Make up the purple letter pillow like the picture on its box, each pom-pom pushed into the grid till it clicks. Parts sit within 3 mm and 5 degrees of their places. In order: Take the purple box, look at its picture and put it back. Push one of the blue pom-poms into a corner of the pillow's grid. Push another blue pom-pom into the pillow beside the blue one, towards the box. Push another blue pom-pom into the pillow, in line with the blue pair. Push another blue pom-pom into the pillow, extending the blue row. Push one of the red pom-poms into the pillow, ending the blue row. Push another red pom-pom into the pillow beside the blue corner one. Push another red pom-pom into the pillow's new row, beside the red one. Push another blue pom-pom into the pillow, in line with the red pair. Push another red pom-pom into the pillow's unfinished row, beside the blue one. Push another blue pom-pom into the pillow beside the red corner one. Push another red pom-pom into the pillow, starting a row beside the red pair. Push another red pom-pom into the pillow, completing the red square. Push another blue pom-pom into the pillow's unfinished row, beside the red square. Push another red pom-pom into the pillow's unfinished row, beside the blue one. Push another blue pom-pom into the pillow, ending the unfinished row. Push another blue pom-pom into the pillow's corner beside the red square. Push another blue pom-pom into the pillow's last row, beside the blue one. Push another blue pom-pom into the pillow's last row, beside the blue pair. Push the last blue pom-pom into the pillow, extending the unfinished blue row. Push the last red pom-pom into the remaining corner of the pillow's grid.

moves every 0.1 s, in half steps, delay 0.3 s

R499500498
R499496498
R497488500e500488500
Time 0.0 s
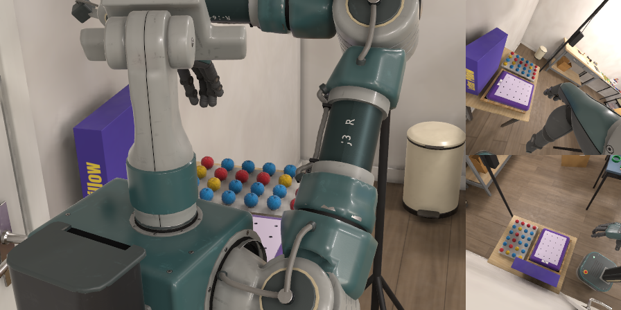C525 R476601510500600500551500586096t515488623i521606624m504606625r487607622l472604602e542554459

R496474498e500474500
R496462498e501462502
R498454497e500458500
R499448498e499456498
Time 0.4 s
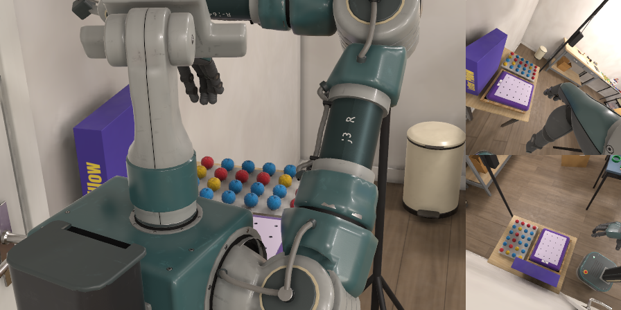C525 R476599510500600500551500586096t515488623i521606624m504606625r487607622l472604602e542554459

R499452498e500458500
R499454498e500458500
R497460500e501460502
R496458498e500458500
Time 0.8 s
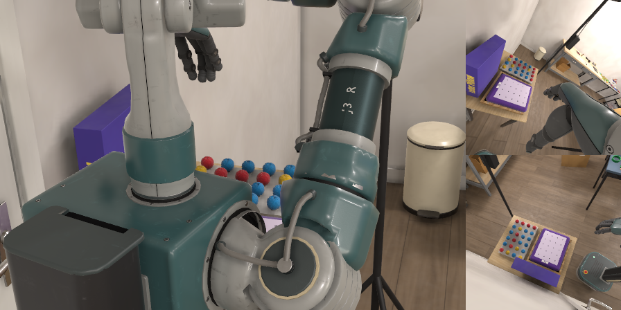C525 R476589510500600500551500586096t515488623i521606624m504606625r487607622l472604602e542545459

R498458497e500458500
R498460497e501460502
R499460498e501460502
R497458500e500458500
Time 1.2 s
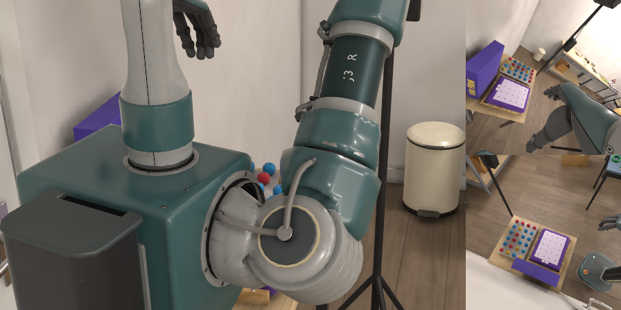C525 R476580510500600500551500586096t515488623i521606624m504606625r487607622l472604602e541536459

R497458500e500458500
R498458497e501460502
R498458497e501460502
R499458498e501460502
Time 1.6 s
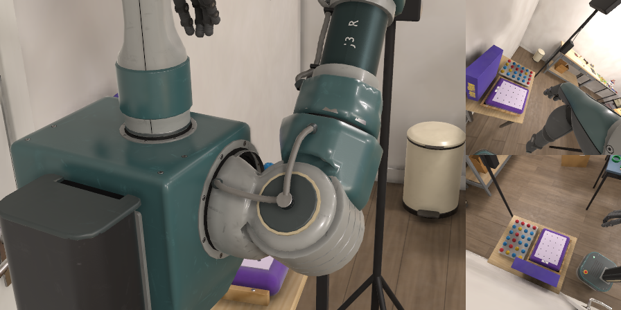C525 R476571510500600500551500586096t515488623i521606624m504606625r487607622l472604602e541527459

R497462500e501460502
R497470500e502462503
R496482498e502472503
hold
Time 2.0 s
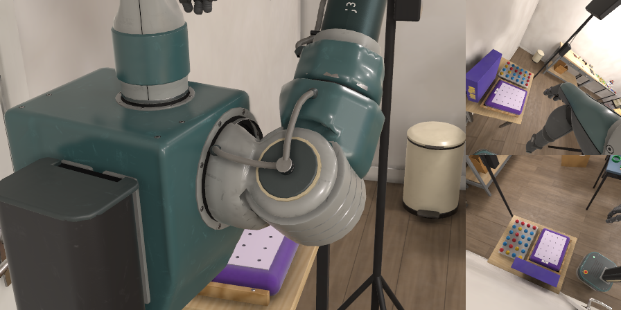C525 R476562510500600500551500586096t515488623i521606624m504606625r487607622l472604602e542518459

hold
R499498498
hold
hold
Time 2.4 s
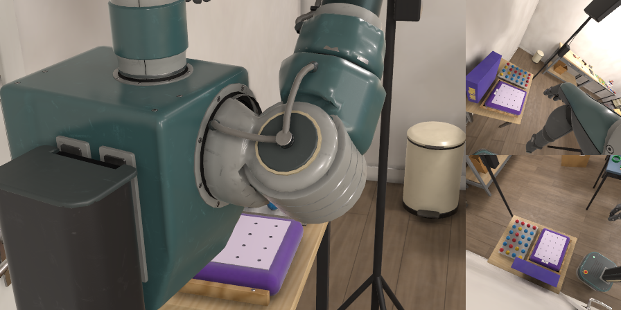C525 R476559510500600500551500586096t515488623i521606624m504606625r487607622l472604602e542512459

hold
R494500499500500503500
R489504498499500508500
R483510497497502517500
R477514499495502523500e515512507
R470516499495502531500e518514505
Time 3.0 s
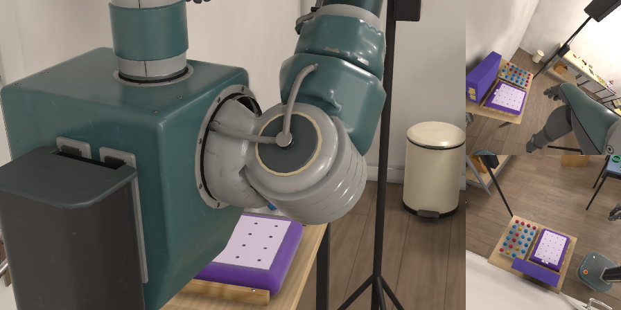C525 R476559510499600500551501586096t515488623i521606624m504606625r487607622l472604602e542512459

R463516497492504537500e523520508
R455516492488508545500e528528512
R450512491484510553500e532532514
R447506491481512560500e536536513
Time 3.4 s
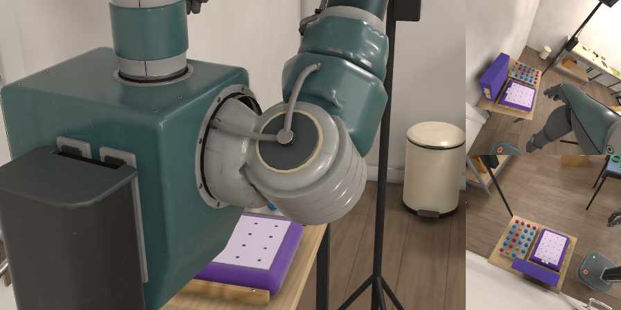C525 R471562510483598496551512585096t515488623i521606624m504606625r487607622l472604602e544515461

R444496490477516568500e539542514
R443486489473520573500e542548514
R444474490465524576500e542552514
R451462496459528580500e542556512
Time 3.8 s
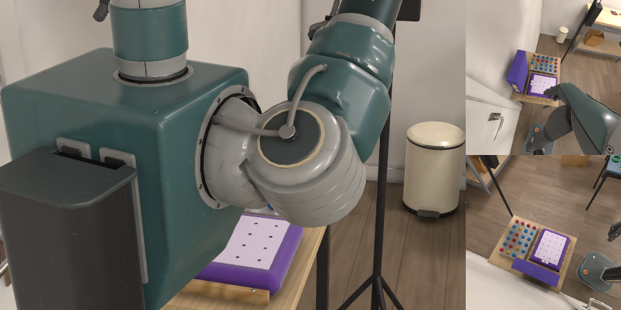C525 R460564508447584488547540579096t515488623i521606624m504606625r487607622l472604602e551521463

R461450503452532585500e546562509
R474438511446534587500e547568508
R491428521439534590500e545572505
R510426535432536592500
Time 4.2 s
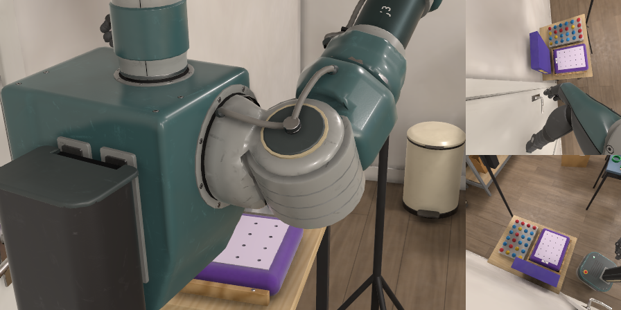C525 R447557506410540486526578557096t515488623i521606624m504606625r487607622l472604602e559531466

R533428547426536593500
R555434561422536594500
R579446574419534596500
R598466583417532598500
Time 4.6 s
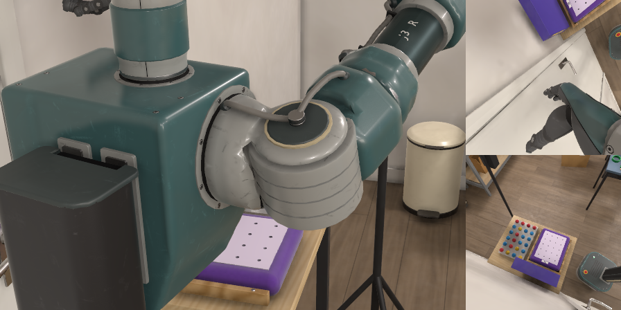C525 R445540512404475508476596515096t515488623i521606624m504606625r487607622l472604602e568545467

R617492589415532599500
R631518591415532599500
R640546587418532599500e526588474
R644572579421532600500e524588468
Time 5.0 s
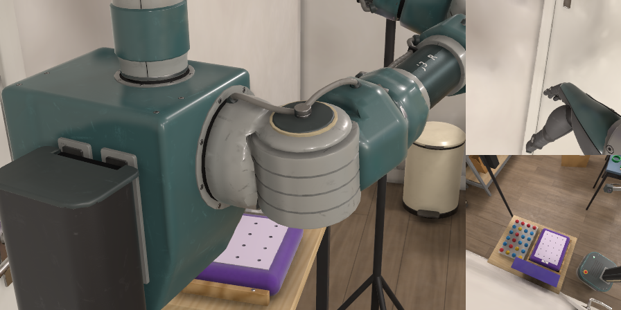C525 R462527529445439557419555480096t515488623i521606624m504606625r487607622l472604602e576562465

R644592565427534598500e522582465
R642608549433536596500e518576463
R638616532440540591500e515568462
R632612514445542585500e511560463
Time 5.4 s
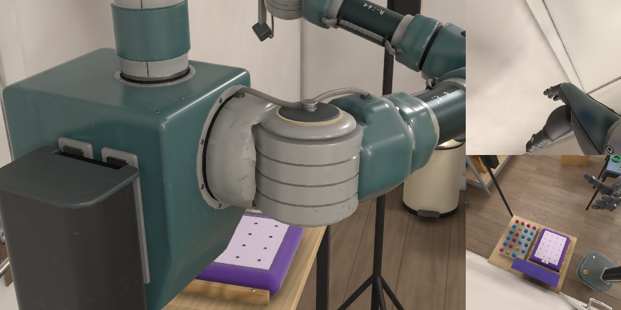C525 R494536549499468595403476491096t515488623i521606624m504606625r487607622l472604602e582579459

R623610497449544577500e509552464
R612606482454544569500
R600600471458544562500
R586598462460542555500
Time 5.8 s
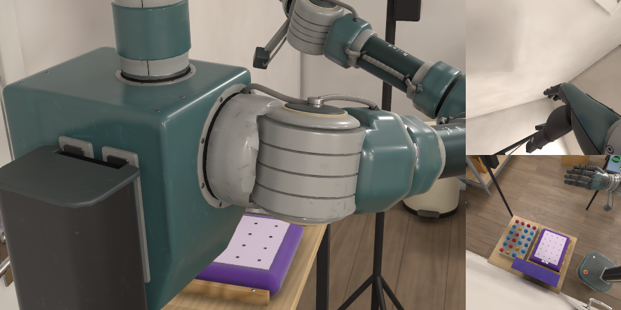C525 R525562557529524593442427537096t515488623i521606624m504606625r487607622l472604602e585593452

R571592455463538548500
R559584449464536543500
R546576448467534536500
R536568447469530532500
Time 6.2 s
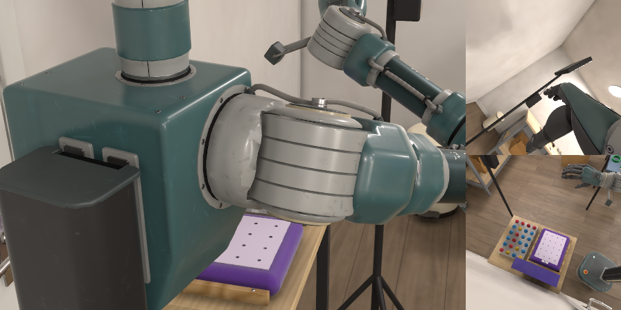C525 R548586551532566568495430571096t515488623i521606624m504606625r487607622l472604602e587602444

R526558450472526527500e499522481
R519548455476522522500e499524481
R514540461481518518500
R510530469485514513500
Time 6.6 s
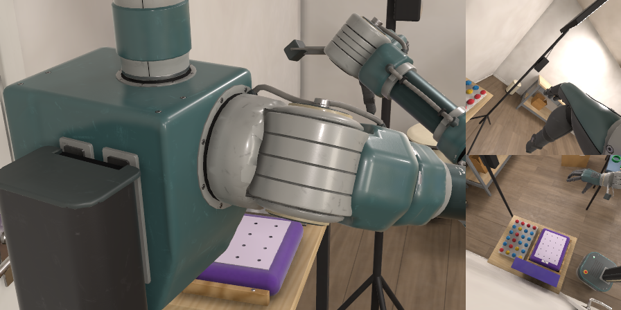C525 R559604539523588541531453583096t515488623i521606624m504606625r487607622l472604602e587607439

R505520477489510508500
R502510486493506505500
R498504494
hold
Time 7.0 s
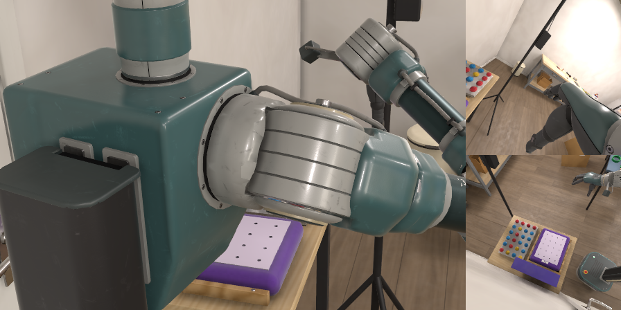C525 R563614530515596525547471583096t515488623i521606624m504606625r487607622l472604602e587610436

hold
hold
hold
hold
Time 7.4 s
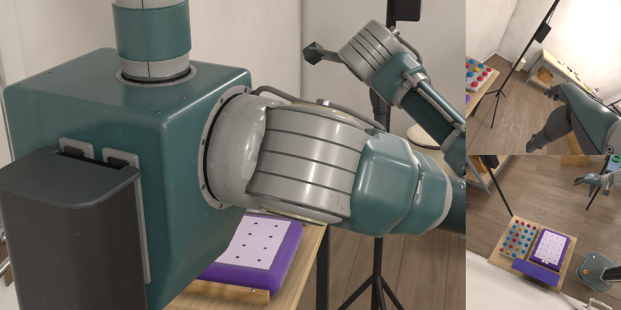C525 R563615529513597522550474583096t515488623i521606624m504606625r487607622l472604602e587611435

R494498499
hold
R494498499
hold
R496498498
hold
Re485524503
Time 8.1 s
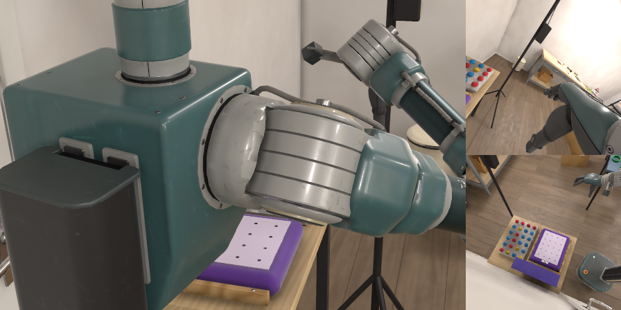C525 R563615529513597522550474583096t515488623i521606624m504606625r487607622l472604602e587611435

R496498501e465552513
Re451566517
Re444566518
Re438564519
R496500498e433560520
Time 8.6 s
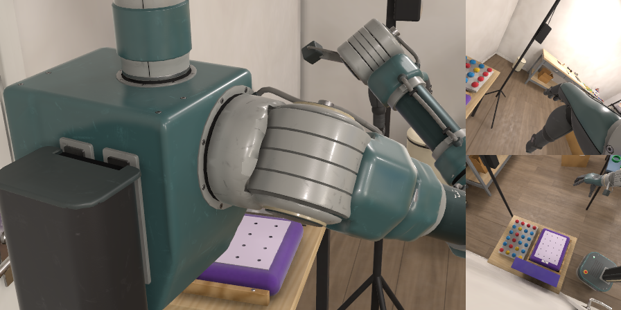C525 R563615528513597522550474583096t515488623i521606624m504606625r487607622l472604602e584616437

R494500499e428554524
Re445538519
R497500500499500498500
hold
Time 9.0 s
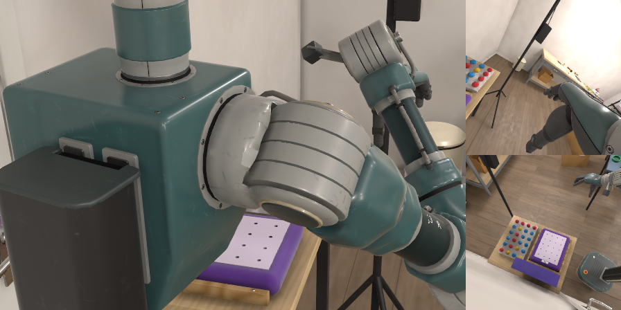C525 R563615528513597522550474582096t515488623i521606624m504606625r487607622l472604602e571629441

hold
hold
hold
B501499502
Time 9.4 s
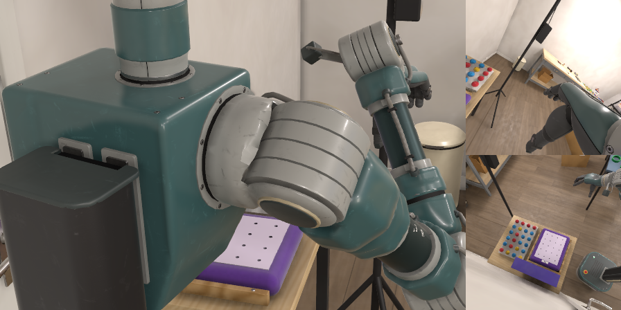C525 R563615528513597522550475583096t515488623i521606624m504606625r487607622l472604602e564634443

B502495507
B503491513
B505487520
B507483526
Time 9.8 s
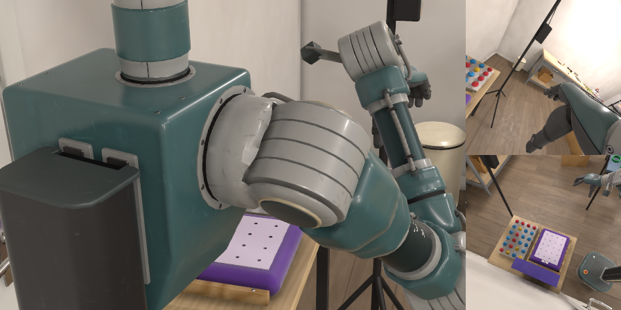C525 R563615529513597522550475583096t515488623i521606624m504606625r487607622l472604602e564634443

B508479532
B509475537
B511472542
B513469548
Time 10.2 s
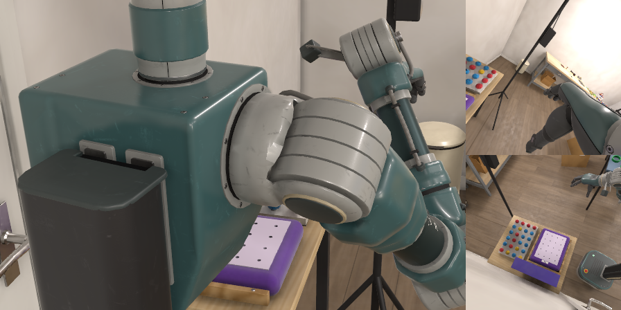C525 R562615533512597523545475586096t515488623i521606624m504606625r487607622l472604602e568634447

B515466553
B516463558
B518460562
B519457566
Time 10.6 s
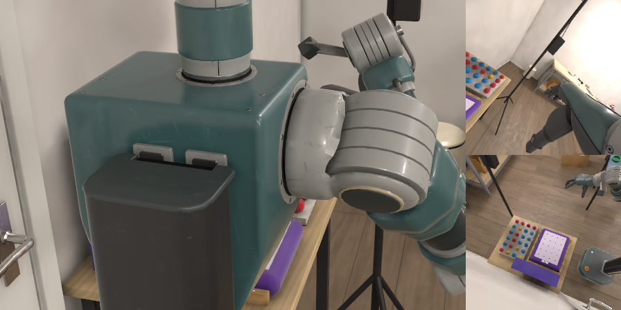C525 R559615542509597524533475591096t515488623i521606624m504606625r487607622l472604602e575634457

B520455570
B521453573
B522451577
B523448580
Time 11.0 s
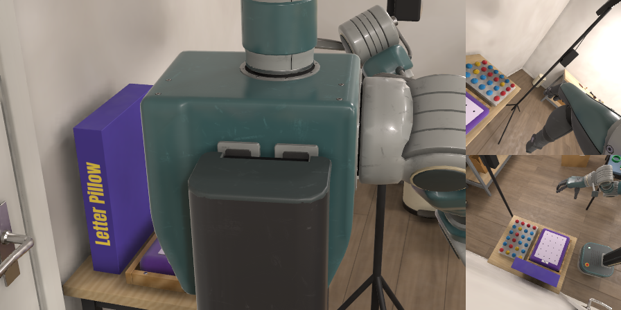C525 R552615554504597525516475595096t515488623i521606624m504606625r487607622l472604602e584634473

B523447582
B524446584
B525445586
B526444587
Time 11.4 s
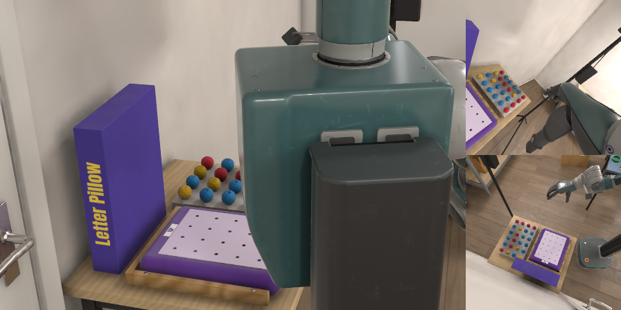C525 R541615566498597525493475596096t515488623i521606624m504606625r487607622l472604602e591634494

B526444587
B526444588
B526444588
B526445587
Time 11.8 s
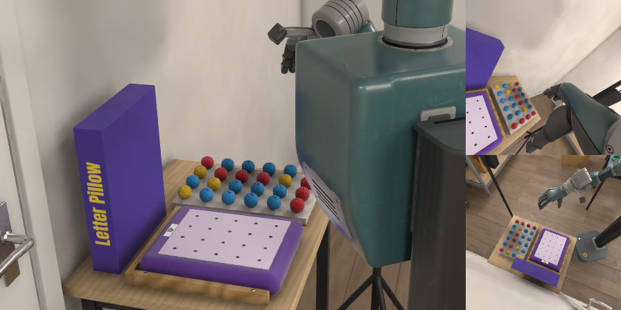C525 R527615577492597524469475592096t515488623i521606624m504606625r487607622l472604602e592634520

B525445586
B524446585
B524447583
B524448581
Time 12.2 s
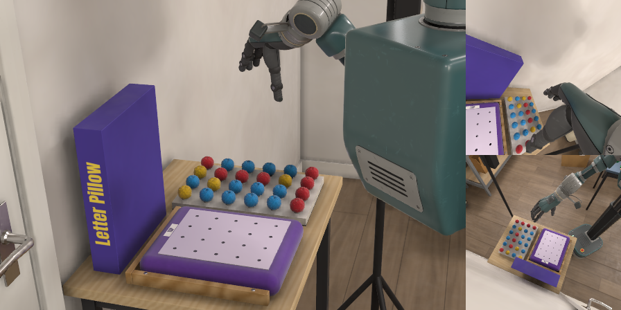C525 R509615584486597521447475581096t515488623i521606624m504606625r487607622l472604602e587634545

B523450578
B521452575
B520454572
B519456568
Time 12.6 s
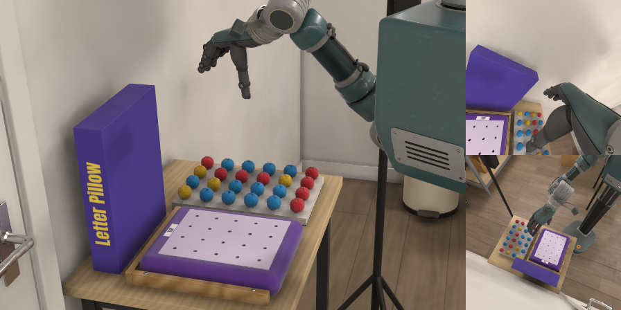C525 R492615586481597517429475565096t515488623i521606624m504606625r487607622l472604602e577634568

B518458564
B516461559
B515465555
B514468550
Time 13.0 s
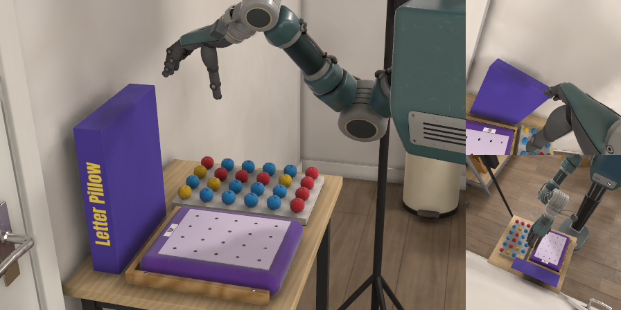C525 R477615584478597513417475549096t515488623i521606624m504606625r487607622l472604602e563634584

B512471545
B510474539
B508478533
B507482528
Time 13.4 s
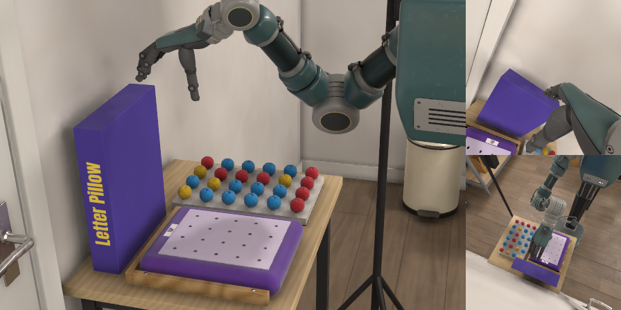C525 R466615581476597509410475535096t515488623i521606624m504606625r487607622l472604602e550634595

B506486522
B504489516
B502493510
hold
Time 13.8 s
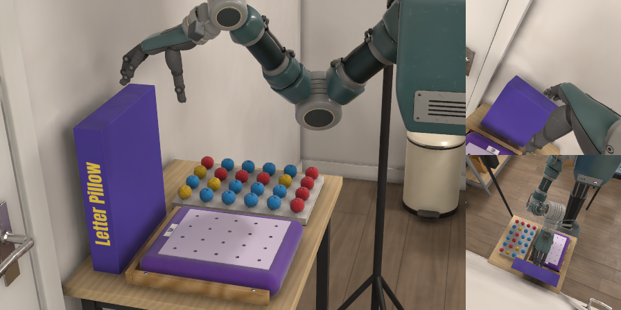C525 R460615578476597507407475527096t515488623i521606624m504606625r487607622l472604602e542634601

hold
hold
hold
hold
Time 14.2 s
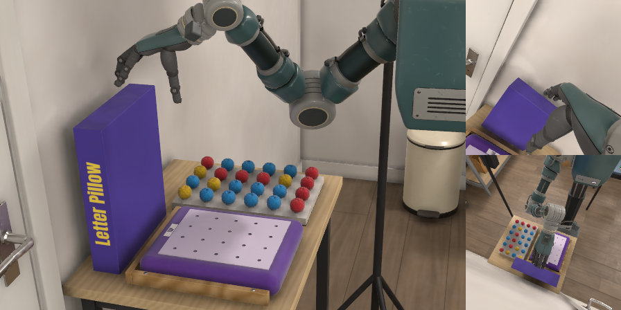C525 R458615577475597506406475524096t515488623i521606624m504606625r487607622l472604602e539634602

hold
hold
hold
R483496510500502500500t500502501i500498501m500497500r500497500l500498501
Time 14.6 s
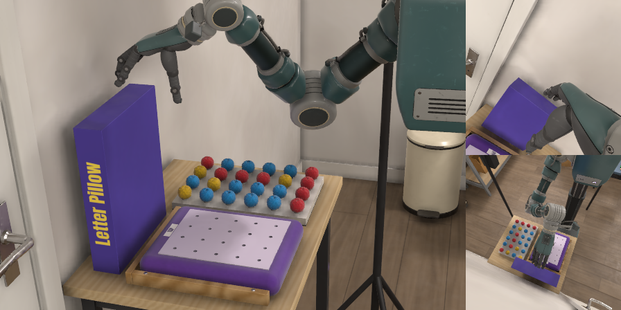C525 R458615577475597506406475524096t515488623i521606624m504606625r487607622l472604602e539634602

R460494523500506500500t500508501i500492501m500492500r500492500l500494503
R436492541501508502500i500492501m500499500r500495500l500496502
R426496547501510502500t500512502i500494501m500495500r500493500l500495503
R440514540501508502500t500502500i500499500m500498500r500498500l500503498
R465532523501506502500t500502500i500497500m500495500r500495500l501500500
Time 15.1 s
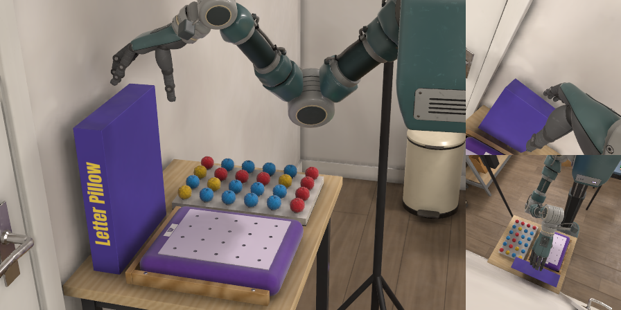C525 R454615580476597507407475526096t515491624i521602625m504603625r488603622l472602604e537632602

R486530508m500495500r500497500
R497512500t500512501i500495501l500495503
Rt500501500i500500499m500498500l500502499
Rt500506500i500497500m500498500l500499500
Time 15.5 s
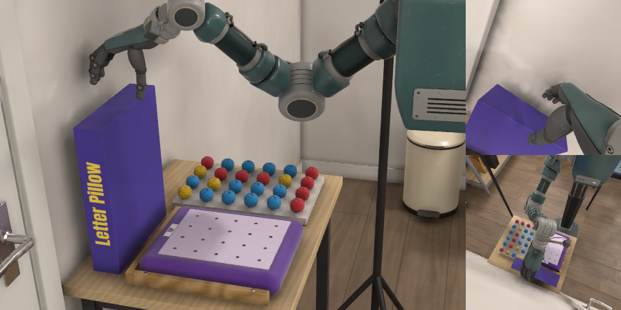C525 R441618588476597509408475531084t515499625i521596626m504599625r488597622l472600604e534629602

Rt500494499i500502499m500499500l500498501
hold
Ri500502500
hold
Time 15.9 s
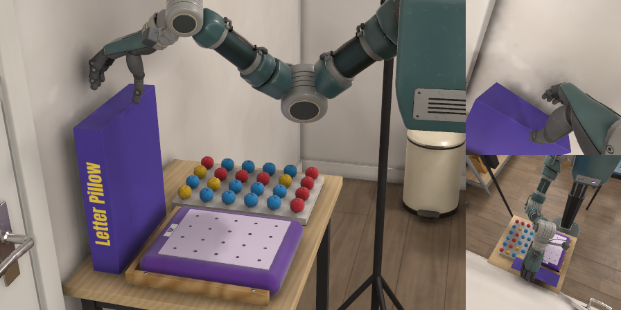C525 R440619588476597509409474532075t515504625i521593625m504595625r488595622l472599605e535630602

R500502497
R500516497500498500500
R500534497
R502548499500498500500
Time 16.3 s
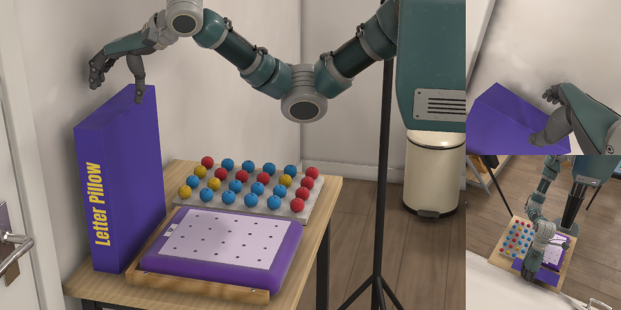C525 R440619588476597509409474532080t515499624i521594625m504594625r488595622l472596607e535630602

R500554497
R500550497
R502542496
R502524496
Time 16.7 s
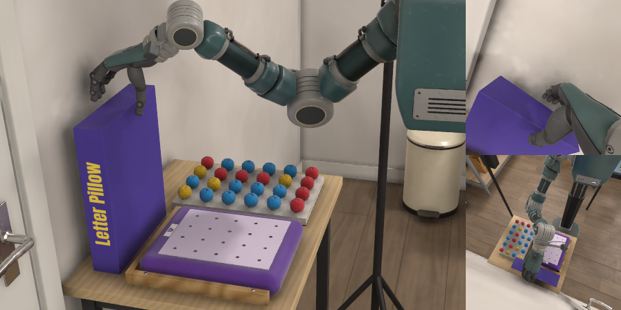C525 R440627589475597508408474530080t515499624i521594625m504594625r488595622l472596607e538633602

hold
hold
R499498498t500503500i500498500m500497500r500497500l500498501
R497498500t500509500i500492500m500492500r500492500l500493503
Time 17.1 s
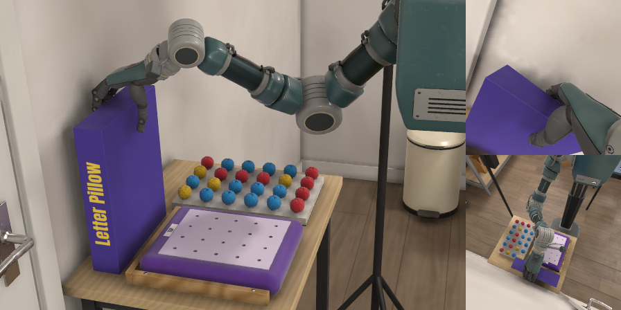C525 R440635588475597508408474530080t515499624i521594625m504594625r488595622l472596607e542636602

R497498500t500512500i500489500m500488500r500488500l500489502
R499500498t500512500i500489500m500488500r500488500
Rt500501500i500499500m500498500r500495500l500499500
R500494497t500506500i500501500l500498500
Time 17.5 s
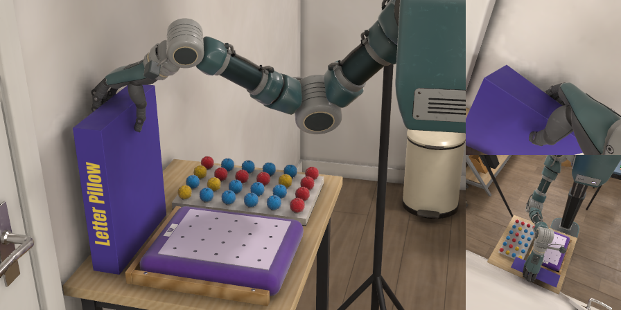C525 R439635589475597508408474530069t515505624i521589626m504589625r488589622l472592608e542636602

R502480496t500513500i500498500m500502500r500499500
R504462495t500518499i500494500m500499499r500498500
R507438495r500497500l500497501
R513422494t500516498i500489499m500493499e473470510
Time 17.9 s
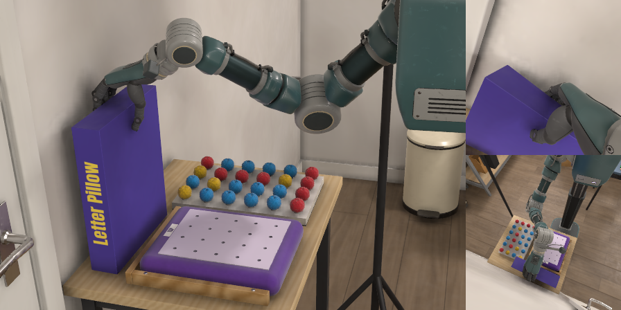C525 R439634589476597508408474530061t515508624i521584626m504584625r488582622l472587609e541636602

R536428485502504506500i500488499r500496499e488484511
R559446476504506512500t501516498l501500500
R577468470506508515500
R583482468508510519500t500518498i500491500m500496500r500497500l500501500
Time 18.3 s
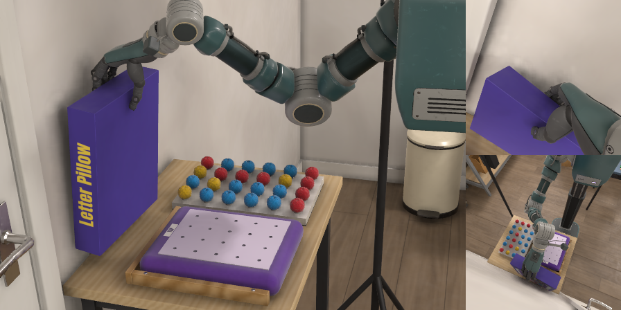C525 R441621588475596509409474531056t515512625i521583625m504583625r487582622l472584610e537632602

R577496470511512522500
R568500472513514525500
R564502472517516527500
R564504472518516529500
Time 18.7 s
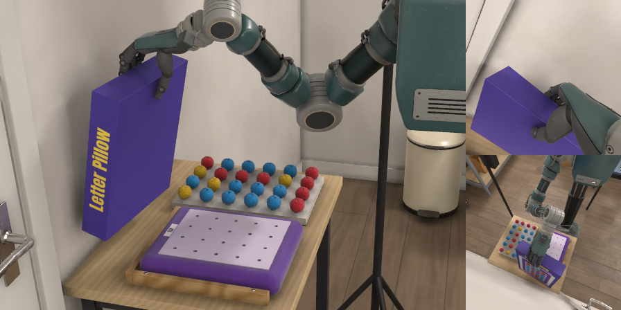C525 R456615583464592515415461535056t516511625i521582626m504582625r487581621l473584610e542636603

R562504473515516528500e553526499
R558502474514514527500e546520499
R545502481511510519500
R531502485509508513500
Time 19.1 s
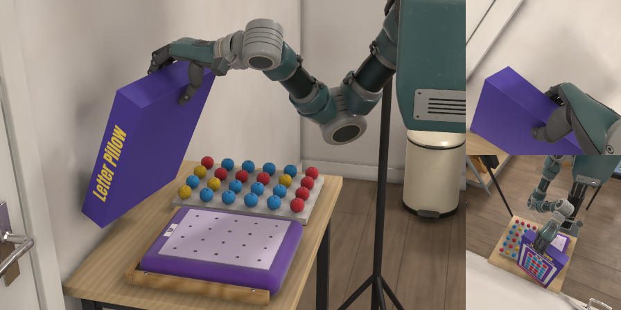C525 R469615578449581529429441539056t516511625i521582626m504582625r487581622l472584610e553643602

R516500491505504507500
hold
hold
hold
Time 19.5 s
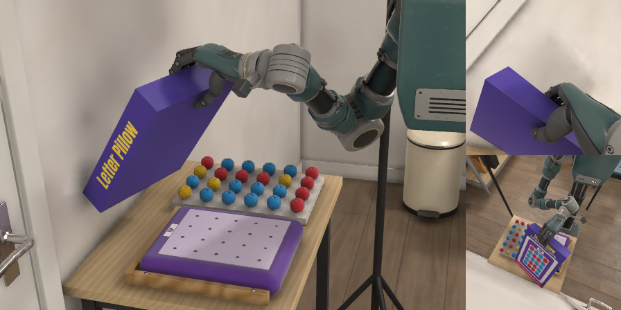C525 R477615576441571539441429539056t516511625i521582626m504582625r487581622l472584610e561647602

hold
R493496500498496494500
R481494504495492489500
R466494511489488481500
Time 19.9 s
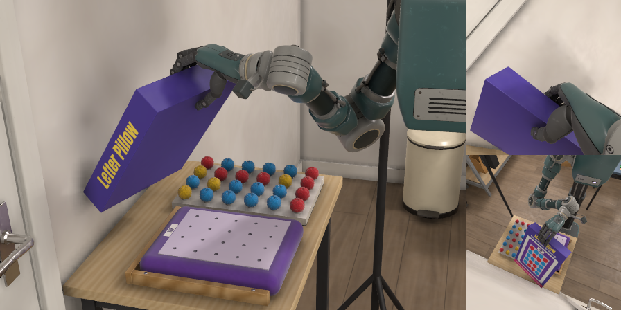C525 R477615576441571539441430539056t516511625i521582626m504582625r487581622l472584610e561647601

R459492514487484475500
R455490517485482472500
R455490517485482472500
R457490516485482472500
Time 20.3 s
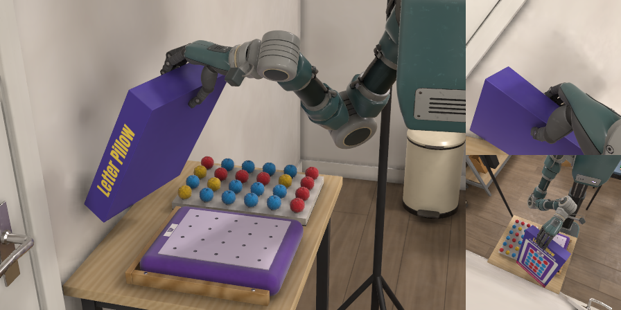C525 R472615577447579530431439539056t516511625i521582626m504582625r487581622l472584610e558645602

R454492515485482472500
R448494517486482473500e450460509
R439496518489484474500
R427502525491488477500
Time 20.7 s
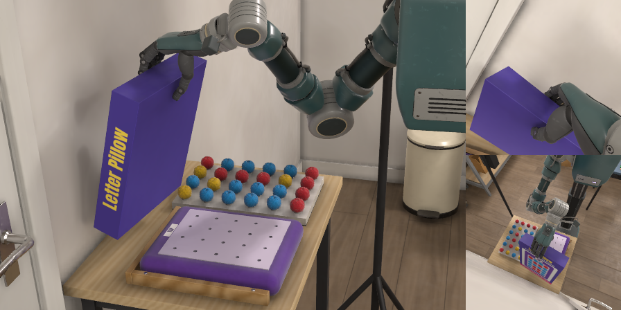C525 R463614581463592515415460534056t516511625i521582626m504582625r487581622l472584610e548640603

R422512525493490480500
R438534519496492488500
R461552510498496494500
R485558503
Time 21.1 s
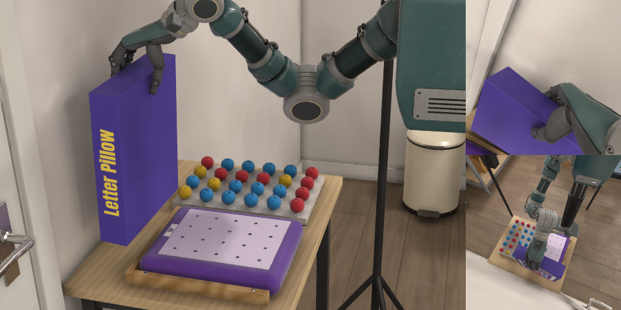C525 R449615585481598504406480526056t516511625i521582626m504582625r487581622l472584610e536631603

R497548500
R502528499
hold
hold
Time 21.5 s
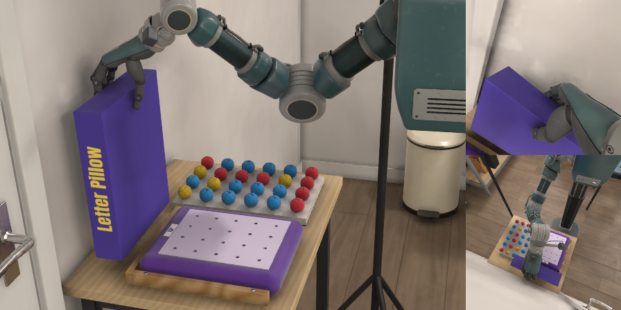C525 R441626588486599501404486524056t516511625i521582626m504582625r487581622l472584610e535630602

R502498496
R502500496
R502510496
R500520497501498502500
R500522497
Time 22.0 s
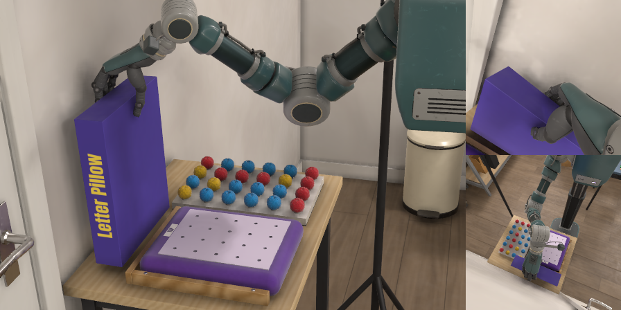C525 R441628588485599502404485524056t516511625i521582626m504582625r487581622l472584610e536632602

R502518499
hold
hold
R502498496
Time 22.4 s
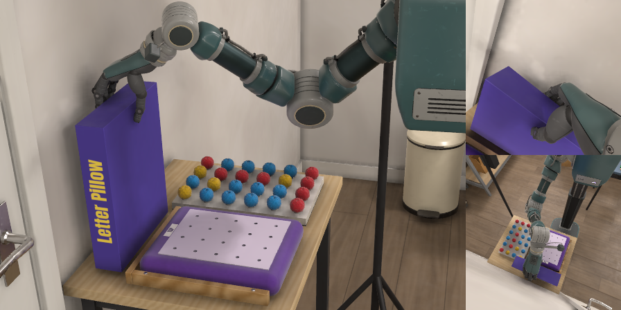C525 R441632588485599502404484523056t516511625i521582626m504582625r487581622l472584610e538633602

hold
R502500496t500513498i499493499m500497499r501498500
Rt500504500i500498500m500499500r500499500
R505498497t500499500i500501500m500501500r500501500l500501500
Rt500499500i500501500m500501500l500502500
R505498497t500499500i500502500m500502500r500502500l500502500
R505498497t500498500i500503500m500503500r500503500l500502500
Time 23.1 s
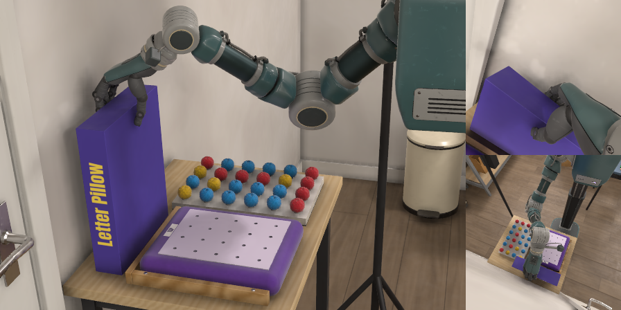C525 R441633588484599502404484523057t515510625i521583626m504582625r488581622l472584610e539634602

R507496495t500494500i500506500m500506500r500508500l501502500
R505476497t500490500i500510500m500510500r500511500l500507498
R502454496r500509500l500507497
R502430496i500503500
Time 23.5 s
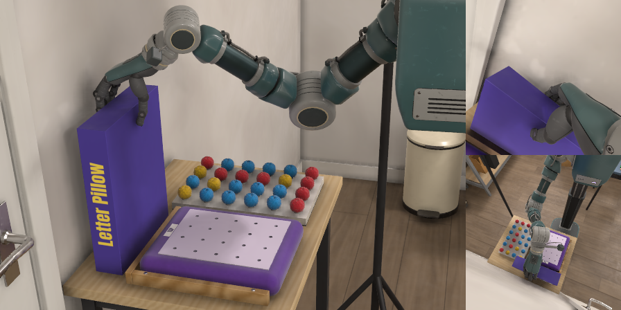C525 R442633588484599502404484523062t515508625i521586626m504585625r487584622l472588610e539634602

R508420494t500499500
R534428486
R566450476
R591476470
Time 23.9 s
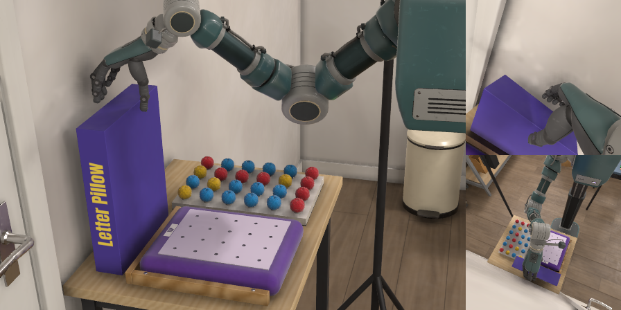C525 R442622587484599502404484523080t515499625i521594626m504594625r487594622l473592608e536631602

R601496470
R602518477500502497500
R598532490499508496500
R589548505498518494500
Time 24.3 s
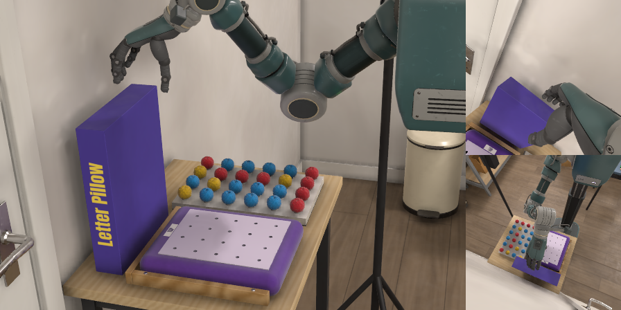C525 R457613583484599502404484523080t515499625i521594626m504594625r487595622l473592608e535630603

R583558517497526492500
R576566527498530490500e578534513
R574570531498530490500e585532513
R573572534496528491500e593530510
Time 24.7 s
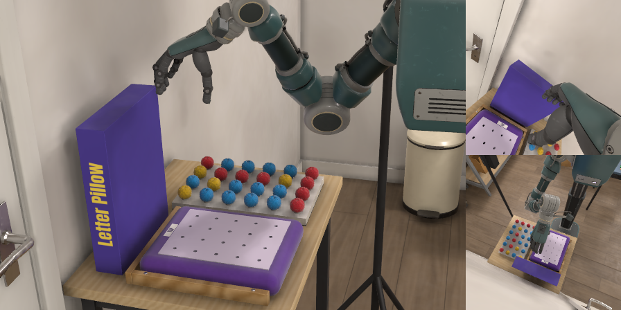C525 R476621583486599502406486532080t515499625i521594626m504594625r487595622l473592608e547638605

R573572534497528492500
R570572534499528491500
R569570532499528491500
R558560527497524492500
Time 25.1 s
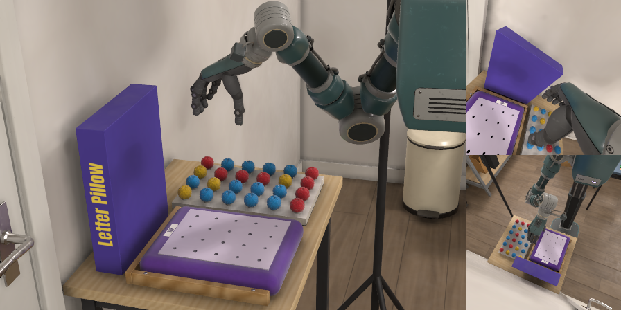C525 R492636590493600501414494551080t515499625i521594626m504594625r487595622l473592608e565645607

R545546519498518494500
R525524512
hold
R500500497500500500500
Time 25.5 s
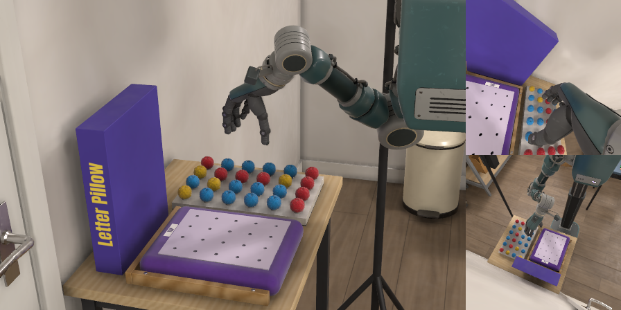C525 R505649597499600500425499567080t515499625i521594626m504594625r487595622l473592608e585649607

hold
hold
hold
Ri500501500
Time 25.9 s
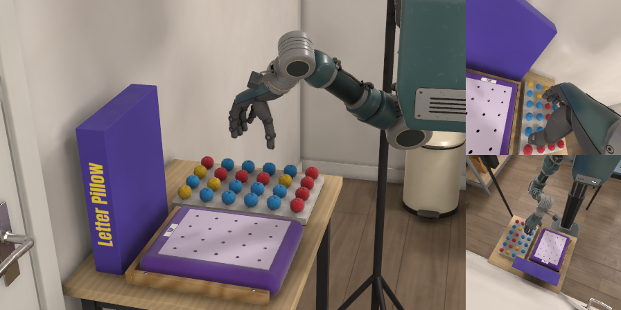C525 R507652598500600500427500568080t515499625i521594626m504594625r487595622l473592608e590649606

Rt500497500i501504500m500502500r500493500l499502499
Rt500493499i502508499m501506500r501467491l501484502
Rt500491499i502508499m502510500r502449468l505456491
Rt500492499i502507499m502510500r502458451l506448465
Rt500495499i501504499r501482459l503469452
Rr501496480l500492465
Rr501499495l500502487
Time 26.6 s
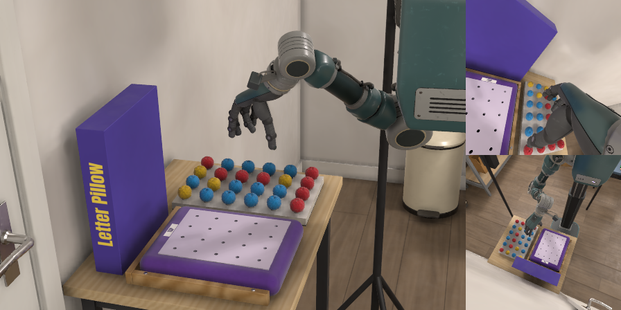C525 R507652598500600500427500568093t515493624i523602625m505600625r488559610l475570610e590649606

Rr501500498l501499497
R507510503500504500500t500505501i500496500m500494500r500500496l501501497
R514532510500512500500t500511501i500490500m500489500
R523560518500518500500t500511501i500491500m500488500l500501498
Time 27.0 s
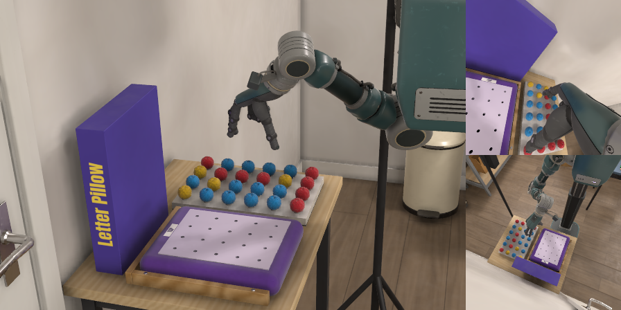C525 R507652598500600500427500568096t515488623i523603625m506606625r490540570l478538563e590649606

R528582526500524500500t500513500i500494498m500488500e571500486
R534592530501528502500t500512500i500493499m500488500
R532596531503528500500t500512500i500490500m500488500
R530594528500526500500t500505500i500497500m500498499
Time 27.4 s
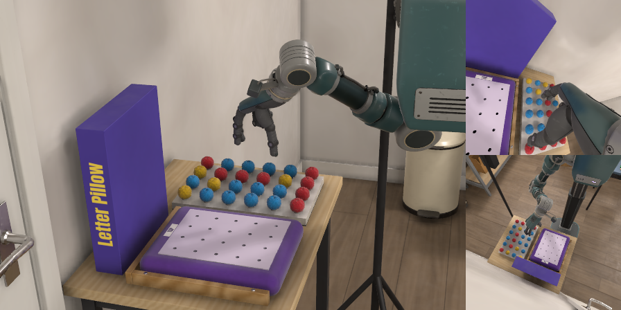C525 R510658600500600500432500574082t515498624i523593626m506596625r490540566l479539560e596650605

R525588522500524500500t500501500i500499500m500499500
R518570515501518502500t499500500i501500500m500499500e525500483
R509544506t500507500i500495500m500495500r500501499l500500499
R504520502t500501500i500498500m500498500r500501500l501500500
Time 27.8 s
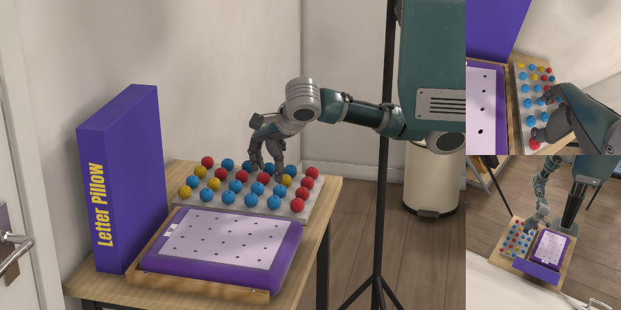C525 R516678607500600500448500586058t515511624i523584626m506583625r490540566l479539560e609650599

R502508499t500503500i500499500m500498500
Rt500498500i500499500m501500500
Rt500499500
hold
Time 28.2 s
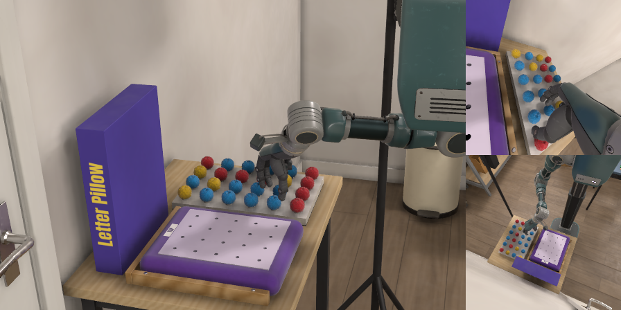C525 R518689610499600500455500589053t515514624i523582625m506581625r490540566l479539559e613650597

hold
R502518499t500505500i500495500m500494500
R502536499t500511500i500489500m499489500
R503532498t500512500i500488500m499488500
R502516499t500511500i500488500m500488500
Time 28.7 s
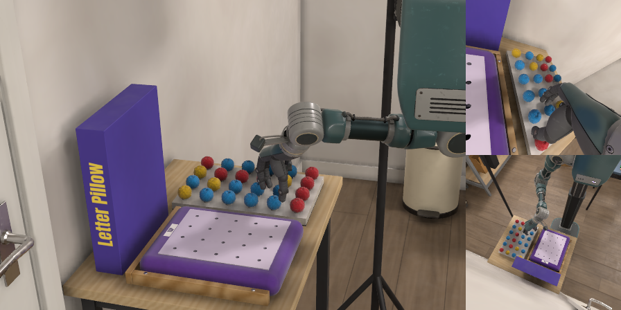C525 R519690610499600500455500589054t515512624i523581625m507581625r490541566l479539560e613650597

R500506497t500510500i500489500m500489500
R500504497t500509500i500494500m500495500
Rt501504499i500497499
R500506497t502515495i499492497m500494497r500500498l500500498
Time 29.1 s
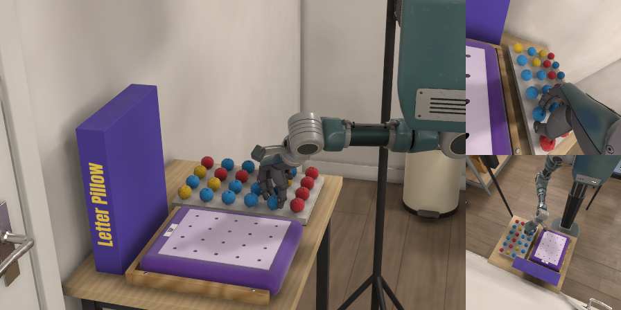C525 R519695610499600500455500589029t515524625i524568626m506568625r490541566l479539560e614650596

Rt503525490i498487495m500489494r500500497l500500497
Rt503528489i498486495m499488494
R500498497t503529490i498485495m499487495r500500497l501500497
R500488497r500500497
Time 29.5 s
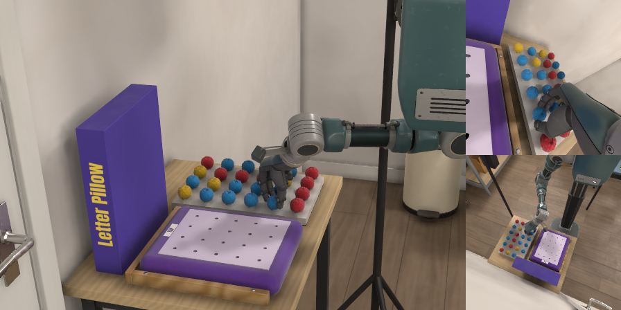C525 R519696610499600500455499589024t515526625i524566626m506564626r490541566l479539559e614650595

R502472499t504528490l501500498
R500458493r500500497l500500498
R494448467
R489446436r500501497l500500498e471514484
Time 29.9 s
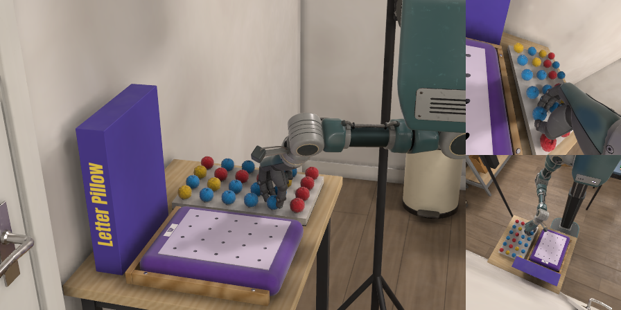C525 R519695610499600500455500589022t514527624i524565625m506564625r490540562l479539556e614650595

R484452411e461520469
R481464401e455524453
R481474393r499501498l500501499e452524443
R482480391e453522440
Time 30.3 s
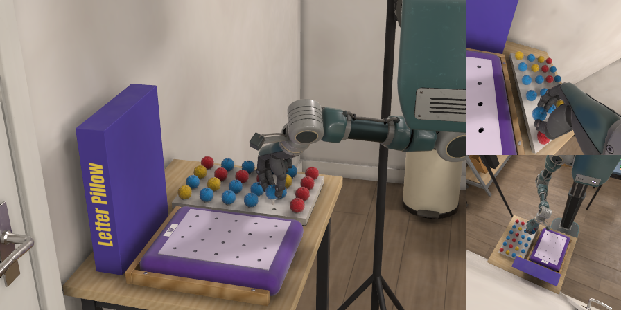C525 R518685604499600500455500589022t515527624i524565625m506564625r490540559l479539553e610652594

R482484391e453516437
R482490391i497484495r500501499l500501499e456512433
R479494390e457508432
R480500392e460506433
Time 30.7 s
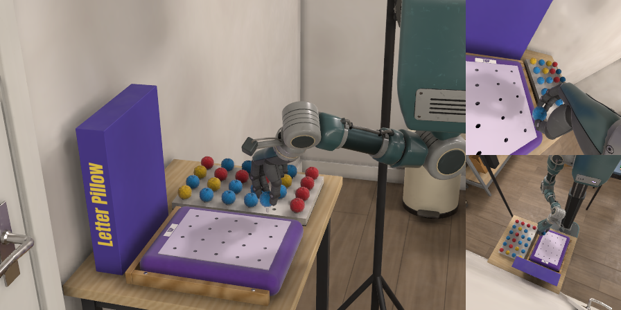C525 R514679582499600500455499589022t515527624i524565625m506564625r490542557l479540552e601657583

R483508399e468502437
R488518413e476500448
R491520443e483498473
R496516473e489498498
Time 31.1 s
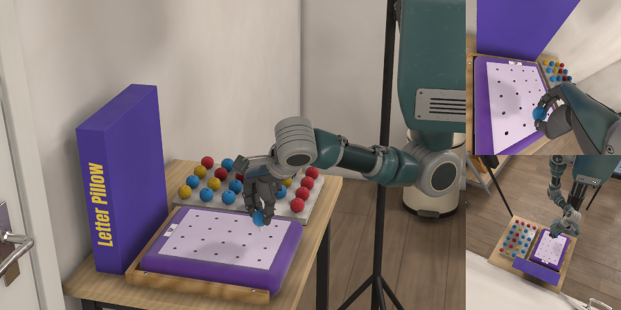C525 R509677559499600500455499589022t515527624i524565625m506564625r490542556l478541551e592659568

R500510493
R502506499
hold
hold
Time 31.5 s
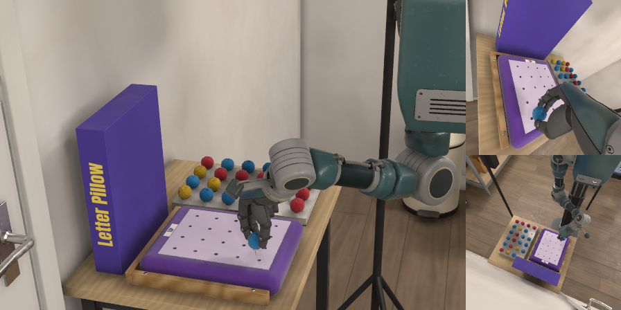C525 R507681546500600500455499589022t515527624i524565625m506564625r490542556l478541551e588659562

hold
R506504501
R508508501
R508510501
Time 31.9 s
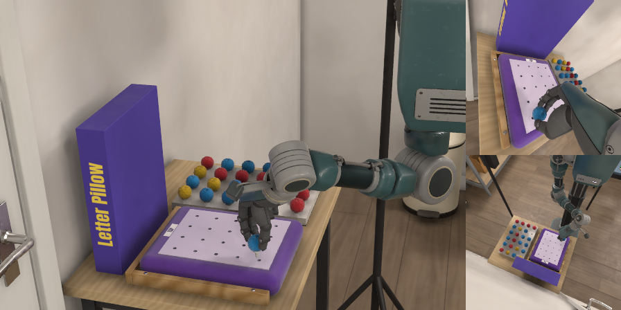C525 R507682546500600500455500589022t515527624i524565625m506564625r490542556l478541551e588659562

R504508499
R502508499
R499508498
R499512498
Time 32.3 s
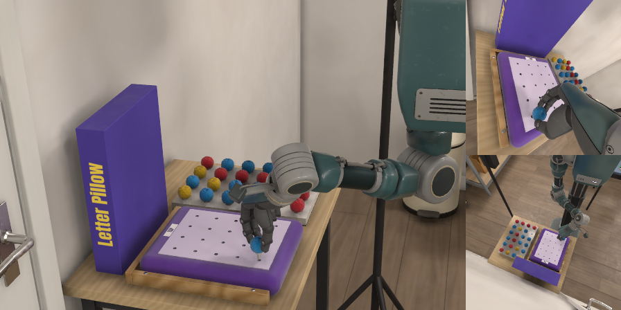C525 R508683547500600500455500589022t515527624i524565625m506564625r490542556l478541551e590659563

R500512497
hold
hold
hold
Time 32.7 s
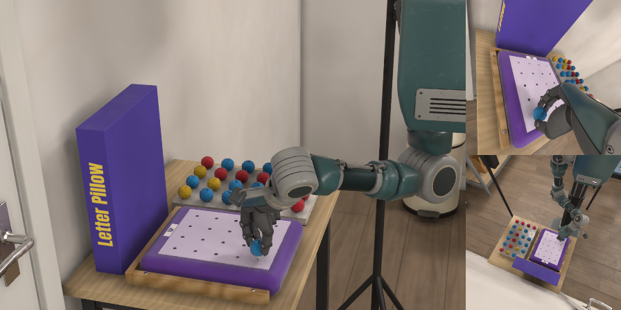C525 R508685547499600500455500589022t515527624i524565625m506564625r490542556l478541551e590659563

R502512499
R502520499
R502524499
R502528499500500497500
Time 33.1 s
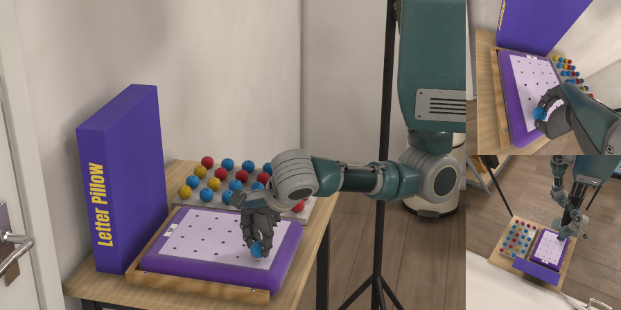C525 R508686547499600500455500589022t515527624i524565625m506564625r490542556l478541551e591659563

R502522499
R502520499
R502510499
R502500499
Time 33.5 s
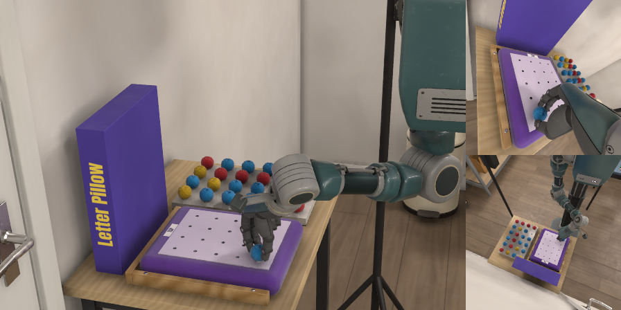C525 R508688547499600500455500589022t515527624i524565625m506563625r490542556l478541551e591659563

R502498499
R502498499
hold
hold
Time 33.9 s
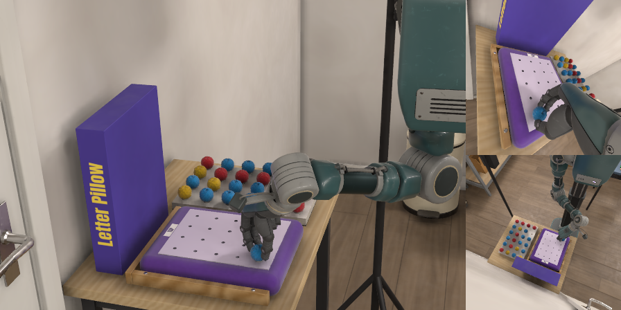C525 R508688547500600500455500589022t515527624i524565625m506563625r490542556l478541551e591659563

R500500497t501515496i499492498m500493497
R500502497t501500500i500499500m500499500
Rt500499500i500501500m500501500
Rt500499500i500502500m500502500
R502496499t500499500i500502500m500502500
R502488499t500498500i500503500m500503500
R500476497t500493500i500508500m500509500r500500503l500500502e491500504
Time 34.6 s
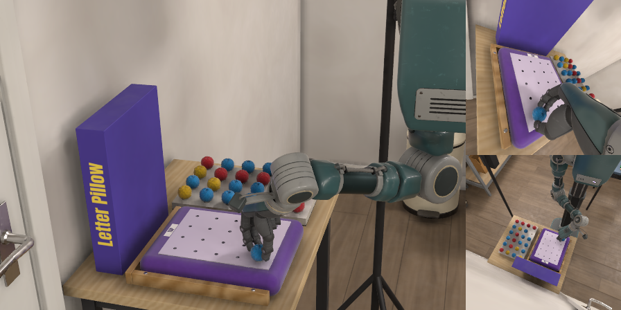C525 R508688547500600500455500589026t515524624i524567626m506565625r490542556l478541551e591659563

R500466503t500489500i500513500m500514500r500499504l500499503
R499466537t500490500m500512500r500497504l501498506
R499476574r500499505l500499504
R499490599l500500503
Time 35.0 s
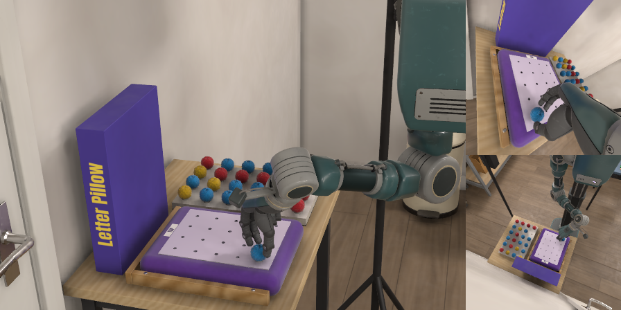C525 R508684547500600500455500589037t515520624i524573626m506571625r490542557l478541552e590659563

R497498607r500500504l500500502e516498567
R498502609r500500502e516494572
R497506607r500500502l501500502e518490568
R499510606e522486563
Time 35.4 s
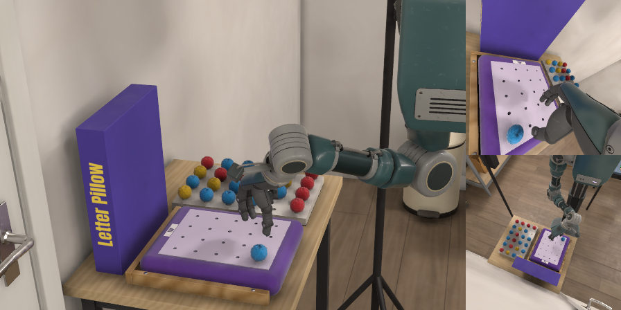C525 R508680563500600500455500589054t515512624i524581626m506581625r490541563l478540557e591659570

R499512606r500500501l501500501e521486561
R497514607e520484559
R499516606e519482555
R499520596e519480548
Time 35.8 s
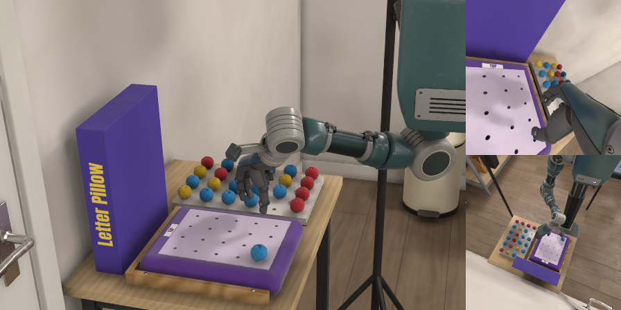C525 R507682587500600500455500589054t515512624i524581626m506581625r490541565l479539559e595657585

R499524582e515482538
R501522553e510490525
R501516526e505496511
R502510506e504498502
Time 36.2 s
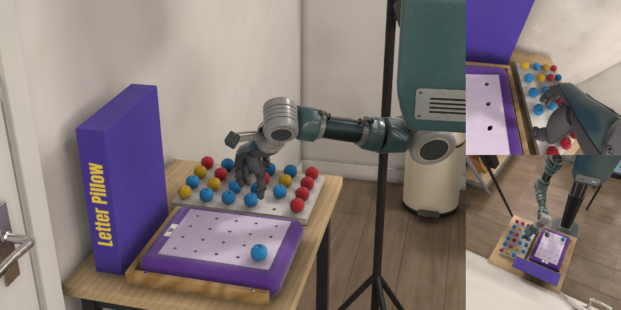C525 R506686608500600500455500589054t515512624i524581626m506581625r490541566l479539559e599653596

Re501498502
hold
R500500497
hold
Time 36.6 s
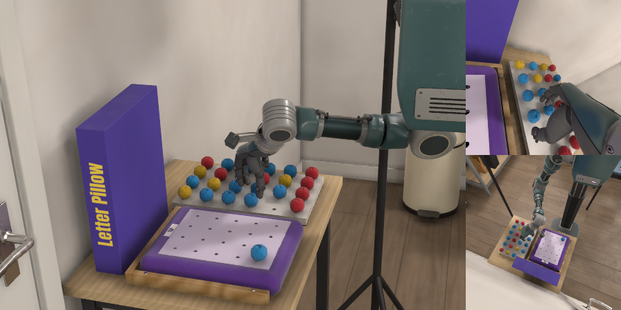C525 R506690614500600500455500589054t515512624i524581626m506581625r490541566l479539559e600652599

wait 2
R500516497t500506500i500494500m500494500
R498532497t500512500i500489500m500489500
R498530497t500512500i500488500m500488500
R500516497t500511500i500487500m500488500
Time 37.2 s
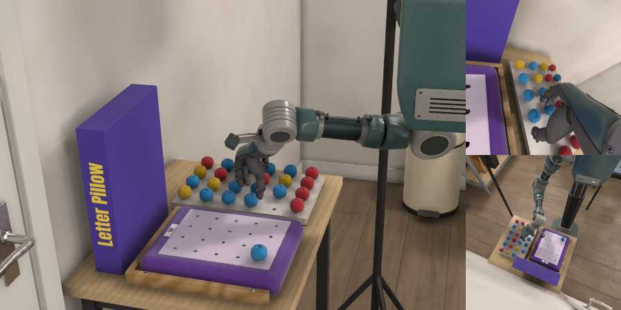C525 R506690614500600500455500589054t515512624i524581626m506581625r490541566l479539559e600652600

Rt500510500i500489500m500489500
R502502499t500509500i500494500m500495500
Rt501504499i499496499m500498499
R502504496t502516495i498492497m500494496r500500498l500500498
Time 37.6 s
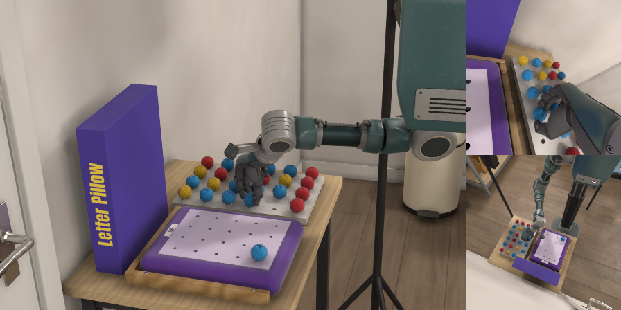C525 R505695614500600500455500589026t515525625i524567626m506566626r490541566l479539559e600652598

R502506496t503526490i497487495m500489494r500500497
Rt503528490i497485495m500488495l501500497
R502496499t503528490i498483495m499486495r500500497
R502486499r500500497l501500498
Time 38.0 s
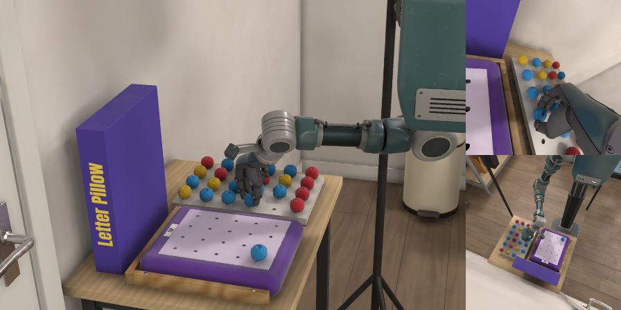C525 R505696614500600500455500589024t515526624i524565626m506565625r490541565l479539558e600652598

R500472497l500500498
R500458493r500500497l500500498
R497448468
R492446437t504528490r500501497l500501498e476508483
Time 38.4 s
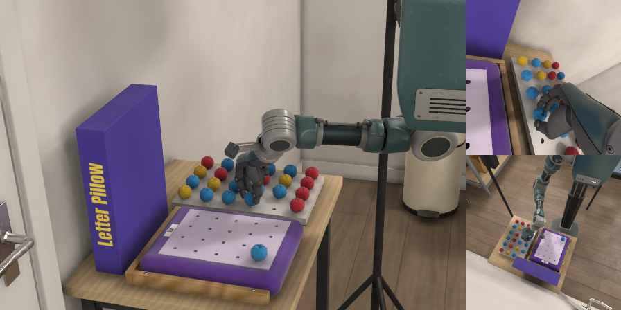C525 R506694614500600500455500589022t514527624i525564626m505564625r490540561l479539555e600652598

R490454409e468514469
R489464398e463518458
R488474393r499501498l500501498e462518446
R487478392e460516443
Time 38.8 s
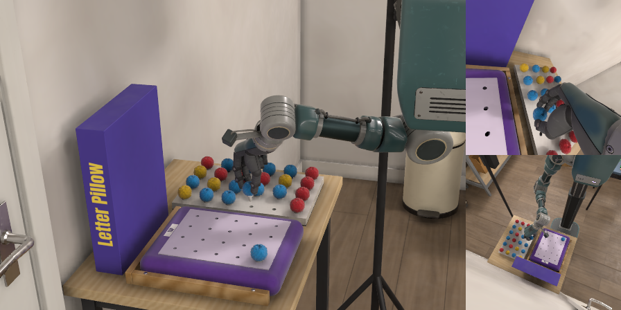C525 R504684605500600500455500589022t515527624i526564626m505564625r490541558l479540553e597653597

R486486390e460512440
R486490390e462510439
R488494389e465508437
R489500390e468504434
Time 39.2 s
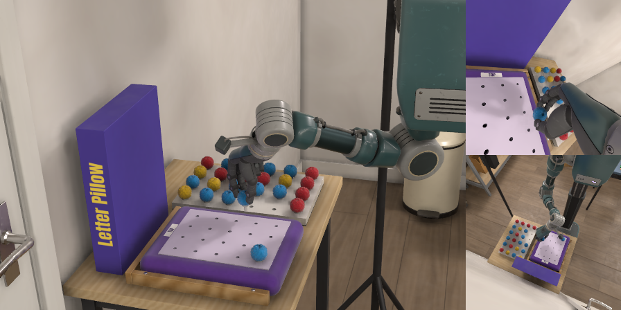C525 R502678583500600500455500589022t515527624i526564626m505564625r490542556l478541551e589657586

R490510399e476502438
R491518414e482500447
R494518443e491498467
R498516472e498498487
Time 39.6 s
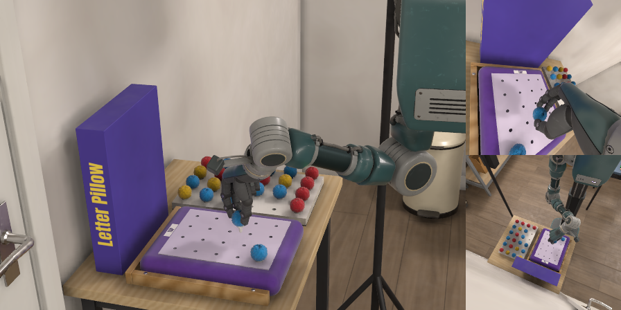C525 R499678560500600500455500589022t516527624i526564626m505564625r490542556l478541551e582659572

R501512492
hold
Rt501528490i496484494m501487494r500501500
R502500499
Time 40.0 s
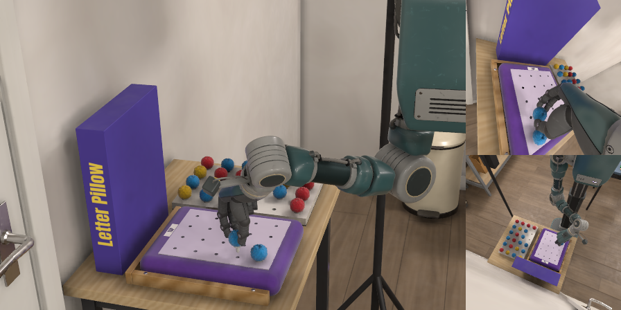C525 R497681550500600500455500589022t516527624i526564626m505564625r490542556l478541551e579658565

hold
hold
hold
hold
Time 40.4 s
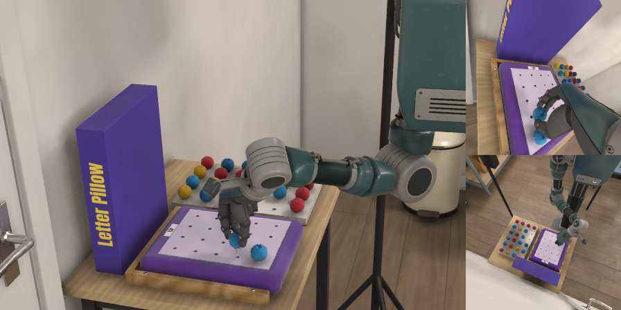C525 R498682550500600500455500589022t515527624i525564626m506564625r490542556l478541551e579658565

R499504498
R499508498
R500510500
R502510499
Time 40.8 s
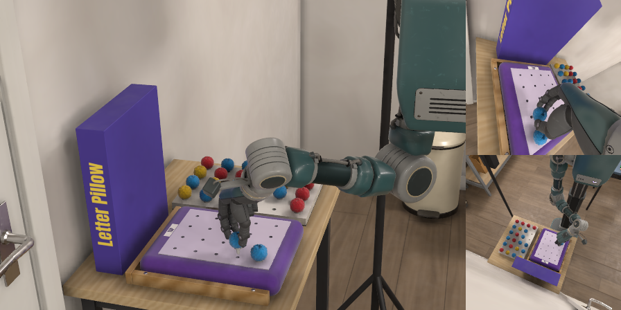C525 R497682550500600500455500589022t515527624i525564626m506564625r490542556l478541551e579658565

R503512498
R503512498
hold
R502506499
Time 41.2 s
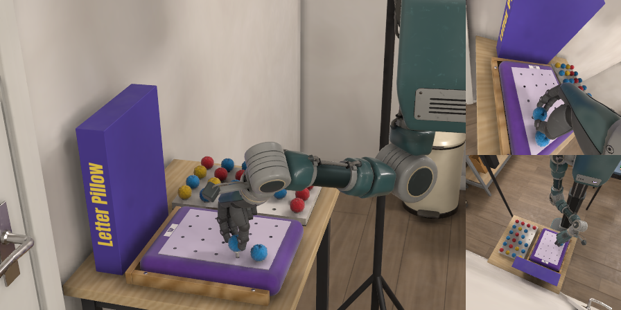C525 R497684550500600500455500589022t515527624i525564626m506564625r490542556l478541551e580658565

hold
R502504499
R502504499t503528490
R502510499
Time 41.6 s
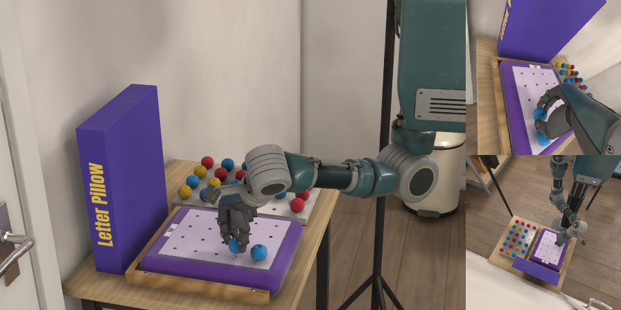C525 R497685550500600500455500589022t515527624i525564626m506564625r490542556l478541551e580658565

R502518499
R503524500
R503526500
R502520499
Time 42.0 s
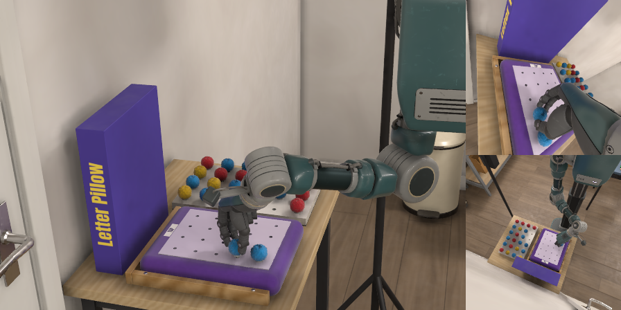C525 R497686550500600500455500589022t515527624i525564626m506564625r490542556l478541551e580659565

R502518499
R502508499
R502498499
R502496499
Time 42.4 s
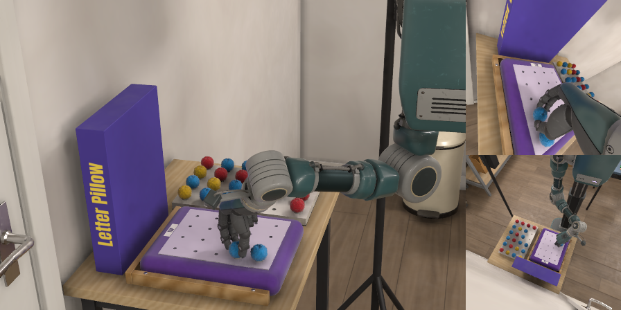C525 R497688550499600500455500589022t515526624i525563625m506563624r490542556l478541551e581658565

R502496499
hold
hold
hold
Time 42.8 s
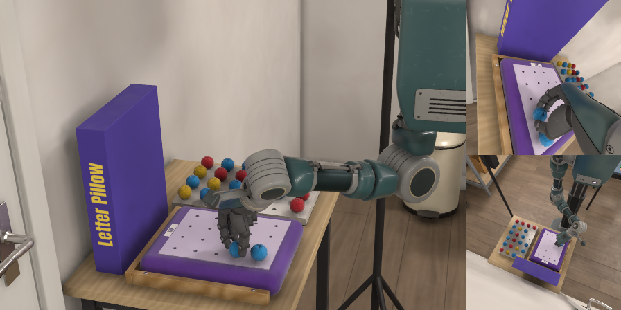C525 R497687550500600500455500589022t515526624i525563625m506563625r490542556l478541551e581659564

R500500497t501515496i498493498m500493497
Rt499500500i500499500m500499500
R502500499t500499500i500501500m500501500
Rt500499500i500501500m500502500
R503496498t500499500i500502500m500502500
R503488498t500498500i500503500m500503500
R500474497t500493500i500510500m500508500r500500503l500500502
R501464504t500489500i499514500m500513500r500499504l500499503
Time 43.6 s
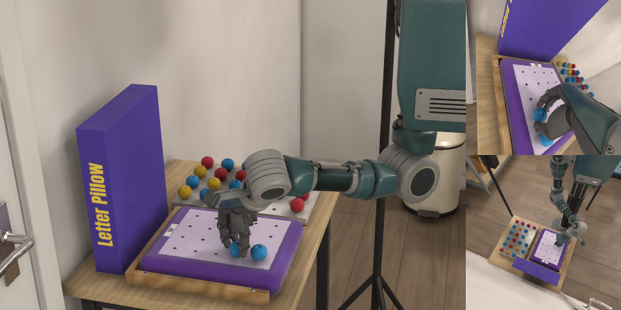C525 R497687550500600500455500589027t515523624i525565626m506565625r490542556l478541551e581659564

R499468537i499512500m500512500r500497504l501498506e491500526
R496476574r500498505l500499504e499500550
R494488599i499502500r500500504l500500502e507500561
R496498608r500500504l500500502e512498562
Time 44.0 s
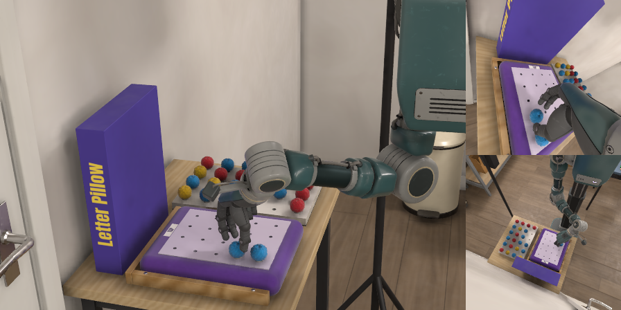C525 R497683551500600500455500589042t514517625i525575626m506573625r490542558l478541553e580658564

R497504610m501501500r500500502e515494563
R496506608r500500502e517490562
R494508607l501500501e515488560
R494512607501502502500l501500501e514488558
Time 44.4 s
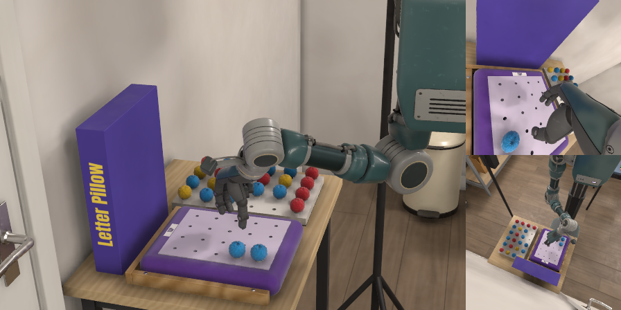C525 R496680570500600500455500589054t514512624i524581626m506581625r490540564l478540557e581658576

R494514607
R494516607l500500501
R496522598
R497526583
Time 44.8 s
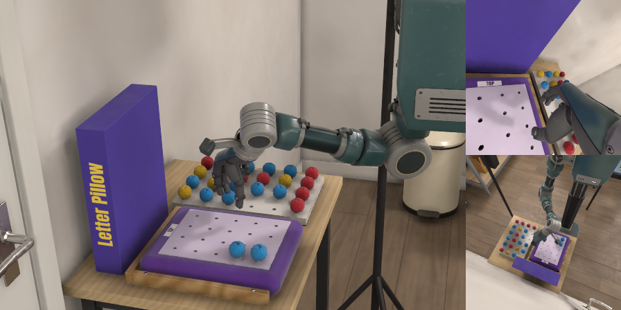C525 R494682593500600500455500589054t514512624i524581626m507581625r490540566l479539559e584656589

R498522553
R500514524
R500508507
hold
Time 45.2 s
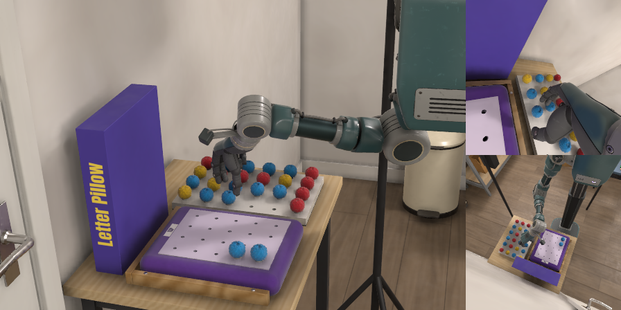C525 R493687614500600500456500590054t514512624i524581626m507581625r490540566l478539559e587653598

hold
R500500497
hold
hold
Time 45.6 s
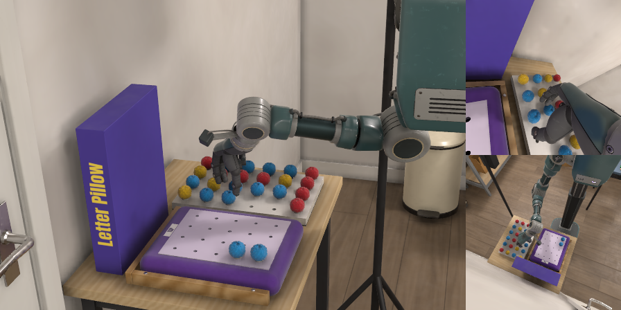C525 R493689618500600500456500590054t514512624i524581626m507581625r490540566l478539559e587653599

hold
R502518496t501506500i500494500m500494500
R500534497t501511500i500489500m500489500
R502532496t500512500i500487500m500488500e503500500
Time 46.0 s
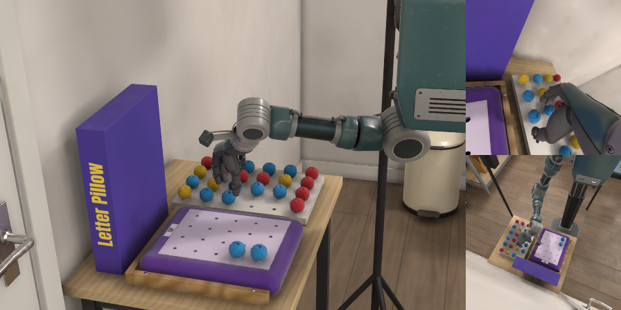C525 R493689618500600500456500590054t514512624i524581626m507581625r490540566l478539559e587653599

R500516497t500511500i500486500m500488500
R502506499t500510500i500493500m500489500
Ri500496499m500495500
R500502497t500504499i499494498m499498499
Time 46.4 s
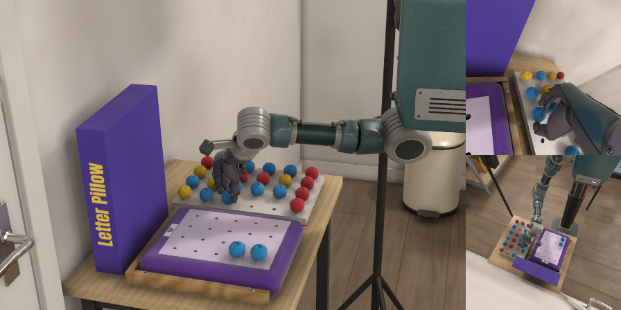C525 R493695618500600500456500590032t515523625i524569626m507570625r490540566l478539559e588653598

R500504497t501515496i498489497m499493497r500500498l501500498
R500506497t503526491i498484495m499489494r500500497
R502504496t504529489i498483494m500488494l501500497
R502496496i497484495r500500497
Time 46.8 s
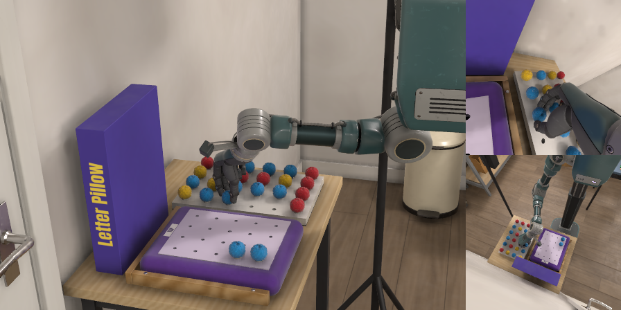C525 R493695618500600500456500590025t514525625i524565626m506565626r490540566l478539559e588653598

R502486496t504528490r500500497l500500498
R500470497l500500498
R501458494i498483494r500500497l500500498
R500448468
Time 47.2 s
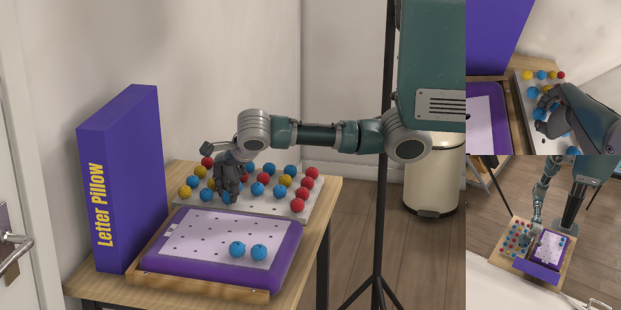C525 R493695618500600500456500590023t514526624i524564626m507564624r490540562l479540556e588653598

R497446436r500501497l500501498
R493454410e471510469
R492464398e468510461
R491472394r500501498l500501498e467510453
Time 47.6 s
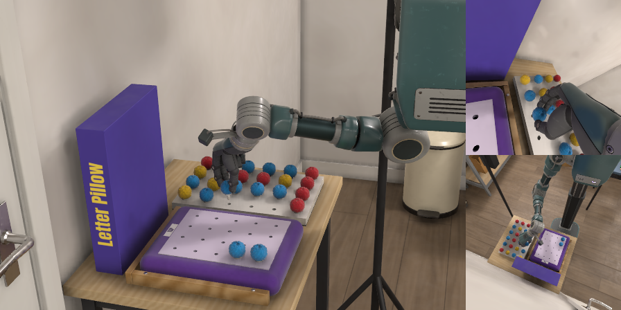C525 R492686614499600500456500590023t514526624i525564626m507564624r490540559l479540554e586653598

R492478391e466510445
R492484388e467510443
R492488388t505528490r499502499
R492494388
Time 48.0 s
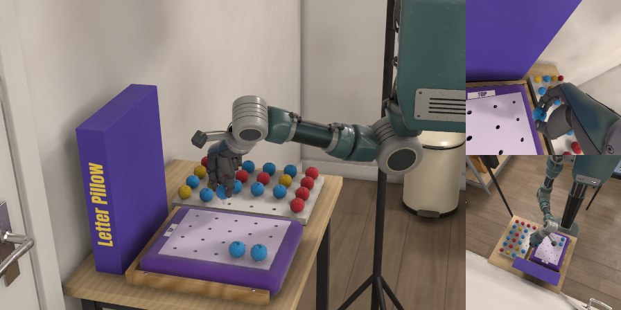C525 R490679592500600500456500590023t514526624i525564626m507564624r490541557l478541552e580656590

R490500389
R492510398
R492516413e482496454
R497518443e486496480
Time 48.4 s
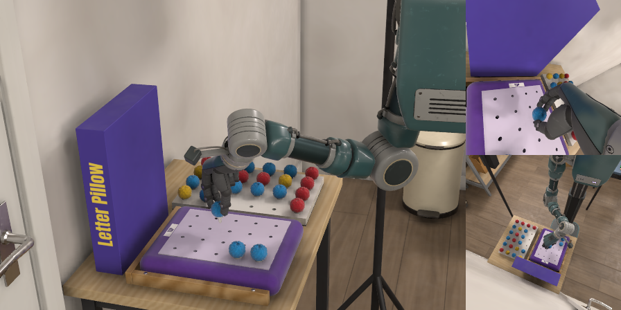C525 R489677569500600500456500590023t515526624i525564626m507564624r490543556l478541551e574657577

R500516473e490498500
R501512492
hold
R502502499
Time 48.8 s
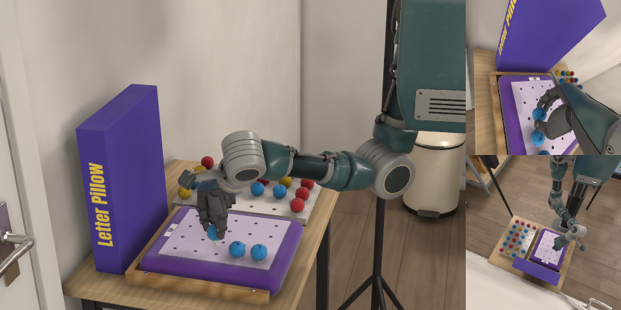C525 R487680554500600500456499590023t515526624i525564626m507564624r490543556l478541551e570657567

hold
hold
hold
hold
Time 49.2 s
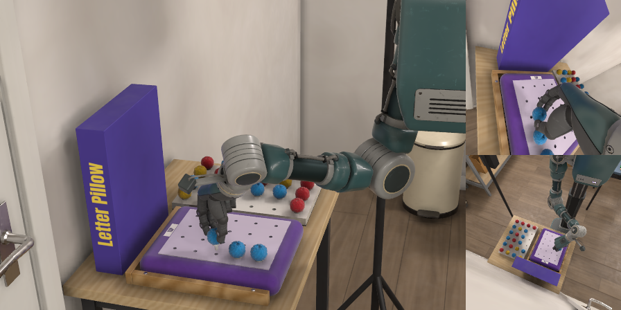C525 R487681553500600500456500590023t515526624i525564626m507564624r490543556l478541551e570657567

R500504500
R500508500
R500510500
R500510497
R500512497
R500512497
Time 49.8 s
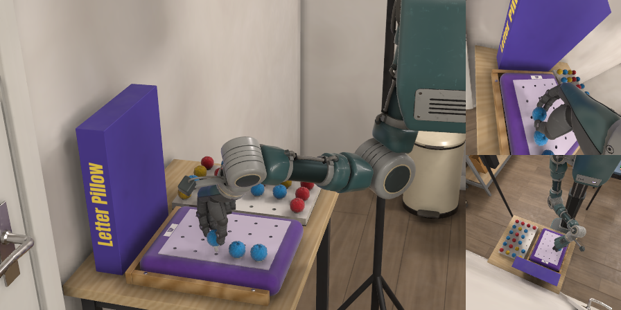C525 R487683554500600500456500590023t515526624i525564626m507564624r490543556l478541551e570657567

R502508499
Rt506528490i496483494m499489496
hold
hold
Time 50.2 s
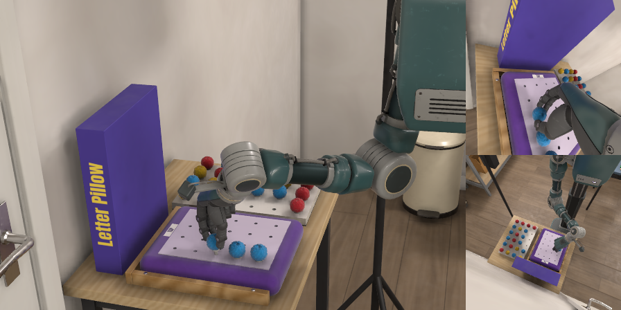C525 R487685553500600500456500590023t515526624i525564626m507564624r490543556l478541551e570657567

R503512498
R503520498
R503526498
R504526499
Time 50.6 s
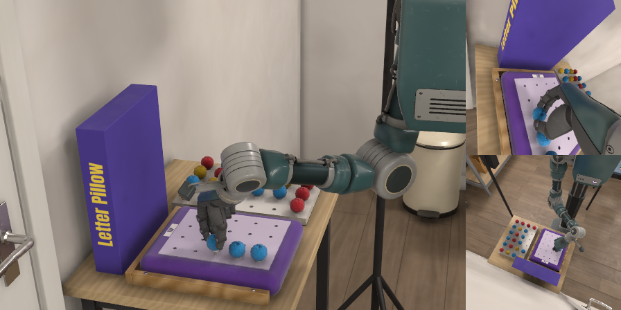C525 R487685554500600500456500590023t517526624i524564626m507563624r490543556l478541551e571657567

R504524499t503528490m499491497
R502514499t501528490m499489495
R502504499
R502496499
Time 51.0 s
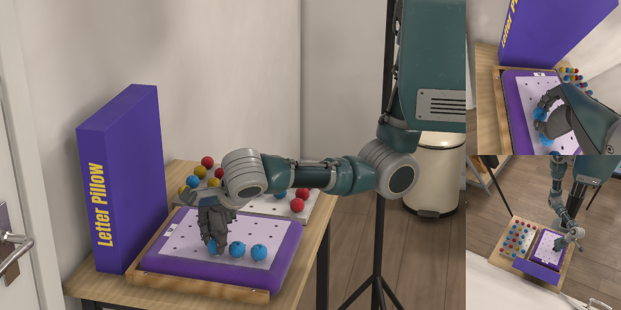C525 R487688553499600500456499590023t517526624i524564626m506563624r490543556l478541551e572657567

R502494499
R503494498
hold
hold
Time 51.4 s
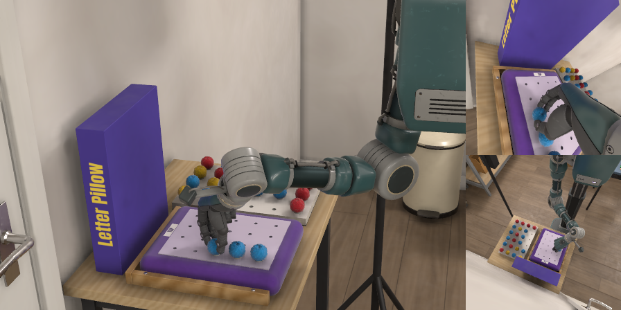C525 R487687554500600500456500590023t515526624i524564626m506563624r490543556l478541551e572657567

hold
Rt503521494i498487497m500491497
R499500498t501507499i499496499m500497499
Rt500499500i500501500m500501500
R502498499t500499500
R503494498t500499500i500502500m500502500
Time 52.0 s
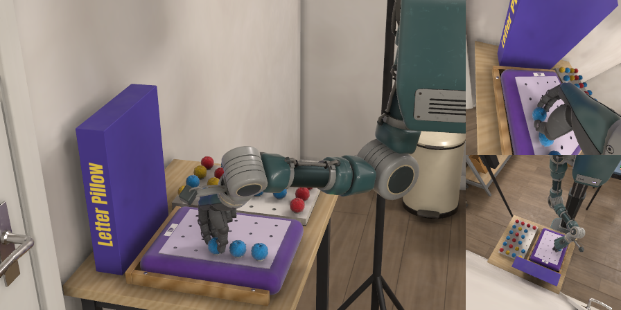C525 R487687553500600500456500590023t515526624i524564626m506563625r490543556l478541551e572657567

R503488498t500499500i500502500m500502500
R500474497t500496500i500507500m500506500r500499501l500499501
R501464504t500491500i500511499m500511500r500499502e486496508
R497468537t500489500i500513499m500514500r500498506l501498505e491496529
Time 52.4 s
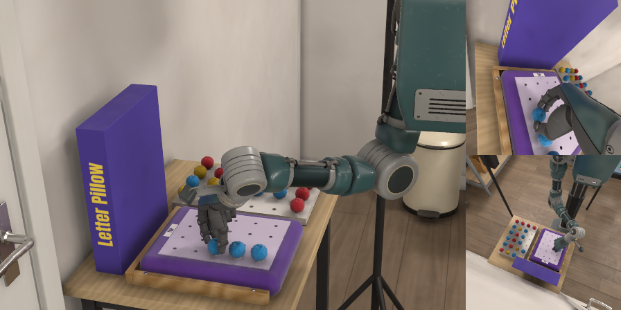C525 R487687554500600500456500590027t515523624i524566626m506565625r490543556l478541551e572657567

R494478575t500493500r500499504l501499504e497498548
R493490601i500504500r500499507l501498504
R491498609l501500504
R490504610r500499504
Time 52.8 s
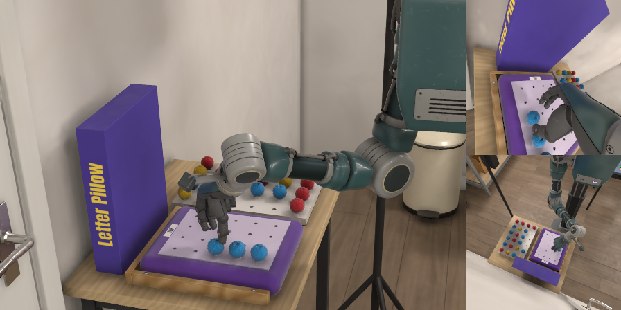C525 R487681556500600500456500590046t515515624i524577625m506576625r490542558l478540553e570657569

R491506609l500500502
R491510609l500500501e509488562
R491512609e508484563
R491514609
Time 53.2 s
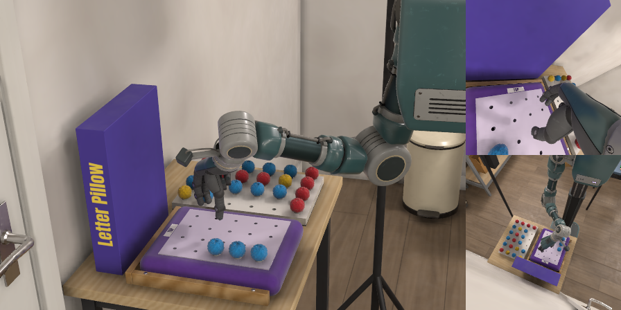C525 R484680579500600500456500590054t515512624i524581625m506581625r490540565l479539558e572656582

R491518605
R490522597
R494524585
R498522556
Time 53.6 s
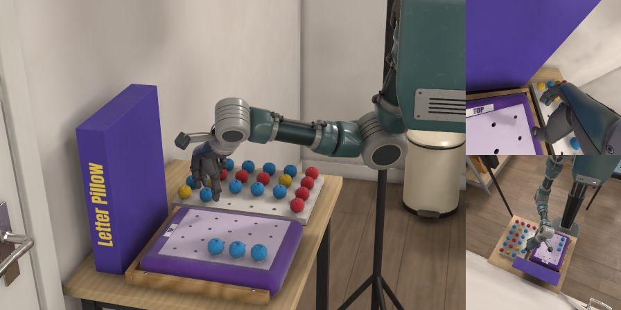C525 R482683603500600500456500590054t515512624i524581625m506581625r490540566l478539559e574653594

R500516524
R501508504
R502504499
hold
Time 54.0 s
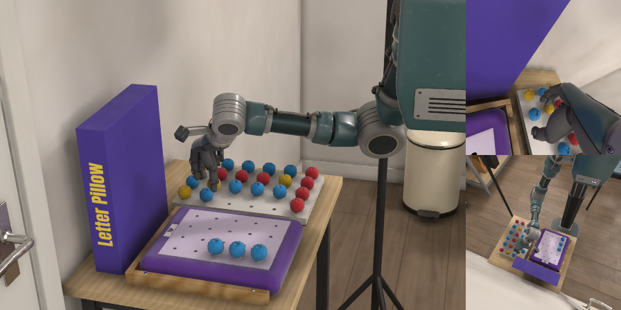C525 R480688621500600500455500590054t515512624i524581625m506581625r490540566l478539559e575651601

hold
R500498497
hold
hold
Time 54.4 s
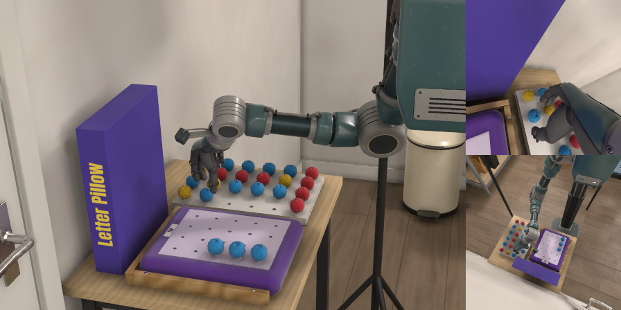C525 R480689622500600500455500590054t515512624i524581625m506581625r490540566l478539559e575651601

R499518498t500506500i500494500m500495500
R500534500t500511500i500489500m500489500
R500532500t500512500i500488500m500488500
R502516499t500511500i500488500m500488500
R500506497t500510500i500489500m500489500
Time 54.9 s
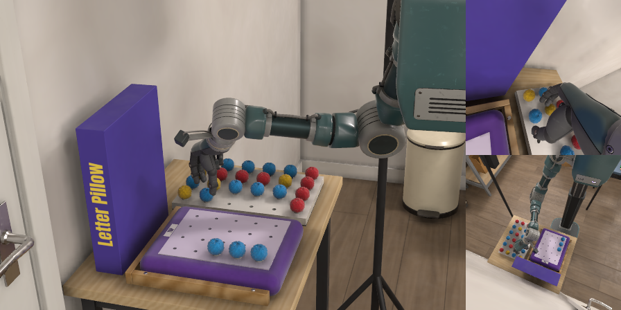C525 R480692622500600500456500590048t515515624i524578625m506578625r490540566l478539559e575651601

Rt500509500i500494500m500495500
R500502497t501504499i499497499m500499499
R502504496t502516495i498492497m500495497r500501498l500500498
R502506496t503526490i498487495m500489495r500500497l501500497
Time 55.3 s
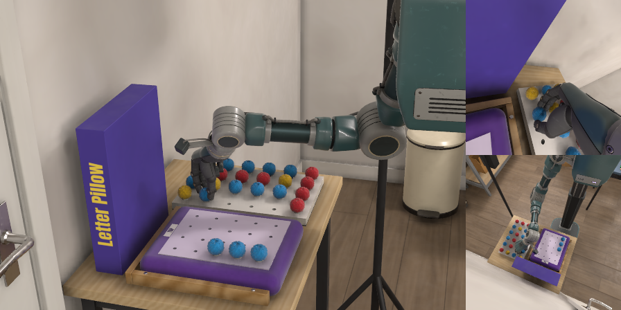C525 R480695622500600500456500590025t515525625i525566626m506565626r490540566l478539559e575651600

Rt503528490i498485495m500488495r500500497
R500496497t504528490i498484495m500487495r500500497l501501497
R500486497m499487495r500500497e498496511
R500472497i497484495l500501498
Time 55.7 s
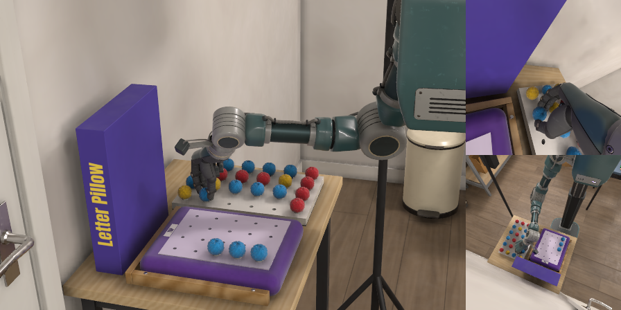C525 R480696622500600500456500590023t514527624i524566625m506565625r490540563l479539557e575651600

R503458493r500501497l500500498
R501446467
R498444435r500501497l500501498
R496452407
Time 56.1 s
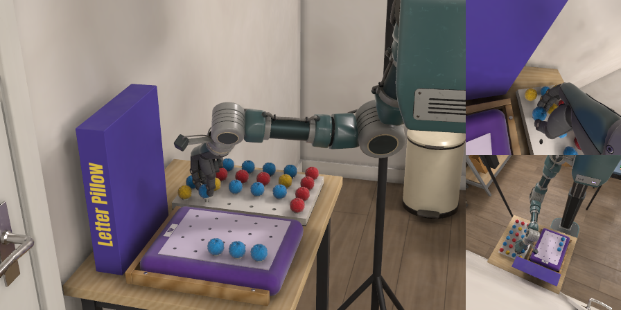C525 R480692622500600500456500590023t515527624i524565625m506564625r490540560l479540554e575651601

R495464396
R494474391r500501499l500501499e473508455
R495478389
R495484389
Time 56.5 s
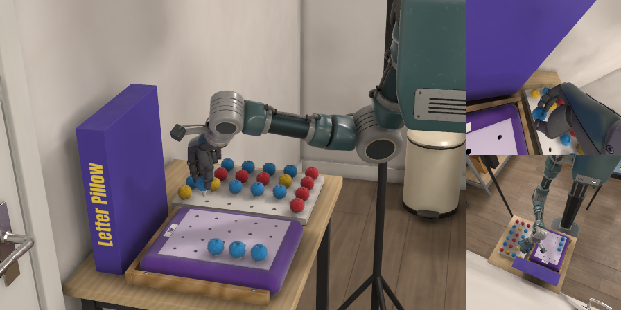C525 R479682608499600500456500590023t515527624i524566625m506564625r490541557l478541552e572652597

R496488387
R496494387
R495498389e474500442
R495508396e478498447
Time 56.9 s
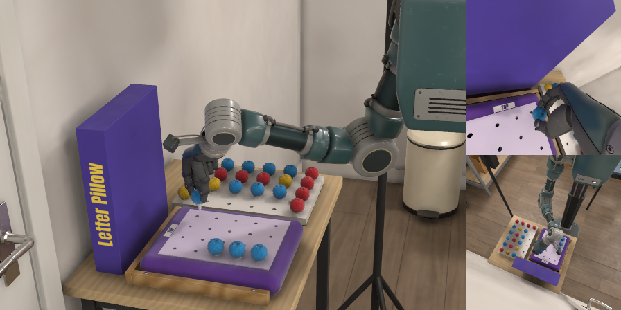C525 R478677585499600500456499590023t515527624i524566625m506564625r490542557l478542551e567654586

R497516412
R500518441
R502516472
R501512492
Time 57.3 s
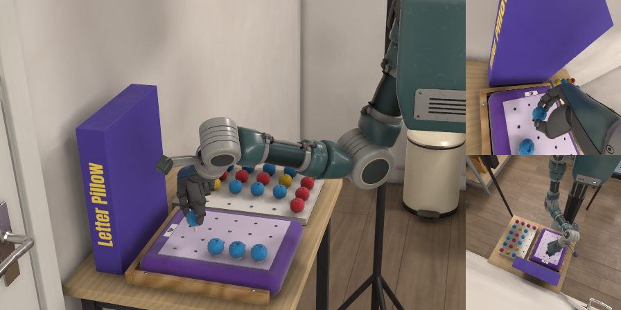C525 R477678562500600500456500590023t515527624i524566625m506564625r490542557l478542551e562654573

hold
hold
hold
hold
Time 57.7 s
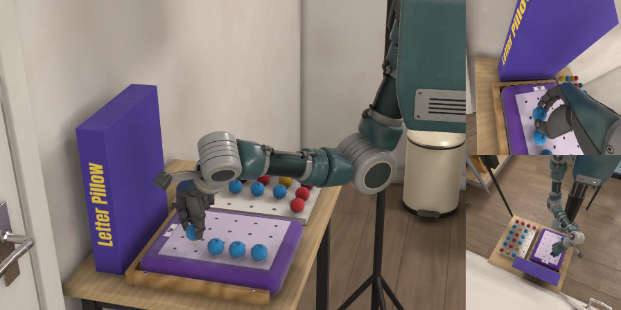C525 R476681557500600500456500590023t515527624i524566625m506564625r490542557l478542551e561654568

R500508497
R500516497
R500516497
R500512497
R500512497
R503512498
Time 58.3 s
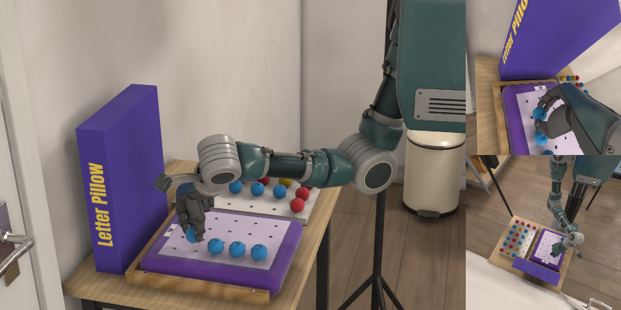C525 R476683557500600500456500590023t515527624i524566625m506564625r490542557l478542551e562655568

hold
R502510499
hold
hold
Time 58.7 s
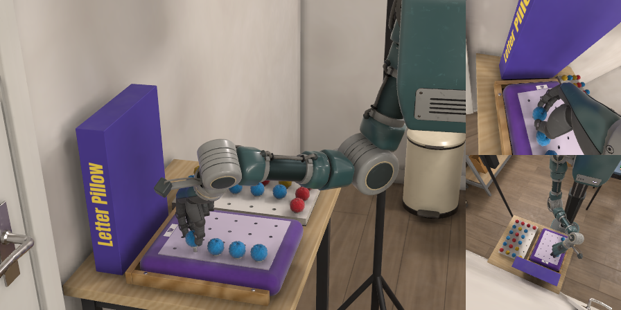C525 R476684556499600500456500590022t515527624i524565625m506564625r490542557l478542551e562655568

R502510499
R502518499
R503524500
R503528500
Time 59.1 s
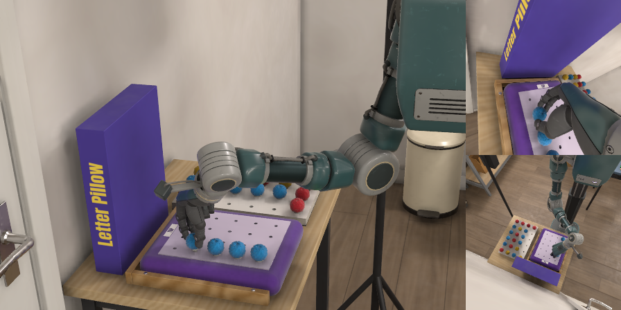C525 R476686556500600500456500590022t515527624i524565625m506564625r490542557l478542551e562655568

R502522499
R502520499
R503508500
R503498500
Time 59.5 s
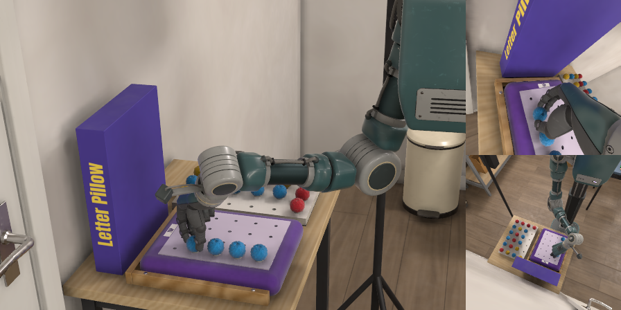C525 R476688556499600500456500590022t514527624i524565625m505563624r490542557l478542551e563655568

R501498502
hold
R502498499
hold
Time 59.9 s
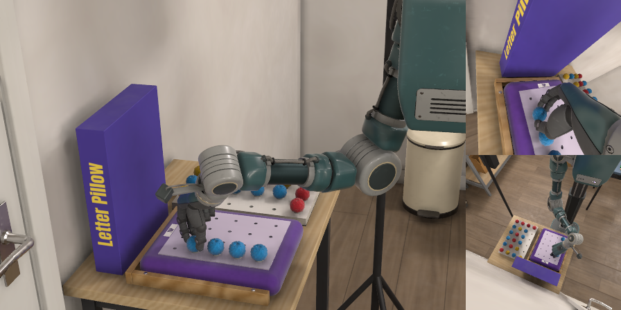C525 R476687556500600500456500590022t514526624i524565625m505563624r490542557l478542551e563655568

hold
R502500496t501515496i499492498m500494498
R502502496t501500500i500499500m500499500
Rt500499500i500501500m500501500
R502500499t500499500i500502500m500502500
R502496499t500499500i500502500m500502500
R502488499t500498500i500503500m500503500
R500474497t500493500i500508500m500508500r500498502l501498502
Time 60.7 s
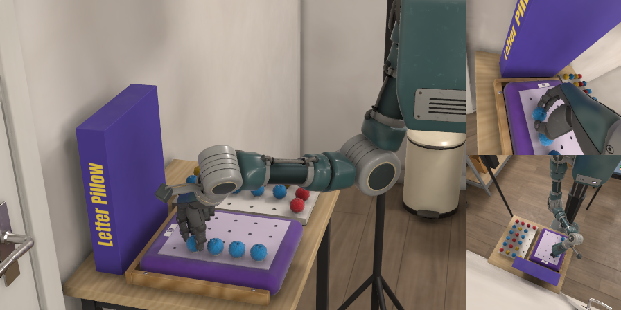C525 R476687557500600500456500590026t515524624i524566626m506565625r490542557l478542551e563655568

R506464501t500489500i500512500m500513500r500498506l500499503e491498509
R527466520t500490500i500511500m501512500l501498506
R553478544
R571490560r500500502l500500503
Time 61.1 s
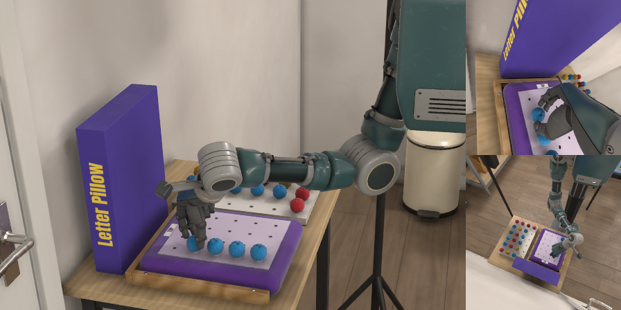C525 R476685557500600500456500590033t515522624i524571626m506569625r490542557l478541552e562655568

R578496565r500500502l500500502
R578502565r500500502l500500502e576504556
R577504563r500500502
R577506563r500500502
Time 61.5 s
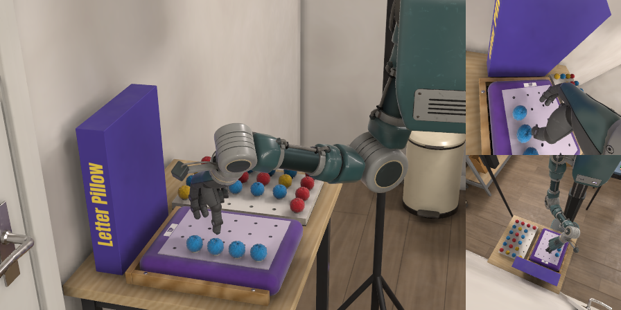C525 R486680565500600500456500590054t515512624i524581626m506581625r490540563l479539557e570657575

R578508562
R578510562
R577512563e591472556
R577516563
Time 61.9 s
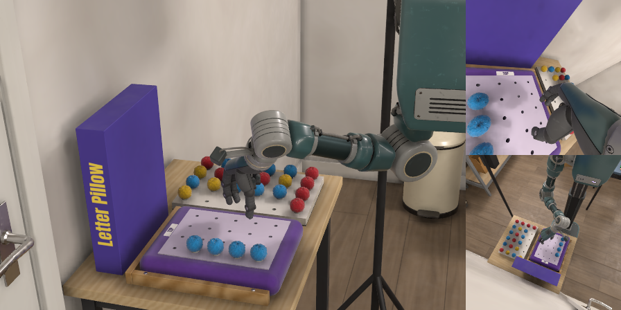C525 R502681579499600500456500590054t515512624i524582626m506581625r490540565l479539559e588657586

R574518563
R569522556500498500500
R561522548
R539520531
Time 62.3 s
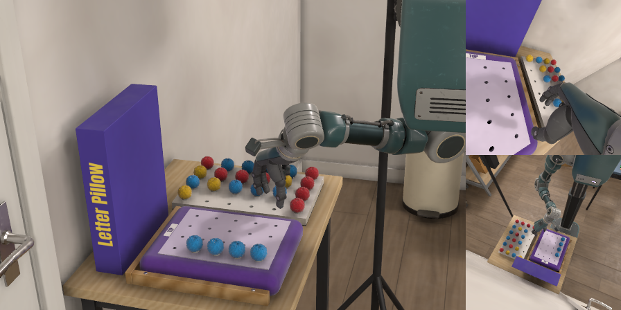C525 R518683593500600500456500590054t515512624i524582626m506581625r490540566l479539559e607651597

R519516513
R505510504
R503506500
hold
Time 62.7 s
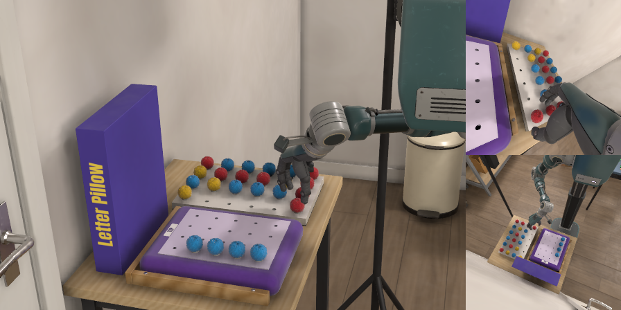C525 R530688604499600500455500589054t515512624i524582626m506581625r490540566l479539559e622643604

hold
R499500498
hold
hold
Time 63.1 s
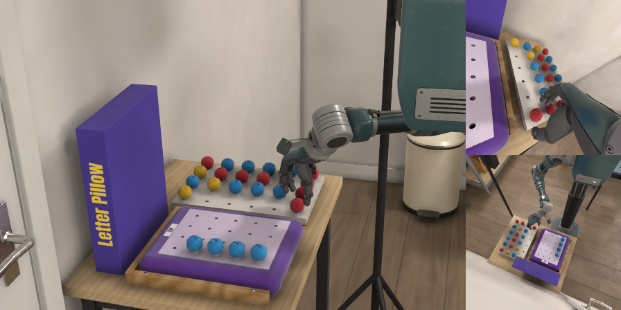C525 R531689605500600500455500589054t515512624i524582626m506581625r490540566l479539559e624642604

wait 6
R501518504t500503500i500497500m500497500e500496507
R501534509t500509500i500491500m500492500e502496506
R502530506t500512500i500488500m500488500e501498502
R500516500t500511500i499487500m500488500e502500499
R500508497t500511500i499487500m500488500
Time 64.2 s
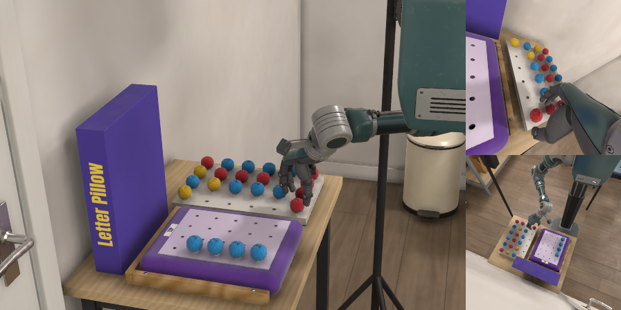C525 R531691605500600500455500589053t515512624i524581626m506580625r490540566l479539559e623642604

Rt500510500i500493500m500495500
R500502497t501498500i500498499m500495500
R500504497t502510497i499493497m500496498r500500499
Rt503521493i498487496m499491496r500500497l500500498
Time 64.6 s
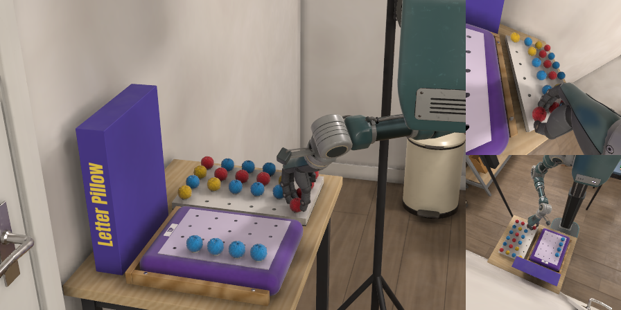C525 R531695606500600500455500589026t514525625i524566626m507566625r490540566l479539559e624642604

R500504497t503531489i498484495m499489494l501500497
R500496497t503529490m499489495r500500497
R499486498i497483495m500488495r500500497l501501498
R499470498r500500497l500500498
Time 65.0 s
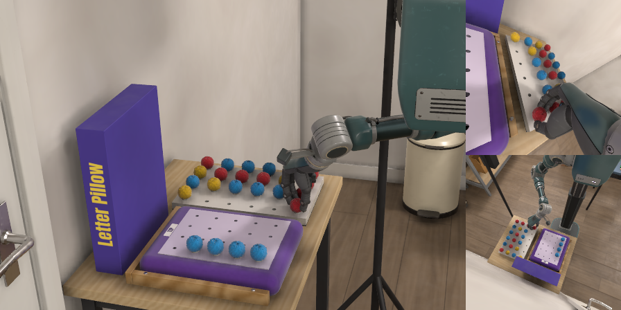C525 R531696606499600500455500589024t515525624i524565625m506563625r490540565l478539559e624642604

R495458496r500500497l500500498
R473452480
R445450460t504529490r500501497l500501498e429536486
R422456445e403548473
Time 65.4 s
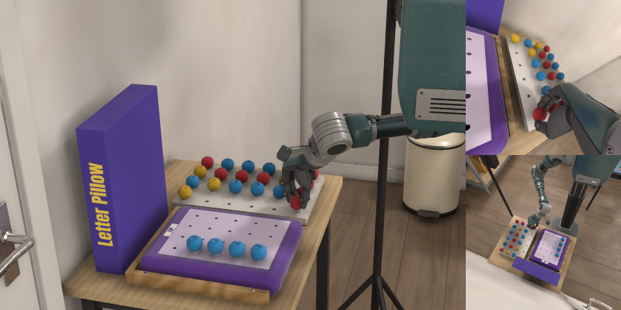C525 R531693606499600500455500589023t514526624i524564626m507563625r490540561l479540555e624642604

R410466439e390548462
R407476434r499501498l500501498e384540454
R408480432e386530453
R409484434500500500500
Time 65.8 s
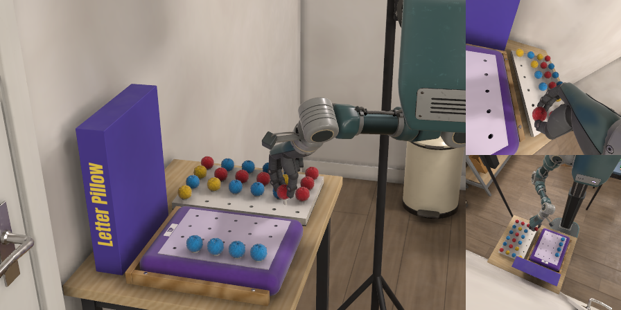C525 R521683599499600500455500589023t514526624i524564626m507563625r490541558l479541553e611649601

R409486434r500502499
R408488432500500500500
R408492432
R408496432
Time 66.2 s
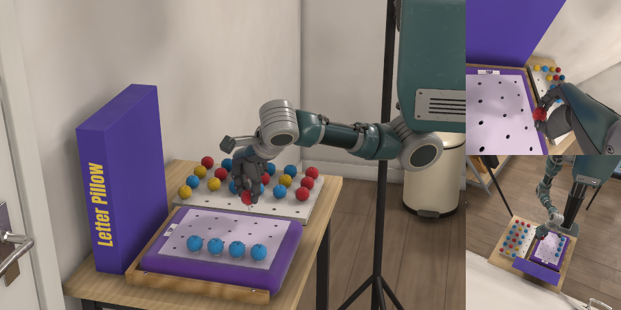C525 R502679585500600500455500589023t514526624i524564626m507563625r490541556l478542551e587656591

R409500434e411482450
R417510438e422478455
R428516446e432474470
R455518463e453480489
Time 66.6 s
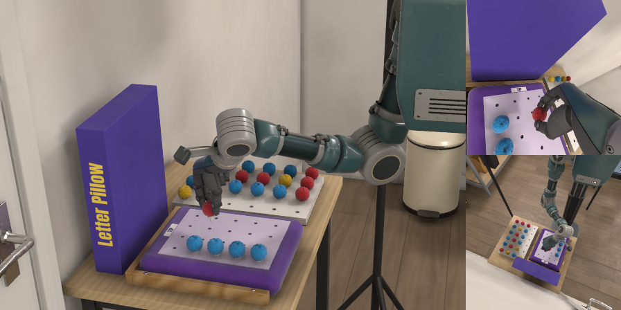C525 R482677571501600500455500589023t514526624i524564626m507563625r490543556l478542551e566655579

R478514483e476488505
R497510495e492496506
R502504499
hold
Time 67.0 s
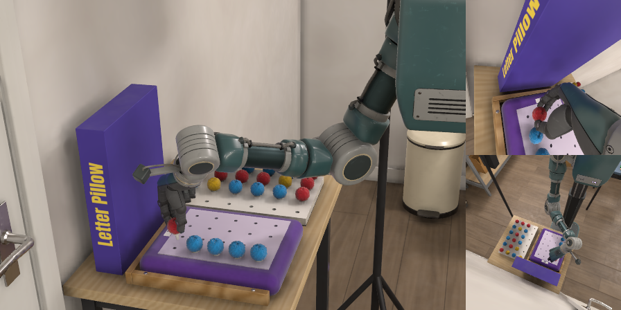C525 R466680560501600500455500589023t514526624i524564626m507563625r490543556l478542551e552651572

hold
R502500499
Rt505529490i498483494
hold
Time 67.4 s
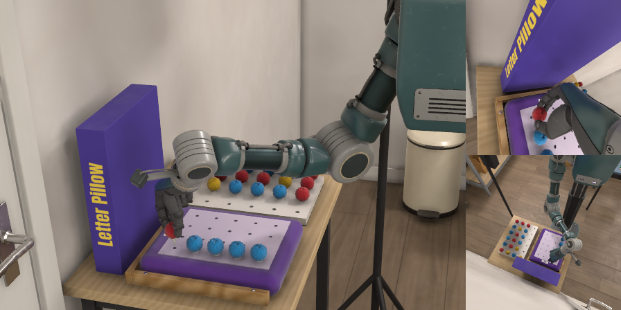C525 R466681560500600500455500589023t514526624i524564626m507563625r490543556l478542551e551650573

hold
R502504499
R500510500
R500512500
R502512499
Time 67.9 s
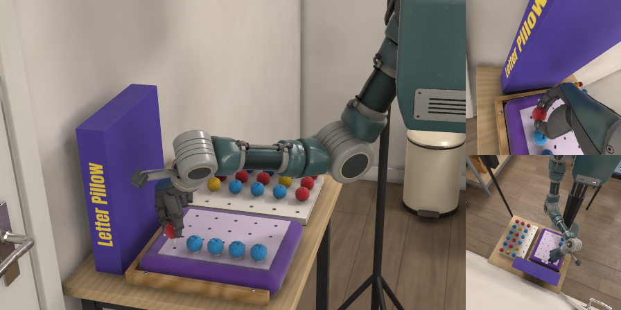C525 R466682560500600500455500589022t514526624i525564626m507563625r490543556l478542551e551650573

R503512498
R500510497
R500506497
hold
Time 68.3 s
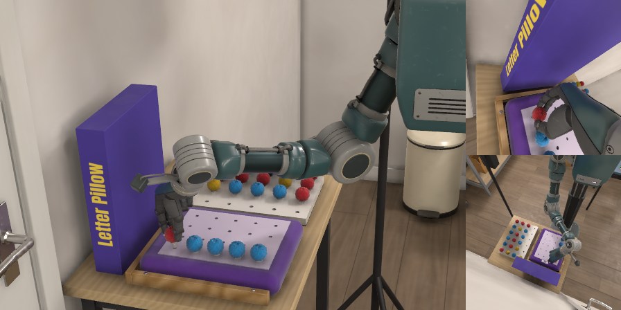C525 R466684560500600500455500589022t514526624i525564626m507563625r490543556l478542551e552650573

hold
R502512499
R503522498
R503526498
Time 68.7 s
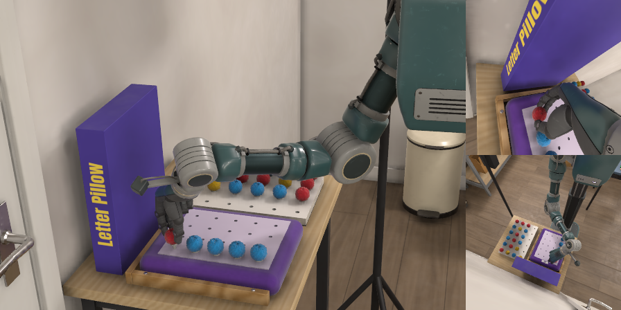C525 R466685560500600500455500589022t514526624i525564626m507563625r490543556l478542551e552651573

R503524498t506529490m499489496
R503524498
R502516499t504529490m499488495
R502506499
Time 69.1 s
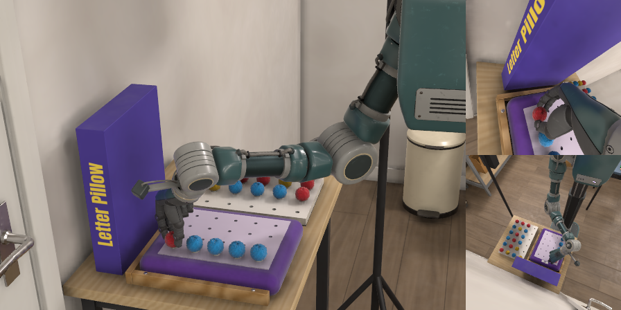C525 R466688560500600500455500589022t514526624i525564626m507563624r490543556l478542551e552651572

R503496500
R502494499
R502494499
R503494498
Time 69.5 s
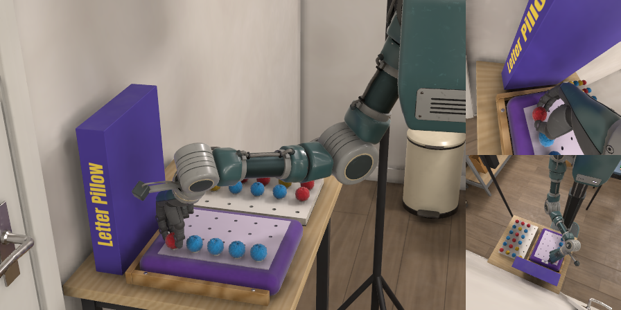C525 R466688560500600500455500589022t514526624i525564626m507563624r490543556l478542551e553651572

hold
hold
hold
R502500499t503522493i497488496m499491496
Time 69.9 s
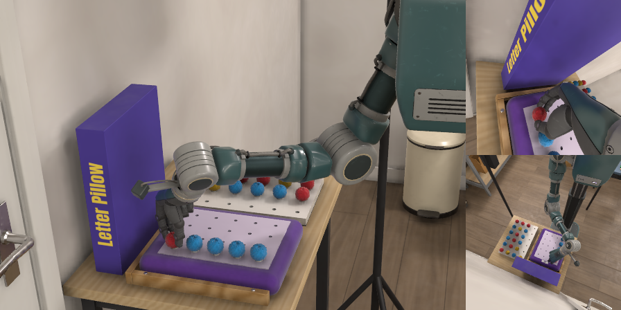C525 R466687560500600500455500589022t514526624i525564626m507563625r490543556l478542551e553651572

Rt501508498i499496499m500497499
Rt500499500i500501500m500501500
Rt500499500m500501500
R500494497t500499500i500502500m500502500
R500486497t500498500i500502500m500502500
R500474497t501496500i500507500m500505500r500499501l500499501
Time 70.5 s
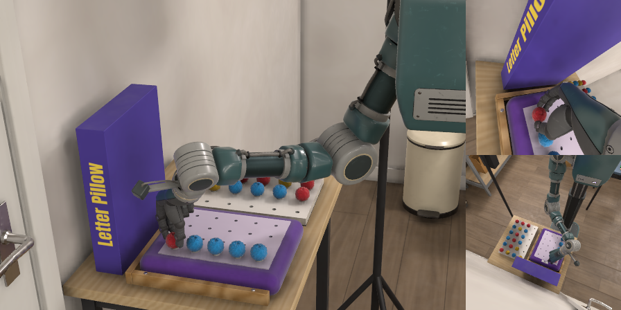C525 R466687560500600500455500589026t514524624i525565626m507564625r490543556l478542551e553651573

R507464503t501492500i500511500m500511500r500499502
R531468523t501489500i499513499m500514500r500498506l501498505
R559478546t501493500r500499504l501499504e545514547
R580490561l501498504e567518560
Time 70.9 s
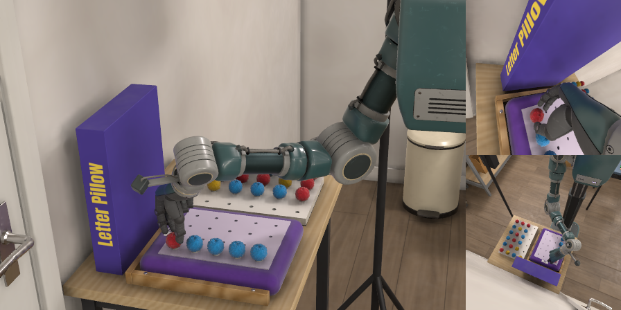C525 R466684560500600500455500589034t514521625i525570626m507568625r490542556l478541551e552651573

R586496567r500498503l501499503e577516561
R587502568r500498503e583512559
R586502567r500499503l500500502e586504559
R586504567r500500502
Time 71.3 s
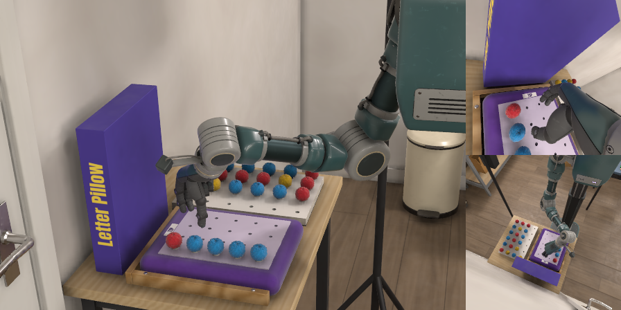C525 R478680571500600500455500589053t515512625i524581625m507581625r490541561l479539556e561653581

R586506567l500500501
R584508568r500501501
R584508568r500501501
R584510568e599464557
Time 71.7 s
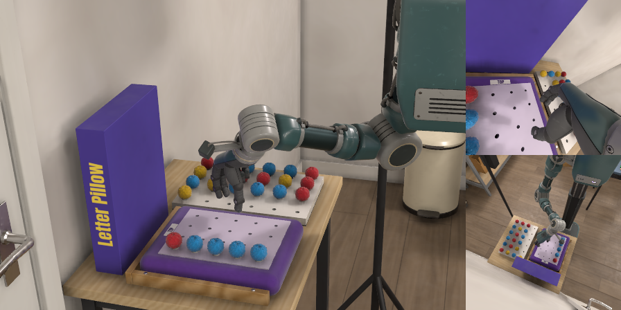C525 R497680586500600500455500589054t515512624i524581625m507581625r490539565l479538559e580654593

R586512567e599454557
R586514567e600444552
R583516566e597438544
R577520561e588434538
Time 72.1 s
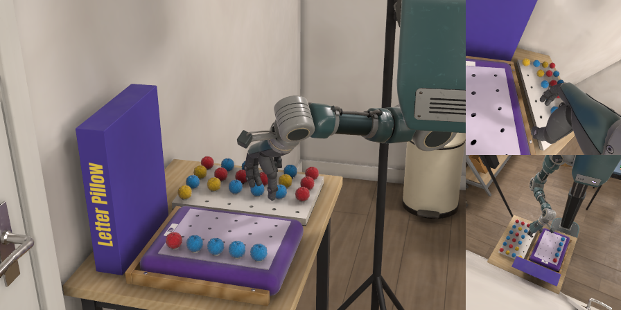C525 R514682601500600500455500589054t515512625i524581625m507581625r490540566l479538559e601649605

R566522552e572440530
R543520533e546458517
R522514517
R508508504
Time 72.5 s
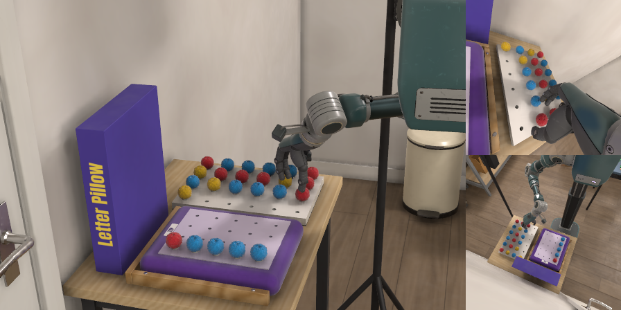C525 R531686615500600500455500589054t515512625i524581625m507581625r490540566l479538559e621637614

R503504500
hold
hold
hold
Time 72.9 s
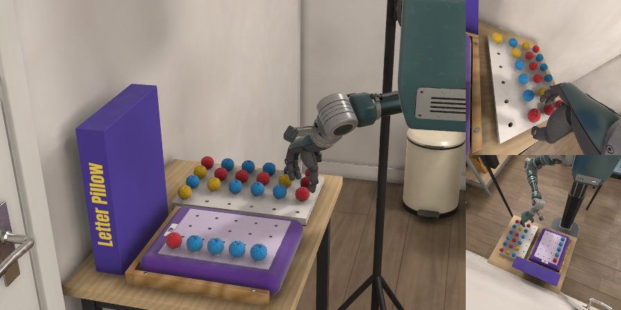C525 R536689618500600500455500589054t515512625i524581625m507581625r490540566l479538559e628631616

hold
hold
R498502497
hold
R499500498
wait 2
R500518500t500503500i500497500m499497500
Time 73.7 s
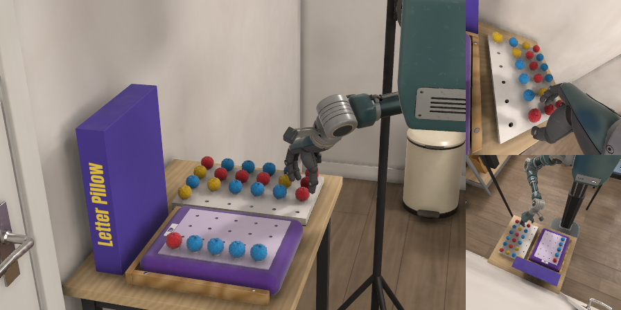C525 R536689618500600500455500589054t515512625i524581625m507581625r490540566l479538559e627632616

R497534502t500508500i500491500m499492500
R497530500t500512500i500488500m500488500
R499516498t500511500i500489500m500488500
R499506498t500511500i500489500m500488500
R499504498t500510500i500491500m500495500
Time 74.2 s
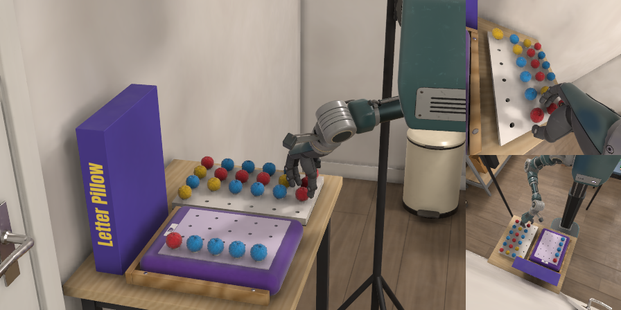C525 R535694619500600500455500589043t515517625i524575625m506576625r490540566l479538559e627633615

Rt500500499i499500500m500499500
R500504497t501511497i499497499m500496498r500500499l500501499
R500506497t503521493i498491497m500491496r500500497l501501498
Rt503529490i498487496m499487495l501500497
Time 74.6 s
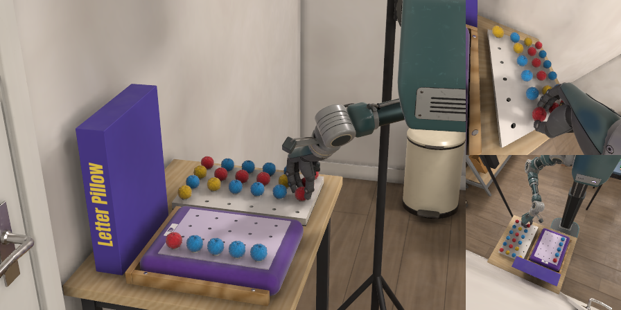C525 R535695619500600500455500589025t514525625i524566626m506565626r490540566l479538559e627633614

R500496497i498487496r500500497l501500497
R500486497i498485496m499487495r500500497
R499470498r500500497l500500498
R497460492r500500497l500500498e496490515
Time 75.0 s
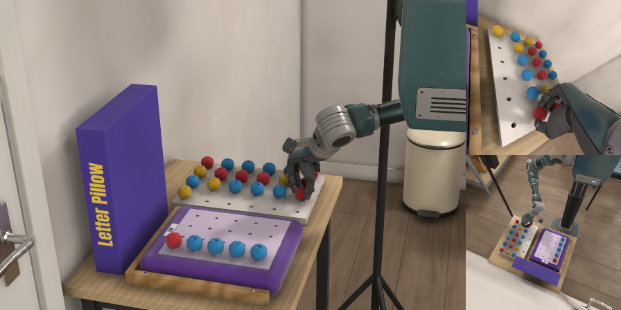C525 R535696619500600500455500589023t515527624i523566625m506565625r490540563l479539557e627633614

R487456465e482510503
R474458432i498485495r500501497l500501498e467536481
R464464408e451554461
R460470398e441560451
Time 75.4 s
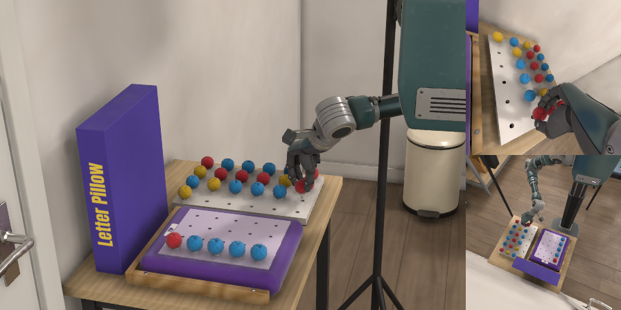C525 R535689618500600500455500589023t515527624i523566626m505564625r491540559l479539554e627632616

R459476397r499501499l500501499e435560443
R460478398e432556438
R460482398e428550433
R461486396r500502499l500501499e434546414
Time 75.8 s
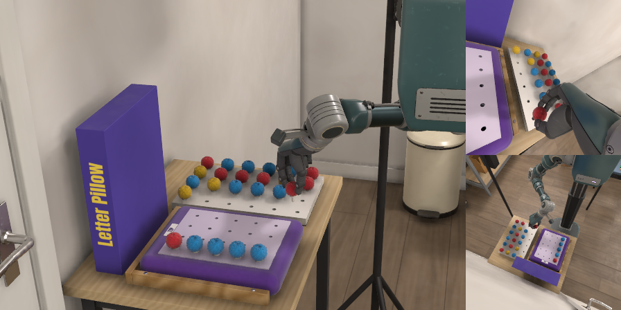C525 R527682599500600500455500589023t515527624i523566626m505564625r491541557l479540552e617642609

R459490394e450542381
R462494394e458532375
R465502402
R470512416
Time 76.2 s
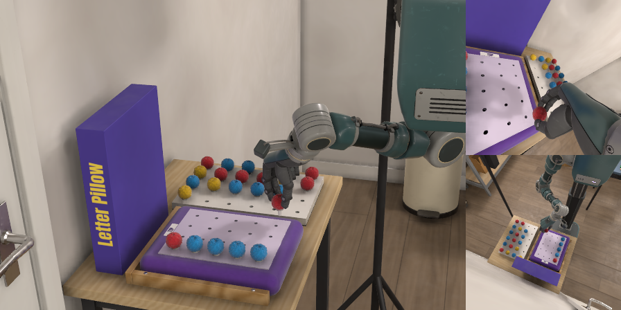C525 R519678577500600500455500589023t515527624i523566626m505564625r490542556l478542551e603654593

R479516446
R492514474
R499510491
R502506496
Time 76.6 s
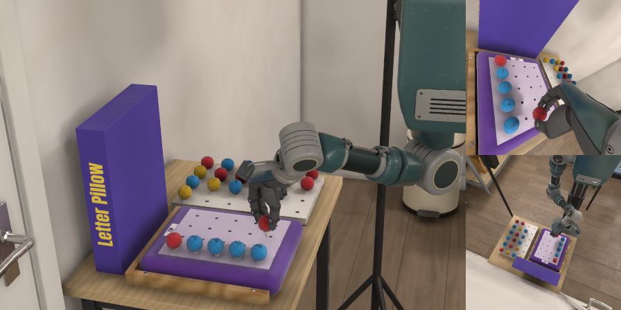C525 R512679558500600500455500589023t515527624i523566626m505564625r490543556l478542551e594659572

hold
hold
hold
R501506502
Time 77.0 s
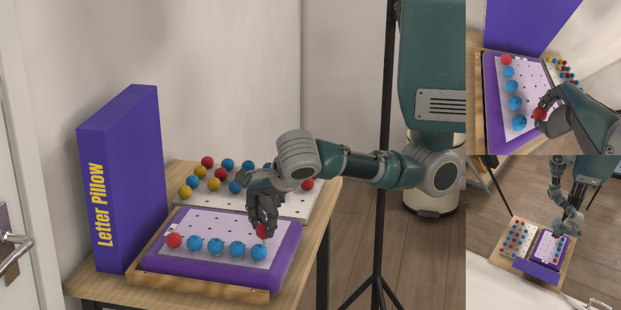C525 R511681557500600500455500589023t515527624i523566626m505564625r490543556l478542551e593659570

R502510503
R502510503
R500508500
R500508497
R500510497
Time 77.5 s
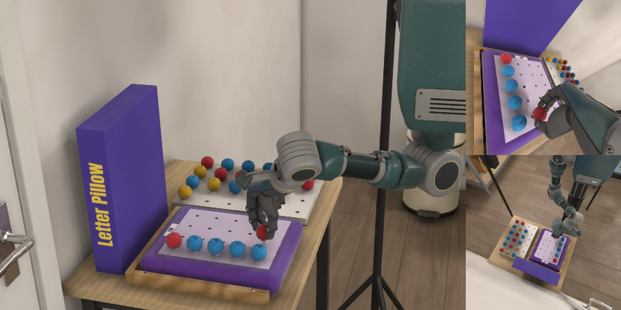C525 R511683557500600500455500589023t515527624i523566626m505564625r490543556l478542551e594659570

R500512497
R502512499
hold
hold
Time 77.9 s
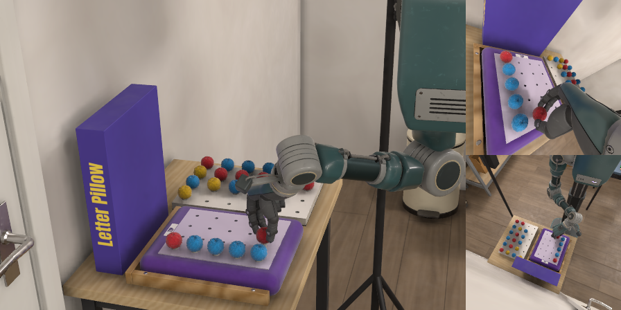C525 R511685557500600500455500589023t515527624i523566626m505564625r490543556l478542551e595659570

hold
R500510497
R500520497
R503526498
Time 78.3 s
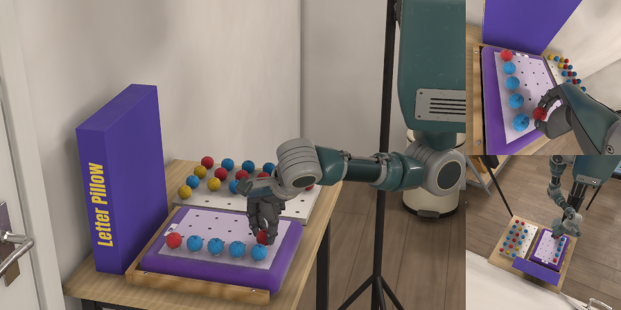C525 R511686557500600500455500589023t515527624i523566626m505564625r490543556l478542551e595659570

R503528498
R502522499
R502520499
R500510497e497502507
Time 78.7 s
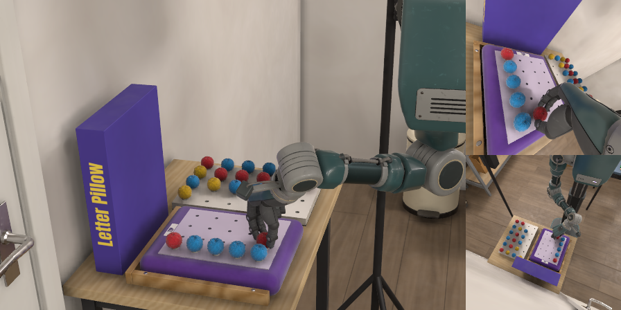C525 R511688557499600500455500589022t514527624i523565625m505564624r490543556l478542551e596659570

R500500497
R500498497
hold
hold
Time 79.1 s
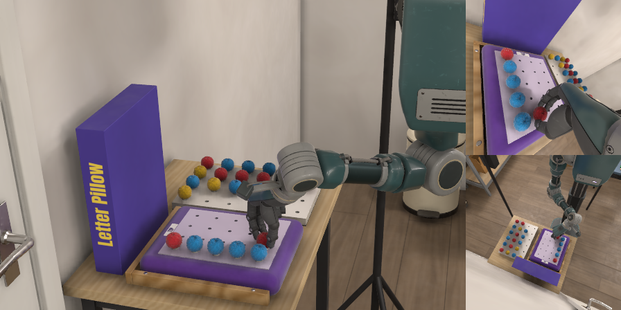C525 R511688557499600500455500589023t514527624i523565625m505564624r490543556l478542551e595659571

Rt502515496i499493498m500493498
R500502497t500499500i500499500m500499500
Ri500501500m500501500
Rt500499500i500501500m500501500
R500496497t500499500i500502500m500502500
R502488499t500498500i500503500m500503500
R502476499t500492500i500509500m500510500r500498504l500499503
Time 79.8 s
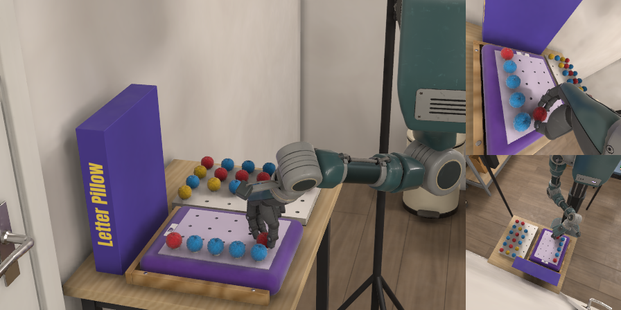C525 R511687557500600500455500589026t514525624i523567626m505565625r490543556l478542551e595659571

R501466504t501488500i500513500m501514500r500499503
R502466538i500510500r500498507l501498506
R503476577l500499503
R505488601r500500504l500500503e518490568
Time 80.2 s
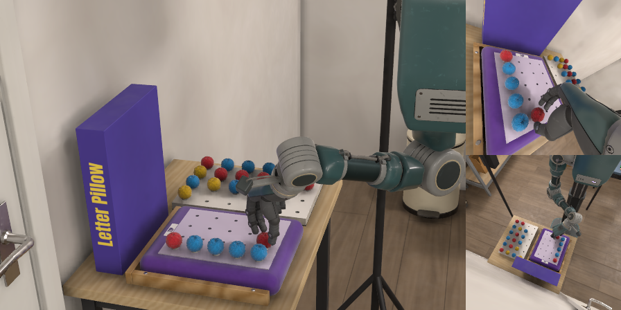C525 R511684557500600500455500589038t514520624i523574626m505572625r490542558l478541552e595659571

R505496611r500500502l500500502e523486574
R505500614r500500502e526482572
R505504611e529480565
R505506611r500500501l501500501e528478564
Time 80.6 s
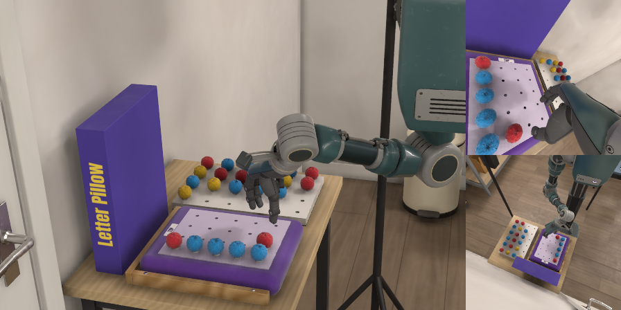C525 R512680574500600500455500589054t515512624i523581626m506581625r490541564l478540557e596658579

R505506611e528476561
R505508611e526472558
R505510611l500499501e524470554
R506512613e521472551
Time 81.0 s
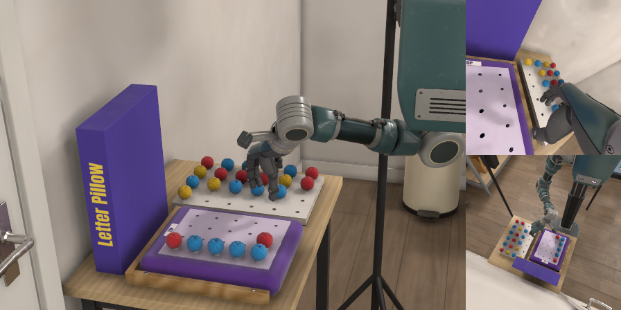C525 R512681599500600500455500589054t515512624i523581626m506581625r490541565l479540559e602654593

R507514610e518472546
R505520601e513474540
R505522587501502502500e507478531
R503520557
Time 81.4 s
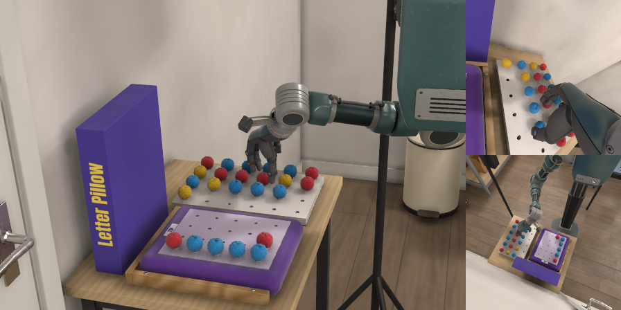C525 R513684623500600500455500589054t515512624i523581626m506581625r490541566l479539560e607648605

R501514526
R502508506
hold
hold
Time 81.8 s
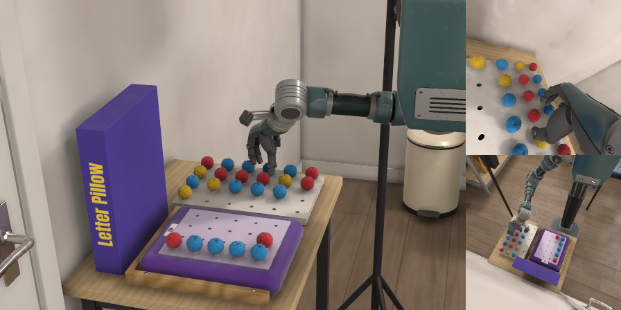C525 R514688639500600500456500590054t515512624i523581626m506581625r490541566l478539560e608644612

R500500497
hold
hold
hold
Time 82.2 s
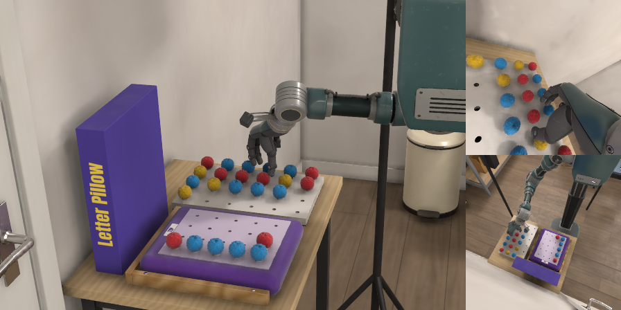C525 R514689640500600500456500590054t515512624i523581626m506581625r490541566l478539560e609644612

hold
hold
R503498498
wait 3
R500518497t500506500i501495500m500494500
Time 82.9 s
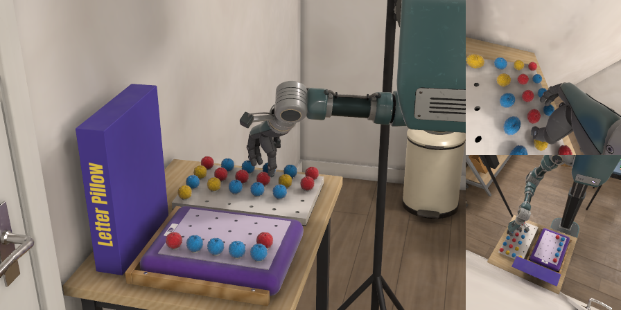C525 R514689640500600500456500590054t515512624i523581626m506581625r490541566l478539560e609644611

R500534497t500512500i501489500m500489500
R499530496t500512500i500488500m500488500
R500516497t500511500i500487500m500488500
R502506499t500510500i500489500m500489500
Rt500509500i500494500m500495500
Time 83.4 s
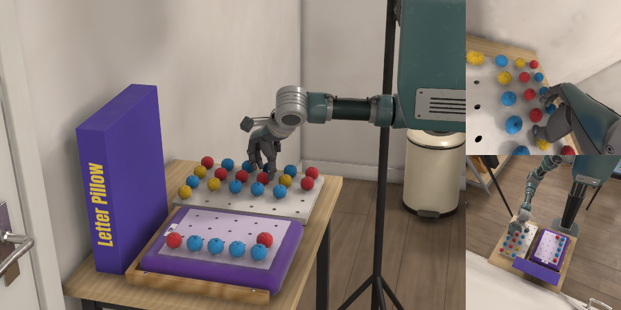C525 R514693640500600500456500590044t515517624i524576626m506575625r490541566l478539560e609645610

R502504496t500504499i499496499m500498499
R502506496t501515495i498491496m500494496r500500498l500501498
Rt503525491i498486495m499489495r500500497l501500497
Rt503528490i498485495m499488495l501501497
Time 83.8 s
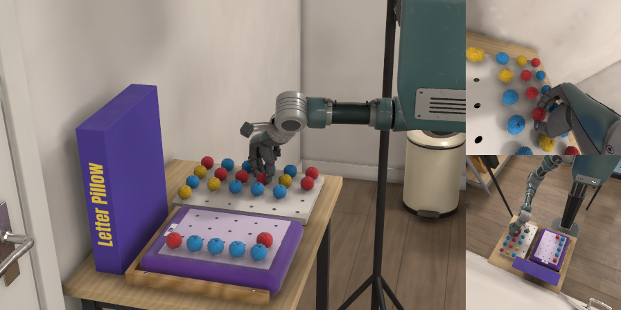C525 R514695640500600500456500590024t515525625i525566627m506564626r490541566l478539560e609645610

R502498499t503528490i498484495m500487495r500500497l501501497
R502488499i497484495r500500497
R500472497l500500498
R500458493t504528490m499488495r500500497l500500498
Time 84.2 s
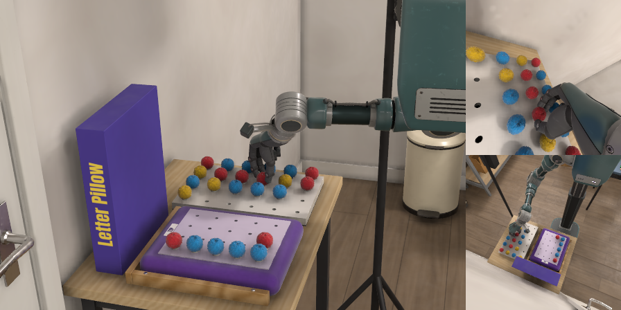C525 R514695639500600500456500590022t515527624i524565625m506564625r490541563l479539557e609645609

R496446473
R493442449r500501497l500501498e488500504
R489450425
R485462410
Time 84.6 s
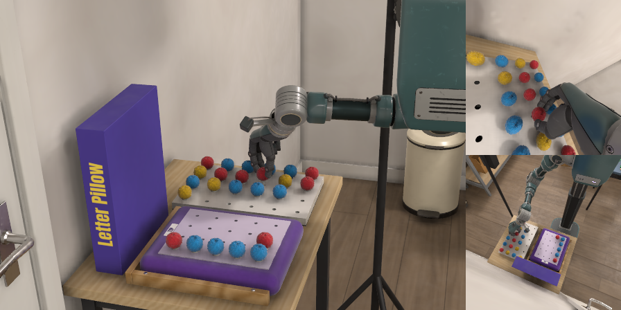C525 R514690639500600500456500590022t515527624i524565626m507563625r490541560l479540554e609644610

R484472401r499501499l500501499
R485478398
R485484398e463524462
R485488398e462522460
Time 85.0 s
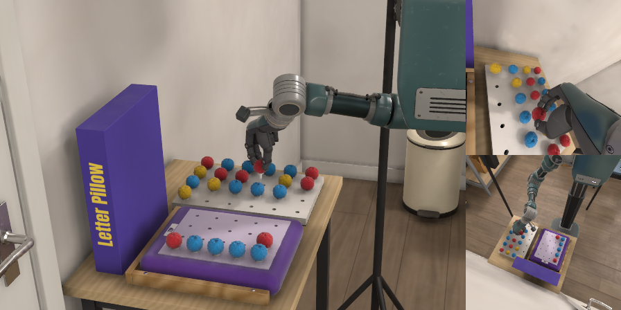C525 R512680625500600500456499590022t515527624i524565626m506563625r490541557l478541552e605647608

R485492398e461522454
R483494397
R485498396
R485500398
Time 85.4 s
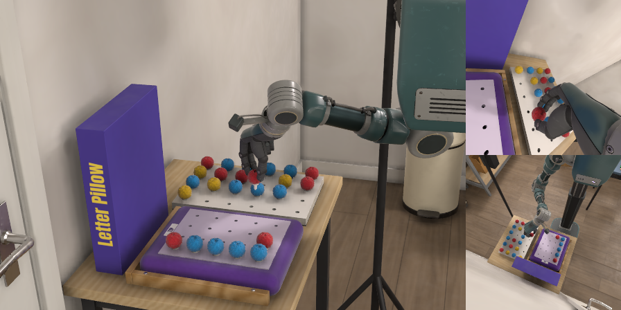C525 R508676604500600500456500590022t515527624i524565626m506563625r490542557l478542551e597652599

R485504398e464512445
R486510400e465510447
R487516409499498498500
R489520422
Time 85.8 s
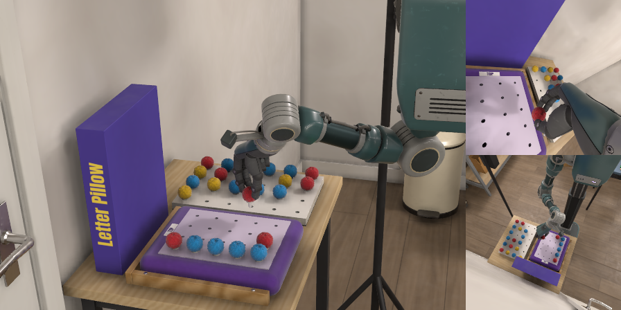C525 R505676583500600500456500590022t515527624i524565626m506563625r490542557l478542551e589657587

R493520449
R498518472
R500512490
R502506496
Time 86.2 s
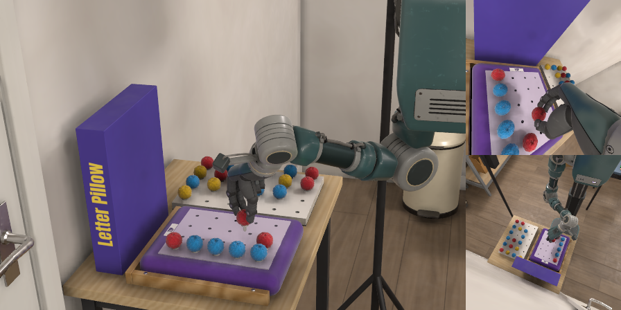C525 R501679564501600500455500589022t515527624i524565626m506563625r490542557l478542551e583659576

R502502499501500502500
hold
hold
hold
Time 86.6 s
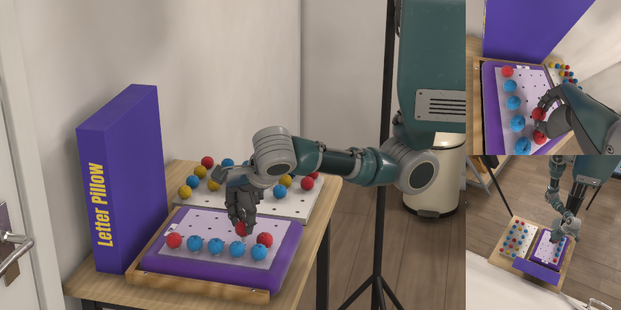C525 R501681561501600500455501589022t515527624i524565626m506563625r490542557l478542551e583659574

R500504497
R500508500
R500510500
R500510500
R500512497
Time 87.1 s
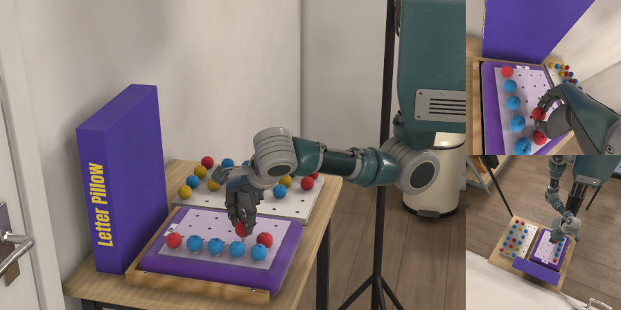C525 R501682561500600500455500589022t515527624i524565626m506563625r490542557l478542551e583659574

R500514497
R502516499
hold
Rt505528490r500501499
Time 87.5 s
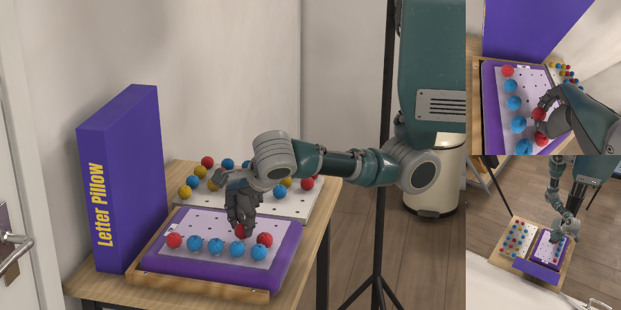C525 R500683561499600500455500589022t515527624i524565626m506563625r490542557l478542551e584659574

Rt503528490m499487495
R502512499
R502504499
R500496497
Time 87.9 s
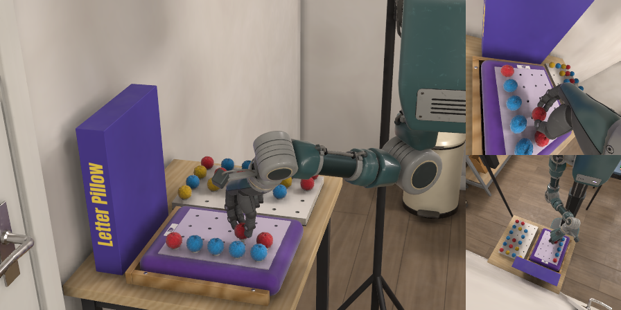C525 R500683561499600500455499589022t515526624i524565625m506563625r490542556l478542551e584659574

R499496496
hold
R501502494
R502506496
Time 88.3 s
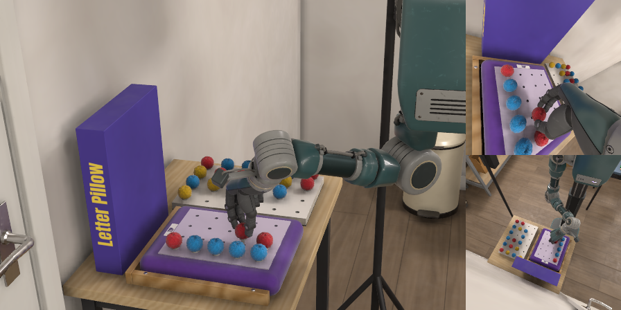C525 R501683561500600500455500589022t514527624i524564625m506563625r490543556l478542551e584659574

R502510496
R500516497
hold
hold
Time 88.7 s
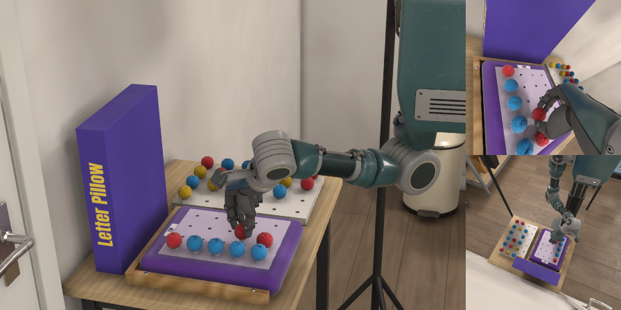C525 R500683561500600500455500589022t514526624i524564625m506563625r490543556l478542551e584659573

R502504499
R502496499e496498505
R499496498e495498506
R497498500
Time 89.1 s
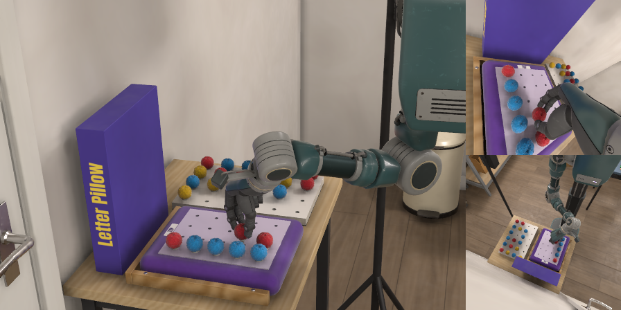C525 R500683561499600500455499589022t514526624i524564625m505563625r490543556l478542551e584659573

R500504500
R500506500
R502510499
R502516499
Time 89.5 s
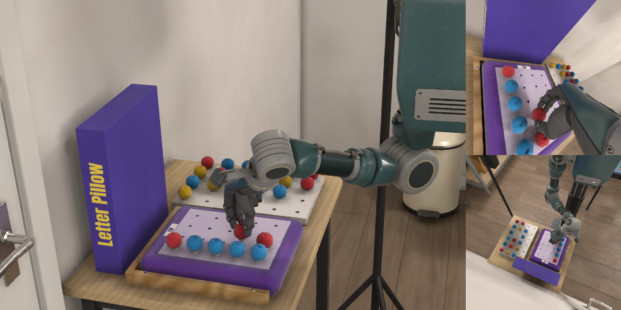C525 R500683561500600500455500589022t514526624i524564625m505563625r490543556l478542551e583659574

hold
hold
R502504499500500497500
R503496498
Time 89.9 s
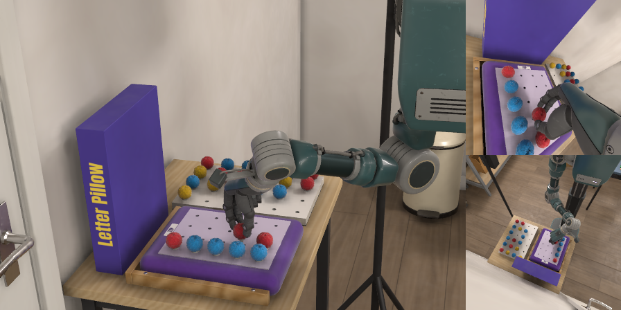C525 R500683561499600500455500589022t514526624i524564625m505563625r490543556l478542551e583658574

R505496497
R508498494
R508502494
R505508497
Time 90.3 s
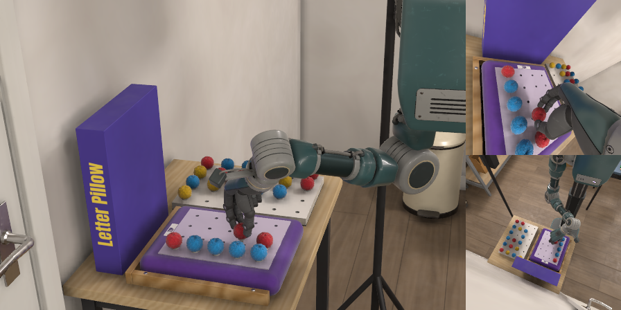C525 R500683561500600500455500589022t514526624i524564625m505562625r490543556l478542551e583659574

R503510498
R500510497
R500508497
hold
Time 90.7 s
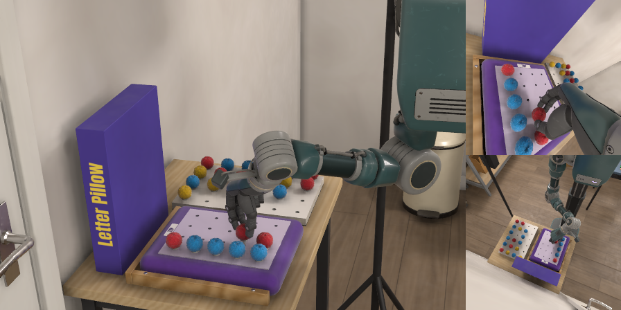C525 R501684561500600500455500589022t514526624i524564625m505562625r490543556l478542551e584659574

R502504499
hold
R502502499
R502510499
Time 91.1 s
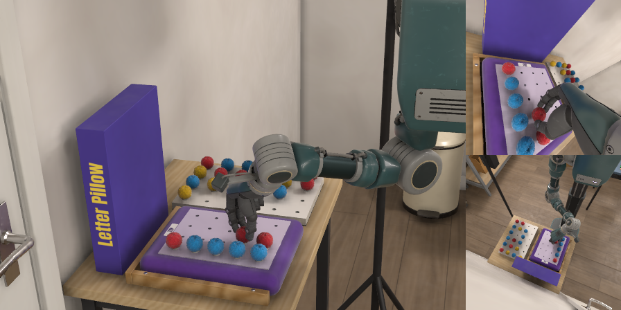C525 R501685561500600500455500589022t514526624i524564625m505562625r490543556l478542551e584659574

R500520500
R500526500
R503532500
R503528500
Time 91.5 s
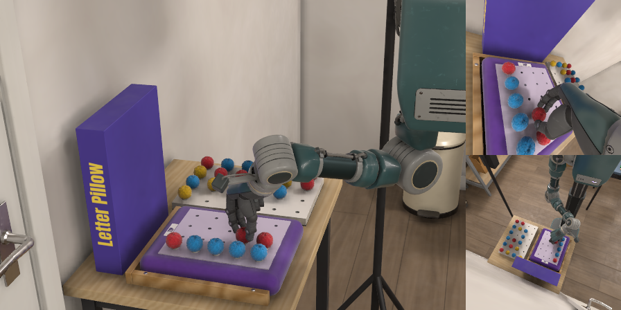C525 R501686561500600500455500589022t514526624i524564625m505562625r490543556l478542551e585659574

R503522498
R503510498
R503498498
R503496498
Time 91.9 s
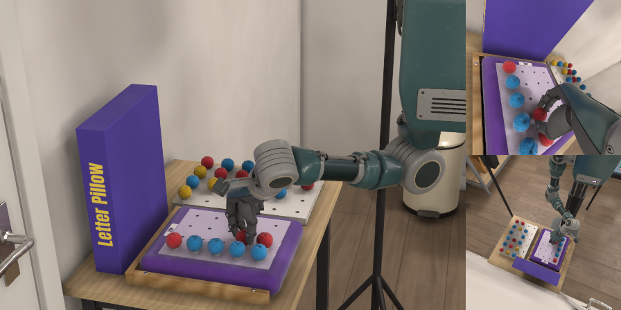C525 R501687561499600500455499589022t514526624i524564625m505562624r490543556l478542551e585659574

R502496499
Re497498507
hold
R500498497
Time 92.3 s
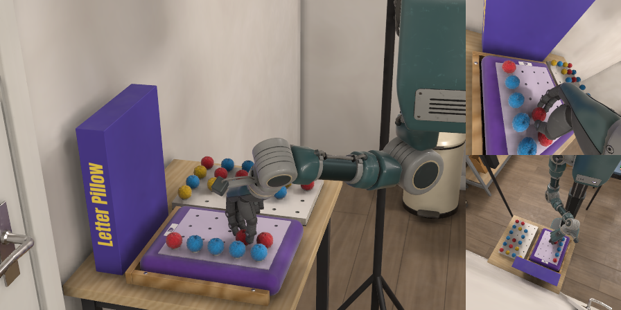C525 R501687561500600500455500589022t514526624i524564625m506562625r490543556l478542551e585659574

hold
Rt503522493i498488496m500491496
R500500497t501507499i499496499m500497499
Rt500499500i500501500m500501500
Rt500499500i500501500m500501500
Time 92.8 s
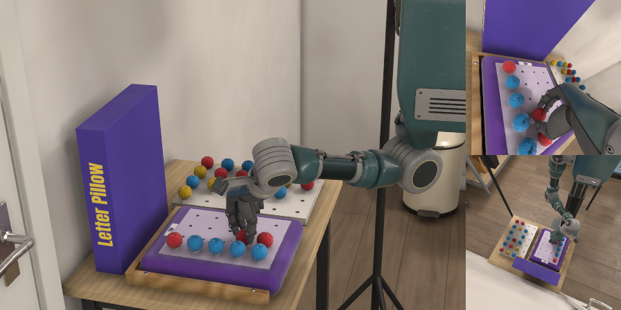C525 R501687561500600500455500589022t514526624i524564625m506562625r490543556l478542551e585659574

Rt500499500i500502500m500502500
R503496498t500498500i500502500m500502500
R503488498t500495500i500506500m500507500r500499501l500499501
R500474497t501491500i500511500m500512500r500499502l500500503
R501464504t501490500i500513500m500514500r500498506l500499504
R505468535r500499504l501497504
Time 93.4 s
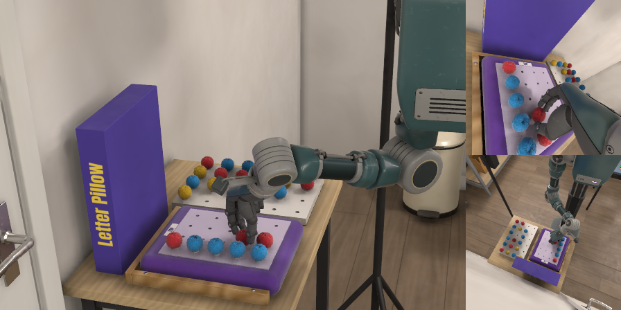C525 R501686561500600500455500589029t514522624i524567626m506566625r490543556l478542551e585659574

R512478570m501505500r500497504l501498504
R517490593t500499500r500498503l501499503e528492564
R517498603r500499503e534488572
R516504606l500500502e538484568
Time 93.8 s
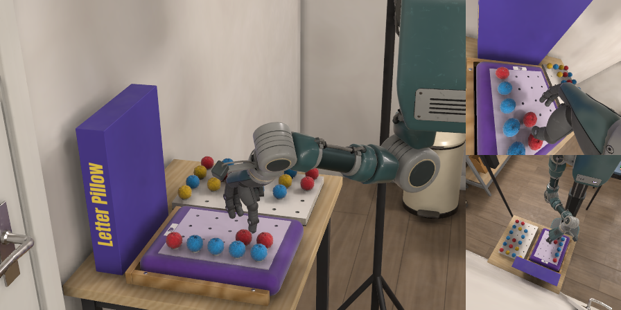C525 R501680566500600500455500589053t515512624i524581626m506580625r490541561l478539556e584658576

R518506605e541482562
R517508603r500501501e540480560
R517512603r500501501e539476558
R517516603r500501501
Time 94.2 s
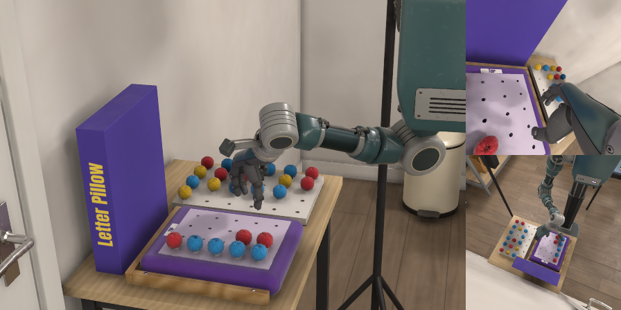C525 R505680588500600500455500589054t514512624i524581626m507581625r490539564l478539559e591656589

R517518603
R515522594
R513524581
R510522552
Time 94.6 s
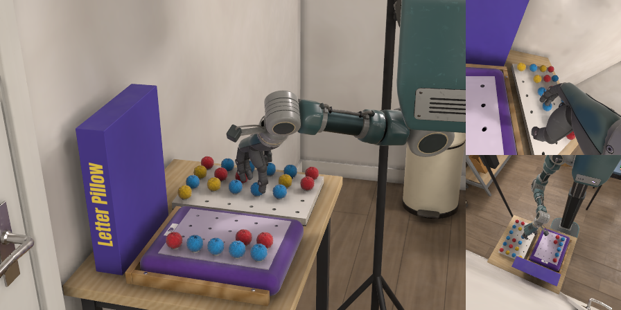C525 R508683611500600500455500589054t514512624i524581626m507581625r490540566l478539559e599651601

R506516523
R503510505
hold
hold
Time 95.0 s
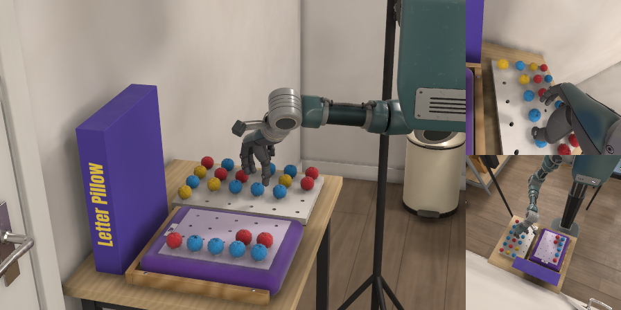C525 R510688626500600500455500589054t514512624i524581626m507581625r490540566l478539559e604647608

R500500497
hold
hold
hold
R499518498t501506500i500494500m500495500e500498503
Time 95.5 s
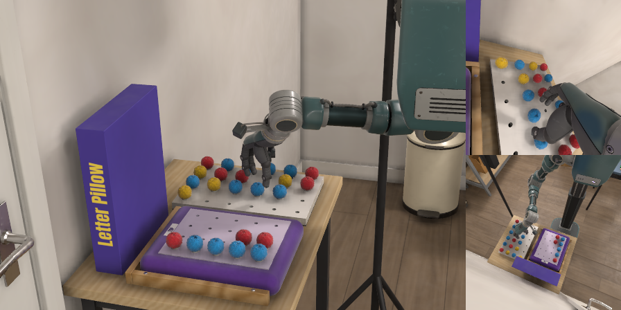C525 R510689626500600500455500589054t514512624i524581626m507581625r490540566l478539559e605647608

R498534501t501511500i500489500m500489500
R498532501t500512500i500488500m500488500
R499518498t500511500i500487500m500488500
R500506497t500510500i500494500m500489500
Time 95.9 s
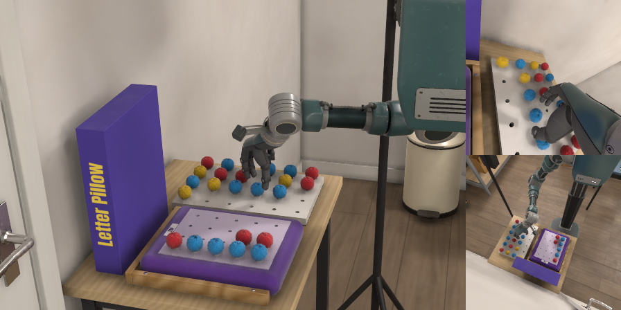C525 R510692626500600500455500589048t515515624i524578626m507578625r490540566l478539559e604647608

Rt500509500i500493500m500495500
R503502498t500505499i499495499m500499499
Rt501516495i498490497m499494497r500500498l501500498
R502504499t503526491i498486495m499489495r500500497
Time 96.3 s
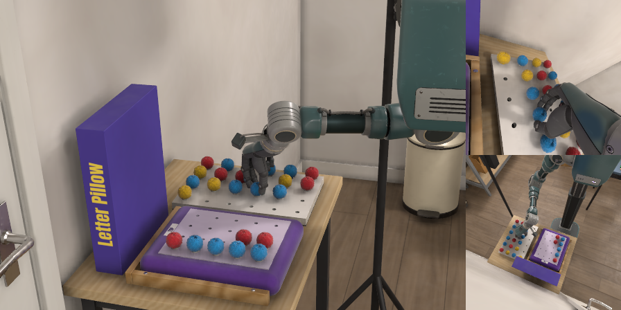C525 R509695627500600500455500589026t515525625i524566626m507565626r490540566l478539559e604647607

Rt503528490i498485495m499488495r500500497l501501497
R500496497t504530489i498483494m500486494r500500497
R500486497m500486495r500500497l501500498
R500470497r500500497l500500498
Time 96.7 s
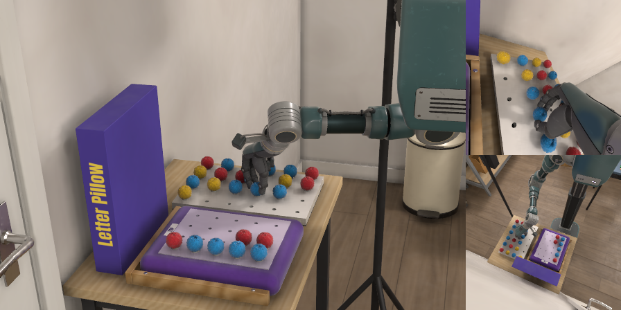C525 R509696627500600500455500589023t514526624i524565626m506564625r490540563l479539558e604647607

R500458493r500500497l500500498
R492454464
R482458432r500501497l500501498e470514485
R473464409e458522471
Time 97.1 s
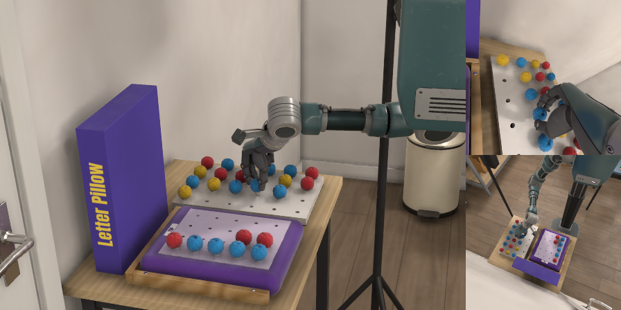C525 R509692627500600500455500589023t515527624i526564626m507564625r490540560l479540555e604647607

R469468400e451524461
R468474395r500501499l500501498e447526452
R469478397e445524450
R471482396e445520446
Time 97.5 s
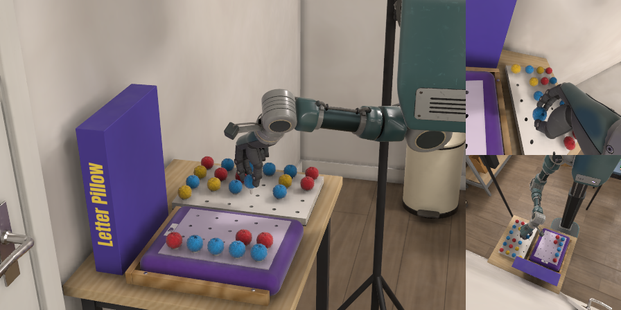C525 R505683612500600501455500589023t515527624i526564626m507564625r490541557l478541552e599650604

R471484396i496483494r499502499e445516443
R469488394e446512440
R468492395e447510439
R471502403e456506441
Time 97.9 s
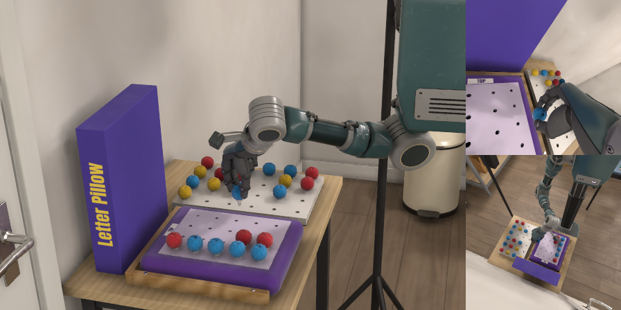C525 R498679591500600501455500589023t515527624i526564626m507564625r490542556l478542551e587655593

R476510417e466504448
R485516444t505529489e481502467
R495514472498500501500
R499510491
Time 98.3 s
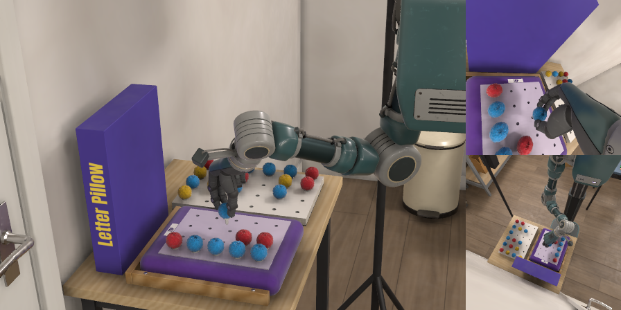C525 R492678570500600500455500589023t515527624i525564626m507564625r490543556l478542551e576657580

hold
R502502499
hold
hold
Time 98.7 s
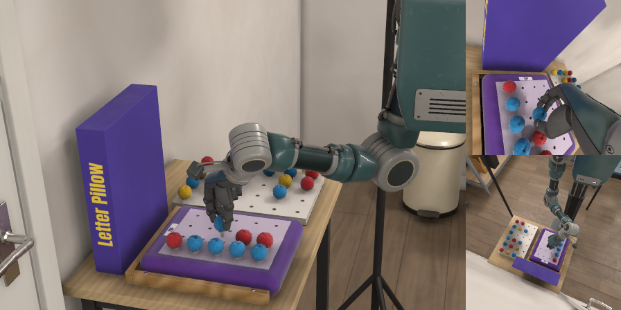C525 R490681564500600500455500590023t516526624i525564626m507564625r490543556l478542551e574657575

hold
R500506497
R502512496
R502514496
R502512496
R500512497
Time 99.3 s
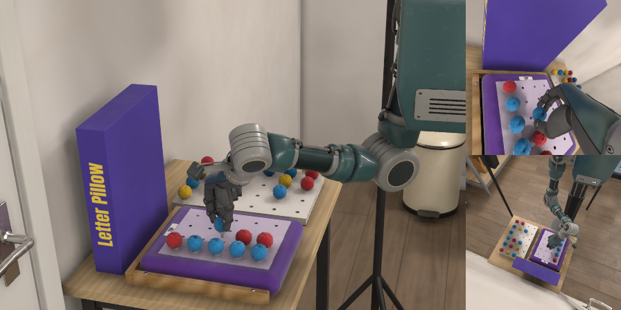C525 R490682564500600500455500590023t516526624i525564626m507564625r490543556l478542551e574658575

R500512497
R502508499
hold
hold
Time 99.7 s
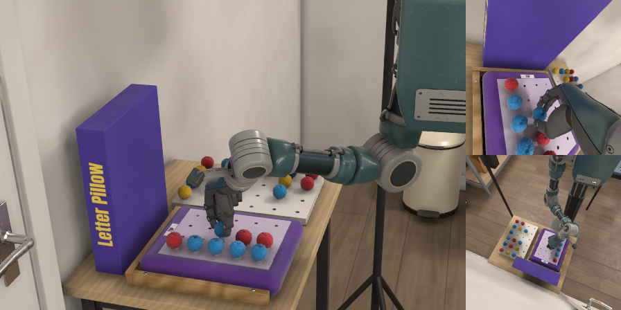C525 R490684564500600500455500589023t516526624i525564626m507564625r490543556l478542551e575658575

hold
R503514498
R503522498
R502524499
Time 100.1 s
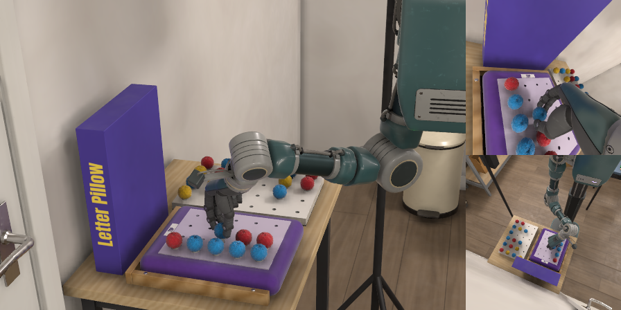C525 R490685564500600500455500589023t516526624i525564626m507564625r490543556l478542551e575658575

R503526498t502529490
R502520499
R502516499
R502506499
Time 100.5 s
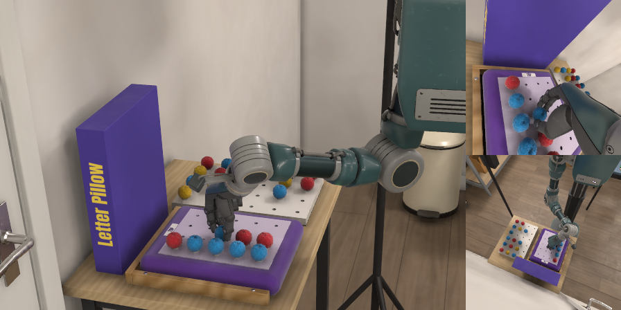C525 R490687564500600500455500590023t516526624i525564626m507563625r490543556l478542551e576658575

R502496499
R502496499
R502496499
hold
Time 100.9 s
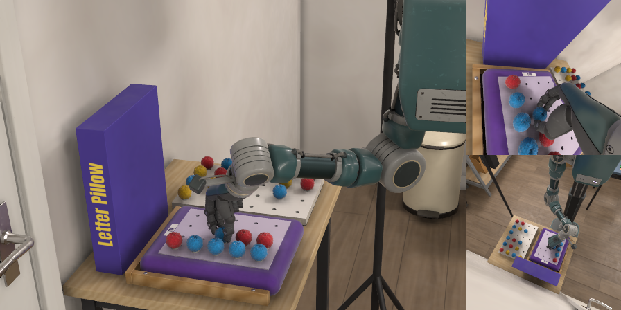C525 R490688564499600500455500590023t516526624i525564625m507563625r490543556l478542551e576658575

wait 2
Rt502528490i497485495
R500498497t501514497i498493498m499494498
R500500497t500499500i500501500m500500501
Rm500501500
Rt500499500i500501500m501502500
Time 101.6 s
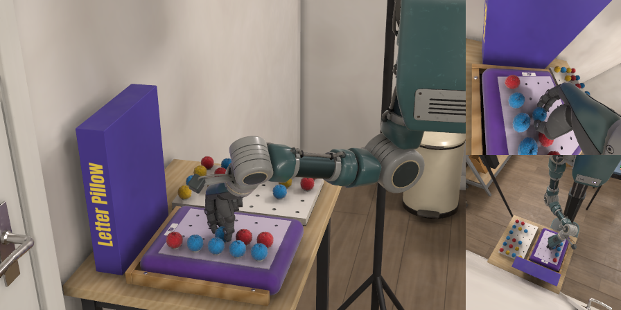C525 R490687564500600500455500590024t516525625i525564626m506564625r490543556l478542551e576658575

R502494496t500499500i500502500m500502500
R502488499t500498500i500503500m500503500
R502474499t500493499i500509499m500509499r500499502l500499501
R503466505t500489500i499513500m500514500r500498506l501498505
R507468534i499512500m500512500r500499504l500498504e498496528
R512478572r500497504l501498504e512494552
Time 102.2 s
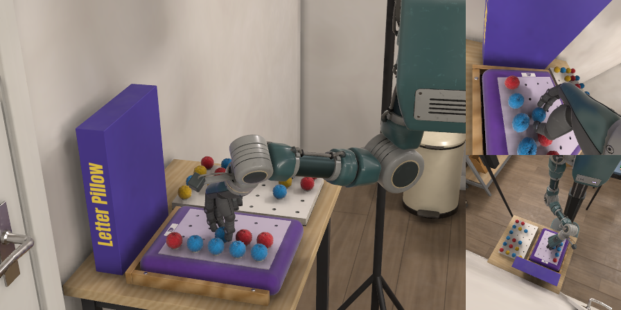C525 R490686564500600500455500589029t516523625i525567626m507567626r490543556l478542551e576658575

R516488599t500499500r500498504l501499504e525492563
R517496608l501500504e532490563
R517500608e535488563
R516502606r500500502e534484562
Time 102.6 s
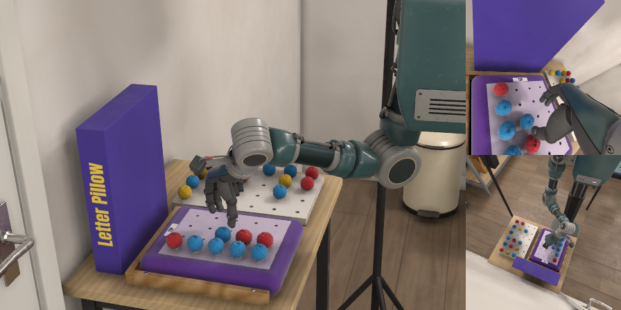C525 R491680572500600500455500590053t515512625i524581626m507580625r490541561l478539555e576657580

R516506606r500501502l500500501e534482559
R517508608e535480556
R517510608e534478555
R519510607e531476551
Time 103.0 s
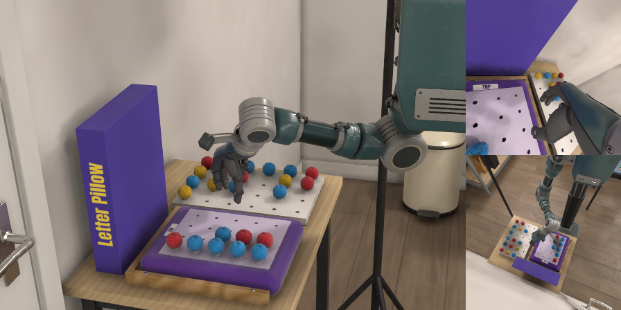C525 R495680595500600500455500589054t515512625i524582626m507581625r490539565l479539559e584655594

R516512606e529474548
R517516603e526474543
R515520597e521476537
R516522584e516480530
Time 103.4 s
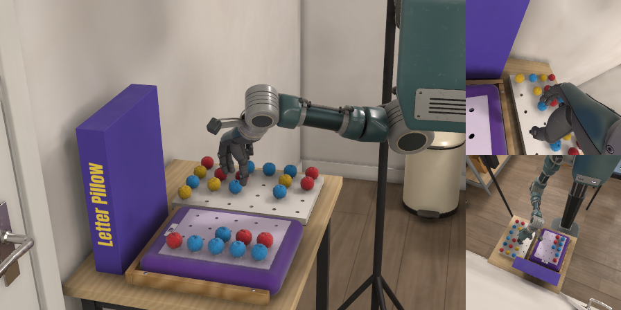C525 R498682619500600500455500589054t515512625i524582626m507581625r490540566l478539560e591650605

R511520554
R506514525
R502508506
hold
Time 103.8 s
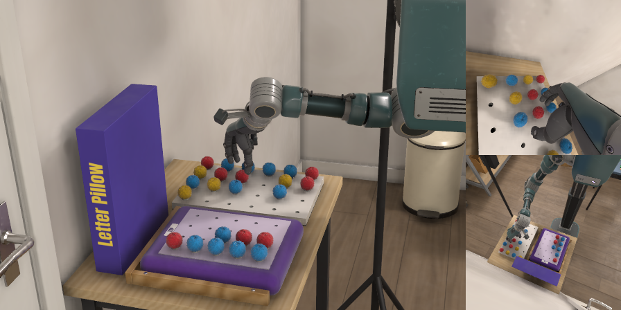C525 R501687640500600500455501589054t515512625i524582626m507581625r490540566l478539560e595645613

hold
R500500497
hold
hold
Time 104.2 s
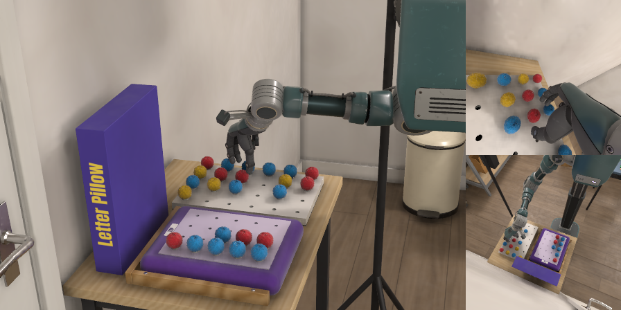C525 R501689643500600500455500589054t515512625i524582626m507581625r490540566l478539560e596645614

hold
R499518498t500506500i500494500m500494500
R500536500t500511500i500489500m500489500
R500532500t500512500i500488500m500488500
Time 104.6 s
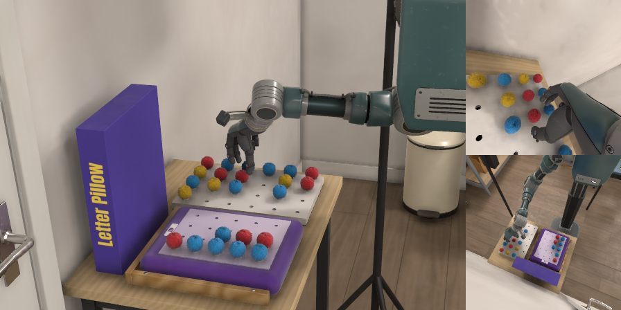C525 R501689643500600500455500589054t515512625i524582626m507581625r490540566l478539560e596645614

R502516499t500511500i500487500m500488500
Rt500510500i500489500m500489500
R500502497t500509500i500494500m500494500
R500502497t500505498i499496498m499498498
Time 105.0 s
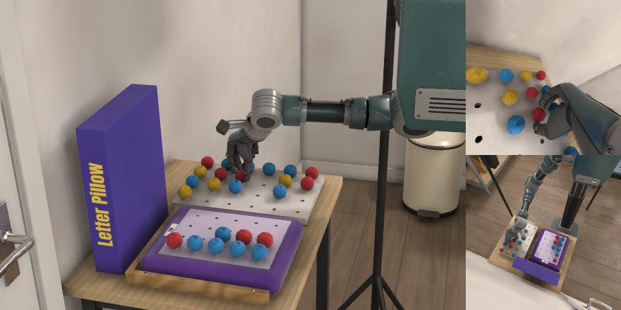C525 R501695644500600500455500589032t515523625i524570626m507569625r490540566l478539560e595646612

R502504496t502517495i498492497m499494496r500500497l500500498
R502506496t503526490i498487495m499489494l501500497
Rt503528490i498486496m500488495r500500497
R500496497t503528490i498484495m500487495r500500497l501501497
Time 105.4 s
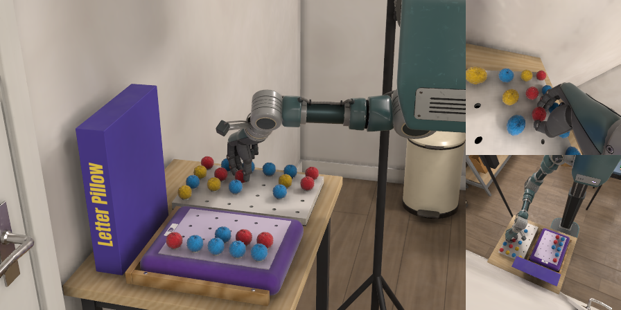C525 R501695644500600500455500589025t515525625i524566626m506565625r490540566l478539560e595646612

R500486497i497484495r500500497
R502470499r500500497l500500498
R501456494r500501497l500500498
R495444469
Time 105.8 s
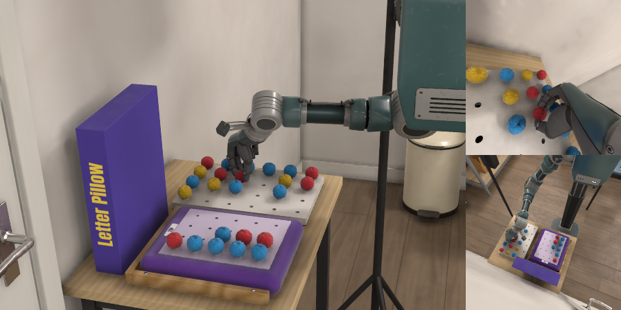C525 R501695643500600500455500589023t515527624i525565625m507564625r490540562l479540556e595646612

R486438442t504528490r500501497l500501498e479504498
R476446414e468512486
R472458398e459518470
R472470390r500501499l500501499e454522459
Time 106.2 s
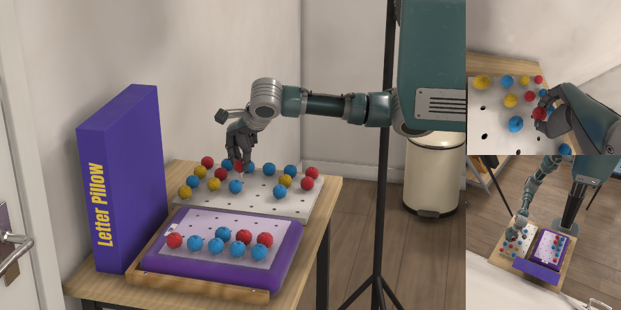C525 R500686640500600500455500589023t515527624i524565625m507564625r490541559l479540553e595645613

R472478390e452522456
R472486388e451520451
R472490388r499501499l500500499e449518445
R469494387e450516443
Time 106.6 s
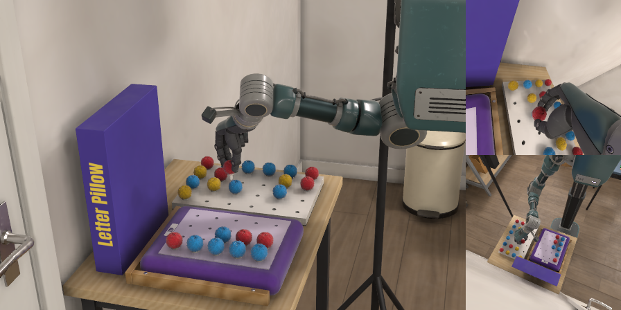C525 R494678619500600500455500589023t515527624i524566625m507564625r490542557l478541552e587649607

R469496387500500500500e449514441
R472502388e451510437
R472508390e454508435
R473514396e461504437
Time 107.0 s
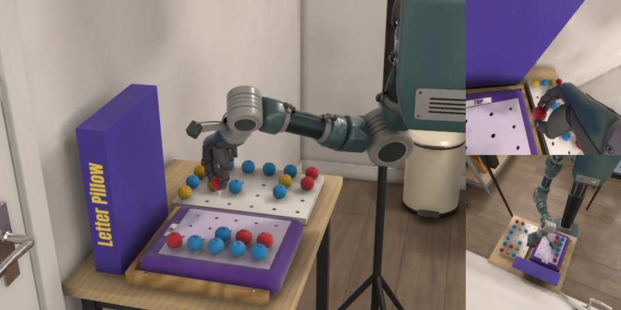C525 R487676595500600500455500590023t515527624i524566625m507564625r489543556l478542551e577653596

R478520410e469502446
R486520442
R495518472500500500500
R500512490
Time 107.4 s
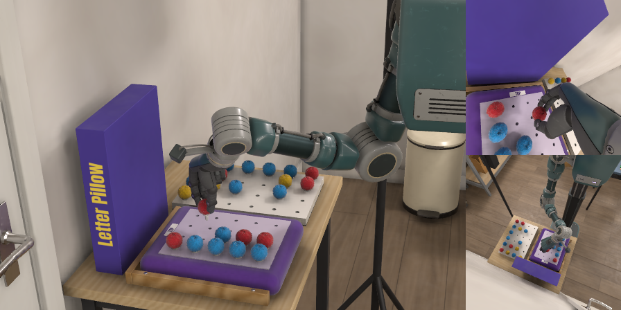C525 R481678573500600500456500590023t515527624i524566625m507564625r489543556l478542551e567655582

hold
R502502499
hold
hold
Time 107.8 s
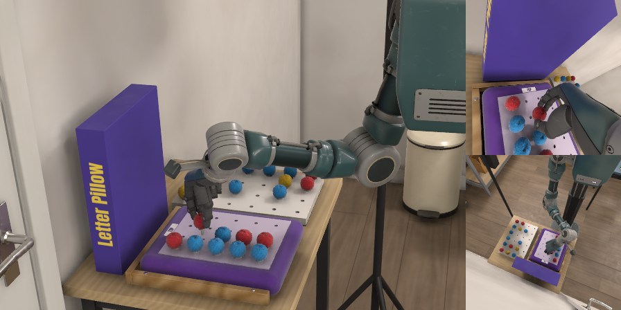C525 R480681567500600500456500590023t515527624i524566625m507564625r489543556l478542551e565655577

hold
R500506497
R500512497
R500514497
R500512497
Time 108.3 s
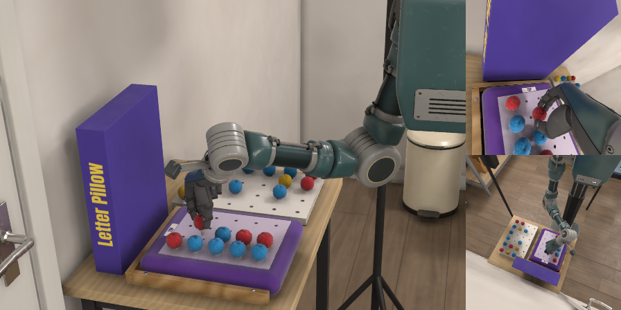C525 R480681568500600500456500590023t515527624i524566625m507564625r489543556l478542551e565655577

R500512497
R502510499
R502510499
hold
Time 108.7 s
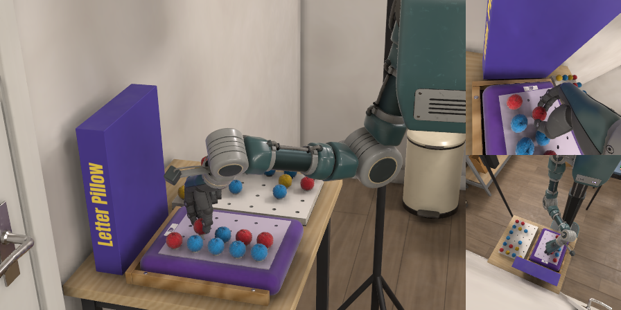C525 R480684567500600500456500590023t515527624i524565625m507564625r489543556l478542551e566656577

hold
hold
R502508499
R502518499
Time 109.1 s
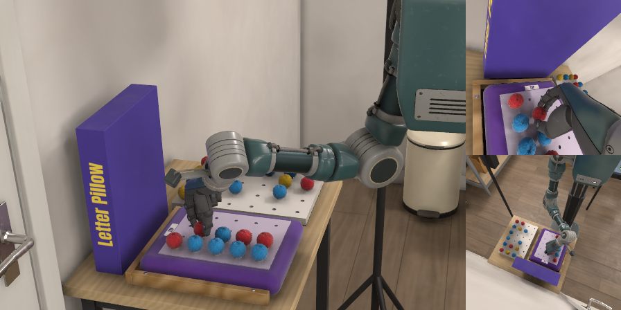C525 R480686567500600500456500590023t515527624i524565625m507564625r489543556l478542551e566656577

R502524499
R502528499
R502520499
R502518499
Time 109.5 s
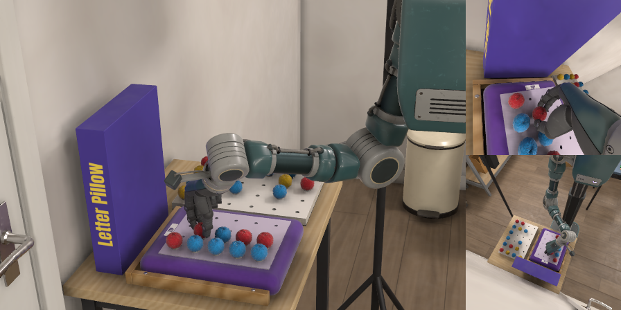C525 R480687567500600500456500590023t515527624i524565625m507564625r489543556l478542551e566656576

R502508499
R502498499
R502496499
hold
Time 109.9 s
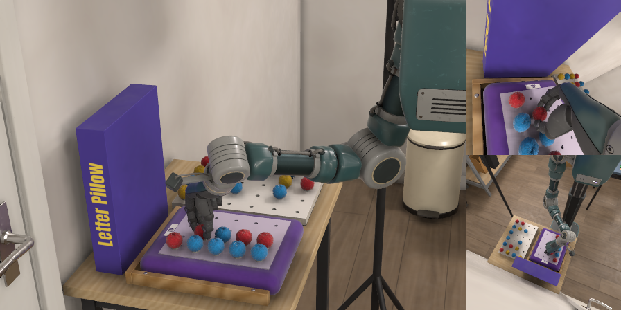C525 R480688567499600500456500590023t515526624i524565625m507564624r489543556l478542551e567656576

hold
hold
hold
R500500497t502522493i498488496m499490496
Rt500507498i499496499m500496499
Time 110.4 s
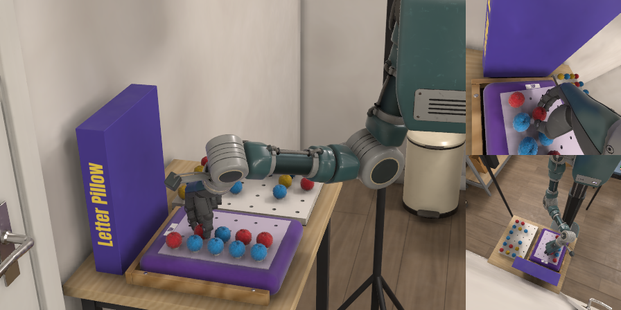C525 R480687568500600500456500590023t515527624i524565625m507564625r489543556l478542551e567656576

Rt500499500i500501500m500501500
Rt500499500i500501500m500501500
R502496496t500499500i500502500m500502500
R502488496t500498500i500502500m500502500
R500474497t500495500i500505500m500506500r500499501l500499501
R502464503t500491500i500510500m500511500r501497503
R511466534t500489500i500512500m500513500r500498506l501498505e502496530
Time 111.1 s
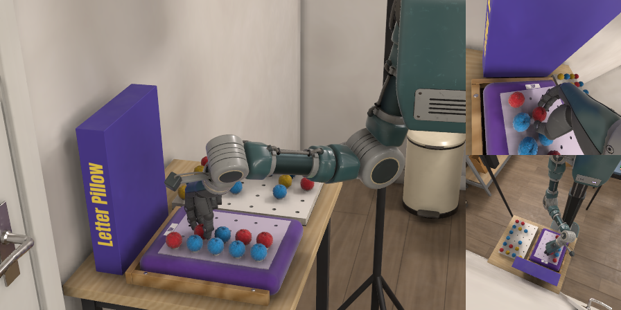C525 R480687567500600500456500590027t515524624i524567626m506566625r489543556l478542551e567656576

R521476568t500492500l501499504
R527488594t500496500r500500503
R529498600t500499500r500500502l501500502
R530504601r500500502
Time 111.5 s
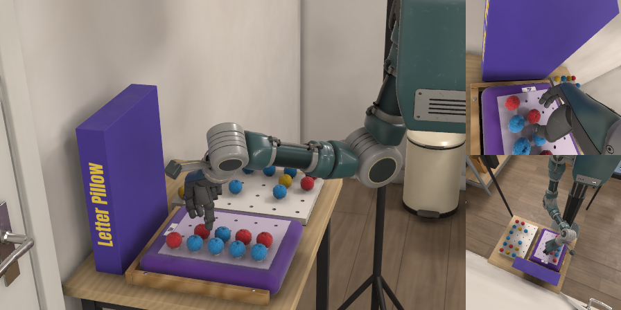C525 R481681570500600500456500590046t515516624i524577626m506577625r490540559l478540553e566655578

R529506600r500500502l500500502e545488564
R529510600r500500502l500500502e545484564
R530512601r500500502e546482558
R531514600r500500502l500500502e546480551
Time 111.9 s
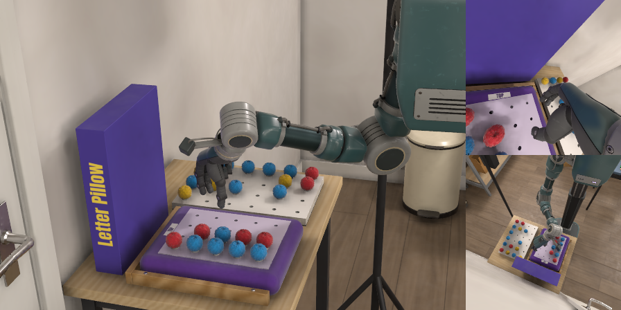C525 R486680591500600500456500590054t515512624i524581626m506581625r490540563l479539556e575655591

R529516597e543480548
R526522589l501500501e539480541
R523526577
R516522550
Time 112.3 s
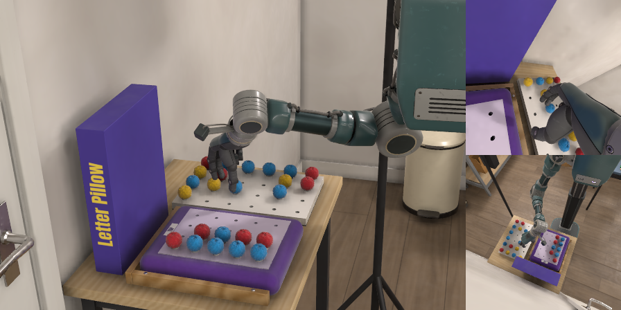C525 R492683613500600500456500590054t515512624i524581626m506581625r490540565l478539559e584651603

R509514523
R503508505
R502504499
hold
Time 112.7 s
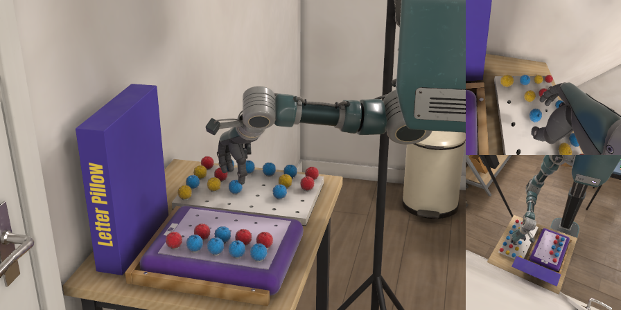C525 R497688629500600500456500590054t515512624i524581626m506581625r490540566l479539560e591648610

hold
hold
R502520499t500506500i500494500m500495500
R500536500t500511500i500489500m500489500
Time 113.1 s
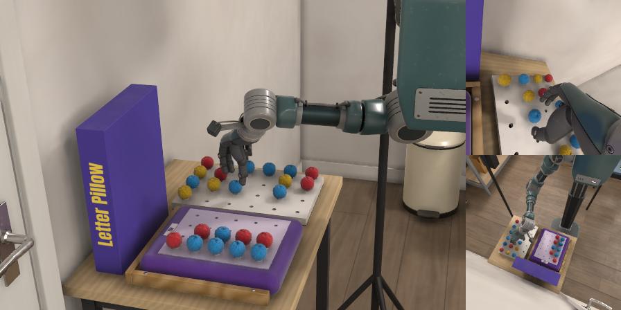C525 R497689630500600500456500590054t515512624i524581626m506581625r490540566l479539560e591647610

R502532499t500512500i500488500m500488500
R502516499t500511500i500487500m500488500
Rt500510500m500489500
R502502499t500509500i500493500m500495500
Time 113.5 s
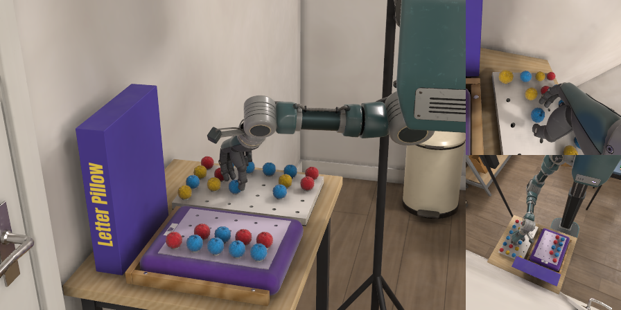C525 R497694630500600500456500590039t515519624i524573626m506573625r490540566l479539560e592648609

R500502497t501504499i499495499m500498499
R500504497t502515495i498491497m499494497r500500498l500500498
R502506496t503526491i498486495m499489495r500500497
Rt504529489i498485494m499488494r500500497l501500497
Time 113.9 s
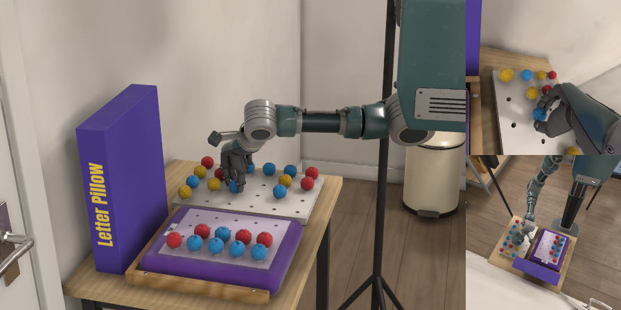C525 R497695631500600500456500590025t514525625i524565627m507565626r490540566l479539560e592648608

R503496498t504529490i498484495m500487495r500500497
R502488499i497483495r500500497l501500498
R500472497r500500497l500500498
R499458491r500500497l500500498
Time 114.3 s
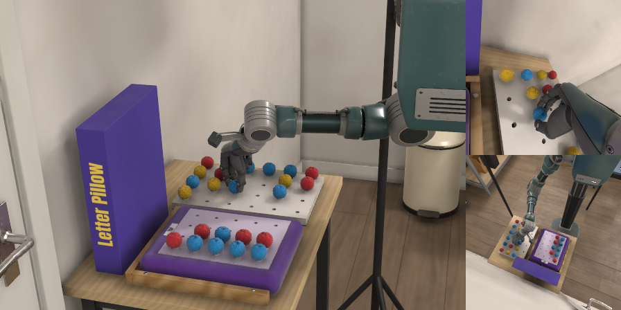C525 R497696631500600500456500590023t514527624i524565626m506564625r490540563l479539557e592648608

R487452465
R472456436r500501497l500501498e464508487
R461462413
R456468403
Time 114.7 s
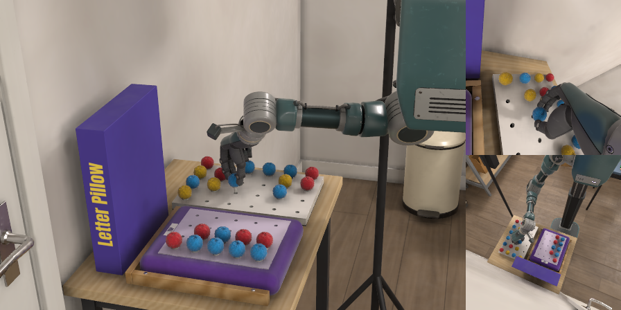C525 R496690630500600500456500590023t514526624i524565626m506564625r490540560l479539554e591648609

R456474399r500501499l500501498
R457478401
R457480401e439508452
R457484401r499501499e438504451
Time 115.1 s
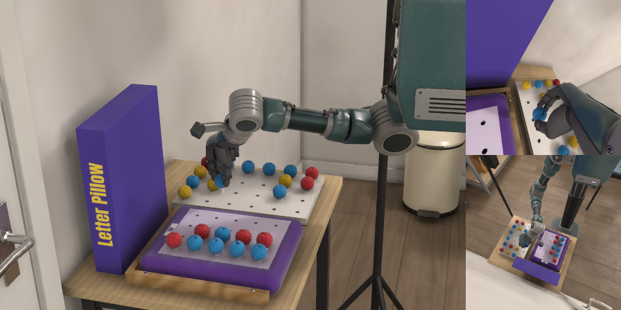C525 R488682611500600500456500590023t514526624i524565626m506564625r490541558l479541553e582651603

R456488399e439502445
R456492399e443498440
R460500406e450496443
R467510418
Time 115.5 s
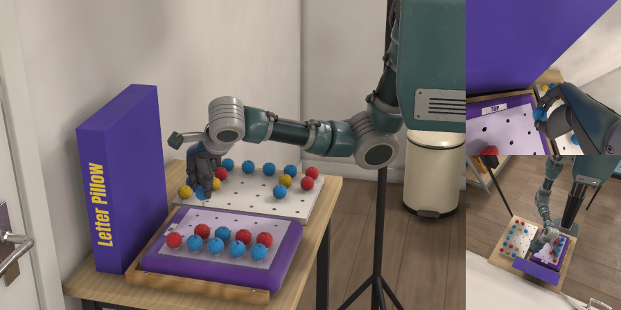C525 R478679591500600500456500590023t514526624i524565626m506564625r490542557l478541551e569653592

R478514447
R490514475
R500510493
R502506496
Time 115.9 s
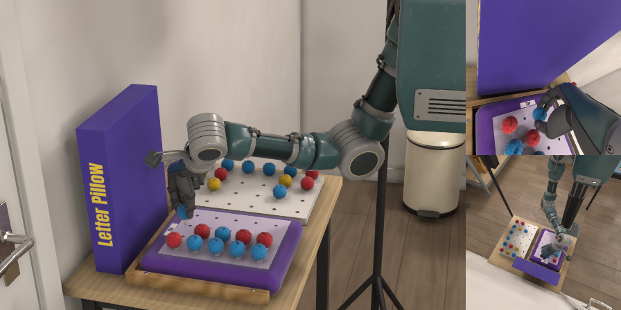C525 R470679572500600500456500590023t514526624i524565626m506564625r490542556l478541551e558652580

hold
hold
hold
R499506498
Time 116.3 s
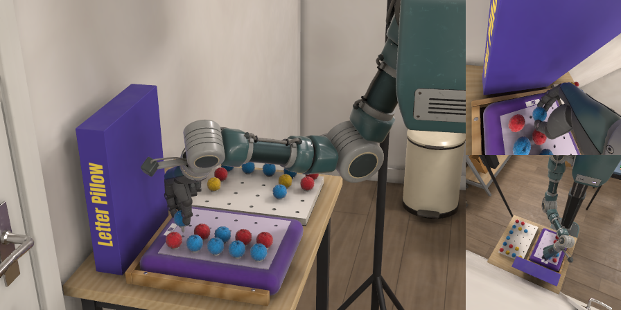C525 R469681571500600500456500590023t514526624i524565626m506564625r490542556l478541551e557652577

R499512498
R499514498
R500512497
R502512499
R502510499
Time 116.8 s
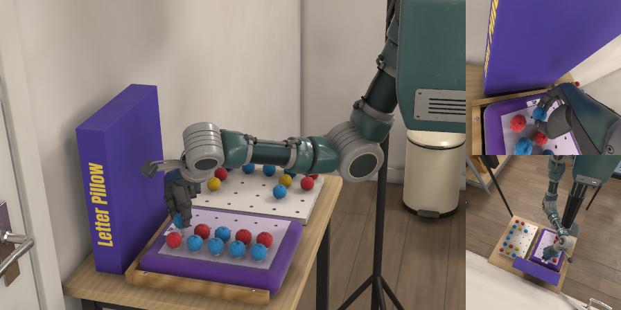C525 R469683571500600500456500590023t514526624i524565626m506564625r490542556l478541551e557652577

R502506499
hold
hold
R503514498
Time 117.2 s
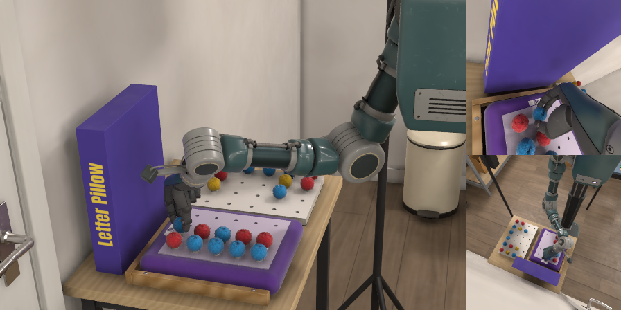C525 R469685571500600500456500590023t514526624i524565626m506564625r490542556l478541551e557653577

R503522498
R503524498
R503526498
R502522499
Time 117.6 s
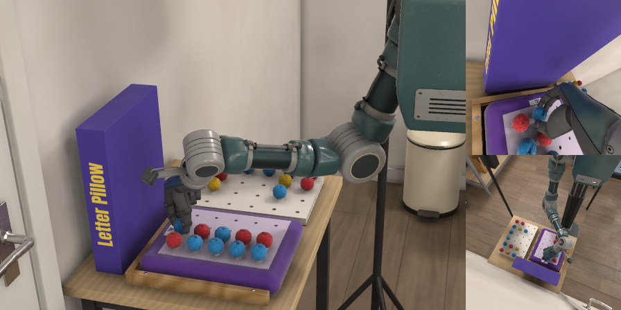C525 R469686571500600500456500590023t514526624i524564626m506564625r490542556l478541551e558653577

R502518499
R502508499
R502498499
R502496499
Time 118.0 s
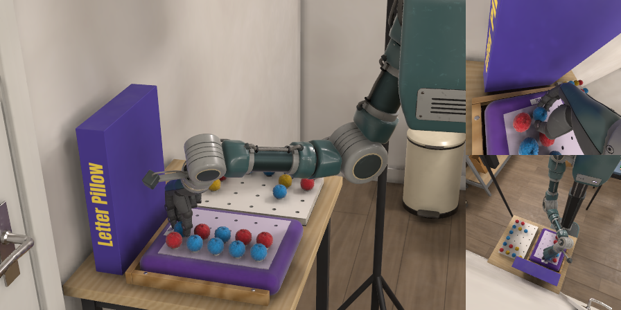C525 R469688571499600500456499590023t514526624i524564626m506563625r490542556l478541551e558653577

R502496499
hold
hold
hold
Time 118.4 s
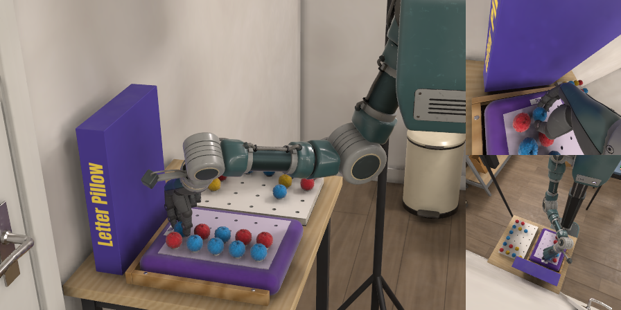C525 R469687571500600500456500590023t514526624i524564626m506564625r490542556l478541551e558653577

R503498498t502522493i498488496m499490496r500501499
R503500498t501508499i499496499m500496499r500501500
Rt500499500i500501500m500501500r500499500
R500498497t500499500i500501500r500499500
R500494497t500499500i500502500m500502500
R500488497t500498500i500502500m500502500
R500474497t500495499i500506499m500506499r500500502l500499501
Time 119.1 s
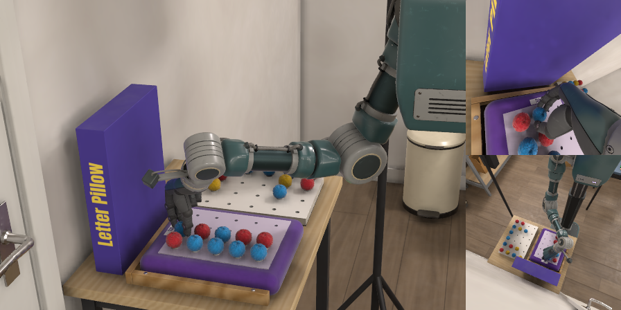C525 R469687571500600500456500590026t514524625i524566626m506565626r490542556l478541551e558653577

R506464501t501491499i500510499m500510499r500499504l501498503e494496512
R531468523t501489500i500513500m500514500l501499505
R561478548t501493500i500509500r500499506l500499503
R581490563l500500502
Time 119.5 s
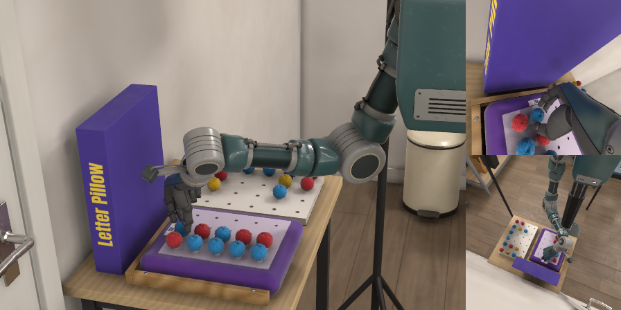C525 R469684571500600500456500590034t514521624i524570626m506569625r490541557l478541551e558653577

R587496568r500500504l500500502
R587500568r500500502
R586502569r500500502l500500502e590494559
R584504568e593486559
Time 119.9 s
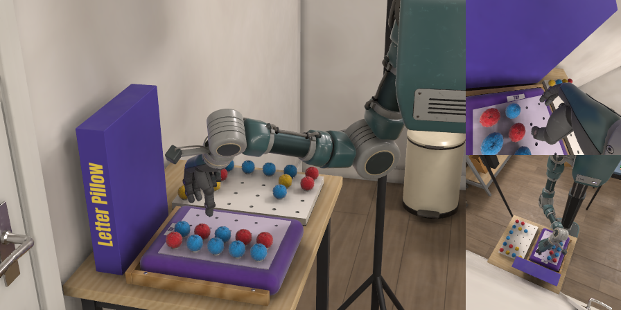C525 R482680582500600500456500590054t515512624i524581626m506581625r490540564l478539556e567654584

R586506569l501500502e595482555
R586508569e599476550
R586508569e601466549
R584510568500500500500
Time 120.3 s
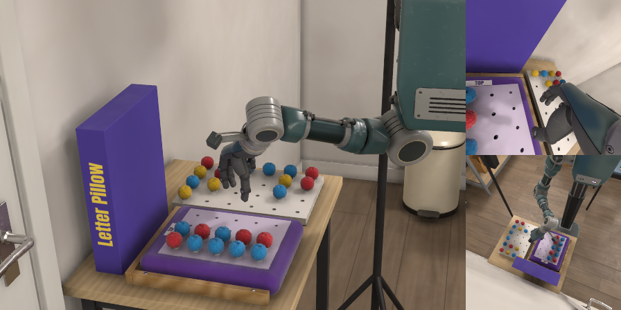C525 R500680597500600500456500590054t515512624i524581625m506582625r490540566l478539558e586654596

R584512568
R587514568
R584516568
R578520562
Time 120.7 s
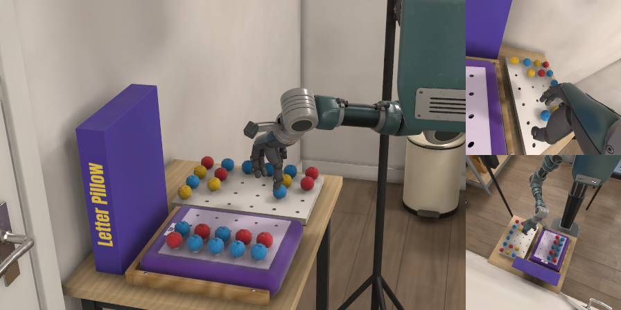C525 R518683612500600500455500590054t515512624i524581625m506582625r490540566l479539559e608647606

R567522553e568442520
R544518535e544460513
R522514517
R508510504
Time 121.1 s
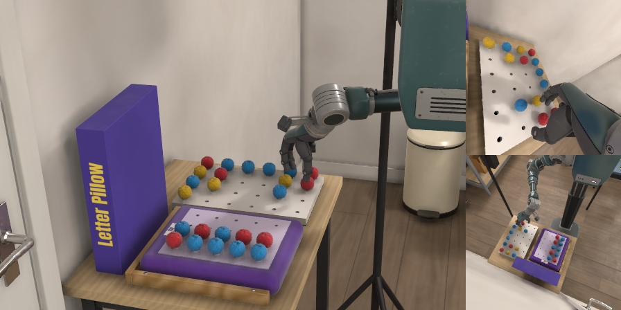C525 R535687626500600500455500590054t515512624i524581625m506582625r490540566l479539559e628635612

hold
R499502498
hold
hold
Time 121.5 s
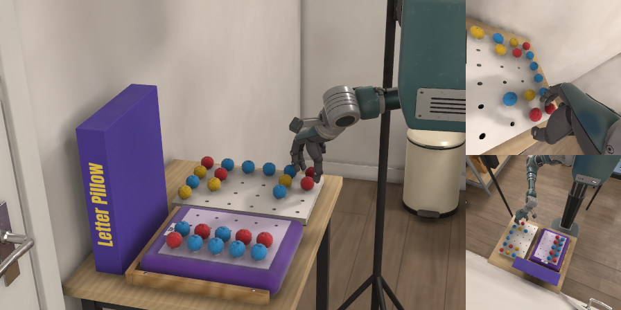C525 R540689630500600500456500590054t515512624i524581625m506582625r490540566l479539559e634629614

hold
hold
hold
R499500498
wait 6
R500516503t500506500i500494500m500494500
R499532508t500512500i500489500m500489500
R499530506t500512500i500488500m500488500
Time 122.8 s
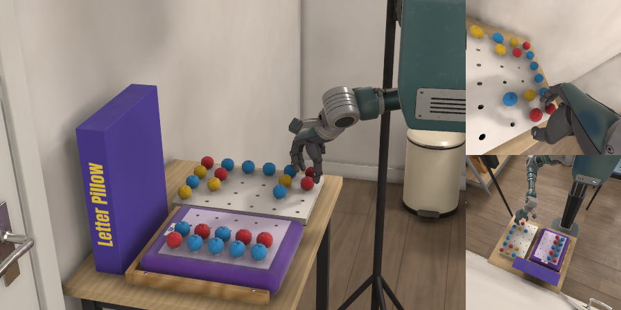C525 R540690630500600500456500590054t515512624i524581625m506582625r490540566l479539559e633630613

R498516501t500510500i500487500m500488500
R499506498t500509500i500489500m500489500
R500502497t500509500i500494500m500495500
R500504497t500503499i499496499m500498499
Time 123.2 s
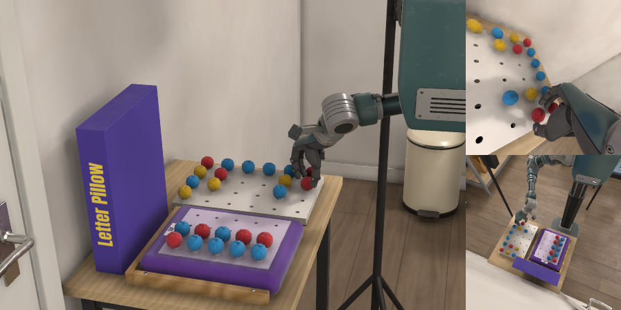C525 R539694632500600500456500590035t515522624i524571626m506572625r490540566l479539559e633631612

Rt502514496i498491497m500494497r500500498l500500499
R500506497t503524492i497486495m499488495r500500497l500500497
Rt503528490i498485494m499487494
R500498497t503528490i498483494m499486494r500500497l501501498
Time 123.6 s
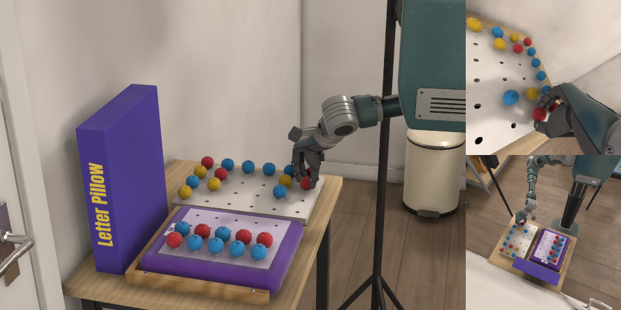C525 R539695632500600500456499590025t515525625i525566626m506565626r490540566l479539559e633631612

R500488497m500487495r500500497l501501498
R500472497l501501498
R497460492r500500497l500500498
R486456463e490500507
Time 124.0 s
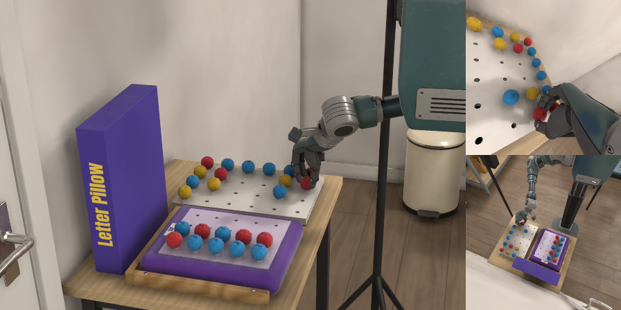C525 R539695632500600500456500590023t515526624i525564625m506564625r490540563l479540556e633631612

R475458430t504528490i496484495r500501497l500500498e475522496
R463464406
R459470397
R458474392r500501498l500501499
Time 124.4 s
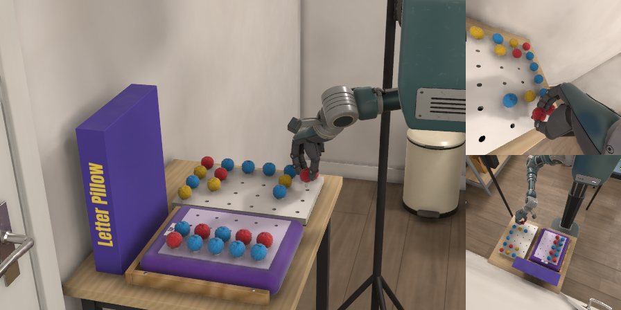C525 R538688629500600500456500590023t514526624i525564625m507564625r490540560l479540554e632631613

R460480391e438554453
R458484392
R459486394r499502499l500500499
R460490391499498498500
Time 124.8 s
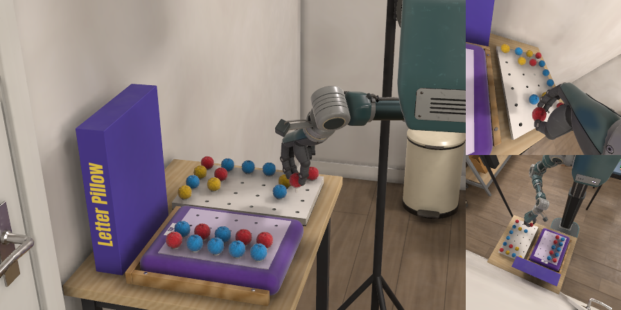C525 R530681608500600500456499590023t515526624i524564626m507564625r490541557l479541552e622642606

R460494391e438540419
R461502400e451532410
R468512413e458520434
R480516443e473510472
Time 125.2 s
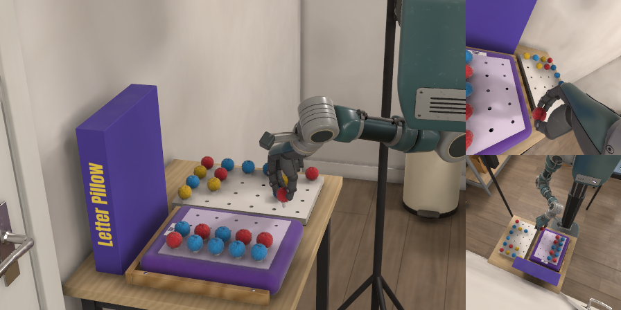C525 R522678586500600500456500590023t515526624i524564626m507564625r490543556l478542551e608653592

R492516474e488504494
R500512493
hold
hold
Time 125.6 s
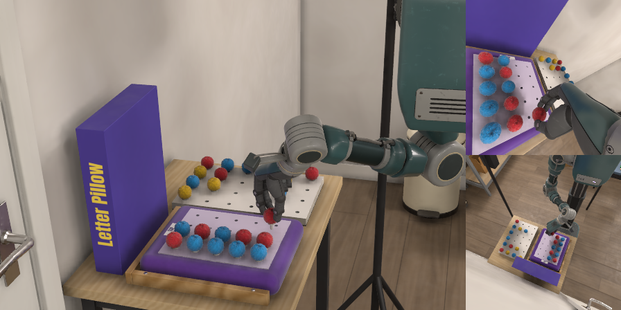C525 R515680568500600500455500589023t515526624i524564626m507564625r490543556l478541551e598658579

R500500497
hold
R500500497
hold
hold
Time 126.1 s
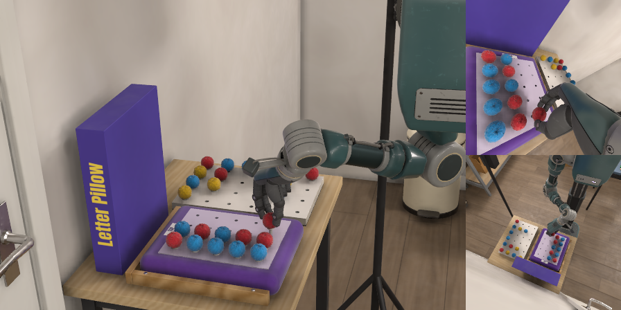C525 R515681567500600500455500589023t515526624i524564626m507564625r490543556l478541551e598658579

R500502503
R500506507
R501506504
R501506502
R502508499
R500510497
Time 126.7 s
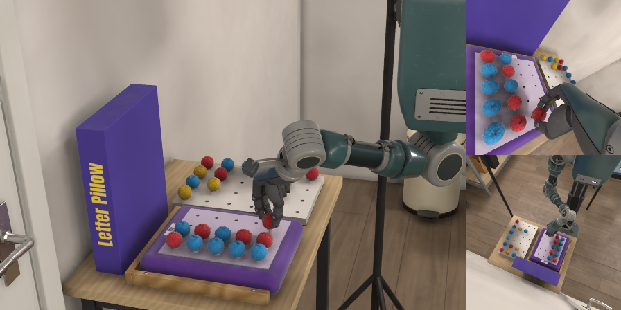C525 R514682568500600500455500589023t515526624i524564626m507564625r490543556l478541551e598658579

R500512497
R502512499
R502510499
hold
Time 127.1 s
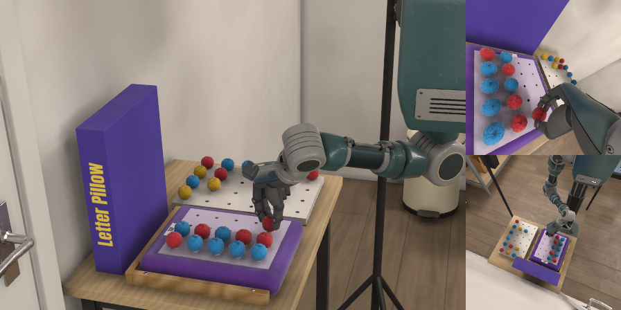C525 R514684568500600500455500589023t515526624i524564626m507563625r490543556l478541551e599658579

hold
hold
R500510500
R500520500
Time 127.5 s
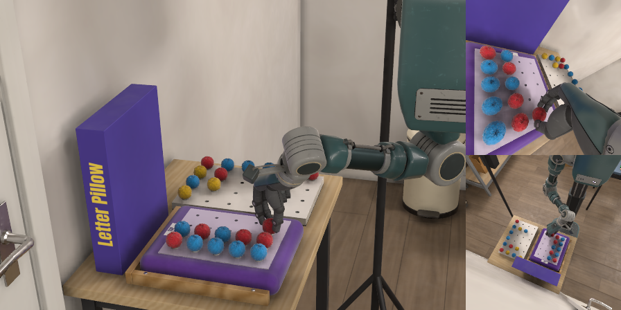C525 R514685568500600500455501589023t515526624i524564626m507563625r490543556l478541551e599658579

R502524499
R502526499
R502520499
hold
R500508497
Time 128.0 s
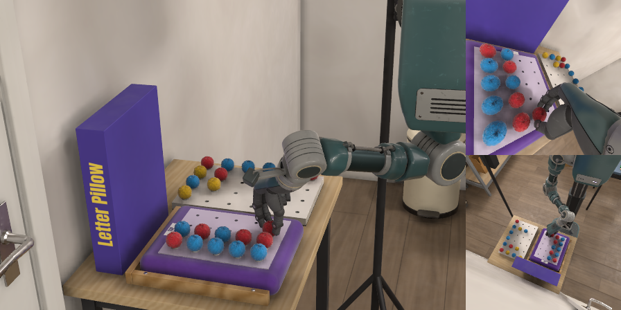C525 R514687568500600500455500589023t515526624i524564626m507563625r490543556l478541551e600657579

R500498497
R500496497
hold
hold
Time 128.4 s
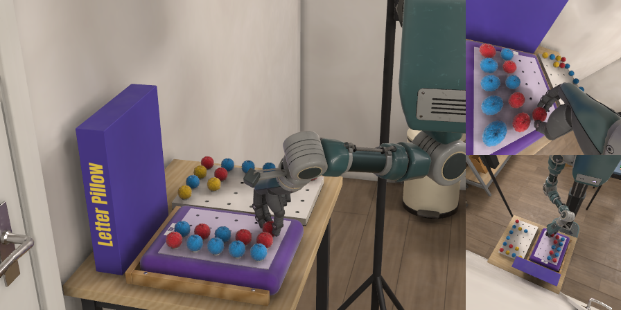C525 R514687568500600500455500589023t515526624i524564626m506563625r490543556l478541551e600657579

Rt503527491
R500500497t501513497i499492498m500494498
R500502497t500499500i500501500m500500501
Rm500501500
R500500497t500499500i500502500m500502500
R500496497t500499500i500502500m500502499
R500488497t500497500i500503500m500503500
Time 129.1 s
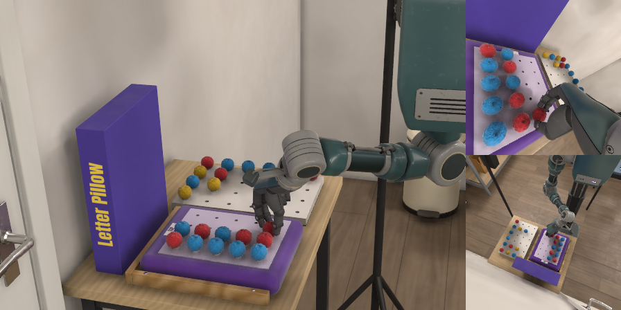C525 R514687568500600500455500589026t515524624i524565626m507564626r490543556l478541551e600657579

R500474500t500493500i500509500m500510500r500499502l500499501
R498464504t500488500i500513500m500514500r500498506l501498506e487500509
R490468531t500492500i500511500m500512500r500499504l501499504e486498525
R479478564i500506499r501497504l501499503e486494539
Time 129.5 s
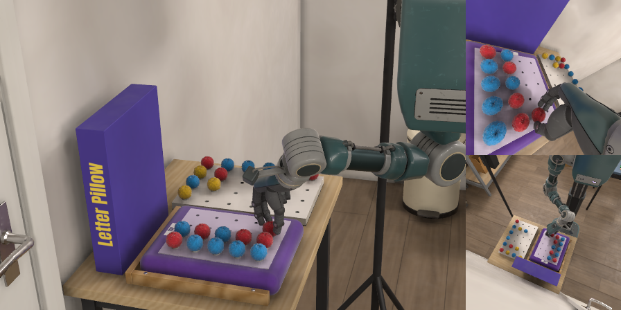C525 R514685568500600500455500589031t515522624i524568626m507567625r490543556l478541551e600658579

R472490586r501498504l500500502e489492547
R470496592e489490550
R469500595r500500502l500500502e489490550
R469500595r499501502l501500503e489486550
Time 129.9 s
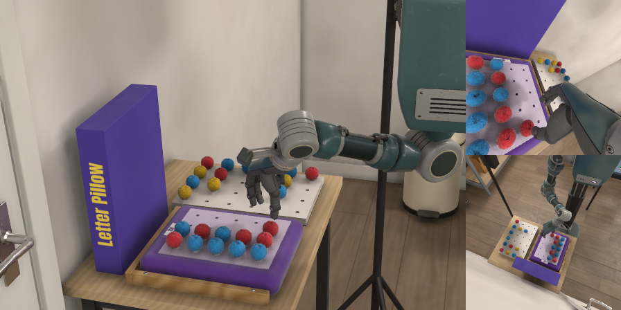C525 R511680578500600500455500589053t514512624i524581625m507581625r490540561l478539555e597657583

R469502595e489484547
R469504595e488484545
R471506594501502502500r500500501e487484544
R471506594
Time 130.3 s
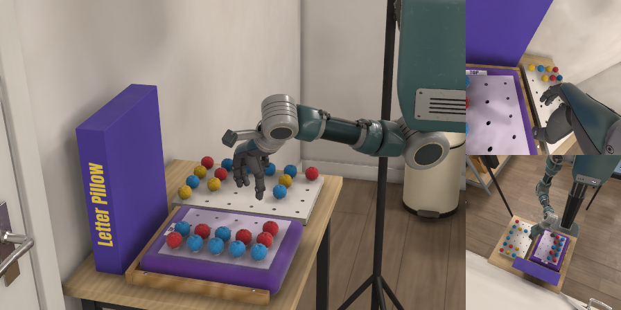C525 R505680598501600500455501589054t514512624i524581625m507581625r490540565l479539559e594655593

R471508594
R471510594
R471512594
R472514593
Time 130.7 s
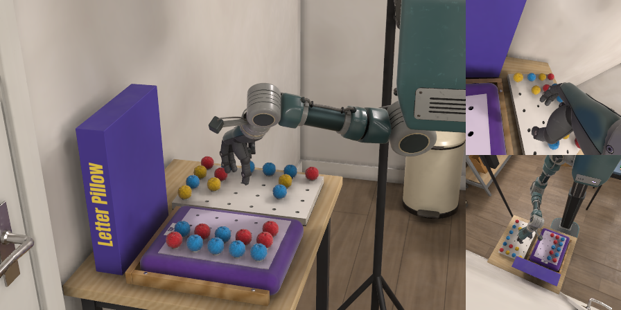C525 R498682619500600500456500590054t514512624i524581625m507581625r490540566l479539560e591651602

R474518584
R477520572
R486518546e487488519
R495512523
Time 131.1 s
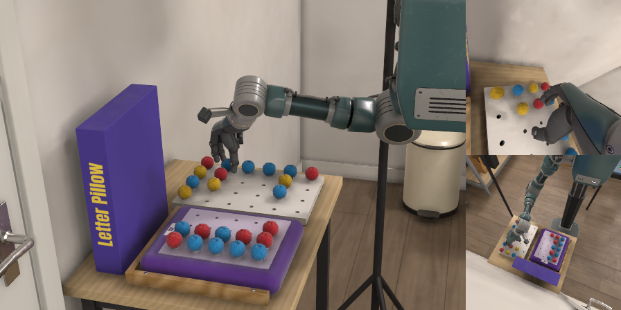C525 R491685639501600500455501590054t514512624i524581625m507581625r490540566l479539560e586648609

R499508506
hold
hold
hold
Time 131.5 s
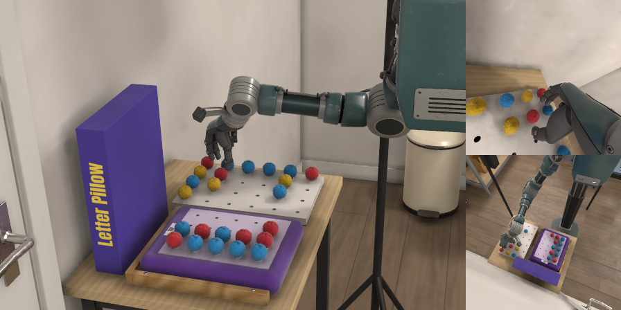C525 R488689648500600500455500589054t514512624i524581625m507581625r490540566l479539560e582645613

hold
R503500498
hold
hold
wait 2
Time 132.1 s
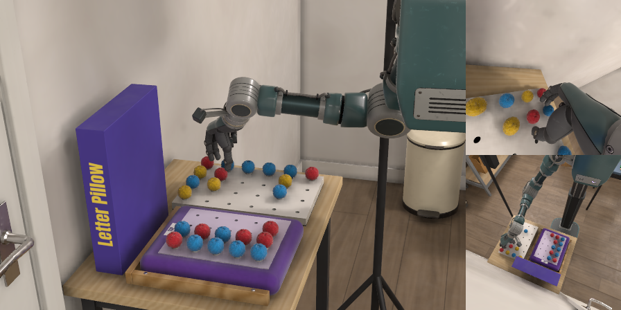C525 R488689648500600500455500589054t514512624i524581625m507581625r490540566l479539560e582645613

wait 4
R499516496t501506500i500494500m500494500
R498534494t501511500i500489500m500488500
R498532494t500512500i500488500m500488500
R500516497t500511500i500488500m500487500
R502504499t500510500i500489500m500494500
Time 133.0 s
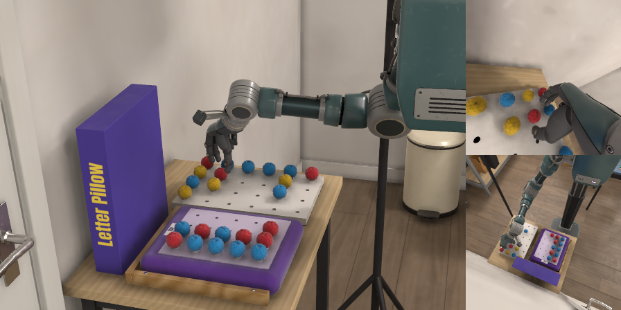C525 R488692648500600500455500589047t515515624i524578625m507578626r490540566l479539560e582646613

R502502499t500509500i500495500m500494500
Rt500505498i499498499m499497498r500500499
R503504498t502515495i498494497m499492496r500500497l500500498
R503506498t503525491i498488496m499487494
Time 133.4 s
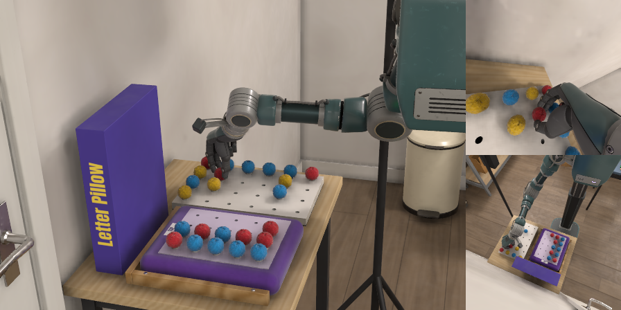C525 R488695648500600500455500589025t515525625i525566626m507566626r490540566l479539560e582646611

Rt503527491i498487496r500500497l501500497
R502498499t503527491i498486496m500486495r500500497
R502488499r500500497l501500498
R502472499r500500497l500500498
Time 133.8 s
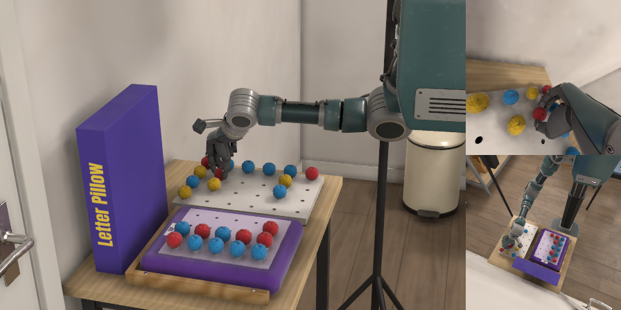C525 R488695648500600500455500589023t515527624i524566625m506564625r490540564l479540558e582646611

R504458492r500500497l500500498
R510454461
R517460427t502528490r500501497l500501498
R520466403
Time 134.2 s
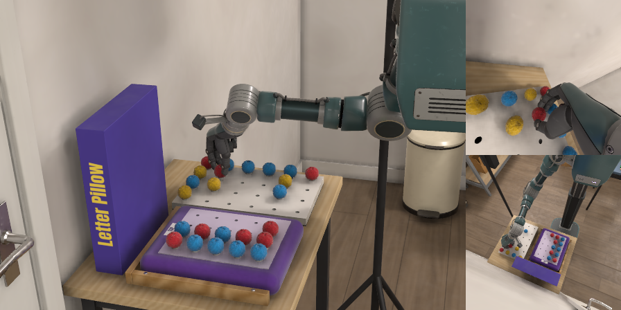C525 R488692648500600500455500590023t515527624i524565625m507564625r490540560l479540555e582646612

R521472395e515516472
R523478393r500501499l500501498e514516471
R523480393
R523484391
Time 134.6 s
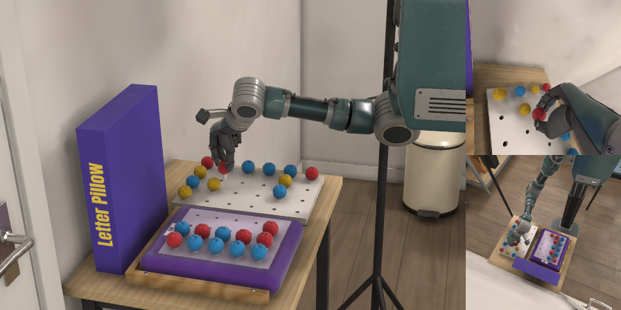C525 R491684632500600500455500590022t515527624i524565625m507564625r490541557l478541553e585648609

R523484391t503527490r499501499
R523488391
R523490391e500514456
R523494391e500514456
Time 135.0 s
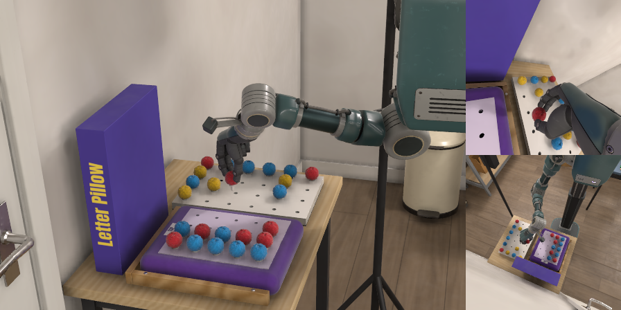C525 R496680610500600500456500590022t515527624i524565625m507564625r490541557l478541551e587652601

R524496392
R523504401
R519512413
R513516442
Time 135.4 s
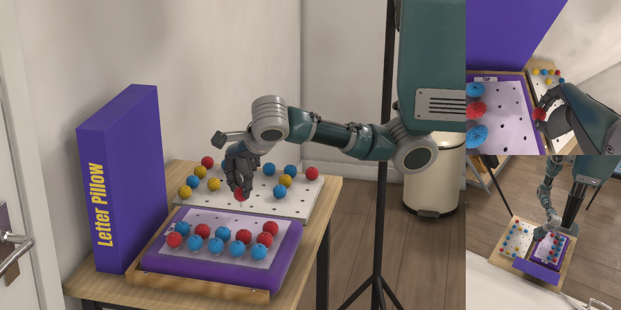C525 R501678587500600500456500590022t515527624i524565625m507564625r490542556l478542551e588656591

R506514471
R503510490
R502506496
hold
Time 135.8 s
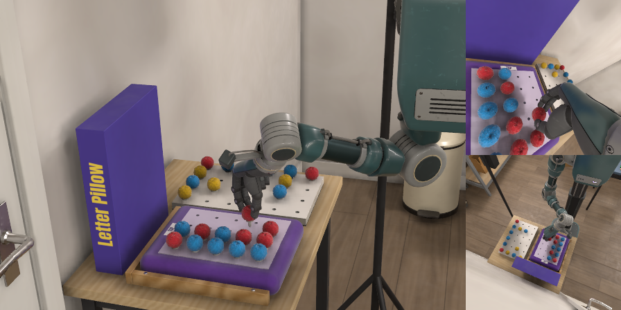C525 R504680572500600500456500590022t515527624i524565625m507564625r490542556l478542551e589658581

hold
hold
R499506498
R499512498
R500514497
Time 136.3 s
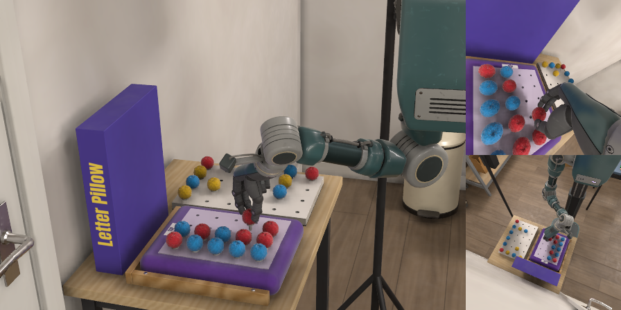C525 R504681572500600500456500590022t515527624i524565625m507564625r490542556l478542551e589658580

R502514499
R502512499
R502514499
hold
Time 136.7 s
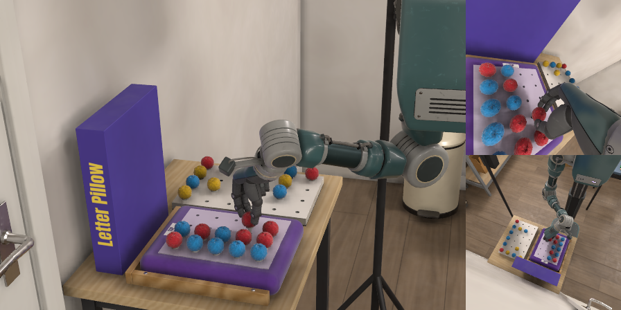C525 R504683572500600500456500590022t515527624i524565625m507564625r490542556l478542551e590658580

hold
hold
hold
R502512499e501498509
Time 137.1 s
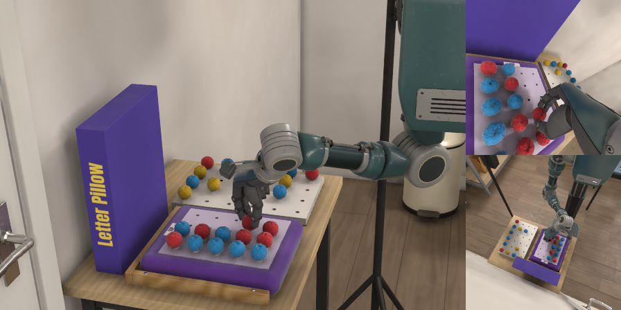C525 R504685572500600500456500590022t515527624i524565625m507564625r490542556l478542551e590658580

R502522499
R503526500
R500526500
R502524499
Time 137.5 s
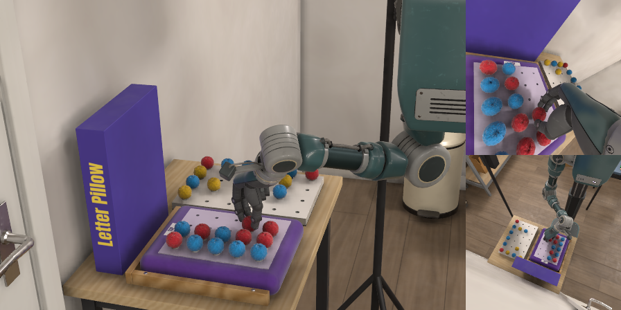C525 R504686572500600500456500590023t515527624i524565625m507564625r490542556l478542551e590658580

R502520499
R502510499
R502500499
R502500499
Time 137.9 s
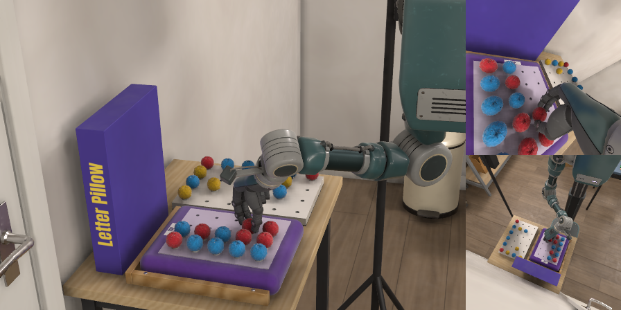C525 R504687572499600500456500590023t515526624i524564625m507563625r490542556l478542551e591658581

R502500499
hold
hold
R502506499t504535486i498483494m499483492r500501500
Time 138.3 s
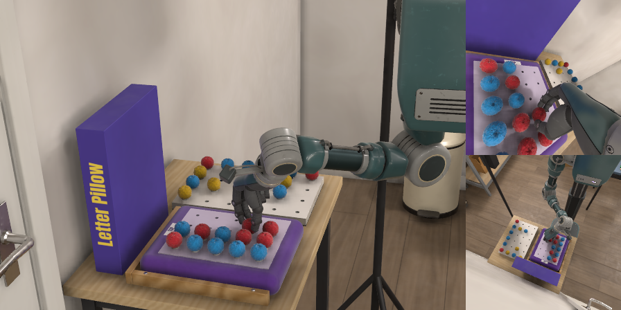C525 R504687572500600500456500590023t515526624i524564625m507563625r490542556l478542551e590658580

R502510499t504537485i497482494
R502520499t504537484m499482491
R502528499
R502528499
R502526499
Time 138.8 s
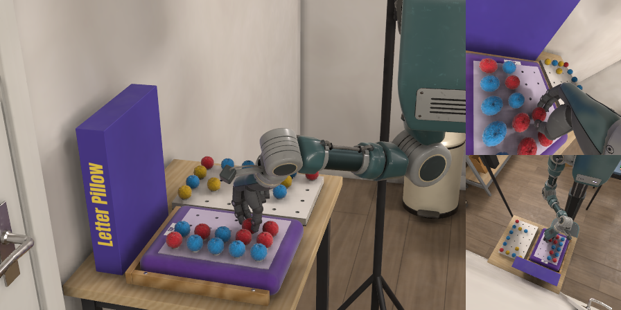C525 R504687572500600500456500590022t515526624i524564625m507563625r490543556l478542551e591658580

R502512499
R502500499
R500498500
hold
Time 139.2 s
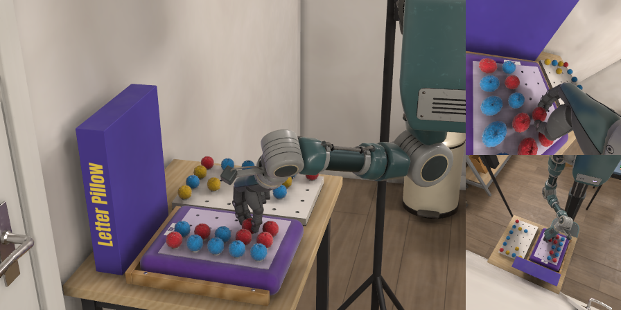C525 R504687572499600500456499590023t515526624i523564625m508563624r490543556l478542551e591658580

hold
R502504499
R502510499
R502522499
R502532499
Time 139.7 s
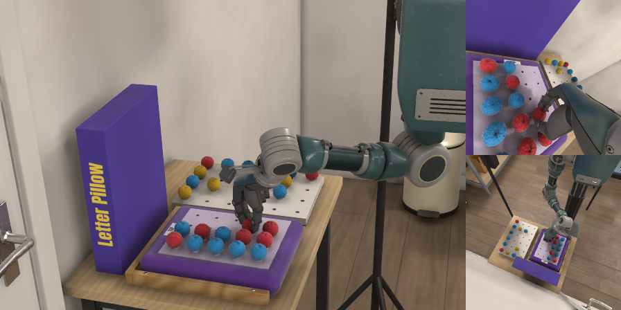C525 R504687572500600500456500590022t515526624i523564625m508563625r490543556l478542551e591658580

R502532499
hold
R502514499e500500507
R502500499
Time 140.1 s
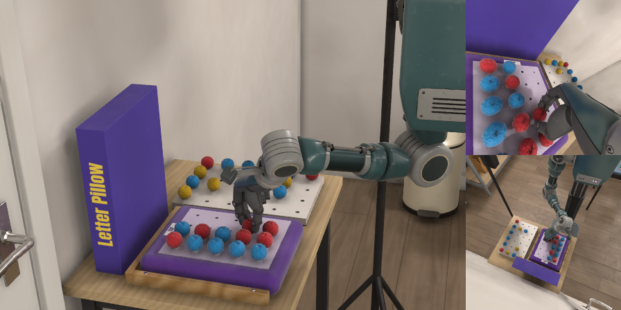C525 R504687572498600500456499590023t515526624i523564625m508563624r490543556l478542551e591658580

R500498500
hold
hold
R502502499t502520494i499491497m498491496
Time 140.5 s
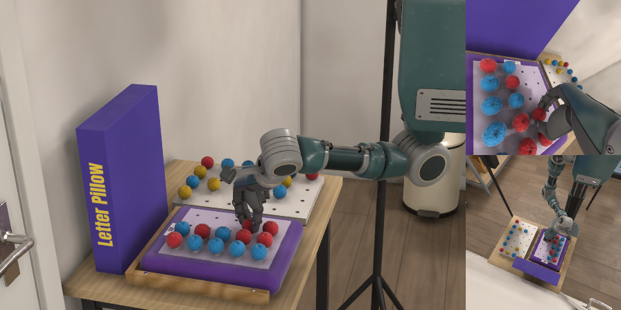C525 R504687572500600500456500590022t515526624i523564625m508563625r490543556l478542551e591658581

R502504499t500499500i500499500m500499500
Ri500501500m500501500
R502502499t500499500i500502500m501502500
R500496497t500499500i500502500m501503500
R500488497t500498500i500503500m500503500
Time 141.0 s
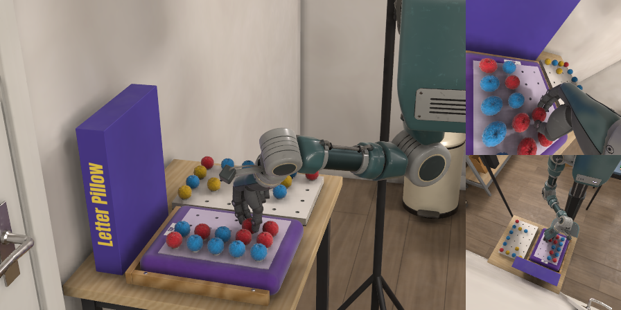C525 R504687572500600500456500590025t515524624i524565625m507564625r490543556l478542551e590658581

R500474497t500493500i500508500m500509500r500499502l500499503
R502464503t500489500i500513500m499513500r500498506
R513468532i500512500m499512500r500500505l501498506
R526478565t500495500i500507500r500499503
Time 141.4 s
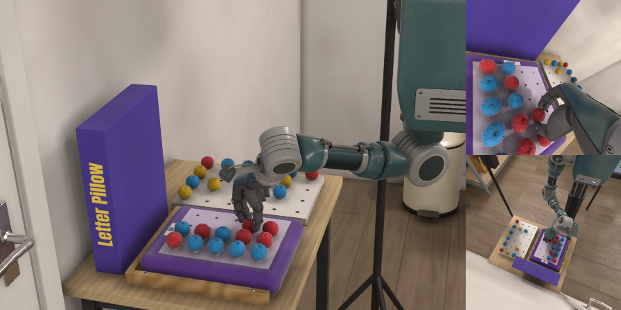C525 R504686572500600500456500590031t515522624i524568625m508567625r490543556l478542551e590658580

R535490588r500500502l500500503e547484563
R538500596r500500502l500500502e554478567
R539508597r500500502e559472563
R538510596r500500502e561468559
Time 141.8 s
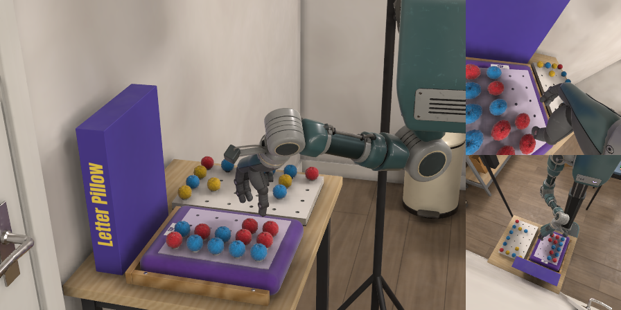C525 R507680581500600500456500590054t515512624i524581625m507580625r490541562l479539557e592657584

R538514596r500500502l501500501
R537518594r500500502
R534524586r500499501
R527528574r500499501
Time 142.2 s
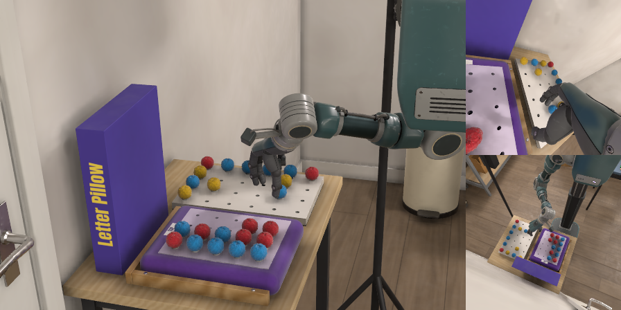C525 R515682602500600500456500590054t515512624i524581625m507581625r490541564l478539558e604652598

R518524546
R511518522
R503512505e506494508
hold
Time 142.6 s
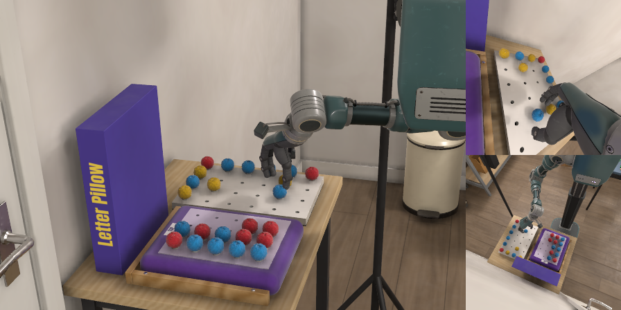C525 R522687620500600500456500590054t515512624i524581625m507581625r490540566l479539559e615645606

hold
hold
R500500497
hold
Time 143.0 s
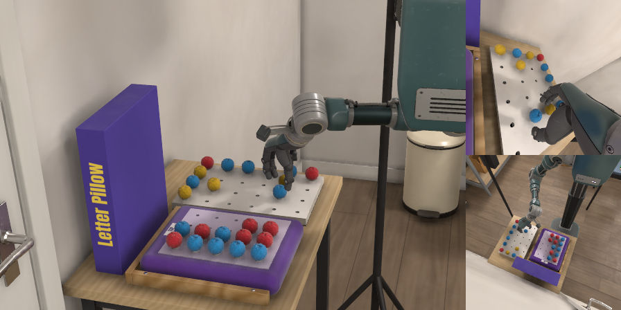C525 R522689622500600500456500590054t515512624i524581625m507581625r490540566l479539559e617643608

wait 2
R501518502t500506500i500494500m499495500
R502534506t500512500i500489500m499489500
R503530505t500512500i500488500m500488500
R501516502t500510500i500487500m500489500
R500506497t500509500i500489500m500489500
R499502496t500509500i500494499m500495500
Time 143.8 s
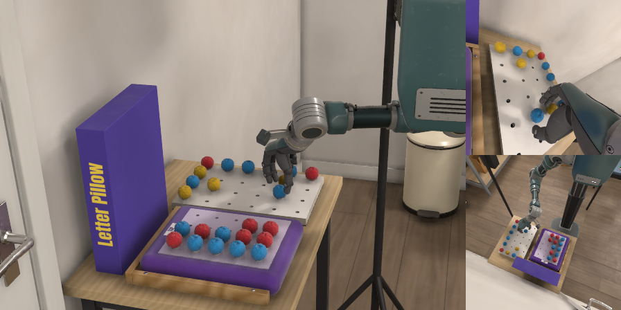C525 R522693622500600500456500590044t515517624i524576626m506576625r490540566l479539559e617644607

R500502497t501497500i500500499m500495500
R502506499t502509498i499493498m500496498r500500499
R502506499t503521494i498487497m500491496r500500497l500500498
Rt503530489i497484495m499489494
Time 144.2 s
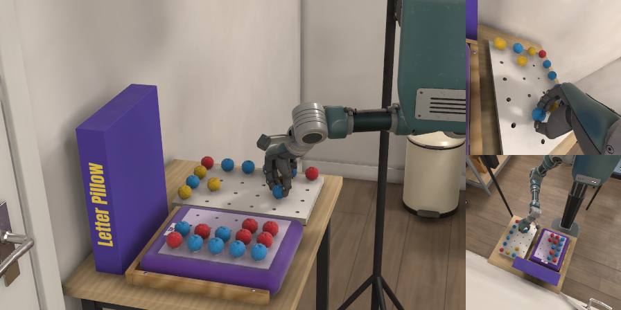C525 R522695623500600500456500590025t514525625i524565626m506564626r490540566l479539559e617644606

R500496497t503529490r500500497l501500497
R500488497t504529490i497483495m499488495r500500497
R500472497l501501498
R497458492i498482494r500500497l500500498
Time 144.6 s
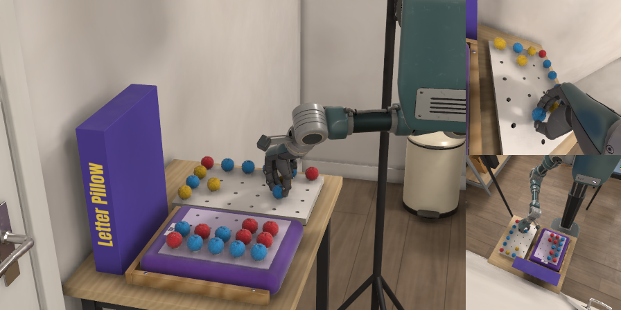C525 R522695623500600500456500590023t514526624i524564626m506563625r490540564l479539558e617644606

R483452468
R463454438t503528490r500501497l500500498e455522488
R450460415e436534475
R444466407e426538464
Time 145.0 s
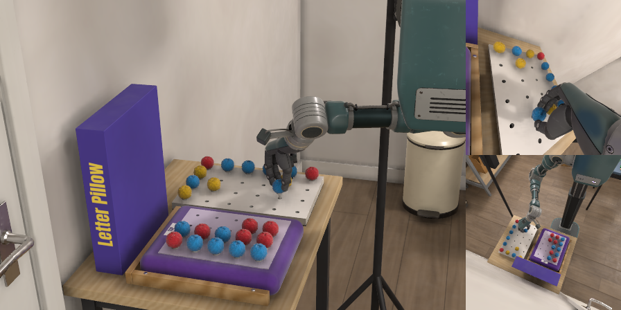C525 R522690622500600500456500590022t514526624i524564626m506563625r490540561l479540555e617644607

R445474404i497483494r500501498l500501498e422536455
R444478403e420532449
R444482403e419526444
R444488403r499501499l500501499e422520442
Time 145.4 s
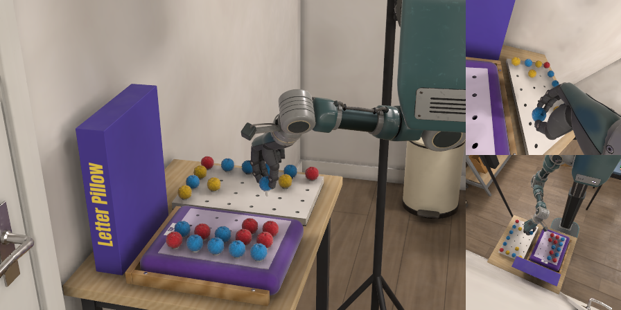C525 R513682607500600500456500590022t514526624i524564626m506563625r490541558l479540553e604650602

R448500409e434514444
R456510421e447510449
R473514448
R487514475
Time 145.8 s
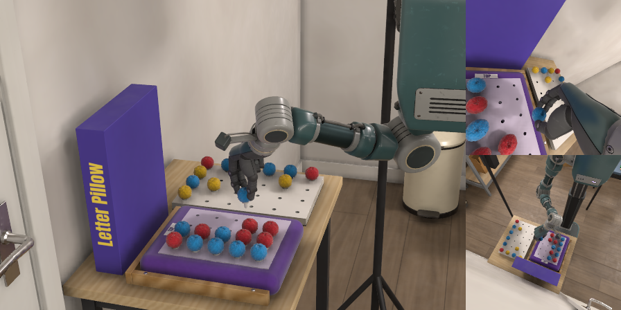C525 R501678587500600500456500590022t514526624i524564626m506563625r490542556l478541551e587656590

R497510492
R502506499
hold
hold
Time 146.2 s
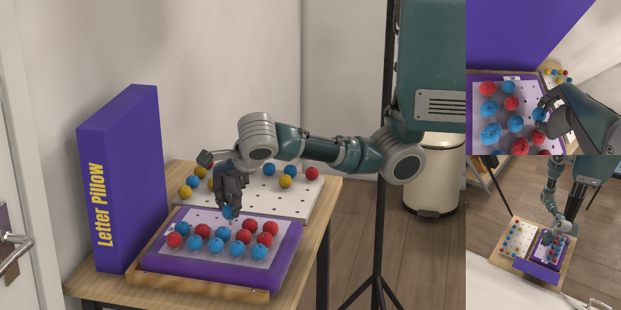C525 R494681575500600500456500590022t514526624i524564626m506563625r490542556l478542551e579657582

hold
R500506497
R499512498
R500514500
R502512499
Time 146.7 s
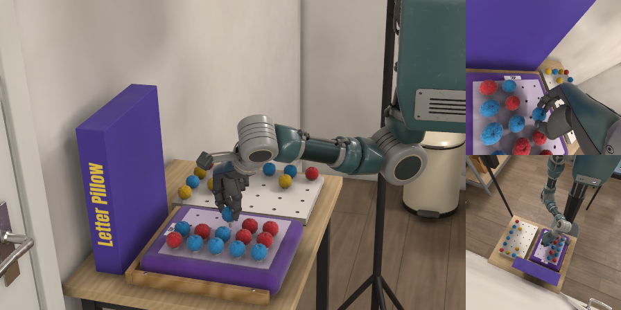C525 R494681575500600500456500590022t514526624i524564626m506563625r490542556l478542551e580657582

R503512498
R500510497
R502508499
R502506499
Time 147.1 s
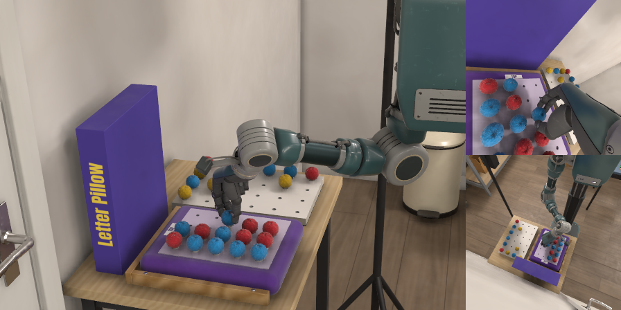C525 R494684575500600500456500590022t514526624i524564626m506563625r490542556l478542551e580657582

hold
hold
R502510499
R502518499
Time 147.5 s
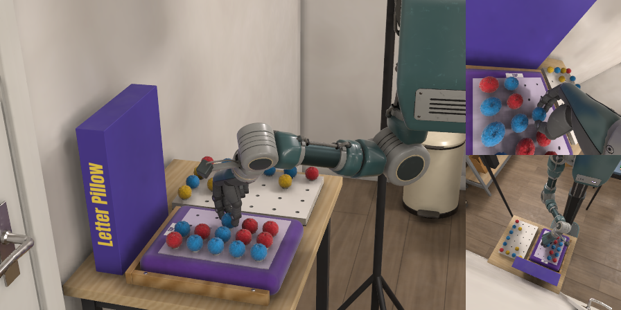C525 R494686575500600500456500590022t514526624i524564626m506563625r490542556l478542551e581658582

R503524498
R503528498t505528490r500501500
R503522498
R503518498
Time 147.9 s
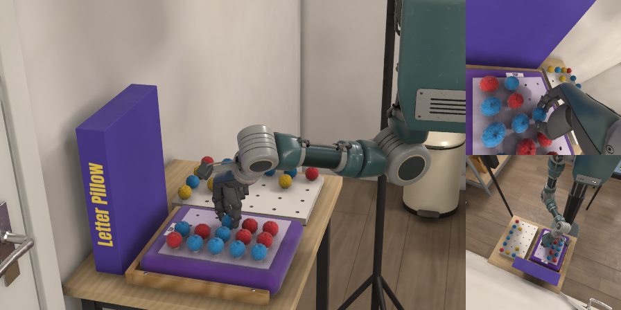C525 R494687575500600500456500590022t513526624i524564626m506562625r490542556l478542551e581658582

R502508499
R502500499
R502498499
R502498499
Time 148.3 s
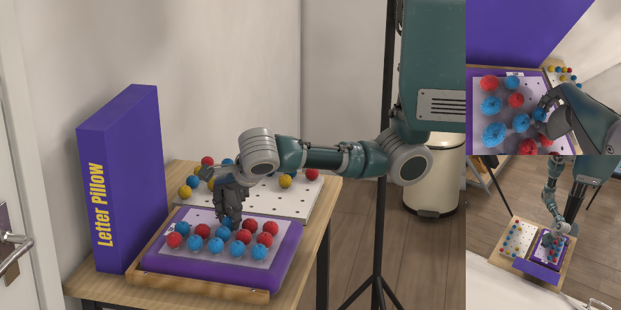C525 R494688575499600500456500590022t513525624i524563626m506562624r490543556l478542551e582658581

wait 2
R503500498t502515497i499492498m500494498
R503502498t499500500i500499500m500499500
Rt500499500i500501500m500501500
R500500497t500499500i500502500m500502500
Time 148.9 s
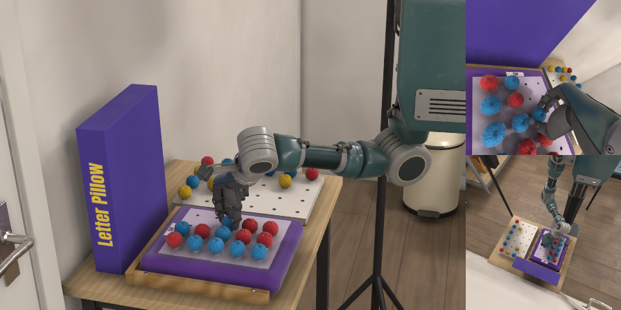C525 R494687575500600500456500590022t514525624i524563626m506562625r490543556l478542551e581658581

R502496496t500499500i500502500m500502500
R500488497t500498500i500503500m500503500
R500474497t501493500i499509500m500509500r500498503l500499503e491498509
R500464503t501489500i499514499m500514500r500497504
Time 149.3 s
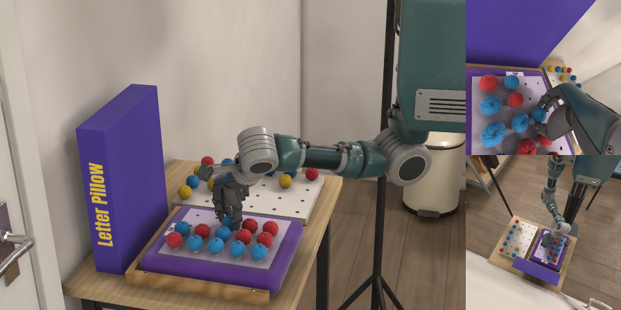C525 R494687575500600500456500590027t514522624i524565626m506564625r490543556l478542551e582658581

R495466535t501491500i500512499m500514500r500500505l501498506
R490476573t501496500r500500504l501499503
R486488598i500503500r500500502
R484494606r500500502l500500502e502484558
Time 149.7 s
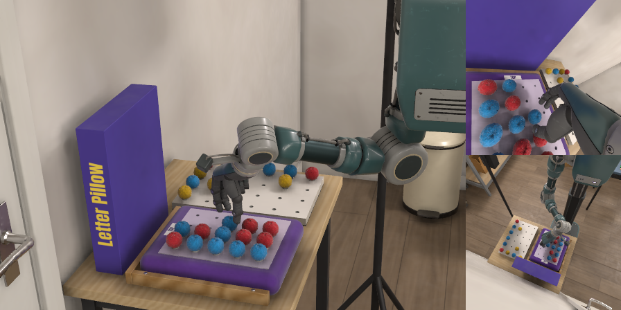C525 R494682576500600500456500590047t514514624i524577626m506575625r490541559l478541553e580657583

R484498606r500500502e503480559
R483500605r500500502e502480555
R485502604r500500502l500500502e501480550
R486502605
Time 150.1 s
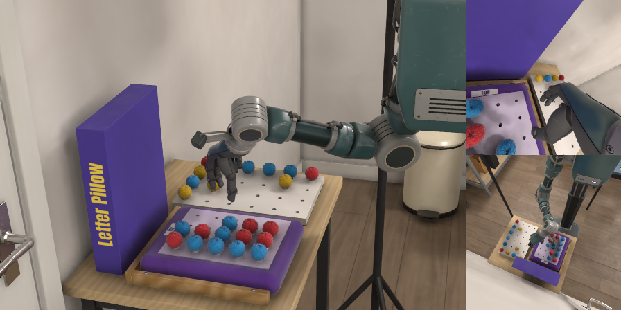C525 R490680597500600500456500590054t515512624i524581625m506581625r490541563l478540557e580655592

R484504606r500499501l501500501
R484506606r500499501
R486508605
R486510605
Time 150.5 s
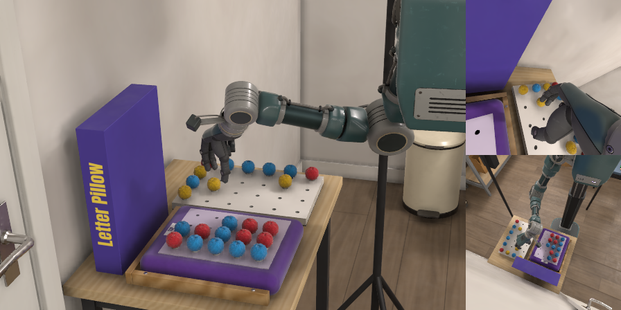C525 R487681620500600500455501590054t515512624i524581625m506581625r490541565l478539559e580651603

R486512605e484472540
R485512604e480472538
R486516595e477474531
R489520581
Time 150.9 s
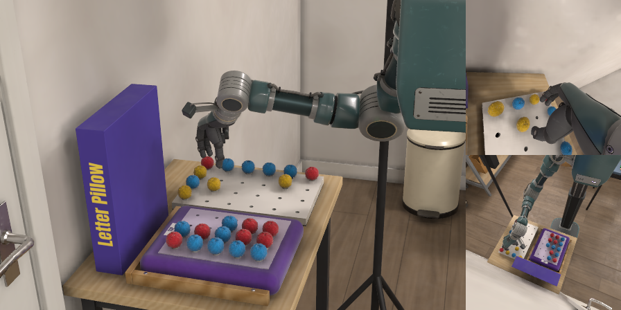C525 R483683643500600500455501589054t515512624i524582625m506581625r490540566l479540559e577646611

R494518553
R498514526
R502506506
R502502499
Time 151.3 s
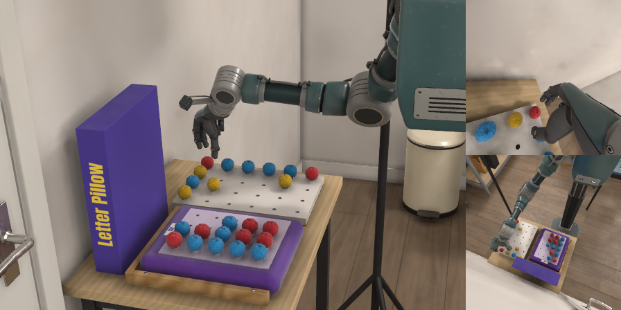C525 R480687663500600499455501589054t515512624i524582625m506581625r490540566l479540559e572640618

hold
hold
hold
hold
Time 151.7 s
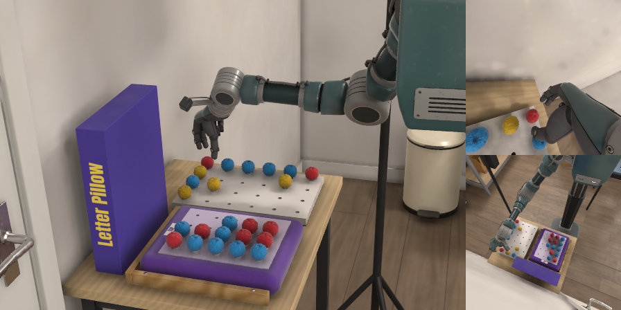C525 R480689665500600500455500589054t515512624i524582625m506581625r490540566l479540559e571640618

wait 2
R499520496t500506500i500494500m501495500
R497536495t500511500i500489500m501489500
R497532495t500512500i500488500m500488500
R499514498t500511500i500488500m500488500
R502506499t500510500i500489500m500489500
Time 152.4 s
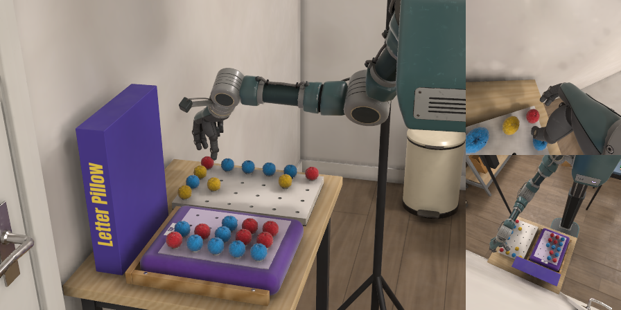C525 R479691665500600500455500589052t515513624i524580625m506580625r490540566l479540559e571640618

Rt500509500i500494500m500495500
R502502496t500504499i499497499m500499499
R502504496t501515495i498492497m499494497r500500498l500500498
R500506497t503525491i498487496m499489495r500500497
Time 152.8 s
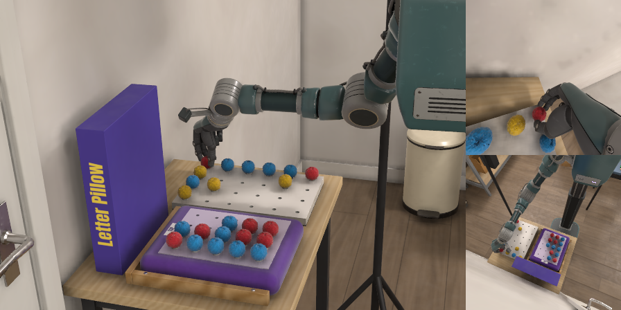C525 R479695665500600500455500589026t515525625i524566626m507566626r490540566l479540559e570641616

Rt503528490i498485495m499487495r500500497l501500497
R502496496t504529490i498484495m500487495r500500497
R502486496r500500497l501501498
R502472499r500500497l500500498
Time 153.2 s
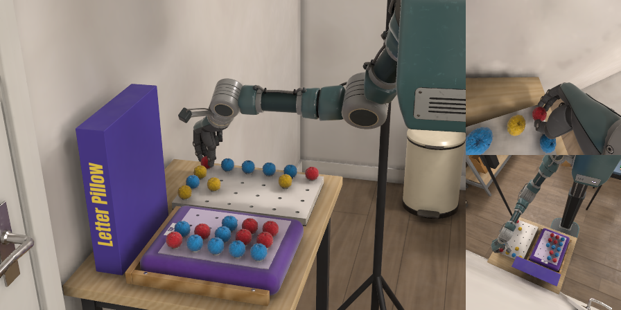C525 R479696664500600500455500589024t515527624i523566626m506565625r490540564l479540558e569641616

R503456493r500500497l500500498
R503448466
R506450435r500501497l500501498
R505460411
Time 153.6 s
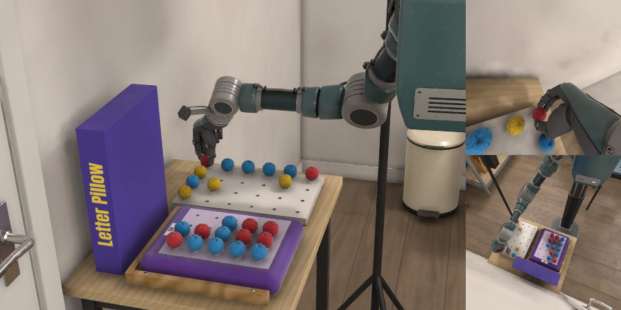C525 R479693664500600500455500589023t515527624i524565625m507564625r490540561l479540555e570641617

R506468398e512518479
R507478392r500501499l500501498
R506482393
R506484391
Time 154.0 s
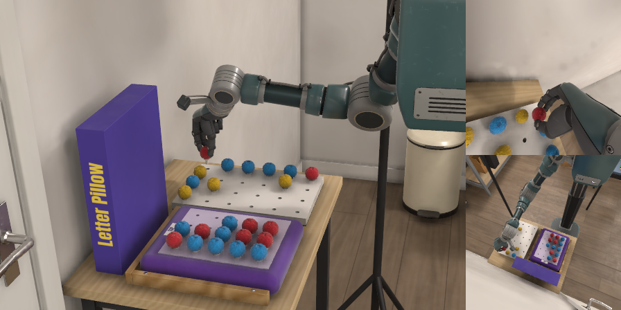C525 R479683653500600500455500589023t515527624i524565625m507564625r490541558l478541553e573643615

R506486391r499501499
R507490392
R507492392e491518460
R506494391e490516458
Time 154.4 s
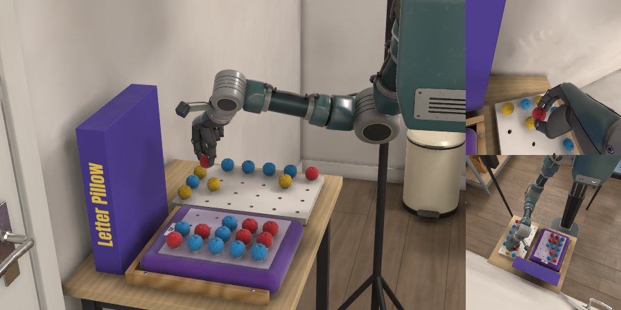C525 R481679631500600500455500590023t515527624i524565625m507564625r490541557l478542551e574647608

R506496391e489516454
R506500391e489516449
R506504393e488514448
R506510401e491512450
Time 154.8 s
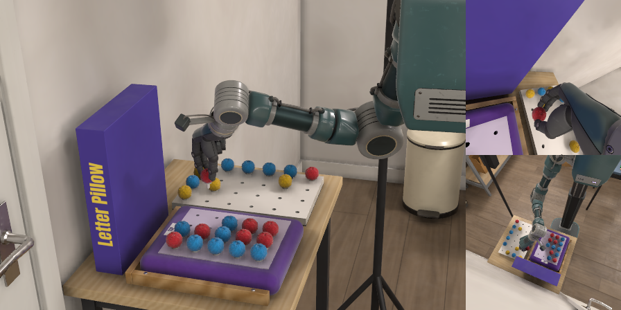C525 R482677608500600500456500590023t515527624i524565625m507564625r490542556l478542551e573651599

R506516415e495510455
R504518443500500500500e498508470
R502516472
R501510492
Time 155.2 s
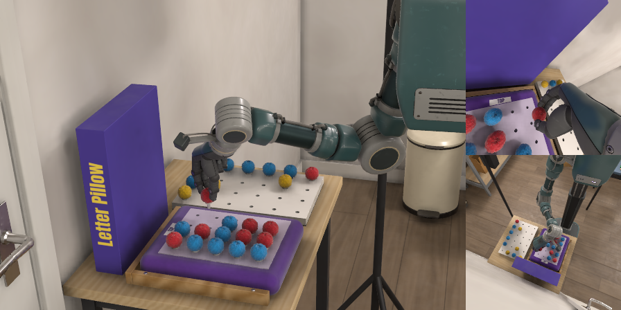C525 R483678586500600500456500590023t515527624i524565625m507564625r490542556l478542551e571654588

R502504496
hold
R500500497
hold
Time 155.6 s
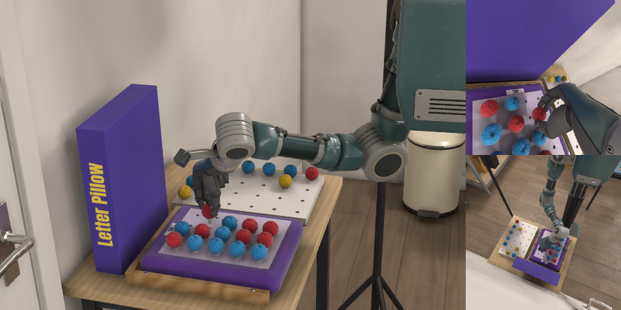C525 R483681579500600500456500590023t515527624i524565625m507564625r490542556l478542551e571656583

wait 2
R500504497
R498510497
R499512496
R500510497
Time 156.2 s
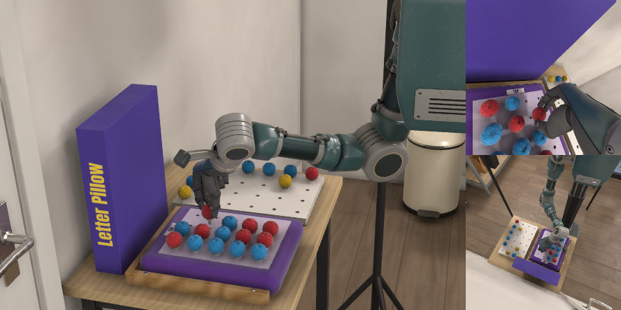C525 R483682579500600500456500590023t515527624i524565625m507564625r490542556l478542551e571656583

R502512499
R503516498
R503516498
hold
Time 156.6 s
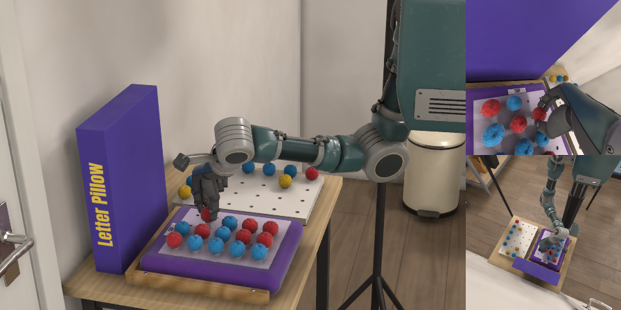C525 R483683578499600500456500590023t515527624i524565625m507564625r490542556l478542551e571656583

hold
R503504498
R503496498t505529489r500501500
R502496496
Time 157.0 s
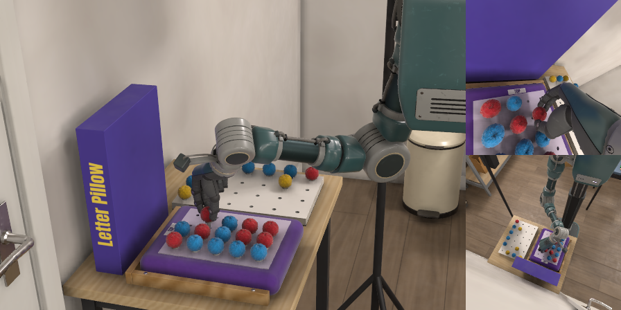C525 R483684579499600500456499590023t515526624i524565625m507564625r490542556l478542551e571656583

R504498495
R504502495
R504506495
R502512496
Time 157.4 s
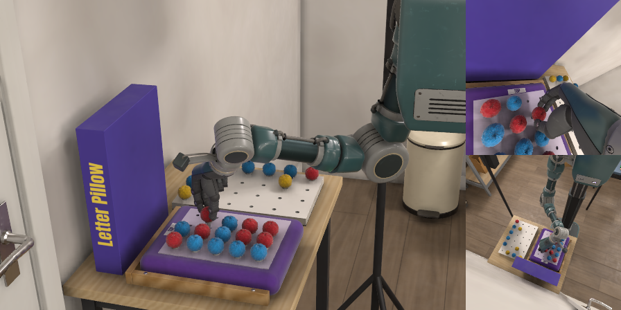C525 R483683578500600500456500590022t516527624i524565626m507564625r490543556l478542551e571656583

R502516496
hold
hold
R503506498
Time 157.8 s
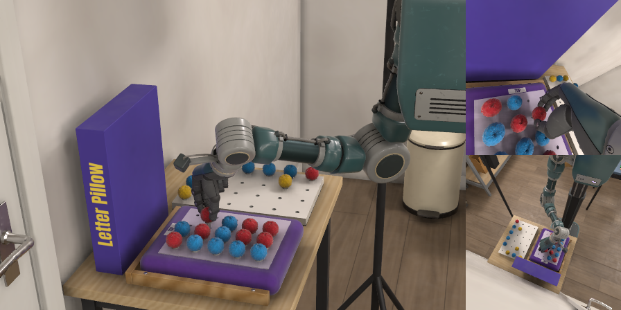C525 R483683578499600500456499590023t516527624i524565626m507564625r490543556l478542551e571656582

R503498498
R499496498
R496498498
R498502497
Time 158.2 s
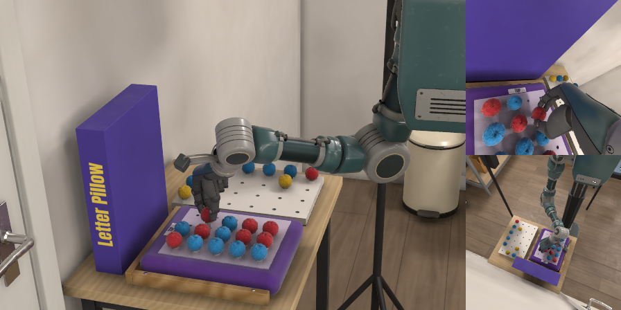C525 R483683578499600500456500590023t516527624i524565626m507564625r490543556l478542551e571656582

R500506497
R502512499
R502516499
hold
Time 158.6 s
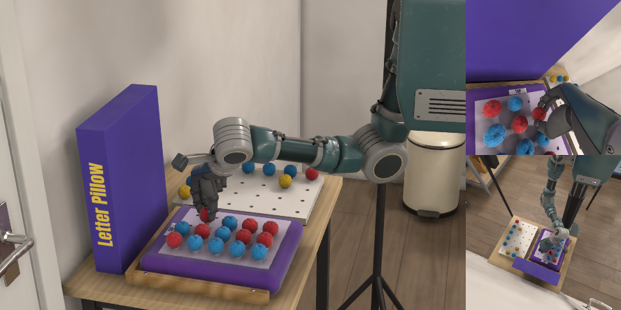C525 R482683578500600500456500590023t516527624i524565626m507564625r490543556l478542551e570656582

Rt503528490m499489496
hold
hold
R503504498
R505496497
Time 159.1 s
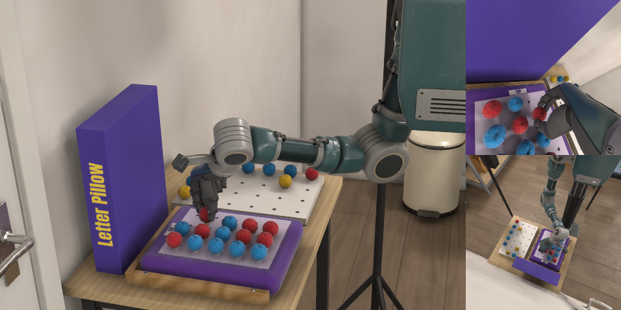C525 R482684578499600500456499590023t516527624i524565626m506564625r490543556l478542551e570656582

R506496498
R509500499
R510502500
R506506498
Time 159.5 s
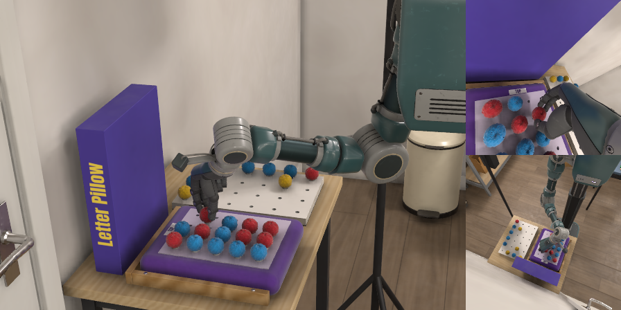C525 R482683578500600500456500590022t516527624i524565626m506564625r490543556l478542551e570656582

R503512498
R502516496e502498506
R503516498
hold
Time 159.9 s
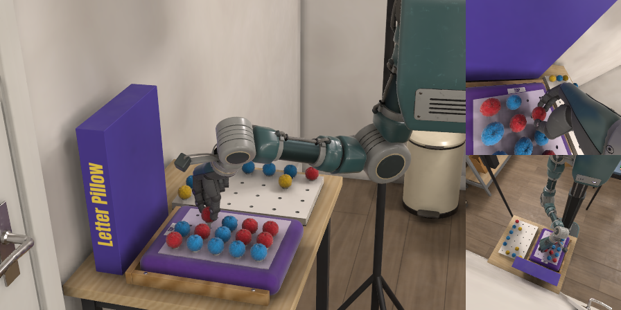C525 R483683578499600500456500590022t516527624i524565626m506564625r490543556l478542551e572656582

hold
R503504498t502528490
R503496498
R497496500
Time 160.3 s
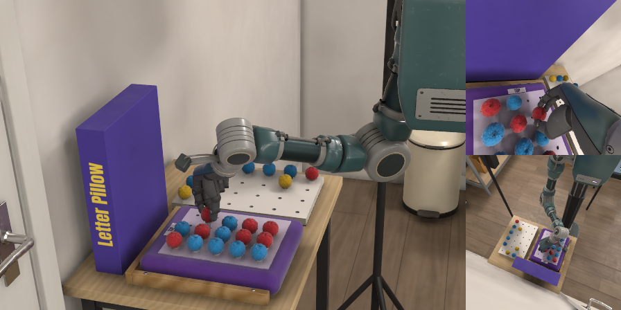C525 R483684578499600500456499590023t516527624i524565626m506564625r490543556l478542551e571656583

R494498502
R496502501
R499506498
R500512497
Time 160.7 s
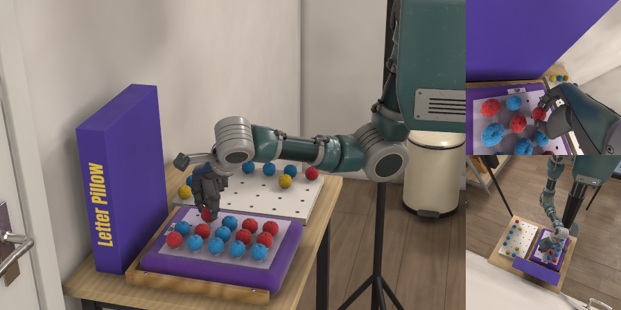C525 R483683579500600500456500590022t515527624i524565626m506564625r490543556l478542551e571656583

R502516496
R503516498
hold
hold
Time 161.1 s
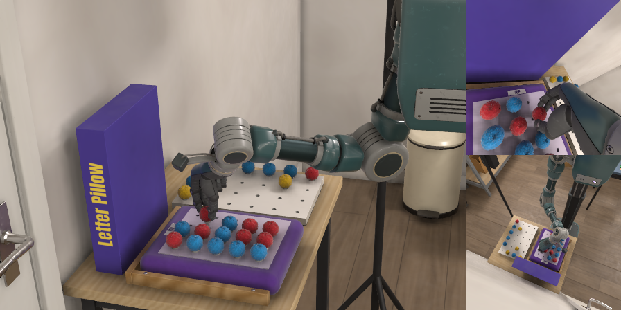C525 R482684579499600500456499590022t515527624i524565626m506564625r490543556l478542551e570655583

hold
R502504496
R504496495
R503496490
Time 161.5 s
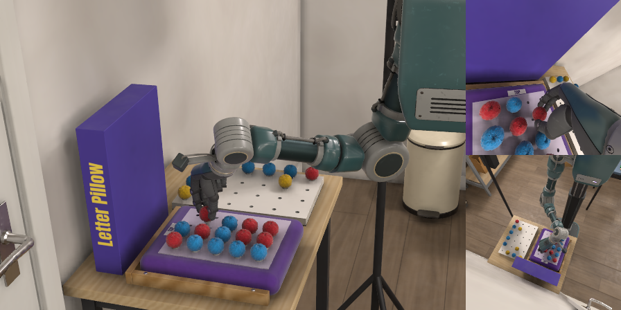C525 R482684579499600500456499590022t514527624i524565626m506564625r490543556l478542551e570655583

R505498487
R506502488
R504506495
R500510497
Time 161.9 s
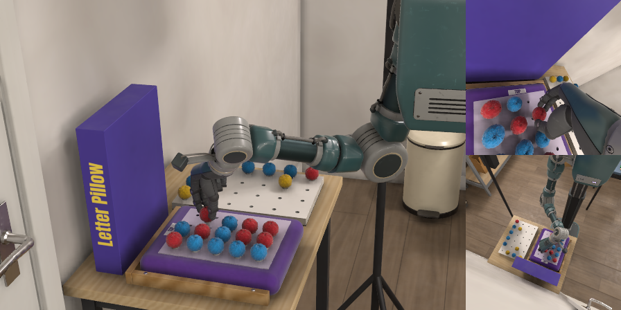C525 R482683578500600500456500590022t515527624i524565626m506564625r490543556l478542551e570656583

R500512497
R502510496
hold
hold
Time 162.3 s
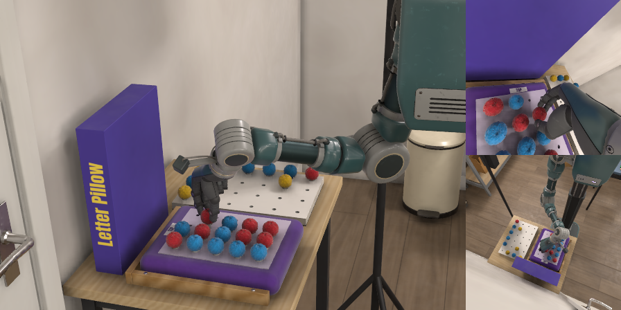C525 R483684577500600500456500590022t514527624i524565626m506564625r490543556l478542551e571656582

R503516498
R504524499
R503530500
R503534498
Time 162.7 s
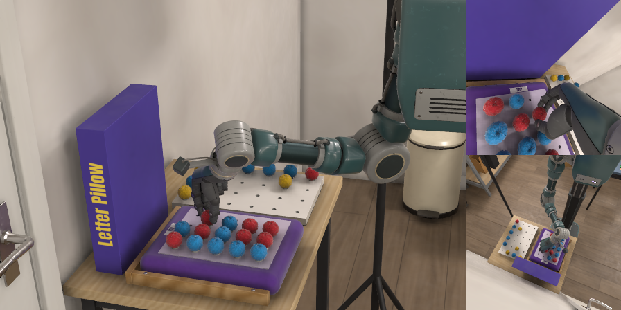C525 R483685577500600500456500590022t514527624i524565626m506564625r490543556l478542551e571656582

R503528498
R502524496m500487495
R500510497
R502498496
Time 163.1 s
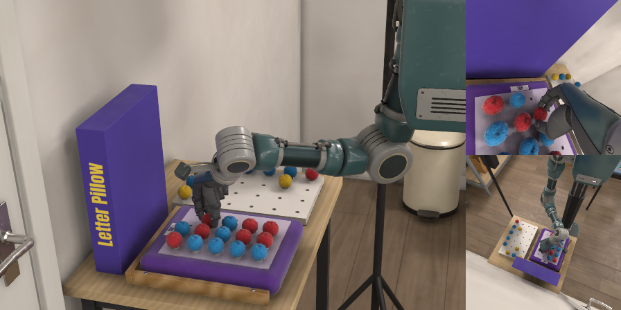C525 R483688578499600500456499590022t513527624i524565625m506564625r490543556l478542551e572656582

R502496496
hold
hold
R500500497t502514497i499492498m500493498
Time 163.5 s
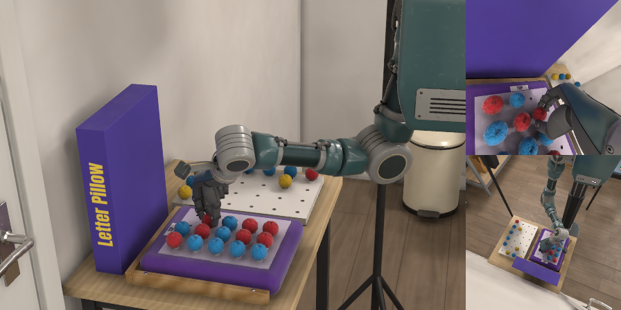C525 R483687578500600500456500590022t514527624i524565626m506564625r490543556l478542551e572656582

R500502497t499500500i500499500m500499500
Rt500499500i500501500m500501500
Rt500499500i500502500m500502500
R502496496t500499500i500502500m500502500
R500488497t500498500i500503500m500503500e496498508
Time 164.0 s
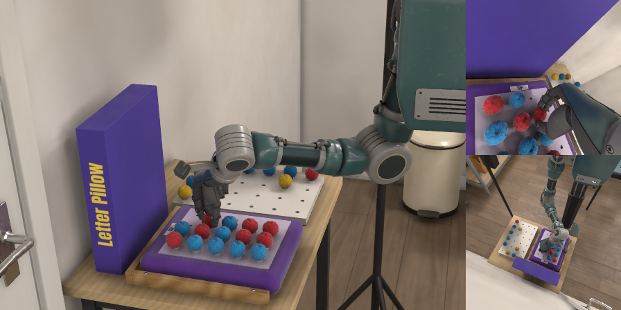C525 R483687578500600500456500590025t513525624i524566626m506565625r490543556l478542551e572656582

R500474497t501493500i499509500m500509500r500499502l500499503e491496509
R501464504t501488500i499513499m500514499r500498506e490496510
R496466532500496500500t501490500r500499505l501498506
R487476565500490500500t501494500m500506500l500499504
R482488589500488500500r500500502l500500503
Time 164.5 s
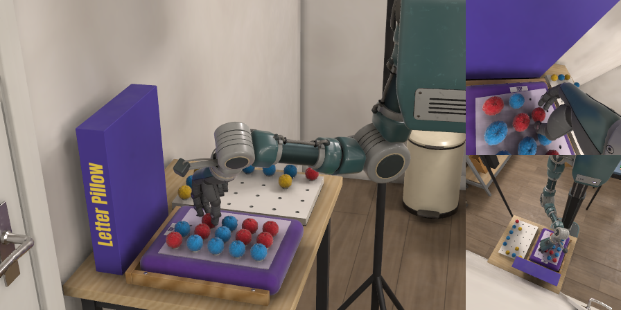C525 R483685578500600500456500590033t513522624i524571626m506570625r490542557l478541551e571656583

R482498596500488500500r500500502l500500502
R482504599500488500500r500500502
R482506599501488502500r500500502e507478561
R482508599501488502500r500500502l501500501e507476561
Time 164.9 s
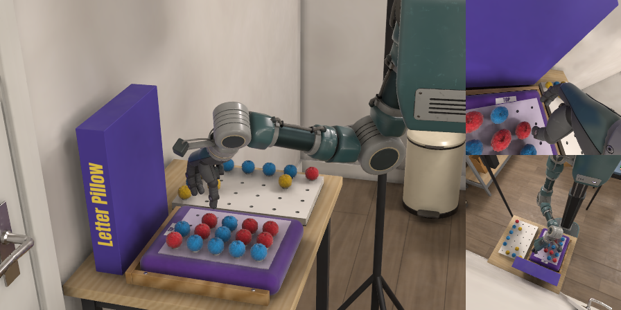C525 R480680590500600500451500587054t515513624i523581625m506582625r490541562l478540557e571654590

R483510598500488500500e505474555
R482514596500488500500r500499501
R481516594501488502500r500499501l500499501
R483520588501488502500
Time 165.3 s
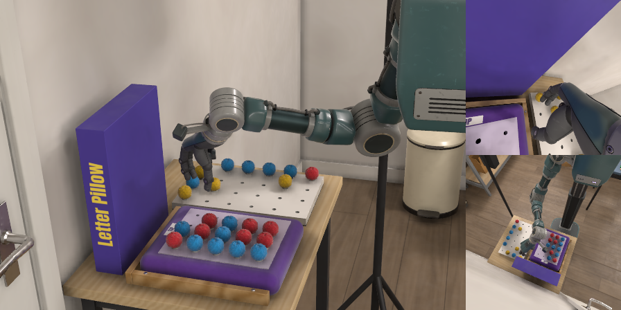C525 R476681611500600500443500582054t515512624i523582625m506582625r490541564l478540558e572650603

R489524574501490502500
R492520547
R497516520
R501508504
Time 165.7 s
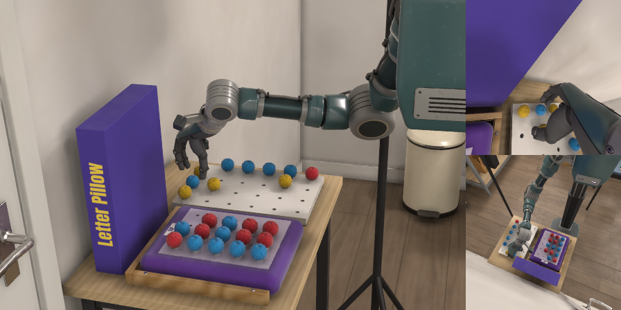C525 R472685631500600500436500577054t515512624i523582625m506582625r490540566l478539560e571644611

R502504499
R502502499500500500500
hold
hold
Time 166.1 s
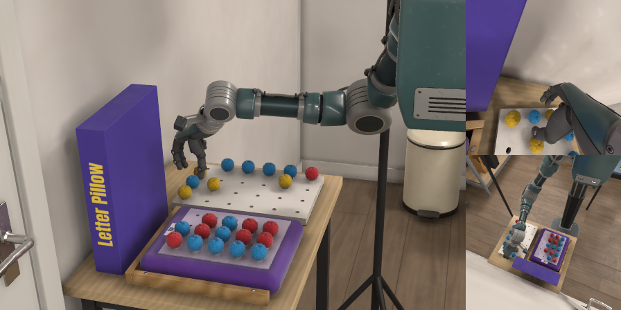C525 R470689638500600500434500575054t515512624i523582625m506582625r490540566l478539560e571643613

hold
R502518499t500506500i500494500m500494500
R503536500t500511500i500489500m500489500
R503532498t500512500i500488500m500488500
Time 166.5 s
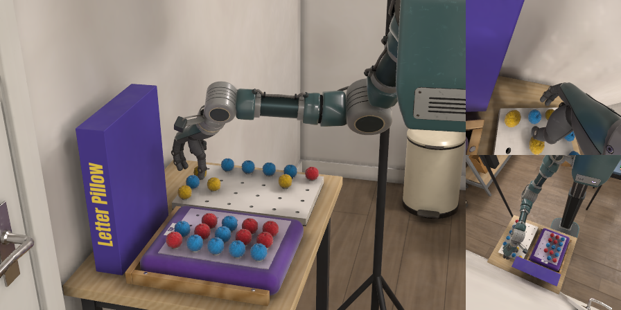C525 R470690638500600500434500575054t515512624i523582625m506582625r490540566l478539560e571643613

R500516497t500511500i500489500m500488500
Rt500510500i500489500m500489500
R502502499t500509500i500496500m500495500
R503502498t501504499i500500499m500498499
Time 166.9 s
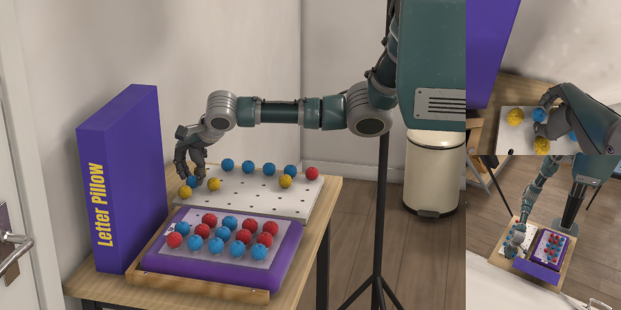C525 R471695639500600500434500575032t515523624i523570625m506570625r490540566l478539560e571644612

R503504498t502515495i499495498m499493496r500500498l501501498
R503506498t503525491i498489497m499487494r500500497
Rt502527490i498487496m499486494r500500497l501501497
R502496499t502527490i498486496m500486494r500500497
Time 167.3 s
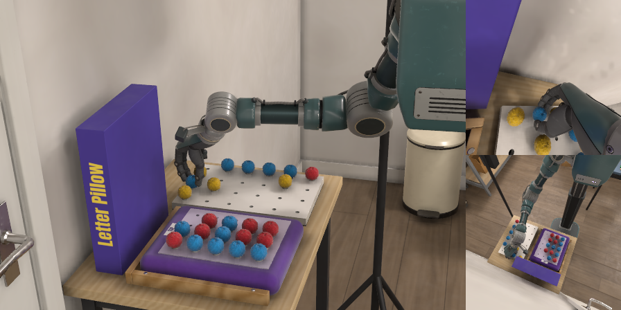C525 R471696639500600500434500575026t515526625i524567625m506567626r490540566l478539560e571644612

R502486499r500500497l501500498
R500470497t502526491r500500497l500500498
R501458492r500500497l500500498
R503454469500504500500
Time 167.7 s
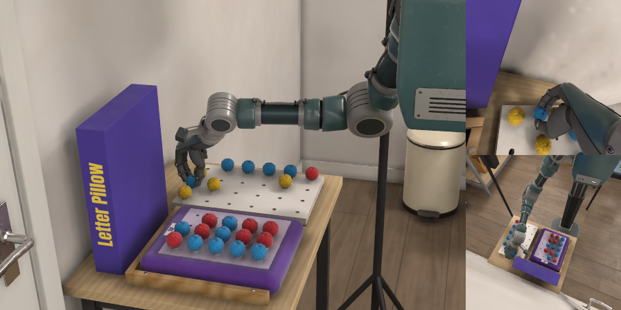C525 R471696639500600500434500575023t515528624i523566625m506565625r490540562l479540556e571644612

R505458441500510500500r500501497l500501498e494508487
R504464416500512500500e490514475
R503468407502512499500
R504474404500512500500r500501499l500501498
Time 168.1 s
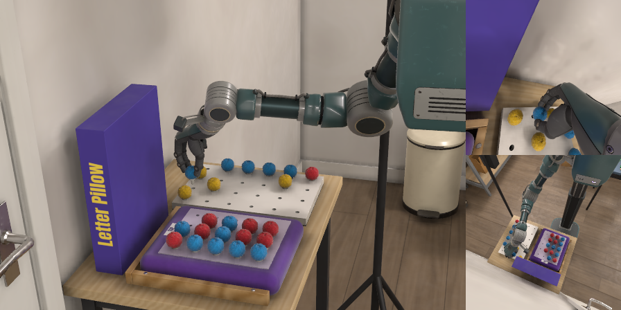C525 R471687635500600500435500576023t515528624i523566625m506565625r490540559l479540554e571644612

R504478404500512500500
R505480403500514500500
R504482402500514500500m500486495r500501499
R504486402499512498500e474512450
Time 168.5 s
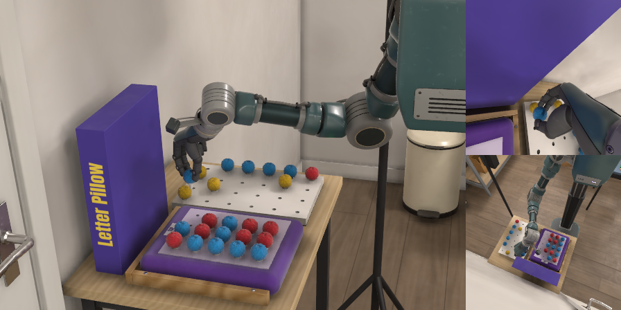C525 R472681616499600500443500582023t515528624i523566625m506565625r490541557l478541552e569648605

R504492404500512497500e474508450
R504502412502510499500e479508449
R503510422500508500500
R503514449
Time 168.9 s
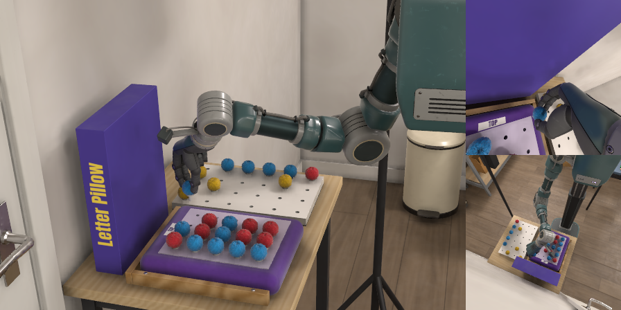C525 R472678596500600500451500587023t515528624i523566625m507566625r490542556l478542551e564651594

R503516476
R501512492
R502506496
hold
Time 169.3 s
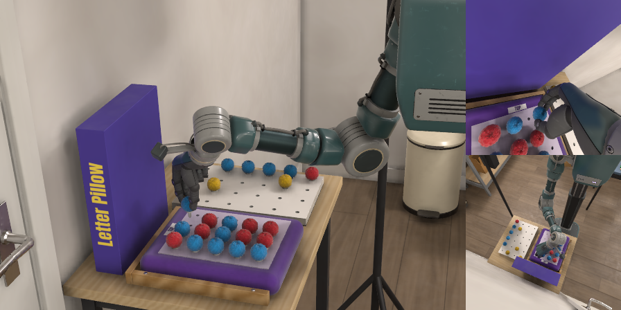C525 R473680582500600500455500590023t515528624i523566625m507566625r490542556l478542551e562653584

hold
hold
R500506497
R499514496
R499516496
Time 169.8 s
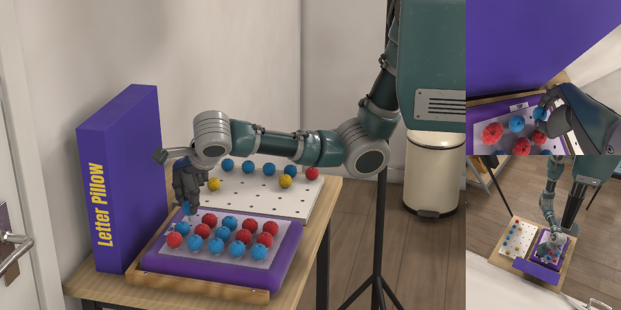C525 R473681582500600500455500589023t515528624i523566625m507566625r490542556l478542551e562653583

R500512497
R500510497
R502510496
R503510498
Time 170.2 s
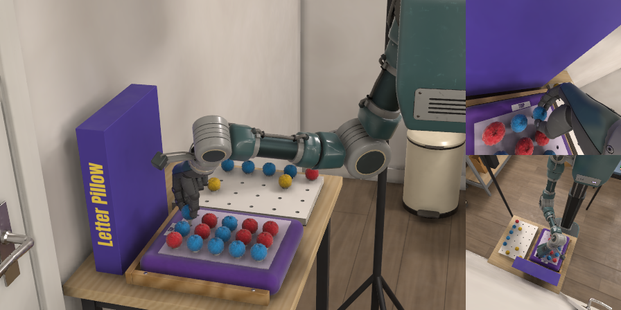C525 R473684581500600500455500589023t515528624i523566625m507566625r490542556l478542551e562653583

hold
hold
hold
R502510499
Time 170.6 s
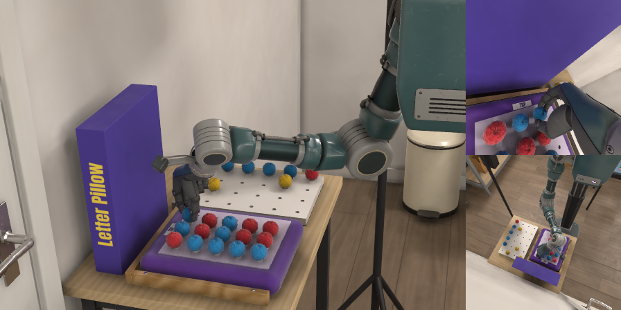C525 R473686581500600500455500589023t515527624i523566625m507566625r490542556l478542551e563654583

R502518499
R502524499
R502528499
R502522499
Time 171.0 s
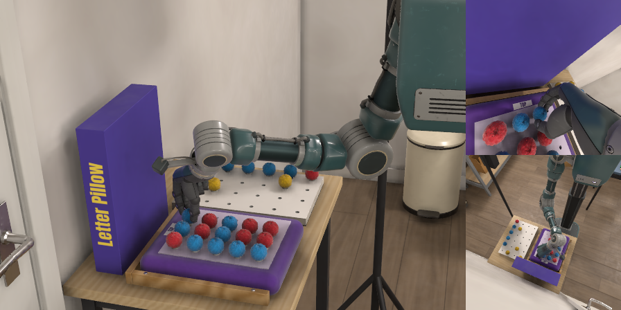C525 R473686581500600500455500589023t515527624i523566625m507565625r490542556l478542551e563654583

R503518498
R502508499
R502498499
R502498499
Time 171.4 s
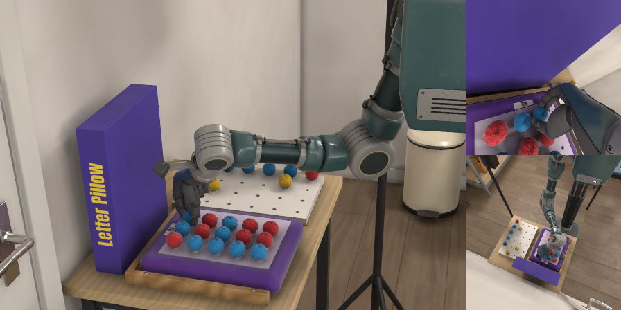C525 R473688581499600500455500589023t515527624i523565625m507565625r490542556l478542551e563654582

R503498498
hold
hold
R502500499t502521494i499490497m499489496
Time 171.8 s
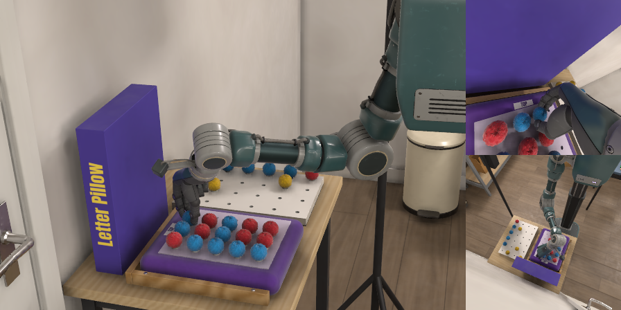C525 R473687581500600500455500589023t515527624i523565625m507565625r490542556l478542551e563654582

R502502499t501507498i500497499m500496498
Rt500499500i500501500m500501500
R500500497t500499500i499502500
R500496497t500499500i499502500m500502500
R500488497t500498500i500502500m500503500
R502474496t500495500i500506500m500507500r500499501l500499501e493496507
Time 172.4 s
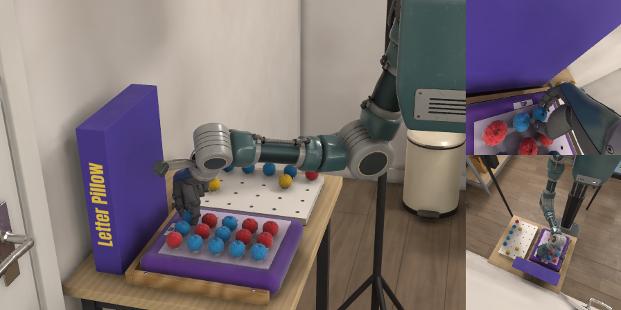C525 R473688581500600500455500589026t515525624i524566625m506566625r490542556l478542551e563654582

R506462501t500490500i500511500m500511500r500497503
R526466526t500489500i500512500m500512500r500498506l501498505
R550476553t500493500l501499504
R567488570
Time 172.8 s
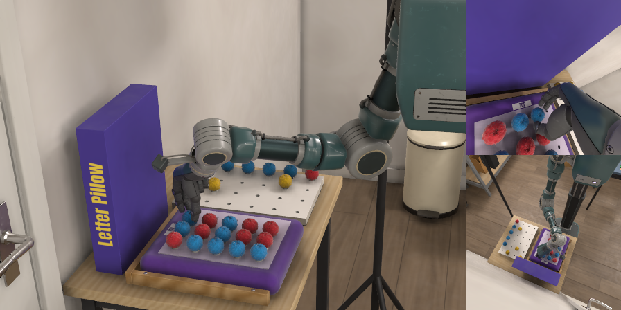C525 R473684581500600500455500589035t515521624i523571625m506572625r490542557l478541551e563654583

R570496575r500500502l500500502
R571500577r500500502e575494557
R571502577r500500502l500500502e578488558
R571504577r500500502l500500502e580484551
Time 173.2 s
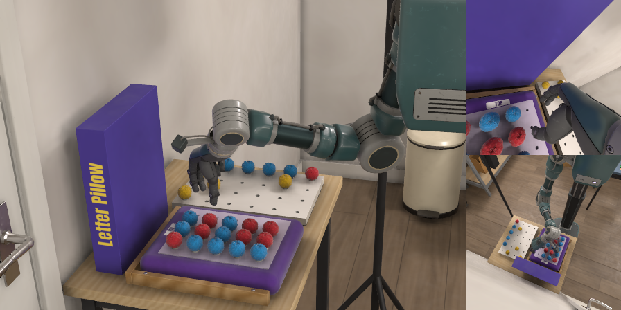C525 R483680593500600500455500589054t515512624i524581625m507582625r490540562l479540556e571654590

R570506575r500500502e581478546
R570506575l500500501e583474544
R571508577l501500501e583468542
R571510577e583464537
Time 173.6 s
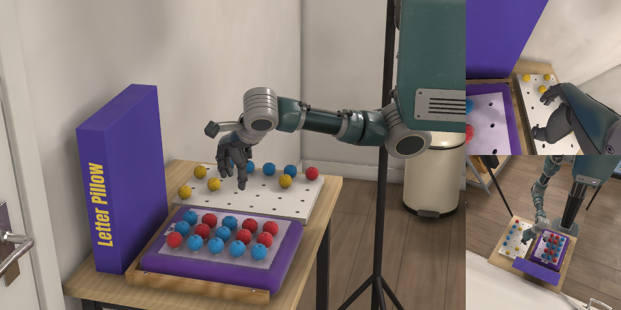C525 R498681610500600500455500589054t515512624i524581625m507582625r490540565l478540558e588652601

R571510577e580460534
R570512575e578456531
R570516575e573454524
R566520569e564458518
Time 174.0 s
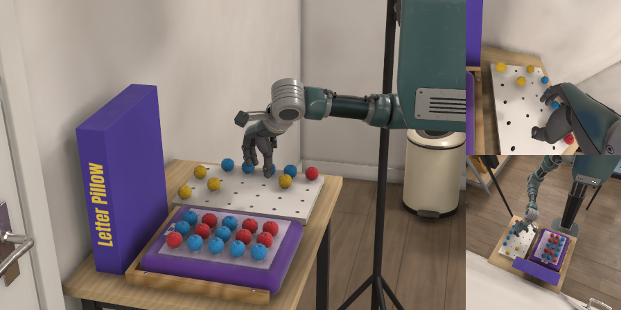C525 R513683627500600500455500589054t515512624i524581625m506582625r490540566l479540559e605645610

R556522558
R537518538
R518514519
R506508505
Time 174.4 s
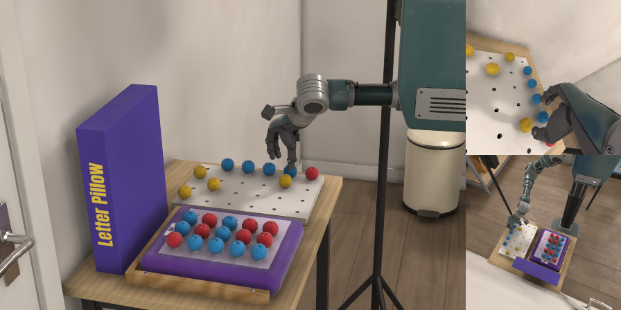C525 R527687643500600500455500589054t515512624i524581625m506582625r490540566l479540559e620636615

R503504500
hold
hold
R499500498
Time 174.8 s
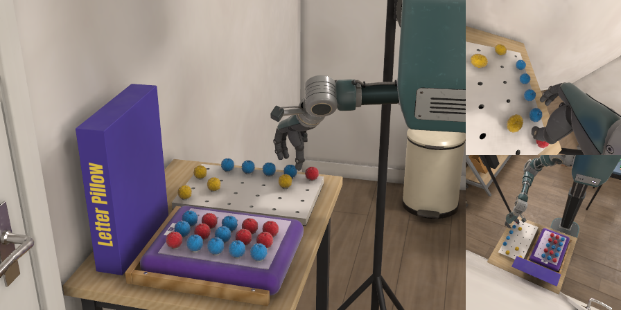C525 R531689647500600500455500589054t515512624i524581625m506582625r490540566l479540559e625634616

hold
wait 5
R501516502t500506500i500494500m500494500
R500532507t500511500i500489500m500489500
R501530504t500512500i500488500m500488500
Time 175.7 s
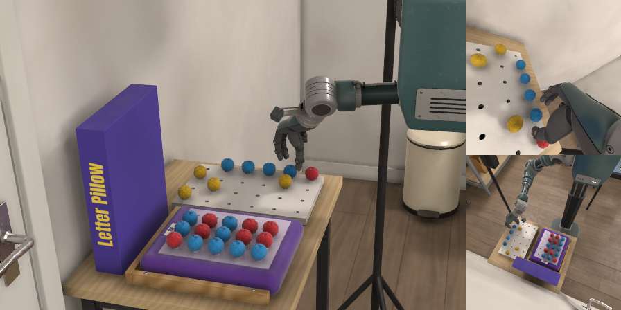C525 R531690647500600500455500589054t515512624i524581625m506582625r490540566l479540559e625634616

R500518500t500511500i500489500m500488500
Rt500510500i500489500m500489500
R500502497t500509500i500495500m500494500
Rt501504499i500498499m500498499
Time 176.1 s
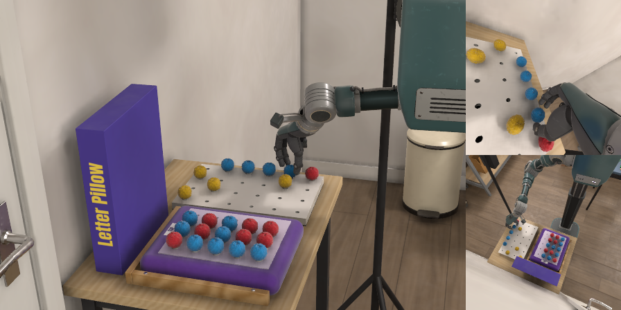C525 R531694648500600500455500589035t515522624i524571625m506572625r490540566l479540559e624635615

R502504499t502515495i499493497m499494496r500500498l500500498
Rt503525491i498488496m499489495r500500497
Rt503528490i498486496m499488495l500500497
R500496497t503528490i498485496m500487495r500500497
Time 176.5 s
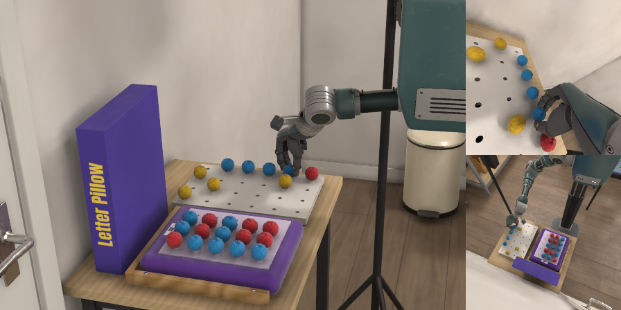C525 R531695648500600500455500589025t514526625i524566626m507565626r490540566l479540559e624636614

R499486498r500500497l501500498
R499470498r500500497l501501498
R500458493i497485495r500500497l500501498e506484515
R495452469e504490509
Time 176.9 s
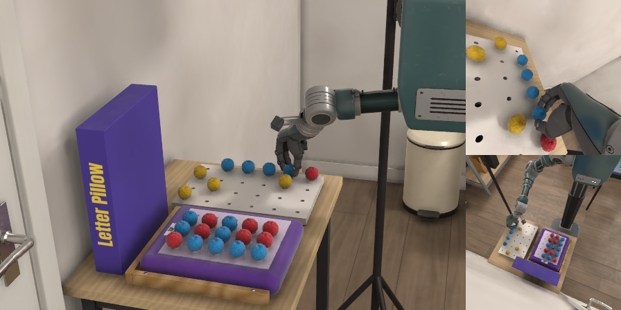C525 R531696648500600500455500589022t515528624i524566625m506564625r490540563l479540556e624636614

R491448443r500501497l500500498e497502500
R486456417e490516485
R484466404e482526478
R480476399r499501499l500501499e476532473
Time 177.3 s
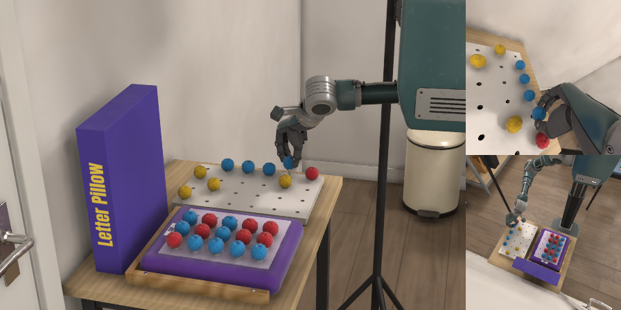C525 R530688646500600500455500589022t515527624i524566625m507564625r491540559l479541554e625634616

R482480398e471534469
R481484396e466536465
R481488396r500502499l500501499e462538460
R481490396e461540454
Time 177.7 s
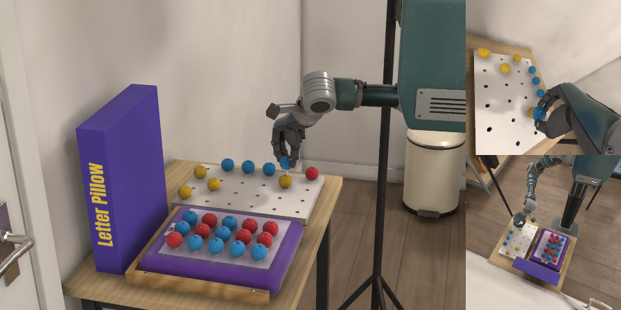C525 R527680627500600500456499590022t515527624i524566625m507564625r490541557l479541552e621639612

R482494395e460538450
R482498395e459536448
R482502398e459532446
R485510406e466526445
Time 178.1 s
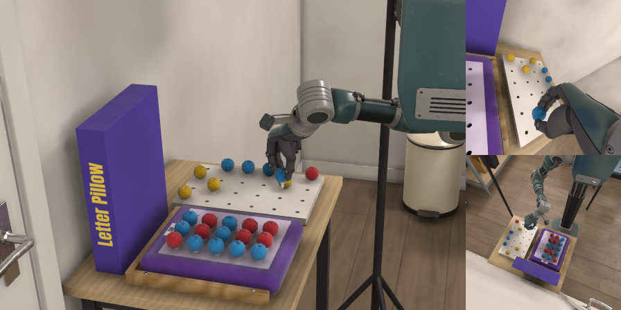C525 R523677606500600500456500590022t515527624i524566625m507564625r490543556l478542551e613647603

R487516419e475518451
R492518447e487510468
R496516473e497504485
R500512490
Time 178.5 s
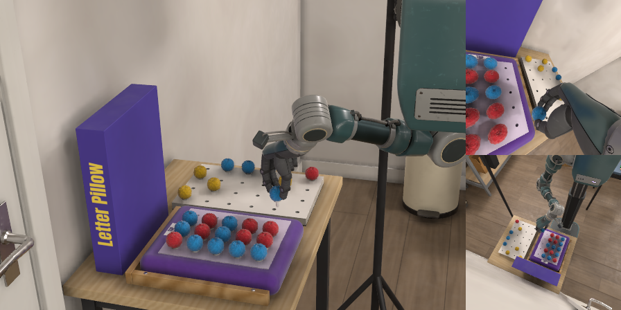C525 R519678585500600500456500590022t515527624i524566625m507564625r490543556l478542551e605654591

R500506497
hold
hold
R500500497
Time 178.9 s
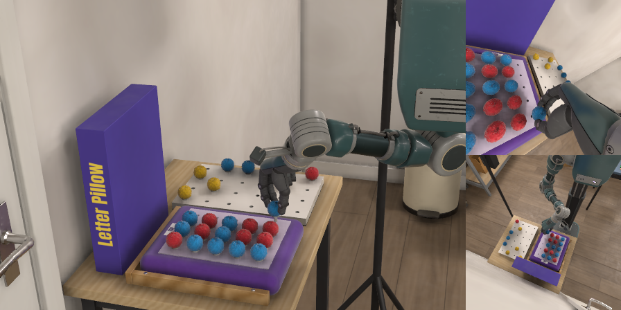C525 R518681578500600500456500590022t515527624i524566625m507564625r490543556l478542551e603655586

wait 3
R501504502
R502508506
R502508506
R501506502
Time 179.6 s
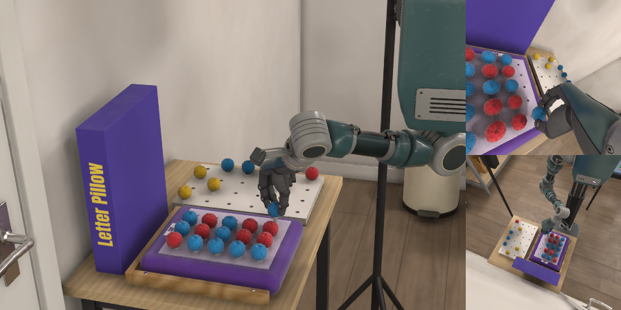C525 R518681578500600500456500590022t515527624i524566625m507564625r490543556l478542551e603655586

R500508497t504527490i497484495m499488495
R500510497
R500512497
R502510499
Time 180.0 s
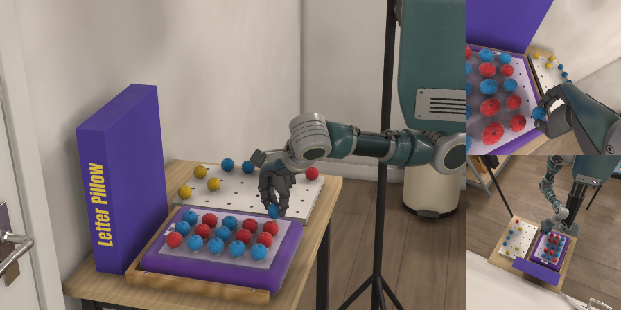C525 R518683579500600500456500590022t515527624i524566625m507564625r490543556l478542551e604655587

R502508499
hold
hold
hold
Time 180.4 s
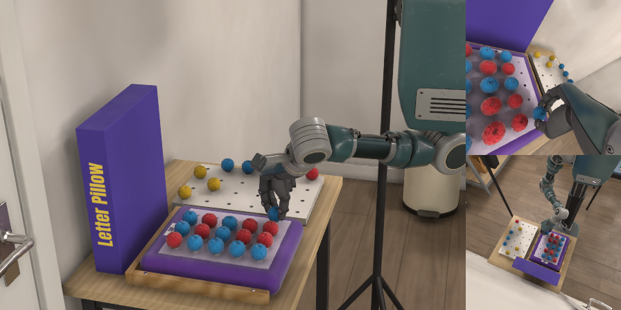C525 R518685579500600500456500590022t515528624i523566626m506564625r490543556l478542551e605655587

R500512500
R502520499
R502524499
R502526499
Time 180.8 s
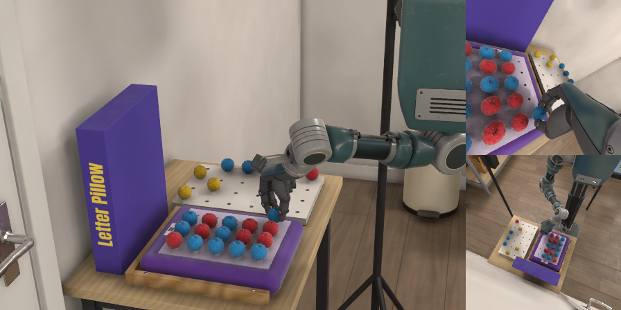C525 R518686579500600500456500590022t515527624i523566626m506564625r490543556l478542551e605655587

R500520500
R500518500t503528490i499486495m500488495
R499506498
R500496497
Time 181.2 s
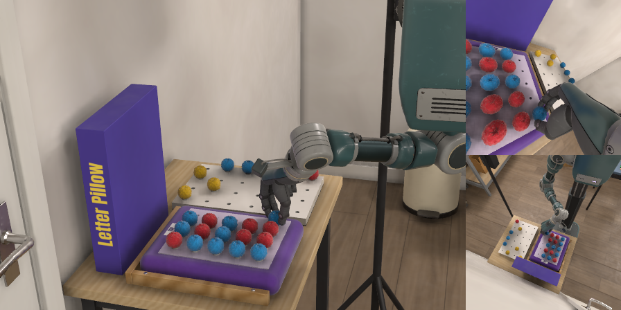C525 R518688579499600500456499590022t515527624i523565625m506563624r490543556l478542551e606655587

R499496498
R499496498
hold
hold
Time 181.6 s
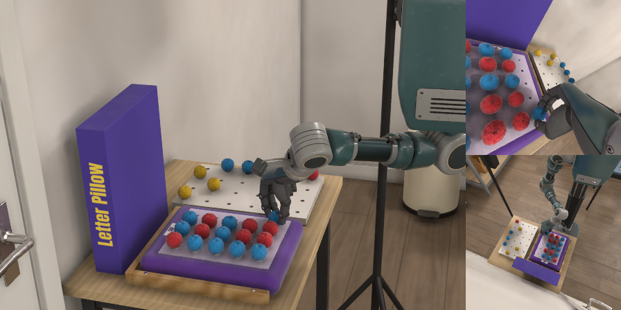C525 R518687579500600500456500590022t515527624i525565625m507563625r490543556l478542551e606655587

hold
R500500497t501515496i498493498m499493497
Rt501500500i500499500m500499500
R500500497t500499500i500501500m500501500
Rt500499500i500501500m500502500
R500494497t500499500i500502500m500502500
R500488497t500498500i500503500m500503500e495500506
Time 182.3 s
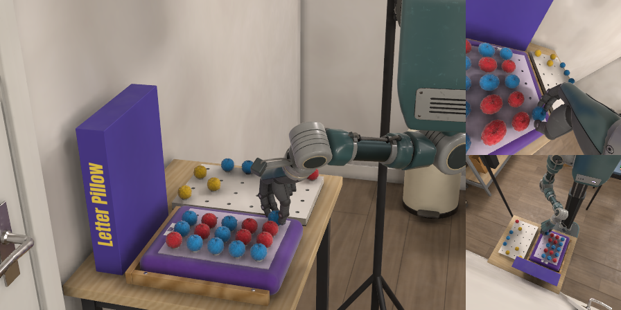C525 R518687579500600500456500590025t515525624i525566625m507564625r490543556l478542551e606655586

R500474497t500493500i500509500m500509500r500498504l501498502e491500509
R501466504t500488500i500513500m500514500l500499502
R501468533i499510500m500512500r500498507l500499504
R501478568l500499503
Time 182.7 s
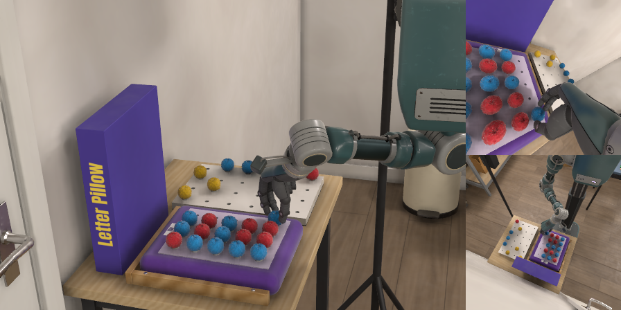C525 R518686579500600500456500590030t515523624i525569625m507567625r490543556l478542551e605655587

R500488590t500498500r500500504l501497504
R501496599r500500502l501498503e520474559
R501502599r500500502l501499503e523472560
R501504599r500500502e521470554
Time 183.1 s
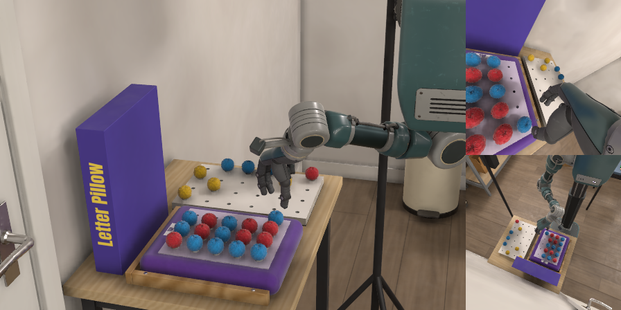C525 R518680589500600500455500590053t515512624i524581625m507581625r490540563l478540555e605654591

R501506599e520470549
R501506599l500501501e518468546
R501508599e516470543
R500510600e512470541
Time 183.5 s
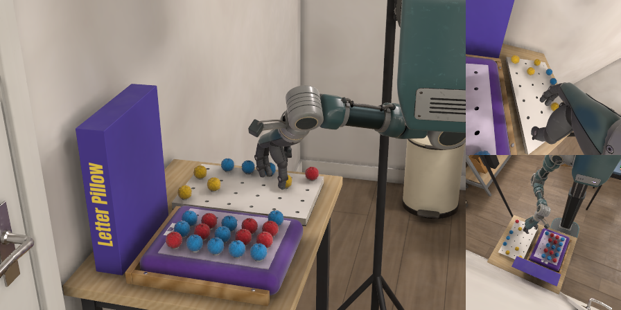C525 R518680610500600500455500590054t515512624i524581625m507581625r490540566l479538559e609648603

R501514599e509472537
R502516596500502500500e506474533
R502520589e501478526
R501522578e498484521
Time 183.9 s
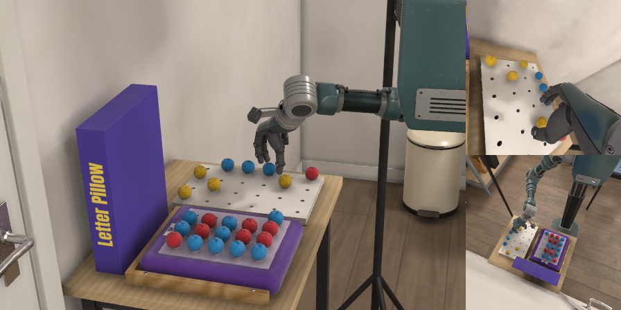C525 R518683632500600500455500589054t515512624i524581625m507581625r490541566l479539559e612642613

R501520550e499492513
R502512523
R501506504
R502504499
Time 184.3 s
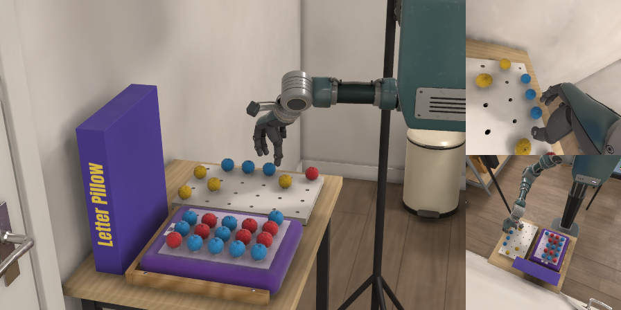C525 R518688650501600499456501590054t515512624i524581625m507581625r490541566l479539559e612637618

R500502497501500502500
hold
hold
hold
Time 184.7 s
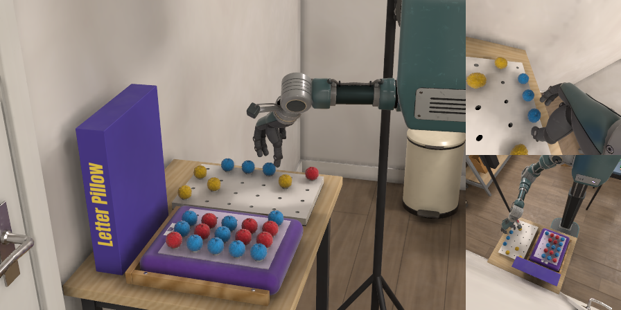C525 R518689652500600499456501590054t515512624i524581625m507581625r490541566l479539559e612637619

R499518498t500506500i500494500m500495500
R498536501t500512500i500489500m500489500
R498532501t500512500i500488500m500488500
R499516498t500511500i500488500m500488500
R500506497t500510500i500489500m500489500
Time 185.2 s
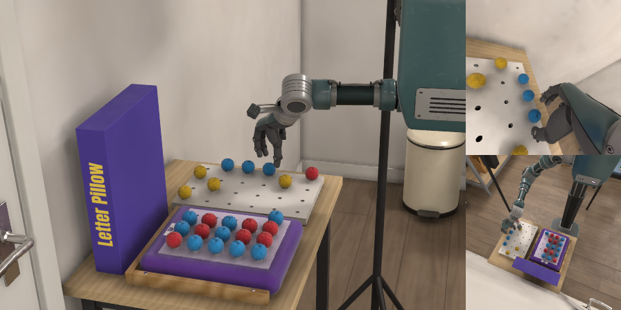C525 R518691652500600500456500590052t515513624i524580625m507580625r490541566l479539559e612638618

Rt500506500i500495500m500495500
R503502498t501505499i499497499m500499499
R502506496t502516495i498493497m499494497r500500497l500500498
Rt503526491i498487496m499489495
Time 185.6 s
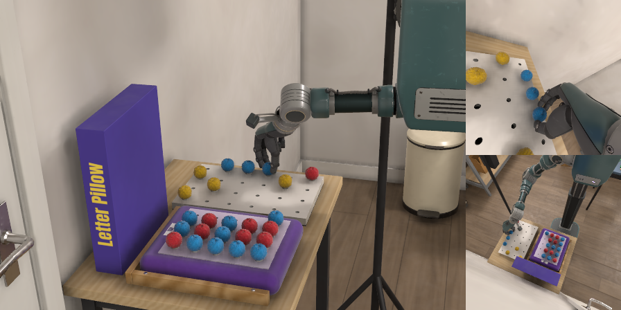C525 R517695653500600500456500590026t515525625i524566626m507566626r490541566l479539559e611639617

Rt503528490i498486495m499488495r500500497l501500497
R502498499t503528490i498484495m499486495r500500497
R502488499r500500497l501501498
R502472499r500500497l500500498
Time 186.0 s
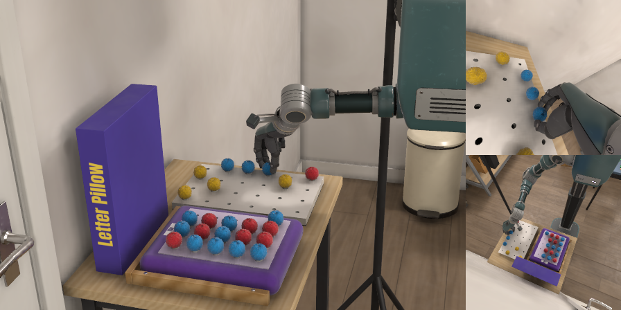C525 R517696653499600500456500590024t515527624i524566625m506565625r490541564l479539558e611639617

R501458492r500500497l500500498
R497454465
R491458435r500501497l500501498e497504495
R488466413e491514487
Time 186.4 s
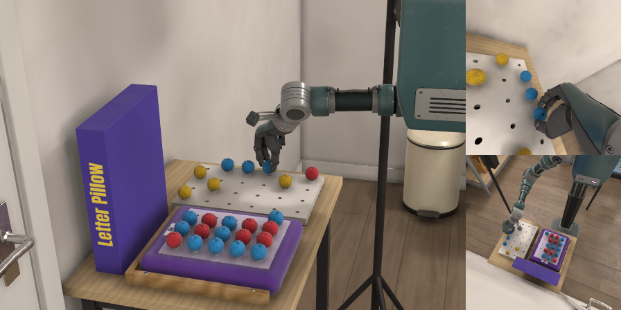C525 R518693653500600500456500590023t515527624i524565625m505564625r490541561l479540555e611639618

R485472403e487522478
R487478399r499501499l500501499e482526471
R487480399
R486482400
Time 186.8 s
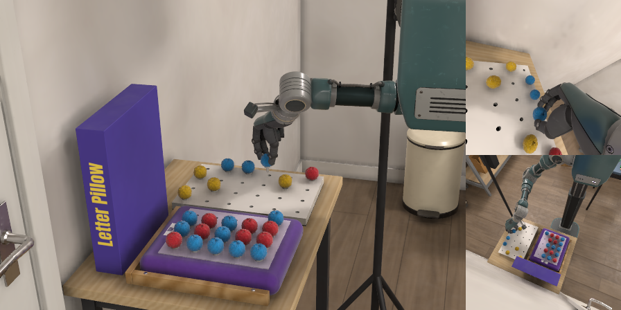C525 R516685641499600500456500590023t515527624i524565625m505564625r491541558l479540553e611640616

R486484400r500501499l500501499
R486486400
R487488399e464526459
R487492399e463524458
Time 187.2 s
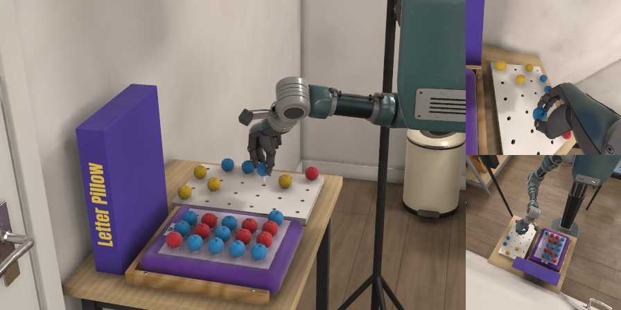C525 R513680620500600500456500590023t515527624i524565625m505564625r490542557l478541552e606646609

R487496399e464524452
R488504406
R490510419
R495516447
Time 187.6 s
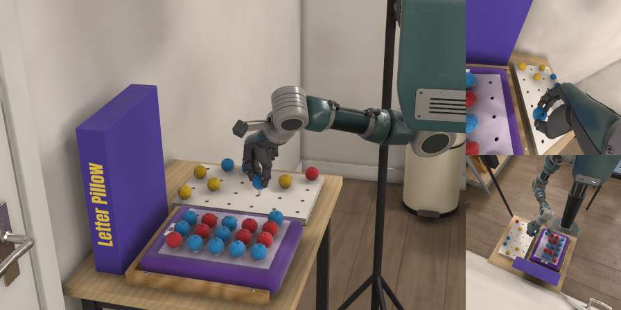C525 R510678600499600500456500590023t515527624i524565625m505564625r490543556l478542551e598652600

R499514474
R500510490
R501506494
R500502497
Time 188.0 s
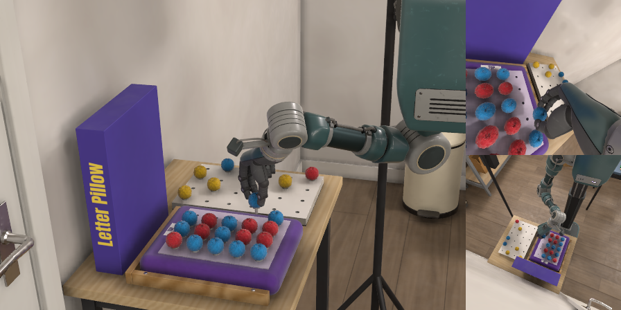C525 R508680583500600500456500590023t515527624i524565625m505564625r490543556l478542551e593656590

Rt502527490i497484495m501487494
hold
hold
R500506497
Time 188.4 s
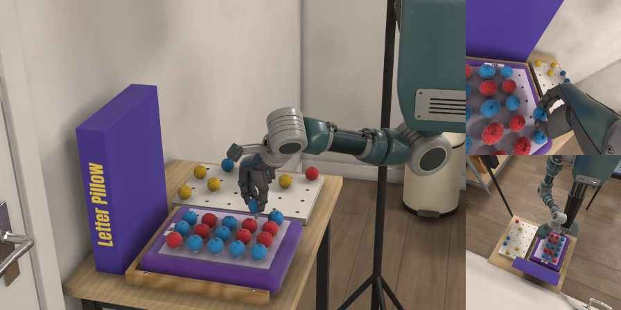C525 R508681582500600500456500590023t515527624i524565625m505564625r490543556l478542551e594656589

R499514498
R499516498
R500512497
R500510497
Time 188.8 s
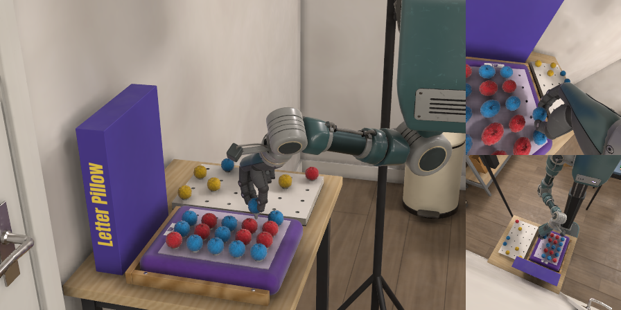C525 R507682582500600499456500590023t515526624i523565625m507564625r490543556l478542551e594656589

R502510496
R503508498
hold
hold
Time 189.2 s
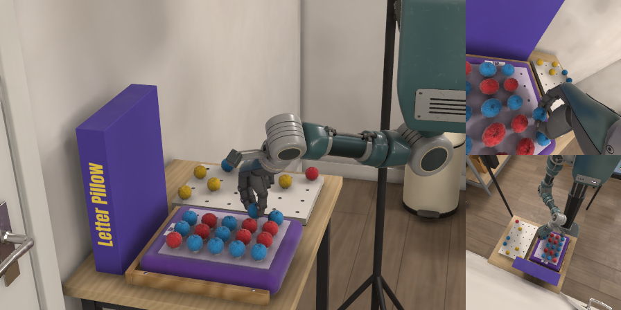C525 R507685582500600500456500590023t514526624i523565625m507564625r490543556l478542551e594656589

hold
R500512497
R500520497
R503524498
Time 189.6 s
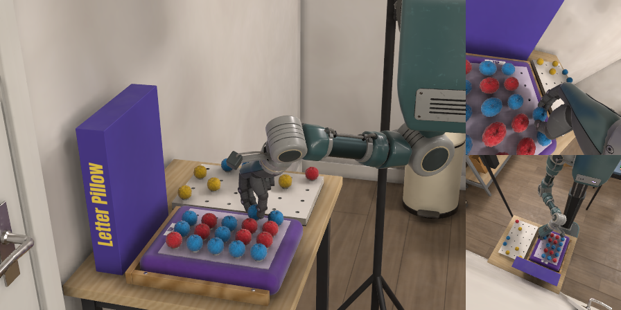C525 R507685582500600499456500590023t514526624i523565625m507564625r490543556l478542551e595656589

R503526498e505498507
R502520499
R502518499
R502508499
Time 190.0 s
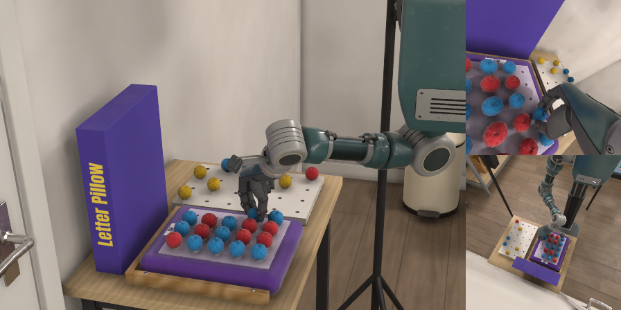C525 R507688582499600500456500590023t514526624i523564625m507564625r490543556l478542551e595656588

R503498498
R503496498
R502496499502500499500
hold
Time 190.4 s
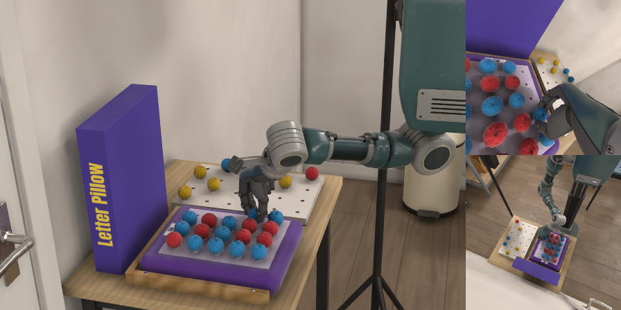C525 R507688582499600500456500590023t514526624i523564625m507564624r490543556l478542551e595656589

hold
R500500497t503522494i499489497m499490497
Rt501508499i500496499m500497499
Rt500499500i500501500m500501500
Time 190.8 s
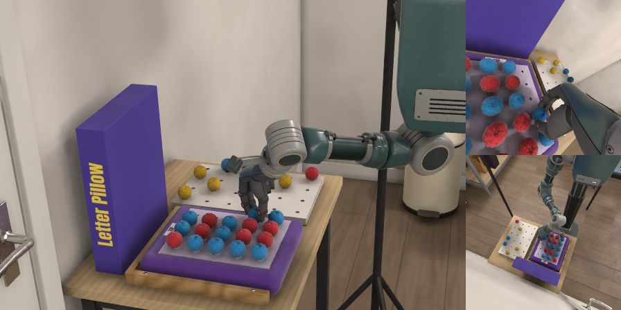C525 R507687582500600500456500590023t514526624i523564625m507564625r490543556l478542551e595656589

Rt500499500i499501500
R500496497t500499500i499502500m500502500
R500488497t500498500i500502500m500502500
R500474497t500495500i500506500m500506500r500499501l500499501
R502464503t501491500i500511500m500511500r500497503l500500503
R501468533t501490500i500512500m500513500r500498506l500499504
R500476569l501498506
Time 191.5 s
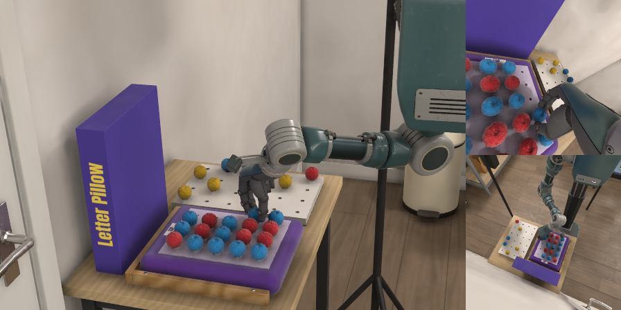C525 R507686582500600500456500590029t514523624i523567626m507567625r490543556l478542551e594656589

R499488592r500500503e513480557
R497496600t500499500r500500502l500499502e515476560
R498500602r500500502l500500502e518474556
R500502600r500500502
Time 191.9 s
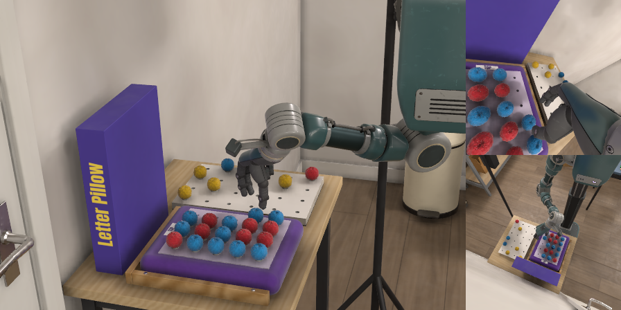C525 R507680589500600500456500590052t515513624i523580626m507580625r490540561l478541555e594655593

R500506600m499500500r500500502
R498508602r500500502l501499501
R498508602
R498510602e508472543
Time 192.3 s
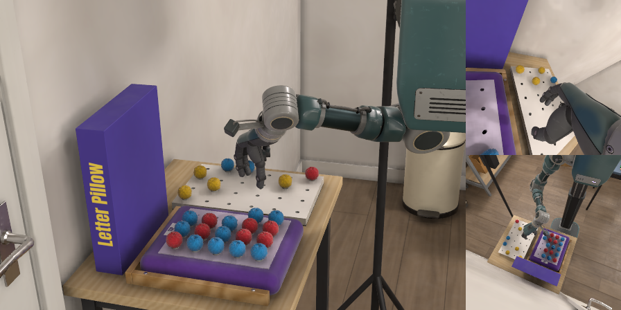C525 R506680611500600500456500590054t515512624i523581626m507581625r490540564l478540559e598650605

R499514599e504472541
R499516599
R500518590
R501520578
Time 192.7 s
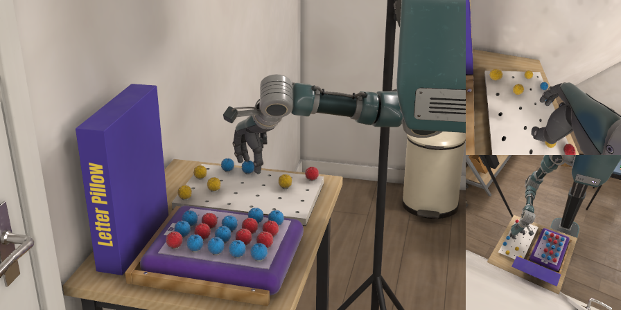C525 R506683633500600500456500590054t515512624i523581626m506581625r490540566l479539560e600645613

R500520549
R499514523
R501508504
R502504499
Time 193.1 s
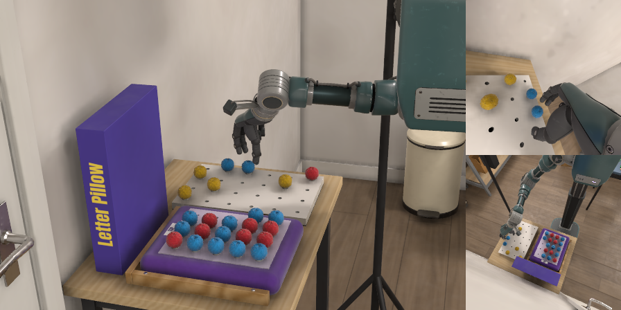C525 R505687653500600500456500590054t515512624i523581626m506581625r490540566l479539560e599640619

hold
hold
hold
R502518499t500506500i500495500m500494500
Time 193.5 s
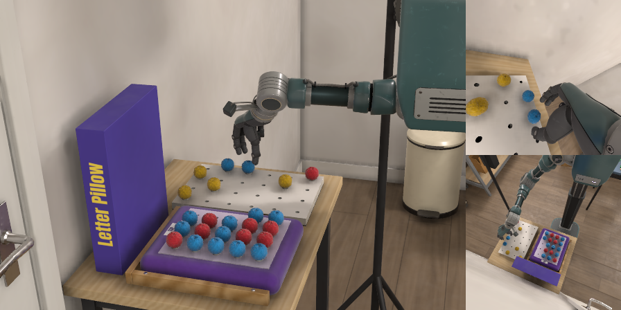C525 R505689656500600500456500590054t515512624i523581626m506581625r490540566l479539560e599640620

R502536499t500511500i500489500m500489500
R502532499t500512500i500488500m500488500
R500516497t500511500i500487500m500488500
R500506497t500510500i500494500m500489500
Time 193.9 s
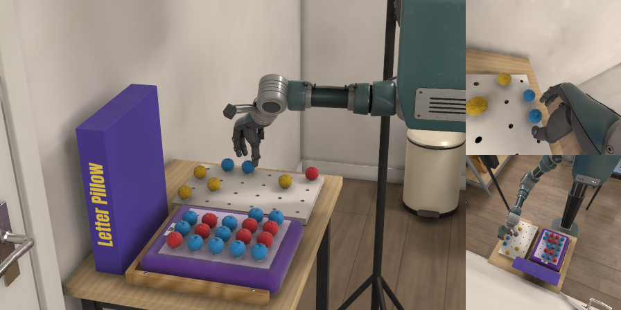C525 R505692656500600500456500590048t515515624i523578626m506578625r490540566l479539560e599641619

Rt500506500i500496500m500495500
R502502499t501504499i500495499m500498499
R502504499t502515495i499490497m500494496r500501498l500500498
R502506496t503525491i498485495m500489494r500500497
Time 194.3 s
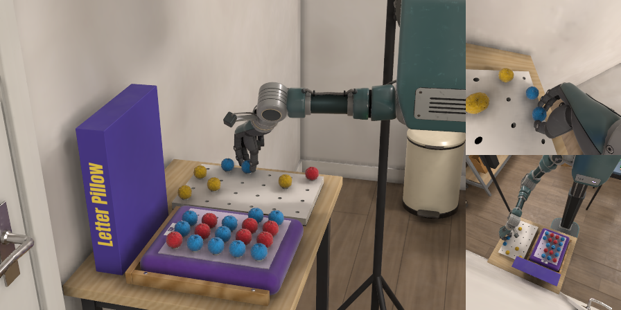C525 R505696657500600500456500590025t514525625i524567626m506564626r490540566l479539560e598642618

R502504496t503529490i498485495m500488495r500500497l501500497
R502496496i498485495r500500497
R502486496r500500497l501501497
R502470499t504528490r500500497
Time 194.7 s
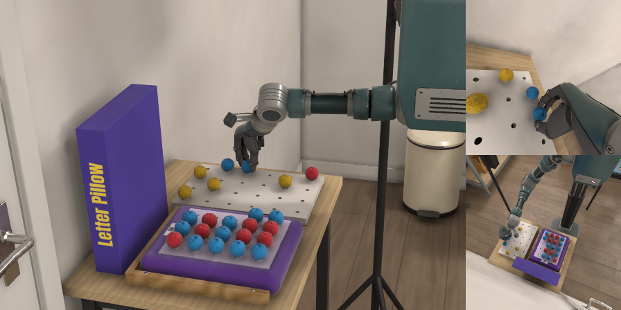C525 R505696657500600500456500590023t514526624i524565626m506563624r490540564l479539558e598642618

R500458493r500500497l500500498
R497456465r500501497l500500498e503494508
R496460435
R492466413r500501498l500501498
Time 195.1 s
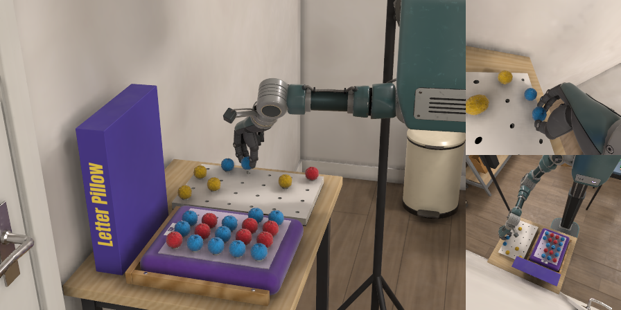C525 R505692657500600500456500590022t514527624i524565626m507563625r490540560l479540555e598641618

R490472402
R489476398
R490480399r499501499l500501499
R490482399e478520469
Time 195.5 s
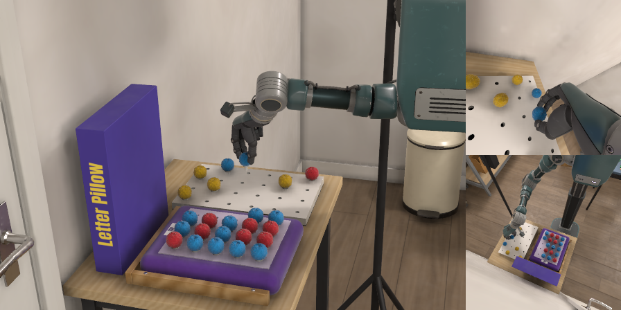C525 R503684643500600500456500590022t514527624i524565626m507564625r490541557l479540552e598642617

R489484398e475520468
R489486398
R489488398
R489490398
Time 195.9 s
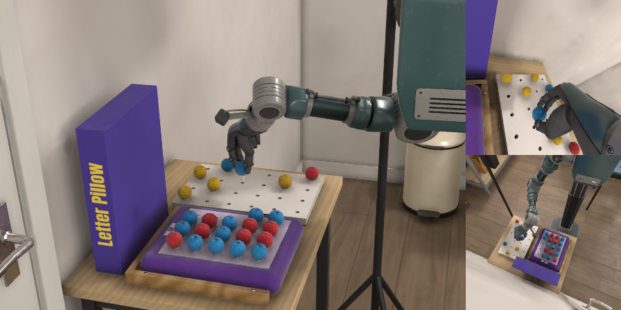C525 R501680622500600500456499590022t514527624i524565626m507564625r490542556l478541551e595647610

R490496399
R492504405t505527490i497484495r500501499e473516455
R494512419
R496516446
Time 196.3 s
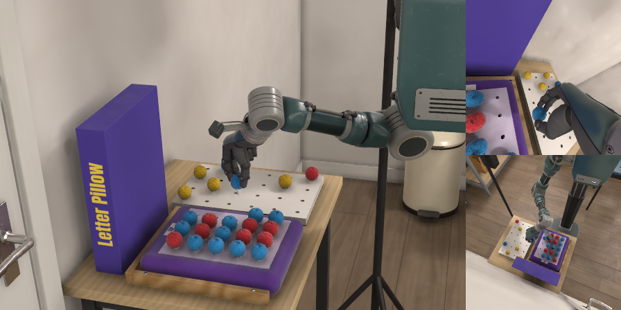C525 R499678600500600500456500590022t514527624i524565626m507564625r490542556l478541551e588652600

R498514472
R500510490
hold
R502502499500498500500
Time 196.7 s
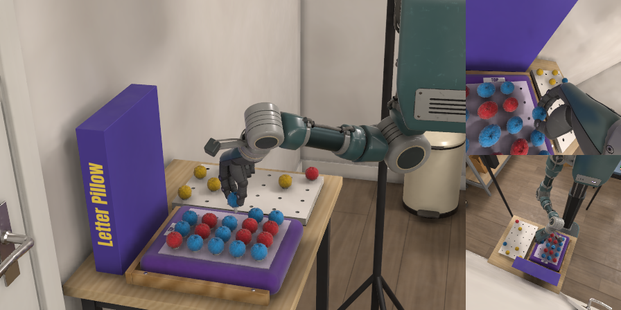C525 R497680586500600500456500590022t516527624i524565626m507564625r490543556l478541551e584655591

hold
hold
R500498497
hold
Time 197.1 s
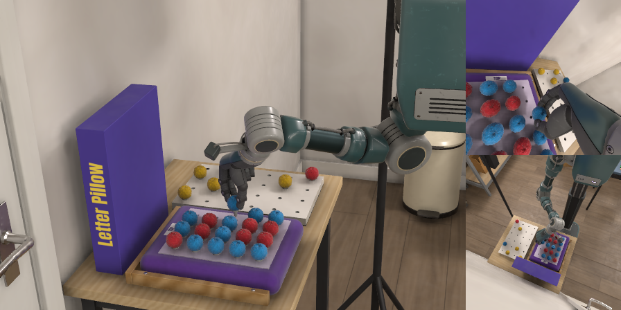C525 R497681586500600500455500589022t516527624i524565626m507564625r490543556l478541551e584656591

hold
R502504499
R502510499
R502512499
R500512497
R500512497
R502512496
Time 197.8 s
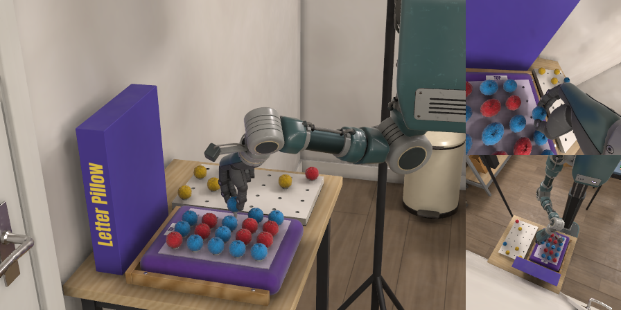C525 R497682586500600500455500589022t516527624i524565626m507564625r490543556l478541551e584656591

hold
hold
hold
R500512497
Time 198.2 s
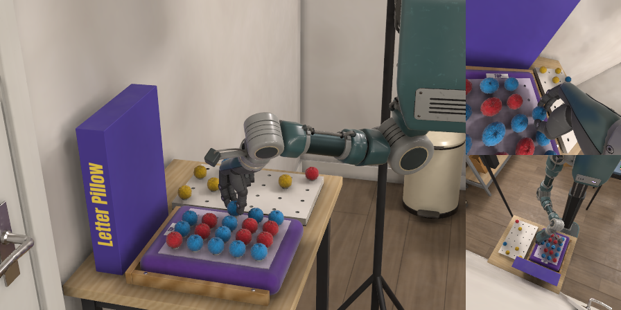C525 R497685586500600500455500589022t516527624i524565626m507563625r490543556l478541551e585656590

R502520496
R503526498
R503524498
R503522498
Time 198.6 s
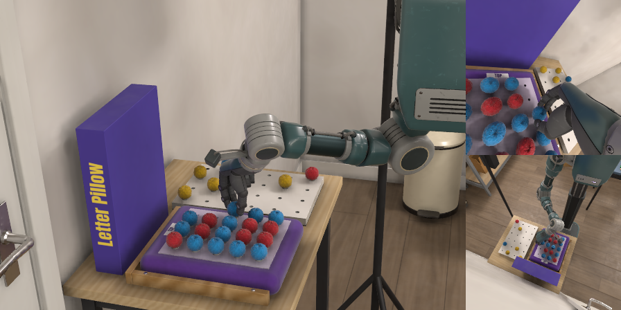C525 R497686586500600500455500589022t516527624i524565626m507563625r490543556l478541551e585656590

R502514496
R500504497t502527491i498484495
R500494497
R500494497
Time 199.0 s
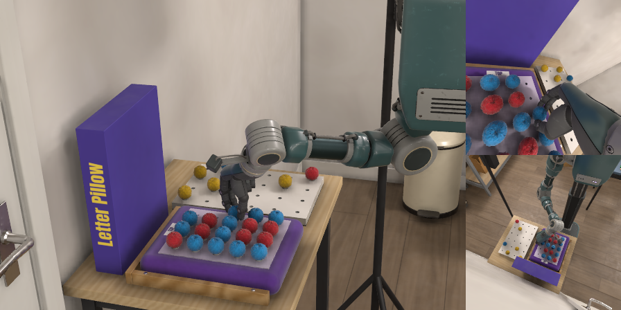C525 R497688586499600500455499589022t515527624i524565626m507563624r490543556l478541551e586656590

R500494497
R502494496
hold
hold
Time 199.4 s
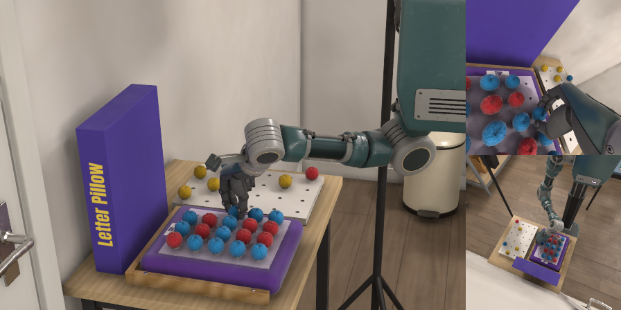C525 R497688586500600500455500589022t515527624i524565626m507563625r490543556l478541551e586656590

hold
R500500497t502514497i499492498m499494498
Rt500501500i500499500m500499500
R500500497t500499500i500501500m500501500
R500498497t500499500i500502500m500502500
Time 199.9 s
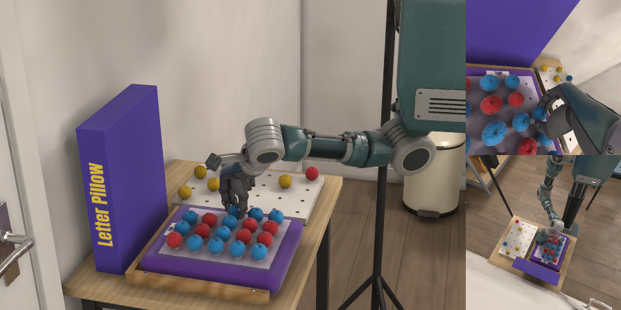C525 R497687585500600500455500589023t515527624i524565626m507563625r490543556l478541551e586656590

R500492497t500499500i500502500m500502500e496498508
R500486497t500498500i500503500m500503500
R502474499t500493500i499508500m500508500r500500503l500500502
R502466503t500489500i499512499m500513500r500499503l500499503
R500468534i499511499m500512500r500498507l501498506
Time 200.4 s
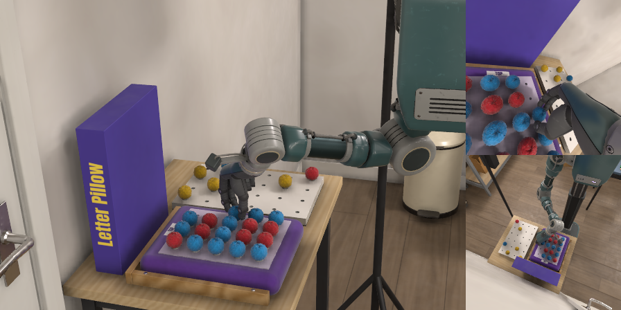C525 R497687585500600500455500589028t515524624i525568626m506566625r490543556l478541551e586656590

R498478570r500499504
R495488594m500503500l500500503
R495496601r500500502l500500502e510478556
R495502601e512476555
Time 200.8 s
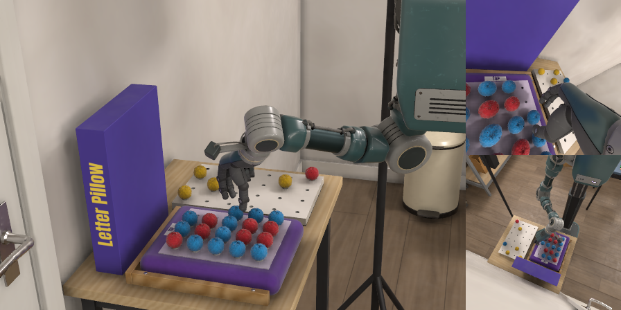C525 R497681588500600500455500589049t515514624i524579625m506578625r490541560l478540555e584655592

R494504602r500500502e511476551
R495506601r500500502l501500501e509476545
R497506603e508476543
R497508603e504476541
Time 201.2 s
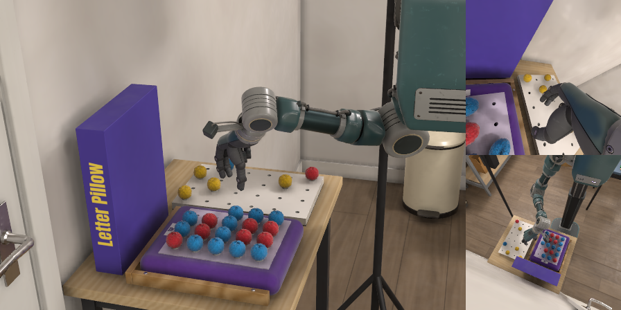C525 R496680609500600500455500589054t515512624i523582625m507581625r490541563l478539558e587651603

R494510602r500499501e500476539
R495514601e497476534
R496518598e495478531
R497520590e490482527
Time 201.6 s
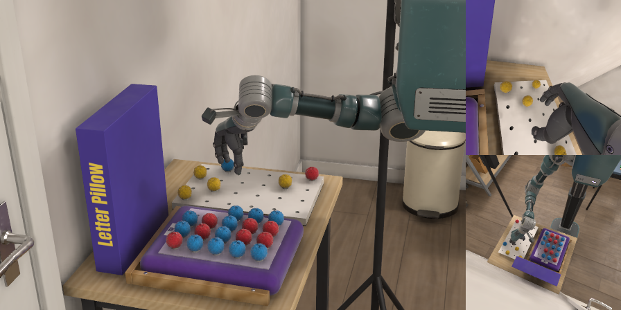C525 R494682631500600500455500589054t515512624i523582625m507581625r490541565l479539559e588646612

R497520578e488484521
R499520550
R500514524
R502508506
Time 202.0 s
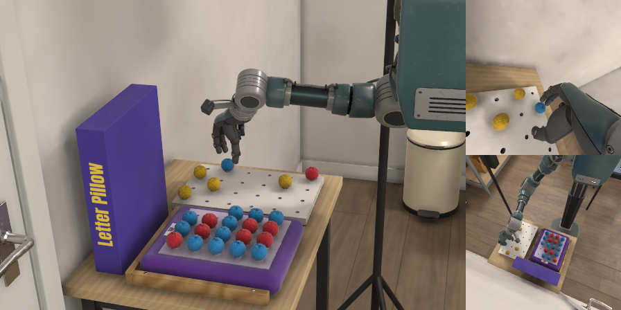C525 R493686653500600500455500589054t515512624i523582625m507581625r490540566l479539559e587642619

R502502499
hold
R500500497
hold
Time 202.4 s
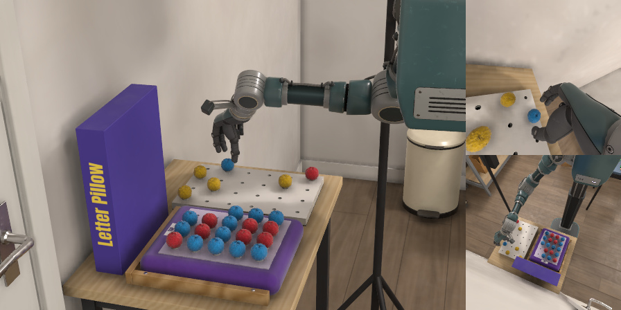C525 R492690660500600500455500589054t515512624i523582625m507581625r490540566l479539559e586640620

hold
hold
R502516499t500506500i500494500m500494500
R500532500t500511500i500489500m500489500
R499530498t500512500i500488500m500488500
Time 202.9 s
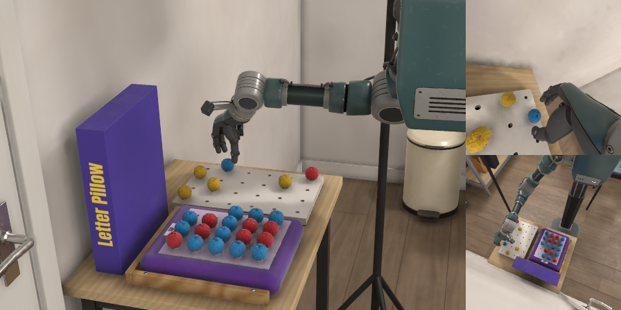C525 R492690660500600500455500589054t515512624i523582625m507581625r490540566l479539559e585641620

R500516497t500511500i500488500m500488500
R502506496t500510500i500489500m500489500
R502502499t500509500i500495500m500494500
R500502497t501505498i500498499m500498498
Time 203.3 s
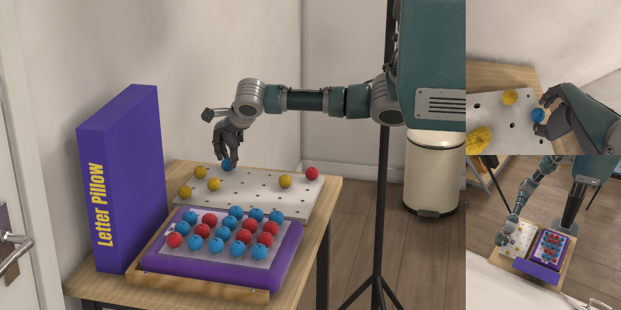C525 R492695661500600500455500589035t515522624i524572625m507571625r490540566l479539559e585641619

R502504496t502516494i499494497m499494496r500500498l500500498
R502506496t503526490i498488496m499488494r500500497
Rt503527490i498487496m499487495r500500497l501500497
R502496499i498486496r500500497
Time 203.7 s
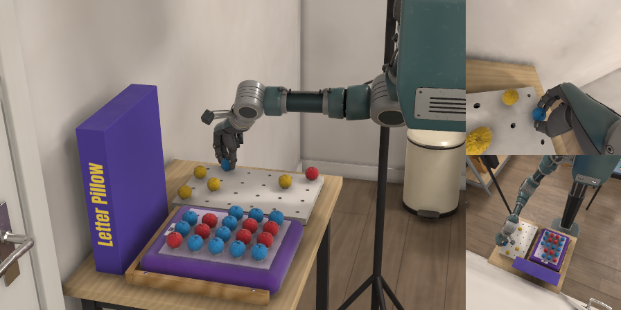C525 R492696661500600500455500589025t514526625i524566626m507565626r490540566l479539559e584642618

R502486499r500500497l501500498
R502470499r500500497l500500498
R501458492r500500497l500500498
R499454464
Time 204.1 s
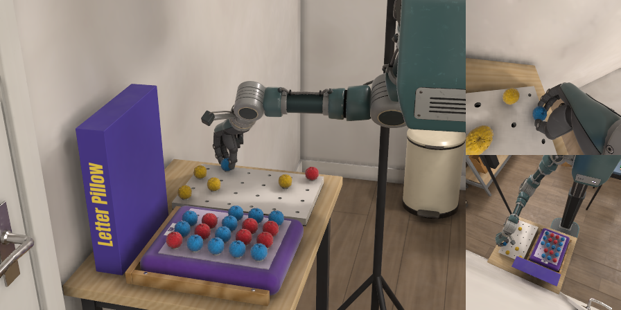C525 R492696660500600500455500589023t514528624i524566625m506565625r490540563l479539556e584642618

R497458433r500501497l500501498
R494466411e498512484
R492472403e495516479
R492476398r499501499l500501499e489520474
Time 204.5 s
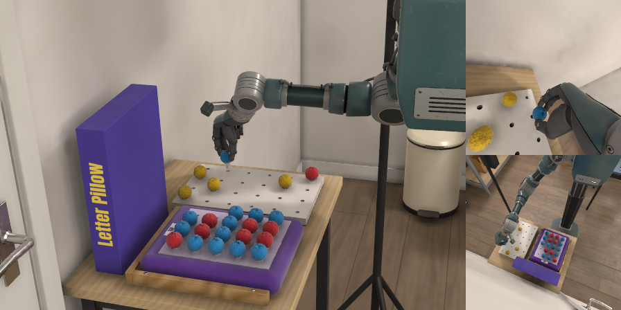C525 R492689658500600500455500589023t514528624i524566625m506565625r490540559l479539554e585641619

R493480397e485520469
R493480397
R493482397i498485495r500502499l500501499
R493486397
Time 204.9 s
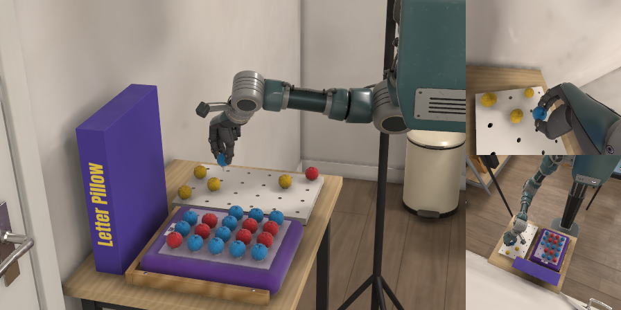C525 R490682638500600500455499589023t514528624i524566625m506565625r490541557l479541552e585645614

R493488397
R493492397e473516458
R495496399
R495504406
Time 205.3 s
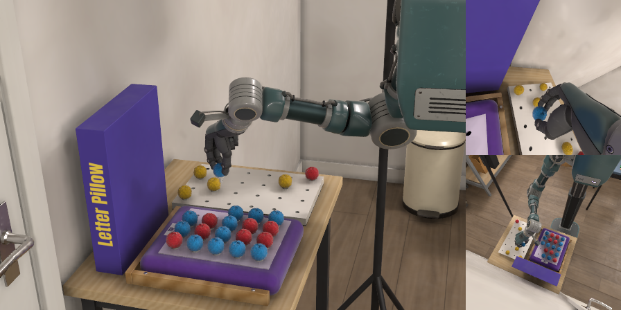C525 R489679617500600501455499589022t514528624i524566625m506565625r490543556l478542551e581649606

R494510419
R496514446
R500514473
R503510490
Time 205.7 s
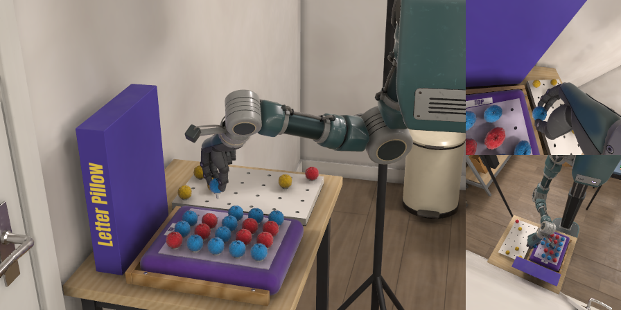C525 R487678596500600500455500589022t514528624i524566625m506565625r490543556l478542551e576653596

R502506496
hold
hold
hold
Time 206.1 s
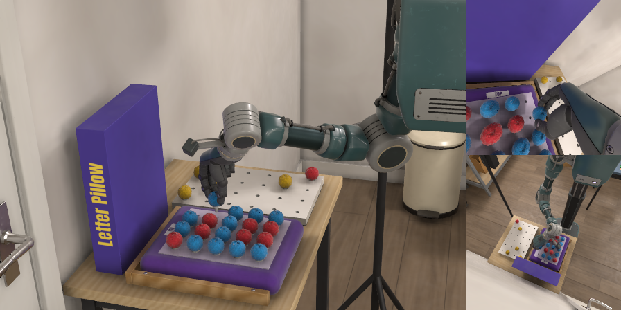C525 R487681589500600500455500589022t514528624i524566625m506565625r490543556l478542551e575654591

R500508497
R499516496
R499518496
R500512497
R503510498
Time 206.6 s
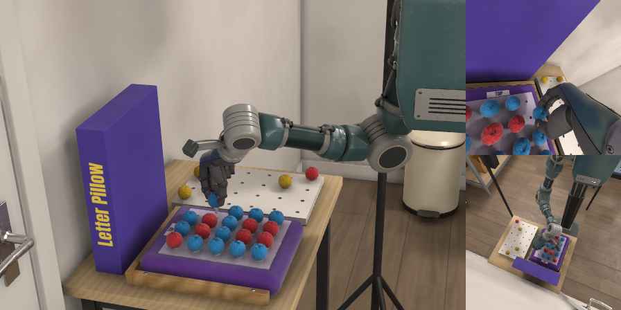C525 R487682589500600500455500589022t514528624i524566625m506565625r490543556l478542551e575655591

R503512498
hold
hold
hold
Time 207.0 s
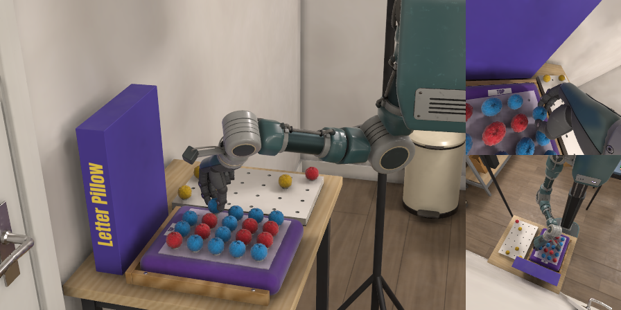C525 R487685589500600500455500589022t514528624i524566625m506565625r490543556l478542551e576655590

hold
R502510499
R502520499e503498505
R502524499e503500505
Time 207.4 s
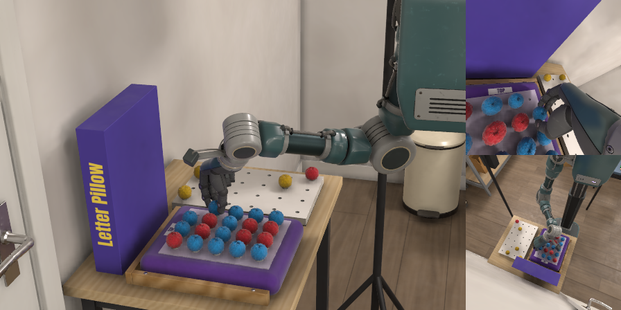C525 R487686589500600500455500589022t514528624i524566625m506564625r490543556l478542551e576655590

R502528499e504502502
hold
Rt504527491i498488496
R502508499
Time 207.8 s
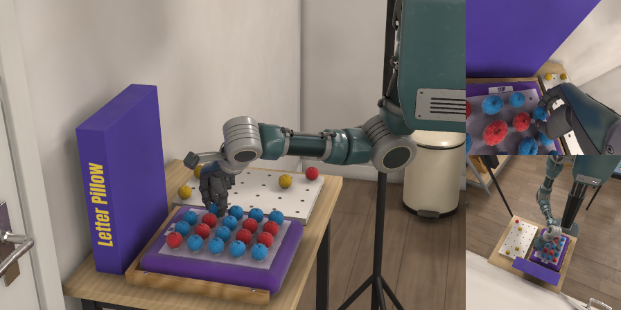C525 R487688589500600500455500589022t514527624i524565625m506564625r490543556l478542551e576655591

R502498499
R502496499
hold
hold
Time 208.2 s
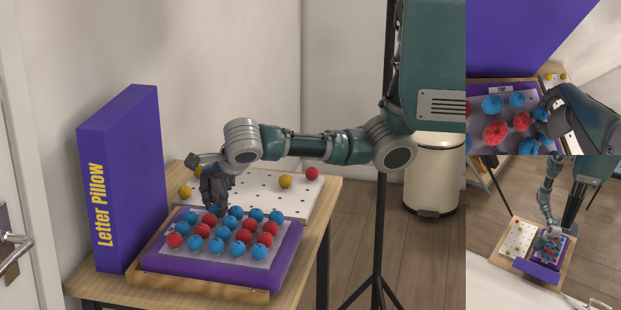C525 R487688588499600500455500589022t514527623i524565624m506564624r490543556l478542551e576655591

R502500499t502514497i499493499m500494498
Rt500499500i500499500m500499500
Ri500501500m500501500
R500500497t500499500i500502500m500502500
R500496497t500499500i500502500m500502500
R500488497t500498500i500503500m500503500
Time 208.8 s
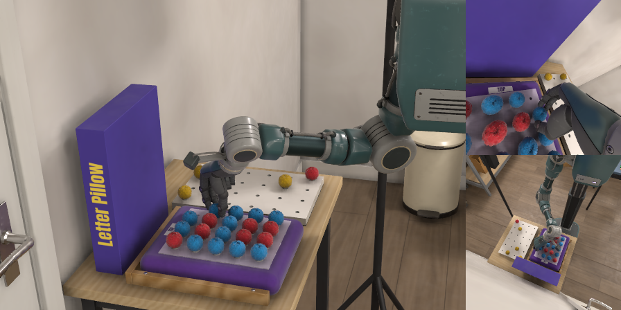C525 R487688589500600500455500589025t514525624i524566625m506564625r490543556l478542551e577655591

R500474497t501492500i500509500m500510500r500499502l501498502
R506464501t501488500i500514500m500514500r500498506l500499503
R529466524t501491500i500510500r500499505l501498505
R556476548r500499503l500499503
R574488567r500500502e576486552
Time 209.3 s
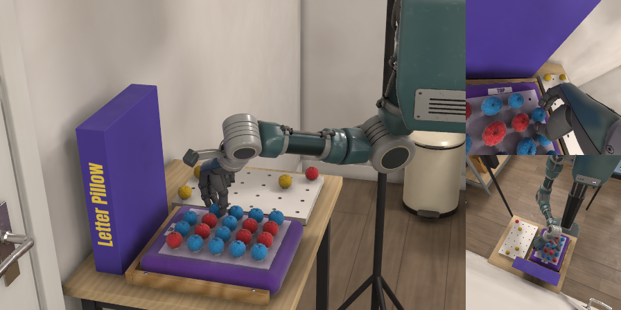C525 R487685589500600500455500589034t514522624i524571625m506570625r490543556l478542551e576655591

R581496573r500500502l500500502e586478557
R581502573r500500502e591472553
R580504571r500500502e592468548
R578506572r500500502l500500502e593460545
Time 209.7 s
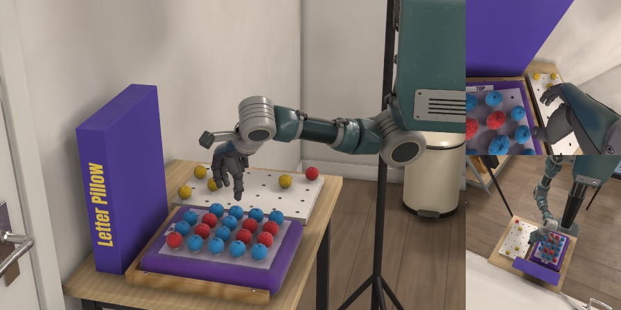C525 R496680598500600500455500589053t515513624i524581625m506581625r490541562l478540556e585653598

R578508572r500500502e593452542
R581508573
R581510573r500499501
R580514571l501499501
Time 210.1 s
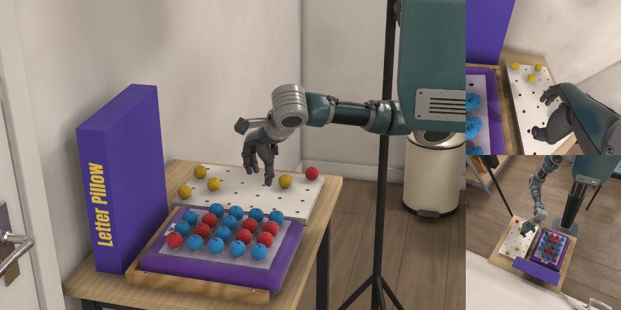C525 R513681614500600500455500589053t515512624i524581625m506581625r490541564l478540558e605647609

R577518571
R572522567
R562524557e553452506
R541520537
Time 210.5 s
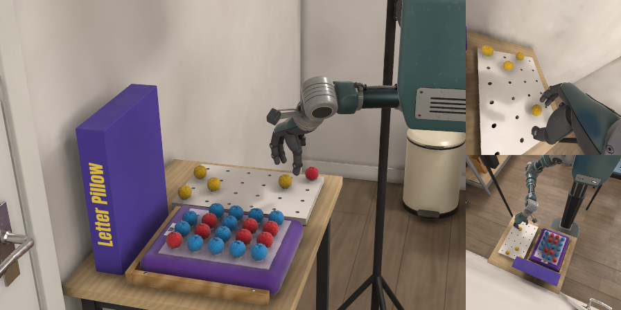C525 R530683630500600500455500589053t515512624i524581625m506581625r490540566l478539559e625635615

R520514518
R505510504
R500506500
hold
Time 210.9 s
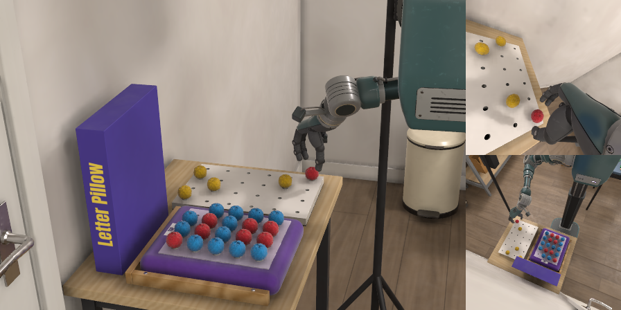C525 R543688642500600500455500589053t515512624i524581625m506581625r490540566l479539560e636625616

hold
hold
hold
hold
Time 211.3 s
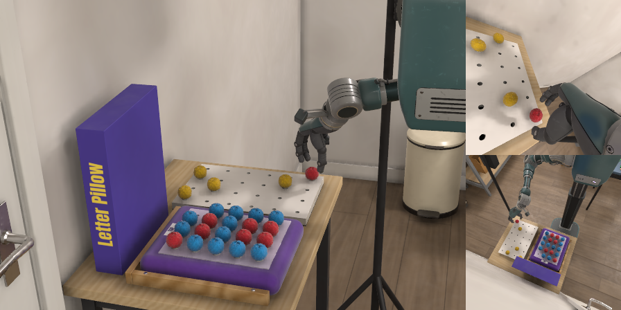C525 R543690643500600500455500589053t515512624i524581625m506581625r490540566l479539560e636625616

R498500497
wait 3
R500516503t500506500i500494500m500495500
R500532507t500512500i500489500m500489500
R501530504t500512500i500488500m500488500
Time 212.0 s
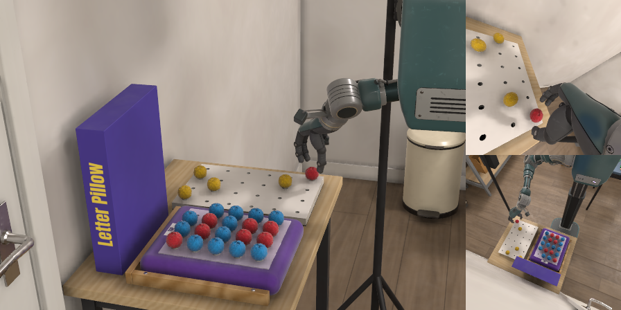C525 R543690643500600501455500589053t515512624i524581625m506581625r490540566l479539560e636625616

R500516500t500510500i500489500m500488500
R499506498t500509500i500489500m500489500
Rt500506500i500496500m500495500
R500504497t501504499i499499500m500499499l500500499
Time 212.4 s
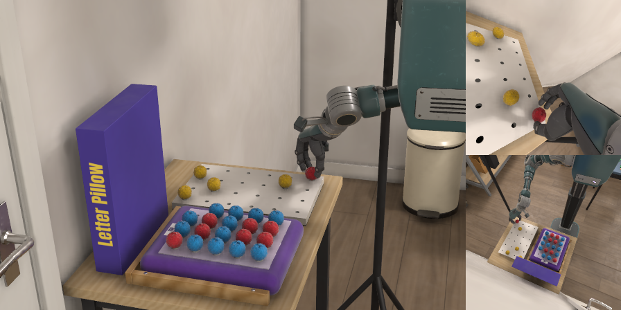C525 R543695644500600500455500589031t515524624i524569625m506569625r490540566l479539560e635627615

Rt502515496i498495498m500494497r500500497l500500498
R500506497t503525491i498489496m500489494l501500497
Rt503526491i498488496m500488495r500500497
R502498499t503527491i498485496m500486495r500500497l501501497
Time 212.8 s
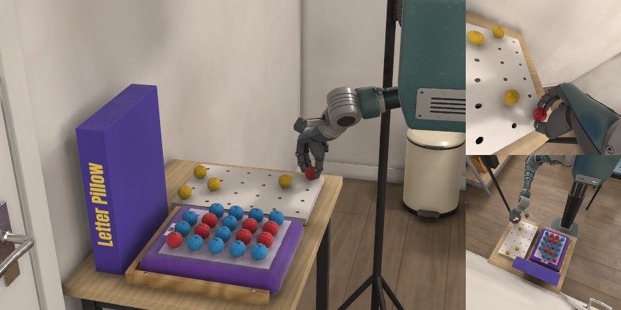C525 R543695644500600501455499589025t515525624i524566626m506566626r490540566l479539559e635627614

R500488497t503527491r500500497
R499472498r500500497l500500498
R494458495r500500497l500500498e503482518
R475452478
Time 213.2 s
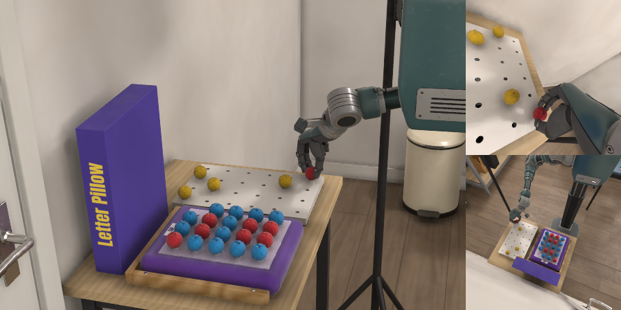C525 R544695644500600500455500589023t515527624i524565625m506565625r490540562l479539556e635627614

R452452460r500501497l500501498
R433458447
R423468439
R418476436r499501499l500501499e414552499
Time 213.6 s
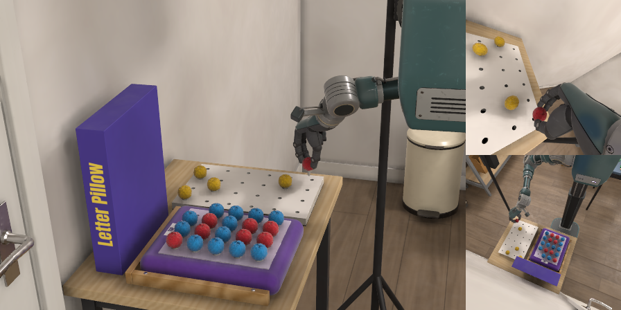C525 R540687642500600501455499589023t515527624i524565626m506565625r490540559l479540553e635626617

R417482434e408550494
R417484434
R417486434r500502499l500501499
R417488434
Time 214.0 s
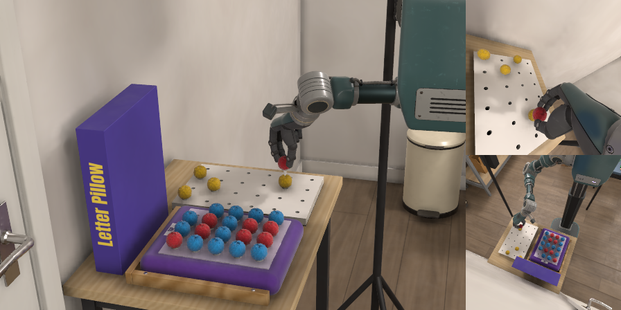C525 R524680629500600501455499589023t515527624i524565626m506565625r490541557l478541552e620635617

R418490433
R418494433
R418496433e406520461
R419500434e408512460
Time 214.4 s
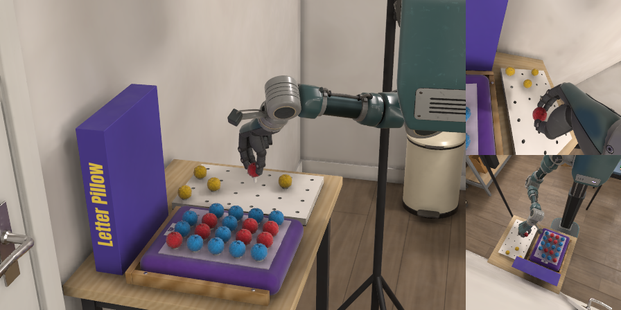C525 R506678615500600500455500589023t515527624i524565626m506565625r490543556l478542551e599646612

R419502434e413508456
R426510440e423506457
R436514447e437502459
R460516464e462500473
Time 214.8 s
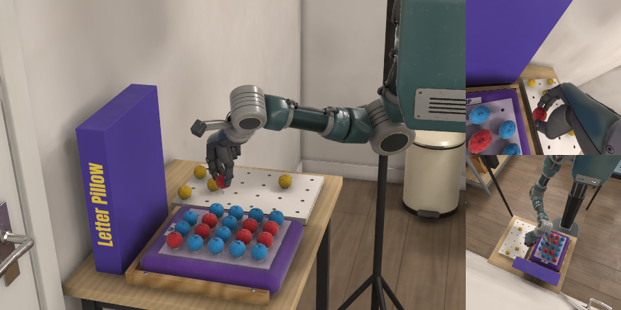C525 R488677602500600500455500589023t515527624i524565626m506565625r490543556l478542551e579651603

R482514481
R497510495
R500504497
hold
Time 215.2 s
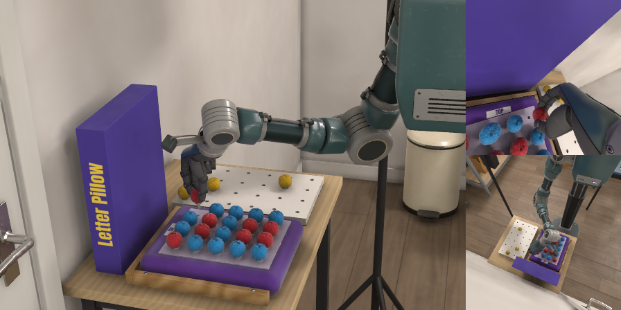C525 R476680592500600500455500589023t515527624i524565626m506565625r490543556l478542551e566651595

hold
hold
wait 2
R503500498
hold
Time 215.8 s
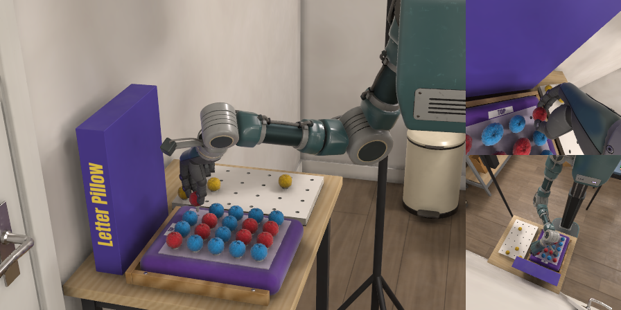C525 R476682592500600500455500589023t515527624i524565626m506565625r490543556l478542551e565651594

hold
R502498499
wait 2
R500504497
R500510497
R500512497
R500510497
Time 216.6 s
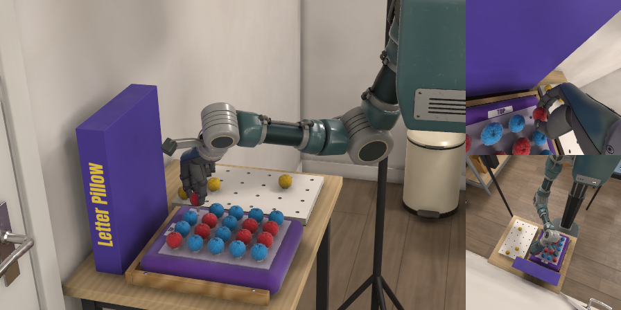C525 R476682592500600500455500589023t515527624i524565626m506565625r490543556l478542551e566651594

R500510497
R500514497
hold
R503514498
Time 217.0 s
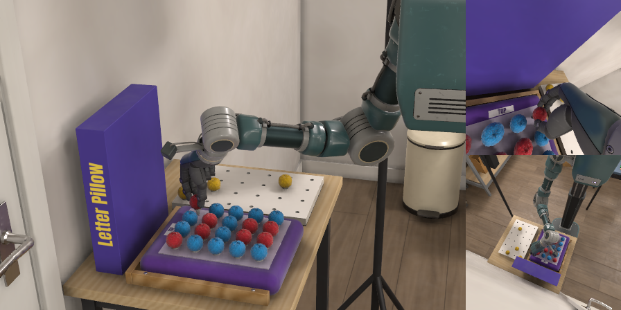C525 R476684592500600500455500589023t515527624i524565626m506565625r490543556l478542551e566652594

hold
hold
R503504498
R505496497
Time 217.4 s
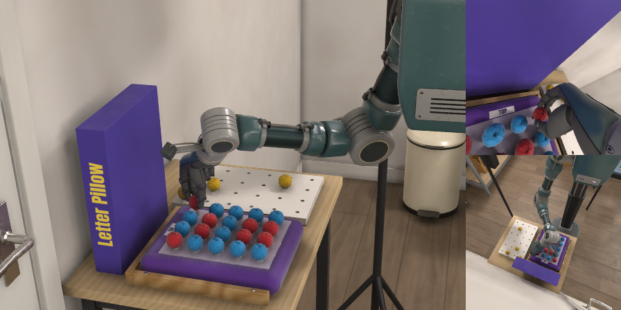C525 R476684592499600500455499589023t515526624i524565626m506564625r490543556l478542551e566652594

R502494496
R501496494
R501500494
R502506496
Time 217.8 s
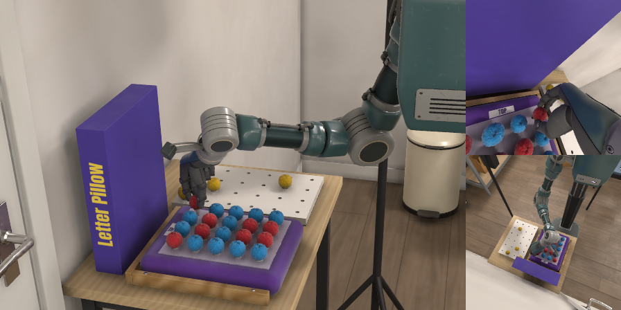C525 R476684592500600500455500589023t515527624i524565626m506565625r490543556l478542551e566652594

R503510498
R503510498
R503508498
hold
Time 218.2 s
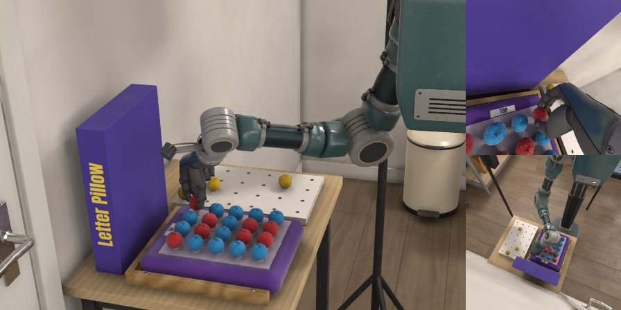C525 R476684592500600500455500589023t515527624i524565626m506565625r490543556l478542551e566652593

hold
R502514499
R502524499
R503526498
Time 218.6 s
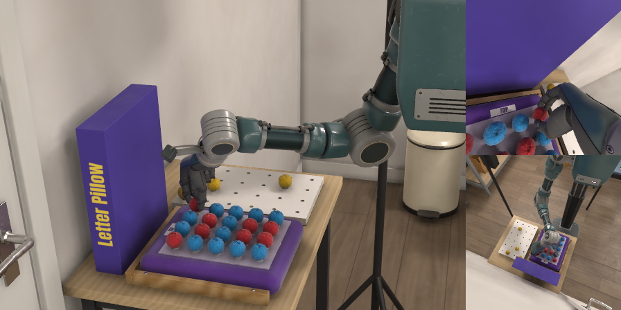C525 R476685592500600500455500589023t515527624i524565626m506565625r490543556l478542551e566652593

R503528498
R503522498
R503520498
R503508498
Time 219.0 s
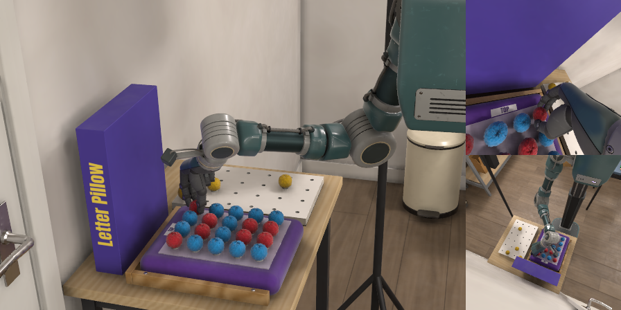C525 R476687592500600500455500589023t515526624i524565626m506564625r490543556l478542551e567652593

R503498498
R502496499
hold
R503496498
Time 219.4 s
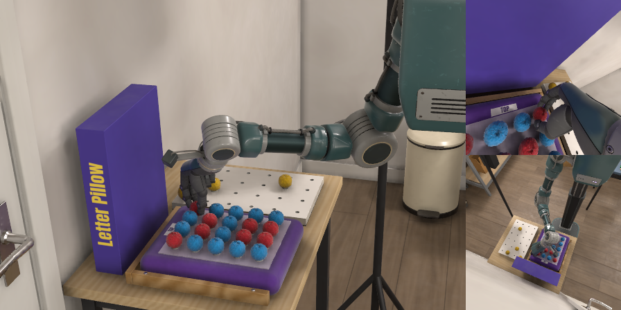C525 R476687592499600500455499589023t515526624i524564626m506564625r490543556l478542551e567652593

hold
hold
R500500497t502521494i498490497m499490496
Rt500507499i499496499m500496499
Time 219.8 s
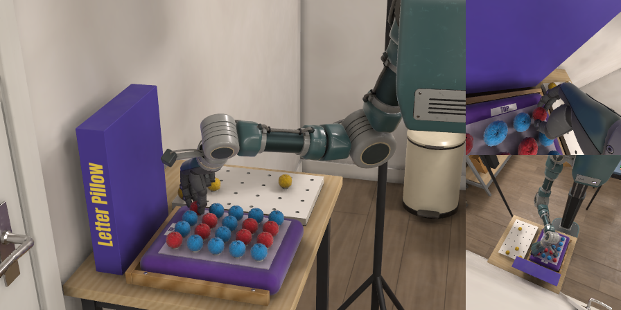C525 R476687592500600500455500589023t515526624i524565626m506564625r490543556l478542551e567652593

Rt500499500i500501500m500501500
Rt500499500i500501500
R502496496t500499500i500502500m500502500
R502488496t500498500i500502500m500503500
R500474497t500495500i500506500m500506500r500499501l500499501e491494509
R502458499t500491500i500511500m500511500r500499502e488492511
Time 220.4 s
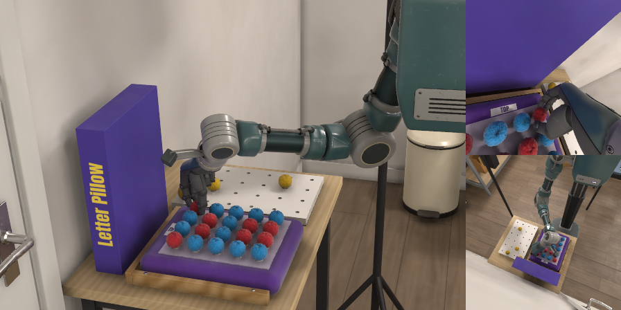C525 R476687592500600500455500589027t515524625i524566626m506566625r490543556l478542551e567652593

R503440498t500487500i500514500m500514500r500498506l501498505e483492510
R508424490t500485500i500516500m500516500r500499504l501499503e479492505
R520418476t500488500i500512500m500513500r500498504l501499506e480494499
R534422459r500498503e487498492
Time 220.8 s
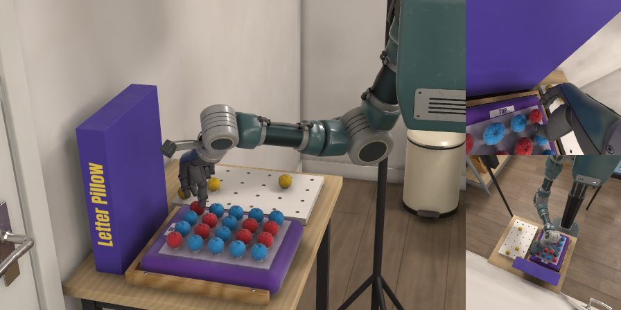C525 R476681592500600500455500589043t515517625i524575626m506575626r490542557l478541552e566651594

R546436443r500499503l500499504e497510465
R551450437r500500502e516530401
R545466446e525532379
R532478463r500501501e519520406
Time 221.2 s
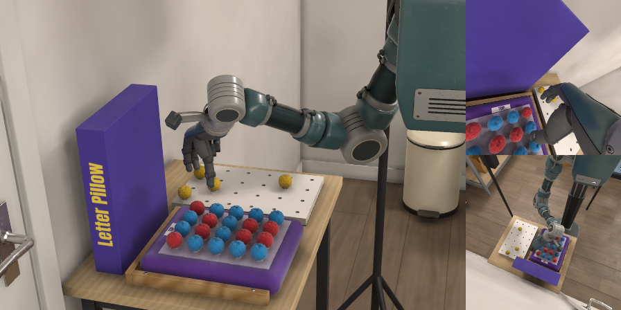C525 R481664586499600500455500589071t515504625i524589626m506590626r490539563l479540558e562651594

R516490484r500501501e509508454
Rr500501501
R502500499r500500501
hold
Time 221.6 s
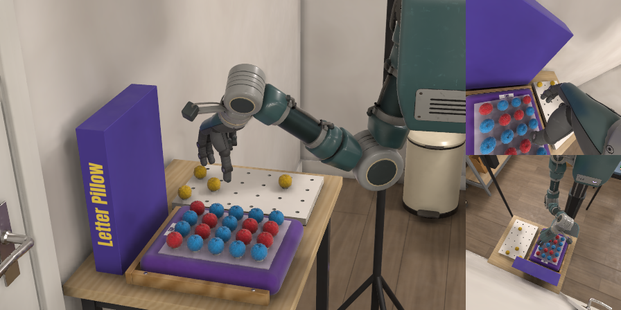C525 R489658577500600500455500589072t515503625i524590626m506590626r490540565l478539559e566656574

hold
hold
R500500497
R500500497
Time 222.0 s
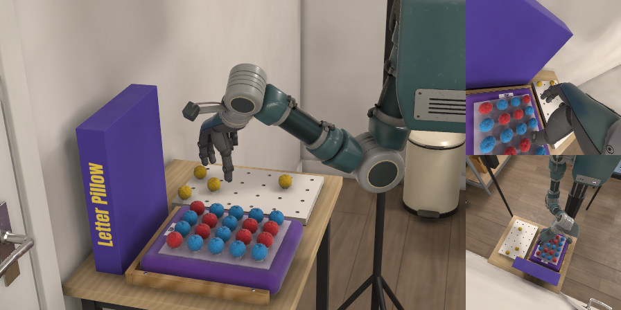C525 R489658577500600500455500589072t515503625i524590626m506590626r490540566l478539559e567656572

hold
hold
hold
hold
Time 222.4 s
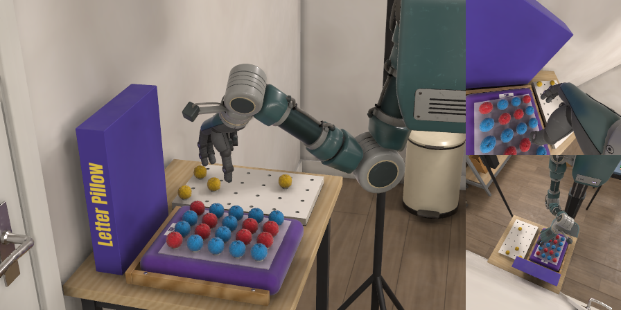C525 R489658577500600500455500589072t515503625i524590626m506590626r490540566l478539559e567656572

hold
hold
hold
hold
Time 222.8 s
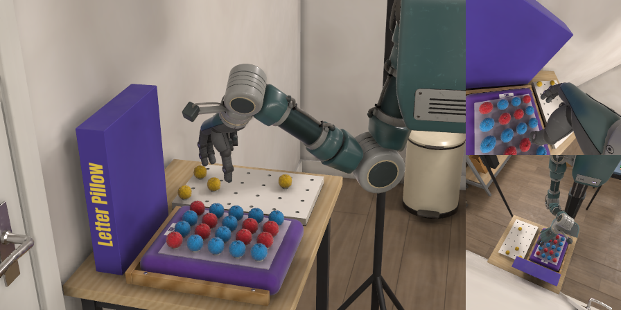C525 R489658577500600500455500589072t515503625i524590626m506590626r490540566l478539559e567656572

done
